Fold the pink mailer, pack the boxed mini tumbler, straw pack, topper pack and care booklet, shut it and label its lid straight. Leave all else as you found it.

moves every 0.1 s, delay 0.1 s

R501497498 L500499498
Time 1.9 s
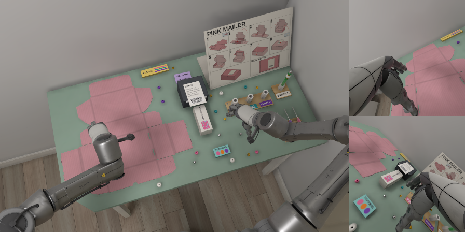C567 R566817375500600500443500582104t509490633i525612635m507613635r489613631e630703320 L433801352500600500557500418104t509510633i525388635m507387635r489387631e394727262

R501495498 L500497498
R500490498e499492501 L500492499e501494501
R500483498e498485502 L500484499e501486502
R501476497e499478501 L500478498e501480501
R501470497e500475499 L500474498e501477501
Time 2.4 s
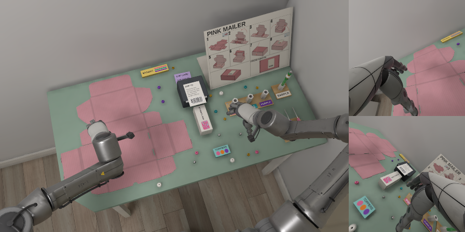C567 R565811375500600500443500582104t509490633i525612635m507613635r489613631e630697320 L433795352500600500557500418104t509510633i525388635m507387635r489387631e394721262

R501469497e500474499 L499472498e501476501
R501472498e499475500 L499474498e501477501
R501475498e499477501 L500476498e501478501
R501475498e499477501 L500477499e502479502
R501476497e499477501 L500477499e502479502
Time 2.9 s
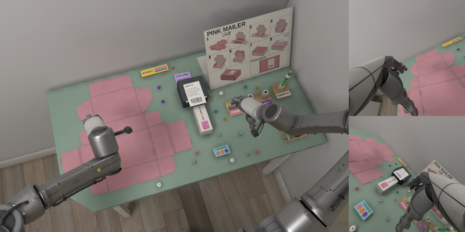C567 R565797375500600500443500582104t509490633i525612635m507613635r489613631e631684319 L433782352500600500557500418104t509510633i525388635m507387635r489387631e394708261

R501476497e499478501 L500478498e501479502
R501475498e499478501 L500477498e501479501
R501477498e499479502 L500479498e501480502
R501483497e498483503 L500485498e502484502
R501490497 L500493498
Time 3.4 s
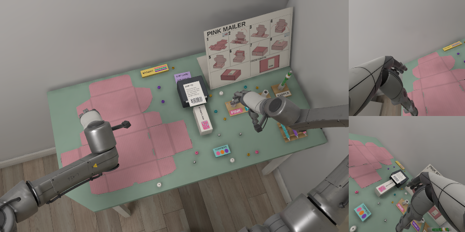C567 R566787374500600500443500582104t509490633i525612635m507613635r489613631e630673320 L433771352500600500557500418104t509510633i525388635m507387635r489387631e394697262

hold
L499499499
hold
R500497498
hold
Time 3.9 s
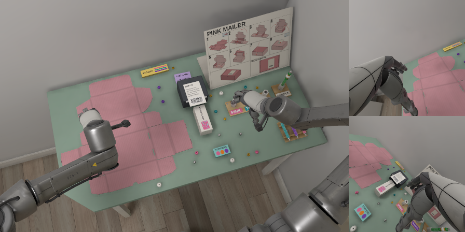C567 R565786375500600500443500582104t509490633i525612635m507613635r489613631e630672320 L433771352500600500557500418104t509510633i525388635m507387635r489387631e394697262

B503504495
B511514485
B520525474
B528534464
B534540455
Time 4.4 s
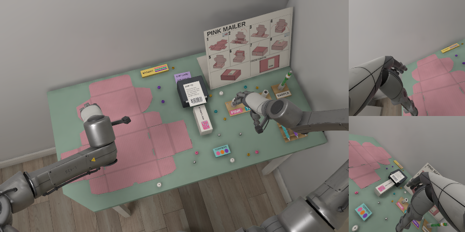C567 R566786372500600500449500586104t509490633i525612635m507613635r489613631e625672313 L432771359500600500551500414104t509510633i525388635m507387635r489387631e386697272

B538545450
B540547449
B539545450
B535541454
B528534462
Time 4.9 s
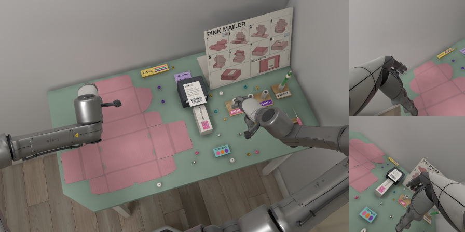C567 R562786367500600500465500594104t509490633i525612635m507613635r489613631e612673297 L429771379500600500535500406104t509510633i525388635m507387635r489387631e369697301

B521525472
B512514485
hold
hold
hold
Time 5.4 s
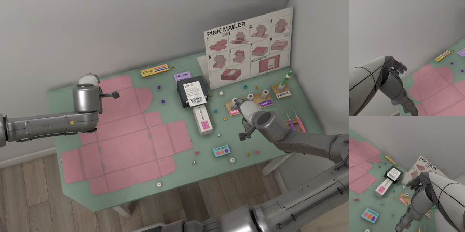C567 R562786365500600500470500595104t509490633i525612635m507613635r489613631e608673293 L429771384500600500530500405104t509510633i525388635m507387635r489387631e365696310

hold
hold
hold
hold
hold
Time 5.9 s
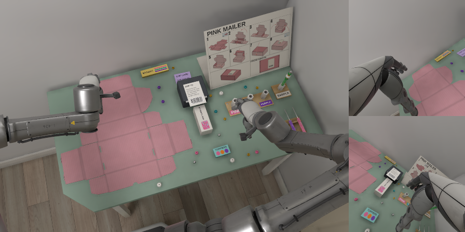C567 R562786365500600500470500595104t509490633i525612635m507613635r489613631e607672293 L429771384500600500530500405104t509510633i525388635m507387635r489387631e364697310

hold
hold
hold
R500497497
R502498496
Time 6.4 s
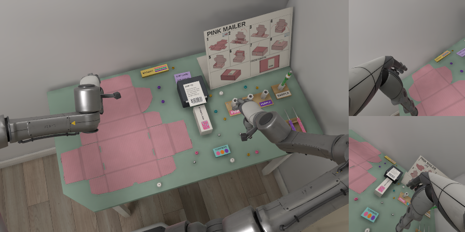C567 R562786365500600500470500595104t509490633i525612635m507613635r489613631e607672293 L429771384500600500530500405104t509510633i525388635m507387635r489387631e365697310

R504499495501500499500
R506501493
R507502491501500500500e509510489
R506504489501499500500e511514486
R503506488e511516487
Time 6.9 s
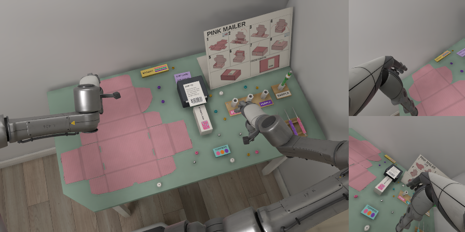C567 R565788363501600501470499595104t509490633i525612635m507613635r489613631e610675290 L429771384500600500530500405104t509510633i525388635m507387635r489387631e365696310

R500510486501498500500e510519489
R494513485501497500500e511524489
R488516485500495501500e510529492
R481520484499494502500e508533496
R472523483499492502500e506537500
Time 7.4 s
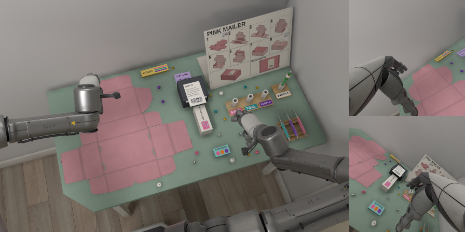C567 R561797356500600501463499593104t509490633i525612635m507613635r489613631e616690284 L429771384500600500530500405104t509510633i525388635m507387635r489387631e365697310

R463523483499490503500e503539505
R455523483498488503500e500540511
R447521482498486503500e496541516 Le501501501
R441519480499483503500e492541520
R438516478499481503500e487536527
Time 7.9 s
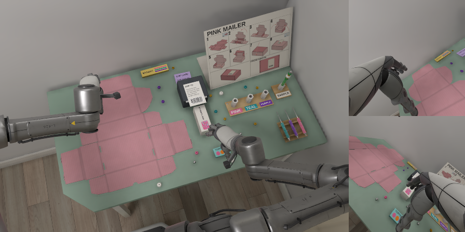C567 R535810347495600498442499581104t509490633i525612635m507613635r489613631e615712290 L429771384500600500530500405104t509510633i525388635m507387635r489387631e364697310

R438512477499480503500e483532531
R439509476500479502500e480529533
R442506474500478501500e477523536
R446502472501477501500e475518536
R452500472501477500500
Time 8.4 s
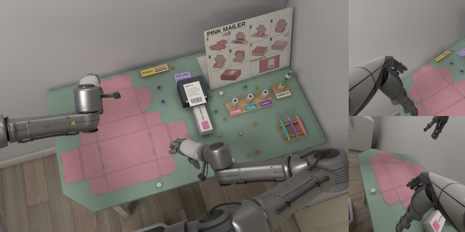C567 R503815334494600496415497552104t509490633i525612635m507613635r489613631e605726307 L429771384500600500530500405104t509510633i525388635m507387635r489387631e365697310

R459499473501478499500 L499499498
R467499475502480499500e474504532
R474499477502482499500
R479498480502484498500
R484498483502487498500
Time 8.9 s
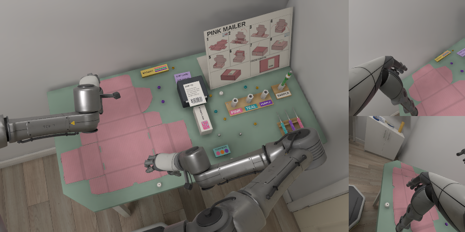C567 R486815322498600498402498518104t509490633i525612635m507613635r489613631e592730323 L429771384500600500530500405104t509510633i525388635m507387635r489387631e365697310

R489498487502489499500e484496517
R493499490501492499500
R496499494500495499500
hold
R499499498
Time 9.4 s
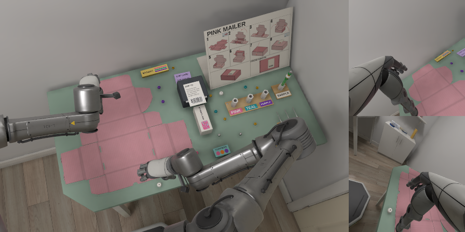C567 R483815318500600500400500505104t509490633i525612635m507613635r489613631e587729328 L429771384500600500530500405104t509510633i525388635m507387635r489387631e365697310

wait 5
R498499498
hold
hold
hold
Rt500502501i500498501m500497500r500497500 L498501497500503500500
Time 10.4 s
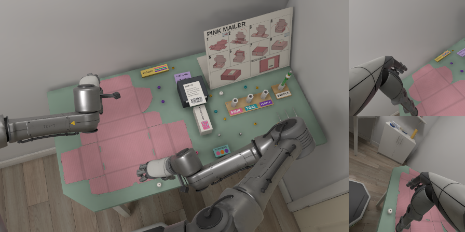C567 R483815318500600500400500505104t509490633i525612635m507613635r489613631e586729328 L429771384500600500530500405104t509510633i525388635m507387635r489387631e365697310

R500501499t501506501i500494501m500494500r500494500 L495504495501508500500
R500503498t501509500i500491500m500491500r500491500 L492508492502514499500
R499504498t502510500i500492499m500489500r500490500 L488512489502520498500
R499505498t502510500m500489500r500489500 L486514488503523498500
R499506499t502510500i500495499m500489500r500489500 L486515487503524498500e474507481
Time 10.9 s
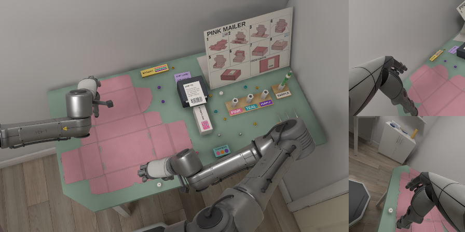C567 R483817318500600500400500505084t510501634i525601636m506602635r489602631e586731328 L426775381501600502506502400104t509510633i525388635m506387635r489387631e354700303

R499506499t502511500i500493500m500489500r500489500 L486515487503525498500
R500506499t502511500i500490500m500489500r500489500 L487514487503526498500
R500506499t502511500i500489500m500489500r500489500 L486515487502526498500
R500506498t502510500i500489500m500489500r500489500 L486515488502525498500
R500506498t501508500i500489500m500495500r500495500 L486515488503525498500
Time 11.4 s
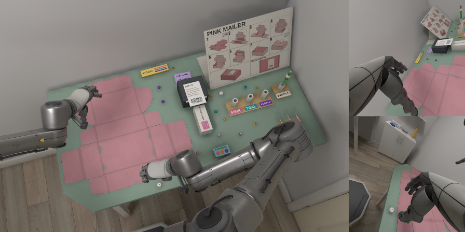C567 R483820318500600500400500505053t513517634i525589635m506584635r489585631e586733327 L419784375505600505460507409104t509510633i525388635m506387635r489387631e343702294

R500506499t500502500i500495500m500496500r500496500 L485516488503525498500
R500506499t500502500i500495500m500498500r500498500 L486515488502525498500
R500506499t500502500i500499500 L486515489502525498500
R500506499t501512498i500493499m500496499 L487516490502524498500
R500507499t500501500i500498500m500499500 L488519490502521499500e519490517
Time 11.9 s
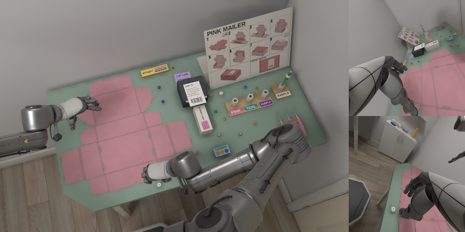C567 R483824317500600500400500505040t514523634i525580635m506578635r489579631e585736326 L412793369511599507423513437104t509510633i525388635m506387635r489387631e345693295

R500509499t500505499i500496499m500498499 L489524491502518499500e516506515
R499510499t499495501i500502501m500502501 L491530492501515499500
R499511499 L493535495501510499500
R500513499 L495540497500506500500
R500515499 L497546498500503500500
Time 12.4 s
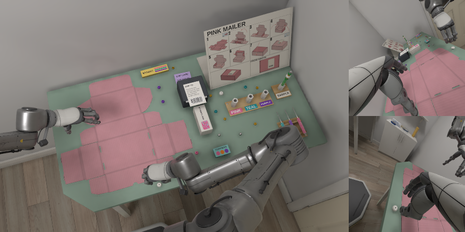C567 R483830318500600500400500505037t514525634i525578636m506578636r489579631e585740325 L407809366515599506409516461104t509510633i525388635m506387635r489387631e351702301

R500516499 L499548500
R500515499 L499547500
R500514498 L498543500
R499510498 L499532499
R500506499 L499520499
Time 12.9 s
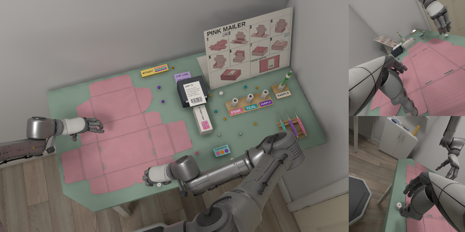C567 R483838317500600499400500505038t514524634i525578636m506578636r489579631e583746323 L406834367515599505409516463104t509510633i525388635m506387635r489387631e357724302

R500503499 L499508499
hold
R500499499 L500499499
hold
hold
hold
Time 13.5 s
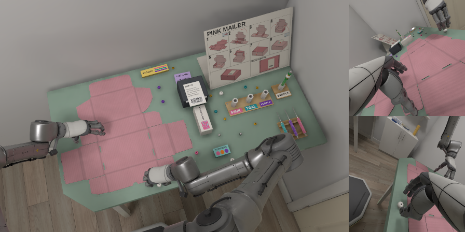C567 R483839317500600500400500505038t514524634i525578636m506578636r489579631e583746322 L406837367515599506409516463104t509510633i525388635m506387635r489387631e358726302

L500498498
L499498497
hold
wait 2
R500504499
R500509499
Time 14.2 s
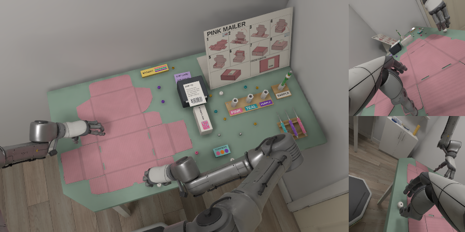C567 R483840318500600500400500505038t514524634i525578636m506578636r489579631e583747322 L406837366515599506409516463104t509510633i525388635m506387635r489387631e358726302

R500514499
R500516499
R500513498
R500507499
hold
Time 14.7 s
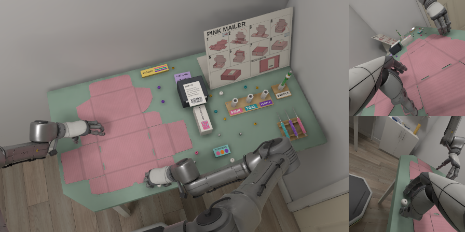C567 R483847318500600500400500505038t514524634i525578636m506578636r489579631e582751320 L406837366515599506409516463104t509510633i525388635m506387635r489387631e358726302

R500500499
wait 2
Rm500500499
Rt500502500i500497499m500497499r500498500
Rt501505500i500494500m500494500r500495500
Rm500496500r500495500
Rt501504500i500496500m500496500r500495500
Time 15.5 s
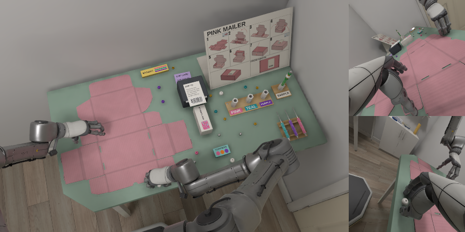C567 R483847318500600500400500505030t515528634i525574636m506574635r489575631e582752320 L406837366515599506409516463104t509510633i525388635m506387635r489387631e358726302

Rt501503500i500494500m500495500r500495500
Rt501503500i500494500r500495500
Rt501503500i500495500m500495500r500495500
Rt501503500i500494500m500495500r500495500
Rt501503500i500494500m500495500r500495500
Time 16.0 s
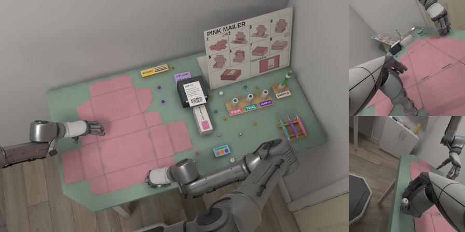C567 R483847318500600500400500505018t515532634i525566636m506567635r489567631e582752320 L406837366515599506409516463104t509510633i525388635m506387635r489387631e358726302

Rt501504500i500494500m500495500r500495500
Ri500494500m500495500r500495500
Rt500501500i500498499m500499500r500495500
Rt500505499i499497499m500499499r500494500
Rt501510497i499495497m500499498
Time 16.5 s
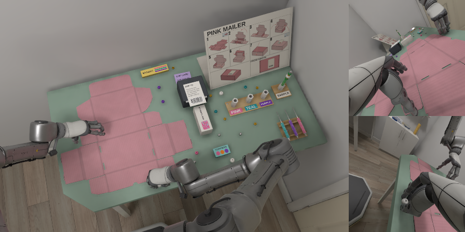C567 R483847318500600500400500505013t516533635i525561636m506564636r489559632e582751320 L406837366515599506409516463104t509510633i525388635m506387635r489387631e358726302

Rt501511497m500498499
Rt501511497i499493498m500496499
Rt501510498r500499500
Rt501509498
Rt501510497
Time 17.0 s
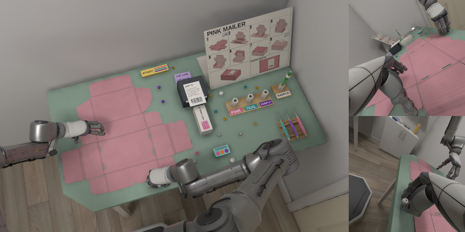C567 R483847318500600500400500505012t516534634i525561636m506563636r489556631e582751320 L406837366515599506409516463104t509510633i525388635m506387635r489387631e358726302

hold
R500494499e498494505
R501488499e500489507
R508483502t501510497
R517481506t501510497
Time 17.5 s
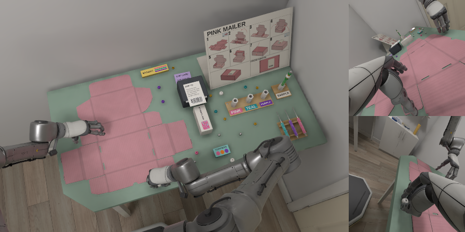C567 R484843318500600500400500505011t516535634i525561636m506563636r489556631e583747321 L406837366515599506409516463104t509510633i525388635m506387635r489387631e358726302

R532487512t501510497m500496498
R545494517t501510497
R552498519t501510497
R553499520t501510498
R552499520t501510498
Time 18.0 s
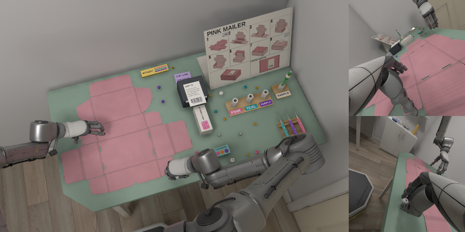C567 R508839327500600500400500505011t516534634i525561636m507563635r489556631e596731317 L406837366515599506409516463104t509510633i525388635m506387635r489387631e358726302

R552499520t501510498
R551499519t501510497
R549500519t501510497
R539505514t501510497
R525511509t501510497
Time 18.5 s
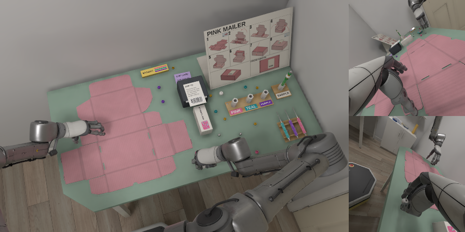C567 R534840337500600500400500505011t516534634i525561636m507563635r489556631e602720313 L406837366515599506409516463104t509510633i525388635m506387635r489387631e358726302

R512514504t501510497
R503512500t501510497
R499506498t501510498
R499501498501500500500t501510498
Rt501510498
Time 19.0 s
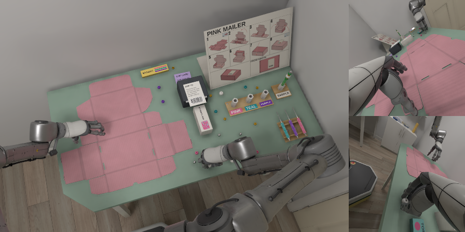C567 R537845338500600500400500504011t516534634i525561636m507563635r489556631e602723312 L406837367515599506409516463104t509510633i525388635m506387635r489387631e358726302

Rt501510497
Rt501510497
R499500499t501510497 L500499499
R499501499t501510497
R499503499t501510497
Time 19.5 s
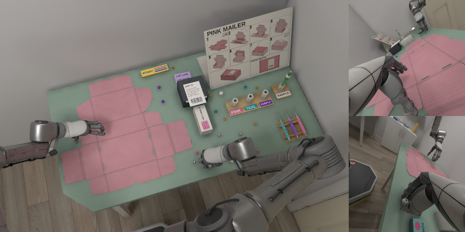C567 R537845338500600500400500504011t516534634i525561636m507563635r489556631e602724312 L406837367515599506409516463104t509510633i525388635m506387635r489387631e358726302

R500504499t501510497
R500503499t501510497
R500502499t500510498
Rt500510498
Rt500510498
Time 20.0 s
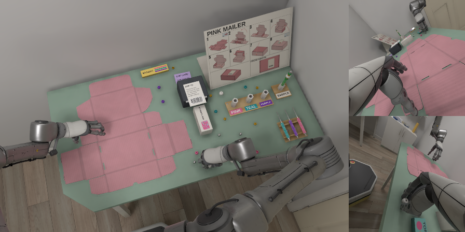C567 R537847339500600500400500504011t516534634i525561636m507563635r489556631e602725312 L406837367515599506409516463104t509510633i525388635m506387635r489387631e358726302

Rt501510497
Rt501510497
Rt500508498i499495498m500497499
Rt500503500i500498500m500499500
Rt500499500i500501500m500501500
Rr500501500
Rt500499500i500501500m500501500r500502500
Rt500499500i500501500m500501500
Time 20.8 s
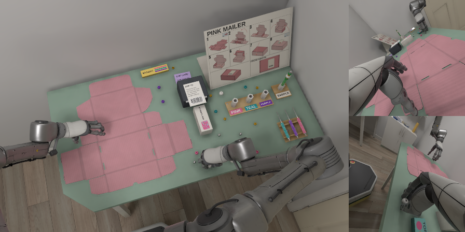C567 R537847339500600500400500504014t516533634i525562636m507565636r489556631e602725312 L406837366515599506409516463104t509510633i525388635m506387635r489387631e358726302

Rt499497500i500504500m500503500r500504500
Rt499493499i500510499m500507499r500509500
Rt498489500i500516499m500509500r500515500
Rt498486499i500519498m500511500r500518500
Rt497484499i500513500m500511500r500512500
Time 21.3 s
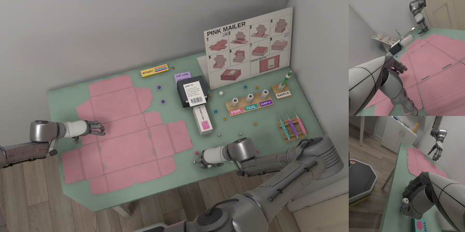C567 R537847339500600500400500504035t514524634i525577635m507574635r489572631e602725312 L406837367515599506409516463104t509510633i525388635m506387635r489387631e358726302

Rt497482499i500508501m500511500r500512500
Rt498489500i500507501m500513500r500512500
Rt499494501i500508501m500516500r500514500
Rt499496501i500512500m500517500r500513500
Rt499493500i500513499m500515499r500512500
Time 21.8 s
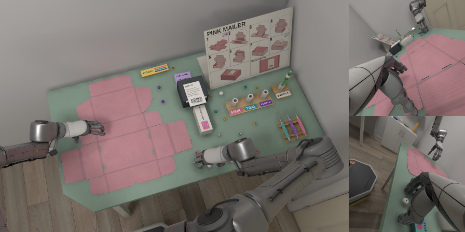C567 R537847339500600500400500504070t511507634i525591636m507595635r489592632e602725312 L406837367515599506409516463104t509510633i525388635m506387635r489387631e358726302

Rt499491500i499515499m500509500r500511500
Rt498490500i500511500m500507500r500511500
Rt498489500i500507501m500507501r500511500
Rt499492499i500506500m500510500r500510500
Ri500505499m500508500r500507500
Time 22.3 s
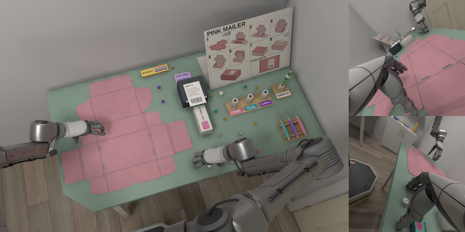C567 R537847339500600500400500504102t509491633i525609636m507610636r489610632e602725312 L406837367515599506409516463104t509510633i525388635m506387635r489387631e358726302

hold
Rm500501500
Rm500499500
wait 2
Rm500499500
R499496499
R499491499
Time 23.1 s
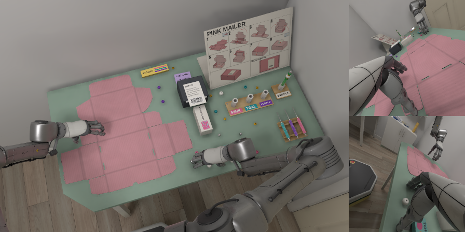C567 R537847339500600500400500504104t509490633i525612635m507613635r489613632e602725312 L406837367515599506409516463104t509510633i525388635m506387635r489387631e358726302

R499483499
R497478500
R488478507500499501500
R478481515500498502500
R468485523499496502500
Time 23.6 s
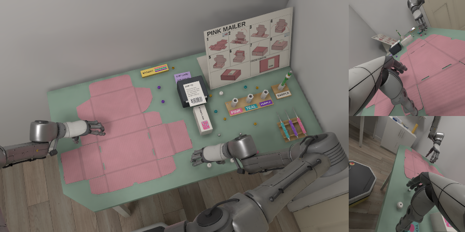C567 R534838341499600500400499504104t509490633i525612635m507613635r489613632e601718316 L406837366515599506409516463104t509510633i525388635m506387635r489387631e358726302

R462487527499495502500
R459489529500495503500
R459490528500496503500
R460491527500496503500
R460493527500495503500
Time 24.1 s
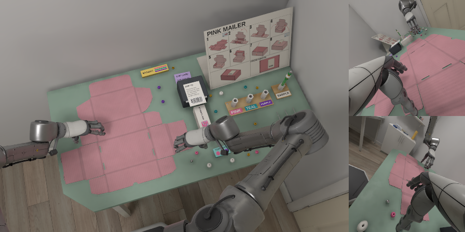C567 R513832356494600499400494495104t509490633i525613634m507613635r489613632e585717332 L406837367515599506409516463104t509510633i525388635m506387635r489387631e358726302

R462497527500495502500
R462500528500496502500
R463503527500496502500
R464504526501496503500
R465505525501496503500
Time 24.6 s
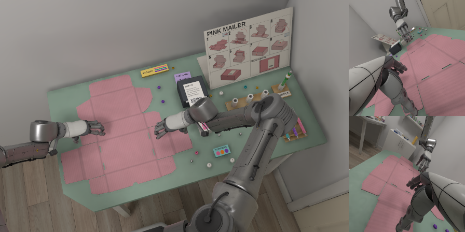C567 R493833372490599497401489487104t509490633i525613634m507613635r489613632e565721345 L406837367515599506409516463104t509510633i525388635m506387635r489387631e358726302

R466506525500496502500
R467506525500497502500
R469505523501497502500
R477503516501498502500
R485502510501499501500
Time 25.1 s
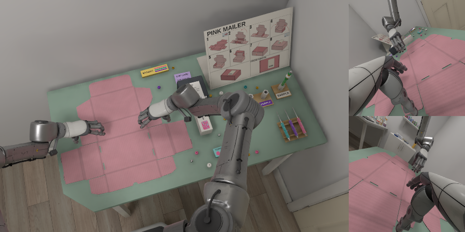C567 R475836385485599496403485480104t509490633i525613634m507613635r489613632e546730350 L406837367515599506409516463104t509510633i525388635m506387635r489387631e358726302

hold
R499499500
R500499499
hold
R500500498 L500500499
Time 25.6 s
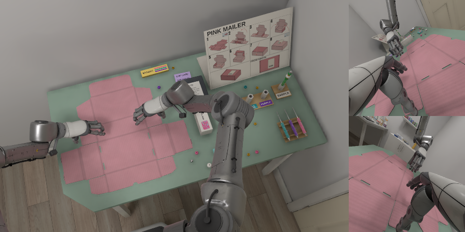C567 R473837387485599497403484480104t509490633i525613634m507613635r489613632e544731350 L406837366515599506409516463104t509510633i525388635m506387635r489387631e357726302

R500504498 L501504498
R500510498 L502509498
R500514498 L503513499
R500514498 L502515498
R500513498 L501513498
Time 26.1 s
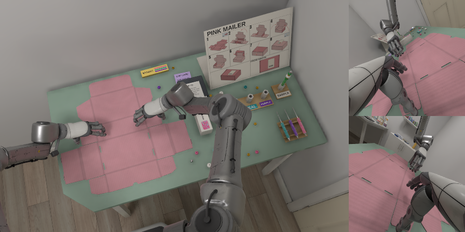C567 R473841387485599497403484480104t509490633i525613634m507613635r489613632e542735349 L407841367515599506409516463104t509510633i525388635m506387635r489387631e359729302

R500510498 L501510498
R500506498 L500507498
R500503498 L500504498
hold
hold
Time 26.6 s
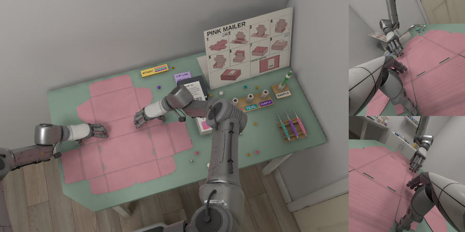C567 R473846387485599497403485480104t509490633i525613634m507613635r489613632e540739347 L407846366514599506409516463104t509510633i525388635m506387635r489387631e362734302

R500501496 L501502497
R498501492 L502501493
R494501484 L499501485
R490500477 L493501478
R487500473 L488501474
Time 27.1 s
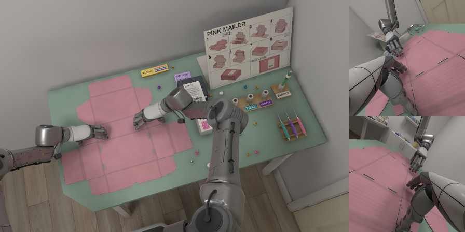C567 R471846383486599497403485480104t508487632i525613634m507613635r489613632e542738348 L407846363514599506408515463104t509511633i525388635m506387635r489387631e357733299

R486500472t501504501 L486501472t500499500
R489500471t501505501 L488502471
R492500470t501505501 L492502469
R497501469t501506501 L498502468
R501501469t501506502 L501502468
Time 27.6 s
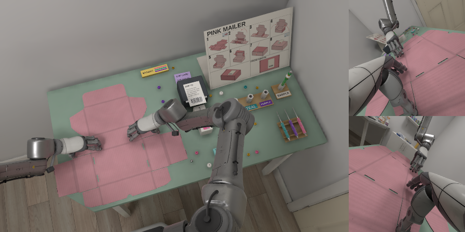C567 R465846369486599497403486479104t509488632i525613634m507613635r489613632e547737346 L402846349513599506408515463104t509511633i525388635m506387635r489387631e346732289

R504501469t501507502 L503502469
R504501471 L504502471
R503501478t501504500 L504502477
R503501486t501504500 L503501484t500497501
R501501492 Lt501496501
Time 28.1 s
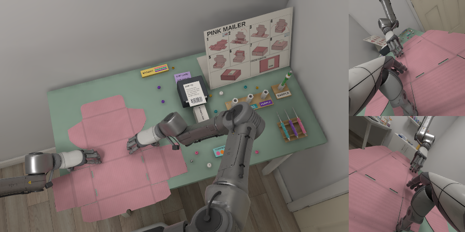C567 R467846356486599498403486479104t509491633i525613634m507613635r489613632e554738344 L403846336513599506408515463104t508512632i525388635m506387635r489387631e339733281

hold
Rt500502501 Lt501496501
L501502497t501495501
hold
R501502499 Lt501494501 B494500500
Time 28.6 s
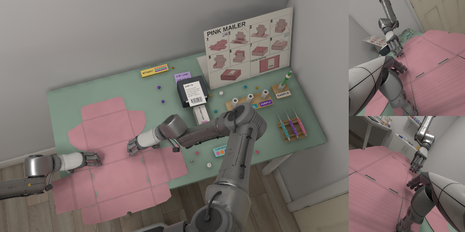C567 R467846355486599497403486479104t509491633i525613634m507613635r489613632e555738344 L403846335513599506408515463104t509512632i525388635m506387635r489387631e338733280

Rt500503501 B480500500
B467500500
R503501493499500502500 B464500500
B471500500
L500502500 B485500500
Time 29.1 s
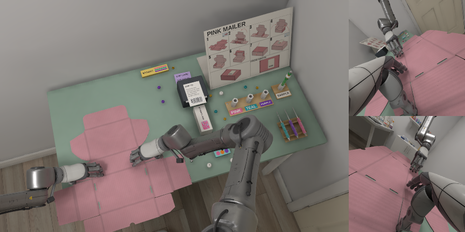C567 R472846339485599497403485479104t509492633i525613634m507613635r489613632e559739330 L408845319513599506408515463103t509507633i525388635m506387635r489387631e342734266

hold
hold
L499503503
hold
hold
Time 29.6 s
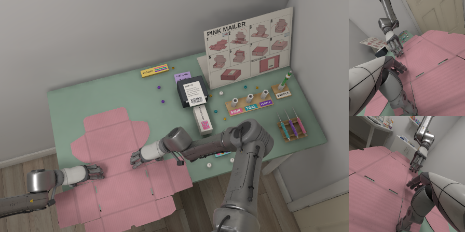C567 R471846341486599497403486479104t509491633i525613634m507613635r489613632e559738330 L407846321513599506409514462103t509507633i525388635m506387635r489387631e343733266

hold
hold
R500500500500500500500 L500500500500500500500
hold
R500500499
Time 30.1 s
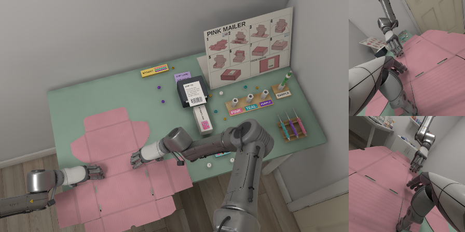C567 R471846341487599497403486479104t509492633i525613634m507613635r489613632e558738330 L407846321512599506408514463103t509506633i525388635m506387635r489387631e343733266

L501499498
R501497499 L501497499
R501489500 L502492502
R502479500500500503500 L504486506500500499500
R506471497499501507500t500497500 L509484510498500499500t499503500
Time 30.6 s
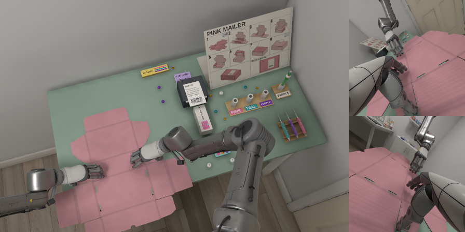C567 R471841341485599497403484479103t509494634i525613634m507613635r489613632e561735330 L408843322513599506408515463102t509506633i525388635m506387635r489387631e343731267

R509469489498502512500 L516486514496501500500t499504500
R512472480497504518500t500497499 L523492517493503501500
R514475474497505522500 L527497518492504502500
R515478472497506523500t500499500 L528499518492505503500
R513480471497507523500 L525499517492505503500
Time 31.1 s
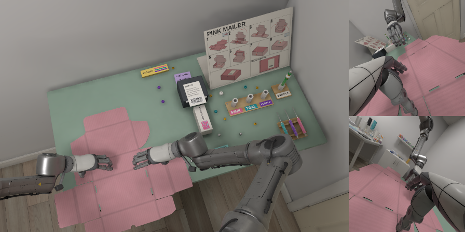C567 R475827333458591495410458486104t509491633i525613634m507613635r489613632e580739318 L418839330512599495407510465104t509510633i525388635m506387635r489387631e354724282

R512483468498508523500 L522500515492504502500
R511486465499509522500 L519501512494503501500
R510491462500511521500 L515501510496502501500e529506514
R508496459502513520500 L511502507497502501500e521508508
R508501456503514519500 L507503503498501501500e513510504
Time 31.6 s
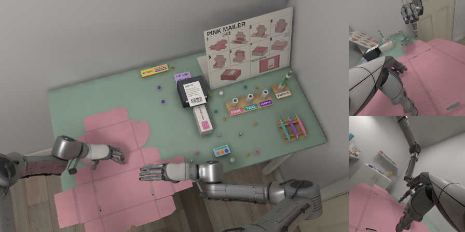C567 R480819316426568503432426500104t509490633i525613634m507613635r489613632e598756288 L429840337509598482404503471104t509510633i525388635m506387635r489387631e375721296

R507505454504516518500 L505503502e507510501
R506508454504517517500 L502503501e505510501
R506509453504518516500 L501504500e503510499
R506509452504518516500 L501504500500500500500e502510498
R504511453504517516500 L501504500e502510498
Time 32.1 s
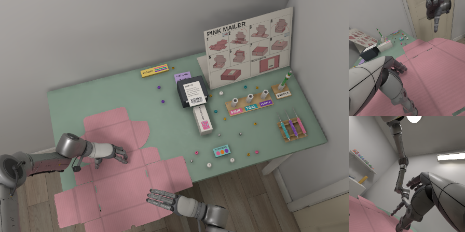C567 R484821293414541531460409510104t509490633i525613634m507613635r489613632e599772247 L431842338508598481404502471104t509510633i525388635m506387635r489387631e379725297

R500515457505516516500 L502505500e502510498
R495521462505515515500 L501505501e502510498
R488530469506514513500 L500506500e502511498
R481536478507512511500 L499507499e502510497
R474534489506511509500 L500506499e501512497
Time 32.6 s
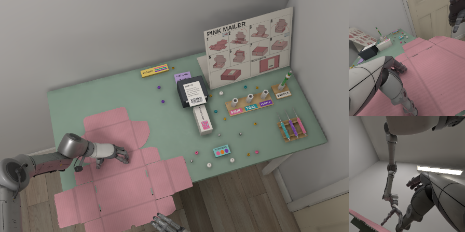C567 R482833274420511559491401506104t509490633i525613634m507613635r489613632e574789222 L432846339508598481404502471104t509510633i525388635m506387635r489387631e379730295

R470526500505511506500 L500504500e500511497
R465515510503512504500 Le499508497
R465503518502512503500 L499503498
R471487518501510501500
R480471515500509500500 Lm498499501
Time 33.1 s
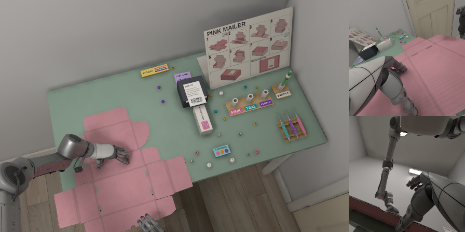C567 R466838280434500575500400500104t509490633i525613634m507613635r489613632e549798222 L432846339509598481404503471104t509510633i525388635m508387635r489387631e378733294

R489453511500508500500e513492479 Lm498500501
R493442512500507500500e519490476
R493440516500507500500e513491477 Lt500501500m498500501
R492442523501507500500
R489445530501507501500t500503501 Lm497499501
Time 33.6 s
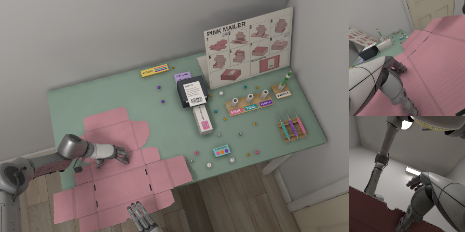C567 R461813288444501583499400501104t508487632i525613634m507613635r489613632e554794213 L432846339509598481404503471104t509510633i525388635m507388635r489387631e378733294

R487450537501506501500
R486456543501505501500t501504501
R484461547501504501500
R483469551t501505501
R485478546500501500500
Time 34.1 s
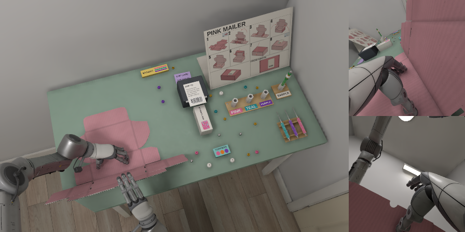C567 R453789314453500588500400500104t509489632i525613634m507613635r489613632e541797215 L432846339509598481404504472104t509510633i525388635m507387635r489387631e378733294

R493488523
R502498496t500503501 Lm497500501
R511511468e518494485
R517521452500499500500
R518530449500497500500
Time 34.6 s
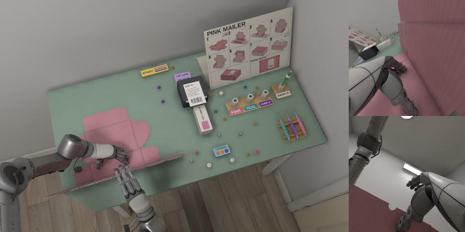C567 R455791308453501588500400501104t509493634i525613634m507613635r489613632e545796212 L432846339509598481404504472104t509510633i525388635m506387636r489387631e378733294

R516537453501495500500
R515543458501494501500t500500499
R514545462501494500500
R512541466500495500500t500498499
R510532473500497500500t500497500 Lm498500500
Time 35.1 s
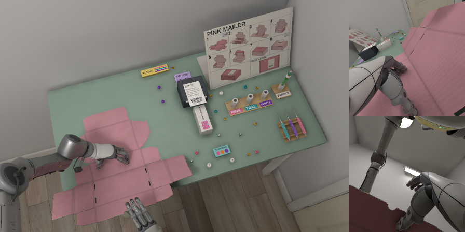C567 R462812286445500583500400500104t509493633i525613634m507613635r489613632e554793209 L432846339509598481404504472104t509510633i525388635m506387636r489387631e378733294

R505518485
hold
hold
Lm499500501
hold
hold
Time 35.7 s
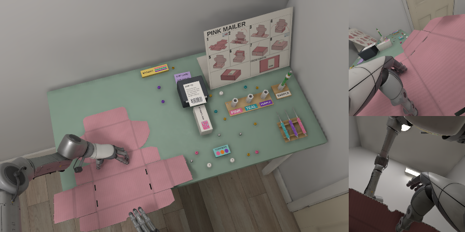C567 R463817282444500583500400500104t509490633i525613634m507613635r489613632e554793210 L432846339509598481404503471104t509510633i525388635m506387635r489387631e378733294

R502500500 Lt500499500
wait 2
Lt500499500
Lt500498500m498501501
hold
R504502496500498500500 L501498496t500497501
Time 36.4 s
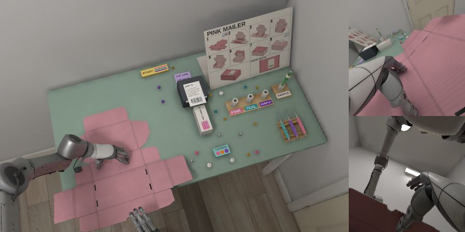C567 R463817282444500583500400500104t509490633i525613634m507613635r489613632e555793210 L432846339509598481404504471104t509510632i525388635m507387635r489387631e378733294

R509505492500496500500 L501492493501500502500e490493498
R517510484500494500500 L502479487503500502500t500499501e478483496
R524515476500491500500 L503466480505499502500t500502500m501500499
R527520476500490500500 L503467472506496503500m502500499
R526524480499491499500 L503477465508493503500
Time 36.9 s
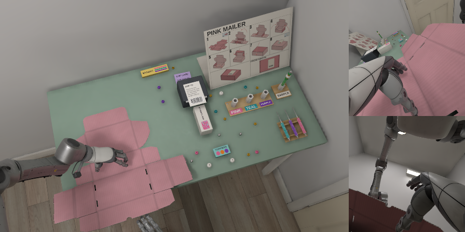C567 R473824273434501575500400501104t509490633i525613634m507613635r489613632e564791212 L432835331505599488405501469104t509509633i525388635m506388635r489387631e364722290

R520526488499494498500e508501514 L503492464508491503500
R512526494499497499500 L502504466508491503500
R504523499499499499500 L501516474505494502500
R497520503499501499500 L500525483503497501500
R494516505500503499500 L501529490501499500500
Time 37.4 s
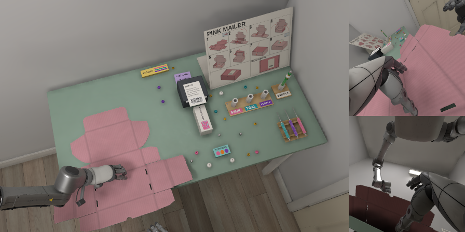C567 R478837270430503571498400502104t509490633i525613634m507613635r489613632e562793217 L433839317501600501410501457104t509510633i525388635m507388635r489387631e351732276

R493512504500503500500 L501529493
R496507502 L501523495
R499503501 L500515497
R500501500 L499511498m500499501
L499510498
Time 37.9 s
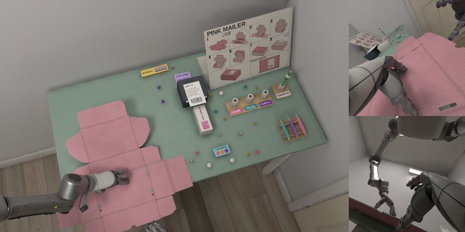C567 R476841271432503573498400502104t509490633i525613634m507613635r489613632e557795219 L434847315502600502410503457104t509511633i525388635m506388634r489387631e352741272

hold
Lm500499502
hold
Lt500498501m501498503
R499499501
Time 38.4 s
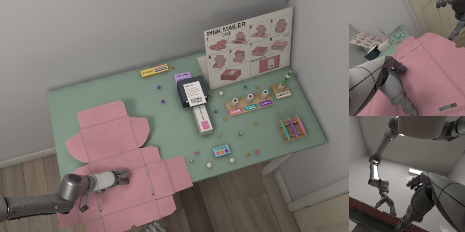C567 R476841271432503573498400502104t509490633i525613634m507613635r489613632e557795219 L434847315503600502410503457104t509511633i525388635m506388635r489387631e352742272

R497499504500501500500
R493499508 Lt500498501
R486499515500502500500 Lm500497501
R482497520499502499500
R483491519498502498500
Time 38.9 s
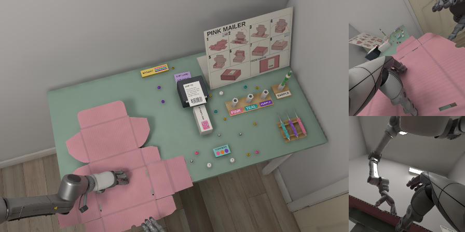C567 R471840277434504575498400503104t509490633i525613634m507613635r489613632e553796221 L433847315503600503410504457104t509511633i525388635m507388636r489387631e352742271

R485483516496501497500 Lt500497501
R489473514492498493500
R492465515489495490500e537485484 Lm500497501
R491465520489494489500e533485488
R488469527489494489500t501505501e520490494 Lm500497501
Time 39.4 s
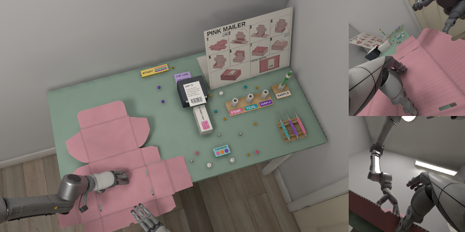C567 R464828286432524569483403517104t508485631i525613634m507613635r489613632e564791215 L433847315503600503410504457104t509510633i525388635m506388635r489387631e352742271

R486475534490494490500t501507502 Lm500496501
R485483538492494492500t501511504
R485493538494494493500t502512504 Lm501496501
R489500528497496495500t502514504
R502500501501500500500t502514504
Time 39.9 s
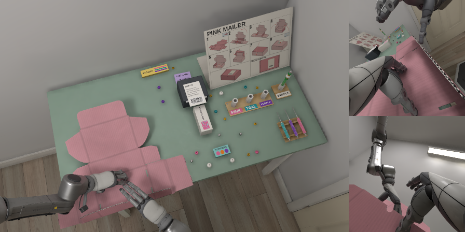C567 R457822303431545558466410529104t508487632i525613634m507613635r489613632e565792220 L433847315503600502410504457104t509510633i525388635m506387635r489387631e352742271

R516499477505504505500t502511503
R529505470508505508500 Lm501496500
R537513475508505508500
R542519486507505508500t500500499
R540520495507504507500t500498499
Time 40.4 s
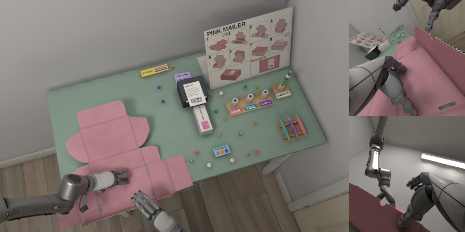C567 R472825293432530567479405521098t510498635i525613634m507613635r489613632e572788216 L433847315502600502410503457104t509510633i525388635m506387635r489387631e352742272

R530517499505502504500t499495499
R519511500503501503500t499493499
R509506499
R503502499t500497499 Lm502496501
hold
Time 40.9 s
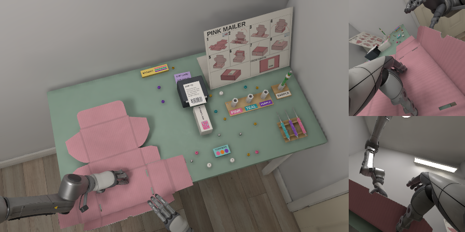C567 R481830292432522570484403516104t509491633i525613634m507613635r489613632e574788219 L433847315502600502410503457104t509510633i525388635m506387635r489387631e352742271

hold
R502500502499498498500e508498505
R505500504498496497500e514495510
R509501507496491495500
R512502510495488493500 Lm501496502
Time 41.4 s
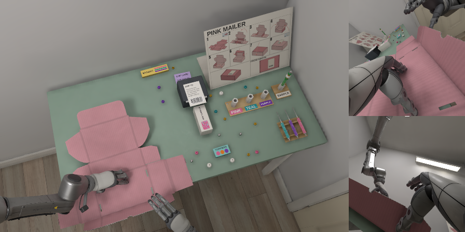C567 R482830293430526566481404518104t509490633i525613634m507613635r489613632e577787221 L433847315502600502410503456104t509510633i525388635m507387635r489387631e352742272

R514502512494486491500
R514501513494485491500
R512500514494484491500
R509499515495483492500
R503495515496483494500 Lm501496500
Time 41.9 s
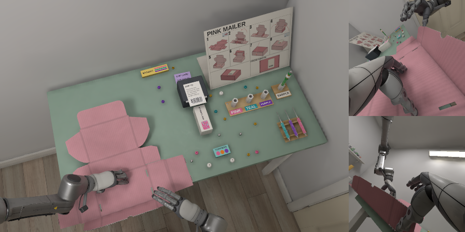C567 R488832300420546539458411519104t509490633i525613634m507613635r489613632e595776243 L433847315503600503410504457104t509510633i525388635m506387636r489387631e352742271

R496492517497482495500
R491490519499481496500
R487490519500481497500
R484489517500481498500
R481488513500480498500
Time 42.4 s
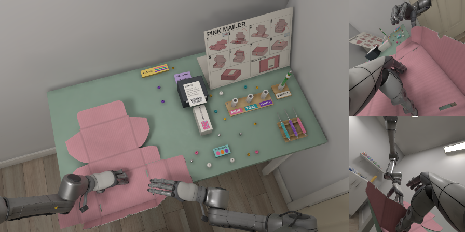C567 R483827308415552510448415505104t509489632i525613634m507613635r489613632e596769272 L433847315503600502410504457104t509510633i525388635m506388635r489387631e352742271

R477488506500480499500 Lt500497501
R474488499500481500500
R472489488500483500500
R471491479500485500500t500503500 Lm501495501
R473496471500487499500
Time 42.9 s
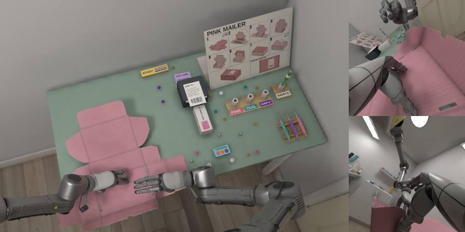C567 R470822304417554483448416489104t509488632i525613634m507613635r489613632e586765292 L433847315503600502410504457104t509510633i525388635m507388635r489387631e352742271

R480499472501489498500t501504501
R496498492500495499500t501504501 Lm501495500
R512496515499501501500t501505501
R520498532499504501500t500503500
R521503540500503500500t500501500e500490512
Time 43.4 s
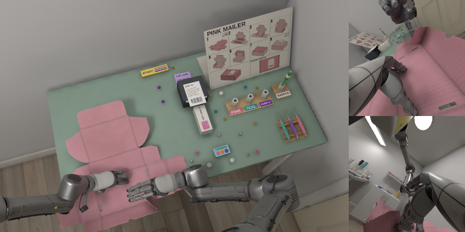C567 R469821302419554477448416485103t509494633i525613634m507613635r489613632e584765295 L433847315502600502410503457104t509510633i525388635m506387635r489387631e352742271

R520507545501502499500t500497500e493490518
R517510547501501497500t499496500e489492519
R513511548501501494500 Lm501495501
R509511548502501492500
R507511548503502491500
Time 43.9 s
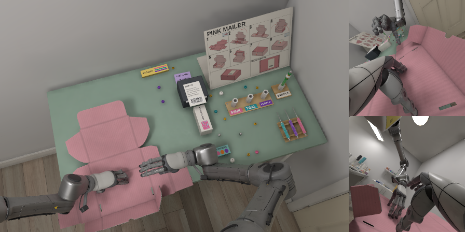C567 R479826330423561480441420485104t509490633i525613634m507613635r489613632e579759306 L433847315503600502410503457104t509510633i525388635m506387635r489387631e352742271

R504512548503503490500
R499513545502503491500
R494514541502502493500
R489515535502502495500
R484514529501502496500
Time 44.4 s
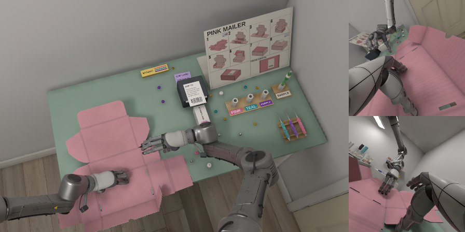C567 R478834353431571485431429485104t509490633i525613634m507613635r489613632e563761314 L433847315503600502410503457104t509510633i525388635m506387635r489387631e352742271

R478510514501501499500
R474503499502499503500
R482498488507497505500
R493494483512497506500
R502492481516497506500
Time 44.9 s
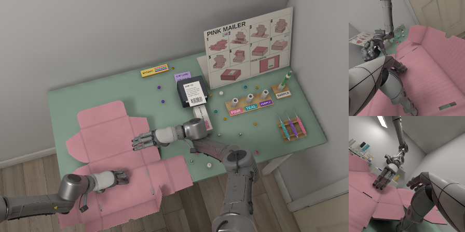C567 R469836355429569488434428478104t509488632i525613634m507613635r489613632e554764315 L433847315503600502410503457104t509510633i525388635m507387635r489387631e352742271

R504492479517497507500e523497492 Lm501495501
R505493476517497507500
R506494473516497507500t501505501
R507494469512498506500t501505501
R506492467506498504500t501504501
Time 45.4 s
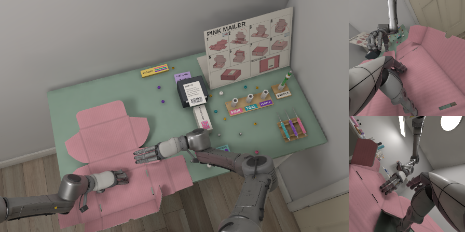C567 R472831341421561506444432452104t509490632i525613634m507613635r489613632e571763308 L433847315503600502410504457104t509510633i525388635m507387635r489387631e352742271

R502488471498497505500
R495485477491496506500
R488484487485496505500t500503500
R483485495482497503500t501504501
R479488501481498501500 Lm501494501
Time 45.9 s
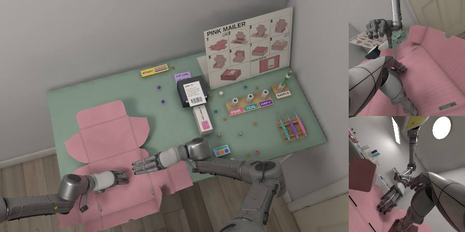C567 R468824331416554491452421462104t509492633i525613634m507613635r489613632e573763306 L433847315503600502410504457104t509510633i525388635m507387635r489387631e352742271

R476491504482499499500
R473495508482499496500
R471499511483500494500
R469503515485500493500 Lm501494500
R473505516489500494500t500501500
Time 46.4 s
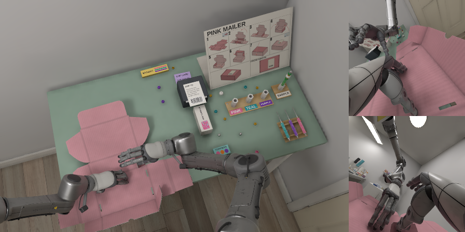C567 R454822335421554472447416489103t509493633i525613634m507613635r489613632e559765313 L433847315503600503410504457104t509510633i525388635m506387636r489387631e351742271

R496499508498501498500
R521494497506502503500e522493497
R539495488508504504500e539493488
R544500485506506502500 Lm501495500
R545506483503509501500t500497500
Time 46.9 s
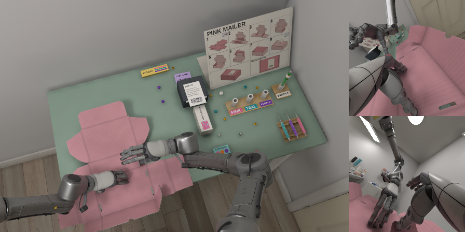C567 R464821333419555480447416487102t509494633i525613634m507613635r489613632e570762309 L433847315503600503410503457104t509510633i525388635m507387635r489387631e352742271

R543509481501512501500t499496500
R538509480501516503500
R531508479502519506500
R525507477503522509500
R521506476503524510500
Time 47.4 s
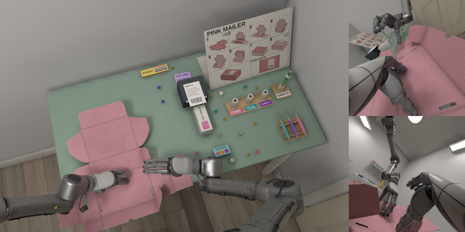C567 R483825323413549508451413500104t509490633i525613634m507613635r489613632e590767284 L433847315503600502410503457104t509510633i525388635m507387635r489387631e352742271

R520505477503525510500
R519505477503525511500
R519506477503525511500
R518506477504525510500e493519439
R517505478504525509500
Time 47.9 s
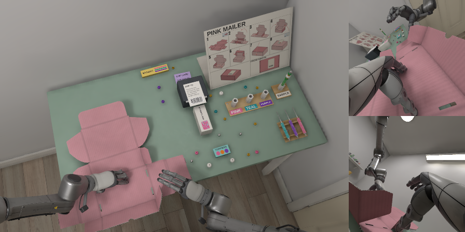C567 R494827313419531549471405513104t509490633i525613634m507613635r489613632e593778249 L433847315503600502410503457104t509510633i525388635m507387635r489387631e352742271

R516505480503523509500
R512504485502517507500 Lm501495500
R507503491501511505500
R503501496501506503500
hold
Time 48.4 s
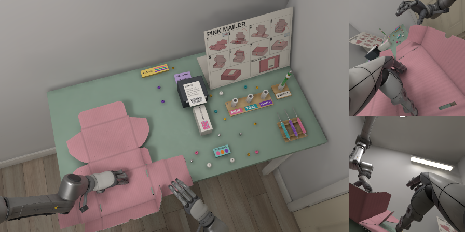C567 R500828307432521570485402515104t509490633i525613634m507613635r489613632e587783232 L433847315502600502410503457104t509510633i525388635m506387635r489387631e352742272

hold
R499500500
Lm501495501
R499500500
R498500500
hold
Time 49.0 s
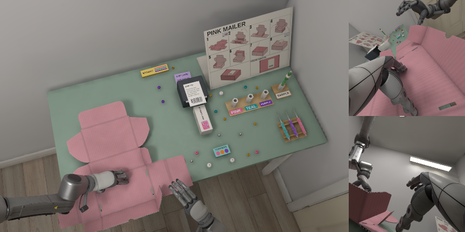C567 R500828307432521571486402515104t509490633i525613634m507613635r489613632e586783232 L433847315503600502410503457104t509510633i525388635m506387635r489387631e352742271

hold
hold
R499504498501503501500
R498509495503507502500
R496517490506513504500 Lm501495501
R494524487507518505500
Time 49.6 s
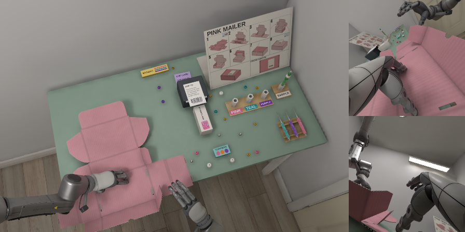C567 R499831305437517576489401512104t509490633i525613634m507613635r489613632e579787228 L433847315503600502410503457104t509510633i525388635m506387635r489387631e352742271

R492524490507519505500
R491519497506516504500
R490511510504510502500
R490502521501505501500
R494489523495500501500e507498506
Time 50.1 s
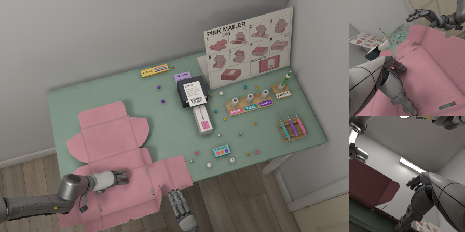C567 R496839304458504591498400503104t509490633i525613634m507613635r489613632e560796226 L433847315503600502410503457104t509510633i525388635m506387635r489387631e352742271

R497478520490496501500
R499475515486494503500
R498477513484493505500
R496479514484493506500 Lm501496500
R495482514485493506500t501505502 Lm502496500
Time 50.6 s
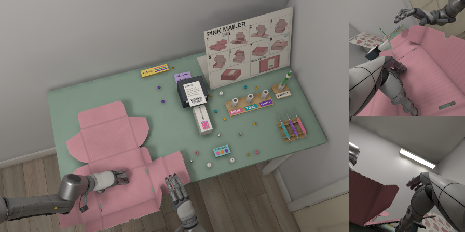C567 R493830315450521584503403525104t508486632i525613634m507613635r489613632e571791224 L433847315502600502410503456104t509509633i525388635m505386635r489387631e352742271

R495485512485494508500t501507502
R493487510486494509500 Lm504498501
R490488508486494510500t501509503 Lm504499501
R488490506486494511500t501507502 Lm505500501
R485492504487495512500 Lt500499500
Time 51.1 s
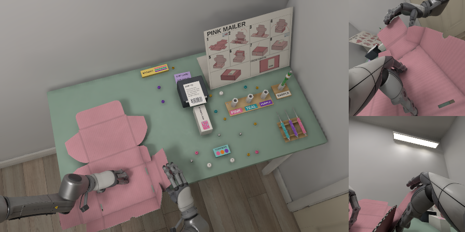C567 R489823320437533570513416552104t509491633i525613634m507613635r489613632e576788223 L433847315502600502410503456104t509509633i525388635m505385635r489387631e352742272

R479494502487495511500e495504502 Lm505501501
R471500499487494510500t500502500 Lm505501502
R468504497489493508500t500501500 Lm505502502
R486502498496497503500t500499500 Lt500497501m504503502
R509498499503502498500t500497499
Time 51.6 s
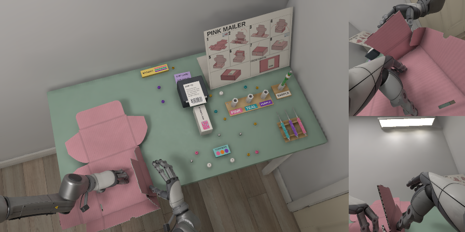C567 R476823320424535555520432570101t509495634i525613634m507613635r489613632e572791225 L434847316502600502410503456104t509510633i525388635m506385635r489387631e352742272

R527497495508506494500t499495499
R535497489512507491500t499494498 Lt500496501m504504502
R534498482513504489500t499495498
R528499478511501488500 Lm504505502
R519497475508497488500t500499500
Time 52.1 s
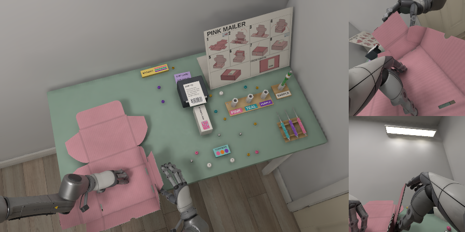C567 R489821316433535565515420558104t509490633i525613634m507613635r489613632e579786220 L434847316502600502410503456104t509510633i525388635m506385635r489387631e352742271

R510494473505492487500 Lm504506501
R504493473503489486500e528477498 Lm504507501
R502492472502488486500e527476499 Lt501495501
R501492473501488487500e525477497 Lm504508502
R500492475501489488500e521479497
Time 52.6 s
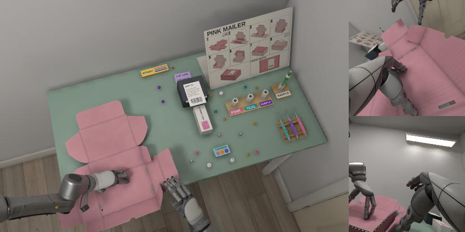C567 R495819301434546559486415550104t509489633i525613634m507613635r489613632e593774216 L434847316502600502410503456104t509511633i525388635m506385634r489387631e352742272

R500494480501492491500 Lt501493502
R500496487501494495500 Lm504509503
R500498494500497498500 Lt501492502
R499499499500499499500 Lt501492502m504510503
hold
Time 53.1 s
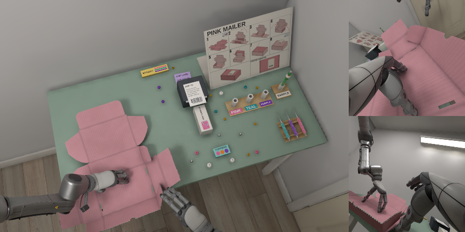C567 R495817292434555551467418547104t509489633i525613634m507613635r489613632e600767214 L434847316502600502410503456104t509510633i525388635m507385635r489387631e352742271

Lt501491502m504511502
hold
Lt501492502
Lt501493501m504512502
R501499500 Lt501494501
Lt501495501m503513502
R500500499
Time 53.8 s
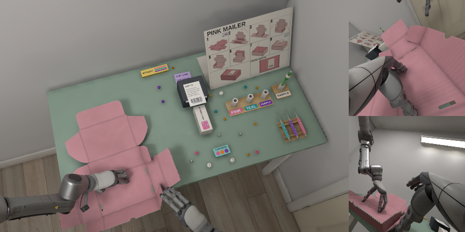C567 R495816293434555551467418546104t509489633i525613634m507613635r489613632e600767215 L434847316502600502411503455104t509511632i525388635m507385635r489387631e352742271

hold
Lm503513502
R497501499500498499500
R495504498500496498500 Lm503514502
R490509497501491497500
R484515495501486494500
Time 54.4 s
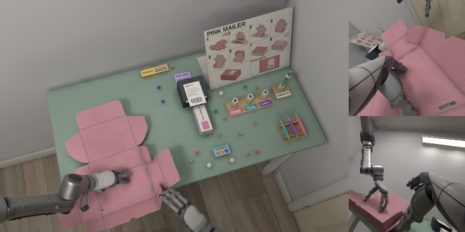C567 R494818292433556548463418545104t509489633i525613634m507613635r489613632e601767220 L434847316502600502410503456104t509512632i525388635m507386635r489387631e352742271

R480519494501482492500
R478521493501479492500 Lm503513503
R477522493501478491500
R477522494501478491500
R477522497501481492500
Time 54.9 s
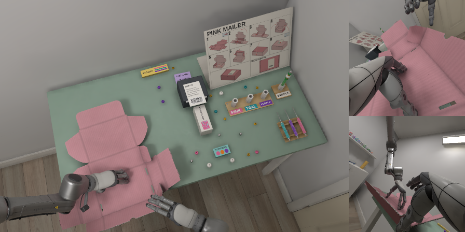C567 R483829288429565526440424525104t509489633i525613634m507613635r489613632e601770246 L434847316503600502410503456104t509512632i525388635m507387635r489387631e352742271

R477522503500486494500
R478520508500491495500 Lm502513502
R479515512499496495500
R481507513498499491500
R484499511497500486500
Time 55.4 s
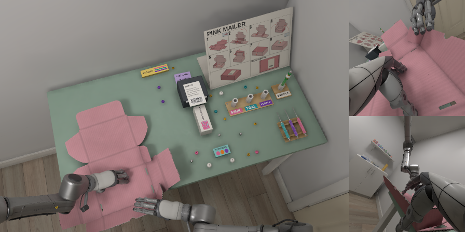C567 R471840291433573513428432514104t509489633i525613634m507613635r489613632e592776260 L434847316503600502410504456104t509512632i525388635m507387635r489387631e352742271

R487495508497501483500
R489495508497503483500
R491498509496505483500t500501500
R492502510496507483500e465525466
R493505510496508484500e461524471
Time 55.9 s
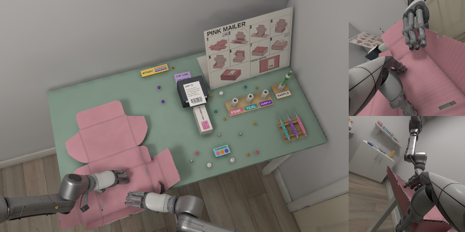C567 R467840296459591509412458522104t509490633i525613634m507613635r489613632e580787243 L434847316503600502410504456104t509512632i525388635m507387635r489387631e352742271

R493506509496509484500e461521479 Lm501513502
R493506508495509484500e462518488
R494506508495509484500e462516494
R495505508494509485500t500501500e464513500
R495505507494508485500t500502500e465511505
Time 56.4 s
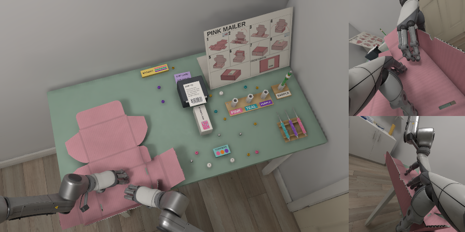C567 R465844301487599504409487540104t509489632i525613634m507613635r489613632e561796237 L434847316503600502410504456104t509512632i525388635m506387635r489387631e352742271

R496506506494507486500 Lm502513503
R497508505495506488500t500503500
R497509504497505491500t500503501
R498509502498503495500t500503501 Lm502514502
R500510501498501497500m498501501 Lm502514502
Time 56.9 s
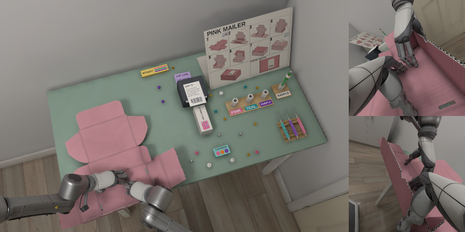C567 R465846303506600496414507551104t509492633i525613634m508611634r489613632e549799239 L434847315503600503410504456104t509511632i525388635m506387636r489387631e352742271

R501510501498500497500
R501510501m497503502
hold
Rm496504502
hold
Rm496505502
Rm496505502 Lm502514501
Rm495506502
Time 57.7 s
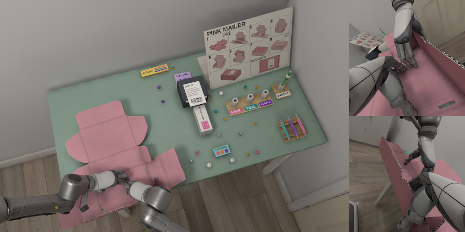C567 R464846303506600497414506551102t509494633i525613634m508610635r489613632e550799239 L434847315503600503410504457104t509511632i525388635m506387636r489387631e352742271

hold
Rm495507502 Lm502514502
hold
Rm495508501
Rm494509501
hold
Rm494510500
hold
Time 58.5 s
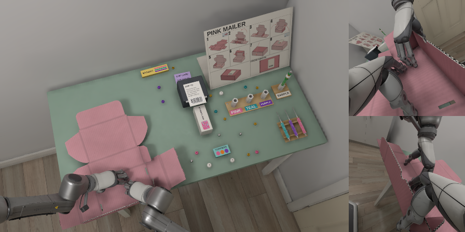C567 R464846303505600498414505551101t509494633i525613634m507610636r489613632e550799239 L434847315502600503410503457104t509511632i525388635m507388635r489387631e352742272

hold
Rm494510499 Lm502513502
Rm495510499
hold
L497506496m502513503
L497499495
L496485495498499501500
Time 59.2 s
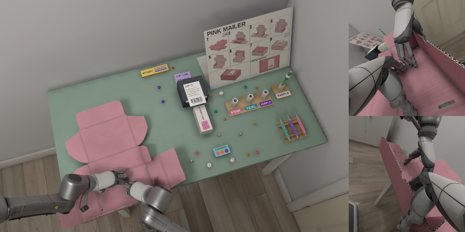C567 R465846303505600498414506551103t509494633i525613634m505614635r489613632e550799239 L434847315502600502410503457104t509509633i525388635m507390636r489387631e352741272

L496467495499497501500t500501500m500507501
Rm497505501 L496456493500496499500t499503500m499493499
Rm498505501 L494456489502496497500t499504500m498488498
Rm498504502 L492463484504495494500
Rm499503502 L490471480507493490500m499494498
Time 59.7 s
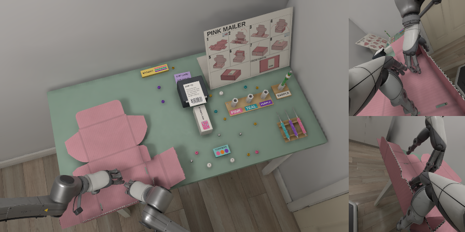C567 R465846304505600498414506551104t509494633i525613634m505616635r489613632e550799239 L431828311505600504413506451104t509510633i525388635m507391637r489387631e340730264

L487479476509492487500
Rm499502501 L485486474511491486500
L485490473512490485500
Rm500502501 L485491474512491485500
Rm500501501 L486492475512491486500
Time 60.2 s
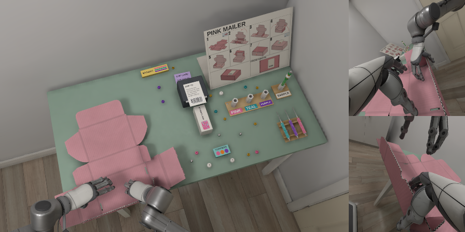C567 R464846304505600498415506552104t509494633i525613634m505615635r489613632e550799239 L425818298526593524427536442104t509510633i525388635m506387635r489387631e331750217

L488494475512491487500
Rm500500501 L488496474512490486500
L490499475513489486500
Rm501499502 L492504475515487487500
Rm501498502 L496510475515486488500e589537426
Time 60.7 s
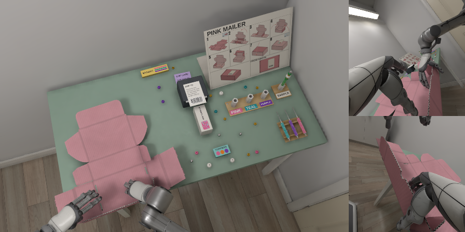C567 R464846304505600498415506552104t509494633i525613634m505616635r489613632e550799239 L419814286542576549450565443104t509510633i525388635m506387635r489387631e356771169

L499515476515485489500e594531442
Rm501497502 L502521482515485491500e587525464
L504525490514487492500e574521484
Rm502496502 L505526501510492494500
Rm502495502 L505525511505498496500
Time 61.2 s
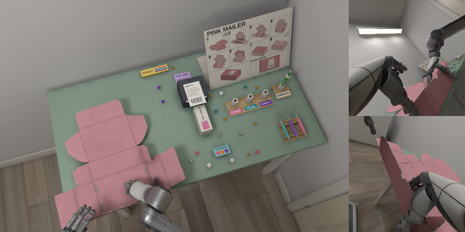C567 R465846304505600498415506552104t509494633i525613634m506616635r489613632e549799239 L419822277539551576476586454104t509510633i525388635m506387635r489387631e395784154

L502519516501507499500
Rm501494502 L498510518498514501500
Rm501493502 L495503520497518502500
L497501523497519502500
Rm501493503 L500500524497519502500
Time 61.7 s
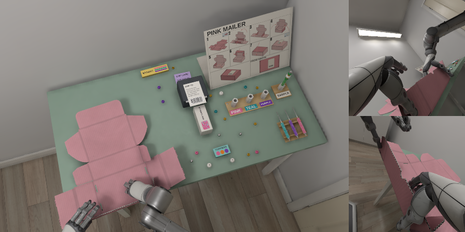C567 R464846304506600498415506552104t509494633i525613634m506615635r489613632e549799239 L420828286554551568468586461104t509510633i525388635m506387635r489387631e377787172

Rm501493503 L504499524498519501500
Rm501493503 L511498524499519501500
Rm501492502 L519498524500519501500
L527496519500517500500
L534493512500515500500
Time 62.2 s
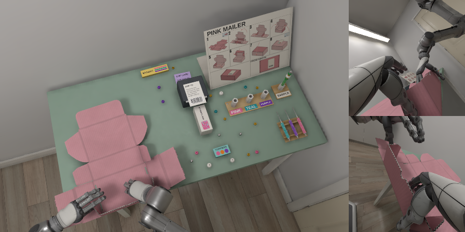C567 R464846304505600498415506552103t509494633i525613634m506614635r489613632e549799239 L426828298572553545455585472104t509512633i525388635m506387635r489387631e364786198

Rm501492503 L534492503499512502500t500497501
L529491496499510503500
L507494497500504501500
L479499502501498498500t500497501
L460501504500496498500
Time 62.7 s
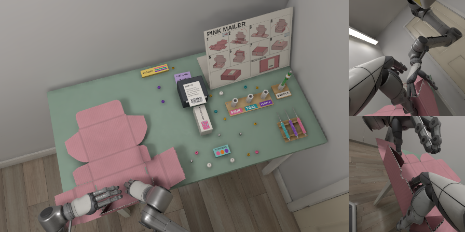C567 R464846304505600498415506552103t509494633i525613634m507614635r489613632e549799239 L436824298577554533450584479104t509510633i525388635m506387635r489387631e362785205

Rm501491503 L454499503500497499500
L467498502t500501500
L486499501
Rm501491502
hold
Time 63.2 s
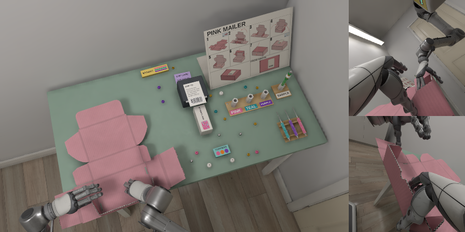C567 R464846304505600498415505552103t509494633i525613634m507613635r489613632e549799239 L420824300577553536452585478104t509510633i525388635m506387635r489387631e358782205

hold
Rm500490503
L502500500
L503500501
hold
hold
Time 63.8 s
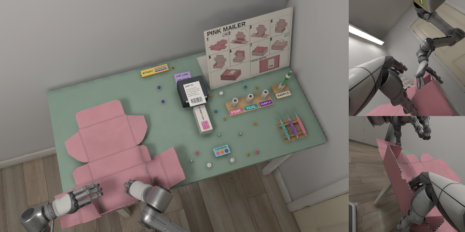C567 R464846304505600498415505552103t509494633i525613634m506614635r489613632e549799239 L421824300577553536452585478104t509510633i525388635m506387635r489387631e358782205

hold
L482502508
Rm501490503 L464504517499501501500
Rm501489503 L458507526499502502500
L461510531499502503500
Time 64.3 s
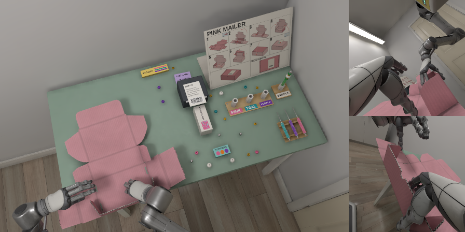C567 R464846304505600498415505552103t509494633i525613634m506614635r489613632e549799239 L411826305577554535451584478104t509510633i525388635m506387635r489387631e356780209

Rm501489502 L466511533499502503500
L472512533499501503500
L479514534499501503500
L487515534
L501511530
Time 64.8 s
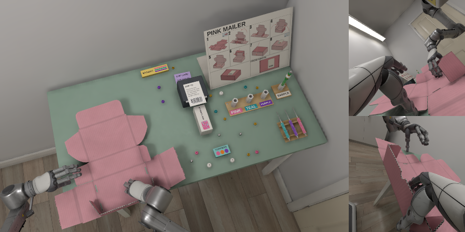C567 R464846304505600498415505552103t509494633i525613634m507613635r489613632e549799239 L394834324576557532448582478104t509510633i525388635m506387635r489387631e362778240

L514507523500500501500
L521501511504500501500
L522495499509499503500
Rm500489503 L519491488513499504500t500501500
L515489480516500505500
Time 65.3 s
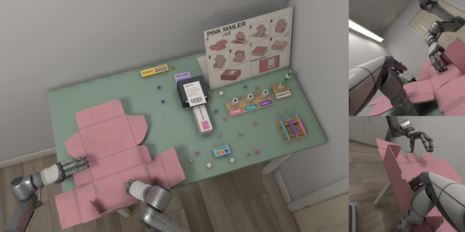C567 R464846304505600498415506552103t509494633i525613634m506613635r489613632e549799239 L402833328574556539444582487104t508513632i525388635m506387635r489387631e365780240

L513492477518500506500t500496501
L512496477518500506500
L512499477516500506500t500497501
L512499476514500505500t500497501
L516495477
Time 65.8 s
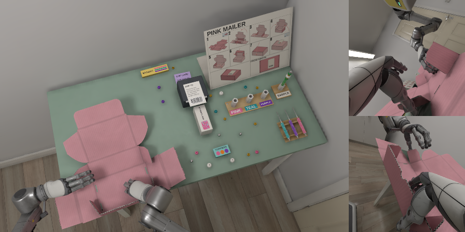C567 R464846304505600498415506552103t509494633i525613634m506613635r489613632e549799239 L408831316567550555435575512104t509510633i525388635m506387635r489387631e360782222

L520489480499501498500
L522483491491501494500
L521481503486501492500
L520483513484501491500
L519487518483501491500
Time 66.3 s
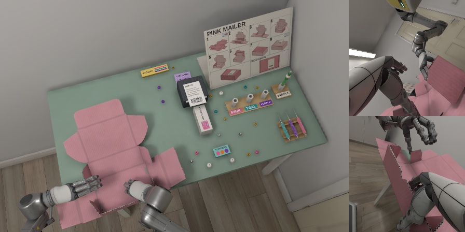C567 R464846304505600498415506552103t509494633i525613634m506613635r489613632e549799239 L419823314573551546442582500104t509510633i525388635m506387635r489387631e359782218

L518492522483500492500
L516496525483500493500
L515500530484500495500t500498501
L514503531486500497500
L505501518
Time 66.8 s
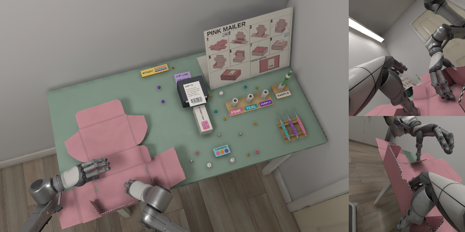C567 R464846304505600498415505552103t509494633i525613634m506613635r489613632e549799239 L427822327579554529452584474104t509510633i525388635m506387635r489387631e364782234

L494497500500499500500
L483492482505497502500
L475490471507495503500
L470492467505493503500t500501500
Rm501490502 L469495469501492503500
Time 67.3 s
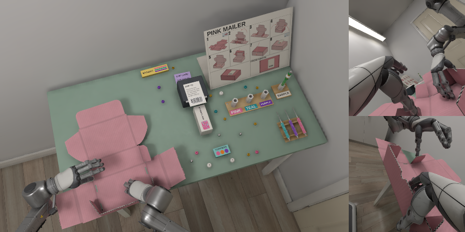C567 R464846304505600498415505552103t509494633i525613634m506613635r489613632e549799239 L417819319575555537451583475104t509508634i525388635m506387635r489387631e356780220

L475497477499493502500t500502499
L484497486499495501500
L493498493
hold
hold
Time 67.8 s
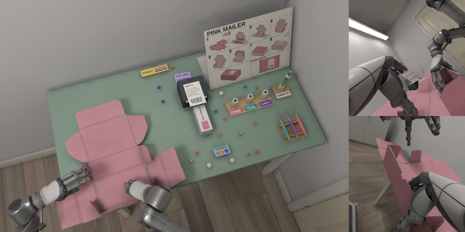C567 R464846304505600498415506552103t509494633i525613634m506613635r489613632e549799239 L409818312570557542451582470104t509510633i525388635m506387635r489387631e352777209

hold
hold
hold
hold
Rm501490503
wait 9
L501500500
hold
hold
hold
Lt501491501i501497499m500508500r499490497
Lt502487501i502504501m500517501r497483494
Li502507502m500517501r497484493
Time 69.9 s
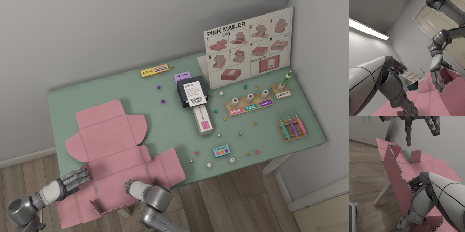C567 R464846304505600498415506552103t509494633i525613634m507613635r489613632e549799239 L409818312570557542451582470095t510503634i526387635m506395635r488378629e352777209

Li501508502m500512500r498486493
Li500508501
Li499506501
Li499506501m500501500r500498499
Li499507500
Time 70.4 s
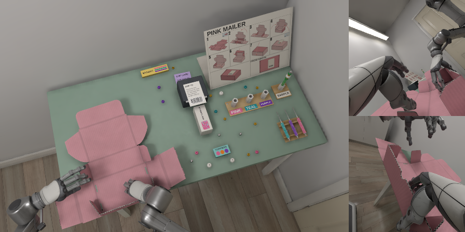C567 R464846304505600498415506552103t509494633i525613634m507613635r489613632e549799239 L409818312570557542451582470078t511497634i526399637m506407635r486364622e352777209

Li500505500
Li500504500
Li500505499
hold
Li499504499
L501499499499500499500i499505499
L498500497497499497500
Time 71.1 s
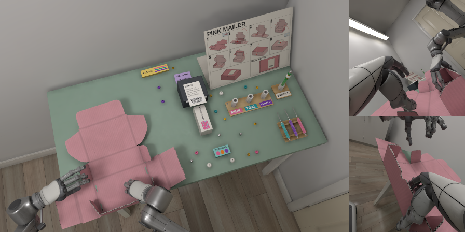C567 R464846304505600498415506552103t509494633i525613634m507613635r489613632e549799239 L409818312571557542452582470072t511497634i525411636m506407635r486363622e352777209

L495501494492498493500
L490502489486497487500
L487502485481495482500
L485502483478494480500
L484503482477495480500
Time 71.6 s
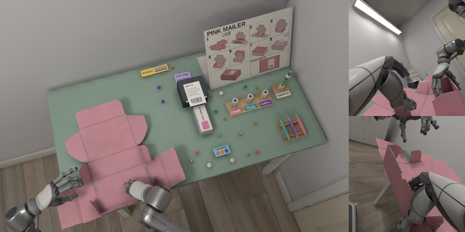C567 R464846304505600498415506552103t509494633i525613634m507613635r489613632e549799239 L403819305582548532476579444070t511497634i525414636m506407635r486363622e352777203

L484503482477495479500e500498481
Rm501489503 L485503482477494479500
L487503485477494480500
L488502489476495481500
L490500495475495482500
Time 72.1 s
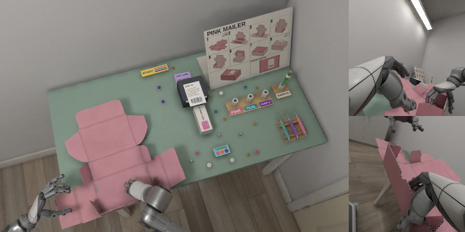C567 R464846304505600498415505552103t509494633i525613634m507613635r489613632e549799239 L395819296593526524509550414070t511497634i525414636m506407635r486363622e350774194

L493498501474495484500
L495496507473495485500
L496495513473496486500
Rm501490502 L498494517472497487500
L499494519472497488500
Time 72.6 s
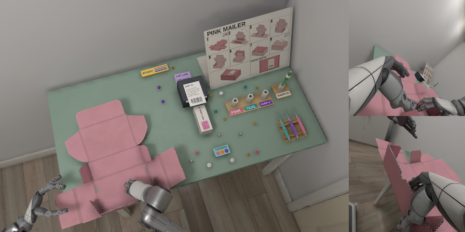C567 R464846304505600498415505552103t509494633i525613634m507613635r489613632e549799239 L392817301597510522523497403070t511497634i525414636m506407635r486363622e342766194

L500496521472496488500
L500499523472496489500
L501502526472496490500
L503505528472496490500
L504509530472497491500
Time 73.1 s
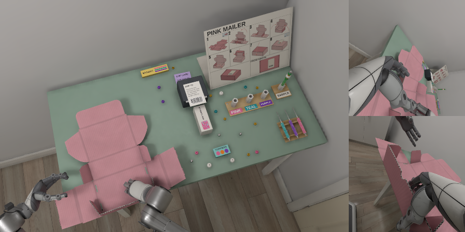C567 R464846304505600498415506552103t509494633i525613634m507613635r489613632e549799239 L392817313597501526523448418070t511497634i525414636m506407635r486363622e334756206

L504511532473497492500
L505512533473497492500e497469566
L508512531475497493500e502467569
L512509528480497496500e508471563
L517506524485498497500e512477552
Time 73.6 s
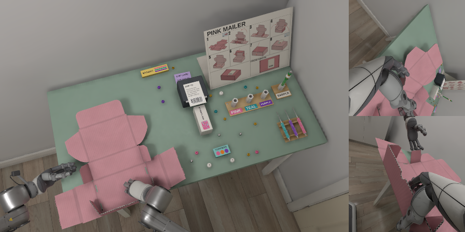C567 R464846304505600498415505552103t509494633i525613634m507612635r489613632e549799239 L395823330595499532514413453070t511497634i525414636m506407635r486363622e332742238

L524503519490499499500e514488541
L529501515e513496529
L530498510500500501500e509502515
L528496503504500502500e504511498
L523492492510500504500
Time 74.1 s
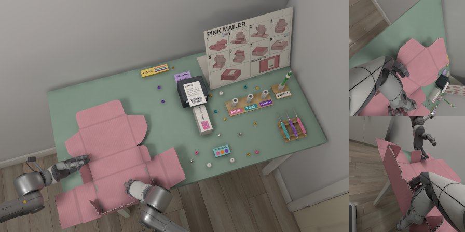C567 R464846304505600498415506552103t509494633i525613634m507613635r489613632e549799238 L409824338594500534514409462070t511497634i525414636m506407635r486363621e338738255

Rm500491503 L516488482516500506500
Rm500491503 L509488478519500508500r499502502
L507491478520500508500r498504503
L508494478521499507500r498505504
L509496478521499506500r499506504
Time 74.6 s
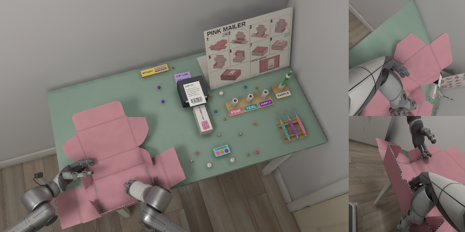C567 R464846304505600498415506552103t509494633i525613634m506613635r489613632e549799238 L415820329595502532523426437070t511497634i525414636m506407635r484363622e339759228

L509499478521499506500r500506504
L509501478520499506500r502505502
L510502477520499506500r503503501
L511504477521500506500r504501499
L510506478521500507500r503499498
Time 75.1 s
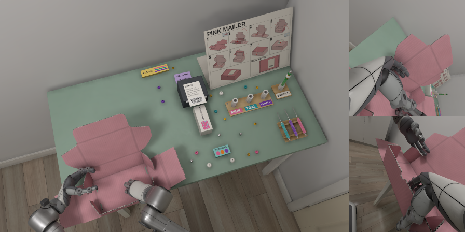C567 R464846304505600498415505552103t509494633i525613634m506613635r489613632e549799239 L419820316594502534532462413070t511497634i525414636m506407635r486364622e354778200

L509507478520500507500r503498498
L509509479520500506500r501499500
L509509481519500506500r499502503
Rm500491502 L508507485514500504500r498506506
L506505490509500502500r497507506
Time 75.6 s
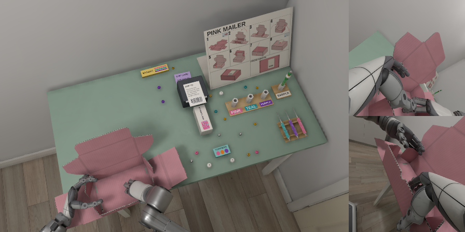C567 R464846304505600498415505552102t509494633i525613634m507612635r489613632e549799239 L422824307594502535535494406070t511497634i525414636m506407635r485358618e363784193

L504503494504500501500r498512508
Rm500492502 Lr499515509
Lr500514508
Lr501512506
Lr501509504
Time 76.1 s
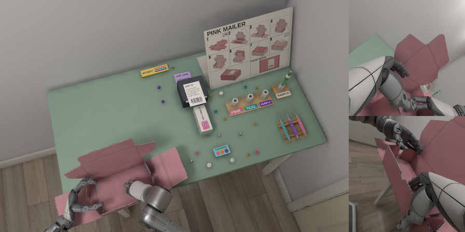C567 R464846304505600498415506552102t509494633i525613634m507612635r489613632e549799239 L422825306593502536536501407070t511497634i525414636m506407635r485365623e366786191

Lr501506502
Rm500493503 Lr501504501
Lr501501500
Rm499493503 Lr500499500
hold
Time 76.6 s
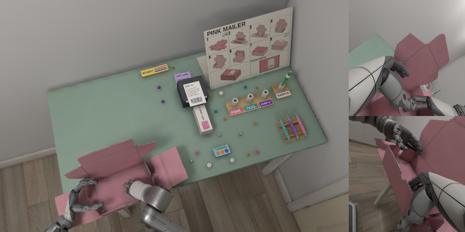C567 R464846304505600498415506552103t509494633i525613634m507612635r489613632e549799239 L423825306594502535535500406070t511497634i525414636m506407635r486363621e366786191

Rm499493503 Lr499502503
Lr498504504
Lr498507506
L503500499r498510506
Rm500494502 Lr499511506
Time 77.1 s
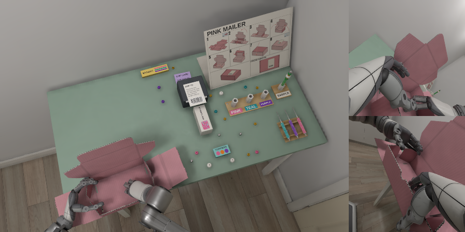C567 R464846304505600498415505552102t509494633i525613634m506612636r489613632e549799239 L423825306593502535535500407070t511497634i525414636m506407635r484361621e366786191

Lr500508504
hold
Lr501504501
Lr501503501
Lr502503501
Rm499495502
Lr501503502
Lr500503503
Lr499503504
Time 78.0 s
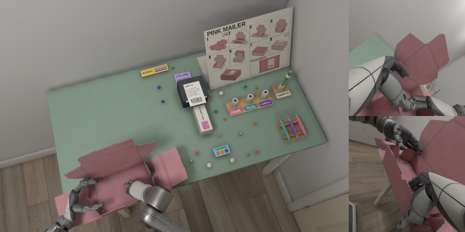C567 R464846304505600498415506552103t509494633i525613634m506612635r489613632e549799239 L423825306594502535535500406070t511497634i525414636m506407635r486362621e366786191

Lr498504504
Lr498506505
Rm500495503 Lr498509505
Lr499506503
L504502499499500499500r499502500
L504505498497500498500r500501499
R503511498496499496500 L504509497495500498500r501501499
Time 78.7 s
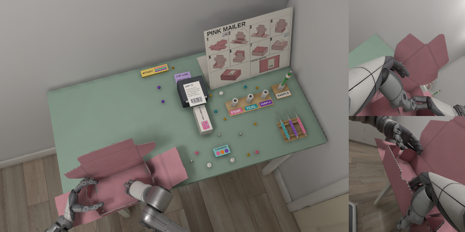C567 R464846304505600498415505552103t509494633i525613634m507612636r489613632e549799239 L423826306593502536536500407070t511497634i525414636m506407635r485362621e367786191

R503511500496497496500 L503509497495500498500r501504502
R504511502497493495500m500495502 L502508497496500498500r501507504
R504511504497490495500 Lm496501500r499510507
R504511505496489495500 L502506498498500499500m494500500r496508506
R504510504496491496500m501496502 L503507498499500500500r494506506
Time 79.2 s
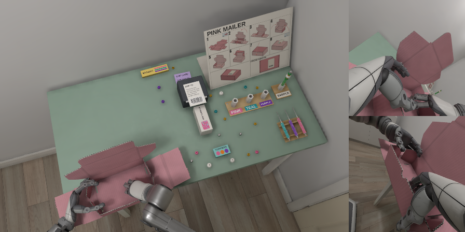C567 R465846305506600500411505545102t509494633i525613634m506612635r489613632e552799243 L423827305593502536536496407070t511497634i525414636m509408635r488362620e367786191

R504511502496494496500m501497502 L503508498501500500500m494498499r492506505
L503508498503501500500m493496499r493507505
L503508498502501499500m493495499r496509505
Rm502497502 Lm494494500r500507504
L503509499498501498500t500502500m496495501r505504502
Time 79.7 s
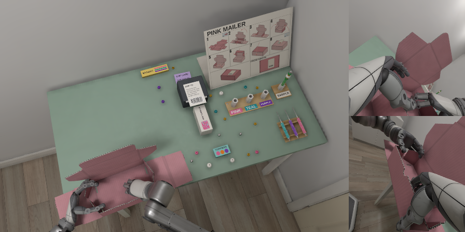C567 R465846306506600500408506538102t509494633i525613634m506612635r489613632e554798247 L423828304593503538537505407069t511496634i525414636m505407634r480363622e369787190

Rm502498502 Lt499503500m498497502r510502500
Lt499505500m499499502r512500498
Lt499506500m500503502r512501498
Lt499507499m499506500r507503500
hold
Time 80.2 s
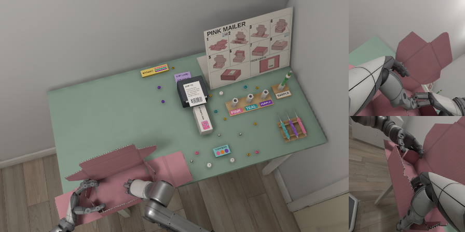C567 R465846306506600500408506538102t509494633i525613634m506612635r489613632e554798247 L424828304593503537537503407071t511498634i525414636m507406637r493362619e369787191

R502511500496499496500
R501511499496501496500m502498502
R501510498496503496500
R500510495495506496500
R500507493496509496500m500498502
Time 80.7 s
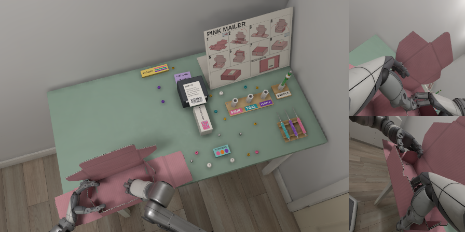C567 R465846306506600499409506542102t509494633i525613634m508612635r489613632e552798244 L424828304593503537537503407070t511498634i525414636m508410636r494363619e368787191

R501497493497508496500t500498500
R501484494497505496500t499496500
R501469496m500498500
R502460497m499501499
R502459498m499502498
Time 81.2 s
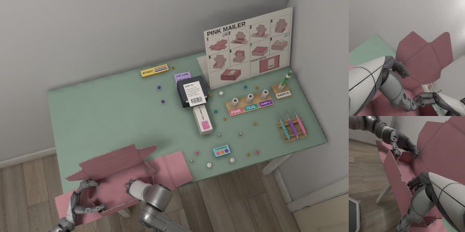C567 R466837303508600495415509551104t509490633i525613634m507611637r489613632e550799242 L424828305593503537537503407071t510499634i525414636m508410636r495363619e369787190

R502465498
R501475498
R500485499
hold
hold
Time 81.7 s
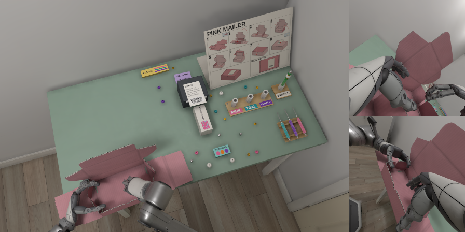C567 R466823302509599495415510551104t509490633i525613634m506613635r489613632e548799245 L424828305593503537537503407071t510499634i525414636m508410636r495363619e369787190

hold
R502499503500503500500t501504501i500494501m500497500r500498500
R504499506500506500500t501508501i500491501m500494500r500494500
R508500511501510501500t502511501i500489501m500491500r500491500
R511501516502514501500t502511500i500490500m500490500r500490500
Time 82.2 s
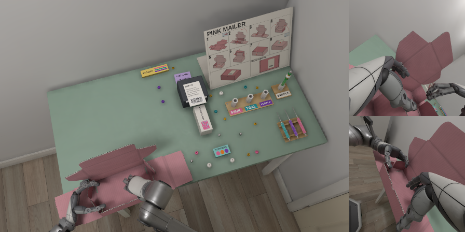C567 R467823303509599494417510555098t509494634i525607635m506610635r489611632e547800244 L424828305593503537537503407071t510499634i525414636m508410636r495363619e369787190

R512501518502517501500t502509500i500489500m500489500r500489500e499501494
R512500519502518502500t501509500i500491500m500489500r500489500e503500499
R513500520502518502500t501504500i500496500m500495500r500491500e501500499
R513500520502518501500t501503500i500497500m500495500r500497500e501500501
R512501520502519501500t500501500i500499500m500499500r500498500e502500504
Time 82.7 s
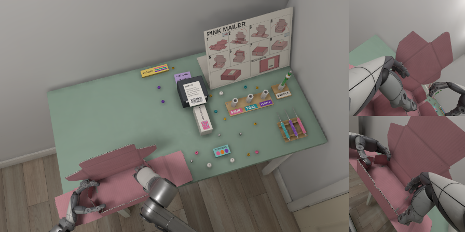C567 R474823314504600496440506580068t512509634i525592636m506594635r489593632e547800242 L424828305593503537537503407071t510499634i525414636m508410636r495363619e369787190

R512501520503519501500t500512500i500493500m500496500e499500502
R513500519503518501500t500501500i500499500m500498500e498501502
R513501519502518501500t500506500i500497500m500497500e500500506
R514504518502516501500t499495500i500503500m501500500e501500504
R515509516502512501500m500501500
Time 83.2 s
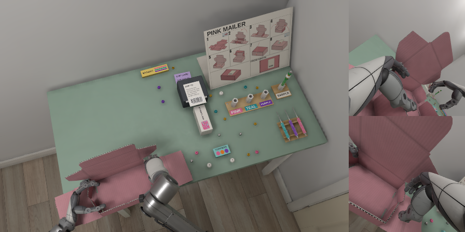C567 R480823324501600498467502595060t513514634i525589636m506591635r489592632e547800244 L424828305593503537537503407071t510499634i525414636m508410636r495363619e369787190

R512518510501507500500m500501500
R506525504
R496522498
R486513494e500500501
R480506492e501500508
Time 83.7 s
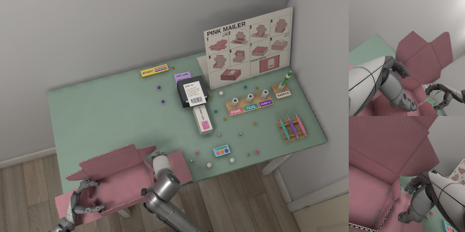C567 R483833328500600500479501598064t512511634i525591636m507591635r489592632e547800243 L424828305593503537537503407071t510499634i525414636m508410636r495363619e369787190

R480502492e495501507
R484500493
R489499495t500500499
hold
R499500499
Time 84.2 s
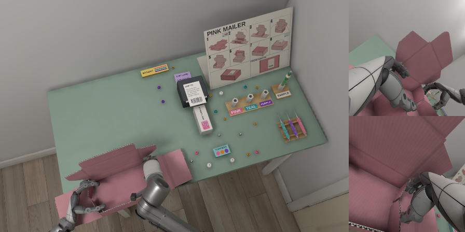C567 R474834325500600500479500598064t512511634i524591636m507591635r489592632e544800244 L424828305593503537537503407071t510499634i525414636m508410636r495363619e369787190

R500500500
hold
R500498500t500498500i501502499m500501500r500501500
R500493499t499494500i501506499m500505500r500504500e506499507
R501485499t498489500i501511499m500508500r500508500e507498510
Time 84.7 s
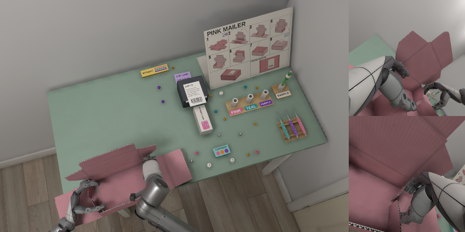C567 R474834325500600500479500598065t512511634i525591635m507592635r489593632e545800245 L424828305593503537537503407071t510499634i525414636m508410636r495363619e369787190

R504474500500499501500t498485500i501515500m500510500r500510500
R508469498501497501500t497483499i501516499m500511500r500511499
R515479489505490502500t498487499i500512500m500511500r500511499
R522493478508483504500i499503501m500510500r500510500
R526500472509479506500t500499500i499501501
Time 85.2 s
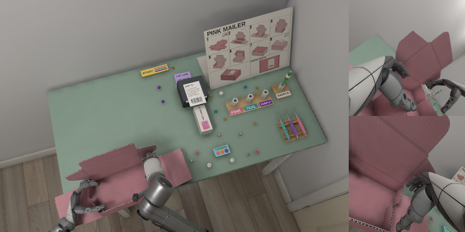C567 R478822322497600505469494595104t509489633i526613634m507608635r489608631e557797243 L424828305593503537537503407071t510500634i525414636m508410636r495363620e369787190

R526502471509478507500r500503500
R526504472509479507500e568466477
R525504472510479507500m500501500
R525505474511480509500
R525505479511482511500
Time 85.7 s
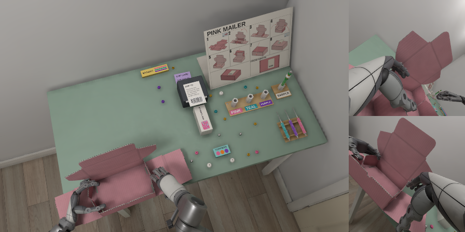C567 R491823307481596519437473573104t509489633i525611635m507613635r489613631e591779230 L424828305593503537537503407071t510500634i525414636m508410636r495363619e368787190

R524506484512486513500
R523506489513489515500
R523507494514492516500
R522509498514495518500
R520510500514499518500
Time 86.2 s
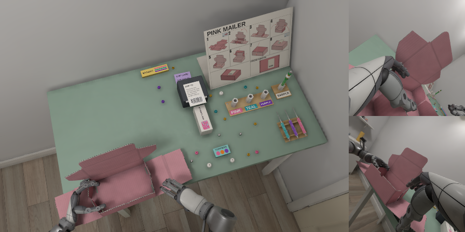C567 R501824301456584532433445549104t509489633i525611635m507613635r489613631e597770217 L424828305593503537537503407071t510499634i525414636m508410636r495363619e368787190

R517510502514503517500
R514510504515507516500
R512510505515510515500
R510510506514513515500
R509511507514515514500
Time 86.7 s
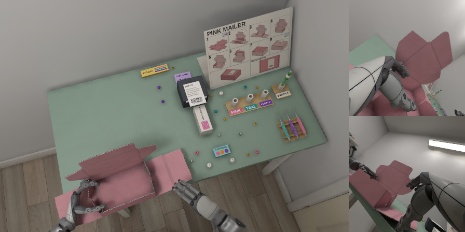C567 R509828303437554555457416533104t509489633i525611635m507613635r489613631e582778204 L424828305593503537537503407071t510499634i525414636m508410636r495363619e368787190

R508511508514516513500
R507511508514516513500
R506511507513515513500
R505510507512514512500e470517517
R503508505509510509500e482512517
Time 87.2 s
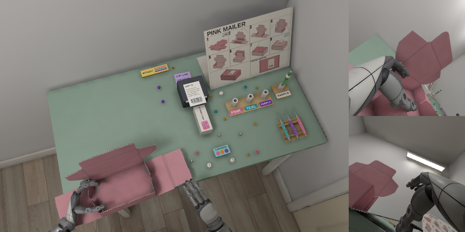C567 R514831308446521582487402516104t509489633i525611635m507613635r489613631e559790204 L424828305593503537537503407071t510499634i525414636m508410636r495363619e368787190

R502505504505507506500e491507513
hold
hold
hold
R499500504
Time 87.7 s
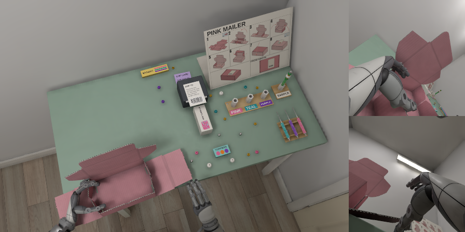C567 R515833310454508588498400508104t509489633i525611635m507613635r489613631e554793210 L424828305593503537537503407071t510499634i525414636m508410636r495363619e368787191

R497500508e504502509
R495500515e506503515
R493500521e502505518
R490497523499499500500
R489491522497499500500
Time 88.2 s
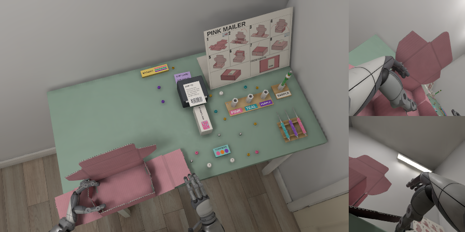C567 R512833319453508588499400508104t509489633i525611635m507613635r489613631e555795217 L424828305593503537537503407071t510499634i525414636m508410636r495363619e368787191

R489480516493497501500
R489472509489495502500
R489470506486495504500
R488473505485495505500t500501500
R485477504486494506500
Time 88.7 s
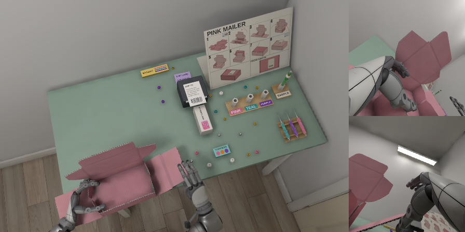C567 R505820325446523581502404529104t509489633i525611635m507613635r489613631e559792210 L424828305593503537537503407071t510499634i525414636m508410636r494362619e368787191

R482481502486494507500
R479488501486494509500
R476495500486494509500
R474503499486494509500
R473510499487495509500
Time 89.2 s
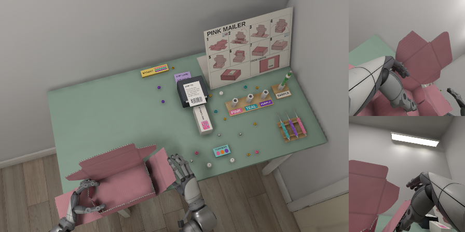C567 R492816325433533567511416553104t509490633i525611635m507613635r489613631e558791207 L424828305593503537537503407071t510499634i525414636m508410636r495363619e368787191

R475513499489496508500
R479512499491497507500
R488507498495498504500
hold
hold
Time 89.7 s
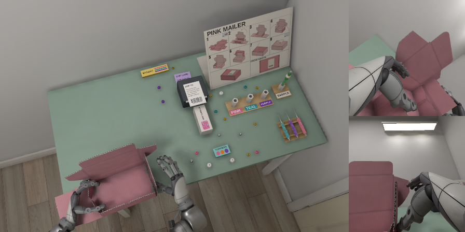C567 R483821324427534559517425564104t509491633i525611635m507613635r489613631e554793209 L424828305593503537537503407071t510499634i525414636m508410636r495363619e369787190

hold
Rt500500499
Rt500501499
R501501501t500502500
Rt501504501
hold
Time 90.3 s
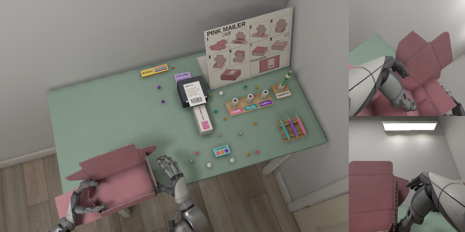C567 R484821324427534559516425564104t509492632i525611635m507613635r489613631e554793209 L424828305593503537537503407071t510499634i525414636m508410636r495363619e369787191

hold
hold
hold
R500500500500498498500t501506502i500499500m500497500r500497500
R500500500500496495500t501509501i500495500m500493500r500493500
R500500500500492491500t502511501i500493500m500490500r500490500
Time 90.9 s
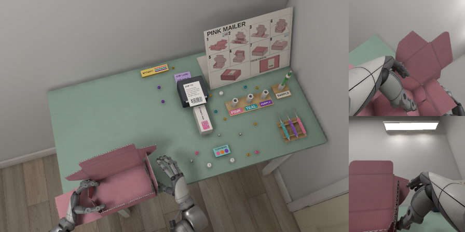C567 R484822324427537557512425565093t510498634i524606637m507610635r489610631e556793210 L424828305593503537537503407071t510499634i525414636m508410636r495363619e369787191

R500499499501489487500i500495499m500489500r500489500
R501500498501487484500t501508499m500489500r500489500
R501500498501486483500t500502500i500495499m500489500r500489500
R501501499502485484500t500502500i501492500m500495500r500495500
R500501499503484485500t500502500i501491500m500495500r500496500
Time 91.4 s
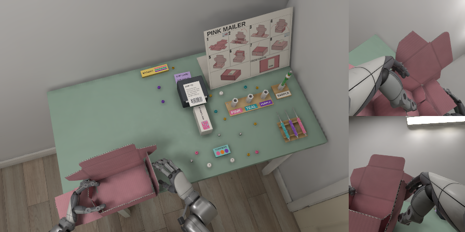C567 R484822322428555542479425562072t512508634i524599636m507594635r489594631e570790218 L424828305593503537537503407071t510499634i525414636m508410636r495363619e369787191

R501501499503483487500t501515499i500496501r500499500
R502500500504482488500t502532495i499488500m500492499r500498500
R503500501505481490500t503539491i499481499m500488498
R504501501505481491500t498489500i501499499m500501500
R505501502506480492500i501508499
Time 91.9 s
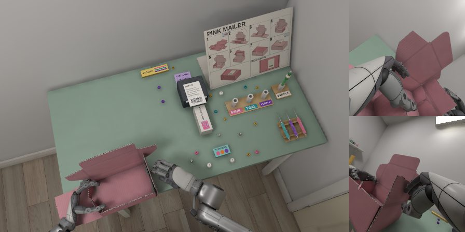C567 R485824322432570523442430541026t517539630i524580635m507584634r489592631e595776249 L424828305593503537537503407071t510499634i525414636m508410636r495363619e368787190

R505501502506479494500i501514499
R505501503505478494500i501509499
R503500503505478494500i501506500
R502499504504478495500
R500499505503478495500i500501500
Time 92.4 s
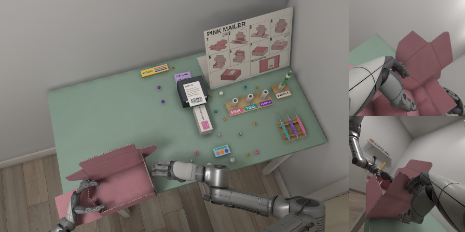C567 R488824322435576505425435508066t512511634i525595635m507591635r489592631e600758282 L424828305593503537537503407071t510499634i525414636m508410636r495363619e369787190

R498499506502478495500i500499500
R497499506501477495500i500498500
R495499506500478495500
R492499505500480496500i500498500
R485500499500486497500
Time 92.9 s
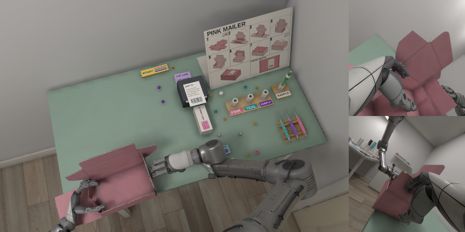C567 R487825325444581484423441476065t512511634i525593635m507591635r489592631e589746306 L424828305593503537537503407071t510500634i525414636m508410636r495363619e369787190

R478503494500492498500i500498501
R476505491
R476505490
R477505490i500503500
R480505491
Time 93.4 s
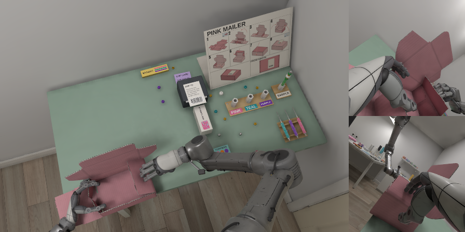C567 R477827322446582480424442470063t512511634i525588636m507591635r489592631e582749311 L424828305593503537537503407071t510500634i525414636m508410636r495363619e369787190

R485504494i500504500
R491503496
Ri499502500
hold
Ri500499500
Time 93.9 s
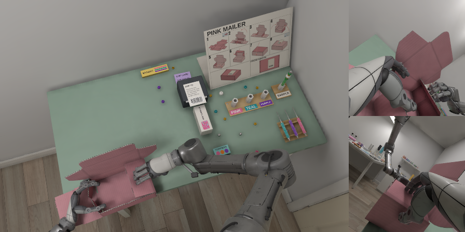C567 R471828320446582480424442471065t512511634i524593636m507591635r489592631e579752311 L424828305593503537537503407071t510500634i525414636m508410636r495363619e369787190

hold
R499500499500499499500t500502501m500499501r500498500
R499501499500499498500t501506501i500496500m500495501r500495500
R499502499501500496500t501505500i500496500m500495500r500495500
R499503499503500493500t501504500i500496500m500495500r500495500
R499504500504500490500t500498500i500495500m500494500r500495500
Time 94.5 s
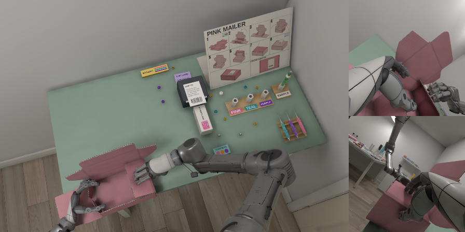C567 R471829319450584480421446470057t513515634i525588636m506589636r489587631e578750313 L424828305593503537537503407071t510500634i525414636m508410636r495363619e369787190

R498505499505500489500i500495500r500495500
R498506500506500489500i500495500r500495500
R499506500506501489500i500495500m500494499r500495500
R499506501507501490500t500501500i500499500m500498499r500497500
R498507502509501492500t501508499i500496499m500497499
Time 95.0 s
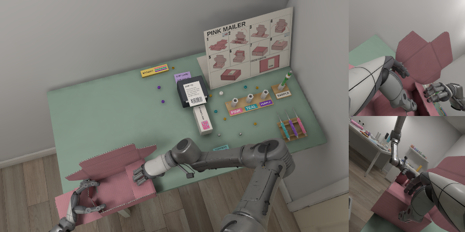C567 R471832320467594489413465466055t512513634i525583636m507585636r489580631e575743320 L424828305593503537537503407071t510500634i525414636m508410636r495363619e369787190

R498508503511501493500t501508499
R498508503512501494500t500508499i499495499m500497499r500499500
R498508505512501495500t500505500i499494500m500497500r500497500
R499508505513501496500t500504500i499494500m500497500
R500507504514501497500t500503500i500494500m500497500r500497500
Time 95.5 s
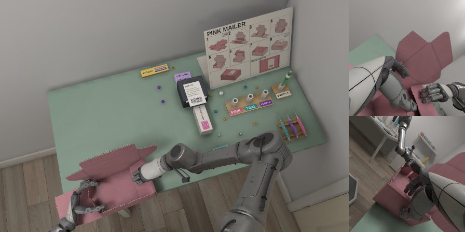C567 R471836323477597510409483462042t514522634i525580635m507581635r489577631e571740323 L424828305593503537537503407072t510500634i525414636m508410636r495363619e369787190

R500506504514501499500t500504500i500494500m500497500r500497500
R500506503514501501500t500503500m500497500r500497500
R500506503514501503500t500504499i499494499m500497500r500497500
R500505503514501504500t500504499i499494499m500496500r500496500
R501504503513500504500t500504499i499494499
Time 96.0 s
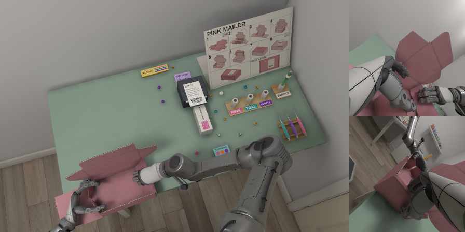C567 R470839326477591535408492461032t515528633i525575635m506577635r489573631e575748317 L424828305593503537537503407072t510500634i525414636m508410636r495363619e369787190

R501504502512500504500t500503500i500494500m500497500
R501504502511500504500t500504499i500494499m500498499r500498500
R502503502510500504500t500505499i500494499m500497499
R502502502508500504500t500507499i499493499m500497500r500497500
R502501501507499504500t500506499i499493499m500497500
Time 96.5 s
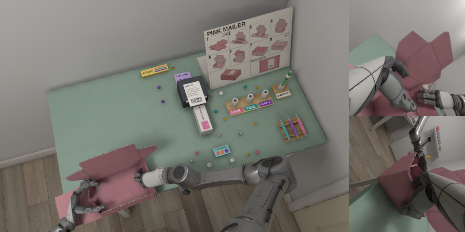C567 R471840327472581551409493459023t516532632i525571635m506573634r489569631e580757306 L424828305593503537537503407072t510500634i525414636m508410636r495363619e369787190

R502501500506499504500t500506499i499493498m500497500
R502501501505499503500t500508498i499492498m500496499r500497500
R502500501504499503500t500509498i499491498m500496499
R501500500503499503500t499508498i499491498
R501500500501499502500t499508498i499490498m500497500r500498500
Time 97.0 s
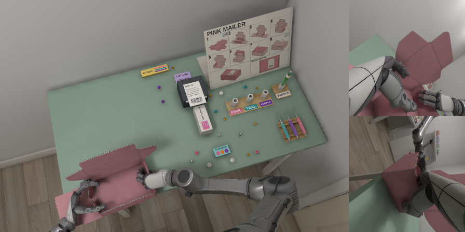C567 R472841328465574558410492457011t517539632i524566635m506567634r489565631e585768291 L424828305593503537537503407072t510500634i525414636m508410636r495363619e369787190

R501500500500499502500t499509497m500497500r500498500
R500500500500499502500t499509497i499490497m500497500r500497500
R500500500500499501500t499513496i499488496m500496499r500496499
R500500501500498501500t500514495i499487495
R500500501500498502500t500516494i499486495m500495498r500496498
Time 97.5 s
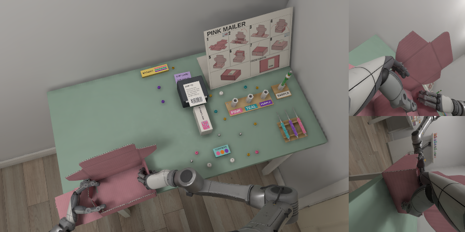C567 R472841328462572557411489455008t517540632i524564635m507564634r489563632e585770287 L424828305593503537537503407072t510500634i525414636m508410636r495363619e369787190

Rt500516494m500496499r500496499
Rt500517493m500496499
Rt500519493i498488496m500496499r500496499
Rt500520492i498487496m499495499r500495498
Rt500522491i498486495m499494498
Rt500523490i497485494m499493497
Rt500525489i497484493m500493497 Lt501497500m498497499r495502503
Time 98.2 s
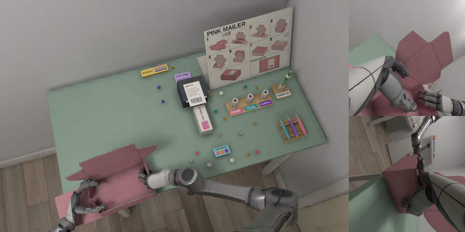C567 R472841328460572557412488454004t517541632i525561635m506562634r489562631e585771285 L424828305593503537537503407072t510500634i525414636m508410636r495363619e369787190

R500501500t500524490i497485494 L500507497m497497499
R500502500t499520492i498487495m500495498 L499506497t500498500
R499503500500501499500t499517494i498489496m500496498r500496499 L498505498m497497499r495502503
R499505500t498515495i498490497m500496499r500497499 L497503498m497497499
R499508500500501499500t498513496i499491497m500497499 L496502498m497497499r495503503
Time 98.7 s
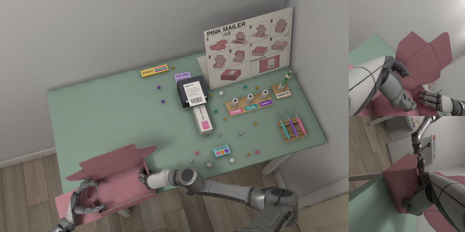C567 R472841328461572557412488454004t517541632i525560635m506561634r489562631e585771286 L423828304593503537537503407071t511498634i525414636m507407635r489361621e368787190

R499510500500502498500t498512496i499492497 L495500499
R499510500t497512496 L495499499m499502501r495499499
R500510499501501498500t497512496i499494497m500498499r500498499 L495497499m500503502r495498498
R500511499501502498500t501512496i498492497 L496496499r498498498
R500512500t501512496 L497497499m501503501r502501500
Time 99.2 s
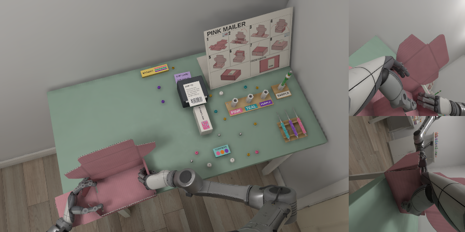C567 R472843328465573558410491457005t517539633i525560634m506561634r489561631e584770288 L421827304593502537537503407070t511498634i525414636m506408636r482361620e366786190

Rt501512496 L498498499m501501500r504503502
R501500500500500500500t501512496i499493498r500499500 L501500500500500500500m500499499
R500499500t501512496 Lr502503502
Rt501513496i499492497m500497499
Rt501513496r500498499 Lm500499500r500501500
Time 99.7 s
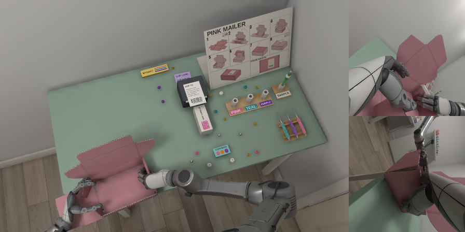C567 R472843329466574557410491458005t517539633i524560635m507561634r489562631e584769290 L421827305593502537537503407070t511498634i525414636m506408635r486364622e366786190

Rt501513496 Lr499499499
Rt501513496
R500502498t501513496 L499499499
R500507497502500501500t501513496 L498498498
R500510496503500500500t501513496 L498498497
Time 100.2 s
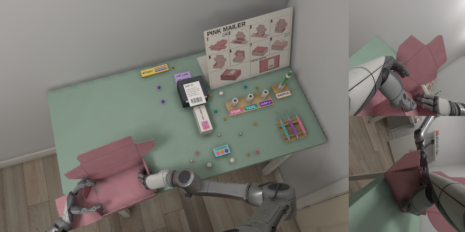C567 R472843328465573558410491458005t517538633i524559634m507560634r489561631e584770288 L420826304593502537536503407071t511498634i525414636m507408635r485363622e366785189

Rt501513496r500499500 L498498498
R500510497t501513496
Rt501513496
Rt501513496
Rt501513496r500498499
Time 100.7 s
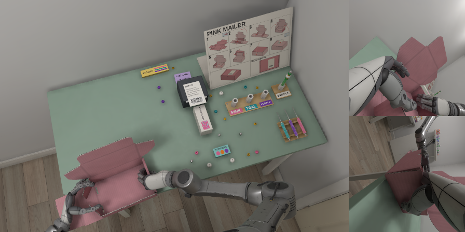C567 R472844328466575558410492458005t517538634i524559634m507560634r489561631e583769290 L420826304593502537537503407071t511498634i525414636m507408635r485363622e365785189

Rt501513496
Rt501513496
Rt501513496r500499500
Rt501513496 L500499500
Rt501513496
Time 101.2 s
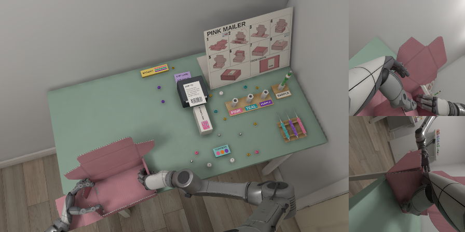C567 R472844328467575558410492458005t517538634i524559634m507560634r489561631e583769291 L420826304593502537537503407071t511498634i525414636m507408635r485363622e365785189

Rt501513496
Rt501513496r500498499
Rt501513496
Rt501513496 L500499499
Rt501513496 L497500498
R500507497504500501500t501513496 L492500496
R500507497505500500500t501513496 L483500492
R499507497505499499500t501513496 L475501488
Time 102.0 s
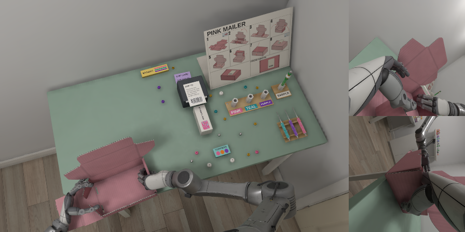C567 R472844328467575558409492458005t517538634i524559634m507560634r489561631e583768291 L417826302593502537537503407071t511498634i525414636m507408635r485363622e363783188

R499507497505499498500t501513496 L471501487
R499507497505500498500t501513496r500499500 L472501487
R499506497505500499500t501513496 L479501490
Rt501513496 L487500494
Rt501513496r500499500 L494499497
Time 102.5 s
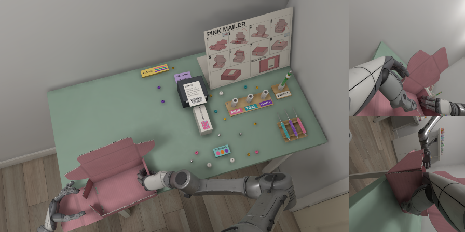C567 R472844328470575560410497458005t517538634i524559635m507560634r489561631e582765297 L404826296593502537537503407071t511498634i525414636m507408635r485363622e356778186

Rt501513496
Rt501513496
Rt501513496r500498499
Rt501513496 Lt501496500i500490500m500496500r502522509
Rt501513496 L501501499t500499500i500487500m500493500r503529509
Rt501513496r500499500 L501503499t499503500i500485500m500490500r503526508
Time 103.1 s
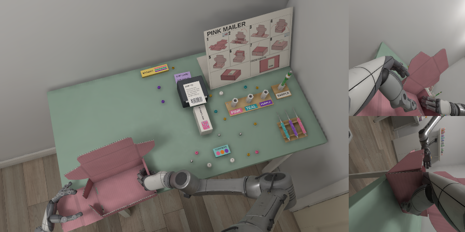C567 R472844328470574560410497458005t517538634i524559634m507560634r489560631e582765297 L403826296593502537537503407073t511496634i525409636m507406636r486375627e356777186

Rt501513496 L502506498500499500500r502514502
Rt501513496 L503509497499499500500r501507501
Rt501513496 L504510496498499500500
Rt501513496r500498499 L504511497
Rt501513496 L508510499499499501500
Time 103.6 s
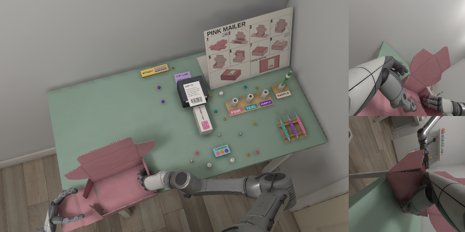C567 R472844328470574560410497458005t517538634i524559634m507560634r489560631e582765297 L404830295593502538538501407087t510500634i525397636m507397635r489396631e358779186

Rt501513496 L513508502499499501500
Rt501513496 L520506506499499500500
Rt501513496r500499500 L526505509
Rt501513496 L529503511
Rt501513496 L530502512
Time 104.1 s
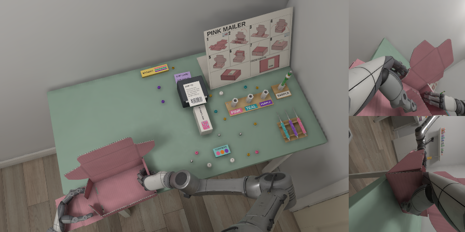C567 R472844328470574560410498458005t517538634i524559634m507560634r489560631e582765297 L413835298592503539539500408087t510500634i525397636m507397635r489397632e366785188

Rt501513496r500498499 L530501513
Rt501513496 L529500512
Rt501514496 L526499510
Rt501514496 L520499508t500501500
Rt501514496 L503500501
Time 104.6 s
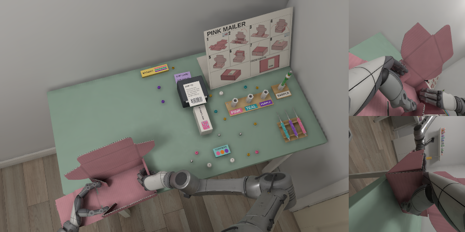C567 R472844328470574560410498458005t517538634i524559634m507560634r489560631e582765297 L428835304592503539539500408086t510500634i525397636m507398635r489397632e374790191

Rt501513496 L485500493t500502500
Rt501513496 L474500488
Rt501513496 L470499487
Rt501513495 L466498485
Rt501513495 L463497484
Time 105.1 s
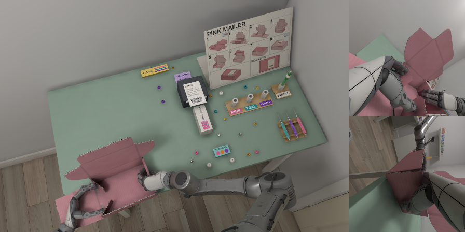C567 R472844328470574560409498458005t517538634i524559634m507560634r489560631e582765297 L419835300592503539539500408087t510501634i525397636m507397635r489397632e368787189

Rt501513496 L468497486
Rt501513496r500499500 L478497490t500499500
Rt501514496 L489498494
Rt501514496
Rt501514496r500498499
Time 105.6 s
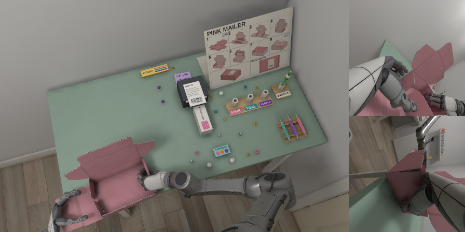C567 R472844328470574560409498458005t517538634i524559634m507560634r489560631e582765297 L405834294592503539539500408087t510500634i525397636m507397635r489397632e360780186

Rt501513496
R500500500500500500500t501513496
Rt501513496
Rt501513496
Rt501513496r500499500
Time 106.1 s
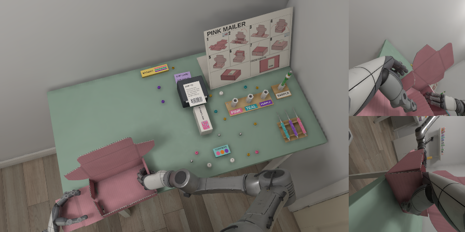C567 R472844328470575559409498458005t517538634i524559635m507560634r489560631e582764298 L405834295592503539539500408087t510500634i525397636m507397635r489397632e360781186

Rt501513496
Rt501513496
R500499500500500500500t501513496r500498499
Rt501513496
Rt501513496
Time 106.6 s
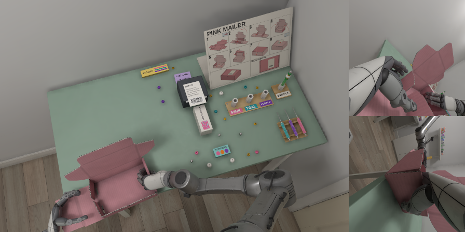C567 R471844329470575559409498458005t517538634i524559635m507560634r489560631e582764298 L405834294592503539539500408087t510500634i525397636m507397635r489397632e360780185

Rt501513495
Rt501512496i499494498 Lt500502500i500499500m500499500r500499500
R500502497502500501500t500505498i500497499m500499500r500499500 Lt499505500i500495500m500495500r500495500
R500506496503500501500t500500501i500500499m500501500r500501500 Lt499508500i500494500m500492500r500492500
R500506496503500500500t500499500i500501500 Lt499508499i500494500m500491500r500491500
R501506497502499500500i500502500 Li500495499
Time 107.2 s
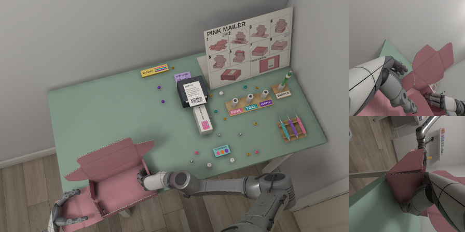C567 R471845328470574560409498458007t516537634i524559634m507560634r489560631e582766296 L405834294592503539539500408096t509505634i525392636m507393636r489392632e360780186

R501505499t500500499m500502500r500502500
Rt500499499i500502500m500503500r500503500
Rt499495500i500507501m500506501r500507500
Rt499491500i500511501m500510501r500510500
Rt498489501i501514501m500512501r500513500
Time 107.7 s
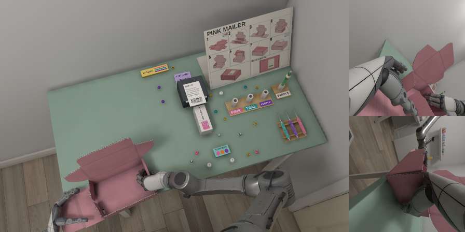C567 R471845328471575559410498457013t516534634i524563635m507564634r489564631e581764298 L405834294592503539539500408104t509510633i525388635m507387636r489386632e360780186

Rt498489500i501513500m500513500r500512500
Rt498489500i501512500m500512500r500513500
Rt498489500i500512500m500512501r500512500
Rt498489500i500512500m500512501r500512500
Rt499493500m500508500
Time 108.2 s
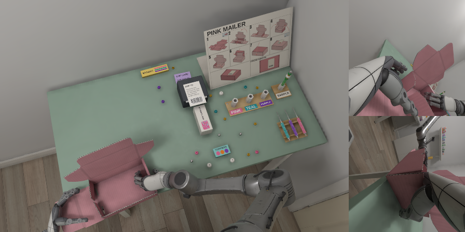C567 R471845328471576559409498458049t513518634i525583635m507583635r489584631e581764299 L405834294592503539539500408104t509510633i525388635m507387636r489386632e360780186

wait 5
R500504499
hold
R501504498
R502500495
R504496491
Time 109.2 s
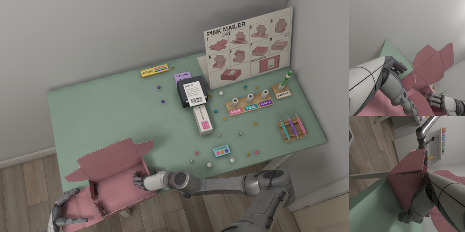C567 R472845327471576559409498458064t512511634i525591635m507591635r489591631e582763299 L405834294592503539539500408104t509510633i525388635m507387636r489386632e360780186

R505489487
R507482483
R510475478
R512471474
R509470476499503500500 L500499497500499502500
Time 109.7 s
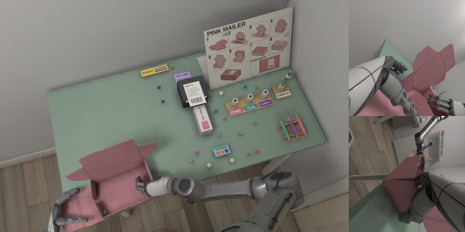C567 R476836319470573561410498457064t512511634i525591635m507591635r489591631e589757297 L405834294592503539539500408104t509510633i525388635m507387636r489386632e360780185

R505473480495506500500 L499499494500497504500
R499479487490511500500 L499498489501494507500
R492486493485516500500 L498496485502492510500
R487490497482519500500 L498495482502491512500
R486491499481520499500 L498495482502491512500
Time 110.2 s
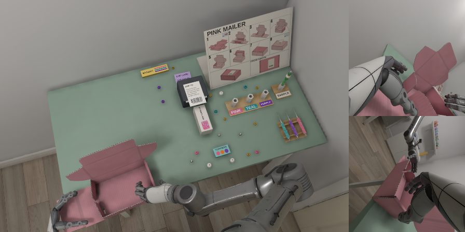C567 R476826311481583552403492477064t512511634i525591635m507591635r489591631e588753303 L404833290587514548547507412104t509510633i525388635m507387636r489386632e366780172

R486491500481520499500e481502516 L498495482501490512500
R486491500481520500500e482503513 L499495482502490512500
R486491500481520500500e482504511 L499495482502490513500
R486491501481521500500e482505510 L499495482502490513500
R485493501483519499500 L499495481502490513500
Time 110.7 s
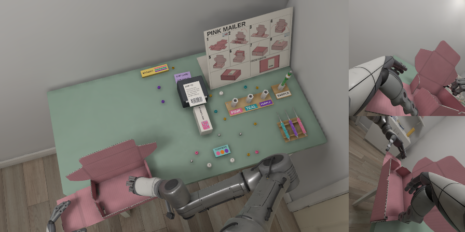C567 R469822311495596526401491514064t512511634i525591635m507591635r489591631e580754309 L402832282573530561558520421104t509510633i525388635m507387636r489386632e381780157

R484495502485516499500 L499495479502489514500
R481500503489512500500 L499494477502488516500
R477504504494508500500 L499494475503486518500
R475509504497504500500 L499494474503485519500
R475515505 L499495474503486519500
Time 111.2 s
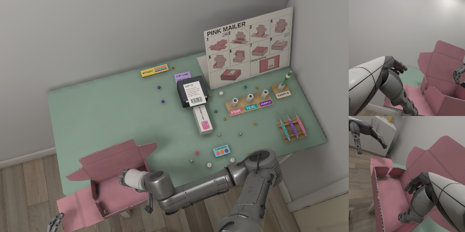C567 R458822312499600501409499542064t512511634i525591635m507591635r489591631e566760314 L400829269543547577565544437104t509510633i525388635m507387636r489386632e417778141

R479526505 L499497481502489514500
R485537504e483519491 L500498489501493508500
R491542503e489519487 L500499495501497504500
R495540502e492519485
R498533501e495516487
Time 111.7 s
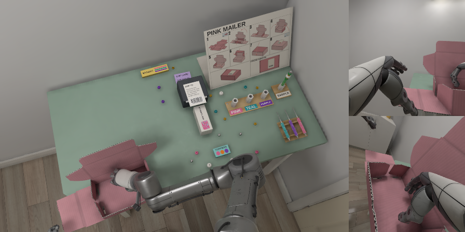C567 R450837314500600500409499542064t512511634i525591635m507591635r489591631e558767311 L398828263522552583563557447104t509510633i525388635m507387636r489386632e432775140

R500523500e497512489
R501515500e499508492
R502511499e500505495
R502511499e501506494
Rr500501500e502506493
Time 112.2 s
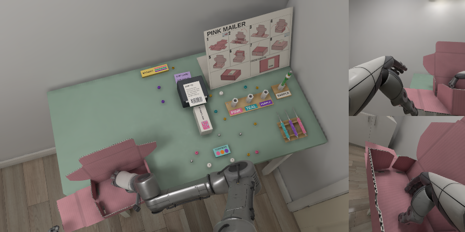C567 R449847315500600501409499542065t512510634i525591635m507591635r489591631e555771308 L399828262522551583563557448104t509510633i525388635m507387636r489386632e432775140

Rr499502500
hold
Rt500502501m500501501
hold
Rt500503501
Rr500502500 L499500501
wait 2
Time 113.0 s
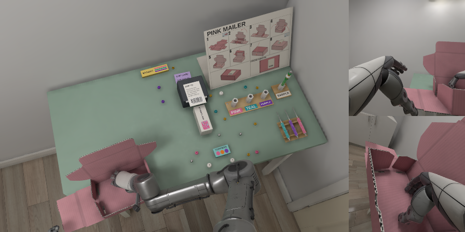C567 R449847315500600501409500542065t512510634i525591635m507591635r489591631e555771308 L398828262522551583563557448104t509510633i525388635m507387636r489386632e432776140

Rr499502500 L500501501502499502500
Rt501503500 L502503501504498506500
Rm499502501 L504506502506496512500
Rt501504500 L505510502509495517500
Ri500500501 L506512502510494520500
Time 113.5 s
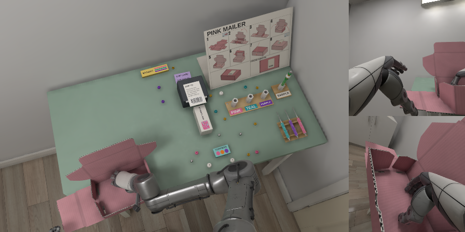C567 R449847315500600501409499542065t512510634i525591635m506591635r488592632e555771308 L399830263510546588555572457104t509510633i525387635m507387636r489386632e438778146

L506513503511494521500e510515525
Rm500502501 L506513504511494522500e496516523
Rr500501500 L506513504511494522500e484518521
L504514506511494520500e478519522
Rt501505501 L502513509511494519500e474520527
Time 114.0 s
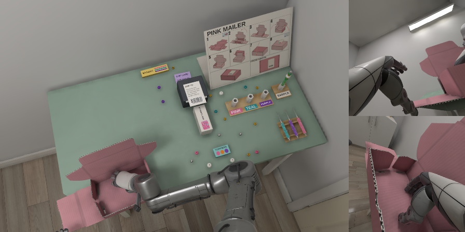C567 R449847315499600501409499542065t512510634i525591636m506591635r488593632e556771308 L402836265484524596525595480104t509510633i525387635m507387636r489386632e436787158

Rr500500499 L498512516510494517500e475520533
Ri500500499 L495509522508494514500e481519536
Rt501505500 L494499524505496509500e485512524
R502512499500501501500m500499500 L493487521502498505500e486503504
Rt500509500i500498500m500498500r500500501 L494474514497501498500e486493479
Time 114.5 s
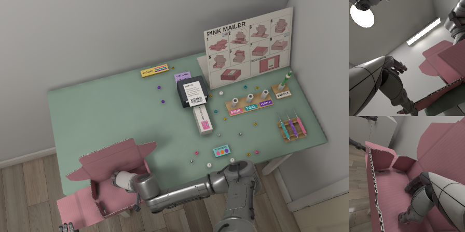C567 R449847315500600501409499542065t512510634i525591635m506591635r489591631e555771308 L400836275471506596504600495104t509510633i525387635m507387636r489386632e426795172

Rt501509500i500497500 L496464510493504492500e485485462
Rt500507500i500498500 L500463509492506488500e483483461
Rt500506500i500499500m500499500 L503467511492507486500e483485469
Rt500505500i500500501 L507475514493507484500t500497501e492490480
Rt500504500 L511482516494506484500e496494490
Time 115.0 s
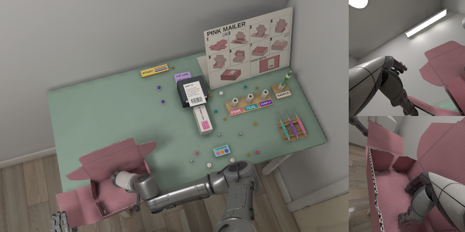C567 R448847315500600501409499542065t512509634i525590635m506590635r489591632e555771308 L401821281485525596524595479104t508513632i525387635m507387636r489386632e419788155

Ri500501500 L515490517496506484500t501496501e496498497
Rt500503500 L517497518496506483500t500497501e501502503
L517503518497506483500t500498501
Rm500501500 L517506517497506483500
L515505516497505485500
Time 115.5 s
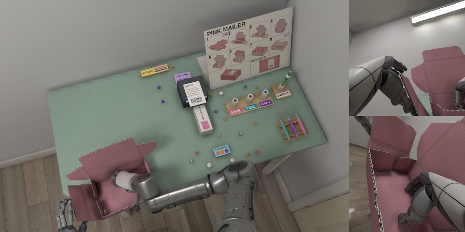C567 R448847315500600501409499542064t512509633i525590635m506590635r489591632e555771308 L410820290505533594549581469104t509508634i525387635m507387636r489386632e420789157

L513503513498503488500t500501500
L508502507499501493500
Lt500502499
hold
Rm500501501
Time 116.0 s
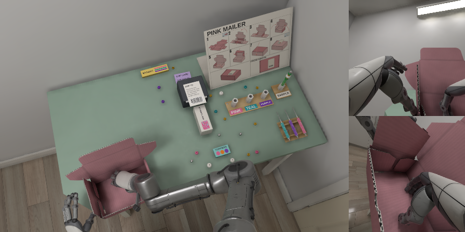C567 R448847315500600501409499542065t512509633i525590635m506590635r489591632e555771308 L414821294511534593557575466104t509509633i525387635m507387636r489386632e422790159

L500500500t500502499
L500500500500501500500t500501500i500503501m500502500r500502500
L500500500499502501500t500497501i500507501m500505500r500505500
L500500500497504503500t501493501i500510501m500508500r500508500
L500500499494507507500t502490501i500511500m500510500r500510500
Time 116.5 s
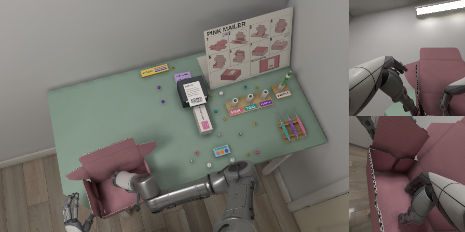C567 R448847315500600501409499542064t512509633i525590635m506590635r489591632e555771308 L414821293513536593555575463100t509508633i525393636m507390636r489390632e421789159

L500500499491511510500i500510499m500511500r500511500
L501500499490513512500i500509499m500511500r500511500
L501500499489514512500t499504499i500503500m500510500r500510500
L500500499490515512500t498512497i500504500m500505500r500504500
L499500499491516513500t499501500i500504500m500501500r500503500
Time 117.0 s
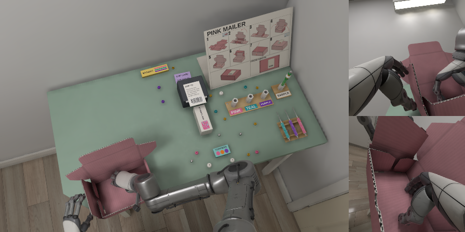C567 R448847315500600501409499542064t512509633i525590635m506590635r489591632e555771308 L415822292524556579525575439081t510503634i524405635m507407636r489407632e410787155

L499501499493516512500t501478501i500513499m500504499
L498501499494517511500t502459499i499520498m500508498
L497500499496518511500t502457495i499522497m500512498
L497501499498520510500t502468492m500511499
L496501499499520509500t498515500i502486502m500499502r500505500
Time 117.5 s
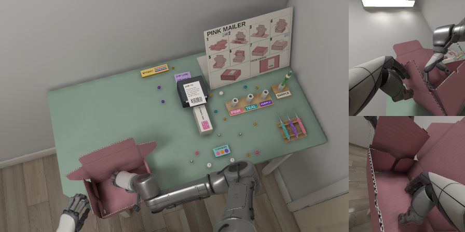C567 R448847315500600501409499542064t512509633i525590635m506590635r489591632e555771308 L415823291532569565491571430026t516465633i523429633m506417634r489408632e387784158

L495501498500521509500t495528503i502474503m500491502r500501500
L495501499500521508500t495529503i503471502
L495501500500521507500i502481499m500494500
L496500502499522507500i501489499
L496499503498522506500i500495499r500499500
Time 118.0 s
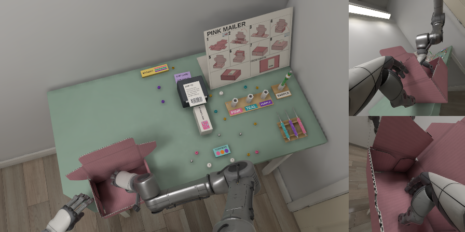C567 R448847315500600501409499542064t512509633i525590635m506589635r489591632e556771308 L413824290543576549451565442068t512489634i526399635m507409635r489409632e341762185

L496499505498522505500i501500500
L497499507498523504500i500503500
L499499508497522503500i500505501
L501499509496521503500i499506501
L509501509497515502500i499506501
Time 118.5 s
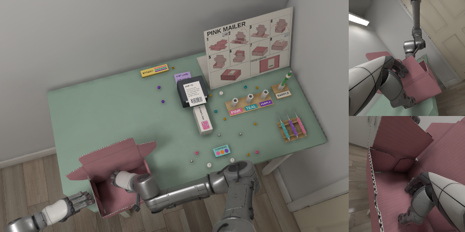C567 R448847315500600501409499542064t512509633i525589635m506589635r489591632e556771308 L411824293552581528428559464067t512490634i525403635m507409635r489408632e327741221

L519503510498509501500i499505500
L524504510i500504500
L524505510
L523506509
L521505508i500497500
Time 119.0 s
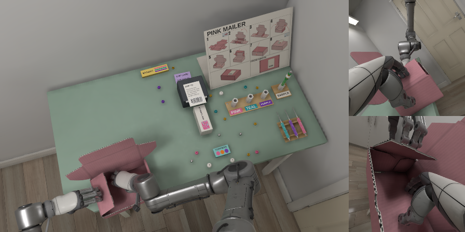C567 R448847315500600501409499542065t512509633i525589635m506589635r489591632e556771308 L421827297553582522425558469063t512490634i525411636m506410635r489408632e331745232

L516504506
L510503504
Lm500498501
L502500500
hold
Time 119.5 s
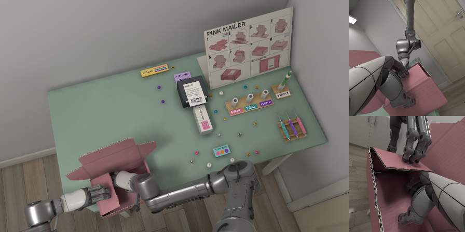C567 R448847315500600501409499542065t512509633i525589635m506589635r489591632e556771308 L426828299553582522425558468064t512489634i525409635m506409636r489408632e333748233

hold
L501501500499500502500t500498500i500501500m500501500r500501500
L502502500498500504500t501495500i500505500m500505500r500505500
L502503501497500507500
L502506501496500510500t501495500i500505500r500505500
L502509500495500512500t501496500i500505500m500505500r500505500
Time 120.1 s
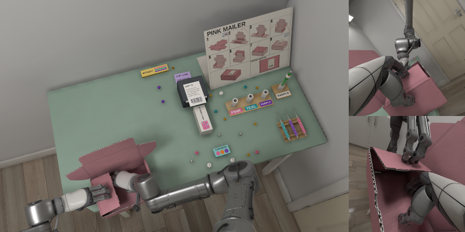C567 R449847315500600501409499542065t512509633i525590635m506590635r489591632e556771308 L426828299548585520421552467058t513485634i525412635m506410635r489413632e333746235

L502510501495500513500t500501500i500505500m500505500r500505500
L502511502496500513500i500505500m500504500r500505500
L503510503498499513500i500505500m500504500r500506500
L501510503500499514500m500504500r500506500
L499512504502499514500i499504500m500504500r500506500
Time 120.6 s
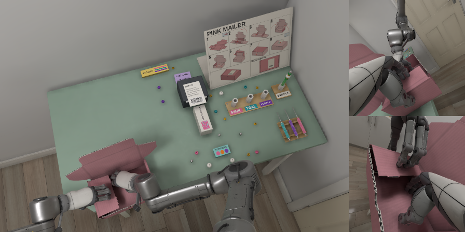C567 R449847315499600500409499542064t512510633i524590635m507590635r489591632e556771308 L426831299528595516412532464053t512487634i526418635m506417635r489421632e333745239

L498513505504499514500t500493500i499503500m500501500r500501500
L497513504505498514500t500492500i499504500r500499500
L497510504507498513500t500493500
L496509504509498512500t500496500
L497507503510499510500t500495499i499507499m500503500r500503500
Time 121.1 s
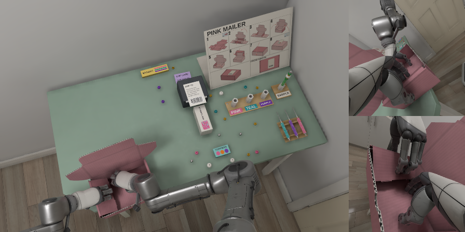C567 R448847315499600501409499542064t512509633i524590635m507590635r489591632e556772308 L424837302506597525408515464045t514479634i525419636m506418635r489423632e337753234

L497506502511499509500t500496499m500504500
L498506502512499509500t500496499i500507499m500504500r500504500
L498505502513499508500t500497500m500503500
L497504501512499507500t500498500i500505500m500502500r500502500
L497504501512499506500t500497500i499505500m500502500r500502500
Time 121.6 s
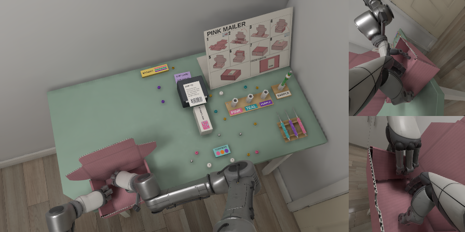C567 R448847315499600501409499542064t512509633i524590635m507590635r489591632e556772308 L422839304491589545407508465034t515474633i525424635m506423635r489427632e342765222

L497504501511500505500t500496500i499506500m500503500r500503500
L497504499510500504500t500495499i499507499m500503500
L497502499509500503500t500493499i500507499m500504500r500503500
L498502499508501502500t500493499i500508499m500504500r500503500
L498501500506501501500t500493499i500508498m500504499
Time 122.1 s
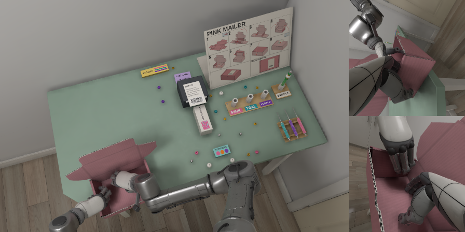C567 R448847315500600501409499542064t512509633i524590635m507590635r489591632e556772308 L420840305484578560406507466023t516468632i525428635m506427635r489431632e348773209

L498501499505501501500t500493499i499509498m500504499r500503500
L497502499505501501500t500493498i499511497m500505499r500503500
L497502499504501500500t500492498i499512497r500503500
L497501499502501500500t500491497i499514496m500505499r500503500
L497501499501501499500t500491497r500504498
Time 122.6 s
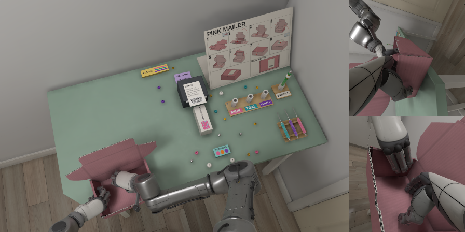C567 R448847315499600501409499542064t512509633i524590635m507590635r489591632e555772308 L420840305485573567405509469016t517463632i525429635m506431635r489434632e351776203

L497501500501502499500t500490496i498515496m500505498r500505498
L497501499501502499500t500489496
L497501499t500488496i498515496m500505498r500503499
L497501500500501498500t500487496i498516495m500506498r500504499
Lt500486496
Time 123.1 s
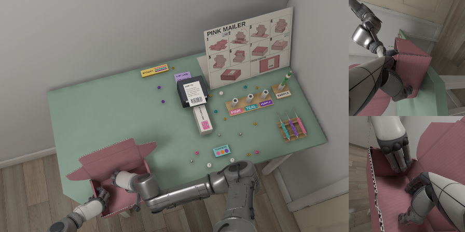C567 R448847315499600501409499542064t512509633i524590635m507590635r489591632e555772308 L420840305489572569405511472015t517462632i526430636m507432634r489435632e351776202

Lt500485495i497517495
L498501499500500500500t500485494i497517494r500505498
Lt501482493i497520494m499509497
L498501500t501481493
Lt501480492
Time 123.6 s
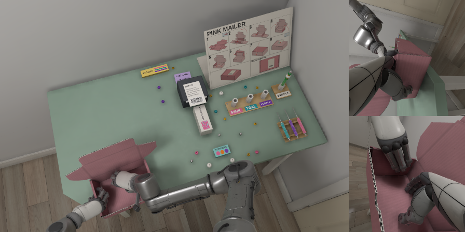C567 R448847315499600501409499542064t512509633i524590635m507590635r489591632e555772308 L420840305490572569405513473011t517461632i524433635m506434634r489436631e351776201

Lt501478491i498519493m500508497
Lt501477491m500508498r500504498
Lt501478491m500507498r500505498
L500500500500501499500t501476490i498515495m500508498
Lt501475489i498517494m499509497r500504499
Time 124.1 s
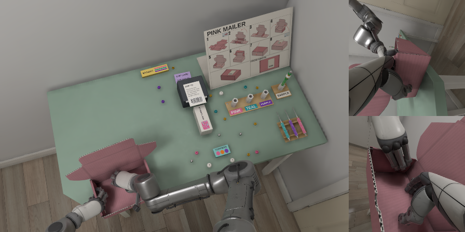C567 R448847315500600501409499542064t512509633i524590635m507590635r489591632e556772308 L419840305490572569405513473004t517458632i524438634m507438634r489437631e351776201

L500500500501501498500t501473487i498518493m499510496
L500500500501501498500t502471486i497519492m499511495r500505498
L500500500500502498500t502470485i496520491r500506498
Lt502469485m500511495
L499500500501501498500t502468484m500512495
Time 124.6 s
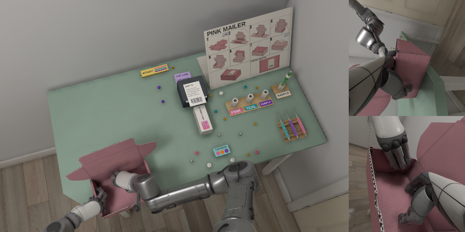C567 R448847315500600501409499542064t512509633i524590635m507590635r489591632e556772308 L419840305494572570404515476003t517458632i527439635m506438634r489438631e351776201

L499501500501501498500t502468484
Lt502468484r500506498
L500501500500501499500t502468484
Lt502468484i492520491
L500501500500501500500t502468484
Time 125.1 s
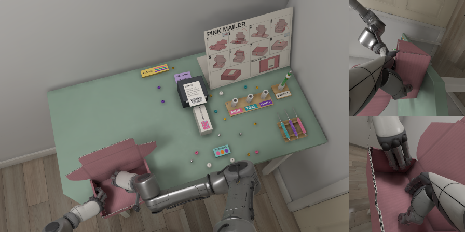C567 R448847315500600501409499542064t512509633i524590635m507590635r489591632e556772308 L419840305496571570404518477003t517458632i529440635m507439635r489438631e352777199

Lt502468484m499512494
Lt502468484
Lt502468484r500506498
Lt500474488i504518493m500510495
L500501501500499500500t499479491i504515494m500509495r500505498
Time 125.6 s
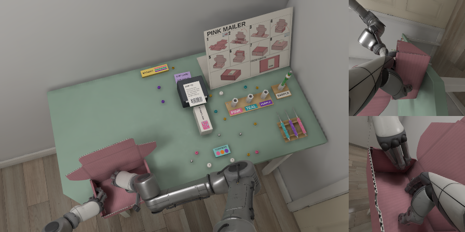C567 R448847315500600501409499542064t512509633i524590635m507590635r489591632e556771308 L420840305496571570404517478003t517458632i518439635m506439635r488438632e351776200

L500503500t498482493i503512495m499508496
L500505500499498501500t497485494i500510496m499507496r500504499
L500507500499497502500t497486495i499508497m499507497
L500509500499497502500t496488496
L500511500498497503500t496489497i499507498m500506498
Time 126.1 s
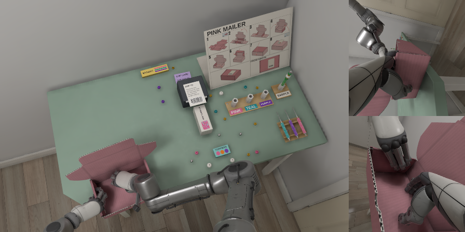C567 R448847315500600501409499542064t512509633i524590635m507590635r489591632e555771308 L420841305492571570404515475004t517459632i525439635m506439634r488438632e352777200

L500511501498497503500t496489497
L500510500498497503500t496488496i500506498
L499512500498497503500t501488496i498509497m500504499
L499512501499497503500t501488496
L499512501500497503500t501488496
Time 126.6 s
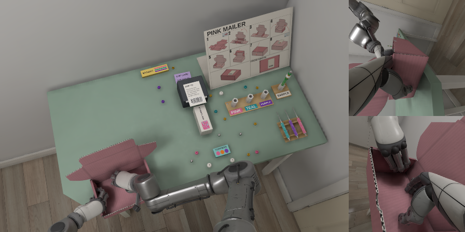C567 R448847315500600501409499542064t512509633i524590635m507590635r489591632e555771308 L420843305487573567405510471005t517460633i525439636m507439635r488438632e352777203

Lt501489496
Lt501489496
L498511501501498502500t501488496
Lt501488496
Lt501488496
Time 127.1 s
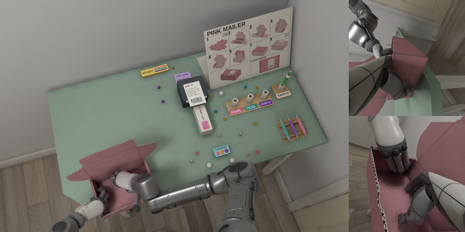C567 R449847315500600501409499542064t512510633i524590635m507590635r489591632e555772308 L420843305485574565406509468005t517461633i524440635m507439635r488439632e352777204

L498509500t501488496
R502510499 L498508500t501488496
R502509499 L498506500502500501500t501488496
R502507499 L498503500501500500500t501488496
R502506499 L498501500501501500500t501488496
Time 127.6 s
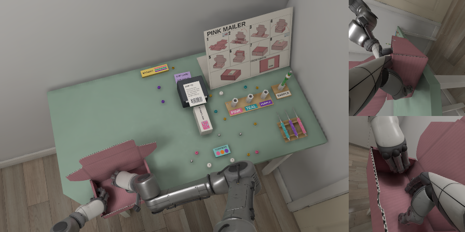C567 R449847315500600501409499542064t512510633i524590635m507591635r489591632e556772308 L420843305484574565406508468005t517461633i524440635m507439635r488439632e352777204

R502504499500502501500 L498499500501502500500t501488496
R503504499500503501500 L497498501501503500500t501488496
R503504499500504501500 L497498503501504500500t501488496
R503504499500505500500 L498498504501505500500t501488496
R503504498500505500500 L498498504501505500500t501488496
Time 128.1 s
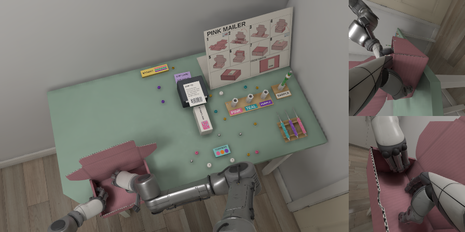C567 R449847315499600501411499545063t512512633i525591635m507592635r489591632e556773306 L419843305487575565405508471005t517461633i524440636m507439635r488439632e350775206

R503504498500504501500 L499498503501504499500t501488496
R503504498500503500500 L500498502501503499500t501488496
R502504498500502500500 Lt501488496
Lt501488496
L501499500501501500500t501487496
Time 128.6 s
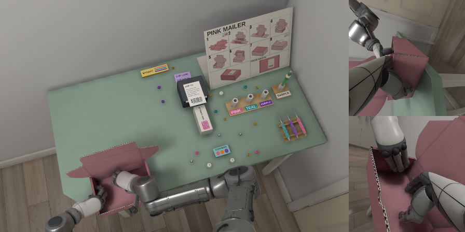C567 R449847315499600501414499550062t513513633i525591635m507592635r489591632e556775304 L419843307491574566403509477005t517461633i524440635m507440635r488439632e348773209

Lt501487496
Lt501487496
Lt501487496
Lt501487496
L502498499t501487496
Lt501487496
L502498499t501487496
Lt501486495i499507497m499502498
Lt501486495
hold
B505496500
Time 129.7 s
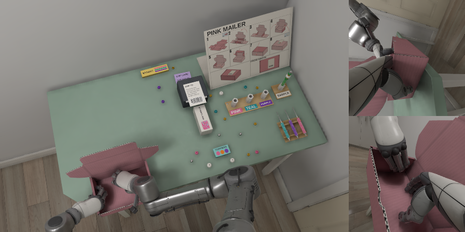C567 R449847315499600501414499550062t512513633i525591635m506592635r489591632e556775304 L419843307491574566403509477005t517462634i524441635m506440634r488440631e348773209

B514489500
L503499501 B525482499
B534475499
Lt501486495m500502499 B542469499
Lt501486495 B547464499
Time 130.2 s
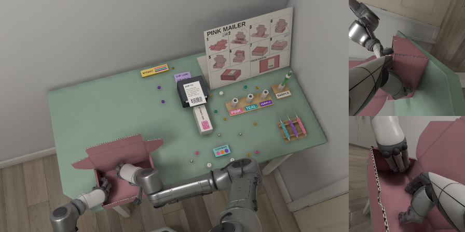C567 R454847328499600501414499551062t512512633i525591635m506590635r489590632e563775320 L424843321491574567403509478005t517462633i524441635m506440634r488440632e354773227

Lt501486495 B550462499
Lt501486495 B550463499
Lt501486495 B547465499
Lt501486495m500502500 B542468499
Lt501486495 B534474499
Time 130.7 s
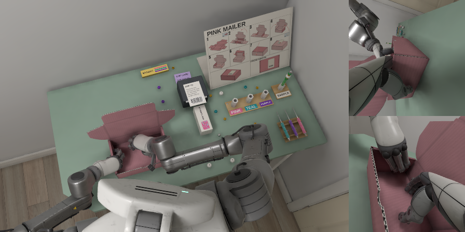C567 R465847360499600501414499551062t512512633i525591635m506590635r489590632e574775350 L436843352492574567403509478005t517462633i524441635m506440634r488440632e365773256

Lt501486495 B525481499
Lt501486495 B515489499
Lt501486495
R501504498 Lt501486495
Lt501486495
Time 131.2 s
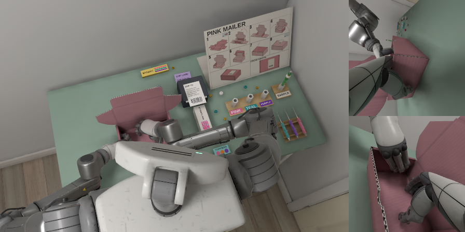C567 R470847371499600501414499552062t512512633i525591635m506590635r489590632e577775358 L440843363492574567403509478005t517462633i524441635m506440635r488440632e368773265

Lt501486495
Lt501486495
Lt501486495
Lt501486495
Lt501486495
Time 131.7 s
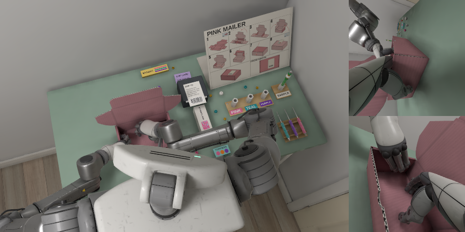C567 R470847370499600501414499551062t512512633i525591635m506590635r489590632e577775358 L440843363492574567403509478005t517461633i524441635m506440635r488440632e368773265

Lt501486495
Lt501486495
R501500500 L501499500t501492497i500504498m500501499r500501500
Lt500499500i500501500m500501500r500501500
R501501499 L501500499t500501500i500499500m500499500r500499500
R501502499
R501504499 L500500498i500499500m500498500r500498500
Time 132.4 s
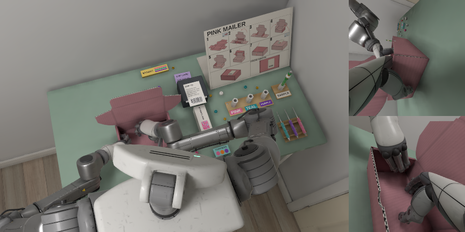C567 R470847370499600501414499551062t512512634i525591635m506591635r489591632e577775358 L440843363492574567403509478008t516464634i524439635m506439635r488439632e368774265

R501505499 L500500498t500500499i500498500m500498500r500498500
R501506499 L500497496t500503500i500495500m500496500r500496500
L501492492t499509500i500489500m500491500r500490500
R501507499 L502487487t498512501i500487500m500488500r500487500
L502481483t498512500i500487500m500487500r500487500
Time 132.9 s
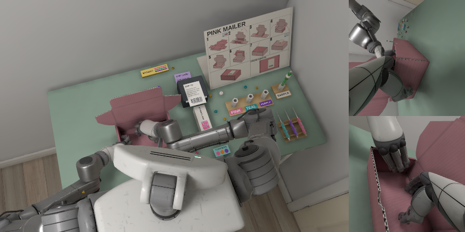C567 R469847370499600501414499551063t512511633i525591635m506590635r489590632e577775358 L440840360492574567403509478025t515471634i524429635m506430635r488429632e366772263

L503475478t498512500i500489500m500488500r500488500
L503471474t499508500i500492500m500491500
L502470473498498499500t499504500
L500472478494494495500
L496478486490490492500t500499500
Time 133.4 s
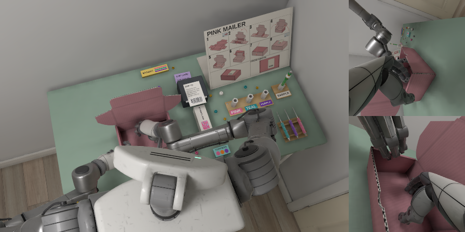C567 R469847370500600501414499551063t512511633i525591635m506590635r489590632e577775359 L441826348492576565403510476049t513482634i524417635m506417635r488417632e360765257

L493485494486486489500
L490489499483483487500
L489490500482482486500
L488490500482482486500
L488491500482482486500
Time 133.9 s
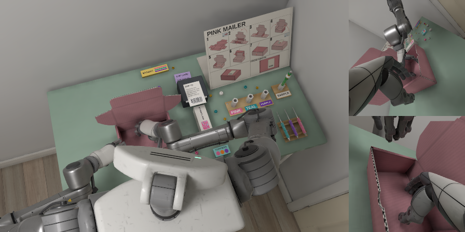C567 R469847370500600501414499551063t512511633i525591635m506590635r489590632e577775359 L437820344496592538418519445048t513481634i524417635m506417635r488417632e355757257

L488491500483482486500
L488491500483482487500
L488491500483482487500
L486493501484481488500
L486493502487479490500e496492496
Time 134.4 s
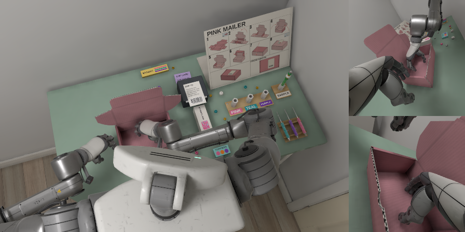C567 R469847371500600501414499551063t512511633i525591635m506590635r489590632e577775359 L430816343515599505451512414048t513481634i524417635m506417635r488417632e350749258

L485493502490477493500
L484494503492476496500
L484495505494475500500
L483495506496473503500
L483495507498472505500
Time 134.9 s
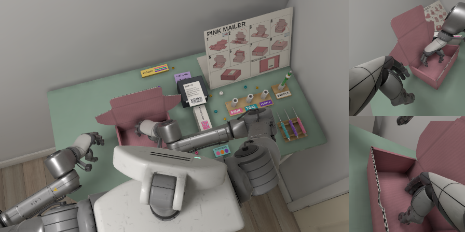C567 R469847371500600501414499551063t512511633i525591635m506590635r489590632e577775359 L421812345521598500495501400048t513481634i524417635m506417635r488417632e353753252

L483496512499474506500
L484497521499479506500
L485498531499486504500
L487499541500493503500e503508536
L488500543500497502500
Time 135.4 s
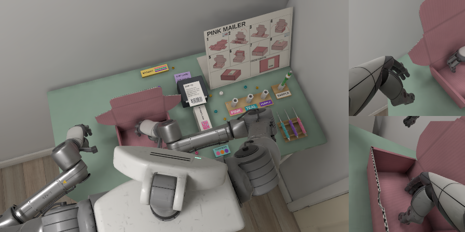C567 R469847370500600501414499551063t512511633i525591635m506590635r489590632e576775359 L412811359514599504528500404048t513481634i524417635m506417635r488417632e359763261

L492500533
L496499519
L498498507
hold
L500500500
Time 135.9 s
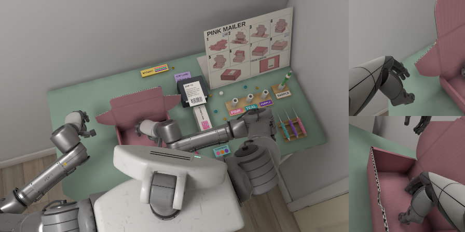C567 R469847371500600501414499551063t512511633i525591635m506590635r489590632e577775359 L409811368514599504529499404048t513481634i524417635m506417635r488417632e359763269

L501500500
L503500501
L510500502
L519501505
L530502507
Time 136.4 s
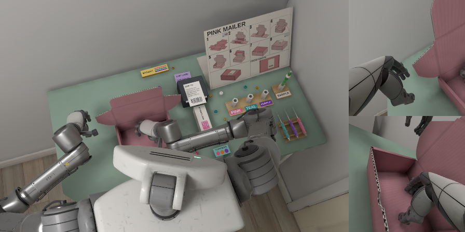C567 R469847371500600501414499551063t512511633i525591635m506590635r489590632e577775359 L413812370513599504529500404048t513481634i524417635m506417635r488417632e362766271

L534502502
L527501487501500500500e511513500
L521501474502500501500e507509486
L522501471503500501500i501500500
L526502476505501501500i501502500
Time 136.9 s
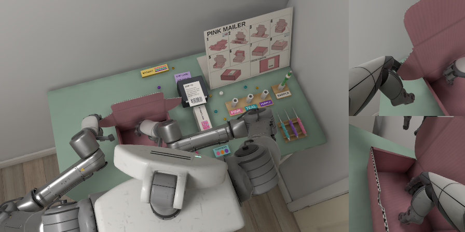C567 R469847370500600501414499551063t512511633i525591635m506590635r489590632e577775359 L426812364512599506529502404049t513481634i524415635m506417635r488417632e367773272

L528504485509504502500i501504500
L526504493513506503500i501505500
L522505498515508503500
L518505501516510502500e504503484
L515505503516512501500
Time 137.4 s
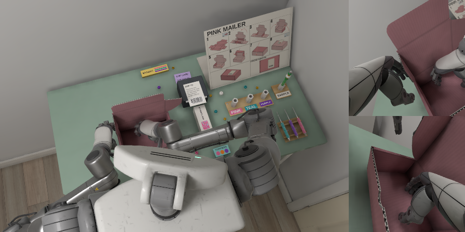C567 R469847370500600501414499551063t512511633i525591635m506590635r489589632e577775359 L439814360509595529518527405048t513481634i524417636m506417635r488417632e376780260

L511505505515513501500
L509505507514513500500
L508505509513514499500
L507504511512515499500i501499500
L504503508508511499500i501498500
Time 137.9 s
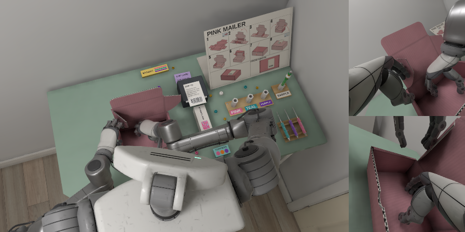C567 R469847370500600501414499551063t512511633i525591635m506590635r489590632e577775359 L444816364517587547498548412046t513481634i525420635m506417635r488417632e375780255

L499500501500501499500i501497500e495496503
L495497494492492499500
L493496491488488500500i500497500
L492496487487486501500
L491496481487487501500i499497500
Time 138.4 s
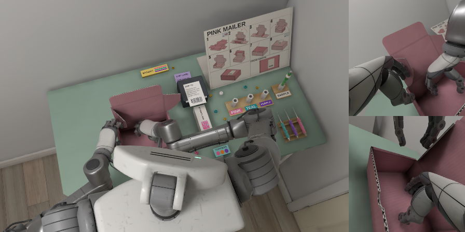C567 R469847371500600501414499551063t512511633i525590635m506590635r489590632e576775359 L441816361514591540506539408048t513481634i525418635m506417635r488417632e374778256

L489496474488488501500
L488496466489490500500e496495485
L489497465491493500500
L492499472493495500500i500501500
L495500482495497500500
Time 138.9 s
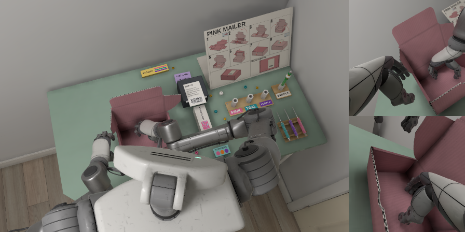C567 R469847370500600501414499551063t512511633i525590635m506590635r489590632e576775359 L436814345510596526521523405049t513481634i525416635m506417635r488417632e372776248

L498499492
hold
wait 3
L500500499
L500501499
hold
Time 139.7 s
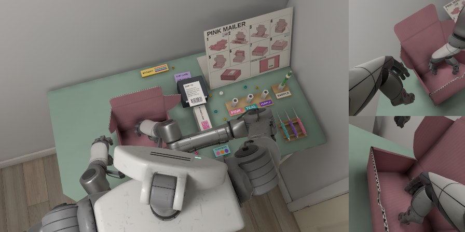C567 R469847370500600501414499551063t512511633i525590635m506590635r489590632e576775359 L435814343509597524522521405048t513481634i525417635m506417635r488417632e372775247

L500500500
hold
hold
R502499497t500505500i500498500m500497500r500494499 Lt499504500i500497500m500497500r500496500
R502490494t501518499i500491500m500494500 Lt499507500i500494500m500493500r500493500
R502473491t502531495i499483499m500489499 Lt499508500i500493500m500493500r500492500
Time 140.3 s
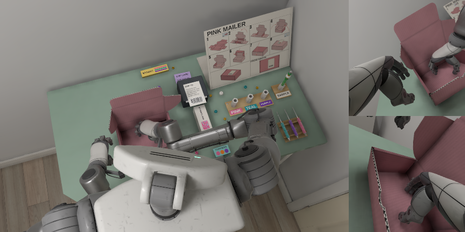C567 R470845370500600501414499551055t513517633i525588635m506587635r489586631e577775359 L435815344509597523522521405054t513484634i525414635m506414635r488414632e372775247

R503458488500501500500t504540489i499477496m500486497r500498500e506487511
R507456487499503500500t499492501i500501500m500499500e508487511 L503500499499503501500
R506473491
R504491497
Rm500502501 L501499500
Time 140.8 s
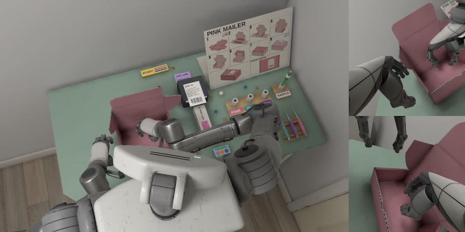C567 R471830365499600500416499554044t514522633i524582635m506583635r489584631e581771362 L435815344509597522520520404064t512489634i525409635m506410635r488409632e371775248

hold
R501499499
R513487495499505501500 L505500501498506502500
R529470490498511502500 L512501503496515504500
R541469489497514503500 L517501505494521505500
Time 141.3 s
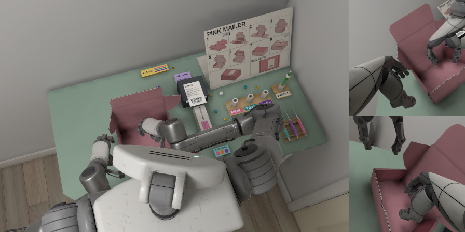C567 R477824364497600498420499560048t513519634i524583635m506583635r489584631e587770359 L437815344508598519509518402064t512489634i525409635m506409635r488408632e369774252

R546480492496516503500e542493478 L519501506494523505500
R546488495496517503500e542491475 L520502507493523505500
R546489497496517503500e542488473 L520503508493523506500
R546489503497517502500e540484474 L523503511494521505500
R545490511498517502500e537479479 L527504515495517504500
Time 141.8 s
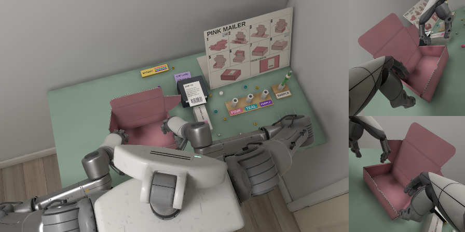C567 R501815362490599494442499582048t513519634i524583635m506583635r489584631e609764345 L448817348502600505467505406064t512489634i525409635m506409635r488408632e364768275

R543492522499517501500e532475486 L532507521496511502500
R541493533499517501500e527472493 L537509528498506501500
R534494541499515500500 L537514530
R525495545500512500500 L533521528500501500500e532516531
R512496547501508499500 L525530522e528514519
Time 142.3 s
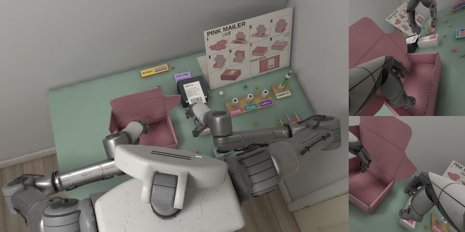C567 R521812380486599495468501595048t513519634i524583635m506583635r489584631e622750343 L466824363499600500457500410064t512489634i525409635m506409635r488408632e377774297

R498497548501505499500 L516540516e524515506
R490498542 L508543511
R488498533 L504540507
R492498520 L502531503
R496499508 L500523500
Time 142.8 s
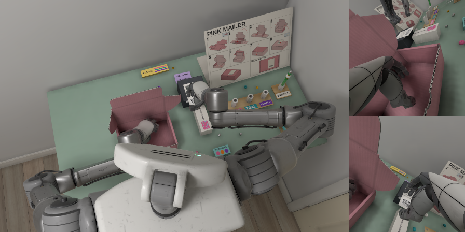C567 R518811401487599495472501596048t513519634i524583635m506583635r489584631e616749352 L472845369500600500456500410064t512489634i525409635m506409635r488408632e388781298

L500515498
L499510497
L499511497
Lt500498501i501498501m501499501
hold
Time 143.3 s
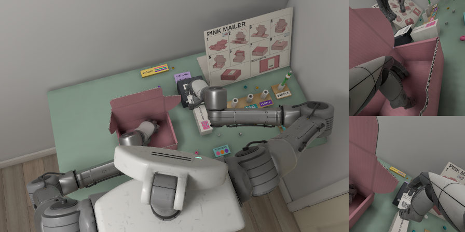C567 R518811401487599496472500596048t513519634i524583635m506583635r489584631e615749353 L472846370500600501456501410064t512491633i524411635m506410635r488408632e389782298

L498511496m501498501
Lt500497501
Lt501497500i501496500
Lm500498501
R499499499 Lt501497500i501496500
Lm500498501
Lt501496501i501496500
R500499500 Li501496500
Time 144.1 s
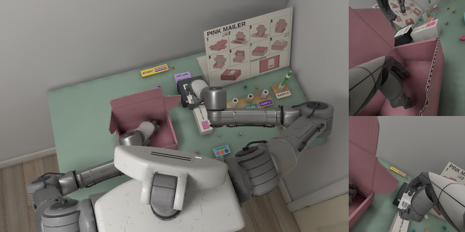C567 R517811401487599496472500596048t513519634i524583635m506583635r489584631e615749353 L472846370500600501456501410065t512490634i525410635m507409635r488408632e389782297

Li501496500m500497501
R497499499 Lt501495500
R491500497 Lt501495500
R483501493
R473501488e480517508
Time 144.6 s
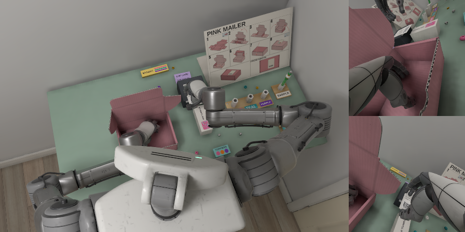C567 R514812399487599496472500596048t513519634i524583635m506583635r489584631e613752354 L472846370500600501456501410065t512490634i525408635m506409635r488408632e389782298

R471501482e478519507 Li500498500
R483501474501500500500e489516497
R496501468502500501500 Lt501495500
R498501465503500501500 Li500499500
R493502466504499501500 Lt501494500
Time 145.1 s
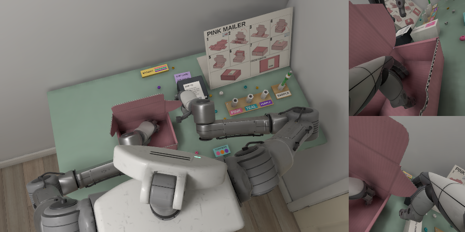C567 R506812386486599499472497596049t513519634i524586635m506583635r489584631e608761350 L472846370500600501456501410065t512490634i525408635m506409635r488408632e389782298

R486503471508497503500i501497500
R482504478512494505500i501495500e495519482 Lt501494501
R482505485514492506500e498514484 Lt501493501
R484506491514490507500i501495500 Li499500500
R486505495514489507500 Lm501497501
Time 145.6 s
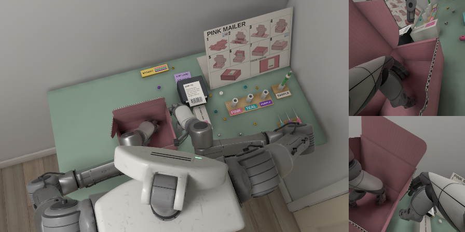C567 R498814377477596518464474590048t513519634i524583635m506583635r489584631e607770340 L472846370499600501456500410065t512490634i525408635m506409635r488408632e389782298

R487505498513487508500i502497500 L498512497500499499500
R488505501512486508500
R489504504511486508500i502501500e507496496 Lt501493500i500501500
R488504506510486508500i501502500
R491503505506488506500i500503501 Lm500497502
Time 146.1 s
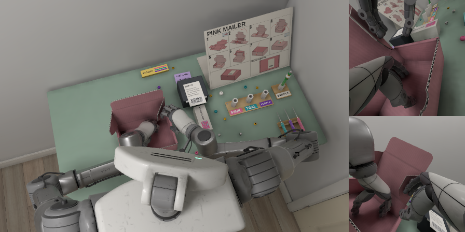C567 R491816378458586531449450570046t513519634i526579635m506583635r489584631e610770336 L472846370500600500456500410065t512490634i525408635m507409635r488408632e389782298

R499501501499498501500i500504501
R507498498494507496500i499503500m501501500 Li500502501
R511496497491512493500
R514496494490513492500 Lt501492500
R517496490490513492500
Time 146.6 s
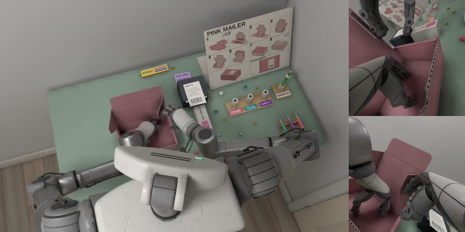C567 R494815377464589527454458578047t513519634i525582635m507583635r489584631e610769337 L472846370500600501456501410065t512490634i525408636m507409635r488408632e389782298

R522497485490512493500i500502500e504498498 L499512497i500502500
R528497479490510494500e511494493
R529497477492508494500e515493488 Lm500496501
R523498481494505496500e512493489 Li500502499
R515499488496503497500i500499500
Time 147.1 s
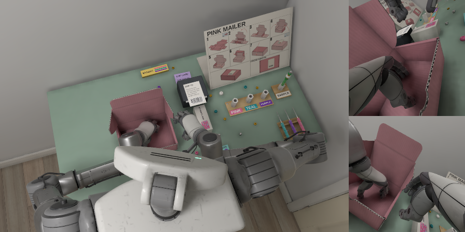C567 R508814367478596516466477591048t513519634i525584635m507583635r489584631e615766333 L472846370500600501456501410065t512490634i525409636m507409635r488408632e389782298

R507500494
Lt501492499
Li500499500
R500500500 Lt501491500
Li500498501
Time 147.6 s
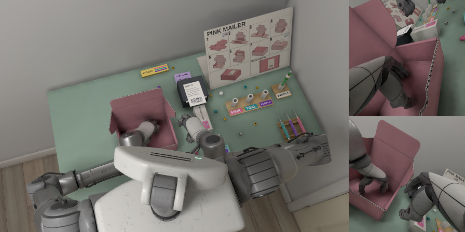C567 R510814365479597515467479592048t513519634i525583635m507583635r489584631e616766332 L472846370500600501456501410064t512490633i525410635m506409635r488408632e389782298

hold
R501500500
Li501497500
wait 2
R502501502500497500500t499497500i500502500m500503500r500502500 L499505497t501491500
R504501505500493499500t499494500i500506500m500506500r500506500 L499497495i500497500
R507502508500487498500t498491500i500509500m500509500r500509500 L501481494i500499500e493494502
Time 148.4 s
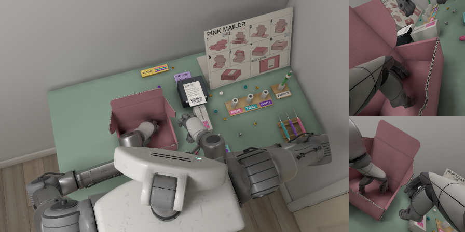C567 R511814366479597514464479591050t513518634i525584635m507584635r489585631e618763333 L472846369500600501456500410061t513484634i525408635m506407636r488408632e388782297

R509502510499481497500t498489500i500511500m500511500r500511500 L501464492t499503500i499501500m500500501e489490506
R510502512499478497500t498489500i500511500m500511500r500511500 L500457490500499499500t499507500m500503499e487489505
R511503513499477497500t499491500i500509500m500509500r500509500 L496458488500498499500t499507500e487490502
R511503513499477497500i500505500r500505500 L490462484500496498500t499505500i500501500e485492493
R511503513498477497500 L483466480501494496500e482494482
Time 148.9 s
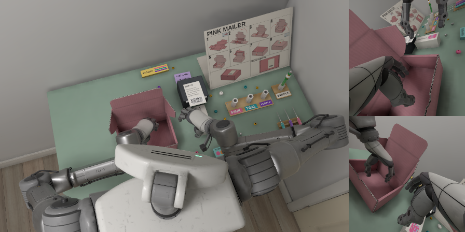C567 R515816372481598507435483574079t511504634i525599635m507599635r489600631e625747342 L472830366501600501458501409063t512487634i525408635m506408636r488408632e383778298

R510502513498476496500 L476472474501491494500e478495468
R510502513499476496500 L469477470501488492500e476494457
R510502514499477497500 L464481467501486491500
R510503513498477497500 L461484467501485490500
R510503513498477496500 L460487469500486489500
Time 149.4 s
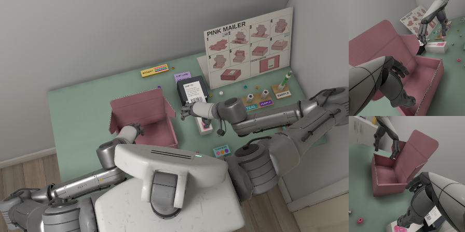C567 R521818379488599497407490536083t511501634i525601635m507601635r489601631e622723359 L457814351515599505479508403064t512489634i525409635m506408635r488408632e369774272

R510503514499477496500 L460489472500488488500
R511503515499477496500 L460491476499490486500e474465444
R511503515498477496500 L460493480499491484500e475458450
R511502514498477495500 L461495483498492483500
R510502513499479495500 L464497485498493484500
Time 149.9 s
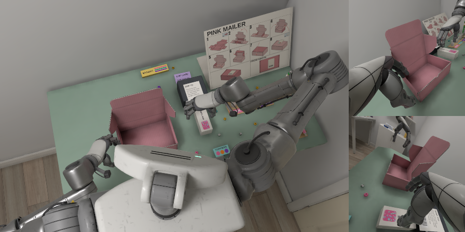C567 R527820387496600491400496495083t511501634i525601635m507601635r489601631e605705378 L437809339538592508501509400064t512489634i525409635m506408635r488408632e356755243

R507502510499484496500 L473497489499495488500
R505501505499489498500 L483498493500497492500
R503500502 L493499496
R502500500500498499500
L501499499500500500500
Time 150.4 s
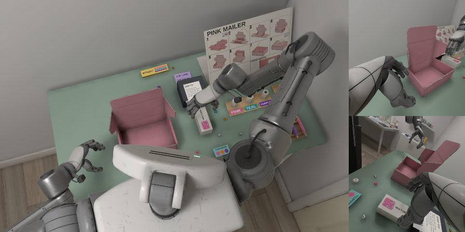C567 R530821390502599490404499473083t511501634i525601635m507601635r489601631e597701383 L427807335552585509508506401064t512489634i525409635m506408635r488408632e353747235

hold
R500500499
hold
hold
R501500498
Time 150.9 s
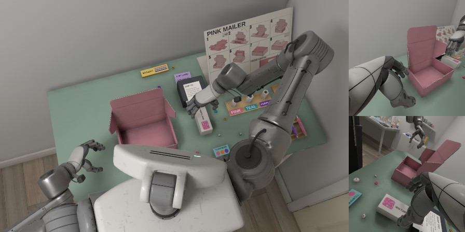C567 R530821390503599490404500473083t511501634i525601635m507601635r489601631e597701384 L427807335552585509508506401064t512489634i525409635m506408635r488408632e353747235

hold
R500499499
hold
hold
R501506498
R502513497
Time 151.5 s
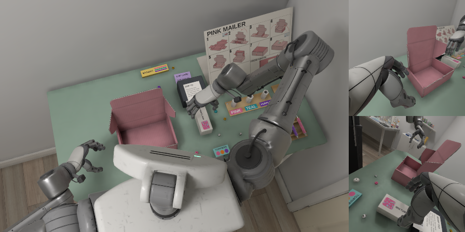C567 R530822390503599490404500473083t511501634i525601635m507601635r489601631e597702384 L427807335552585509508506401064t512489634i525409635m506408635r488408632e353747235

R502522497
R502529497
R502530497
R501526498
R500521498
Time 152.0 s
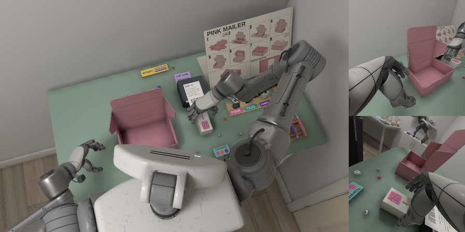C567 R531836389503599490404500473083t511501634i525601635m507601635r489601631e595714384 L427807335552585509508506401064t512489634i525409635m506408635r488408632e353747235

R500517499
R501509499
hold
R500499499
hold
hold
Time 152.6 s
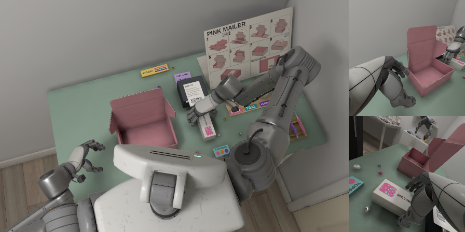C567 R531841389503599490404500473083t511501634i525601635m507601635r489601631e595719383 L427807335552585509508506401064t512489634i525409635m506408635r488408632e353747235

R500495499
R501489499
R501480499
R501474498
R504477491
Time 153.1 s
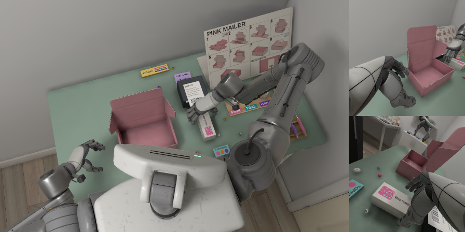C567 R531834389503600490404500473083t511501634i525601635m507601635r489601631e596712383 L427807335552585509508506401064t512489634i525409635m506408635r488408632e353747235

R507485485
R508498484
R507509487
R505518493
R502522497
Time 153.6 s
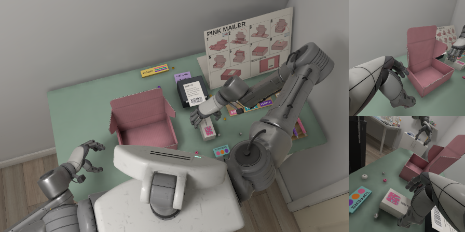C567 R535834383503599490404500473083t511501634i525601635m507601635r489601631e600713381 L427807335552585509508506401064t512489634i525409635m506408635r488408632e353747235

R500520499
R500515499
R500508499
hold
hold
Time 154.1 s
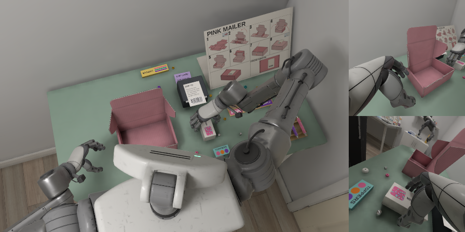C567 R535841382503599490404500473083t511501634i525601635m507601635r489601631e599719380 L427807335552585509508506401064t512489634i525409635m506408635r488408632e353747235

hold
Rt501504500i500497500m500497500r500496500
Rt501508500i500493500m500493500r500493500
Rt502511500i500490500m500490500r500490500
Rt502511500i500489500m500489500r500489500
Rt502511500i500489500m500489500r500489500
Rt502511501i500489500m500489500r500489500
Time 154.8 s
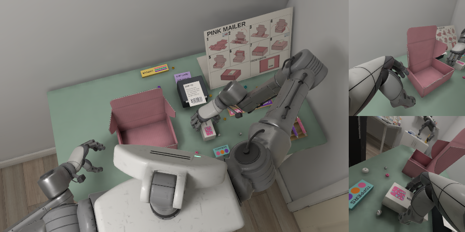C567 R535841382503599490404500473059t513513634i525589636m507589635r489589631e599719380 L427807335552585509508506401064t512489634i525409635m506408635r488408632e353747235

Rt500501500i500497500m500497500r500494500
Rt500504500i500498500r500496500
Rt501513498i499494499m500499499r500498500
Rt501522496i499489498m500495498r500497499
Rt501521496r500496499
Rt502523496i499486498m499492499
Rt501522495
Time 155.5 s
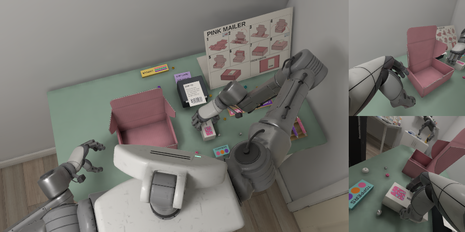C567 R535841382503599490404500473047t513519634i524582636m506582635r489582631e599719380 L427807335552585509508506401064t512489634i525409635m506408635r488408632e353747235

Rt501523495
Rt501523495
R500495499t501523495
R500489499t501523495
R501478496t501523495
R501466492t501523495
R500463488500504501500t501523495
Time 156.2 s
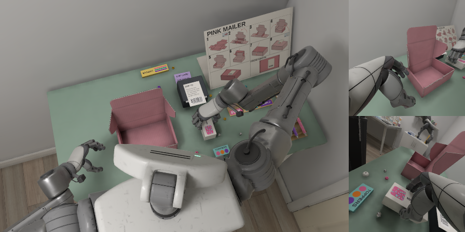C567 R535835382503599490404500473047t513519634i524582636m506582635r489582631e601715380 L427807335552585509508506401064t512489634i525409635m506408635r488408632e353747235

R499469486499511504500t501523495
R498477486499516506500t501523495
R498482486499520507500t501523495m500493498
R498485487500521507500t500523495
R498487488500521507500t500523495
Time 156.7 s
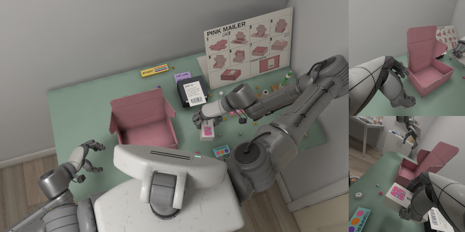C567 R533820374491599490400491503047t513519634i524582636m506582635r489582631e620711364 L427807335552585509508506401064t512489634i525409635m506408635r488408632e353747235

R497488488500521507500t500523495
R496488488500521507500t500523495
R494488488501521506500t500523495
R490490488501522505500t500523495e517540449
R483493487501522504500t500523495
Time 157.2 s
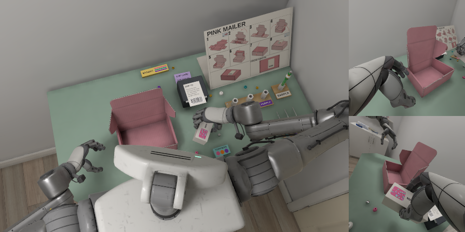C567 R529814369478597496410481540047t513519634i524582636m506582635r489582631e634728337 L427807335552585509508506401064t512489634i525409635m506408635r488408632e353747235

R474496487501523503500t500523495m500494499
R466499487500523501500t500523495
R458501487500523499500t500523495
R451502487500523498500t500523495
R448503488499521497500t499523495
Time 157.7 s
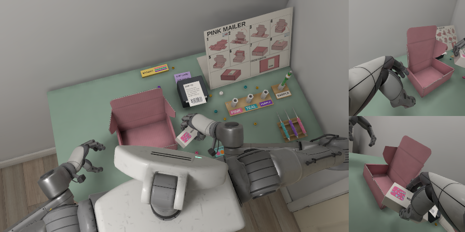C567 R510814363478597506435481573047t513519634i524582636m506582635r489582631e623762323 L427807335552585509508506401064t512489634i525409635m506408635r488408632e353747235

R447504490498519497500t499523495
R446504494497517497500t499523495i500487497
R446504496496515496500t499523495
R446503499495513496500t499523495
R447503501494511496500t499523495
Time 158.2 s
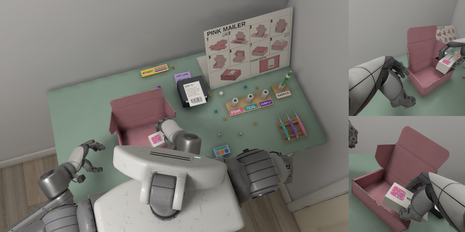C567 R485816361485599505458489590047t513519634i525582635m507582635r489582631e592789320 L427807335552585509508506401064t512489634i525409635m506408635r488408632e353747235

R450502503494509497500t499523495
R457501503495507498500t499523495e441510509
R469500502496505498500t499523495e458504508
R482500501498503499500t499523495e474501504
R493499500t499523495 L502499499
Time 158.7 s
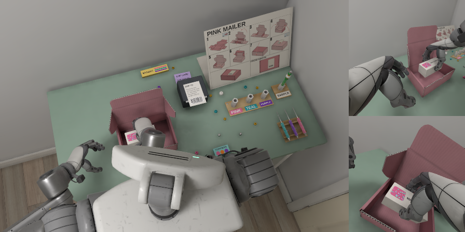C567 R462818362490599497471500596047t513519634i525582635m507582635r489582631e556797324 L427807335552585509508506401064t512489634i525409635m506408635r488408632e353747235

Rt499523495
Rt499523495
Rt499523495
Rt499523495
Rt499523495
R502499499t499523495
Rt499523495
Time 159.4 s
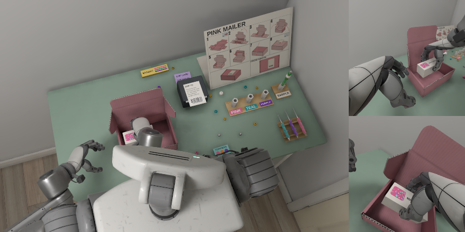C567 R462818362490599497471500596047t513519634i525582635m507582635r489582631e556798324 L427807335552585509508506401064t512489634i525409635m506408635r488408632e353747235

R502499500t499523495
Rt499523495
Rt499523495
Rt499523495
R501502500t499523495
R501507502500501500500t498523495
R500517505t498523495
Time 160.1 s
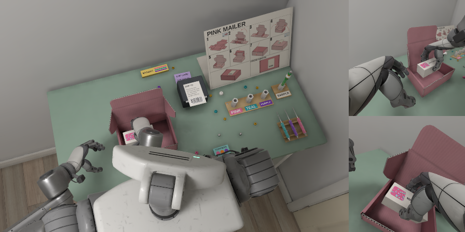C567 R462819363490599497471500596047t513519634i525582635m507582635r489582631e556798324 L427807335552585509508506401064t512489634i525409635m506408635r488408632e353747235

R499525507t498523495
R499529507t498523495e504500501
R500529505t498523495e504500500
R501527502t498523495e504500498
R501523500t498523495m500493498
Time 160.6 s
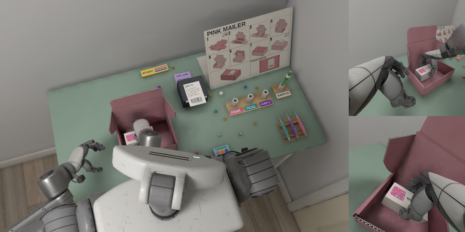C567 R461834366490599497472500596047t513519634i525582635m507582635r489582631e558798323 L427807335552585509508506401064t512489634i525409635m506408635r488408632e353747235

R502516499t498523495
R501509499t498523495
R501503499t498523495
R501500499t498523495i499488498m500494499
Rt498523495
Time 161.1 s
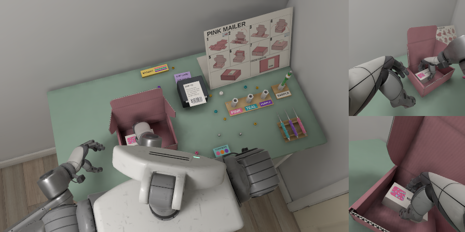C567 R461840366490599497472500596047t513519634i525582635m507582635r489582631e559798322 L427807335552585509508506401064t512489634i525409635m506408635r488408632e353747235

Rt498523495
Rt498521495i499489498r500497500
Rt499509498i499495499m500497499r500499500
Rt500499500i500501500m499500500r500500499
Rm500501500r500501500
Rm500501500
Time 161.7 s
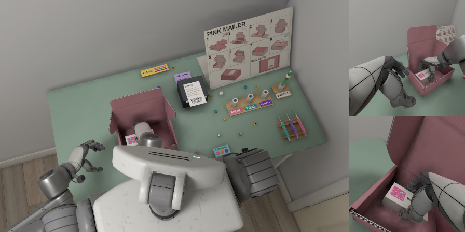C567 R461840366490599497472500596049t513517634i525583635m507583635r489583631e559798322 L427807335552585509508506401064t512489634i525409635m506408635r488408632e353747235

Rt500501500i500501500m500501500r500502500
Rt500499500i500502500m500502500r500502500
Rt499495500i500506500m500506500r500506500
Rt499491500i500509500m500509500r500508500
Rt499491500i500509500m500509500r500509500
Rt499495500
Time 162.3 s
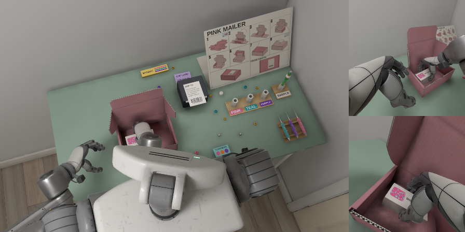C567 R461840366490599497472500596064t512510634i525590635m507591635r489591631e559798322 L427807335552585509508506401064t512489634i525409635m506408635r488408632e353747235

hold
hold
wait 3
R501497499
R501489499
R502479499
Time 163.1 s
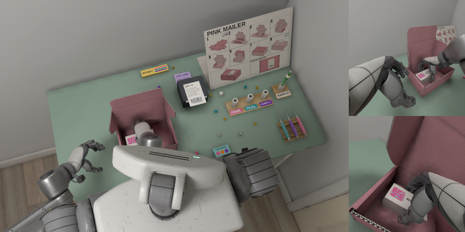C567 R461838366490599497472500596071t511507634i525594635m507594635r489595631e559798322 L427807335552585509508506401064t512489634i525409635m506408635r488408632e353747235

R502469496e497499505
R504462492e496499505
R512461489501499500500e504499502
R523466489502497501500e517498500
R539476490505494502500e541495497
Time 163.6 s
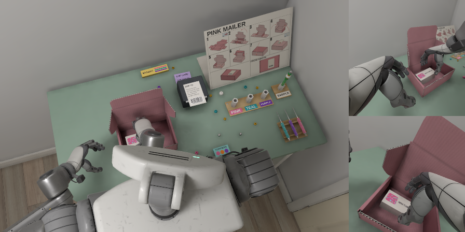C567 R466820362489599499470498595071t511507634i525594635m507595635r489595631e562797323 L427808335552585509508506401064t512489634i525409635m506408635r488408632e353747235

R554486493507492503500e565488493
R563492496507491503500e579478491
R566494499506490503500e584467490
R565496503505490503500e583457492
R564496508503491503500e580447494
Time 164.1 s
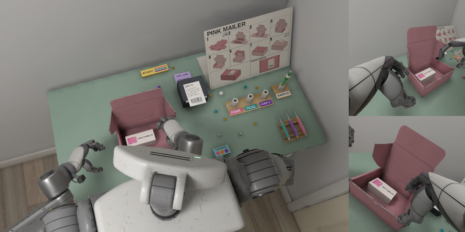C567 R497815361483598508455485588071t511507634i525594635m507595635r489595631e602784318 L427807335552585509508506401064t512489634i525409635m506408635r488408632e353747235

R561496514501493502500e571440498
R558496519500493502500e560435502
R547496526499494501500e543443509
R534497534499496500500e525456518
R517498545500497500500e508471530
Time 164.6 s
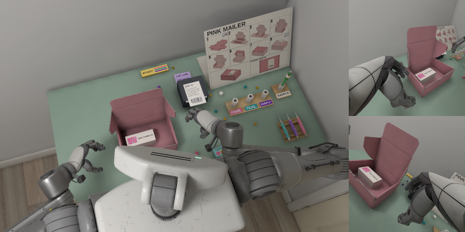C567 R524813374480598506445484582071t511507634i525594635m507595635r489595631e630754321 L427807335552585509508506401064t512489634i525409635m506408635r488408632e353747235

R503499553500498499500e495484539
R492499560e484493546
R485499563500499498500e477497549
R481500563e472498548
R480500563501500498500e468499546
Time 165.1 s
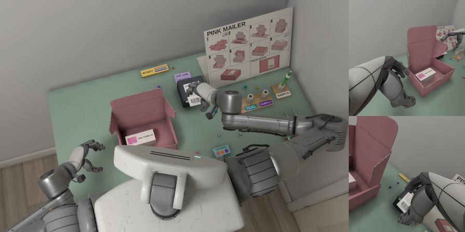C567 R520814406482598504442486580071t511507634i525594635m507595635r489595631e621749346 L427807335552585509508506401064t512489634i525409635m506408635r488408632e353747235

R477501560e464502543
R473503557502501498500e460506540
R468506553503502497500e455509537
R464509548503502497500e450513533
R462512539503502497500
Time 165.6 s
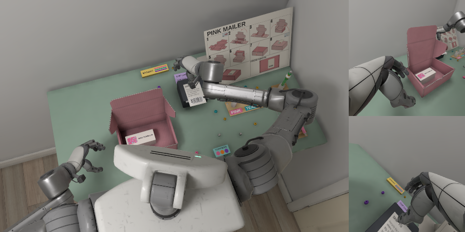C567 R505817437486599506443486581071t511507634i525594635m507595635r489595631e599751367 L427807335552585509508506401064t512489634i525409635m506408635r488408632e353747235

R461516529503502497500
R462520518503501497500
R465522509503501497500
R473520502503501497500
R482514499
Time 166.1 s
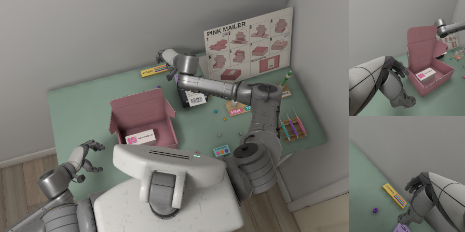C567 R486827448491599510444487582071t511507634i525594635m507595635r489595631e576760373 L427807335552585509508506401064t512489634i525409635m506408635r488408632e353747235

R491508498502500499500
R497503498
hold
hold
R500503499t500502500i500497500m500498500r500497500
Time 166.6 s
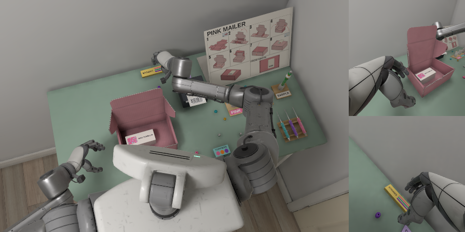C567 R484829448492599511444486581071t511507634i525594635m507595635r489595631e573762373 L427807335552585509508506401064t512489634i525409635m506408635r488408632e353747235

R500507500500501500500t501505500i500494500m500495500r500495500
R500515501500503500500r500495500
R499521501500504500500t501504500i500495500m500495500r500495500
R499524502500504500500t501504500i500496500m500495500r500496500
R499523502501503500500t501504500
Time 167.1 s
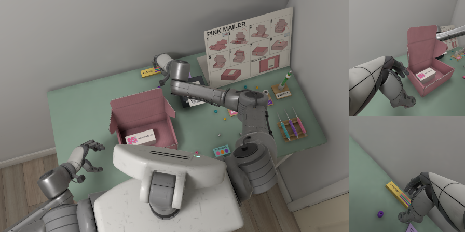C567 R483838449493599511448487584058t512513634i525587635m507588635r489588631e567768370 L427807335552585509508506401064t512489634i525409635m506408635r488408632e353747235

R500518501501502500500i500498500m500499500e486508495
R501513500t501512499i499493500m500497500e490504497
R501507499t500499500i500499500m500499500e494503498
R501504499t500499500i500502500
Rm500501500
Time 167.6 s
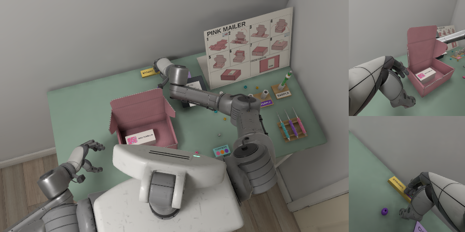C567 R483845449493599512449486585050t513517634i525584635m507585635r489587631e563771368 L427807335552585509508506401064t512489634i525409635m506408635r488408632e353747235

Ri500502500
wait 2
R502500497
R503501493
R504501489
R505501486
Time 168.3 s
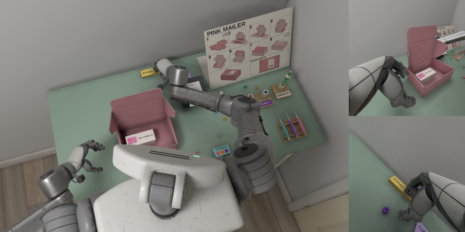C567 R483845448493599512449486585054t513516634i525586635m507587635r489587631e565772366 L427807335552585509508506401064t512489634i525409635m506408635r488408632e353747235

R506501484
R507501484m499499500
R506498487
R505495489
R502492493m501500500
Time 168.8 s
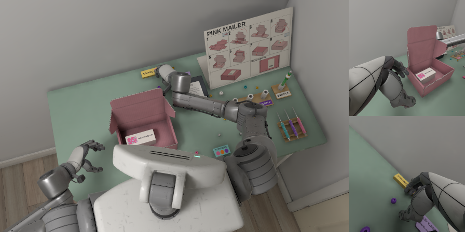C567 R486845440493599512449486585053t513516634i525586635m506586635r489587631e571774362 L427807335552585509508506401064t512489634i525409635m506408635r488408632e353747235

R501492497m501500500
R501494499
hold
hold
hold
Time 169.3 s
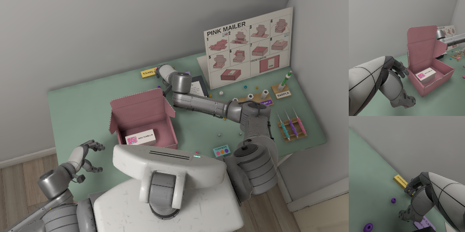C567 R486843439493599512449486585053t513516634i525586635m507586635r489587631e572773363 L427807335552585509508506401064t512489634i525409635m506408635r488408632e353747235

R501499500t499496500i500503500m500503500r500503500
R500499501499501501500t499493500i500507500m500507500r500506500
R499498503498502501500t498490500i500510500m500510500r500510500
R499498504498503501500t498489500i500511500m500511500r500511500
R498497505497503501500t498489500i500511500m500511500r500511500
R498497506497504501500t498489500i500511500m500511500r500511500
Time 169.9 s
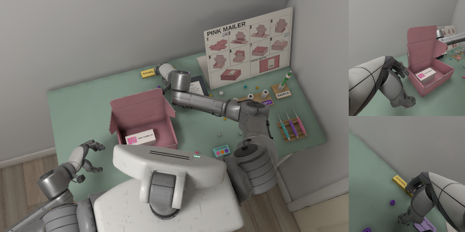C567 R485842441492599509453489587080t511503634i525599635m507599635r489600631e570772364 L427807335552585509508506401064t512489634i525409635m506408635r488408632e353747235

R499497506497504501500t498489500i500511500m500511500r500510500
R499498505497503501500t499490499i500509500m500510500r500509500
R498497505497503501500r500506500e493494508
R498497505497504501500i500502500r500504500
R499498506497504501500
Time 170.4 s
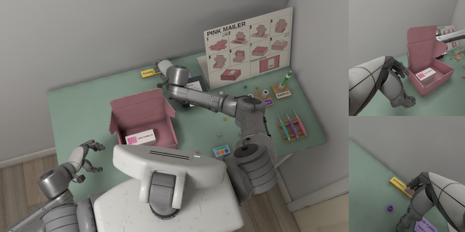C567 R484841444491599504458492590104t509490633i525611635m507612635r489612631e567771367 L427807335552585509508506401064t512489634i525409635m506408635r488408632e353747235

R498497506497503501500
R498497505497503501500
R499498505498503501500
R499497505498503502500
R498497505497503502500
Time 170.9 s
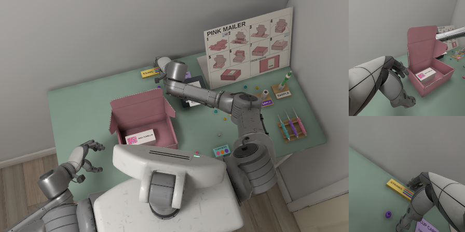C567 R482841448488599499464497593104t509490633i525612635m507613635r489613631e563769369 L427807335552585509508506401064t512489634i525409635m506408635r488408632e353747235

R499499505497503501500
R499502504498503500500
R500507502499502500500
R501510501
R501510500
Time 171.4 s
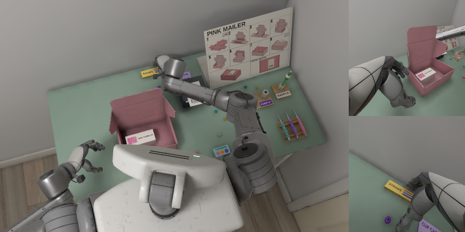C567 R482844450487599495468500595104t509490633i525612635m507613635r489613631e559769370 L427807335552585509508506401064t512489634i525409635m506408635r488408632e353747235

R501509499
hold
R501501499
R501499499
hold
hold
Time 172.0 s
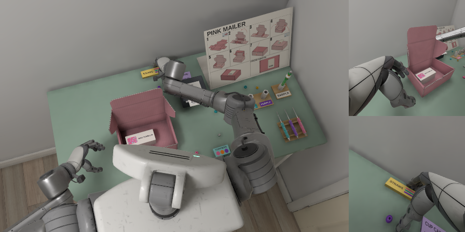C567 R481846449487599496468500595104t509490633i525612635m507613635r489613631e558770369 L427807335552585509508506401064t512489634i525409635m506408635r488408632e353747235

hold
Rt501505501i500494501m500497500r500496500
Rt501509501i500491501m500493500r500493500
Rt502511501i500489501m500490500r500490500
Rt502511500i500489500m500489500r500490500
Rt502510500i500490500m500489500r500489500
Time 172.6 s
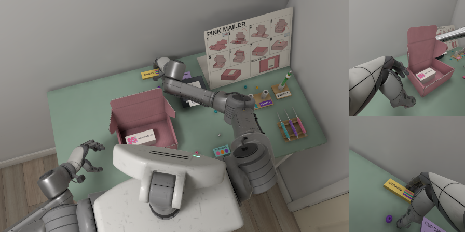C567 R482846449487599496468500595083t511502634i525600636m507603635r489603631e558770369 L427807335552585509508506401064t512489634i525409635m506408635r488408632e353747235

Rt502509500i500491500m500489500r500489500
Rt502510500i500491500m500489500r500489500
Rt502510500i500490500m500489500r500489500
Rt502509500i500490500m500489500r500489500
Rt502509500i500490500m500489500r500489500
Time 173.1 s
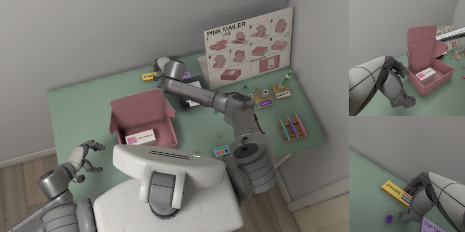C567 R482846449487599496468500595052t513516634i525585636m507585635r489586631e558770369 L427807335552585509508506401064t512489634i525409635m506408635r488408632e353747235

Rt501509500i500489500m500489500r500489500
Rt502509500i500489499m500489500r500489500
Rt502509500i500493499m500495500r500493500
Rt500498500i500498500m500494500r500495500
Rt500504499i499496499m500499499r500495500
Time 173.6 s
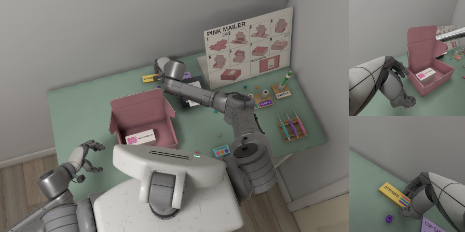C567 R482846449487599496468500595034t514524635i525575636m507573636r489572631e558770369 L427807335552585509508506401064t512489634i525409635m506408635r488408632e353747235

Rt501513497i499491498m500496498
Rt502523494i499488497m499496498
Rt502524493i499487496m499495498r500496499
Rt502524493i498486496m500494498
Rt502523494m500493498r500495498
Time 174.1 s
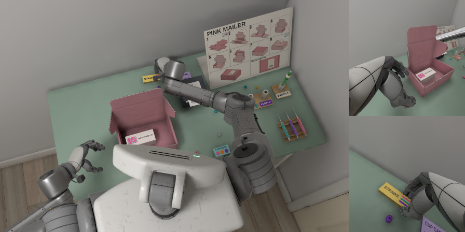C567 R482846449487599496468500595031t515526634i525573635m506572635r489569632e558770369 L427807335552585509508506401064t512489634i525409635m506408635r488408632e353747235

Rt502522494
Rt502523494
Rt502523494m500494498r500496499
Rt502523494
Rt501523494
R501495499t501523494
R501488499t501523494
R506477499501499501500t501523494
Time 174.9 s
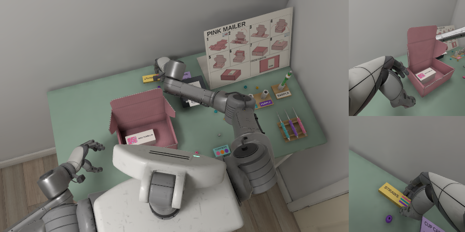C567 R481844449487599496468500595031t514525634i524573635m507571635r489569631e559769370 L427807335552585509508506401064t512489634i525409635m506408635r488408632e353747235

R514466498502496501500t501523494e529486507
R522459495503494502500t501523494e541481507
R528456491504493502500t501523494
R534461482503492502500t501523494
R539469473503491502500t501523494
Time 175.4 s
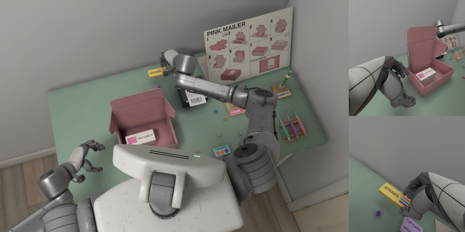C567 R493824446485599501459493591031t514525634i524573635m507571635r489569631e582761370 L427807335552585509508506401064t512489634i525409635m506408635r488408632e353747235

R543478464503491502500t501523494i499487497
R544484458502491502500t501523494
R541488453501492502500t501523494e553481471
R537490449501494502500t501523494e548483467
R531493446501496502500t500523494e542489463
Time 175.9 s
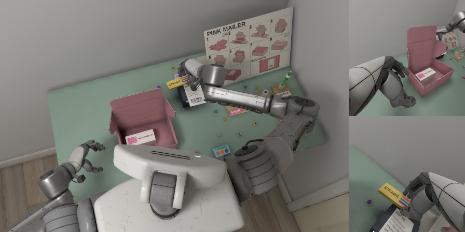C567 R515815423481598504447486584031t514525634i525573636m507571635r489569631e611753354 L427807335552585509508506401064t512489634i525409635m506408635r488408632e353747235

R526496442t500523494e536494460
R522498439500499501500t500523494e531497457
R519499438t500523494e527498455
R517500438500500501500t500523494e523500454
R515500439t500523494e520500453
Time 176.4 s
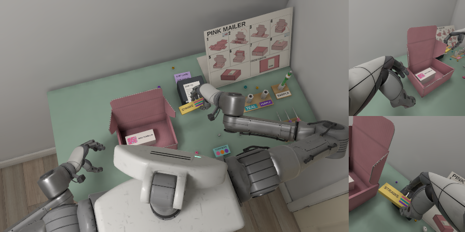C567 R526813392480598506446484582031t514525634i525573636m507571635r489569631e628752330 L427807335552585509508506401064t512489634i525409635m506408635r488408632e353747235

R508500443500501500500t500523493e513505456
R497501449500502500500t500523493e503514462
R483503457500502501500t500523494e491525472
R470504466500503501500t500523494
R458505475499503500500t500523494
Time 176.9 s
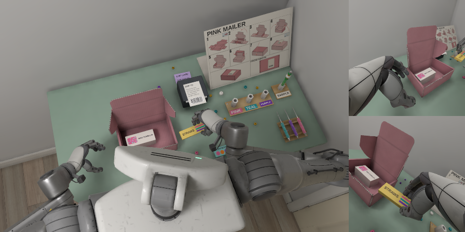C567 R521814367479597508449482584031t514525634i525573636m507571635r489569631e627762311 L427807335552585509508506401064t512489634i525409635m506408635r488408632e353747235

R448505481499504499500t500523494i499487496
R443504487499504499500t500523494e442553507
R443504492498504499500t500523494e438545513
R444505497496503498500t500523494m500495499
R446504502494503497500t500524494
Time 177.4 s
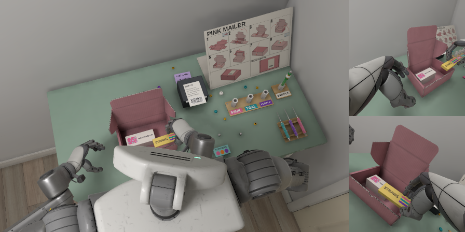C567 R492817361482598506456487589031t514525634i525572635m507571635r489569631e596788315 L427807335552585509508506401064t512489634i525409635m506408635r488408632e353747235

R449503506493503497500t500524494
R452503508493502497500t500524493e440515524
R460502507494502497500t500523494r500495498e451508521
R473501505496502498500t500523494e466504514
R486500503t499523494
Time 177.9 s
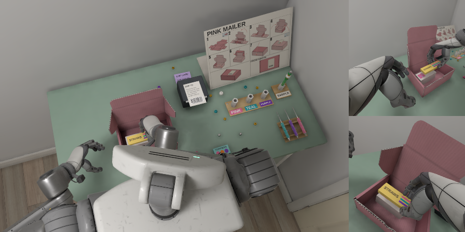C567 R468819365487599495460500591031t514525634i525572635m507571635r489568631e567796325 L427808335552585509508506401064t512489634i525409635m506408635r488408632e353747235

Rt499523494r500496499
R501499499500500500500t499524494
Rt499524494
Rt499523494
R501503502t499523494
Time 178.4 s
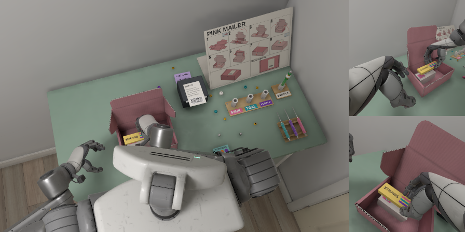C567 R467819365488599494460500592031t514525634i525572635m507571635r489569631e565796326 L427807335552585509508506401064t512489634i525409635m506408635r488408632e353747235

R500509504t499523493
R500515505t499524493
R501520505t499523494
R501521504t499523494
R501518502t499523494
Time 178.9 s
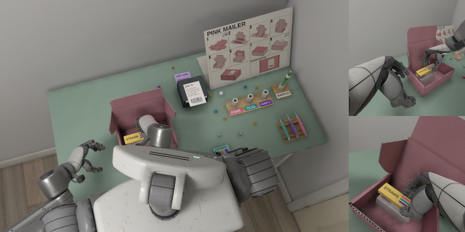C567 R467828368488599494460500592031t514525634i525572635m507571635r489569631e566796325 L427807335552585509508506401064t512489634i525409635m506408635r488408632e353747235

R501512500t499523494
R501507500t499523494
R501503500t499523494
Rt499523494i499488497
Rt499523494
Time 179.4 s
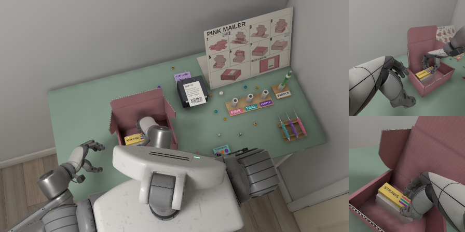C567 R466832368488599494460500592031t514525634i525573636m507571636r489569631e567796324 L427807335552585509508506401064t512489634i525409635m506408635r488408632e353747235

Rt499523494
R501499499t499523494r500495498
Rt499512497i499494498m500497499r500498499
Rt500499500i499500500m500499500r500500501
Ri500501500m500501500r500501500
Rr500501500
Rt500501500i501501500m500502500r500501499
Rt500500499i500501500r500502500
Rt499496500i500506500m500505500r500505500
Rt499493500i500508500m500509500r500511500
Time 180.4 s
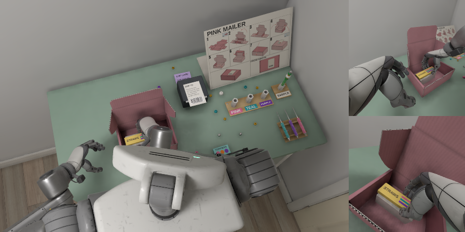C567 R466832368488599494460500592036t514522634i525575636m507574636r489571631e567796324 L427807335552585509508506401064t512489634i525409635m506408635r488408632e353747235

Rt499495500i500507500r500511500
Rt500499500
Rt500502500i499501500
hold
hold
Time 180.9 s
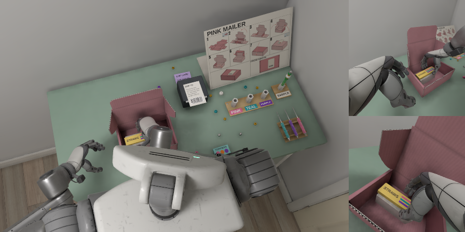C567 R466832368488599494460500592047t513519634i525583636m507582636r489583632e567796324 L427807335552585509508506401064t512489634i525409635m506408635r488408632e353747235

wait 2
R501498499
R501493499
R501486500e500498507
R503477496
R506471490
R517472485501496501500
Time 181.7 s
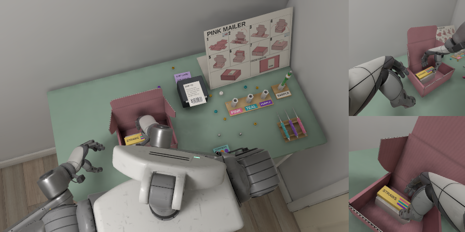C567 R467825367487599495460500592047t513519634i525583636m507582636r489583632e567796325 L427807335552585509508506401064t512489634i525409635m506408635r488408632e353747235

R535480484504491502500
R550489485506487502500e565482495
R557494487507484502500e577471495
R557497490507482501500e578461496
R553498491506481500500e572452500
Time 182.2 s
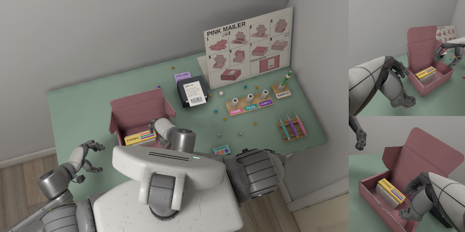C567 R488817360485599502442490581047t513519634i525583636m507582636r489583632e599784322 L427807335552585509508506401064t512489634i525409635m506408635r488408632e353747235

R547499493504479499500
R542499495503478498500
R540500496503477497500
R540500497503477497500
R539501497502477497500
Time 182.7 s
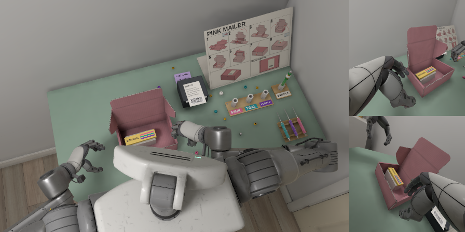C567 R512816357488599504414487550047t513519634i525583636m507582636r489583632e627754328 L427807335552585509508506401064t512489634i525409635m506408635r488408632e353747235

R539501497502477496500
R539503497502477496500
R538507497502477496500
R538511497503477496500
R539515497503476496500
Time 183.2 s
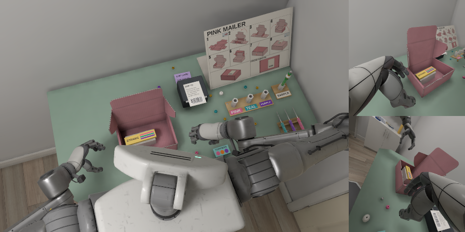C567 R532819355493600505401492509047t513519634i525583636m507582636r489583632e635725339 L427807335552585509508506401064t512489634i525409635m506408635r488408632e353747235

R538517497502477496500
R536518498502479496500
R530516498502483496500
R522511498501488497500
R512506498500493498500
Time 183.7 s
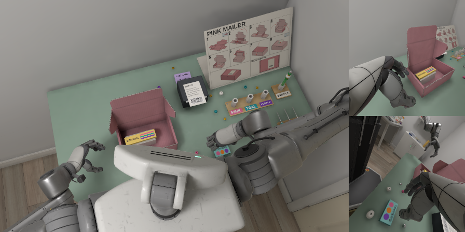C567 R549827354496600508404498474047t513519634i525583636m507582636r489583632e631712349 L427807335552585509508506401064t512489634i525409635m506408635r488408632e353747235

R505503499
R501500499500499499500
hold
hold
R500500499
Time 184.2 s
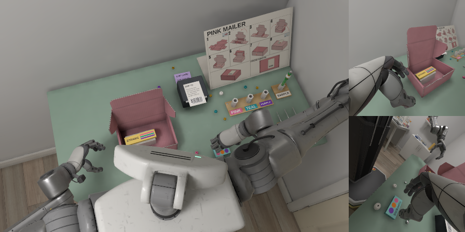C567 R552828354497600508405500467047t513519634i525583636m507582636r489583632e629709353 L427807335552585509508506401064t512489634i525409635m506408635r488408632e353747235

hold
R499500499
hold
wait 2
R500501498t500497500i500502500m500503500r500503500
R500502498t499494500i500506500m500506500r500506500
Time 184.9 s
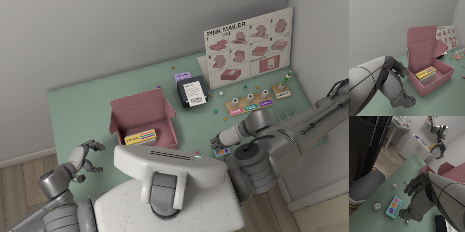C567 R552829354497600508405500467048t513519634i525583636m507583636r489583632e629710353 L427807335552585509508506401064t512489634i525409635m506408635r488408632e353747235

R500503499t499491500i500509500m500509500r500509500
R500505499t498489500i500511500m500511500r500511500
R500507499t498489500i500511500m500511500r500511500
R500507499t498489500i500511500m500511500r500511500
R500506499t499491499i500509499m499509499r500509500
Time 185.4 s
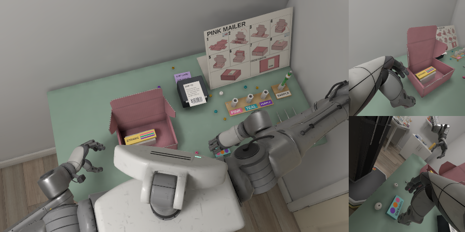C567 R552832354497600508405500467075t511505634i525597636m507597636r489597632e628712353 L427807335552585509508506401064t512489634i525409635m506408635r488408632e353747235

R500506499
R500507499500501500500i500503500
R500507498m500501500
R500507499
R500507499
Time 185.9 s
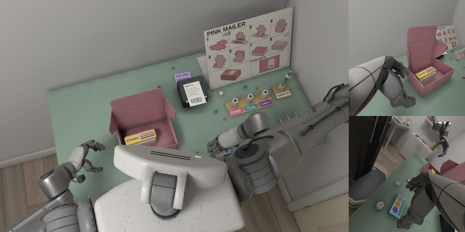C567 R552836354497600508405500468090t510498633i525605636m506604635r489605632e628717353 L427807335552585509508506401064t512489634i525409635m506408635r488408632e353747235

R500506499
R500507499
R500511499
R500515499
R500517499
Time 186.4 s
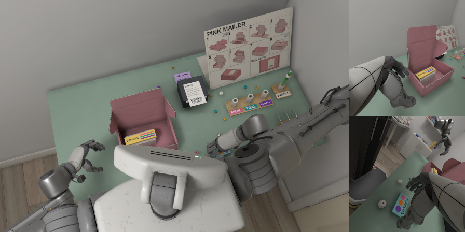C567 R552842354497600508405500468090t510498633i525605636m506604635r489605632e627722353 L427807335552585509508506401064t512489634i525409635m506408635r488408632e353747235

R500517499
R500510499
hold
hold
hold
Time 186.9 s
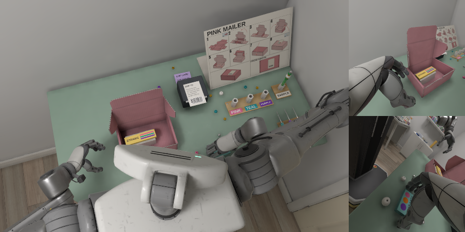C567 R552846354497600508405500468090t510498633i525605636m506604635r489605632e626726352 L427807335552585509508506401064t512489634i525409635m506408635r488408632e353747235

hold
hold
R500499500
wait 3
Rt501506501i500498500m500496500r500498500
Rt501509501i500494500m500493500r500494500
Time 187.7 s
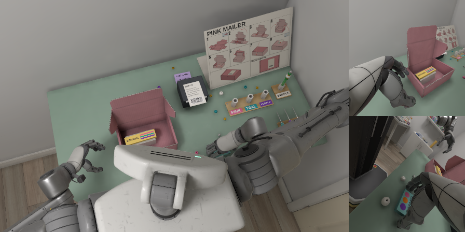C567 R552846354497600508405500468089t510499633i525604636m506604635r489604632e626726352 L427807335552585509508506401064t512489634i525409635m506408635r488408632e353747235

Rt502512500i500491499m500490500r500491500
Rt502511500i500490500m500489500r500489500
Rt502510500i500490500m500489500r500489500
Rt500499500i500494500m500499500r500491500
Rt500503500i500499500r500497500
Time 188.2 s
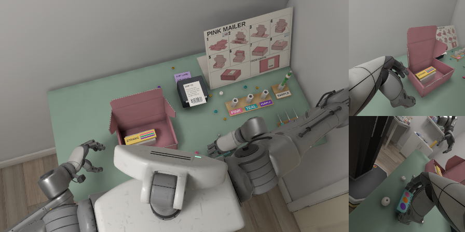C567 R552846354497600508405500468067t512509634i525592636m506592635r489590632e626726352 L427807335552585509508506401064t512489634i525409635m506408635r488408632e353747235

Rt501514499i500496500m500498499
Rt502525498i500492500m500494499
Rt502526497i499489499r500498499
Rt502525497i499487499m500492499
Rt501524497i499486499m500491499
Rt501524496r500497500
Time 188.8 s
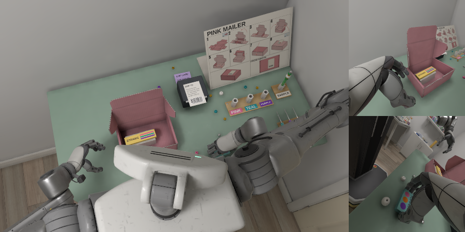C567 R552846354497600508405500468064t512512634i525592635m506592635r488591631e626726352 L427807335552585509508506401064t512489634i525409635m506408635r488408632e353747235

Rt501524496
Rt501524496
R501496499t501524497r501497500
R501489499t501524497
R495481500500503500500t501524497
R486473501500509500500t501524497
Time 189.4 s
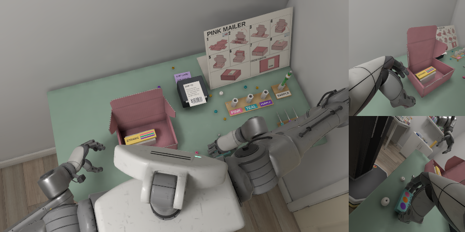C567 R552843354498600508405500469064t512512634i525592635m507592635r489591631e628723352 L427807335552585509508506401064t512489634i525409635m506408635r488408632e353747235

R477466502500516500500t501524497
R470463503500521500500t501524497
R467466504500523501500t501524496
R465471504500524502500t501524496
R466478503500525503500t501524496
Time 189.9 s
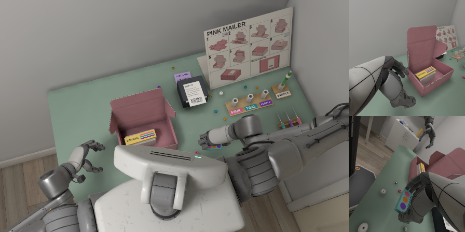C567 R539828356500600508400500498064t512512634i525592635m507592635r489591631e633727340 L427807335552585509508506401064t512489634i525409635m506408635r488408632e353747235

R467485501500525504500t501524497e494546474
R467490500500525504500t501524497e488552475
R467492499500524504500t501524497e481556474
R467493498500524504500t501524497e475558473
R467493498501525504500t501524497e468559473
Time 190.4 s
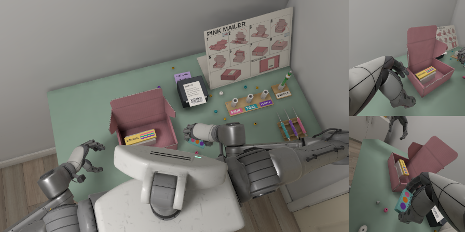C567 R520819357497600507411495546064t512512634i525592635m507592635r489591631e626757324 L427807335552585509508506401064t512489634i525409635m506408635r488408632e353747235

R466494500501525504500t501524497e460559475
R466496502500524502500t501524497e450557480
R464499506499524500500t501524497
R462502510499523497500t501524496
R461504513499523495500t501524496
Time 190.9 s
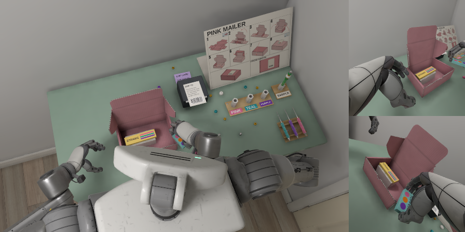C567 R502818359497600507442493581064t512512634i525592635m507592635r489591631e599786315 L427807335552585509508506401064t512489634i525409635m506408635r488408632e353747235

R461506515498522494500t501524497
R466506514498518494500t501524497
R476504509499512495500t501524497
R487502504500507497500t501524497
R496500501t501524497
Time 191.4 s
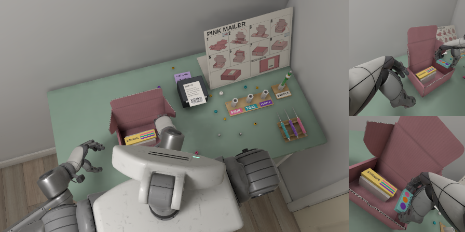C567 R486821366508600502470500595064t512512634i525592635m507592635r489591631e569798317 L427808335552585509508506401064t512489634i525409635m506408635r488408632e353747235

Rt501524497
Rt501524497
Rt501524496
R500503501t501524496
R499509503t501524497e502499505
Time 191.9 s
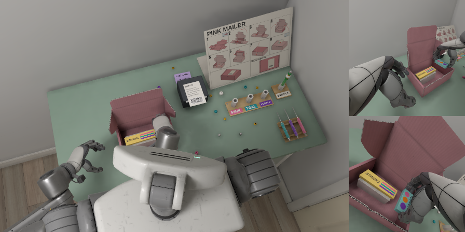C567 R486821366508600503471500596064t512512634i525592635m507592635r489591631e569798317 L427807335552585509508506401064t512489634i525409635m506408635r488408632e353747235

R499517506t501524497
R499526509t501524497
R500532508t501524497
R500533504t501524497
R501530501t501524497e503500497
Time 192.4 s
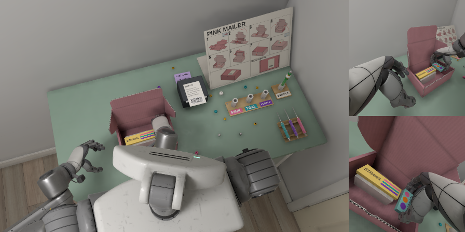C567 R485834370509600503471500596064t512512634i525592635m507592635r489591631e570797317 L427807335552585509508506401064t512489634i525409635m506408635r488408632e353747235

R501527499t501524496e503499498
R502521499t501524496
R501512499t501524497
R501506499t501524497
Rt501524497
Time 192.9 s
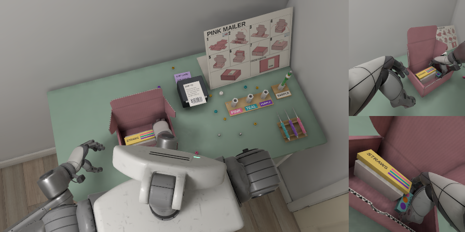C567 R484845370509600503471500596064t512512634i525592635m507592635r489591631e571797316 L427807335552585509508506401064t512489634i525409635m506408635r488408632e353747235

Rt501524497
Rt501524497
Rt501524497
Rt501524497
Rt501524496
R502499500t501524496
Rt501524497
Rt501524497
Rt501524497
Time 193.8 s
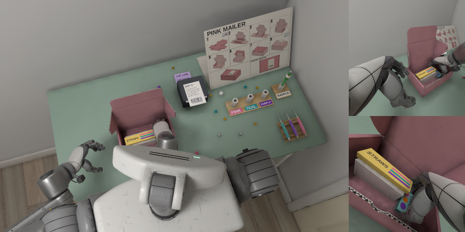C567 R485845370508600503471500596064t512512634i525592635m507592635r489591631e571797316 L427807335552585509508506401064t512489634i525409635m506408635r488408632e353747235

Rt501524497
Rt501518498i499490499m500494499r500498500
Rt500506500i500497500m500498500r500499500
Rt500499500i500501500m500501500r500501500
hold
Ri500501500m500501500r500501500
Rt500500499i500501500m500501500r500502500
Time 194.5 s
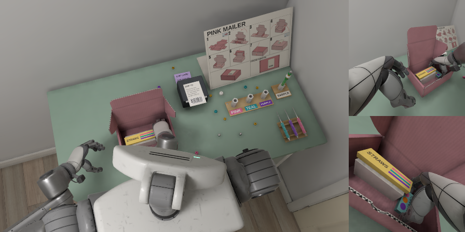C567 R485845370508600503471500596068t512509634i525594635m507594635r489592631e571797316 L427807335552585509508506401064t512489634i525409635m506408635r488408632e353747235

Rt500498500i500503500m500503500r500503500
Rt499492500i500507500m500507500r500507500
hold
Rt499496500i500503500m500503500
Ri500499500m500499500
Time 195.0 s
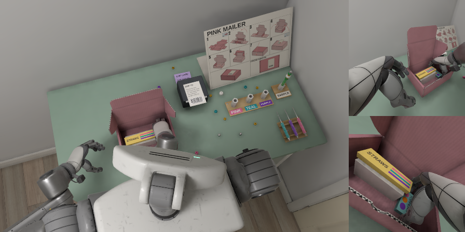C567 R485845370508600503471500596082t511502634i525601635m507600635r489599631e571797316 L427807335552585509508506401064t512489634i525409635m506408635r488408632e353747235

Rt500501500
R501499499
R501496499
R501492499
R501483499
R501473499
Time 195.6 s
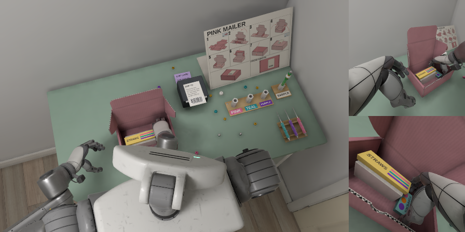C567 R485843370508600503471500596080t511503634i525599635m507599635r489599631e571797316 L427807335552585509508506401064t512489634i525409635m506408635r488408632e353747235

R502463497e497499507
R504457494e497499507
R509458486501499501500e503500500
R515462479502498504500e515499492
R527474476504494509500e542491481
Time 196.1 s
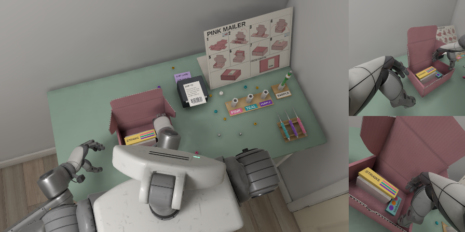C567 R488821365505600505470497595080t511503634i525599635m507599635r489599631e574797316 L427808335552585509508506401064t512489634i525409635m506408635r488408632e353747235

R539484477506491513500e569479473
R548489486506490512500e581467476
R552491498504491510500e579456485
R554494511501493506500e572448498
R554495522500494503500e563444508
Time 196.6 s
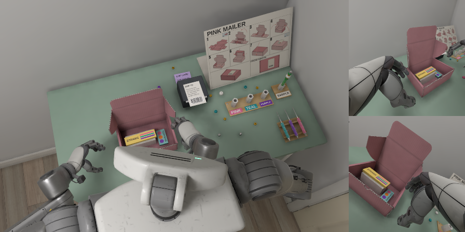C567 R511814361486598512457483589080t511503634i525599635m507599635r489599631e612778307 L427807335552585509508506401064t512489634i525409635m506408635r488408632e353747235

R546496531500496501500e547450516
R534497538499498500500
R519498546499500499500
R505499553500502498500
R493500559500503497500
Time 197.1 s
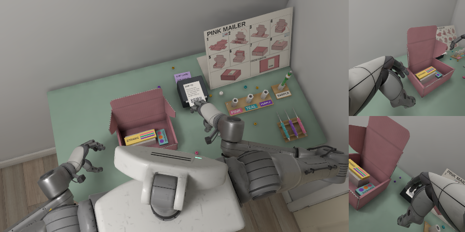C567 R526814384486599510454485587080t511503634i525599635m507599635r489599631e625761321 L427807335552585509508506401064t512489634i525409635m506408635r488408632e353747235

R485501562499504497500e474504551
R482501563499505497500e469504551
R481501563499505497500e466505548
R482504561499505497500e463505544
R482506559499506497500e460504541
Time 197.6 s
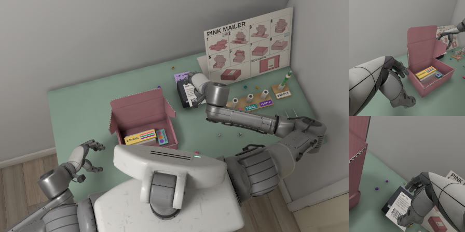C567 R517816419492599507461490591080t511503634i525599635m507599635r489599631e608763348 L427807335552585509508506401064t512489634i525409635m506408635r488408632e353747235

R483507556498507497500
R483509554497508496500
R484511551497508496500
R485512545497507497500
R489509533498506498500
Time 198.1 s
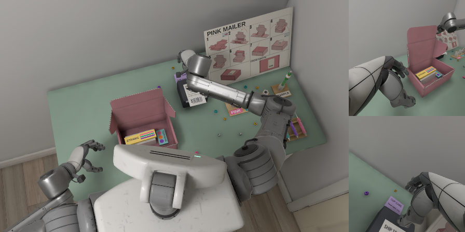C567 R509821447498600500473499596080t511503634i525599635m507599635r489599631e585763366 L427807335552585509508506401064t512489634i525409635m506408635r488408632e353747235

R493505520500504498500
R498502508
hold
hold
R501500499
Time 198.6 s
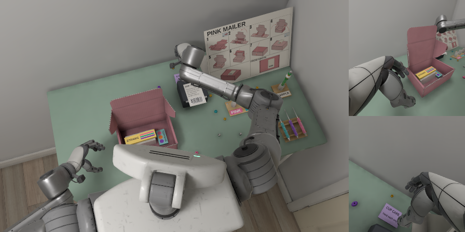C567 R507823453500600500476500597080t511503634i525599635m507599635r489599631e579763369 L427807335552585509508506401064t512489634i525409635m506408635r488408632e353747235

hold
Rt500499500i499502500m499494499r500499500
Rt499495501i496506501m498472490r499482497
Rt498490500i493510500m499456471r499453478
Rt498489499i493510499m501458453r500449456
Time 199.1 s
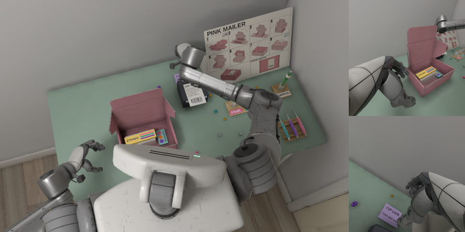C567 R507823453500600500476500597074t510498634i522606636m506571624r487578627e579764369 L427807335552585509508506401064t512489634i525409635m506408635r488408632e353747235

Ri495506498m501476461r502466445
Rt499496499m501493479r502489462
Rm501498492
Rm500499494r500500496
R500500499
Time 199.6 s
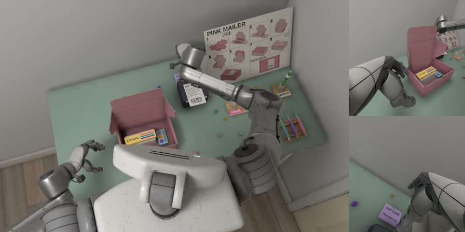C567 R507823453500600500476500597071t509490633i517607636m507547583r489544572e579764369 L427807335552585509508506401064t512489634i525409635m506408635r488408632e353747235

R501505501m500500497
R501511502
R501519502e492503500
R500525501
R501527501
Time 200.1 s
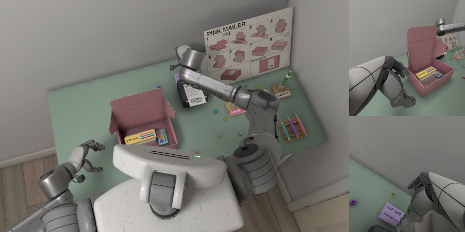C567 R507831454500600500476500597071t509490633i517607636m507547580r489544572e576765369 L427807335552585509508506401064t512489634i525409635m506408635r488408632e353747235

R501528500
R500527499
R501524498
R501518499
R501513499
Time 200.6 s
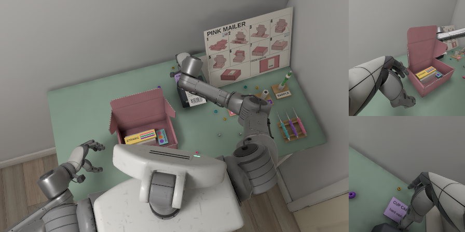C567 R507845454500600500476500597071t509490633i517607636m507547580r489544572e570770366 L427807335552585509508506401064t512489634i525409635m506408635r488408632e353747235

R501508499
R501504499
hold
hold
hold
R501501499t501506501i499500500
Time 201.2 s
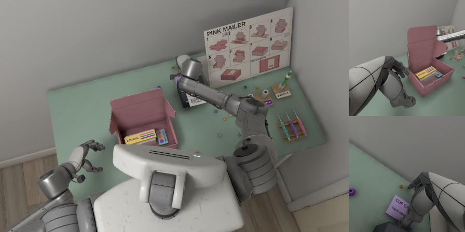C567 R507847454500600500476500597071t509490633i517607636m507547580r489544572e569771365 L427807335552585509508506401064t512489634i525409635m506408635r488408632e353747235

R500502499t502510501i500496500
R500502499t502512501i500493500
Rt502511500i500491499
R501502499t502512498i500490499
R502503500t502512496i500489496
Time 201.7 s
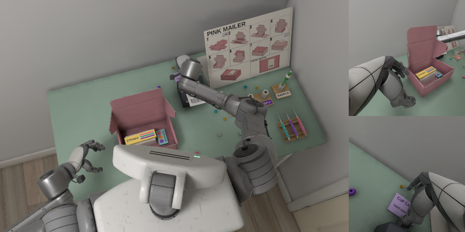C567 R507848454500600500476500597055t511502633i516599635m507547580r489544572e568772365 L427807335552585509508506401064t512489634i525409635m506408635r488408632e353747235

R502504500t502514498i501489499
Rt502523498i502475497m500500497r500500497
R501504498t503534494i504465492
Rt502530493i503468491m500500496r500500497
R501505498t500518495i501483495m500500497r500500497
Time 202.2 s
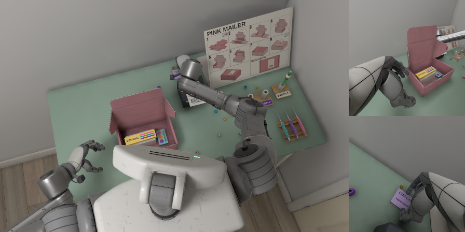C567 R507848455500600501476499597022t515525630i518578631m507547577r489544569e568772365 L427807335552585509508506401064t512489634i525409635m506408635r488408632e353747235

Rt500512497i501488497m500500497r500500497
R502507499t499511497m500500497r500500497
R502508498t499511497i501489497m500500497r500501497
Rt499511497m500500497r500501497
R502508498t499511497m500500497r500501497
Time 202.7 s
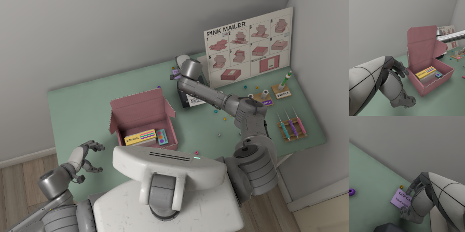C567 R507848455500600501476499597022t515525630i518578631m507547572r489545564e567772365 L427807335552585510508506401064t512489634i525409635m506408635r488408632e353747235

Rt499511498m500500497r500501497
Rt499511498m500500497
R502508498t499511498m500501498r500501498
Rt499511498m500501498r500501499
Rt500511498i501490498m500501499
R502507498t500510498
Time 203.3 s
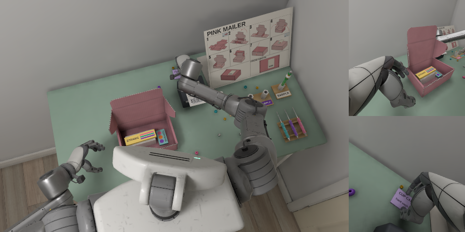C567 R507848455500600501476499597023t515524629i518577631m507548568r489546560e567772366 L427807335552585510508506401064t512489634i525409635m506408635r488408632e353747235

R502505498t500510498i501491498
R502500498t500510498
R502496498t499509498
R501492498t499509498
R501488498t499509498
R501490498t499509498
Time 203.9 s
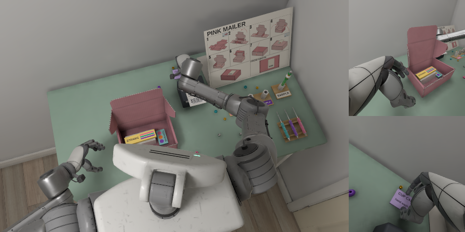C567 R507845454500600500476500597023t515524630i518577631m507548568r489546560e570771365 L427807335552585509508506401064t512489634i525409635m506408635r488408632e353747235

R501494499t499510498
R501497500t500511498
Rt500511498i501491498
Rt500511497i501490498
Rt500512496i501489497
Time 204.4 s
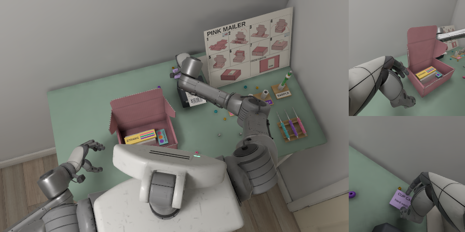C567 R507844454500600500476500597022t515524630i518577631m507548568r489546560e570771366 L427807335552585509508506401064t512489634i525409635m506408635r488408632e353747235

R501498499t500513496
R501495499t500513496i501488496e501496504
R501491499t500513496i501487496e503495505
R500483499t500514496e506493505
R501476499t500514496
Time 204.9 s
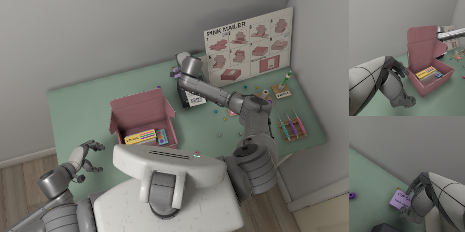C567 R507841454500600500476500597022t515524630i518577631m507548568r489546560e572769366 L427807335552585509508506401064t512489634i525409635m506408635r488408632e353747235

R502471497t500514496
R502469495t500514496
R503469494t500514496
R502471492499500500500t500514496
R502479493t500514496
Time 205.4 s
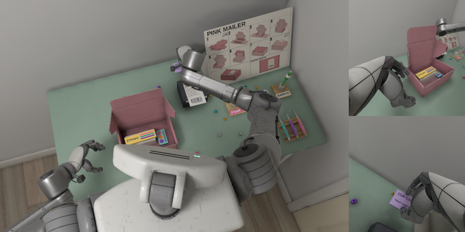C567 R508826452500600501476499597022t515524630i518577631m507548568r489546560e579765368 L427807335552585509508506401064t512489634i525409635m506408635r488408632e353747235

R502486496t500514496
R501493498t500514496
Rt500514496
Rt500514496
Rt500514496
R501499497t500514496
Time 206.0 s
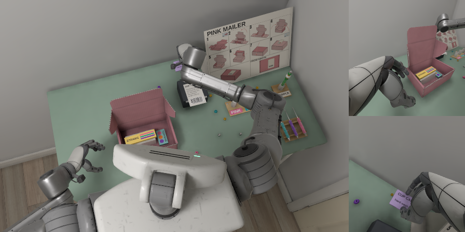C567 R508821451500600500476500597022t515524630i518577631m507548568r489546560e581763368 L427807335552585509508506401064t512489634i525409635m506408635r488408632e353747235

R503497491500498501500t501514496
R506495483501497501500t501514496
R510493470502494502500t501514496e528499486
R514492457502491503500t501514496e539498478
R517491449502490504500t501514496e543497472
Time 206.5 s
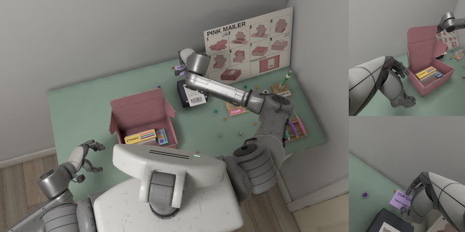C567 R512818439497600503468497595022t515524630i518577631m507548568r489546560e593763362 L427807335552585509508506401064t512489634i525409635m506408635r488408632e353747235

R517492445501491504500t501514496e541496469
R516494444501492503500t501514496e538496468
R516496444501494503500t501514496e535496467
R516498443500495502500t501514496
R517499442499496502500t501514496
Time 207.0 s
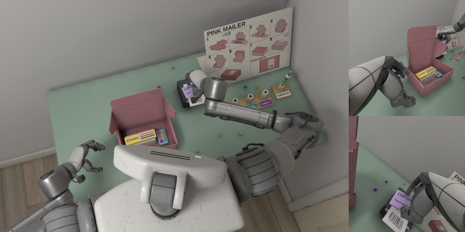C567 R520815409491599505456491589022t515524630i518577631m507548568r489546560e613761343 L427807335552585509508506401064t512489634i525409635m506408635r488408632e353747235

R517499441499497502500t501514496
R516499441500497502500t501514496
R513500443t501514496e521496461
R508500447499498501500t501514496
R497501453t501514496
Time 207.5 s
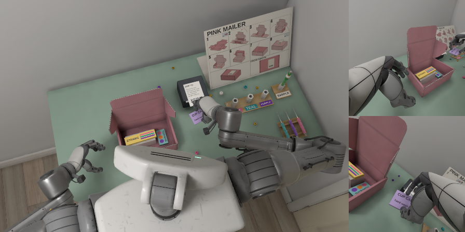C567 R526814379488599505452490587022t515524630i518577631m507548568r489546560e626760321 L427807335552585509508506401064t512489634i525409635m506408635r488408632e353747235

R484502459500500500500t501514496
R470502468t501514496
R459502474500502500500t501514496
R450502481500503499500t501514496e449546503
R445502486499503498500t501514496e440545509
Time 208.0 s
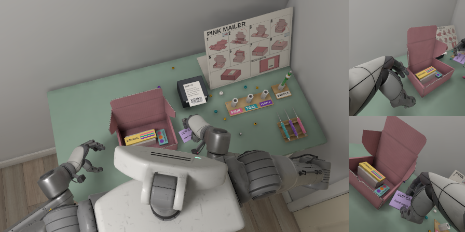C567 R509816363489599506455489589022t515524630i518577631m507548568r489546560e610779314 L427807335552585509508506401064t512489634i525409635m506408635r488408632e353747235

R444502491499504498500t501514496e433541510
R445502494498505497500t501514496e430536510
R446502497498506496500t501514496e428528512
R447502501497507496500t501514497e428521512
R449502503497507496500t501514497e431514511
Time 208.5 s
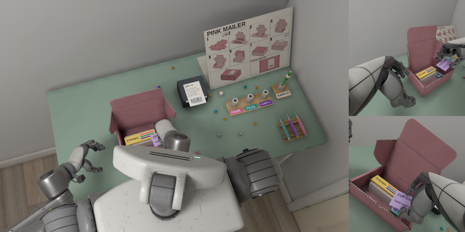C567 R479818361495600503464495593022t515524630i518577631m507548568r489546560e573796320 L427807335552585509508506401064t512489634i525409635m506408635r488408632e353747235

R454502504497507496500t501514496e437508509
R466501503498505497500t501514496e453503506
R479500501499503498500t501514496e472501504
R491500500t501514496
R499499500t501514496
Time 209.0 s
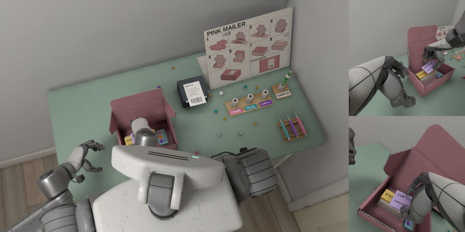C567 R463819363501600500472501596022t515525630i518577631m507548568r489546560e551798323 L427807335552585509508506401064t512489634i525409635m506408635r488408632e353747235

Rt501514496
Rt501515496
R501500499500500501500t501515495
R501501500499500502500t501515495
R502501501498500504500t501515495
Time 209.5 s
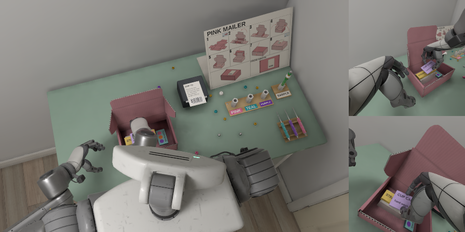C567 R463819363499600499471501596022t515525630i518577631m507548568r489546560e551798323 L427807335552585509508506401064t512489634i525409635m506408635r488408632e353747235

R503503503497500508500t501515496
R504505505495500512500t501515496
R504507505494500514500t501515496
R503508505493500514500t501515496
R502510505495500512500t501515496
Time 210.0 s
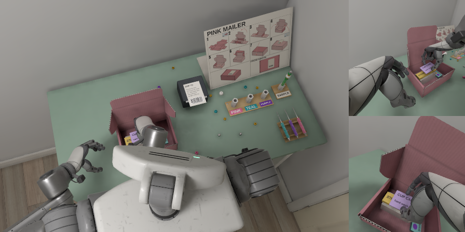C567 R463822365479597490471504596022t515525630i518577631m507548568r489546560e560799319 L427807335552585509508506401064t512489634i525409635m506408635r488408632e353747235

R502512506497500509500t501515496
R501514504t501515496e509499499
R501513502t501515496
R501509501t501515496
R501505500t501515496
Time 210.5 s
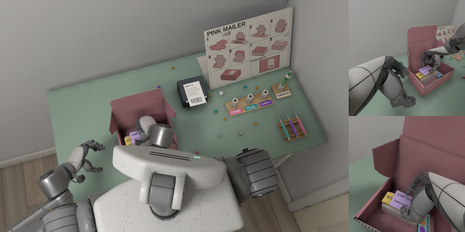C567 R462829367472595487470505595022t515525630i518577631m507548568r489546560e564798317 L427807335552585509508506401064t512489634i525409635m506408635r488408632e353747235

Rt501515496
R501500499t501515496
Rt502515496
Rt502515496
Rt502515496
R501500500t502515496
R501502499t502515496
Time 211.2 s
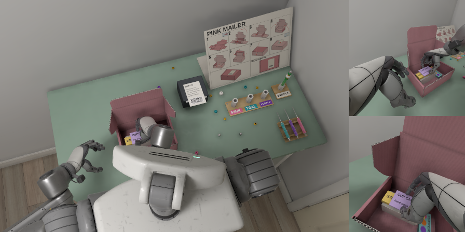C567 R462830367472595487471504595022t515525630i518577631m507548568r489546560e565798317 L427807335552585509508506401064t512489634i525409635m506408635r488408632e353747235

Rt502515496
Rt502515496
Rt502515496
Rt502515496
Rt501511498i501490498
Rt500504499i500497499
R501500500499500500500t500500501i500500501
Rt500499501i500501501
Rt500499501i500501502
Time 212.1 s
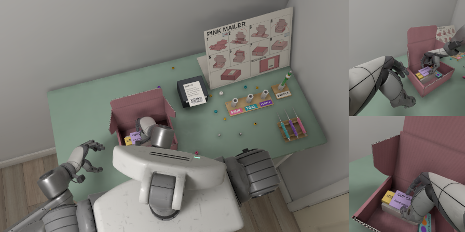C567 R462830367472595487471505595022t515524631i518577631m507548568r489546560e564798317 L427807335552585509508506401064t512489634i525409635m506408635r488408632e353747235

Rt500498500i500502502
Rt499494501i500507505m500500501r500499501
Rt498492502i499510505
R501502499500500500500t498492502i499511504r500500501
Rt499497501
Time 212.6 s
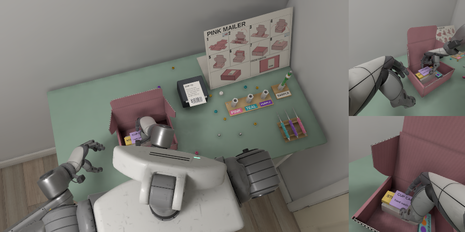C567 R463830367472595486471505595033t513518633i518585637m507548568r489545561e564798317 L427807335552585509508506401064t512489634i525409635m506408635r488408632e353747235

Rt499495501i500505500m500499505r500499504
Rt499493501i500506499m500498508r500498507
Rt498492501i499507499m500498508r500498507
Rt499493500i499505499m500500506r500499506
R502498499i499503499m500501504
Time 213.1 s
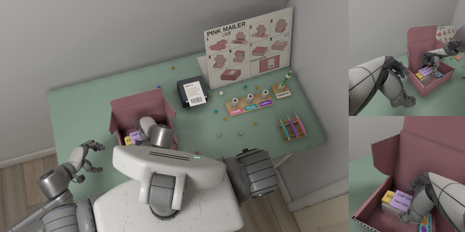C567 R462830367472595487471505595046t512509634i517594636m507546577r489544568e564798317 L427807335552585509508506401064t512489634i525409635m506408635r488408632e353747235

R502497500t500497500i500502499
R503493500r500500501
R506484499m500500501
R510476498
R517470491500499501500
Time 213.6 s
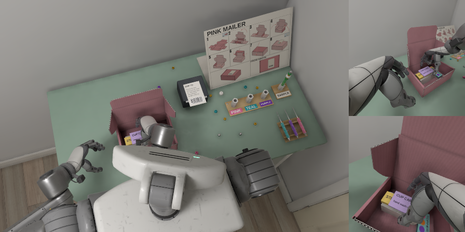C567 R464827367472595487471505596051t511505634i516597635m507547580r489543571e565798317 L427807335552585509508506401064t512489634i525409635m506408635r488408632e353747235

R525469485501498501500e523496497
R539476483504495503500e545491492
R551484483505491505500
R558489483506489507500
R560490486505490508500
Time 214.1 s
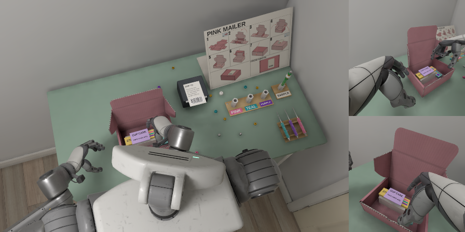C567 R483813360468594490462497592051t511505634i516597635m507547580r489543571e592791310 L427807335552585509508506401064t512489634i525409635m506408635r488408632e353747235

R559491493502492508500
R558492501499494508500e573442491
R556493509495496509500e566435500
R552494514492499508500e553436506
R539495513493500506500
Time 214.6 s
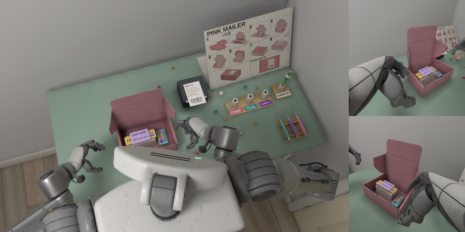C567 R513808359455588484452491587051t511505634i516597635m507547580r489543571e628761306 L427807335552585509508506401064t512489634i525409635m506408635r488408632e353747235

R524496508496500504500
R512498503498501502500
hold
hold
hold
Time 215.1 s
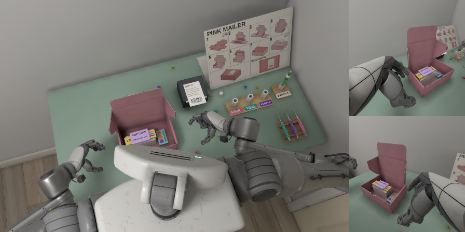C567 R522807362451584480453494588051t511505634i516597635m507547580r489543571e634752307 L427807335552585509508506401064t512489634i525409635m506408635r488408632e353747235

hold
hold
R500500499
hold
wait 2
Rt500499500i500501501m500500501
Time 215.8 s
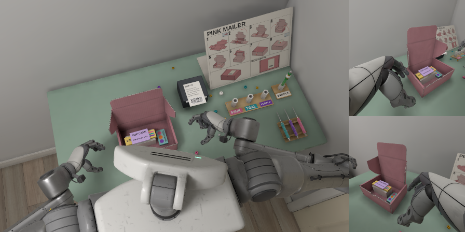C567 R521807362451585480453494588051t511505634i516597635m507547580r489543571e634752307 L427807335552585509508506401064t512489634i525409635m506408635r488408632e353747235

R500500499t499496500i502505501m499501512r500499505
Rt499491500i505509500m499510533r499501526
Rt498488500i507510500m499540550r498529554
Rt498489499i506509499m501556542r498559554
Ri503506499m501548521r500560533
Ri502503499m501527502r501539507
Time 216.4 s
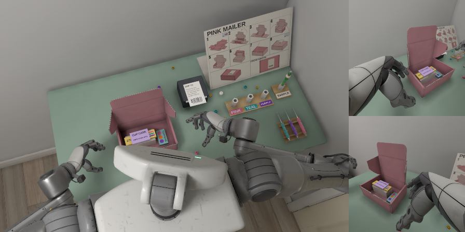C567 R521807362451585480453494588087t509492634i523610636m506581632r487567625e634753307 L427807335552585509508506401064t512489634i525409635m506408635r488408632e353747235

Rm500515499r501518498
Rm500509500r501511498
B498500500
B488498501
Rr500501500 B474496502
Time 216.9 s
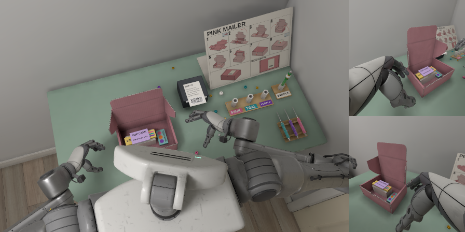C567 R521807362451585479453494588104t509490633i525611635m507613635r489613631e634752305 L427808335552585509508506401064t512489634i525409635m506408635r488408632e354747233

B464494503
B465494502
B475496501
hold
hold
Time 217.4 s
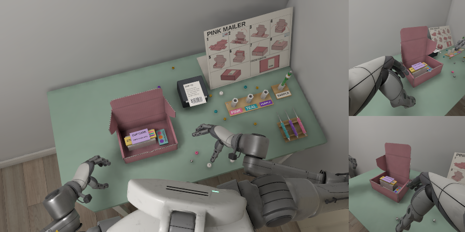C567 R529807346450585480453493588104t509490633i525611635m507613635r489613631e640752294 L435806318552585511509507401064t512489634i525409635m506408635r488408632e360747220

hold
hold
hold
hold
hold
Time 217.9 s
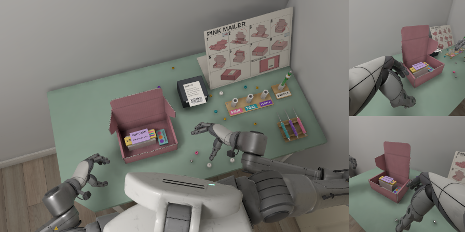C567 R528807348451585479452494588104t509490633i525611635m507613635r489613631e640752294 L434807320552585510509506401064t512489634i525409635m506408635r488408632e360747219

hold
hold
hold
R498498507t501505501i500499500m500497500r500497500 L497498506500500499500
R496497516499499501500t501509501i500496500m500493500r500493500 L493497516499501498500
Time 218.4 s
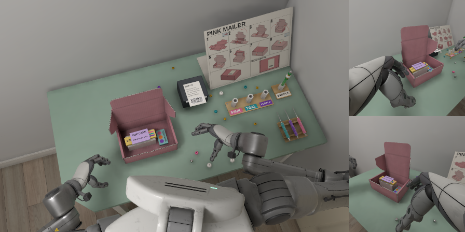C567 R527807349451585479452494588104t509490633i525610635m507613635r489613631e640753295 L433807321552585510509506401064t512489634i525409635m506408635r488408632e360746221

R491497533497499502500t502511501i500493500m500490500r500490500 L486497532498502497500
R487497548495499502500t502511500i500495499m500489500r500489500 L479497546498502496500
R483496556494498503500t502510500m500489500r500489500 L476496555498502495500
R481495557494499504500t502509500i500496499m500489500r500489500 L478494556498501493500
R480494553494500506500t501504500i500493500m500495500r500495500 L484494554498501491500
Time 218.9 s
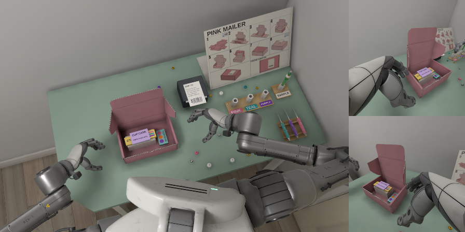C567 R520806371448580471450499587077t511506634i525601636m506598635r489598631e633748323 L425806343559580505506502400064t512489634i525409635m506408635r488408632e352738246

R477494547493500508500t501503500i500491500m500495500r500496500 L490494551498500489500
R473495543492501511500t500509500i500497500r500498500 L497495550499499487500
R471496539491502512500t500499500i500502500m500499500 L503497548499498485500
R472498531491503513500t500499500i500500499m500499500 L507498542499497484500
R474500522491503514500t500497500i500497500e473502526 L510498533500497484500e511492547
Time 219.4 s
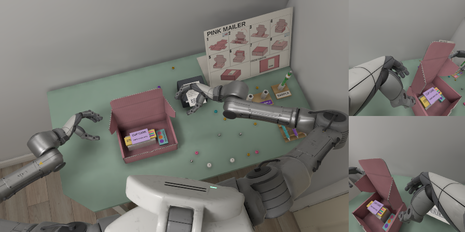C567 R506803395434564460451503587065t512512634i525595636m506592635r489592631e619742347 L423804370578563503506497400064t512489634i525409635m506408635r488408632e353728277

R479501508491502514500e479525504 L514499518501498484500e511503531
R482500495491501515500i500498500e483542486 L517500505501499483500e510511520
R485500488491500516500 L518501498501500482500
R486500488491500516500 L518502497501500482500
R487502491491499516500 L516503499501501482500
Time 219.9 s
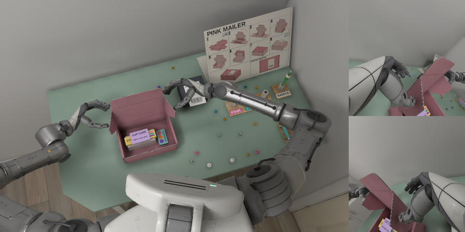C567 R494803396419535453451504587064t512511634i525591635m506591635r489592631e610761341 L432803377594535505506496400064t512489634i525409635m506408635r488408632e358732288

R487503493491497516500 L515504501501502482500
R488503494491497515500 L514503502501503482500
R489502494491497514500 L513502501501503484500
R492501495494497511500 L510501500501503488500
R495500496496498507500 L507500499500502492500
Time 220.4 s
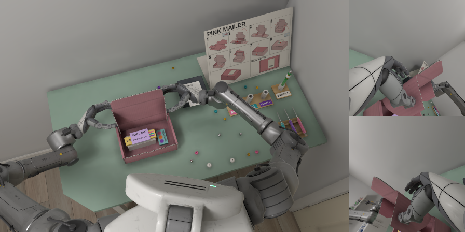C567 R488804393416504446446504584064t512510634i525591635m506591635r489592631e595778333 L439803378600504500500496400065t512490634i525409635m506408635r488408632e366742296

R498499497
R499499498 L502499498
Lt500499500
hold
hold
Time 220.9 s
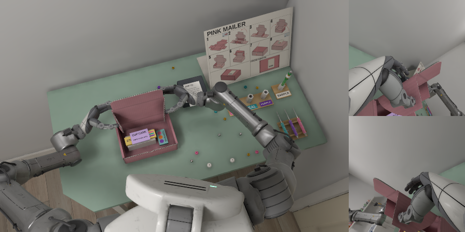C567 R487803392417499445445504583065t512510634i525591635m506591635r489592631e594779333 L440803378600499499499496400065t512489634i525409635m506408635r488408632e367744296

hold
Rt500501499
L502498499
hold
Rt500501500 L501499499
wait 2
R499499499i500496500m500496500r500496500 L501499499i500503500m500504500r500503500
R498499499500499500500i500495500m500495500r500495500 L502499500500501499500i500507500m500507500r500507500
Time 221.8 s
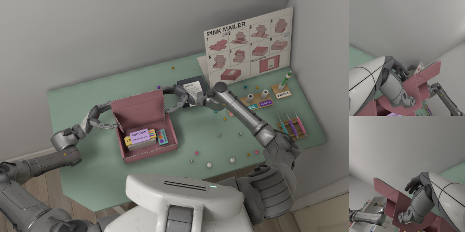C567 R487803392417499445445504583064t512510633i525590635m506591635r489591631e594779333 L440803378600499499499496400064t512489634i525409635m506409635r488409632e367744296

R497499499500498500500i500495500m500495500r500495500 L503499501500502499500i500510500m500510500r500510500
R496499499500498500500i500495500m500495500r500495500 L504499502500502500500i500511500m500511500r500511500
R496499499500498500500i500495500m500495500r500495500 L505499502500502500500t500497500i500499500m500499500r500504500
R495499499500497500500i500495500m500495500r500495500 L505499502500503500500t500492500i500499500m500498500
R495499499500497501500i500495500m500495500r500495500 L505499502500503500500t500492500
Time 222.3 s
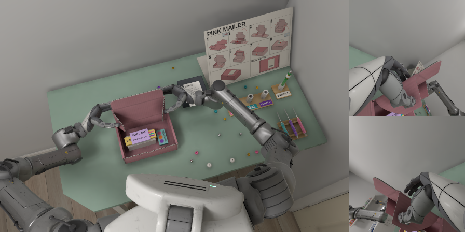C567 R485803392419499441441504581055t512511633i525582635m506582635r489583631e591779335 L442803379600498494494496400055t512488634i525417636m506417636r488419632e369744299

R495499499500497501500i500495500m500495500r500495500 L504499502501503500500t501490499i500504499m500503499r500502499
R495500499500497500500i500495500m500495500r500495500 L504499502501503500500t500492499i500505499m500504499r500504499
R495499499500497500500i500495500m500495500r500495500 L504499503500503500500t500493499i500505499m500504499r500505500
R495499500500497500500i500495500m500495500r500495500 L505500502500503500500t500494500i500503500m500503500r500504500
R495499499501497500500i500495500m500495500r500495500 L505499502500503500500t500495500i500503500m500503500r500503500
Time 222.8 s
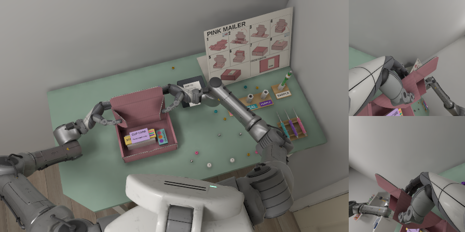C567 R482803392423498436436504577048t512511633i524574635m506574636r489575631e587778338 L444803381599498488488496401041t514479633i525423635m506421635r488424631e372744303

R495499499501498500500i500495500m500495500r500495500e493496509 L505499502500502500500t500496500r500502500
R496499499500498500500i500495500m500495500r500495500e494496508 L504499501500502500500t500495500i500503500m500503500r500503500
Ri500495500m500495500r500495500 Lt500495499i500503500r500503500
Rt501505501i500499500m500499500r500495500 L502499499t500494499i500503500m500503500r500503500
Rt501513500i500498499m500499499r500495500 Lt500493499i500504500m500503500r500503500
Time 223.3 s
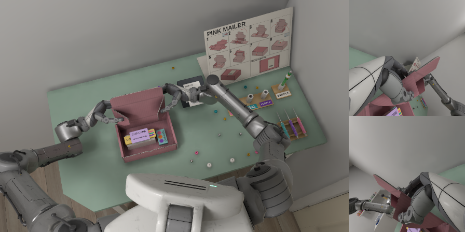C567 R481804392425498434434504575043t512509634i525568636m506568636r489567631e586777340 L445803381599498485485496401033t514475633i525427635m506425635r488428631e374744305

Rt501513500 Lt500492499i500504500m500503500
Rt501512499i500495499m500496499r500499500 Lt500491499i499505499m500503500
Rt500508499i500494499m500495499r500498499 Lt500491499i499506499m500504500
Rt500507499m500495499 Lt500495499i500504499
Rt500508499i499494499m500495499r500498499 Lt499498500i500503500
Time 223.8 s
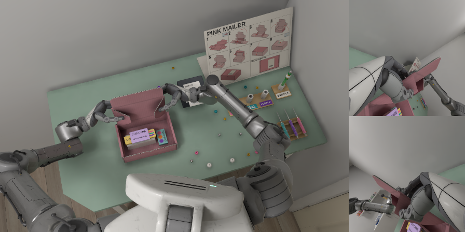C567 R481804392425498434434504575030t513519634i525565635m506566635r489565631e586778340 L446803381599498485485496401024t515470633i524430635m506429635r488430631e374744305

Rt499508499i499494499m500495499r499500500 Lt499499500
Rt499509499i499493498m500494499 Lt499500500
Rt499510499i499492498m500494499 Lt499499500
R501498498t499511498i499492498m500494498 L499499499t499499500i500501500m500501500
Rt499512498i499492498m500494498r501499500 Lt499499500
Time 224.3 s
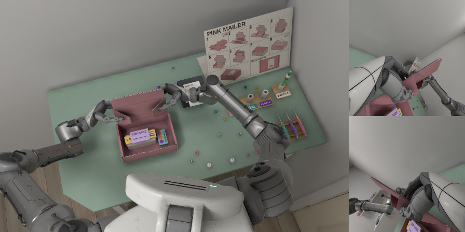C567 R481804392425498434434504575018t515526633i524559634m507560634r488564631e586778340 L445803381599498485485496401026t515473634i524431635m506430635r488430631e374744305

Rt498512498i499493499m500494499 Lt499499499i501500500
Rt498511497i499493498 Lt499498499
Rt497511497i499493498m499495499r500499500 Lt500498500
Rt497512497i499491497m499493498
R500498498501499500500t496513497r500499500 L501499498501500500500i499500500
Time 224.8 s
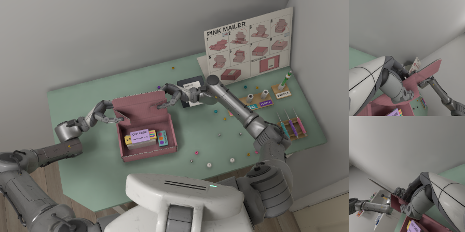C567 R481803392424498435435504576008t516531633i524555634m506557634r489563631e586778340 L445803381599498485485496401028t514475634i525431635m506430635r488430631e374744305

R501498496502499500500t496515496i499491497m500492497r500499500 L502499496503501501500
R501498493505499501500t496515496r500499500 L503499495506502502500t501496499i500497500m500498500r500497500
R502499490509499502500t495515496r500499500 L504499492510503503500t500499499i500494500m500494500r500494500
R502499488511499502500t495515496r500499500 L505500490512504503500r500494500
R502499491507499501500t495514496r500499500
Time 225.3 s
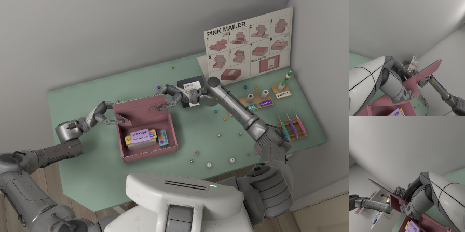C567 R481803389424504435435494575007t516531633i525554634m507556635r489562631e587779337 L447804378598504481481509402034t514476634i525426635m506426635r488425631e374745305

R501499496t494514496r500499500
Rt494514496i498492497r500499500
R500499498501500500500t494514496r500499500 L501499499501500500500t501497500
R501499493506500501500t493514496r500499500 L503500494506501502500
R502500486512498503500t493514496r500499500 L505501489513503503500t501496500
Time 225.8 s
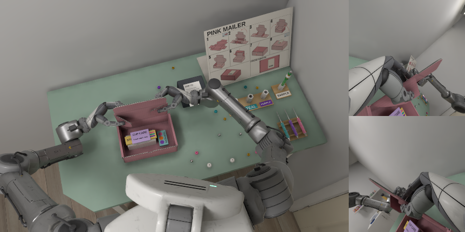C567 R482804387424507436435489576007t516531633i524554635m507556635r489560631e588780335 L447804377598506480479513403035t514476634i525424635m506424635r488424631e374746304

R503501483515498504500t493515495r500499500 L505502486516503503500
R503502482517499503500t492515495 L505503485517502504500
R503503482518499503500t492515496r500499500 L504505484517501504500
R503504482517499504500t492514496 L504505485517500503500
R502506483516499503500t492515496r500499500 L503506485517500503500
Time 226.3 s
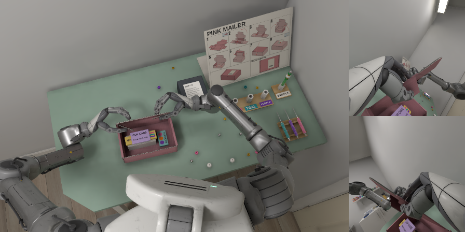C567 R483805380423520439436465569007t515531633i524554635m507556635r489559631e589784329 L449807370596518480475538411034t514474634i525424635m506424635r488424631e374749301

R502506484516499503500t492515495i499493497m499494497r500499500 L503506486516500503500
R502505488512499502500t492515495e499503495 L502505490512500502500
R501503492508499501500t492515495r500499500 L502503494508500501500
R500502495t492514496 L501501497
Rt492514496r500499500 L501500498
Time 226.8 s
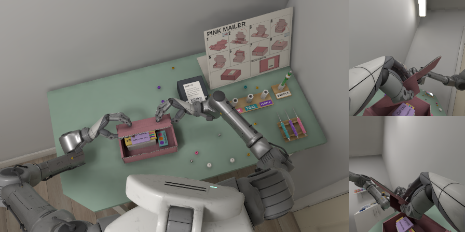C567 R484808375422529444438448559007t516531633i525554635m506556635r489557631e589787323 L450810365595526486473556421034t514474634i525424635m506424635r488424631e374754296

R500501498501499499500t492515496
Rt492515495r500499500
Rt492515495 Lt500499499i500498500m500498500r500499500
R499500499t492515495r500499500 L498499499t500503499i500495500m500495500r500495500
Rt492514496 L494498497t499508499i500492500m500492500r500492500
Rt492514496r500499500 L487498495t498512499i500490500m500490500r500490500
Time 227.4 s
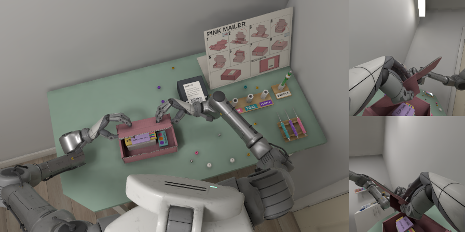C567 R484808375422529444438448559007t516531633i525554635m506556635r489556631e589787323 L450810365596526486473556421040t514477634i525421635m506421635r488421631e373754296

Rt492515496 L481498493t498514499i500489500m500489500r500489500
Rt492515495i499494497r500499499 L478497492t498516499i500489500m500489500r500489500e494493498
Rt492515495 L476495490t498513500i500489500m500489500r500489500
Rt492514495 L476491487i500489500m500489500r500489500
Rt492514496i498494498 L475488483500500501500t499507501i500489500m500489500r500489500
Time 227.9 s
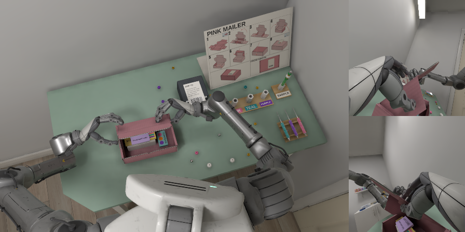C567 R484808375422529444438448559007t516532633i525554634m506556635r489555630e589787323 L439808361596526486473556421078t511498633i525404635m506404635r488404631e368749292

R501500498502499500500t492514496 L479485484497498505500t499507501i500490500m500489500r500489500
R501501497503499500500t492514496 L484485487494495509500t499509500i500489500m500489500r500490500
R501502496504499500500t492515495 L491486492491493515500t499507499m500492500r500492500
R501503495505500500500t492515495 L498488496489490520500
R502503495505500501500t492515495 L501488498488489522500i500499500
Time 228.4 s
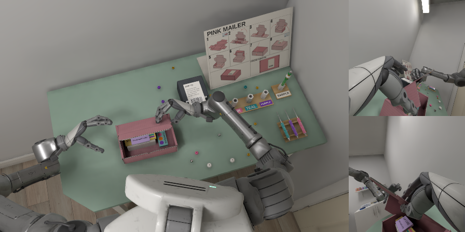C567 R484809374422531445438445556007t516532633i524555635m506556635r489555630e589787321 L430802356591541490472542414104t509509633i525388635m507388635r488388632e355732280

R502503495506500501500t492515495 L501488498487488522500
R501503495506499500500t492514496i499493497m500494497 L501489499487488523500
R501504495506499500500t492514496 L502489499487489523500
R501504495505499501500t492514496 L502490499487489523500
R502503496505500501500t492515496i498494498 L502491499487488523500
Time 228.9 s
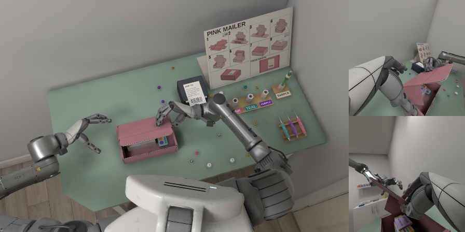C567 R485811371422535448440438550007t516532633i525554635m506556635r489555630e588789319 L430798355568573493481509402104t509510633i525387635m507388635r488387632e349720270

R502503496505500501500t492515496 L502491500488489522500
R501503496505500500500t492515495 L502491501489490521500
R501502497504499500500t492514495i499493497 L502494501491492517500
R501501497503499500500t492514495 L502496500494495511500
Rt492514496 L501498500497498506500
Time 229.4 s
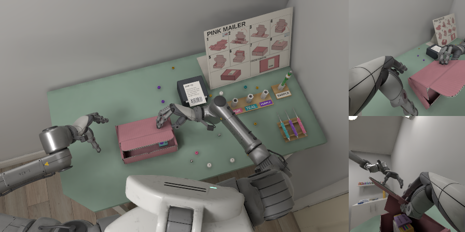C567 R485812370421537451441433546007t516532633i525555635m506556635r489555630e587790317 L429795355541590487501485401104t509510633i525387635m507388635r488387632e350717276

Rt492514496
Rt492514495
Rt492515495
Rt492514495
Rt492514495
Rt492514495
Rt492514496 L501500500
Rt492514496
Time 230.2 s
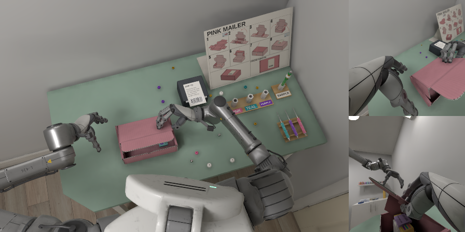C567 R485812370421537452441433545007t516532632i525554635m506556635r489555630e588790317 L429795355538591486502484401104t509510633i525387635m507388635r488387632e351717277

Rt492515496
Rt492515496
Rt492515496
Rt492515495 Li500499500
Rt492514495 L501499499t499507498i500491496m500495498r500498499
Rt492514495 Lt498516493i500483490m500484491r500490495
Rt492514495 Lt497524486i500473480m500476483r500479486
Rt492514496 Lt498522484i500477479m500477481r501478483
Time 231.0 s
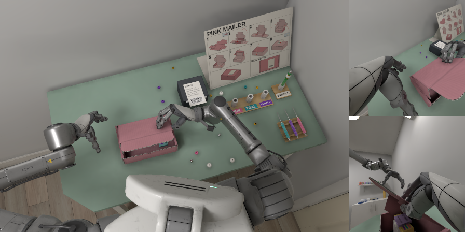C567 R485812370421537452441433545007t516532633i525555635m506556635r489555630e588790317 L429795356538591486502484401104t507525626i525372626m507373627r488377626e351717277

Rt492514496 Lt499514488i500485485m500487487r500480482
Rt492514496 Lt499516489m500492492r500489489
Rt492514495 Lr500494494
Rt492514495
Rt492514495
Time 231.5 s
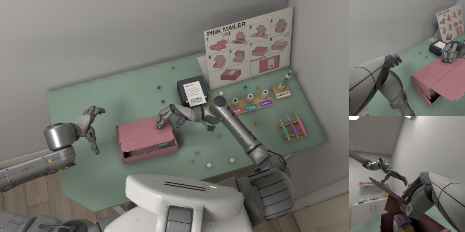C567 R485812370421537452441433545007t516532632i525555635m506556635r489555630e588790317 L429795356538591486502484401104t506537617i525358612m507357612r489357608e351717277

Rt492514496
Rt492514496 Lt500501498
Rt492514496 L502499499
Rt492514496 L507500501498500501500
Rt492514495 L515501504495499503500
Rt492515495 L528503510489499507500
Rt492515495 L540505515485499510500
R501500500t492515496 L548506519482499512500e542497579
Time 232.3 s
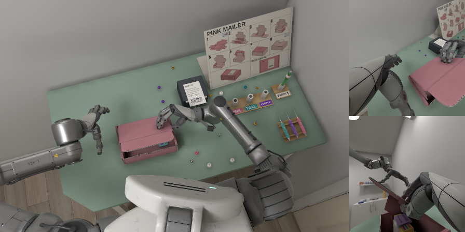C567 R485812370421537452441433545007t516532633i525554635m506556635r489555630e588790317 L437796358533591476505473404104t506539615i525357612m507357612r489357608e358719295

Rt492514496 L550507519481499513500e552493580
Rt492514496 L549508518482499512500
Rt492514495 L547510515484499511500
Rt492514495 L542514511487499508500
Rt492514496 L537518507491500505500
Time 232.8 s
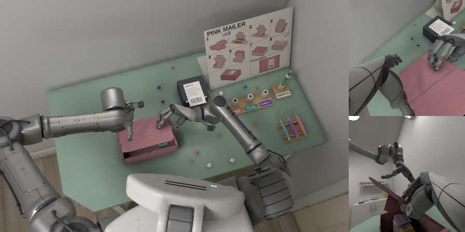C567 R485812370421537451441433545007t516532633i525555635m506556635r489555630e588790317 L462802367516583447516445418104t506539615i525357612m507357612r489357608e387719329

Rt492514496 L530521503495500502500
Rt492514496 L524523499496500500500
Rt492514496 L517520495496500499500
Rt492514495 L510516492495500498500
Rt492514495 L505512490500500499500e504507500
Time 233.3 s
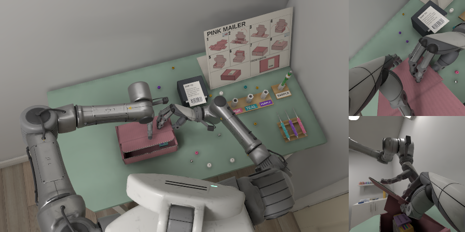C567 R486812370421537451441433545007t516532633i525555635m506556635r489555630e588790317 L475812367513577437517436425104t506539615i525357612m507357612r489357608e400726335

Rt492514495 L502511490508500502500
Rt492514495 L501515490513500503500
Rt492515496i498495498 L501518492516500503500m500501502
Rt492517495m500496498 L500518494516500503500
Rt492517496i499497499 L500516495515500503500m500502502
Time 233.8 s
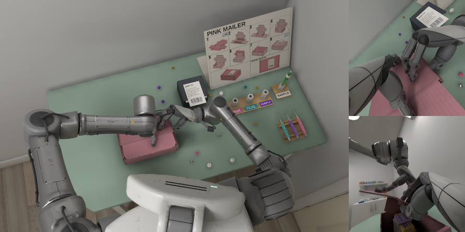C567 R486813369421537451441433545007t515529633i524552634m506554634r489555630e587790317 L477820365510588453520452414104t506540614i524357611m506356611r489357608e399732333

Rt492518495 L499502496505500501500i501501501
Rt493519495i499496498m500499500 L498486499494501498500m501503502e497485504
Rt493519494 L497474507492501497500i501502502
Rt493520494i498492497m500495499r500501500 L496468515494500498500
Rt493518495i498490497 L495472514496500499500i499500500m500499499
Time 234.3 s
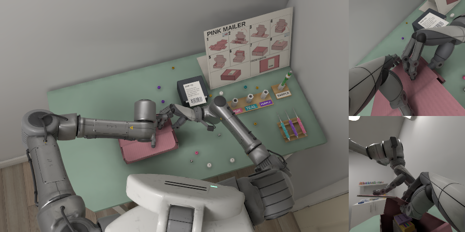C567 R486812370421537451441433545006t515531633i524552634m507554634r489555630e588790317 L476814367510588454519453414104t506539615i525358612m507358613r489357608e398726334

Rt493518495i498489496 L496480509498500499500i500499499
Rt493519495 L498490504
Rt493520494m499497499 L499496501
Rt493520494i498491496
Rt493519494
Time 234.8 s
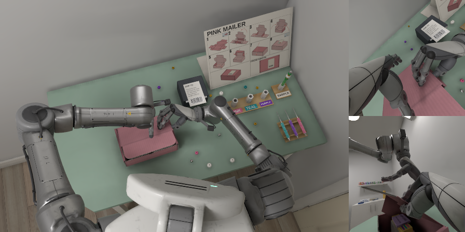C567 R486812370421537451441433545005t515530634i524550634m507553635r489556630e588790317 L475807371511587451519450416104t506539615i525357611m507357612r489357608e397722335

Rt493519494m500496498
Rt493519494
Rt493519494 L499499498
Rt493519494m499497499 L498499498
Rt493519494 L498499498
Rt493519494
Rt493519494m500496498
Rt493519494
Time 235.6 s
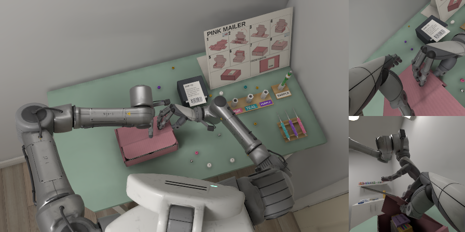C567 R486812370421537451441433545005t515530634i525550634m507553635r489556630e588790317 L475807371511587451519450416104t506539615i525357611m507357612r489357608e397722335

Rt493519494 L500498498t500498501i500503503m500503503r500503503
Rt493519494m500497498 L500496497503500501500t501494504i500507507m500507507r500506506
R499499499t493519494 L499493496507500502500t501492508i500510509m500510509r500509509
R499498499500499499500t493519494 L499489494511500503500t501489509i500511510m500511510r500511510
R499498500499499498500t493519494m499498499 L499485492514500503500t501488507i500511509m500511509r500511509
R499498500499500498500t493519494 L500484491515500503500t501488506i500511509m500511509r500511509e495495498
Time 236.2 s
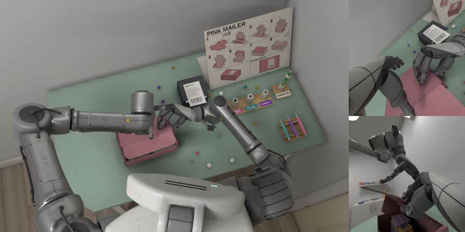C567 R485812370421537451441434546005t515530634i525550634m507553635r489556630e588790317 L475803370508592462520461410104t507529624i525368622m506369623r489368619e396721334

R499497500499500499500t493519494i496490495m499497499 L500484491516500504500i500512508m500511508r500511508e497496499
R500498499499499499500t493519494 L500484491516500504500i500512507m500511507r500511507e498499499
R500498500499499499500t493519494 L500485491516500504500t500498500i500512506m500511506r500512506e499503499
R499498500499500498500t493519494 L500485491516500504500t500497501i500511504m500512503r500511503e501504500
R499498500499500498500t493519494 L500486491516500504500t501494503i500511502m500512501r500511502e505503502
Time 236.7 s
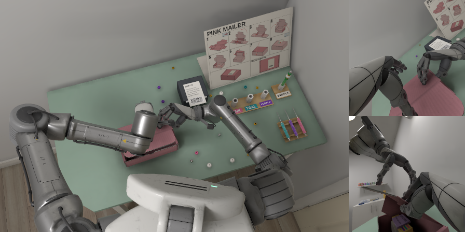C567 R485811371421536450440436548005t515530634i524551634m506553635r489556630e588789318 L474794367501600495522495403104t508517629i525388635m506388635r489387631e394720333

R499498500t493519494 L500486491516500504500i500509501m500511500r500511500
R499498500499500499500t493519494 L501486491515500504500t501493503i500509500m500511500r500511500
R499498500t493519494 L501487491515500504500t501492502i500509500m500511500r500511500
R499498500499499498500t493519494 L500489492514500503500t501490501i500510500m500506500r500506500
R499498500499499498500t493519494 L500491493512500503500t501490501i500505500m500505500r500505500e508505503
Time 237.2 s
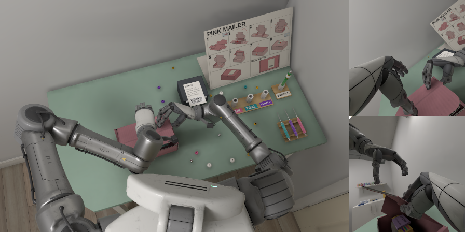C567 R485811371422535449439438550005t515530634i524551634m506553635r489556630e588789319 L475787364495597523522524405085t509505633i525404635m506405635r489404631e397723334

Rt493519494 L500494493509500502500t501491500i500505500m500504500r500504500e508503503
R500499499500500499500t493519494 L500498494506500502500t501491500e506503502
Rt493519494 L501501494503500501500t502490500e505504501
Rt493519494 L501503495t500495500i500504500m500502500
Rt493519494 L500504496t500499500i500500501m500500501
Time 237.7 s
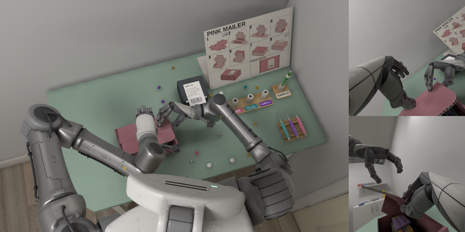C567 R485810372422535448439439551005t515530634i524551634m506553635r489556630e588789319 L475786362493594533521534408066t512492634i525409635m506409635r489408631e400725335

Rt493519494 L500504496t500499500i500499500
Rt493519494 L500503496t500498500m500499500
Rt493519494 L500502497
Rt493519494 L500501497
Rt493519494
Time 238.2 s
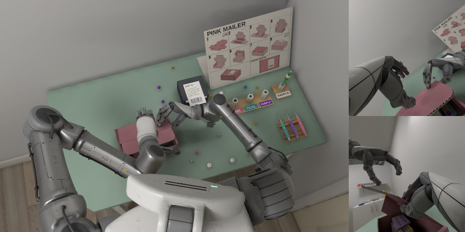C567 R485810372422535448439439551005t515530634i524551634m506553635r489556630e588789319 L475788361493594533521534408066t512490634i525408635m506408635r489408631e401727335

Rt493519494
Rt493519494i497489495
Rt493519494 L500499499
Rt493519494i498488494
Rt493519494i500486493
R499500499t493519494 L500499499501500500500
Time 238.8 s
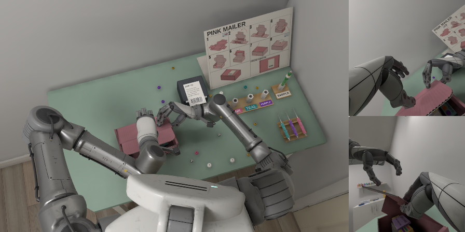C567 R485810371422535448439439550005t515530634i519551634m506553635r489556630e588789319 L475788361493594533521534408066t512490634i525408635m506408635r489408631e401727335

R498500499t493519494i500487494
Rt493519494i497491496
Rt493520494i496494497
Rt493520494
Rt493519494i497490495
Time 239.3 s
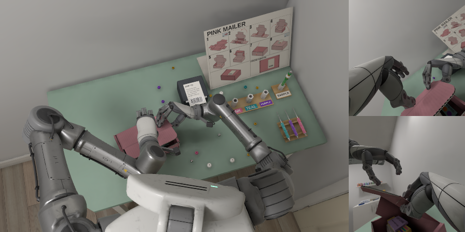C567 R485811372422536448439439550005t515530634i524550634m506552635r489556630e588789319 L475788361493594533521534408066t512490634i525408635m506408635r489408631e401727335

Rt493518494
Rt493518494 L500502497500497500500
Rt493518494 L503506492500493500500
Rt493518494 L506511487500492500500e517520501
Rt493518494 L507517486500495501500e516520500
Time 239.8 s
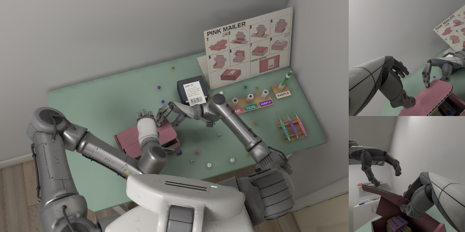C567 R485811372422536448439439550005t515531634i524551634m506553636r489556630e588789320 L476790359491594533527534410066t512490634i525408635m506408635r489408631e405733335

Rt493518494 L505522488500498501500e512518498
R499499499500500500500t493519494 L503525492500499500500e507516496
Rt493519494 L500527497498500499500e501511495
Rt493519494i498492496 L497527503495500498500e494506495
Rt493520494i499493497m500496498 L493526507493500498500e489502495
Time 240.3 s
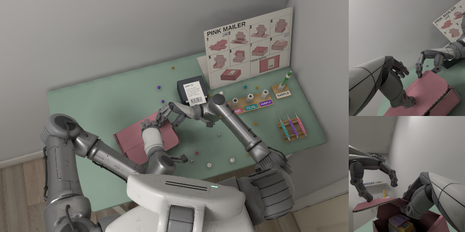C567 R485811372422536448439439550005t515529634i523548633m506553636r489557630e588789320 L479802355490595530530531410066t512490634i525408635m506408635r489408631e408740334

Rt493521494 L492524511492500497500e487498495
R501499498501500500500t493521494 L490522511494500498500t500499501e488498495
R501500497502500501500t493521493i499496498 L489520508497499499500e491501495
R501500496503500501500t493521493i498497498 L490517504t500498501
R501500496502500501500t493521494m500497499 L493512502t501496500
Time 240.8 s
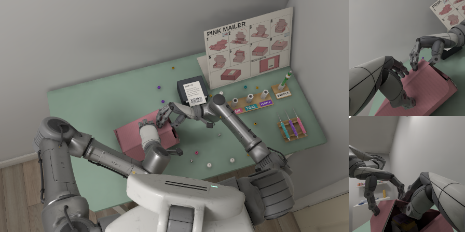C567 R485811371422536449440437549005t515529634i524547633m507553635r489557630e588789319 L475813359493598519532520407068t512493634i525408635m506408635r489408631e404741332

Rt493521493 L495507501t500498500i500501500r500501500
R500499498500499500500t493521494i499494498 Lt500493500i500506500m500502500r500505500
Rt493521494 L497503500501499500500t500493500r500506500
Rt493521494 Lt500493500i499505500
Rt493521494i499496498 Lt500493500
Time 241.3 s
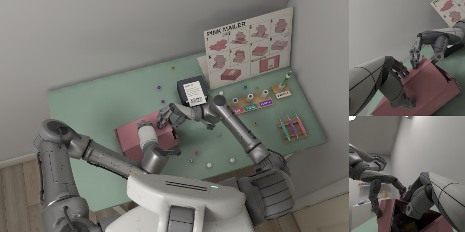C567 R485812371421536450441435547005t515529634i524547633m507553636r489557630e587790318 L474816360493598519532521408068t511493634i525409635m506409635r489412631e403742331

Rt493521493i499497498 Lt500493500
Rt493522493 Lt500494500
R500498500498500499500t493522493i499498499m499498499 L498501501498500500500t500494500
R501498502496500500500t493522493 L499500502496501500500t500494500
R502498504493500500500t493522493 L499499504493501501500t500494500
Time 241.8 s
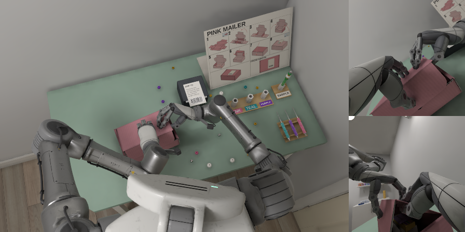C567 R485812371421534449441436549005t515528634i523546633m506553636r489556630e587790318 L474816360493598517532519407067t512492634i525409635m506409635r489414631e403741331

R502499505491500500500t493522493m500497499 L500498506491500501500t500494500m500502500
R503499506491500500500t493522493 L501498506490500501500t500495500e501488506
R503499505491500500500t493522493 L501499506491500501500t500496500i500503500m500501500e502489506
R502499504493500500500t493522493 L500500504495500501500t500497500i500502500e503492505
R502499502495500499500t493522493 L500502502499500502500t500498500e504498503
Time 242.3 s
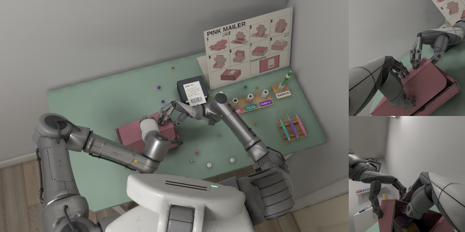C567 R487812374420525445442444559005t515528634i523546633m507553636r489556630e586789320 L476814363491600503531506405066t512492634i525409635m506409635r489414631e404736334

Rt493522493 L499504500504500503500t500498500m500499500e506504501
Rt493522493 L498506499507500504500t500499500i500500501
R500498499t493522493 L498506499508500504500
Rt493522493 L498506499507500503500
Rt493522493 L499504499506500502500t500493501i499504500m500501500
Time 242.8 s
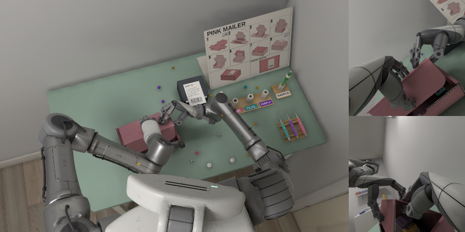C567 R487812375420525445441446560005t515529634i523547633m507553636r489556630e586789320 L475816364486598514531517407070t511494633i525408636m506409635r489414631e408739334

Rt493522493 L499503499t500492501i499505500m500502500
Rt493522493 Lt500491501i499506500
Rt493522493 Lt500493500m500502500r500501500
Rt493522493 Lt500494500i500506500
Rt493522493i500498499 Lt500495500
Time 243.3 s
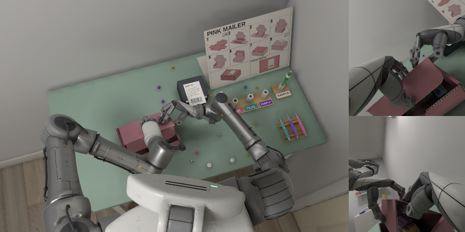C567 R487812375420525445441446560005t515529634i523547633m507553636r489556630e586789320 L475816364485597517531521407065t512491634i525409636m506410635r489414631e409740334

Rt493522493 L499502499501500500500t499495500
R500499497502500501500t493522493i500499499 L499504498502500501500t499495500i500505500
R501501496504500502500t493522493 L500506496504500502500t499495500
R501504494507500503500t493522493 L500509495507500503500t499495500
R502506493509500503500t493522493 L501511494508500504500t499496500e512511499
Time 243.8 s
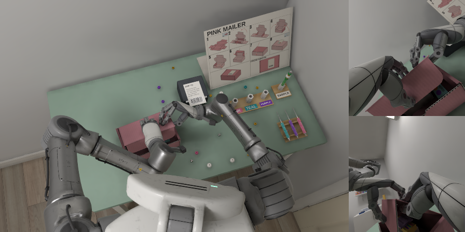C567 R488813374419526447443440557005t515529634i523547633m507553636r489556630e585790319 L476818363482596523530528409065t512490634i525409635m506410635r489414631e411743333

R502507492509499504500t493522493 L501511494505500503500t499497500i499504500
R502507493510499504500t493522493 L501509494t499498500i499503500
R501506494509500503500t493522493e495502502 L500507495498500499500t499497500m500501500
R500505495507500503500t493522493 L499505497496500498500t499494500i500506500
R500503497t493522493 L499503498496500498500t499493500
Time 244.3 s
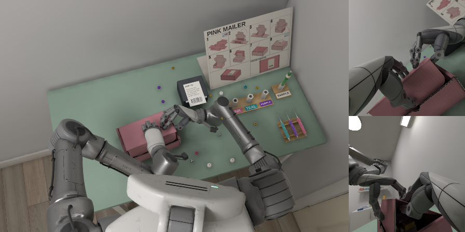C567 R489817371417528451448428546005t515529634i523547633m507553636r489556630e582792317 L477821361481595526530531410068t511493634i525408635m506409635r489414631e414746333

R499500498501499500500t493522493 Lt499493500
Rt493522493i500499500 Lt499493500
Rt493522493 Lt499493500m500503500
Rt495516496m500498499 Lt499493500
Rt498505499i500499500m500499500 Lt499494500
Rt500499500m499500500 Lt499494500
Ri499500500m500501500r500501500 Lt499494500
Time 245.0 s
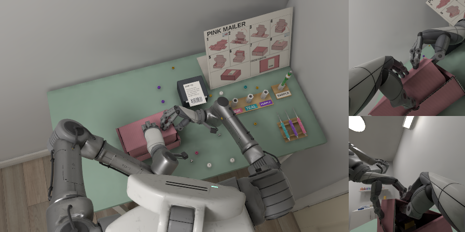C567 R489818371418528451448427545007t515527634i524547633m507553636r489556630e582792318 L477821361481595525530530409067t512492634i525408635m506409635r489414631e414746333

Rt500500499i500501501r500502500 Lt499493500
Rt500500499m500502500 Lt499493500
Rt500498500i500503501m500504500r500504500 Lt499493500
Rt500497500i501512502m500508500r500508501 Lt499494500
Rt499496500i501520502m500513500r500511501 Lt499494500
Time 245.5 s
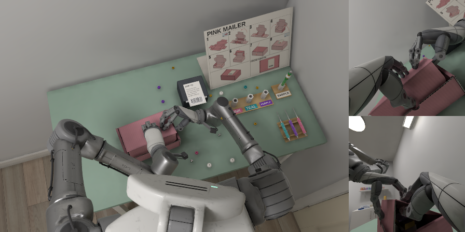C567 R489818371418528451448427545015t514523634i524551634m507557636r489561630e582792318 L477822361482595525530530409067t512492634i525408635m506409635r489414631e414746333

Rt499494499i501523501m500513499r500511501 Lt499494500
Rt499492499i500518500m500514499r500512501 Lt499494500
Ri500512500m500511500 Lt499494500
Lt498494500
Rr500502500 Lt498494500
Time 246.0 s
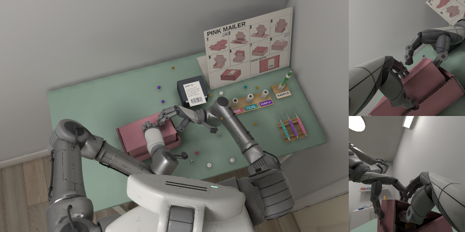C567 R489818371418528451448427545048t512512633i525576635m507576635r489577632e582792318 L477822361482595525530529409067t512492634i525408635m506409635r489414631e414746333

Rt500502500 Lt498494499
Rt500503500 Lt498493499
Rt501504501 Lt498494500
Rt501505501 Lt498494500
Lt498494500i500505500
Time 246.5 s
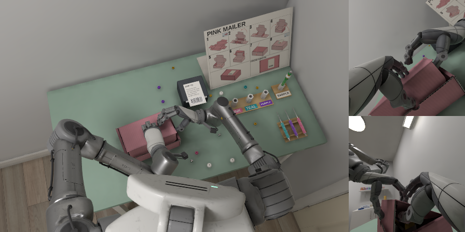C567 R489818371418528451448427545047t512513634i525577635m507577635r489577632e582792318 L477822361482595525530529409067t512492634i525409635m506409635r489414631e414746333

Rt501505500 Lt498494500
Lt498494500m501503500
Lt498494500
Lt498494500
Rt501503500 Lt498494500
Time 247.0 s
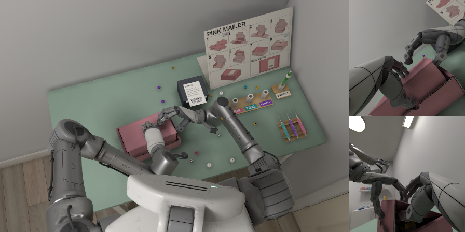C567 R489818371418528451448427545045t513516634i525577635m507577635r489577632e582792318 L477822361482595525530529409067t512492634i525409635m507409635r489414631e414746333

Lt498494500
Lt498494500
Lt498494500
Lt498494500
Lt498494500
Lt498494500
Lt498494500
Lt498494499
Lt498494499
Lt498494500
Lt498494500
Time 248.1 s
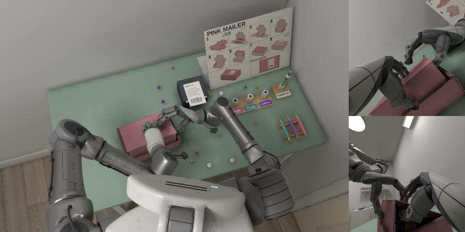C567 R489818371418528451448427545045t513516634i525577635m507577635r489577632e582792318 L477822361481595525530529409067t512492634i525409635m506409635r489414631e414746333

Lt498494500m500502500
Lt498494500m500503500
Lt498494500
Rt500503501 Lt498494500
Lt498494500
Lt498494500
Lt498494500
Lt498494500
R500499499t500501499 Lt498494500
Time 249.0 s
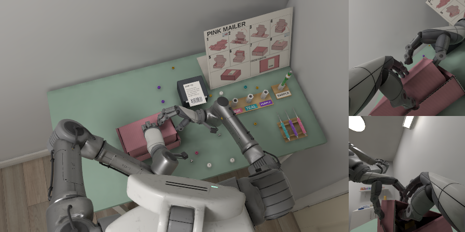C567 R489818371418528451448427545044t513517635i525577635m507577635r489577632e582792318 L477822361481595525530529409067t512492634i525409635m506409635r489414631e414746333

R501499500501501499500 Lt498494500
R505499501501502498500 Lt498494500
R510498503501502498500t500501500 Lt498494500
R514498504501503497500t500501500 Lt498494500
R517497505501504496500 Lt498494500
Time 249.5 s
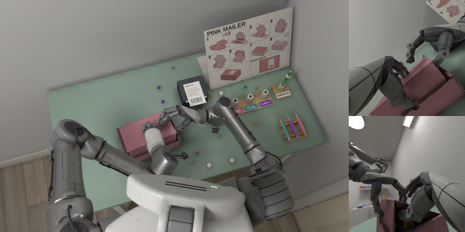C567 R492818372417531453447428545045t513516634i525577635m507577635r489577632e586791316 L477822361482595525530529409067t512492634i525409635m506409635r489414631e414746333

R519496505502505495500 Lt498494499
R519496503502506494500 Lt498494499m500502500
R520495501502507491500t500501500 Lt498494500
R521494499503508489500t500502500e534488487 Lt498494500
R521493498503509487500 Lt498494500
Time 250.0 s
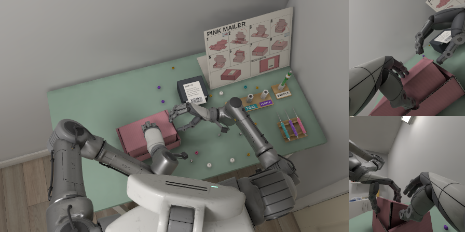C567 R503816375418544463443434549044t513517634i525577635m507577635r489577632e600787310 L477822361482595525530529409067t512492634i525409635m506409635r489414631e414746333

R519492497503509487500t500503500 Lt498494500
R514493497503507490500t501503500 Lt498494500
R508496497502505494500t501503500 Lt498494500
R503498498t501503500 Lt498494500
Rt501503500 Lt498494500
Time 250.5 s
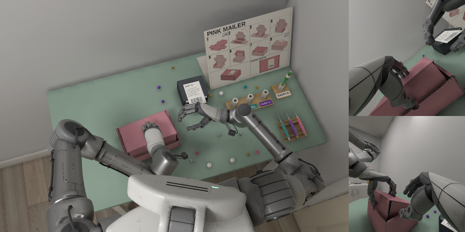C567 R511814375423559475438442553040t514520634i525577635m507577635r489577632e612781306 L477822361482595524530529409067t512492634i525409635m506409635r489414631e413746332

R499499499t501503500 Lt498494500
Lt498493500
Lt498493500
Lt498493500
L499500499499501499500t498494500
L499501499498502497500t497494500
L500502498496503493500t497494500
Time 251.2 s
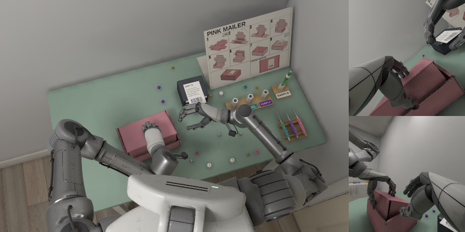C567 R511814375423559476438442553037t514524634i525577635m507577635r489577632e612781305 L477822361483596524530528409067t512492634i525409635m506409635r489414631e412746332

L501503496494504491500t497493499
L501504495492503491500t497493499e484492498
L502507494489502493500t497495499m501503500e489493499
L502508495490501495500t500493500i500506500m500505500r500503500e493496499
L501507496493500497500t500492500i500503500m500502500r500499500
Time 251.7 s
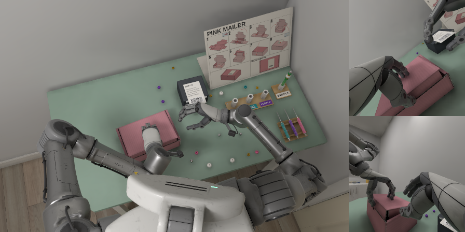C567 R511814375423559476438442553037t514524634i525577635m507577635r489577632e612781305 L478825359496599511529511405060t512487634i525412635m507410635r489415631e406743331

L500505497496500498500t500502500i500497500m500499500r500494500
L499504498497500499500t499506500i500493500m500497500r500492500
Lm500497500
L499501499i500498500
hold
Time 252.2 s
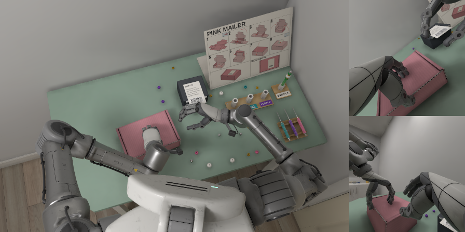C567 R511814375423559476438442553037t514524634i525577635m507577635r489577632e612781305 L479827358498600505529505404064t512489634i525408636m507409635r489408631e405744331

L499499499t500501500m500497501
L499500499
R499498498
L499500498
hold
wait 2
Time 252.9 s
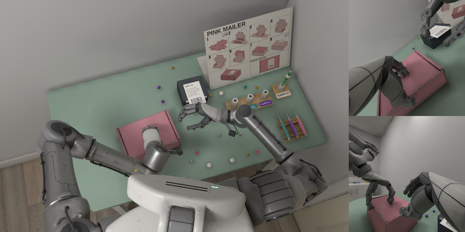C567 R511814374423559476438442553037t514524634i525577635m507577635r489577632e612781305 L479827358498600505529505404065t512489634i525408636m507408636r489408631e405744331

Rt500499500i500503501m500498499 Lm499499500
Rt498490501i498513502m499486490r499492496
Rt496478501i495523502m499474473r499475481 Lm499500500
Rt495470499i493525499m500476458r500466458
Rt496475498i494522497m501484461r501475451 L499500499
Rm501495473r501493463
Rm500499489r501499483
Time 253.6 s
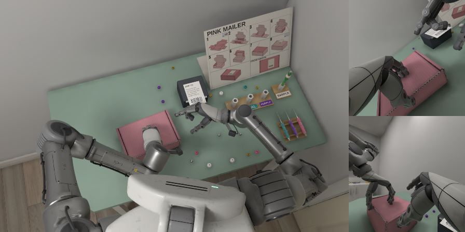C567 R511814374423559476438442553069t509493634i517608635m506548589r489542584e612781305 L479827358498600505529505404065t512490634i525408636m506408635r489408631e405744331

Rm500500494r500500494
Rr500500496 Lm500501500
Rt501505501i500495501
Rt501508501i499491501 L499497498
R500499499501501500500t502511501i500489501 L499492498
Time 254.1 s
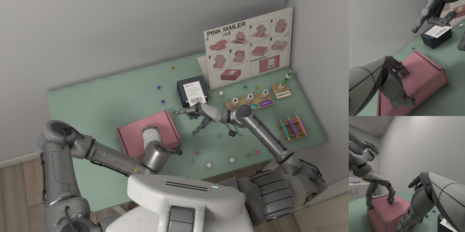C567 R511814374423559476438442553069t509493633i517609635m506547580r489544572e612781305 L478827358498600505529505404065t512490634i525408636m506408635r489408631e405744331

R502498501502503499500t502511500i500489500 L496485498500504500500
R505496502505506498500t502511500i500490500 L492481499500508500500
R510494505509512497500t502510500i500490500 L484479501500515500500e475467501
R515493508512517497500t502511500i500489500 L478478502499521500500e466457498
R516493508513519496500t502511500i500489500 L474478503499524500500e463454493
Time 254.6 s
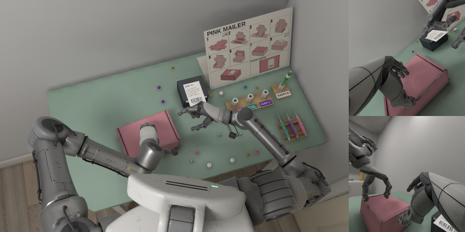C567 R514813377423563488442440555046t512508634i516593636m506547580r489544572e615780301 L475820358498600505517505402065t512490634i525408636m506409635r489408631e399735331

R516493509514519496500t502510500i500489500 L473479504498525500500e463455488
R515494509514519496500t502509500i500495500 L473481504498525500500e464456484
R514496509513519496500t501507500i500495500 L474484503499524499500e468460482
R513496509513518497500t499500500i500494499 L474487503499524499500e473466481
R512497508513517497500t501512498i502481496m500500498r500500497 L473489503498525500500
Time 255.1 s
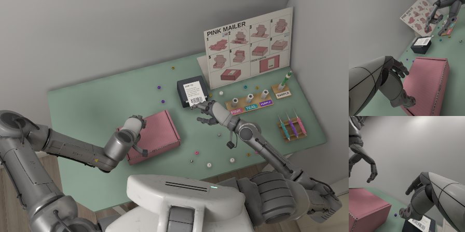C567 R524810385433566532457429556024t514523634i517580636m506547580r489544571e617781283 L460809360500600503468503405065t512490634i525409636m506409635r489408631e377709323

R512499508513517497500t500499500i500498500m501500500r500499500 L473491503498525500500
R512500508512517497500t500502500i500499500 L474493503498524500500
R512501508511516497500t499496501i498509502m500500501r500500502 L475494504499523500500
R511502508510515497500 L477494503499521500500
R508501506508511497500 L483495502499516500500
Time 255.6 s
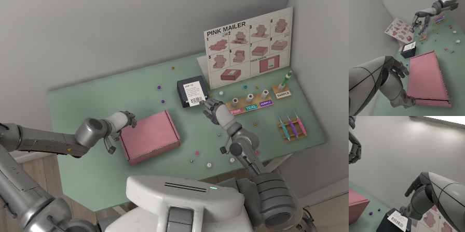C567 R531809391450559563469419550020t514525634i517575635m507547580r489543572e598792267 L447805362500600501430501429065t512490634i525409636m506409635r489408631e369698314

R506501503505507498500i500501500 L490497501499510500500
L495499501499505500500
L499499500
hold
hold
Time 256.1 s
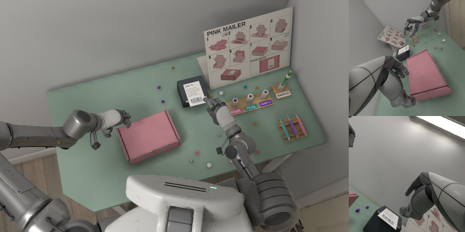C567 R533810393457556571471417548021t514524634i516577635m507547580r489543572e594793265 L443804363500600500421500439065t512490634i525409636m506409635r489408631e368696313

hold
hold
hold
L501500499
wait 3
R499504501
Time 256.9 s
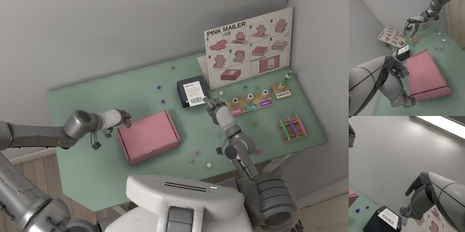C567 R533810393457556571471417548021t514524634i516577635m507547580r489543572e594793265 L443804363500600500421500439065t512490634i525409636m506409635r489408631e368696313

R498510503
R496520506
R495528508
R493529511
R492527513
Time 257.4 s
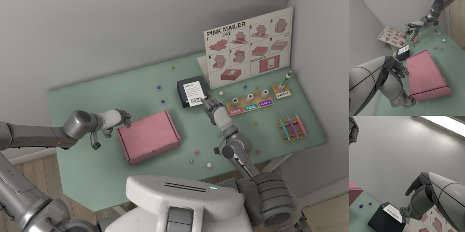C567 R531819396457556571471417548021t514524634i516577635m507547580r489543572e600791276 L443804363500600500421500439065t512490634i525409636m506409635r489408631e368696313

R491522515e499500531
R490517516e494501527 L500499499
R491512514e492503522
R493509510e493503516
R496505506e494502510
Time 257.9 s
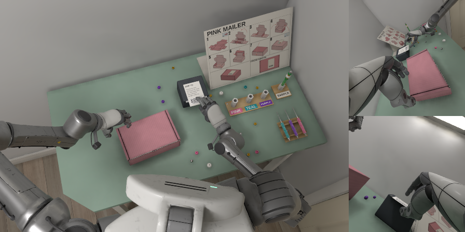C567 R526830404457556571471417548021t514524634i516577635m507547580r489543572e599792289 L443805363500600500421500439065t512490634i525409636m506409635r489408631e368696313

R497502503e496501506
Re497501503
hold
hold
hold
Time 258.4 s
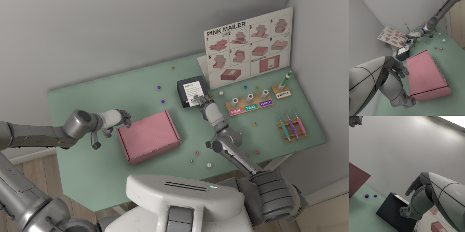C567 R525831406457556571471417548021t514524634i516577635m507547580r489543572e598792290 L443804363500600500421500439065t512490634i525409636m506409635r489408631e368696313

hold
R501498499
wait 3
Rt501504500i500497500
Rt501505500i500495500
Rt501505500
Rt501504500i500495500
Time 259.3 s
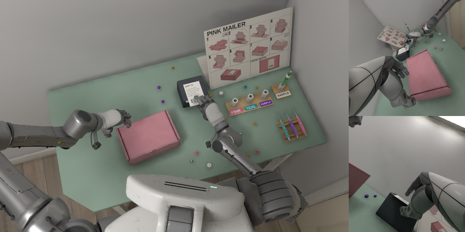C567 R525831406457556571471417548016t515528634i517574636m507547580r489543572e598792290 L443804363500600500421500439065t512490634i525409636m506409635r489408631e368696313

Rt501504500i500495500
Rt501504500i500495500
Ri500494500
Rt500504500i500494500
Ri500494500
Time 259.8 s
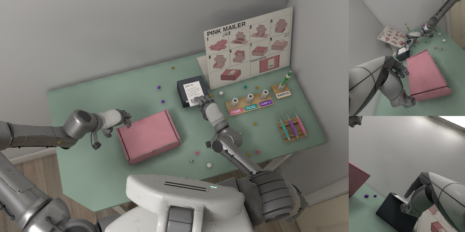C567 R525831406457556571471417548007t516533634i517566636m507547580r489543572e598792290 L443804363500600500421500439065t512490634i525409636m506409635r489408631e368696313

Rt501504500i501494500
Rt501504500i501494500
Rt501504500i501494500
Rt501504500i501495499
Rt500504500i500496499
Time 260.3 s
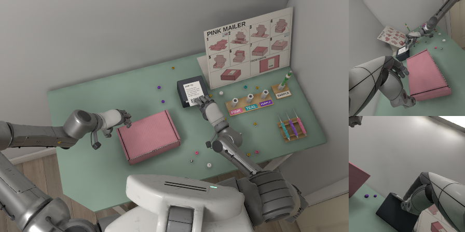C567 R525831406457556571471417548000t517539634i518558636m507547580r489543572e598792290 L443804363500600500421500439065t512490634i525409636m506409635r489408631e368696313

Rt500501500
Rt500504498i501493498m500500499r500500498
Rt501508497i502489496m500500496r500500497
Rt501508497r500500497
Rt500507498m500500497r500500497
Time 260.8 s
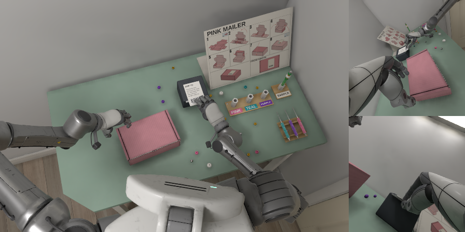C567 R525831406457556571471417548000t517541634i518556636m507547577r489544570e598792290 L443804363500600500421500439065t512490634i525409636m506409635r489408631e368696313

R500500499t500507498m500500497r500500497
Rt500507498m500500497r500500497
Rt500507498m500500497r500500497
Rt500507498m500500497r500501497
hold
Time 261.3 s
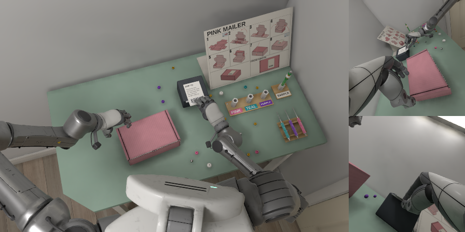C567 R525831406457556571471417548000t517541634i518556636m507547573r489544565e598792290 L443804363500600500421500439065t512490634i525409636m506409635r489408631e368696313

Rt500507498m500500497r500501497
R500499499t500507498m500500497r500501497
R500498499501500500500t500507498m500501497
R500496499503501501500t500506498r500501498
R501493499505501501500t500506498m500501499r500501499
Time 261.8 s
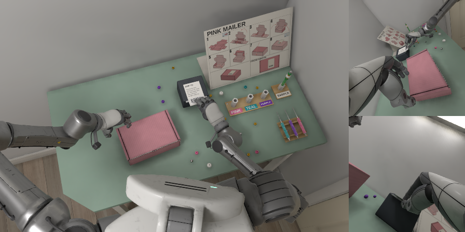C567 R525830406457555571471417547000t517541634i518556636m507547569r489545561e599792290 L443804363500600500421500439065t512490634i525409636m506409635r489408631e368696313

R501489498505500502500t500506498
R501487496505499502500t500506498r500501500
R501485495t500506498
R502483494500500500500t500506498i501493498e502500491
R502484494t500506498
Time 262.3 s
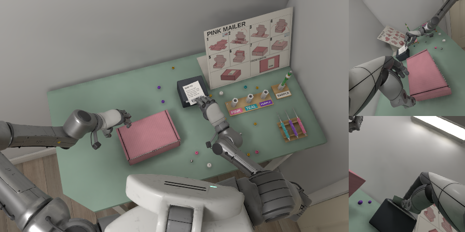C567 R525824405456549575473413541000t517542633i518554635m507548568r489547560e601791289 L443804363500600500421500439065t512490634i525409636m506409635r489408631e368696313

R501487495t500506498
R500492497499500500500t500507498
Rt500507498i501494498
Rt500507498
R501499499t500508498
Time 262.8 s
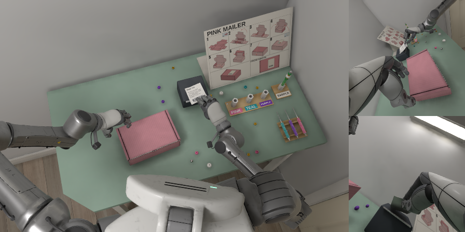C567 R526820403456550575473414542000t517541634i518553635m507548568r489547560e600791285 L443804363500600500421500439065t512490634i525409636m506409635r489408631e368696313

Rt500508498
R501496498t500508498 Lt501497500i500503500m500503500r500503500
R502492496499500500500t500507498 Lt501493500i500507500m500507500r500507500
R504484491498500499500t500507498 Lt502490500i500510500m500510500r500510500
R505474486497500499500t500507497 Lt502489500i500511500m500511500r500511500
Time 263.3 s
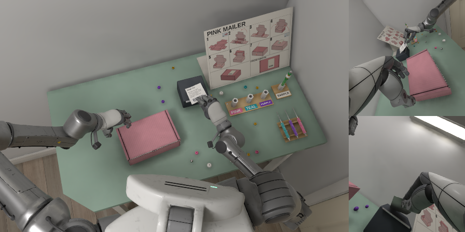C567 R527818403456551574473414543000t517541634i518553635m507548568r489547560e598792280 L443804363500600500421500439056t513485634i525413636m506413635r489413631e368696313

R499473480497499499500t500507497 Lt502490500i500511500m500511500r500511500
R486480473499498500500t500507497 Lt501492500i500505500m500505500r500505500
R472489469502498502500t500508498 Lt500498500i500504500m500504500r500504500
R461496467504498503500t500508498 Lt500501500i500501500m501500500
R455499465504497503500t500508498 Lt500496499i500505499m500503499
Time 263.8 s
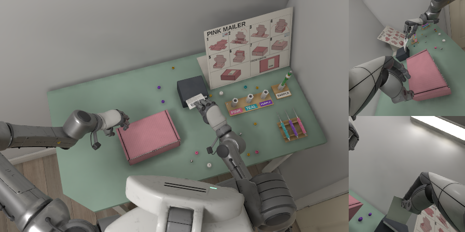C567 R519808390455552572472415544000t517541634i518553635m507548568r489547560e584796263 L443804363500600500421500439033t515474634i525425636m506425635r489424631e368696313

R454500463504496503500t500508497 Lt500499500i500501500m500501500
R455501463505496503500t500508497 L502500499t500497500i500502500
R457504464505496503500t500508497e506499505 L504502500t500492498i499505499m500502499
R459508467504496503500t500508498e505501510 L507505502t500499500i500501500m500501500
R462511470504497502500t500508498e503503514 L510508503t500502500i500498500m500500501
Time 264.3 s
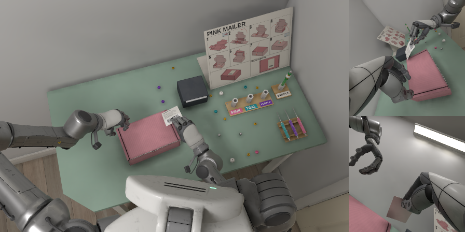C567 R496808372449545573474411536000t517541634i518553635m507548568r489547560e583795259 L443805363500600500421500439027t515471634i525428635m506426635r489425631e369697314

R465513473503497502500t500508498 L513511504500499500500m500499501
R469515475503497502500t500508497 L515512505
R475513479503497502500t500508497 L513510504
R484509486t500508497 L509507502
R491504492t500508497i501495498 L506504501
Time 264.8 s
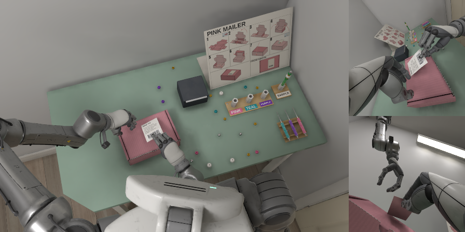C567 R477816358444538573476407529000t517541634i518553635m507548568r489547560e581797266 L450811366500600500421500438030t515473634i525426635m506426635r489425631e374703320

R497501496500499500500t500508498
Rt500508497
Rt500509497
Rt500509497
Rt500509497
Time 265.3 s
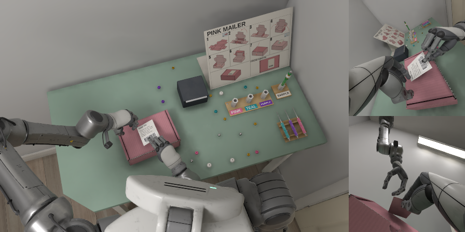C567 R476817357443538573475407529000t517540634i519552635m507548568r489547560e581798266 L451812366500600500421500438030t515473634i525426635m506426635r489425631e374704320

Rt500509497
R500500500500500501500t500509497 L502499500
R500500500499501503500t500509497i500497499 L504500501
R500501501499502505500t500509497 L507502503
R500501502498502506500t500509497 L509503505
R499502502498503507500t500509498 L511504506
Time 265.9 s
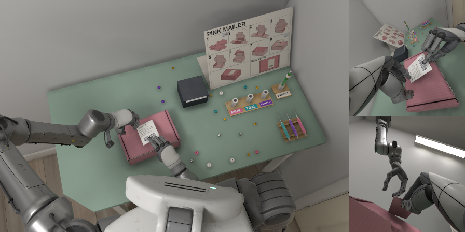C567 R475817357442536573482407531000t517541634i518553635m507548568r489547560e580798267 L453813368500600500421500438030t515473634i525426635m506426635r489425631e376705322

R499502502498503507500t501509497 L511504506
R499504501498502506500t501509497 L510505505
R500505500498502505500t501508497 L509505505501501500500
R501507499t500508497 L509505504
R501507498500501501500t500508497 L508505503
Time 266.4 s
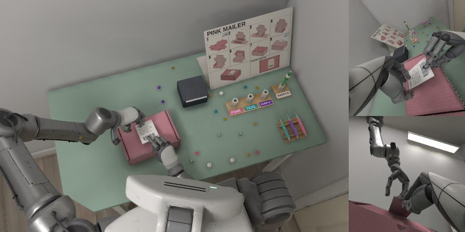C567 R475819358442532575493406534000t517541634i518553635m507548568r489547560e577799269 L458816371500600500421500439030t515473634i525426635m506426635r489425631e380708325

R501508498t501509497 L506506502
R501507498t501509497 L505506502
R501506498t501509497 L504504501
R501503498t501509497 L503501500
Rt501509497 L501500500
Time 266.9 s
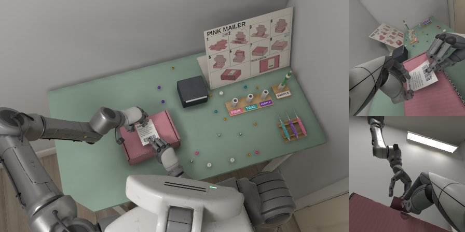C567 R475823358442532575493406534000t517541634i518553635m507548568r489547560e577799271 L461819372500600500421500439030t515473634i525426635m506426635r489425631e382711327

Rt501509497
Rt501509497
Rt501509497 L501499499
Rt501509497
Rt501509497 L503501500
Rt501509497 L505503501
Rt501509497 L508506503
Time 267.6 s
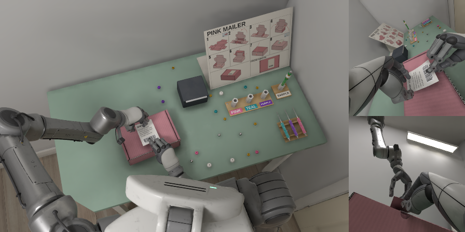C567 R475823358442532575493406534000t517541634i518553635m507548568r489547560e577799271 L461820373500600500421500439030t515473634i525426635m506426635r489425631e383712327

Rt501509497 L511508505
Rt501509497 L512510506
Rt501509497 L512510505500500500500
Rt501509497 L508509503
Rt501509497 L505508501
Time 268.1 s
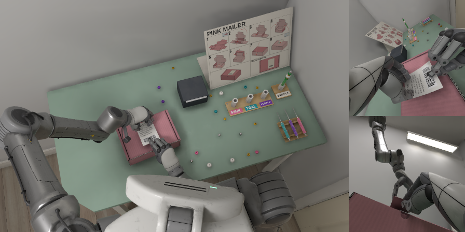C567 R475823358442532575493406534000t517541634i518553635m507548568r489547560e576799270 L467825376500600500421500439030t515473634i525426635m506426635r489425631e388718330

Rt501509497 L502507500
Rt501509497 L501507499
R500500499 L500508498t500499501
hold
L500508498t500495499i500501500m500500501
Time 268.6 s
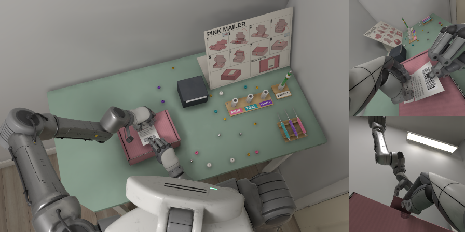C567 R475823358442532575493406534000t517541634i518553635m507548568r489547560e576799271 L467826376500600500421500439030t515473634i525427635m506428635r489425631e389719331

Lt501490498i500504499m500501500
Lt501491498
L499508498t501491499
Rt500507498i500497499 Lt500492499i500501500
Rt500502500i500499500 Lt500493499
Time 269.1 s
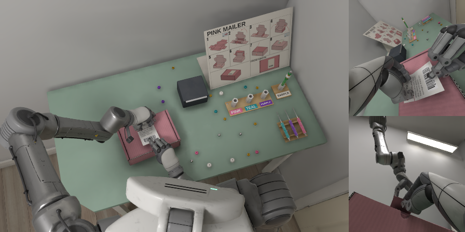C567 R475823358442532575493406534000t517541634i518553635m507548568r489547560e576799271 L467826376499600500421500439027t515472634i525431634m506428634r489425631e390719331

Rt500499500i500501500 Lt500494499i500499501
Lt500495499
R500499500i500501500 Lm500500501
Rt500499500 Lt500496500i500498501
Rt499497500i499503501 Lt500497500i500497501m500499501
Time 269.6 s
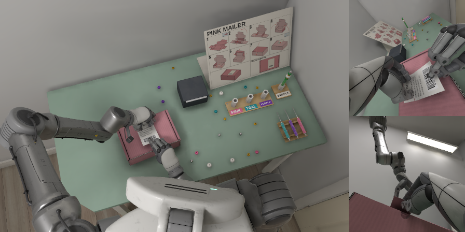C567 R475823358442532575493406534000t517539634i518555635m507548568r489547560e576799271 L467826376500600500421500439026t515473634i525431634m506428634r489425631e390719331

Rt499492500i499507501m500499503r500499503
Rt498489500i498511500m500500505r500497506 Lt500498500i500496501
Rt498490500i499509500m500497506r500497507
Rt499492500m500499507r500498507 Lt500499500
Ri500502500m500501504r500500505
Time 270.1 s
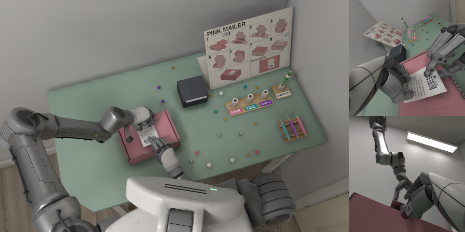C567 R475823357442532575493406534010t515529634i517565636m507546574r489544567e576799271 L467826376500600500421500439026t515472634i524431635m506428634r489425631e389719331

Rm500501505
R501500499m500500502r500500502 Lm500498501
R501499499m500500502
R501498499m500500502
Rt500497501
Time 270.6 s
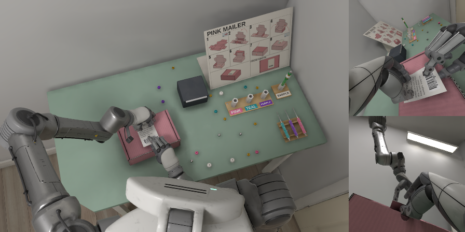C567 R475822358442532575493406534013t515527634i517566636m507547579r489543571e576799270 L467826376500600500421500439027t515472634i524431635m506428634r489425631e389719331

R502498499t500499501m500500501
R502498499t500500501
R502498499t500502500
R502498498 Li500496501
R502498497t501503500
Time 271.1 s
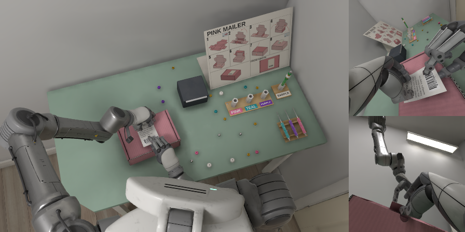C567 R475822357442532575493406534014t514526635i517566636m507547580r489543571e577799270 L467826376500600500421500439027t515472634i524431635m506428634r489425631e389719331

R502498495t501504500
R503498494t501505499
R503499493e506498499
R504499491t501505498
R505498490t501506498
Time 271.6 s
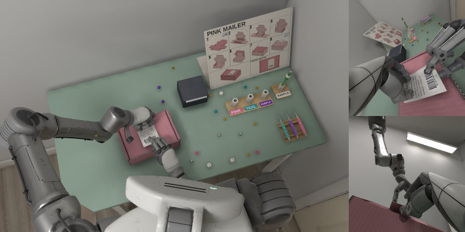C567 R476822356442531575493406534013t515527635i517566636m507547580r489543571e578799270 L468826376500600500421500439027t515472634i524430635m506428634r489425631e389719331

R505498489
R505499488t501507498 Lt500499500
R505499490t501503499 Lm500499501
R502500496t500500501
hold
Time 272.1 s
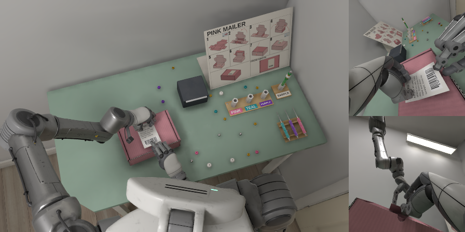C567 R478821351442532575493406534008t516532633i517566636m507547580r489543571e580798266 L468826376500600500421500439027t515472633i524430635m506428634r489425631e389720330

Rt500500501
Rt500502500
hold
Rt501503500
hold
R500500501
hold
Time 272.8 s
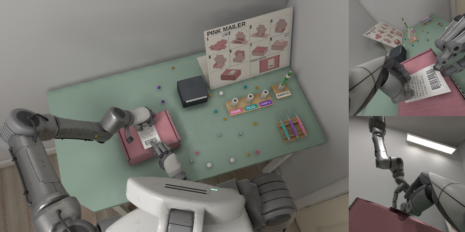C567 R478821351442532575493406534005t516535634i517566636m507547580r489543571e580798267 L468826376500600500421500439027t515472633i524430635m506428634r489425631e389720330

R500501501
hold
hold
R500499500
R502498500t499496500i499504500
R506497499t499493500i499507500
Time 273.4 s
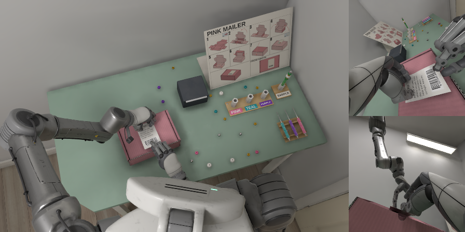C567 R478821352442532575493406534005t516535634i517566636m507547580r489543571e580798267 L468826376500600500421500439027t515472633i524430635m506428634r489425631e389720330

R513495499t498490500i499510500
R522491500t498489500i500511500 L499506499
R530488504t498489500i500511500 L499504499
R537484509500500501500 L500499498e502497502
R538485509499498498500 L502496495e501494502
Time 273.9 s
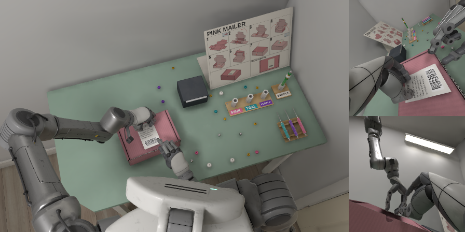C567 R488817353442532575493407535027t514521634i516581636m507547580r489543571e591794264 L468826376500600500421500439027t515471633i524430635m506428635r489425631e389719331

R534487505498495494500 L505494490t500501501i501498500m500499501e500495501
R527491499496492490500 L506494484m500499500e499496500
R518495496496492489500 L506497484
R507498496498496493500 L503499491
L500500497
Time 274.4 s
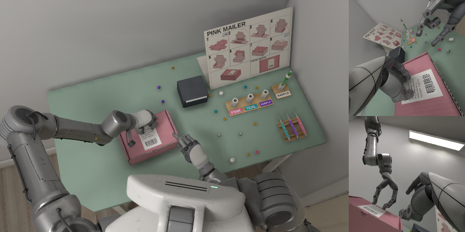C567 R503813354440545566476411539030t513518634i516583636m507547580r489543571e605786260 L470825371500600500421500439030t515472634i525427635m506426635r489425631e389717331

R499500500500500500500
hold
hold
R504499496499497497500 L502499494
R507498493497494493500 L504499490
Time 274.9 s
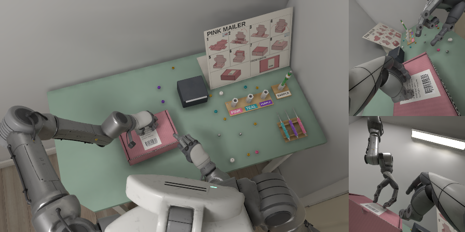C567 R503813354440546565475411539030t513518634i516583636m507547580r489543571e606786260 L470825371500600500421500439030t515472634i525427635m506426635r489425631e389717331

R509497492496492489500 L504502490
R511497492495490486500 L502505493
R511498493494489485500 L500506496
R510499493494489486500 L500506499
R508499494495492489500 L500505500
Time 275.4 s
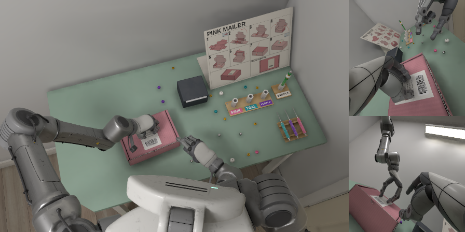C567 R508813350443565550449424540030t513518634i516583636m507547580r489543571e602783247 L471826367500600500421500439030t515472634i525427635m506426635r489425631e389720330

R506499497497495493500 L500505499
R503500499
hold
Li499499500m501499501
L499505499
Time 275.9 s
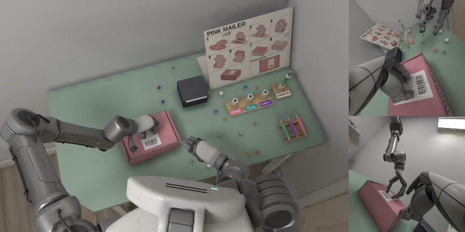C567 R510813348446572544440430539030t513518634i516583636m507547580r489543571e601784247 L471827367500600500421500439030t515473634i525427635m506427635r489425631e389719330

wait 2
Ri500502500m500500501 Lm500498501
Rt499493501i502509502m499501512r500499505
Rt497483501i505519501m498510533r499501526 Li501499501
Rt496476499i506521500m499540549r498529554 Lm500498502
Rt497479498i507519498m500556542r498559554 Lt500499500
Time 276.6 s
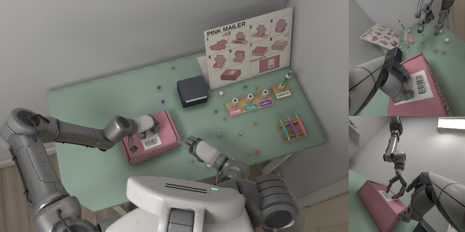C567 R510813348445571544440430539060t511503635i520600637m505557614r488545600e601784247 L471827367500600500421500439030t515473634i524427635m507427635r489425631e389719330

Rt498487498i504512498m501548521r501560533 Lt500498499
Rm501527504r501539507 Li501498500m500497501
Rm501515500r501518498
Rr500511498 Lm500496502
R502501499499499498500t500503501i500497501m500493500r500499499
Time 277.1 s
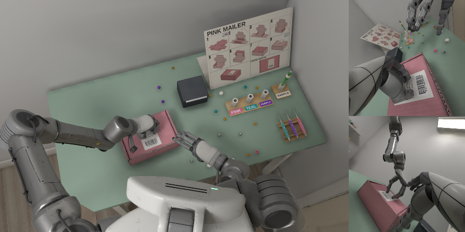C567 R510813348445571544440430539104t509490633i524612635m506610636r488608632e601784247 L471827367500600501421501439028t515472633i525427635m507427635r489425631e388720330

R505502498498497496500t501506501i500493501r500491500 L499503499m500496502
R509506496497494492500t501509500i500490500m500490499r500488500 L500500499t500500501i500497501
R515510495495491487500t502510500i500490500m500493500r500489500 L500496499t500501501m499495502
R519512493494488484500t502509499i500491499m500492500r500490500 L501494496i500499500
R521513492493487483500t502509500i500491500m500490500r500489500 L504494490i500501499m500499500
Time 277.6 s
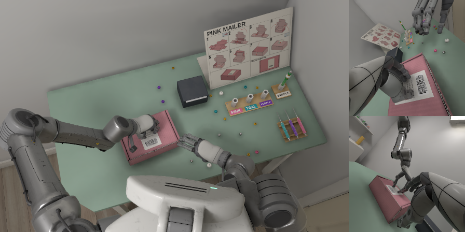C567 R516817346453582534426443536082t510501634i524601636m506599635r488597631e605783249 L471826367500600500421500439032t515472634i525424636m506423637r489425631e388719330

R521514492492487482500t502510500i500490500m500489500r500489500 L507495483i500502500m500503499
R521514492492487482500t502511500i501489500m500489500r500489500e520494531 L508498479i500501500
R520514492493487482500t502511500i500489500m500489500r500494500 L507501481
R519514492493487482500t502511500i500489500m500495500r500495500 L505504487
R518514493493488483500t501508500i500495500m500495500r500496500 L502506493
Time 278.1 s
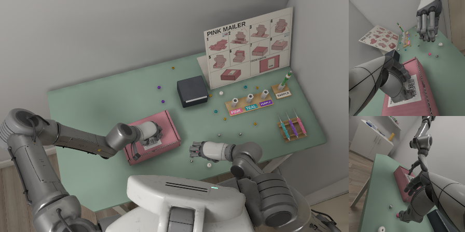C567 R529826341480597511404478519047t513518634i525583636m506581635r488582631e619778267 L475825359500600500421500439030t515472634i525426636m506426636r489425631e388720330

R517513493493489484500t500502500i500496500 L501507497
R515511494494491487500t500502500i500498500 L500506499
R510507495496493491500t500502500i500497500 L499505499
R505504497498496495500t500500501i500499500 Lm501499500
Rt500499500
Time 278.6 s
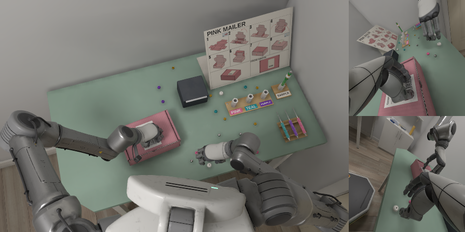C567 R537832338500600501400499506039t514523634i525578636m506578635r488579631e624775279 L476827358500600500421500439030t515473634i525426635m506427635r489425631e388722329

Rt500501500
Lm500499501
hold
Li499501500
hold
R498499498
Lm500498501
hold
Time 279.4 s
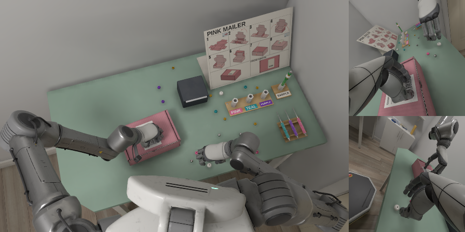C567 R537832338500600501400500506038t514523634i525578636m506578635r488579631e624775279 L476827358500600500421500439030t515473634i524427635m507427635r489425631e388722329

hold
R500503499 L498501498t500503499i500496500m500494501r499497500
R501508499 L498495498t499507499i500492500m500489501r499493500e500492502
R502514499 L495485497t498511500i501487500m500485501r500490500e498484502
R502518498 L490477494t498511500i501489500m500487500r500489500
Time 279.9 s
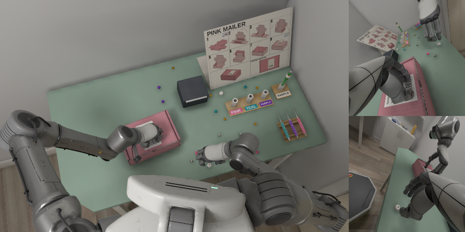C567 R537834338500600500400500506038t514523634i525578636m506578635r488579631e623775278 L475825358500600500421500439041t514477634i524421635m507419636r488421631e388718330

R502518498 L478474488t498511500i500490500m500491499r500489500
R500517498 L466475482t499508500i500493500r500492500
R499515498 L459477480
R499512499e494506500 L458479479
R500510500e495505500 L460480480
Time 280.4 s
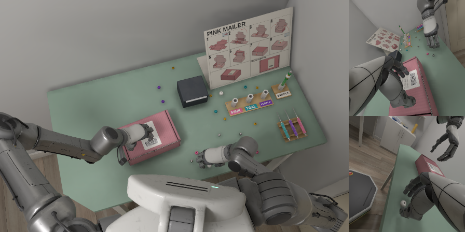C567 R538844338500600500400500506038t514523634i525578636m506578635r488579631e621777277 L460812351500600501421501439066t512490634i525408636m507408635r489408631e372706317

R500508499e496503501 L463482482
R500505499e497502501 L473487487
Re498502501 L483492491
R501501500 L491497495
hold
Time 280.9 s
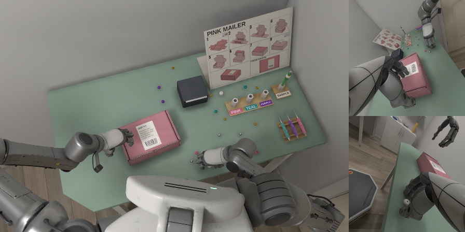C567 R538847338500600500400500506038t514523634i525578636m506578635r488579631e620778277 L445805344500600501421501439066t512490634i525408635m507408635r489408631e362699305

hold
L501499500
hold
hold
hold
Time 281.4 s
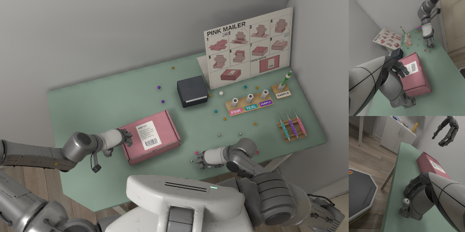C567 R538847338500600500400500506038t514523634i525578636m506578635r488579631e620778277 L445805344500600500421500439066t512490634i525408635m507408635r489408631e363698306

R501499499
hold
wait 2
Rt500503500i500496500m500496500r500496500
Rt501504500i500495500m500495500r500495500
Rt501504500i500495500m500495500r500495500
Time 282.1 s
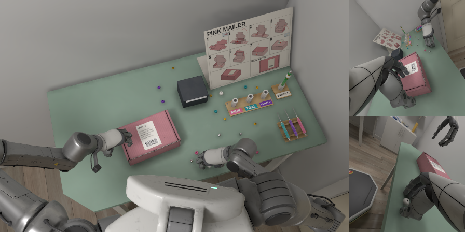C567 R538847338500600500400500506035t514525634i525576636m506577635r489577631e620778277 L445805344500600500421500439066t512490634i525408635m507408635r489408631e363698306

Rt501504500i500494500m500495500r500495500
Rt501503500i500495500m500495500r500495500
Rt501503500i500494500m500495500r500495500
Rt501504500i500494500m500495500r500495500
Ri500494500m500495500r500495500
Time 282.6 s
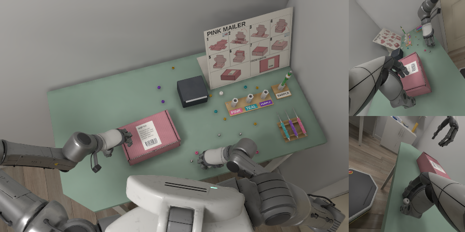C567 R538847338500600500400500506022t515530634i525568636m506569635r489569631e620778277 L445805344500600500421500439066t512490634i525408635m507408635r489408631e363698306

Rt501504500i500494500m500495500r500495500
Rt501504500i500494500m500495500r500495500
Ri500494500m500497500r500495500
Rt500499500i500494499m500500499r500495500
Rt500503499i500498499m500498499r500494500
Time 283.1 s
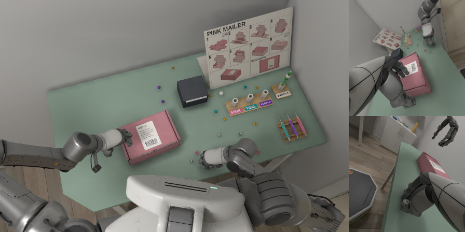C567 R538847338500600500400500506012t516533634i525558636m506564636r489560631e620778277 L445805344500600500421500439066t512490634i525408635m507408635r489408631e363698306

Rt501509497i499498498m500497498
Rt501509498m500497499
Rt501508498
Rt500506499m500496499
Rt500505499
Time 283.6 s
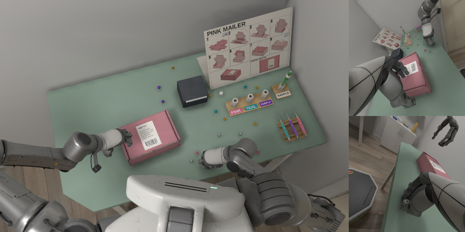C567 R538847338500600500400500506010t516535634i524558635m506564636r489556631e620778277 L445805344500600500421500439066t512490634i525408635m507408635r489408631e363698306

Rt500505499
hold
hold
R500495499
R500490498t500506498
R496483497t500506499i500498500
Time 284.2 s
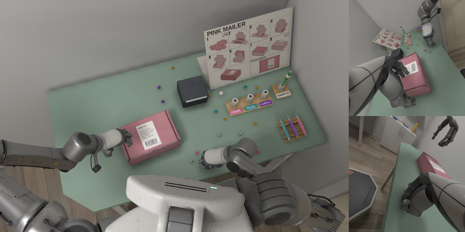C567 R538846338500600501400500506010t516535634i524558635m506564636r489556631e621777277 L445805344500600500421500439066t512490634i525408635m507408635r489408631e363698306

R489479495t500506499
R475481489t500506499m500495498
R461487483t500506498e472521495
R452491480t500506498e462527494
R448493479t500506498e458527494
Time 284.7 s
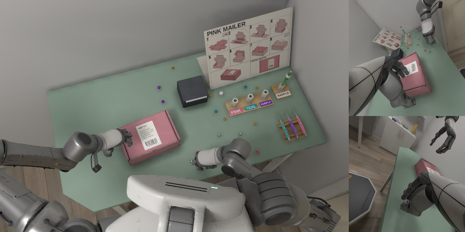C567 R528838334500600501400500506010t516535634i525558635m506564636r489556631e616782276 L445805344500600500421500439066t512490634i525408635m507408635r489408631e363698306

R448497478t500506498e456525494
R449500479t500506498e455522493
R451504479t500506499e455519492
R452506480t500506499e457515492
R455508481t500506499e459512492
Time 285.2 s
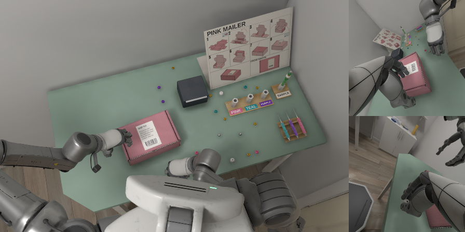C567 R497838322500600500400500506010t516535634i525558635m506564636r489556631e588796270 L445805344500600500421500439066t512490634i525408635m507408635r489408631e363698306

R460510483t500508498e464509493
R473514488t500509498i499498499e477505495
R488517494t500509498i499497499m500494498e490502498 L501499499
R498515498t500510497i499496499m500493497r500499500e497500500
R502509499t500510497r500498500
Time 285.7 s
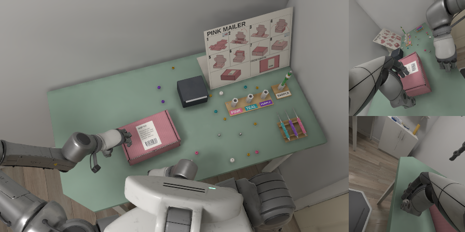C567 R482845316500600500400500506009t516535634i524558635m506564636r489556631e577799268 L444806344500600500421500439066t512490634i525408635m507408635r489408631e363698306

R502504499t500508498i500497499
Rt499506498i500498499
Rt499506498
Rt499507498m500494498
Rt499508498i500499500
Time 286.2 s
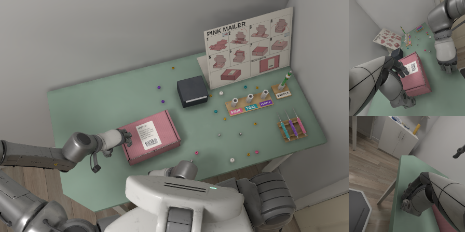C567 R482847316500600500400500506009t516535634i525557635m507564636r489554631e577798267 L444805344500600500421500439066t512490634i525408635m507408635r489408631e363698306

Rt499508498
R501499500t499508498
R502499500t499507498
Rt499507498
R501500500t499507498
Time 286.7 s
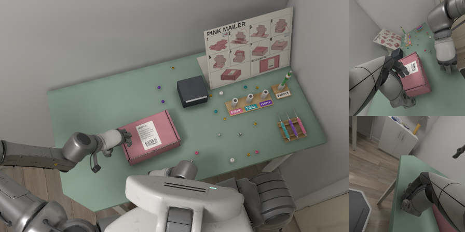C567 R482847316500600501400500506009t516535634i525557635m507564636r489554631e578798267 L444805344500600500421500439066t512490634i525408635m507408635r489408631e363698306

Rt499507498
Rt499507498
Rt500504499i500499500m500497499
Rt500501500i500499500m500499500
Rt500499500i500501500m500501500r500501500
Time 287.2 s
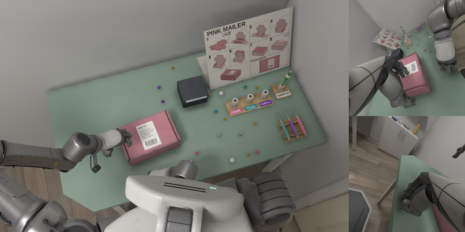C567 R482847316500600500400500506010t516535634i525557636m507564636r489554631e578798268 L444805344500600500421500439066t512490634i525408635m507408635r489408631e363698306

hold
Rt500499500i500502500m500501500r500502500
Rt500499500i500502500m500501500r500502500
Rt499495500i500506500m500505500r500506500
Rt499492500i500512500m500508499r500508499
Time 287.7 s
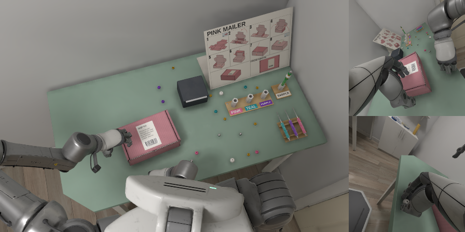C567 R482847316500600500400500506014t516533634i525559636m507566637r489556631e578798268 L444805344500600500421500439066t512490634i525408635m507408635r489408631e363698306

Rt499492500i500515500m500509499r500513500
Rm500505499r500515500
Rt500499500
Rt500501500
Rt500502500r500502500
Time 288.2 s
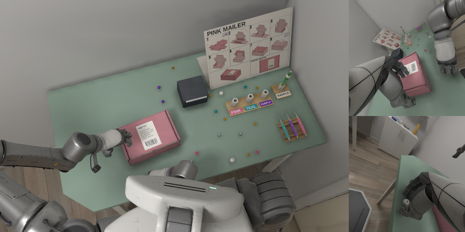C567 R482847316500600500400500506034t514525634i525575635m507575635r489574631e578798268 L444805344500600500421500439066t512490634i525408635m507408635r489408631e363698306

hold
R501498499
R501497499
R502492499
R502485499
R505476500
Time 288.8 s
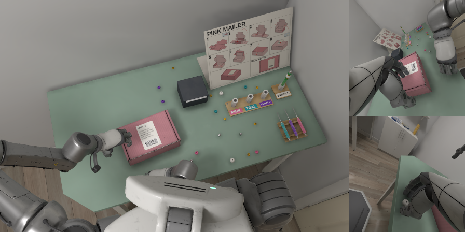C567 R483845316500600501400500506032t515526634i525575635m507575635r489575631e578798268 L444805344500600500421500439066t512490634i525408635m507408635r489408631e363698306

R509468502
R511468503e502500506
R509475502e500501505
R506484501e500501505
R503493500e499500504
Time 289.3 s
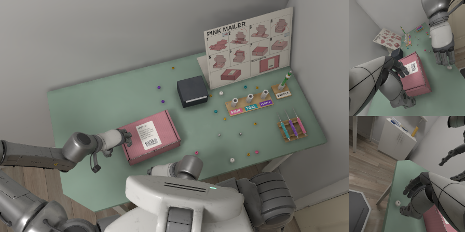C567 R486830317500600501400499506032t515526634i525575635m507575635r489575631e580798269 L444806344500600500421500439066t512490634i525408635m507408635r489408631e363699306

Re498500502
hold
hold
R508497504499501501500t500497500i500503500m500503500r500504500 L498499497500498499500t500503500i500497500m500497500r500497500
R517493509498503502500t499493500i500506500m500507500r500507500 L495499494499496498500t499506500i500494500m500494500r500494500
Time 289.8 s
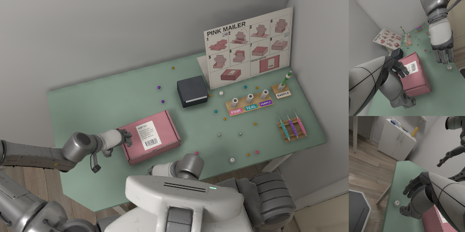C567 R487830318500600500400500506032t515526634i525575635m507575635r489575631e580798270 L444805344500600500421500439066t512490634i525408635m507408635r489408631e362699305

R529489517496506503500t498490500i500509500m500510500r500510500 L490499488499492497500t499508500i500492500m500492500r500492500
R540486524494509504500t498489500i500511500m500511500r500511500e528491505 L486498484499489495500r500494500
R547484528494510505500t498489500i500511500m500511500r500511500e532489505 L484498482499488494500
R549483530494510505500t498489500i500511500m500511500r500511500e535487507 L483498481498488493500
R550483531493511505500t499492500i500508500m500508500r500508500e535485509 L482499481498488493500
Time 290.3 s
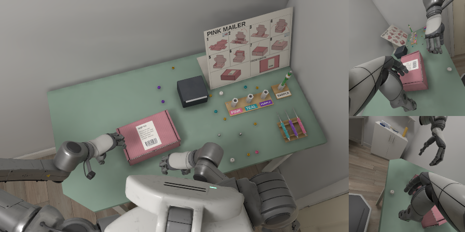C567 R506823329492599492402493520061t512512634i525590636m507590635r488591631e596793272 L437805337509600499433505426083t511498634i525399636m507400635r489399631e353704286

R550483531493511505500e534483508 L482499481498487493500
R550483531494511505500e533482508 L482499481498487493500
R550483530494511505500e532481508 L482499481499487493500
R548484529494511504500e528482507 L483499482499488494500
R545486527494510504500e523483507 L484499483498489494500
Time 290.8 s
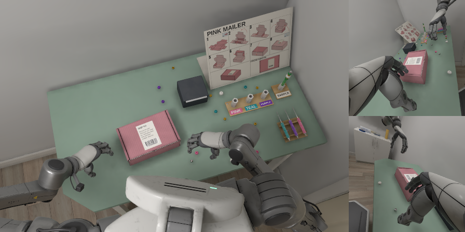C567 R532813345479596483409488541074t511506634i525596636m507596635r488597631e614783275 L428804327522598499454509412083t511499634i525399636m507399635r489399631e347709261

R534489521495507503500e516488506 L488499487499491495500
R521493513497505502500e510493504 L492500491499494497500
R510497506e504497502 L496500495
hold
hold
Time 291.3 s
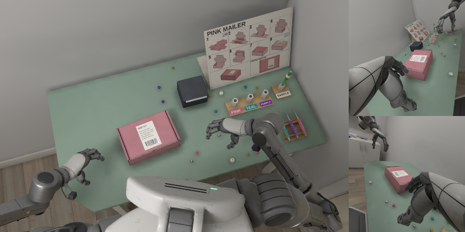C567 R544809353473594480415486550074t511506634i525596636m507596635r488597631e619779277 L423804322528596500465510407083t511499634i525399636m507399635r489399631e346710251

hold
hold
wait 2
R500500498
hold
hold
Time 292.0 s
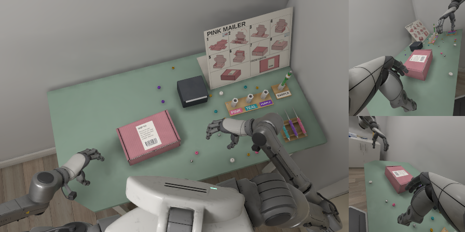C567 R544809353473594480415487550074t511506634i525596636m507596635r488597631e619779276 L423804322528596500465510407083t511499634i525399636m507399635r489399631e346710251

hold
hold
hold
hold
hold
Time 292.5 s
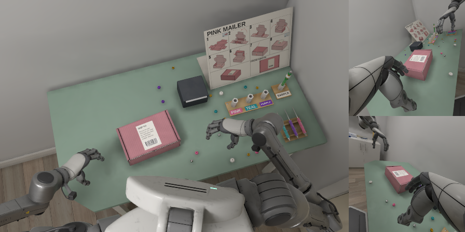C567 R544809353473594480415487550074t511506634i525596636m507596635r488597631e619779276 L423804322528596500465510407083t511499634i525399636m507399635r489399631e346710251

hold
hold
hold
hold
hold
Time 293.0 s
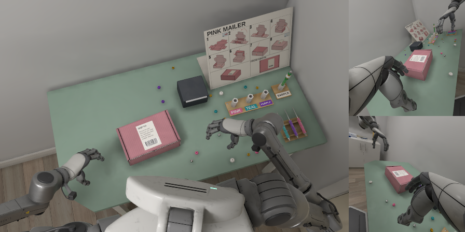C567 R544809353473594480415487550074t511506634i525596636m507596635r488597631e619779276 L423804322528596500465510407083t511499634i525399636m507399635r489399631e346710251

done
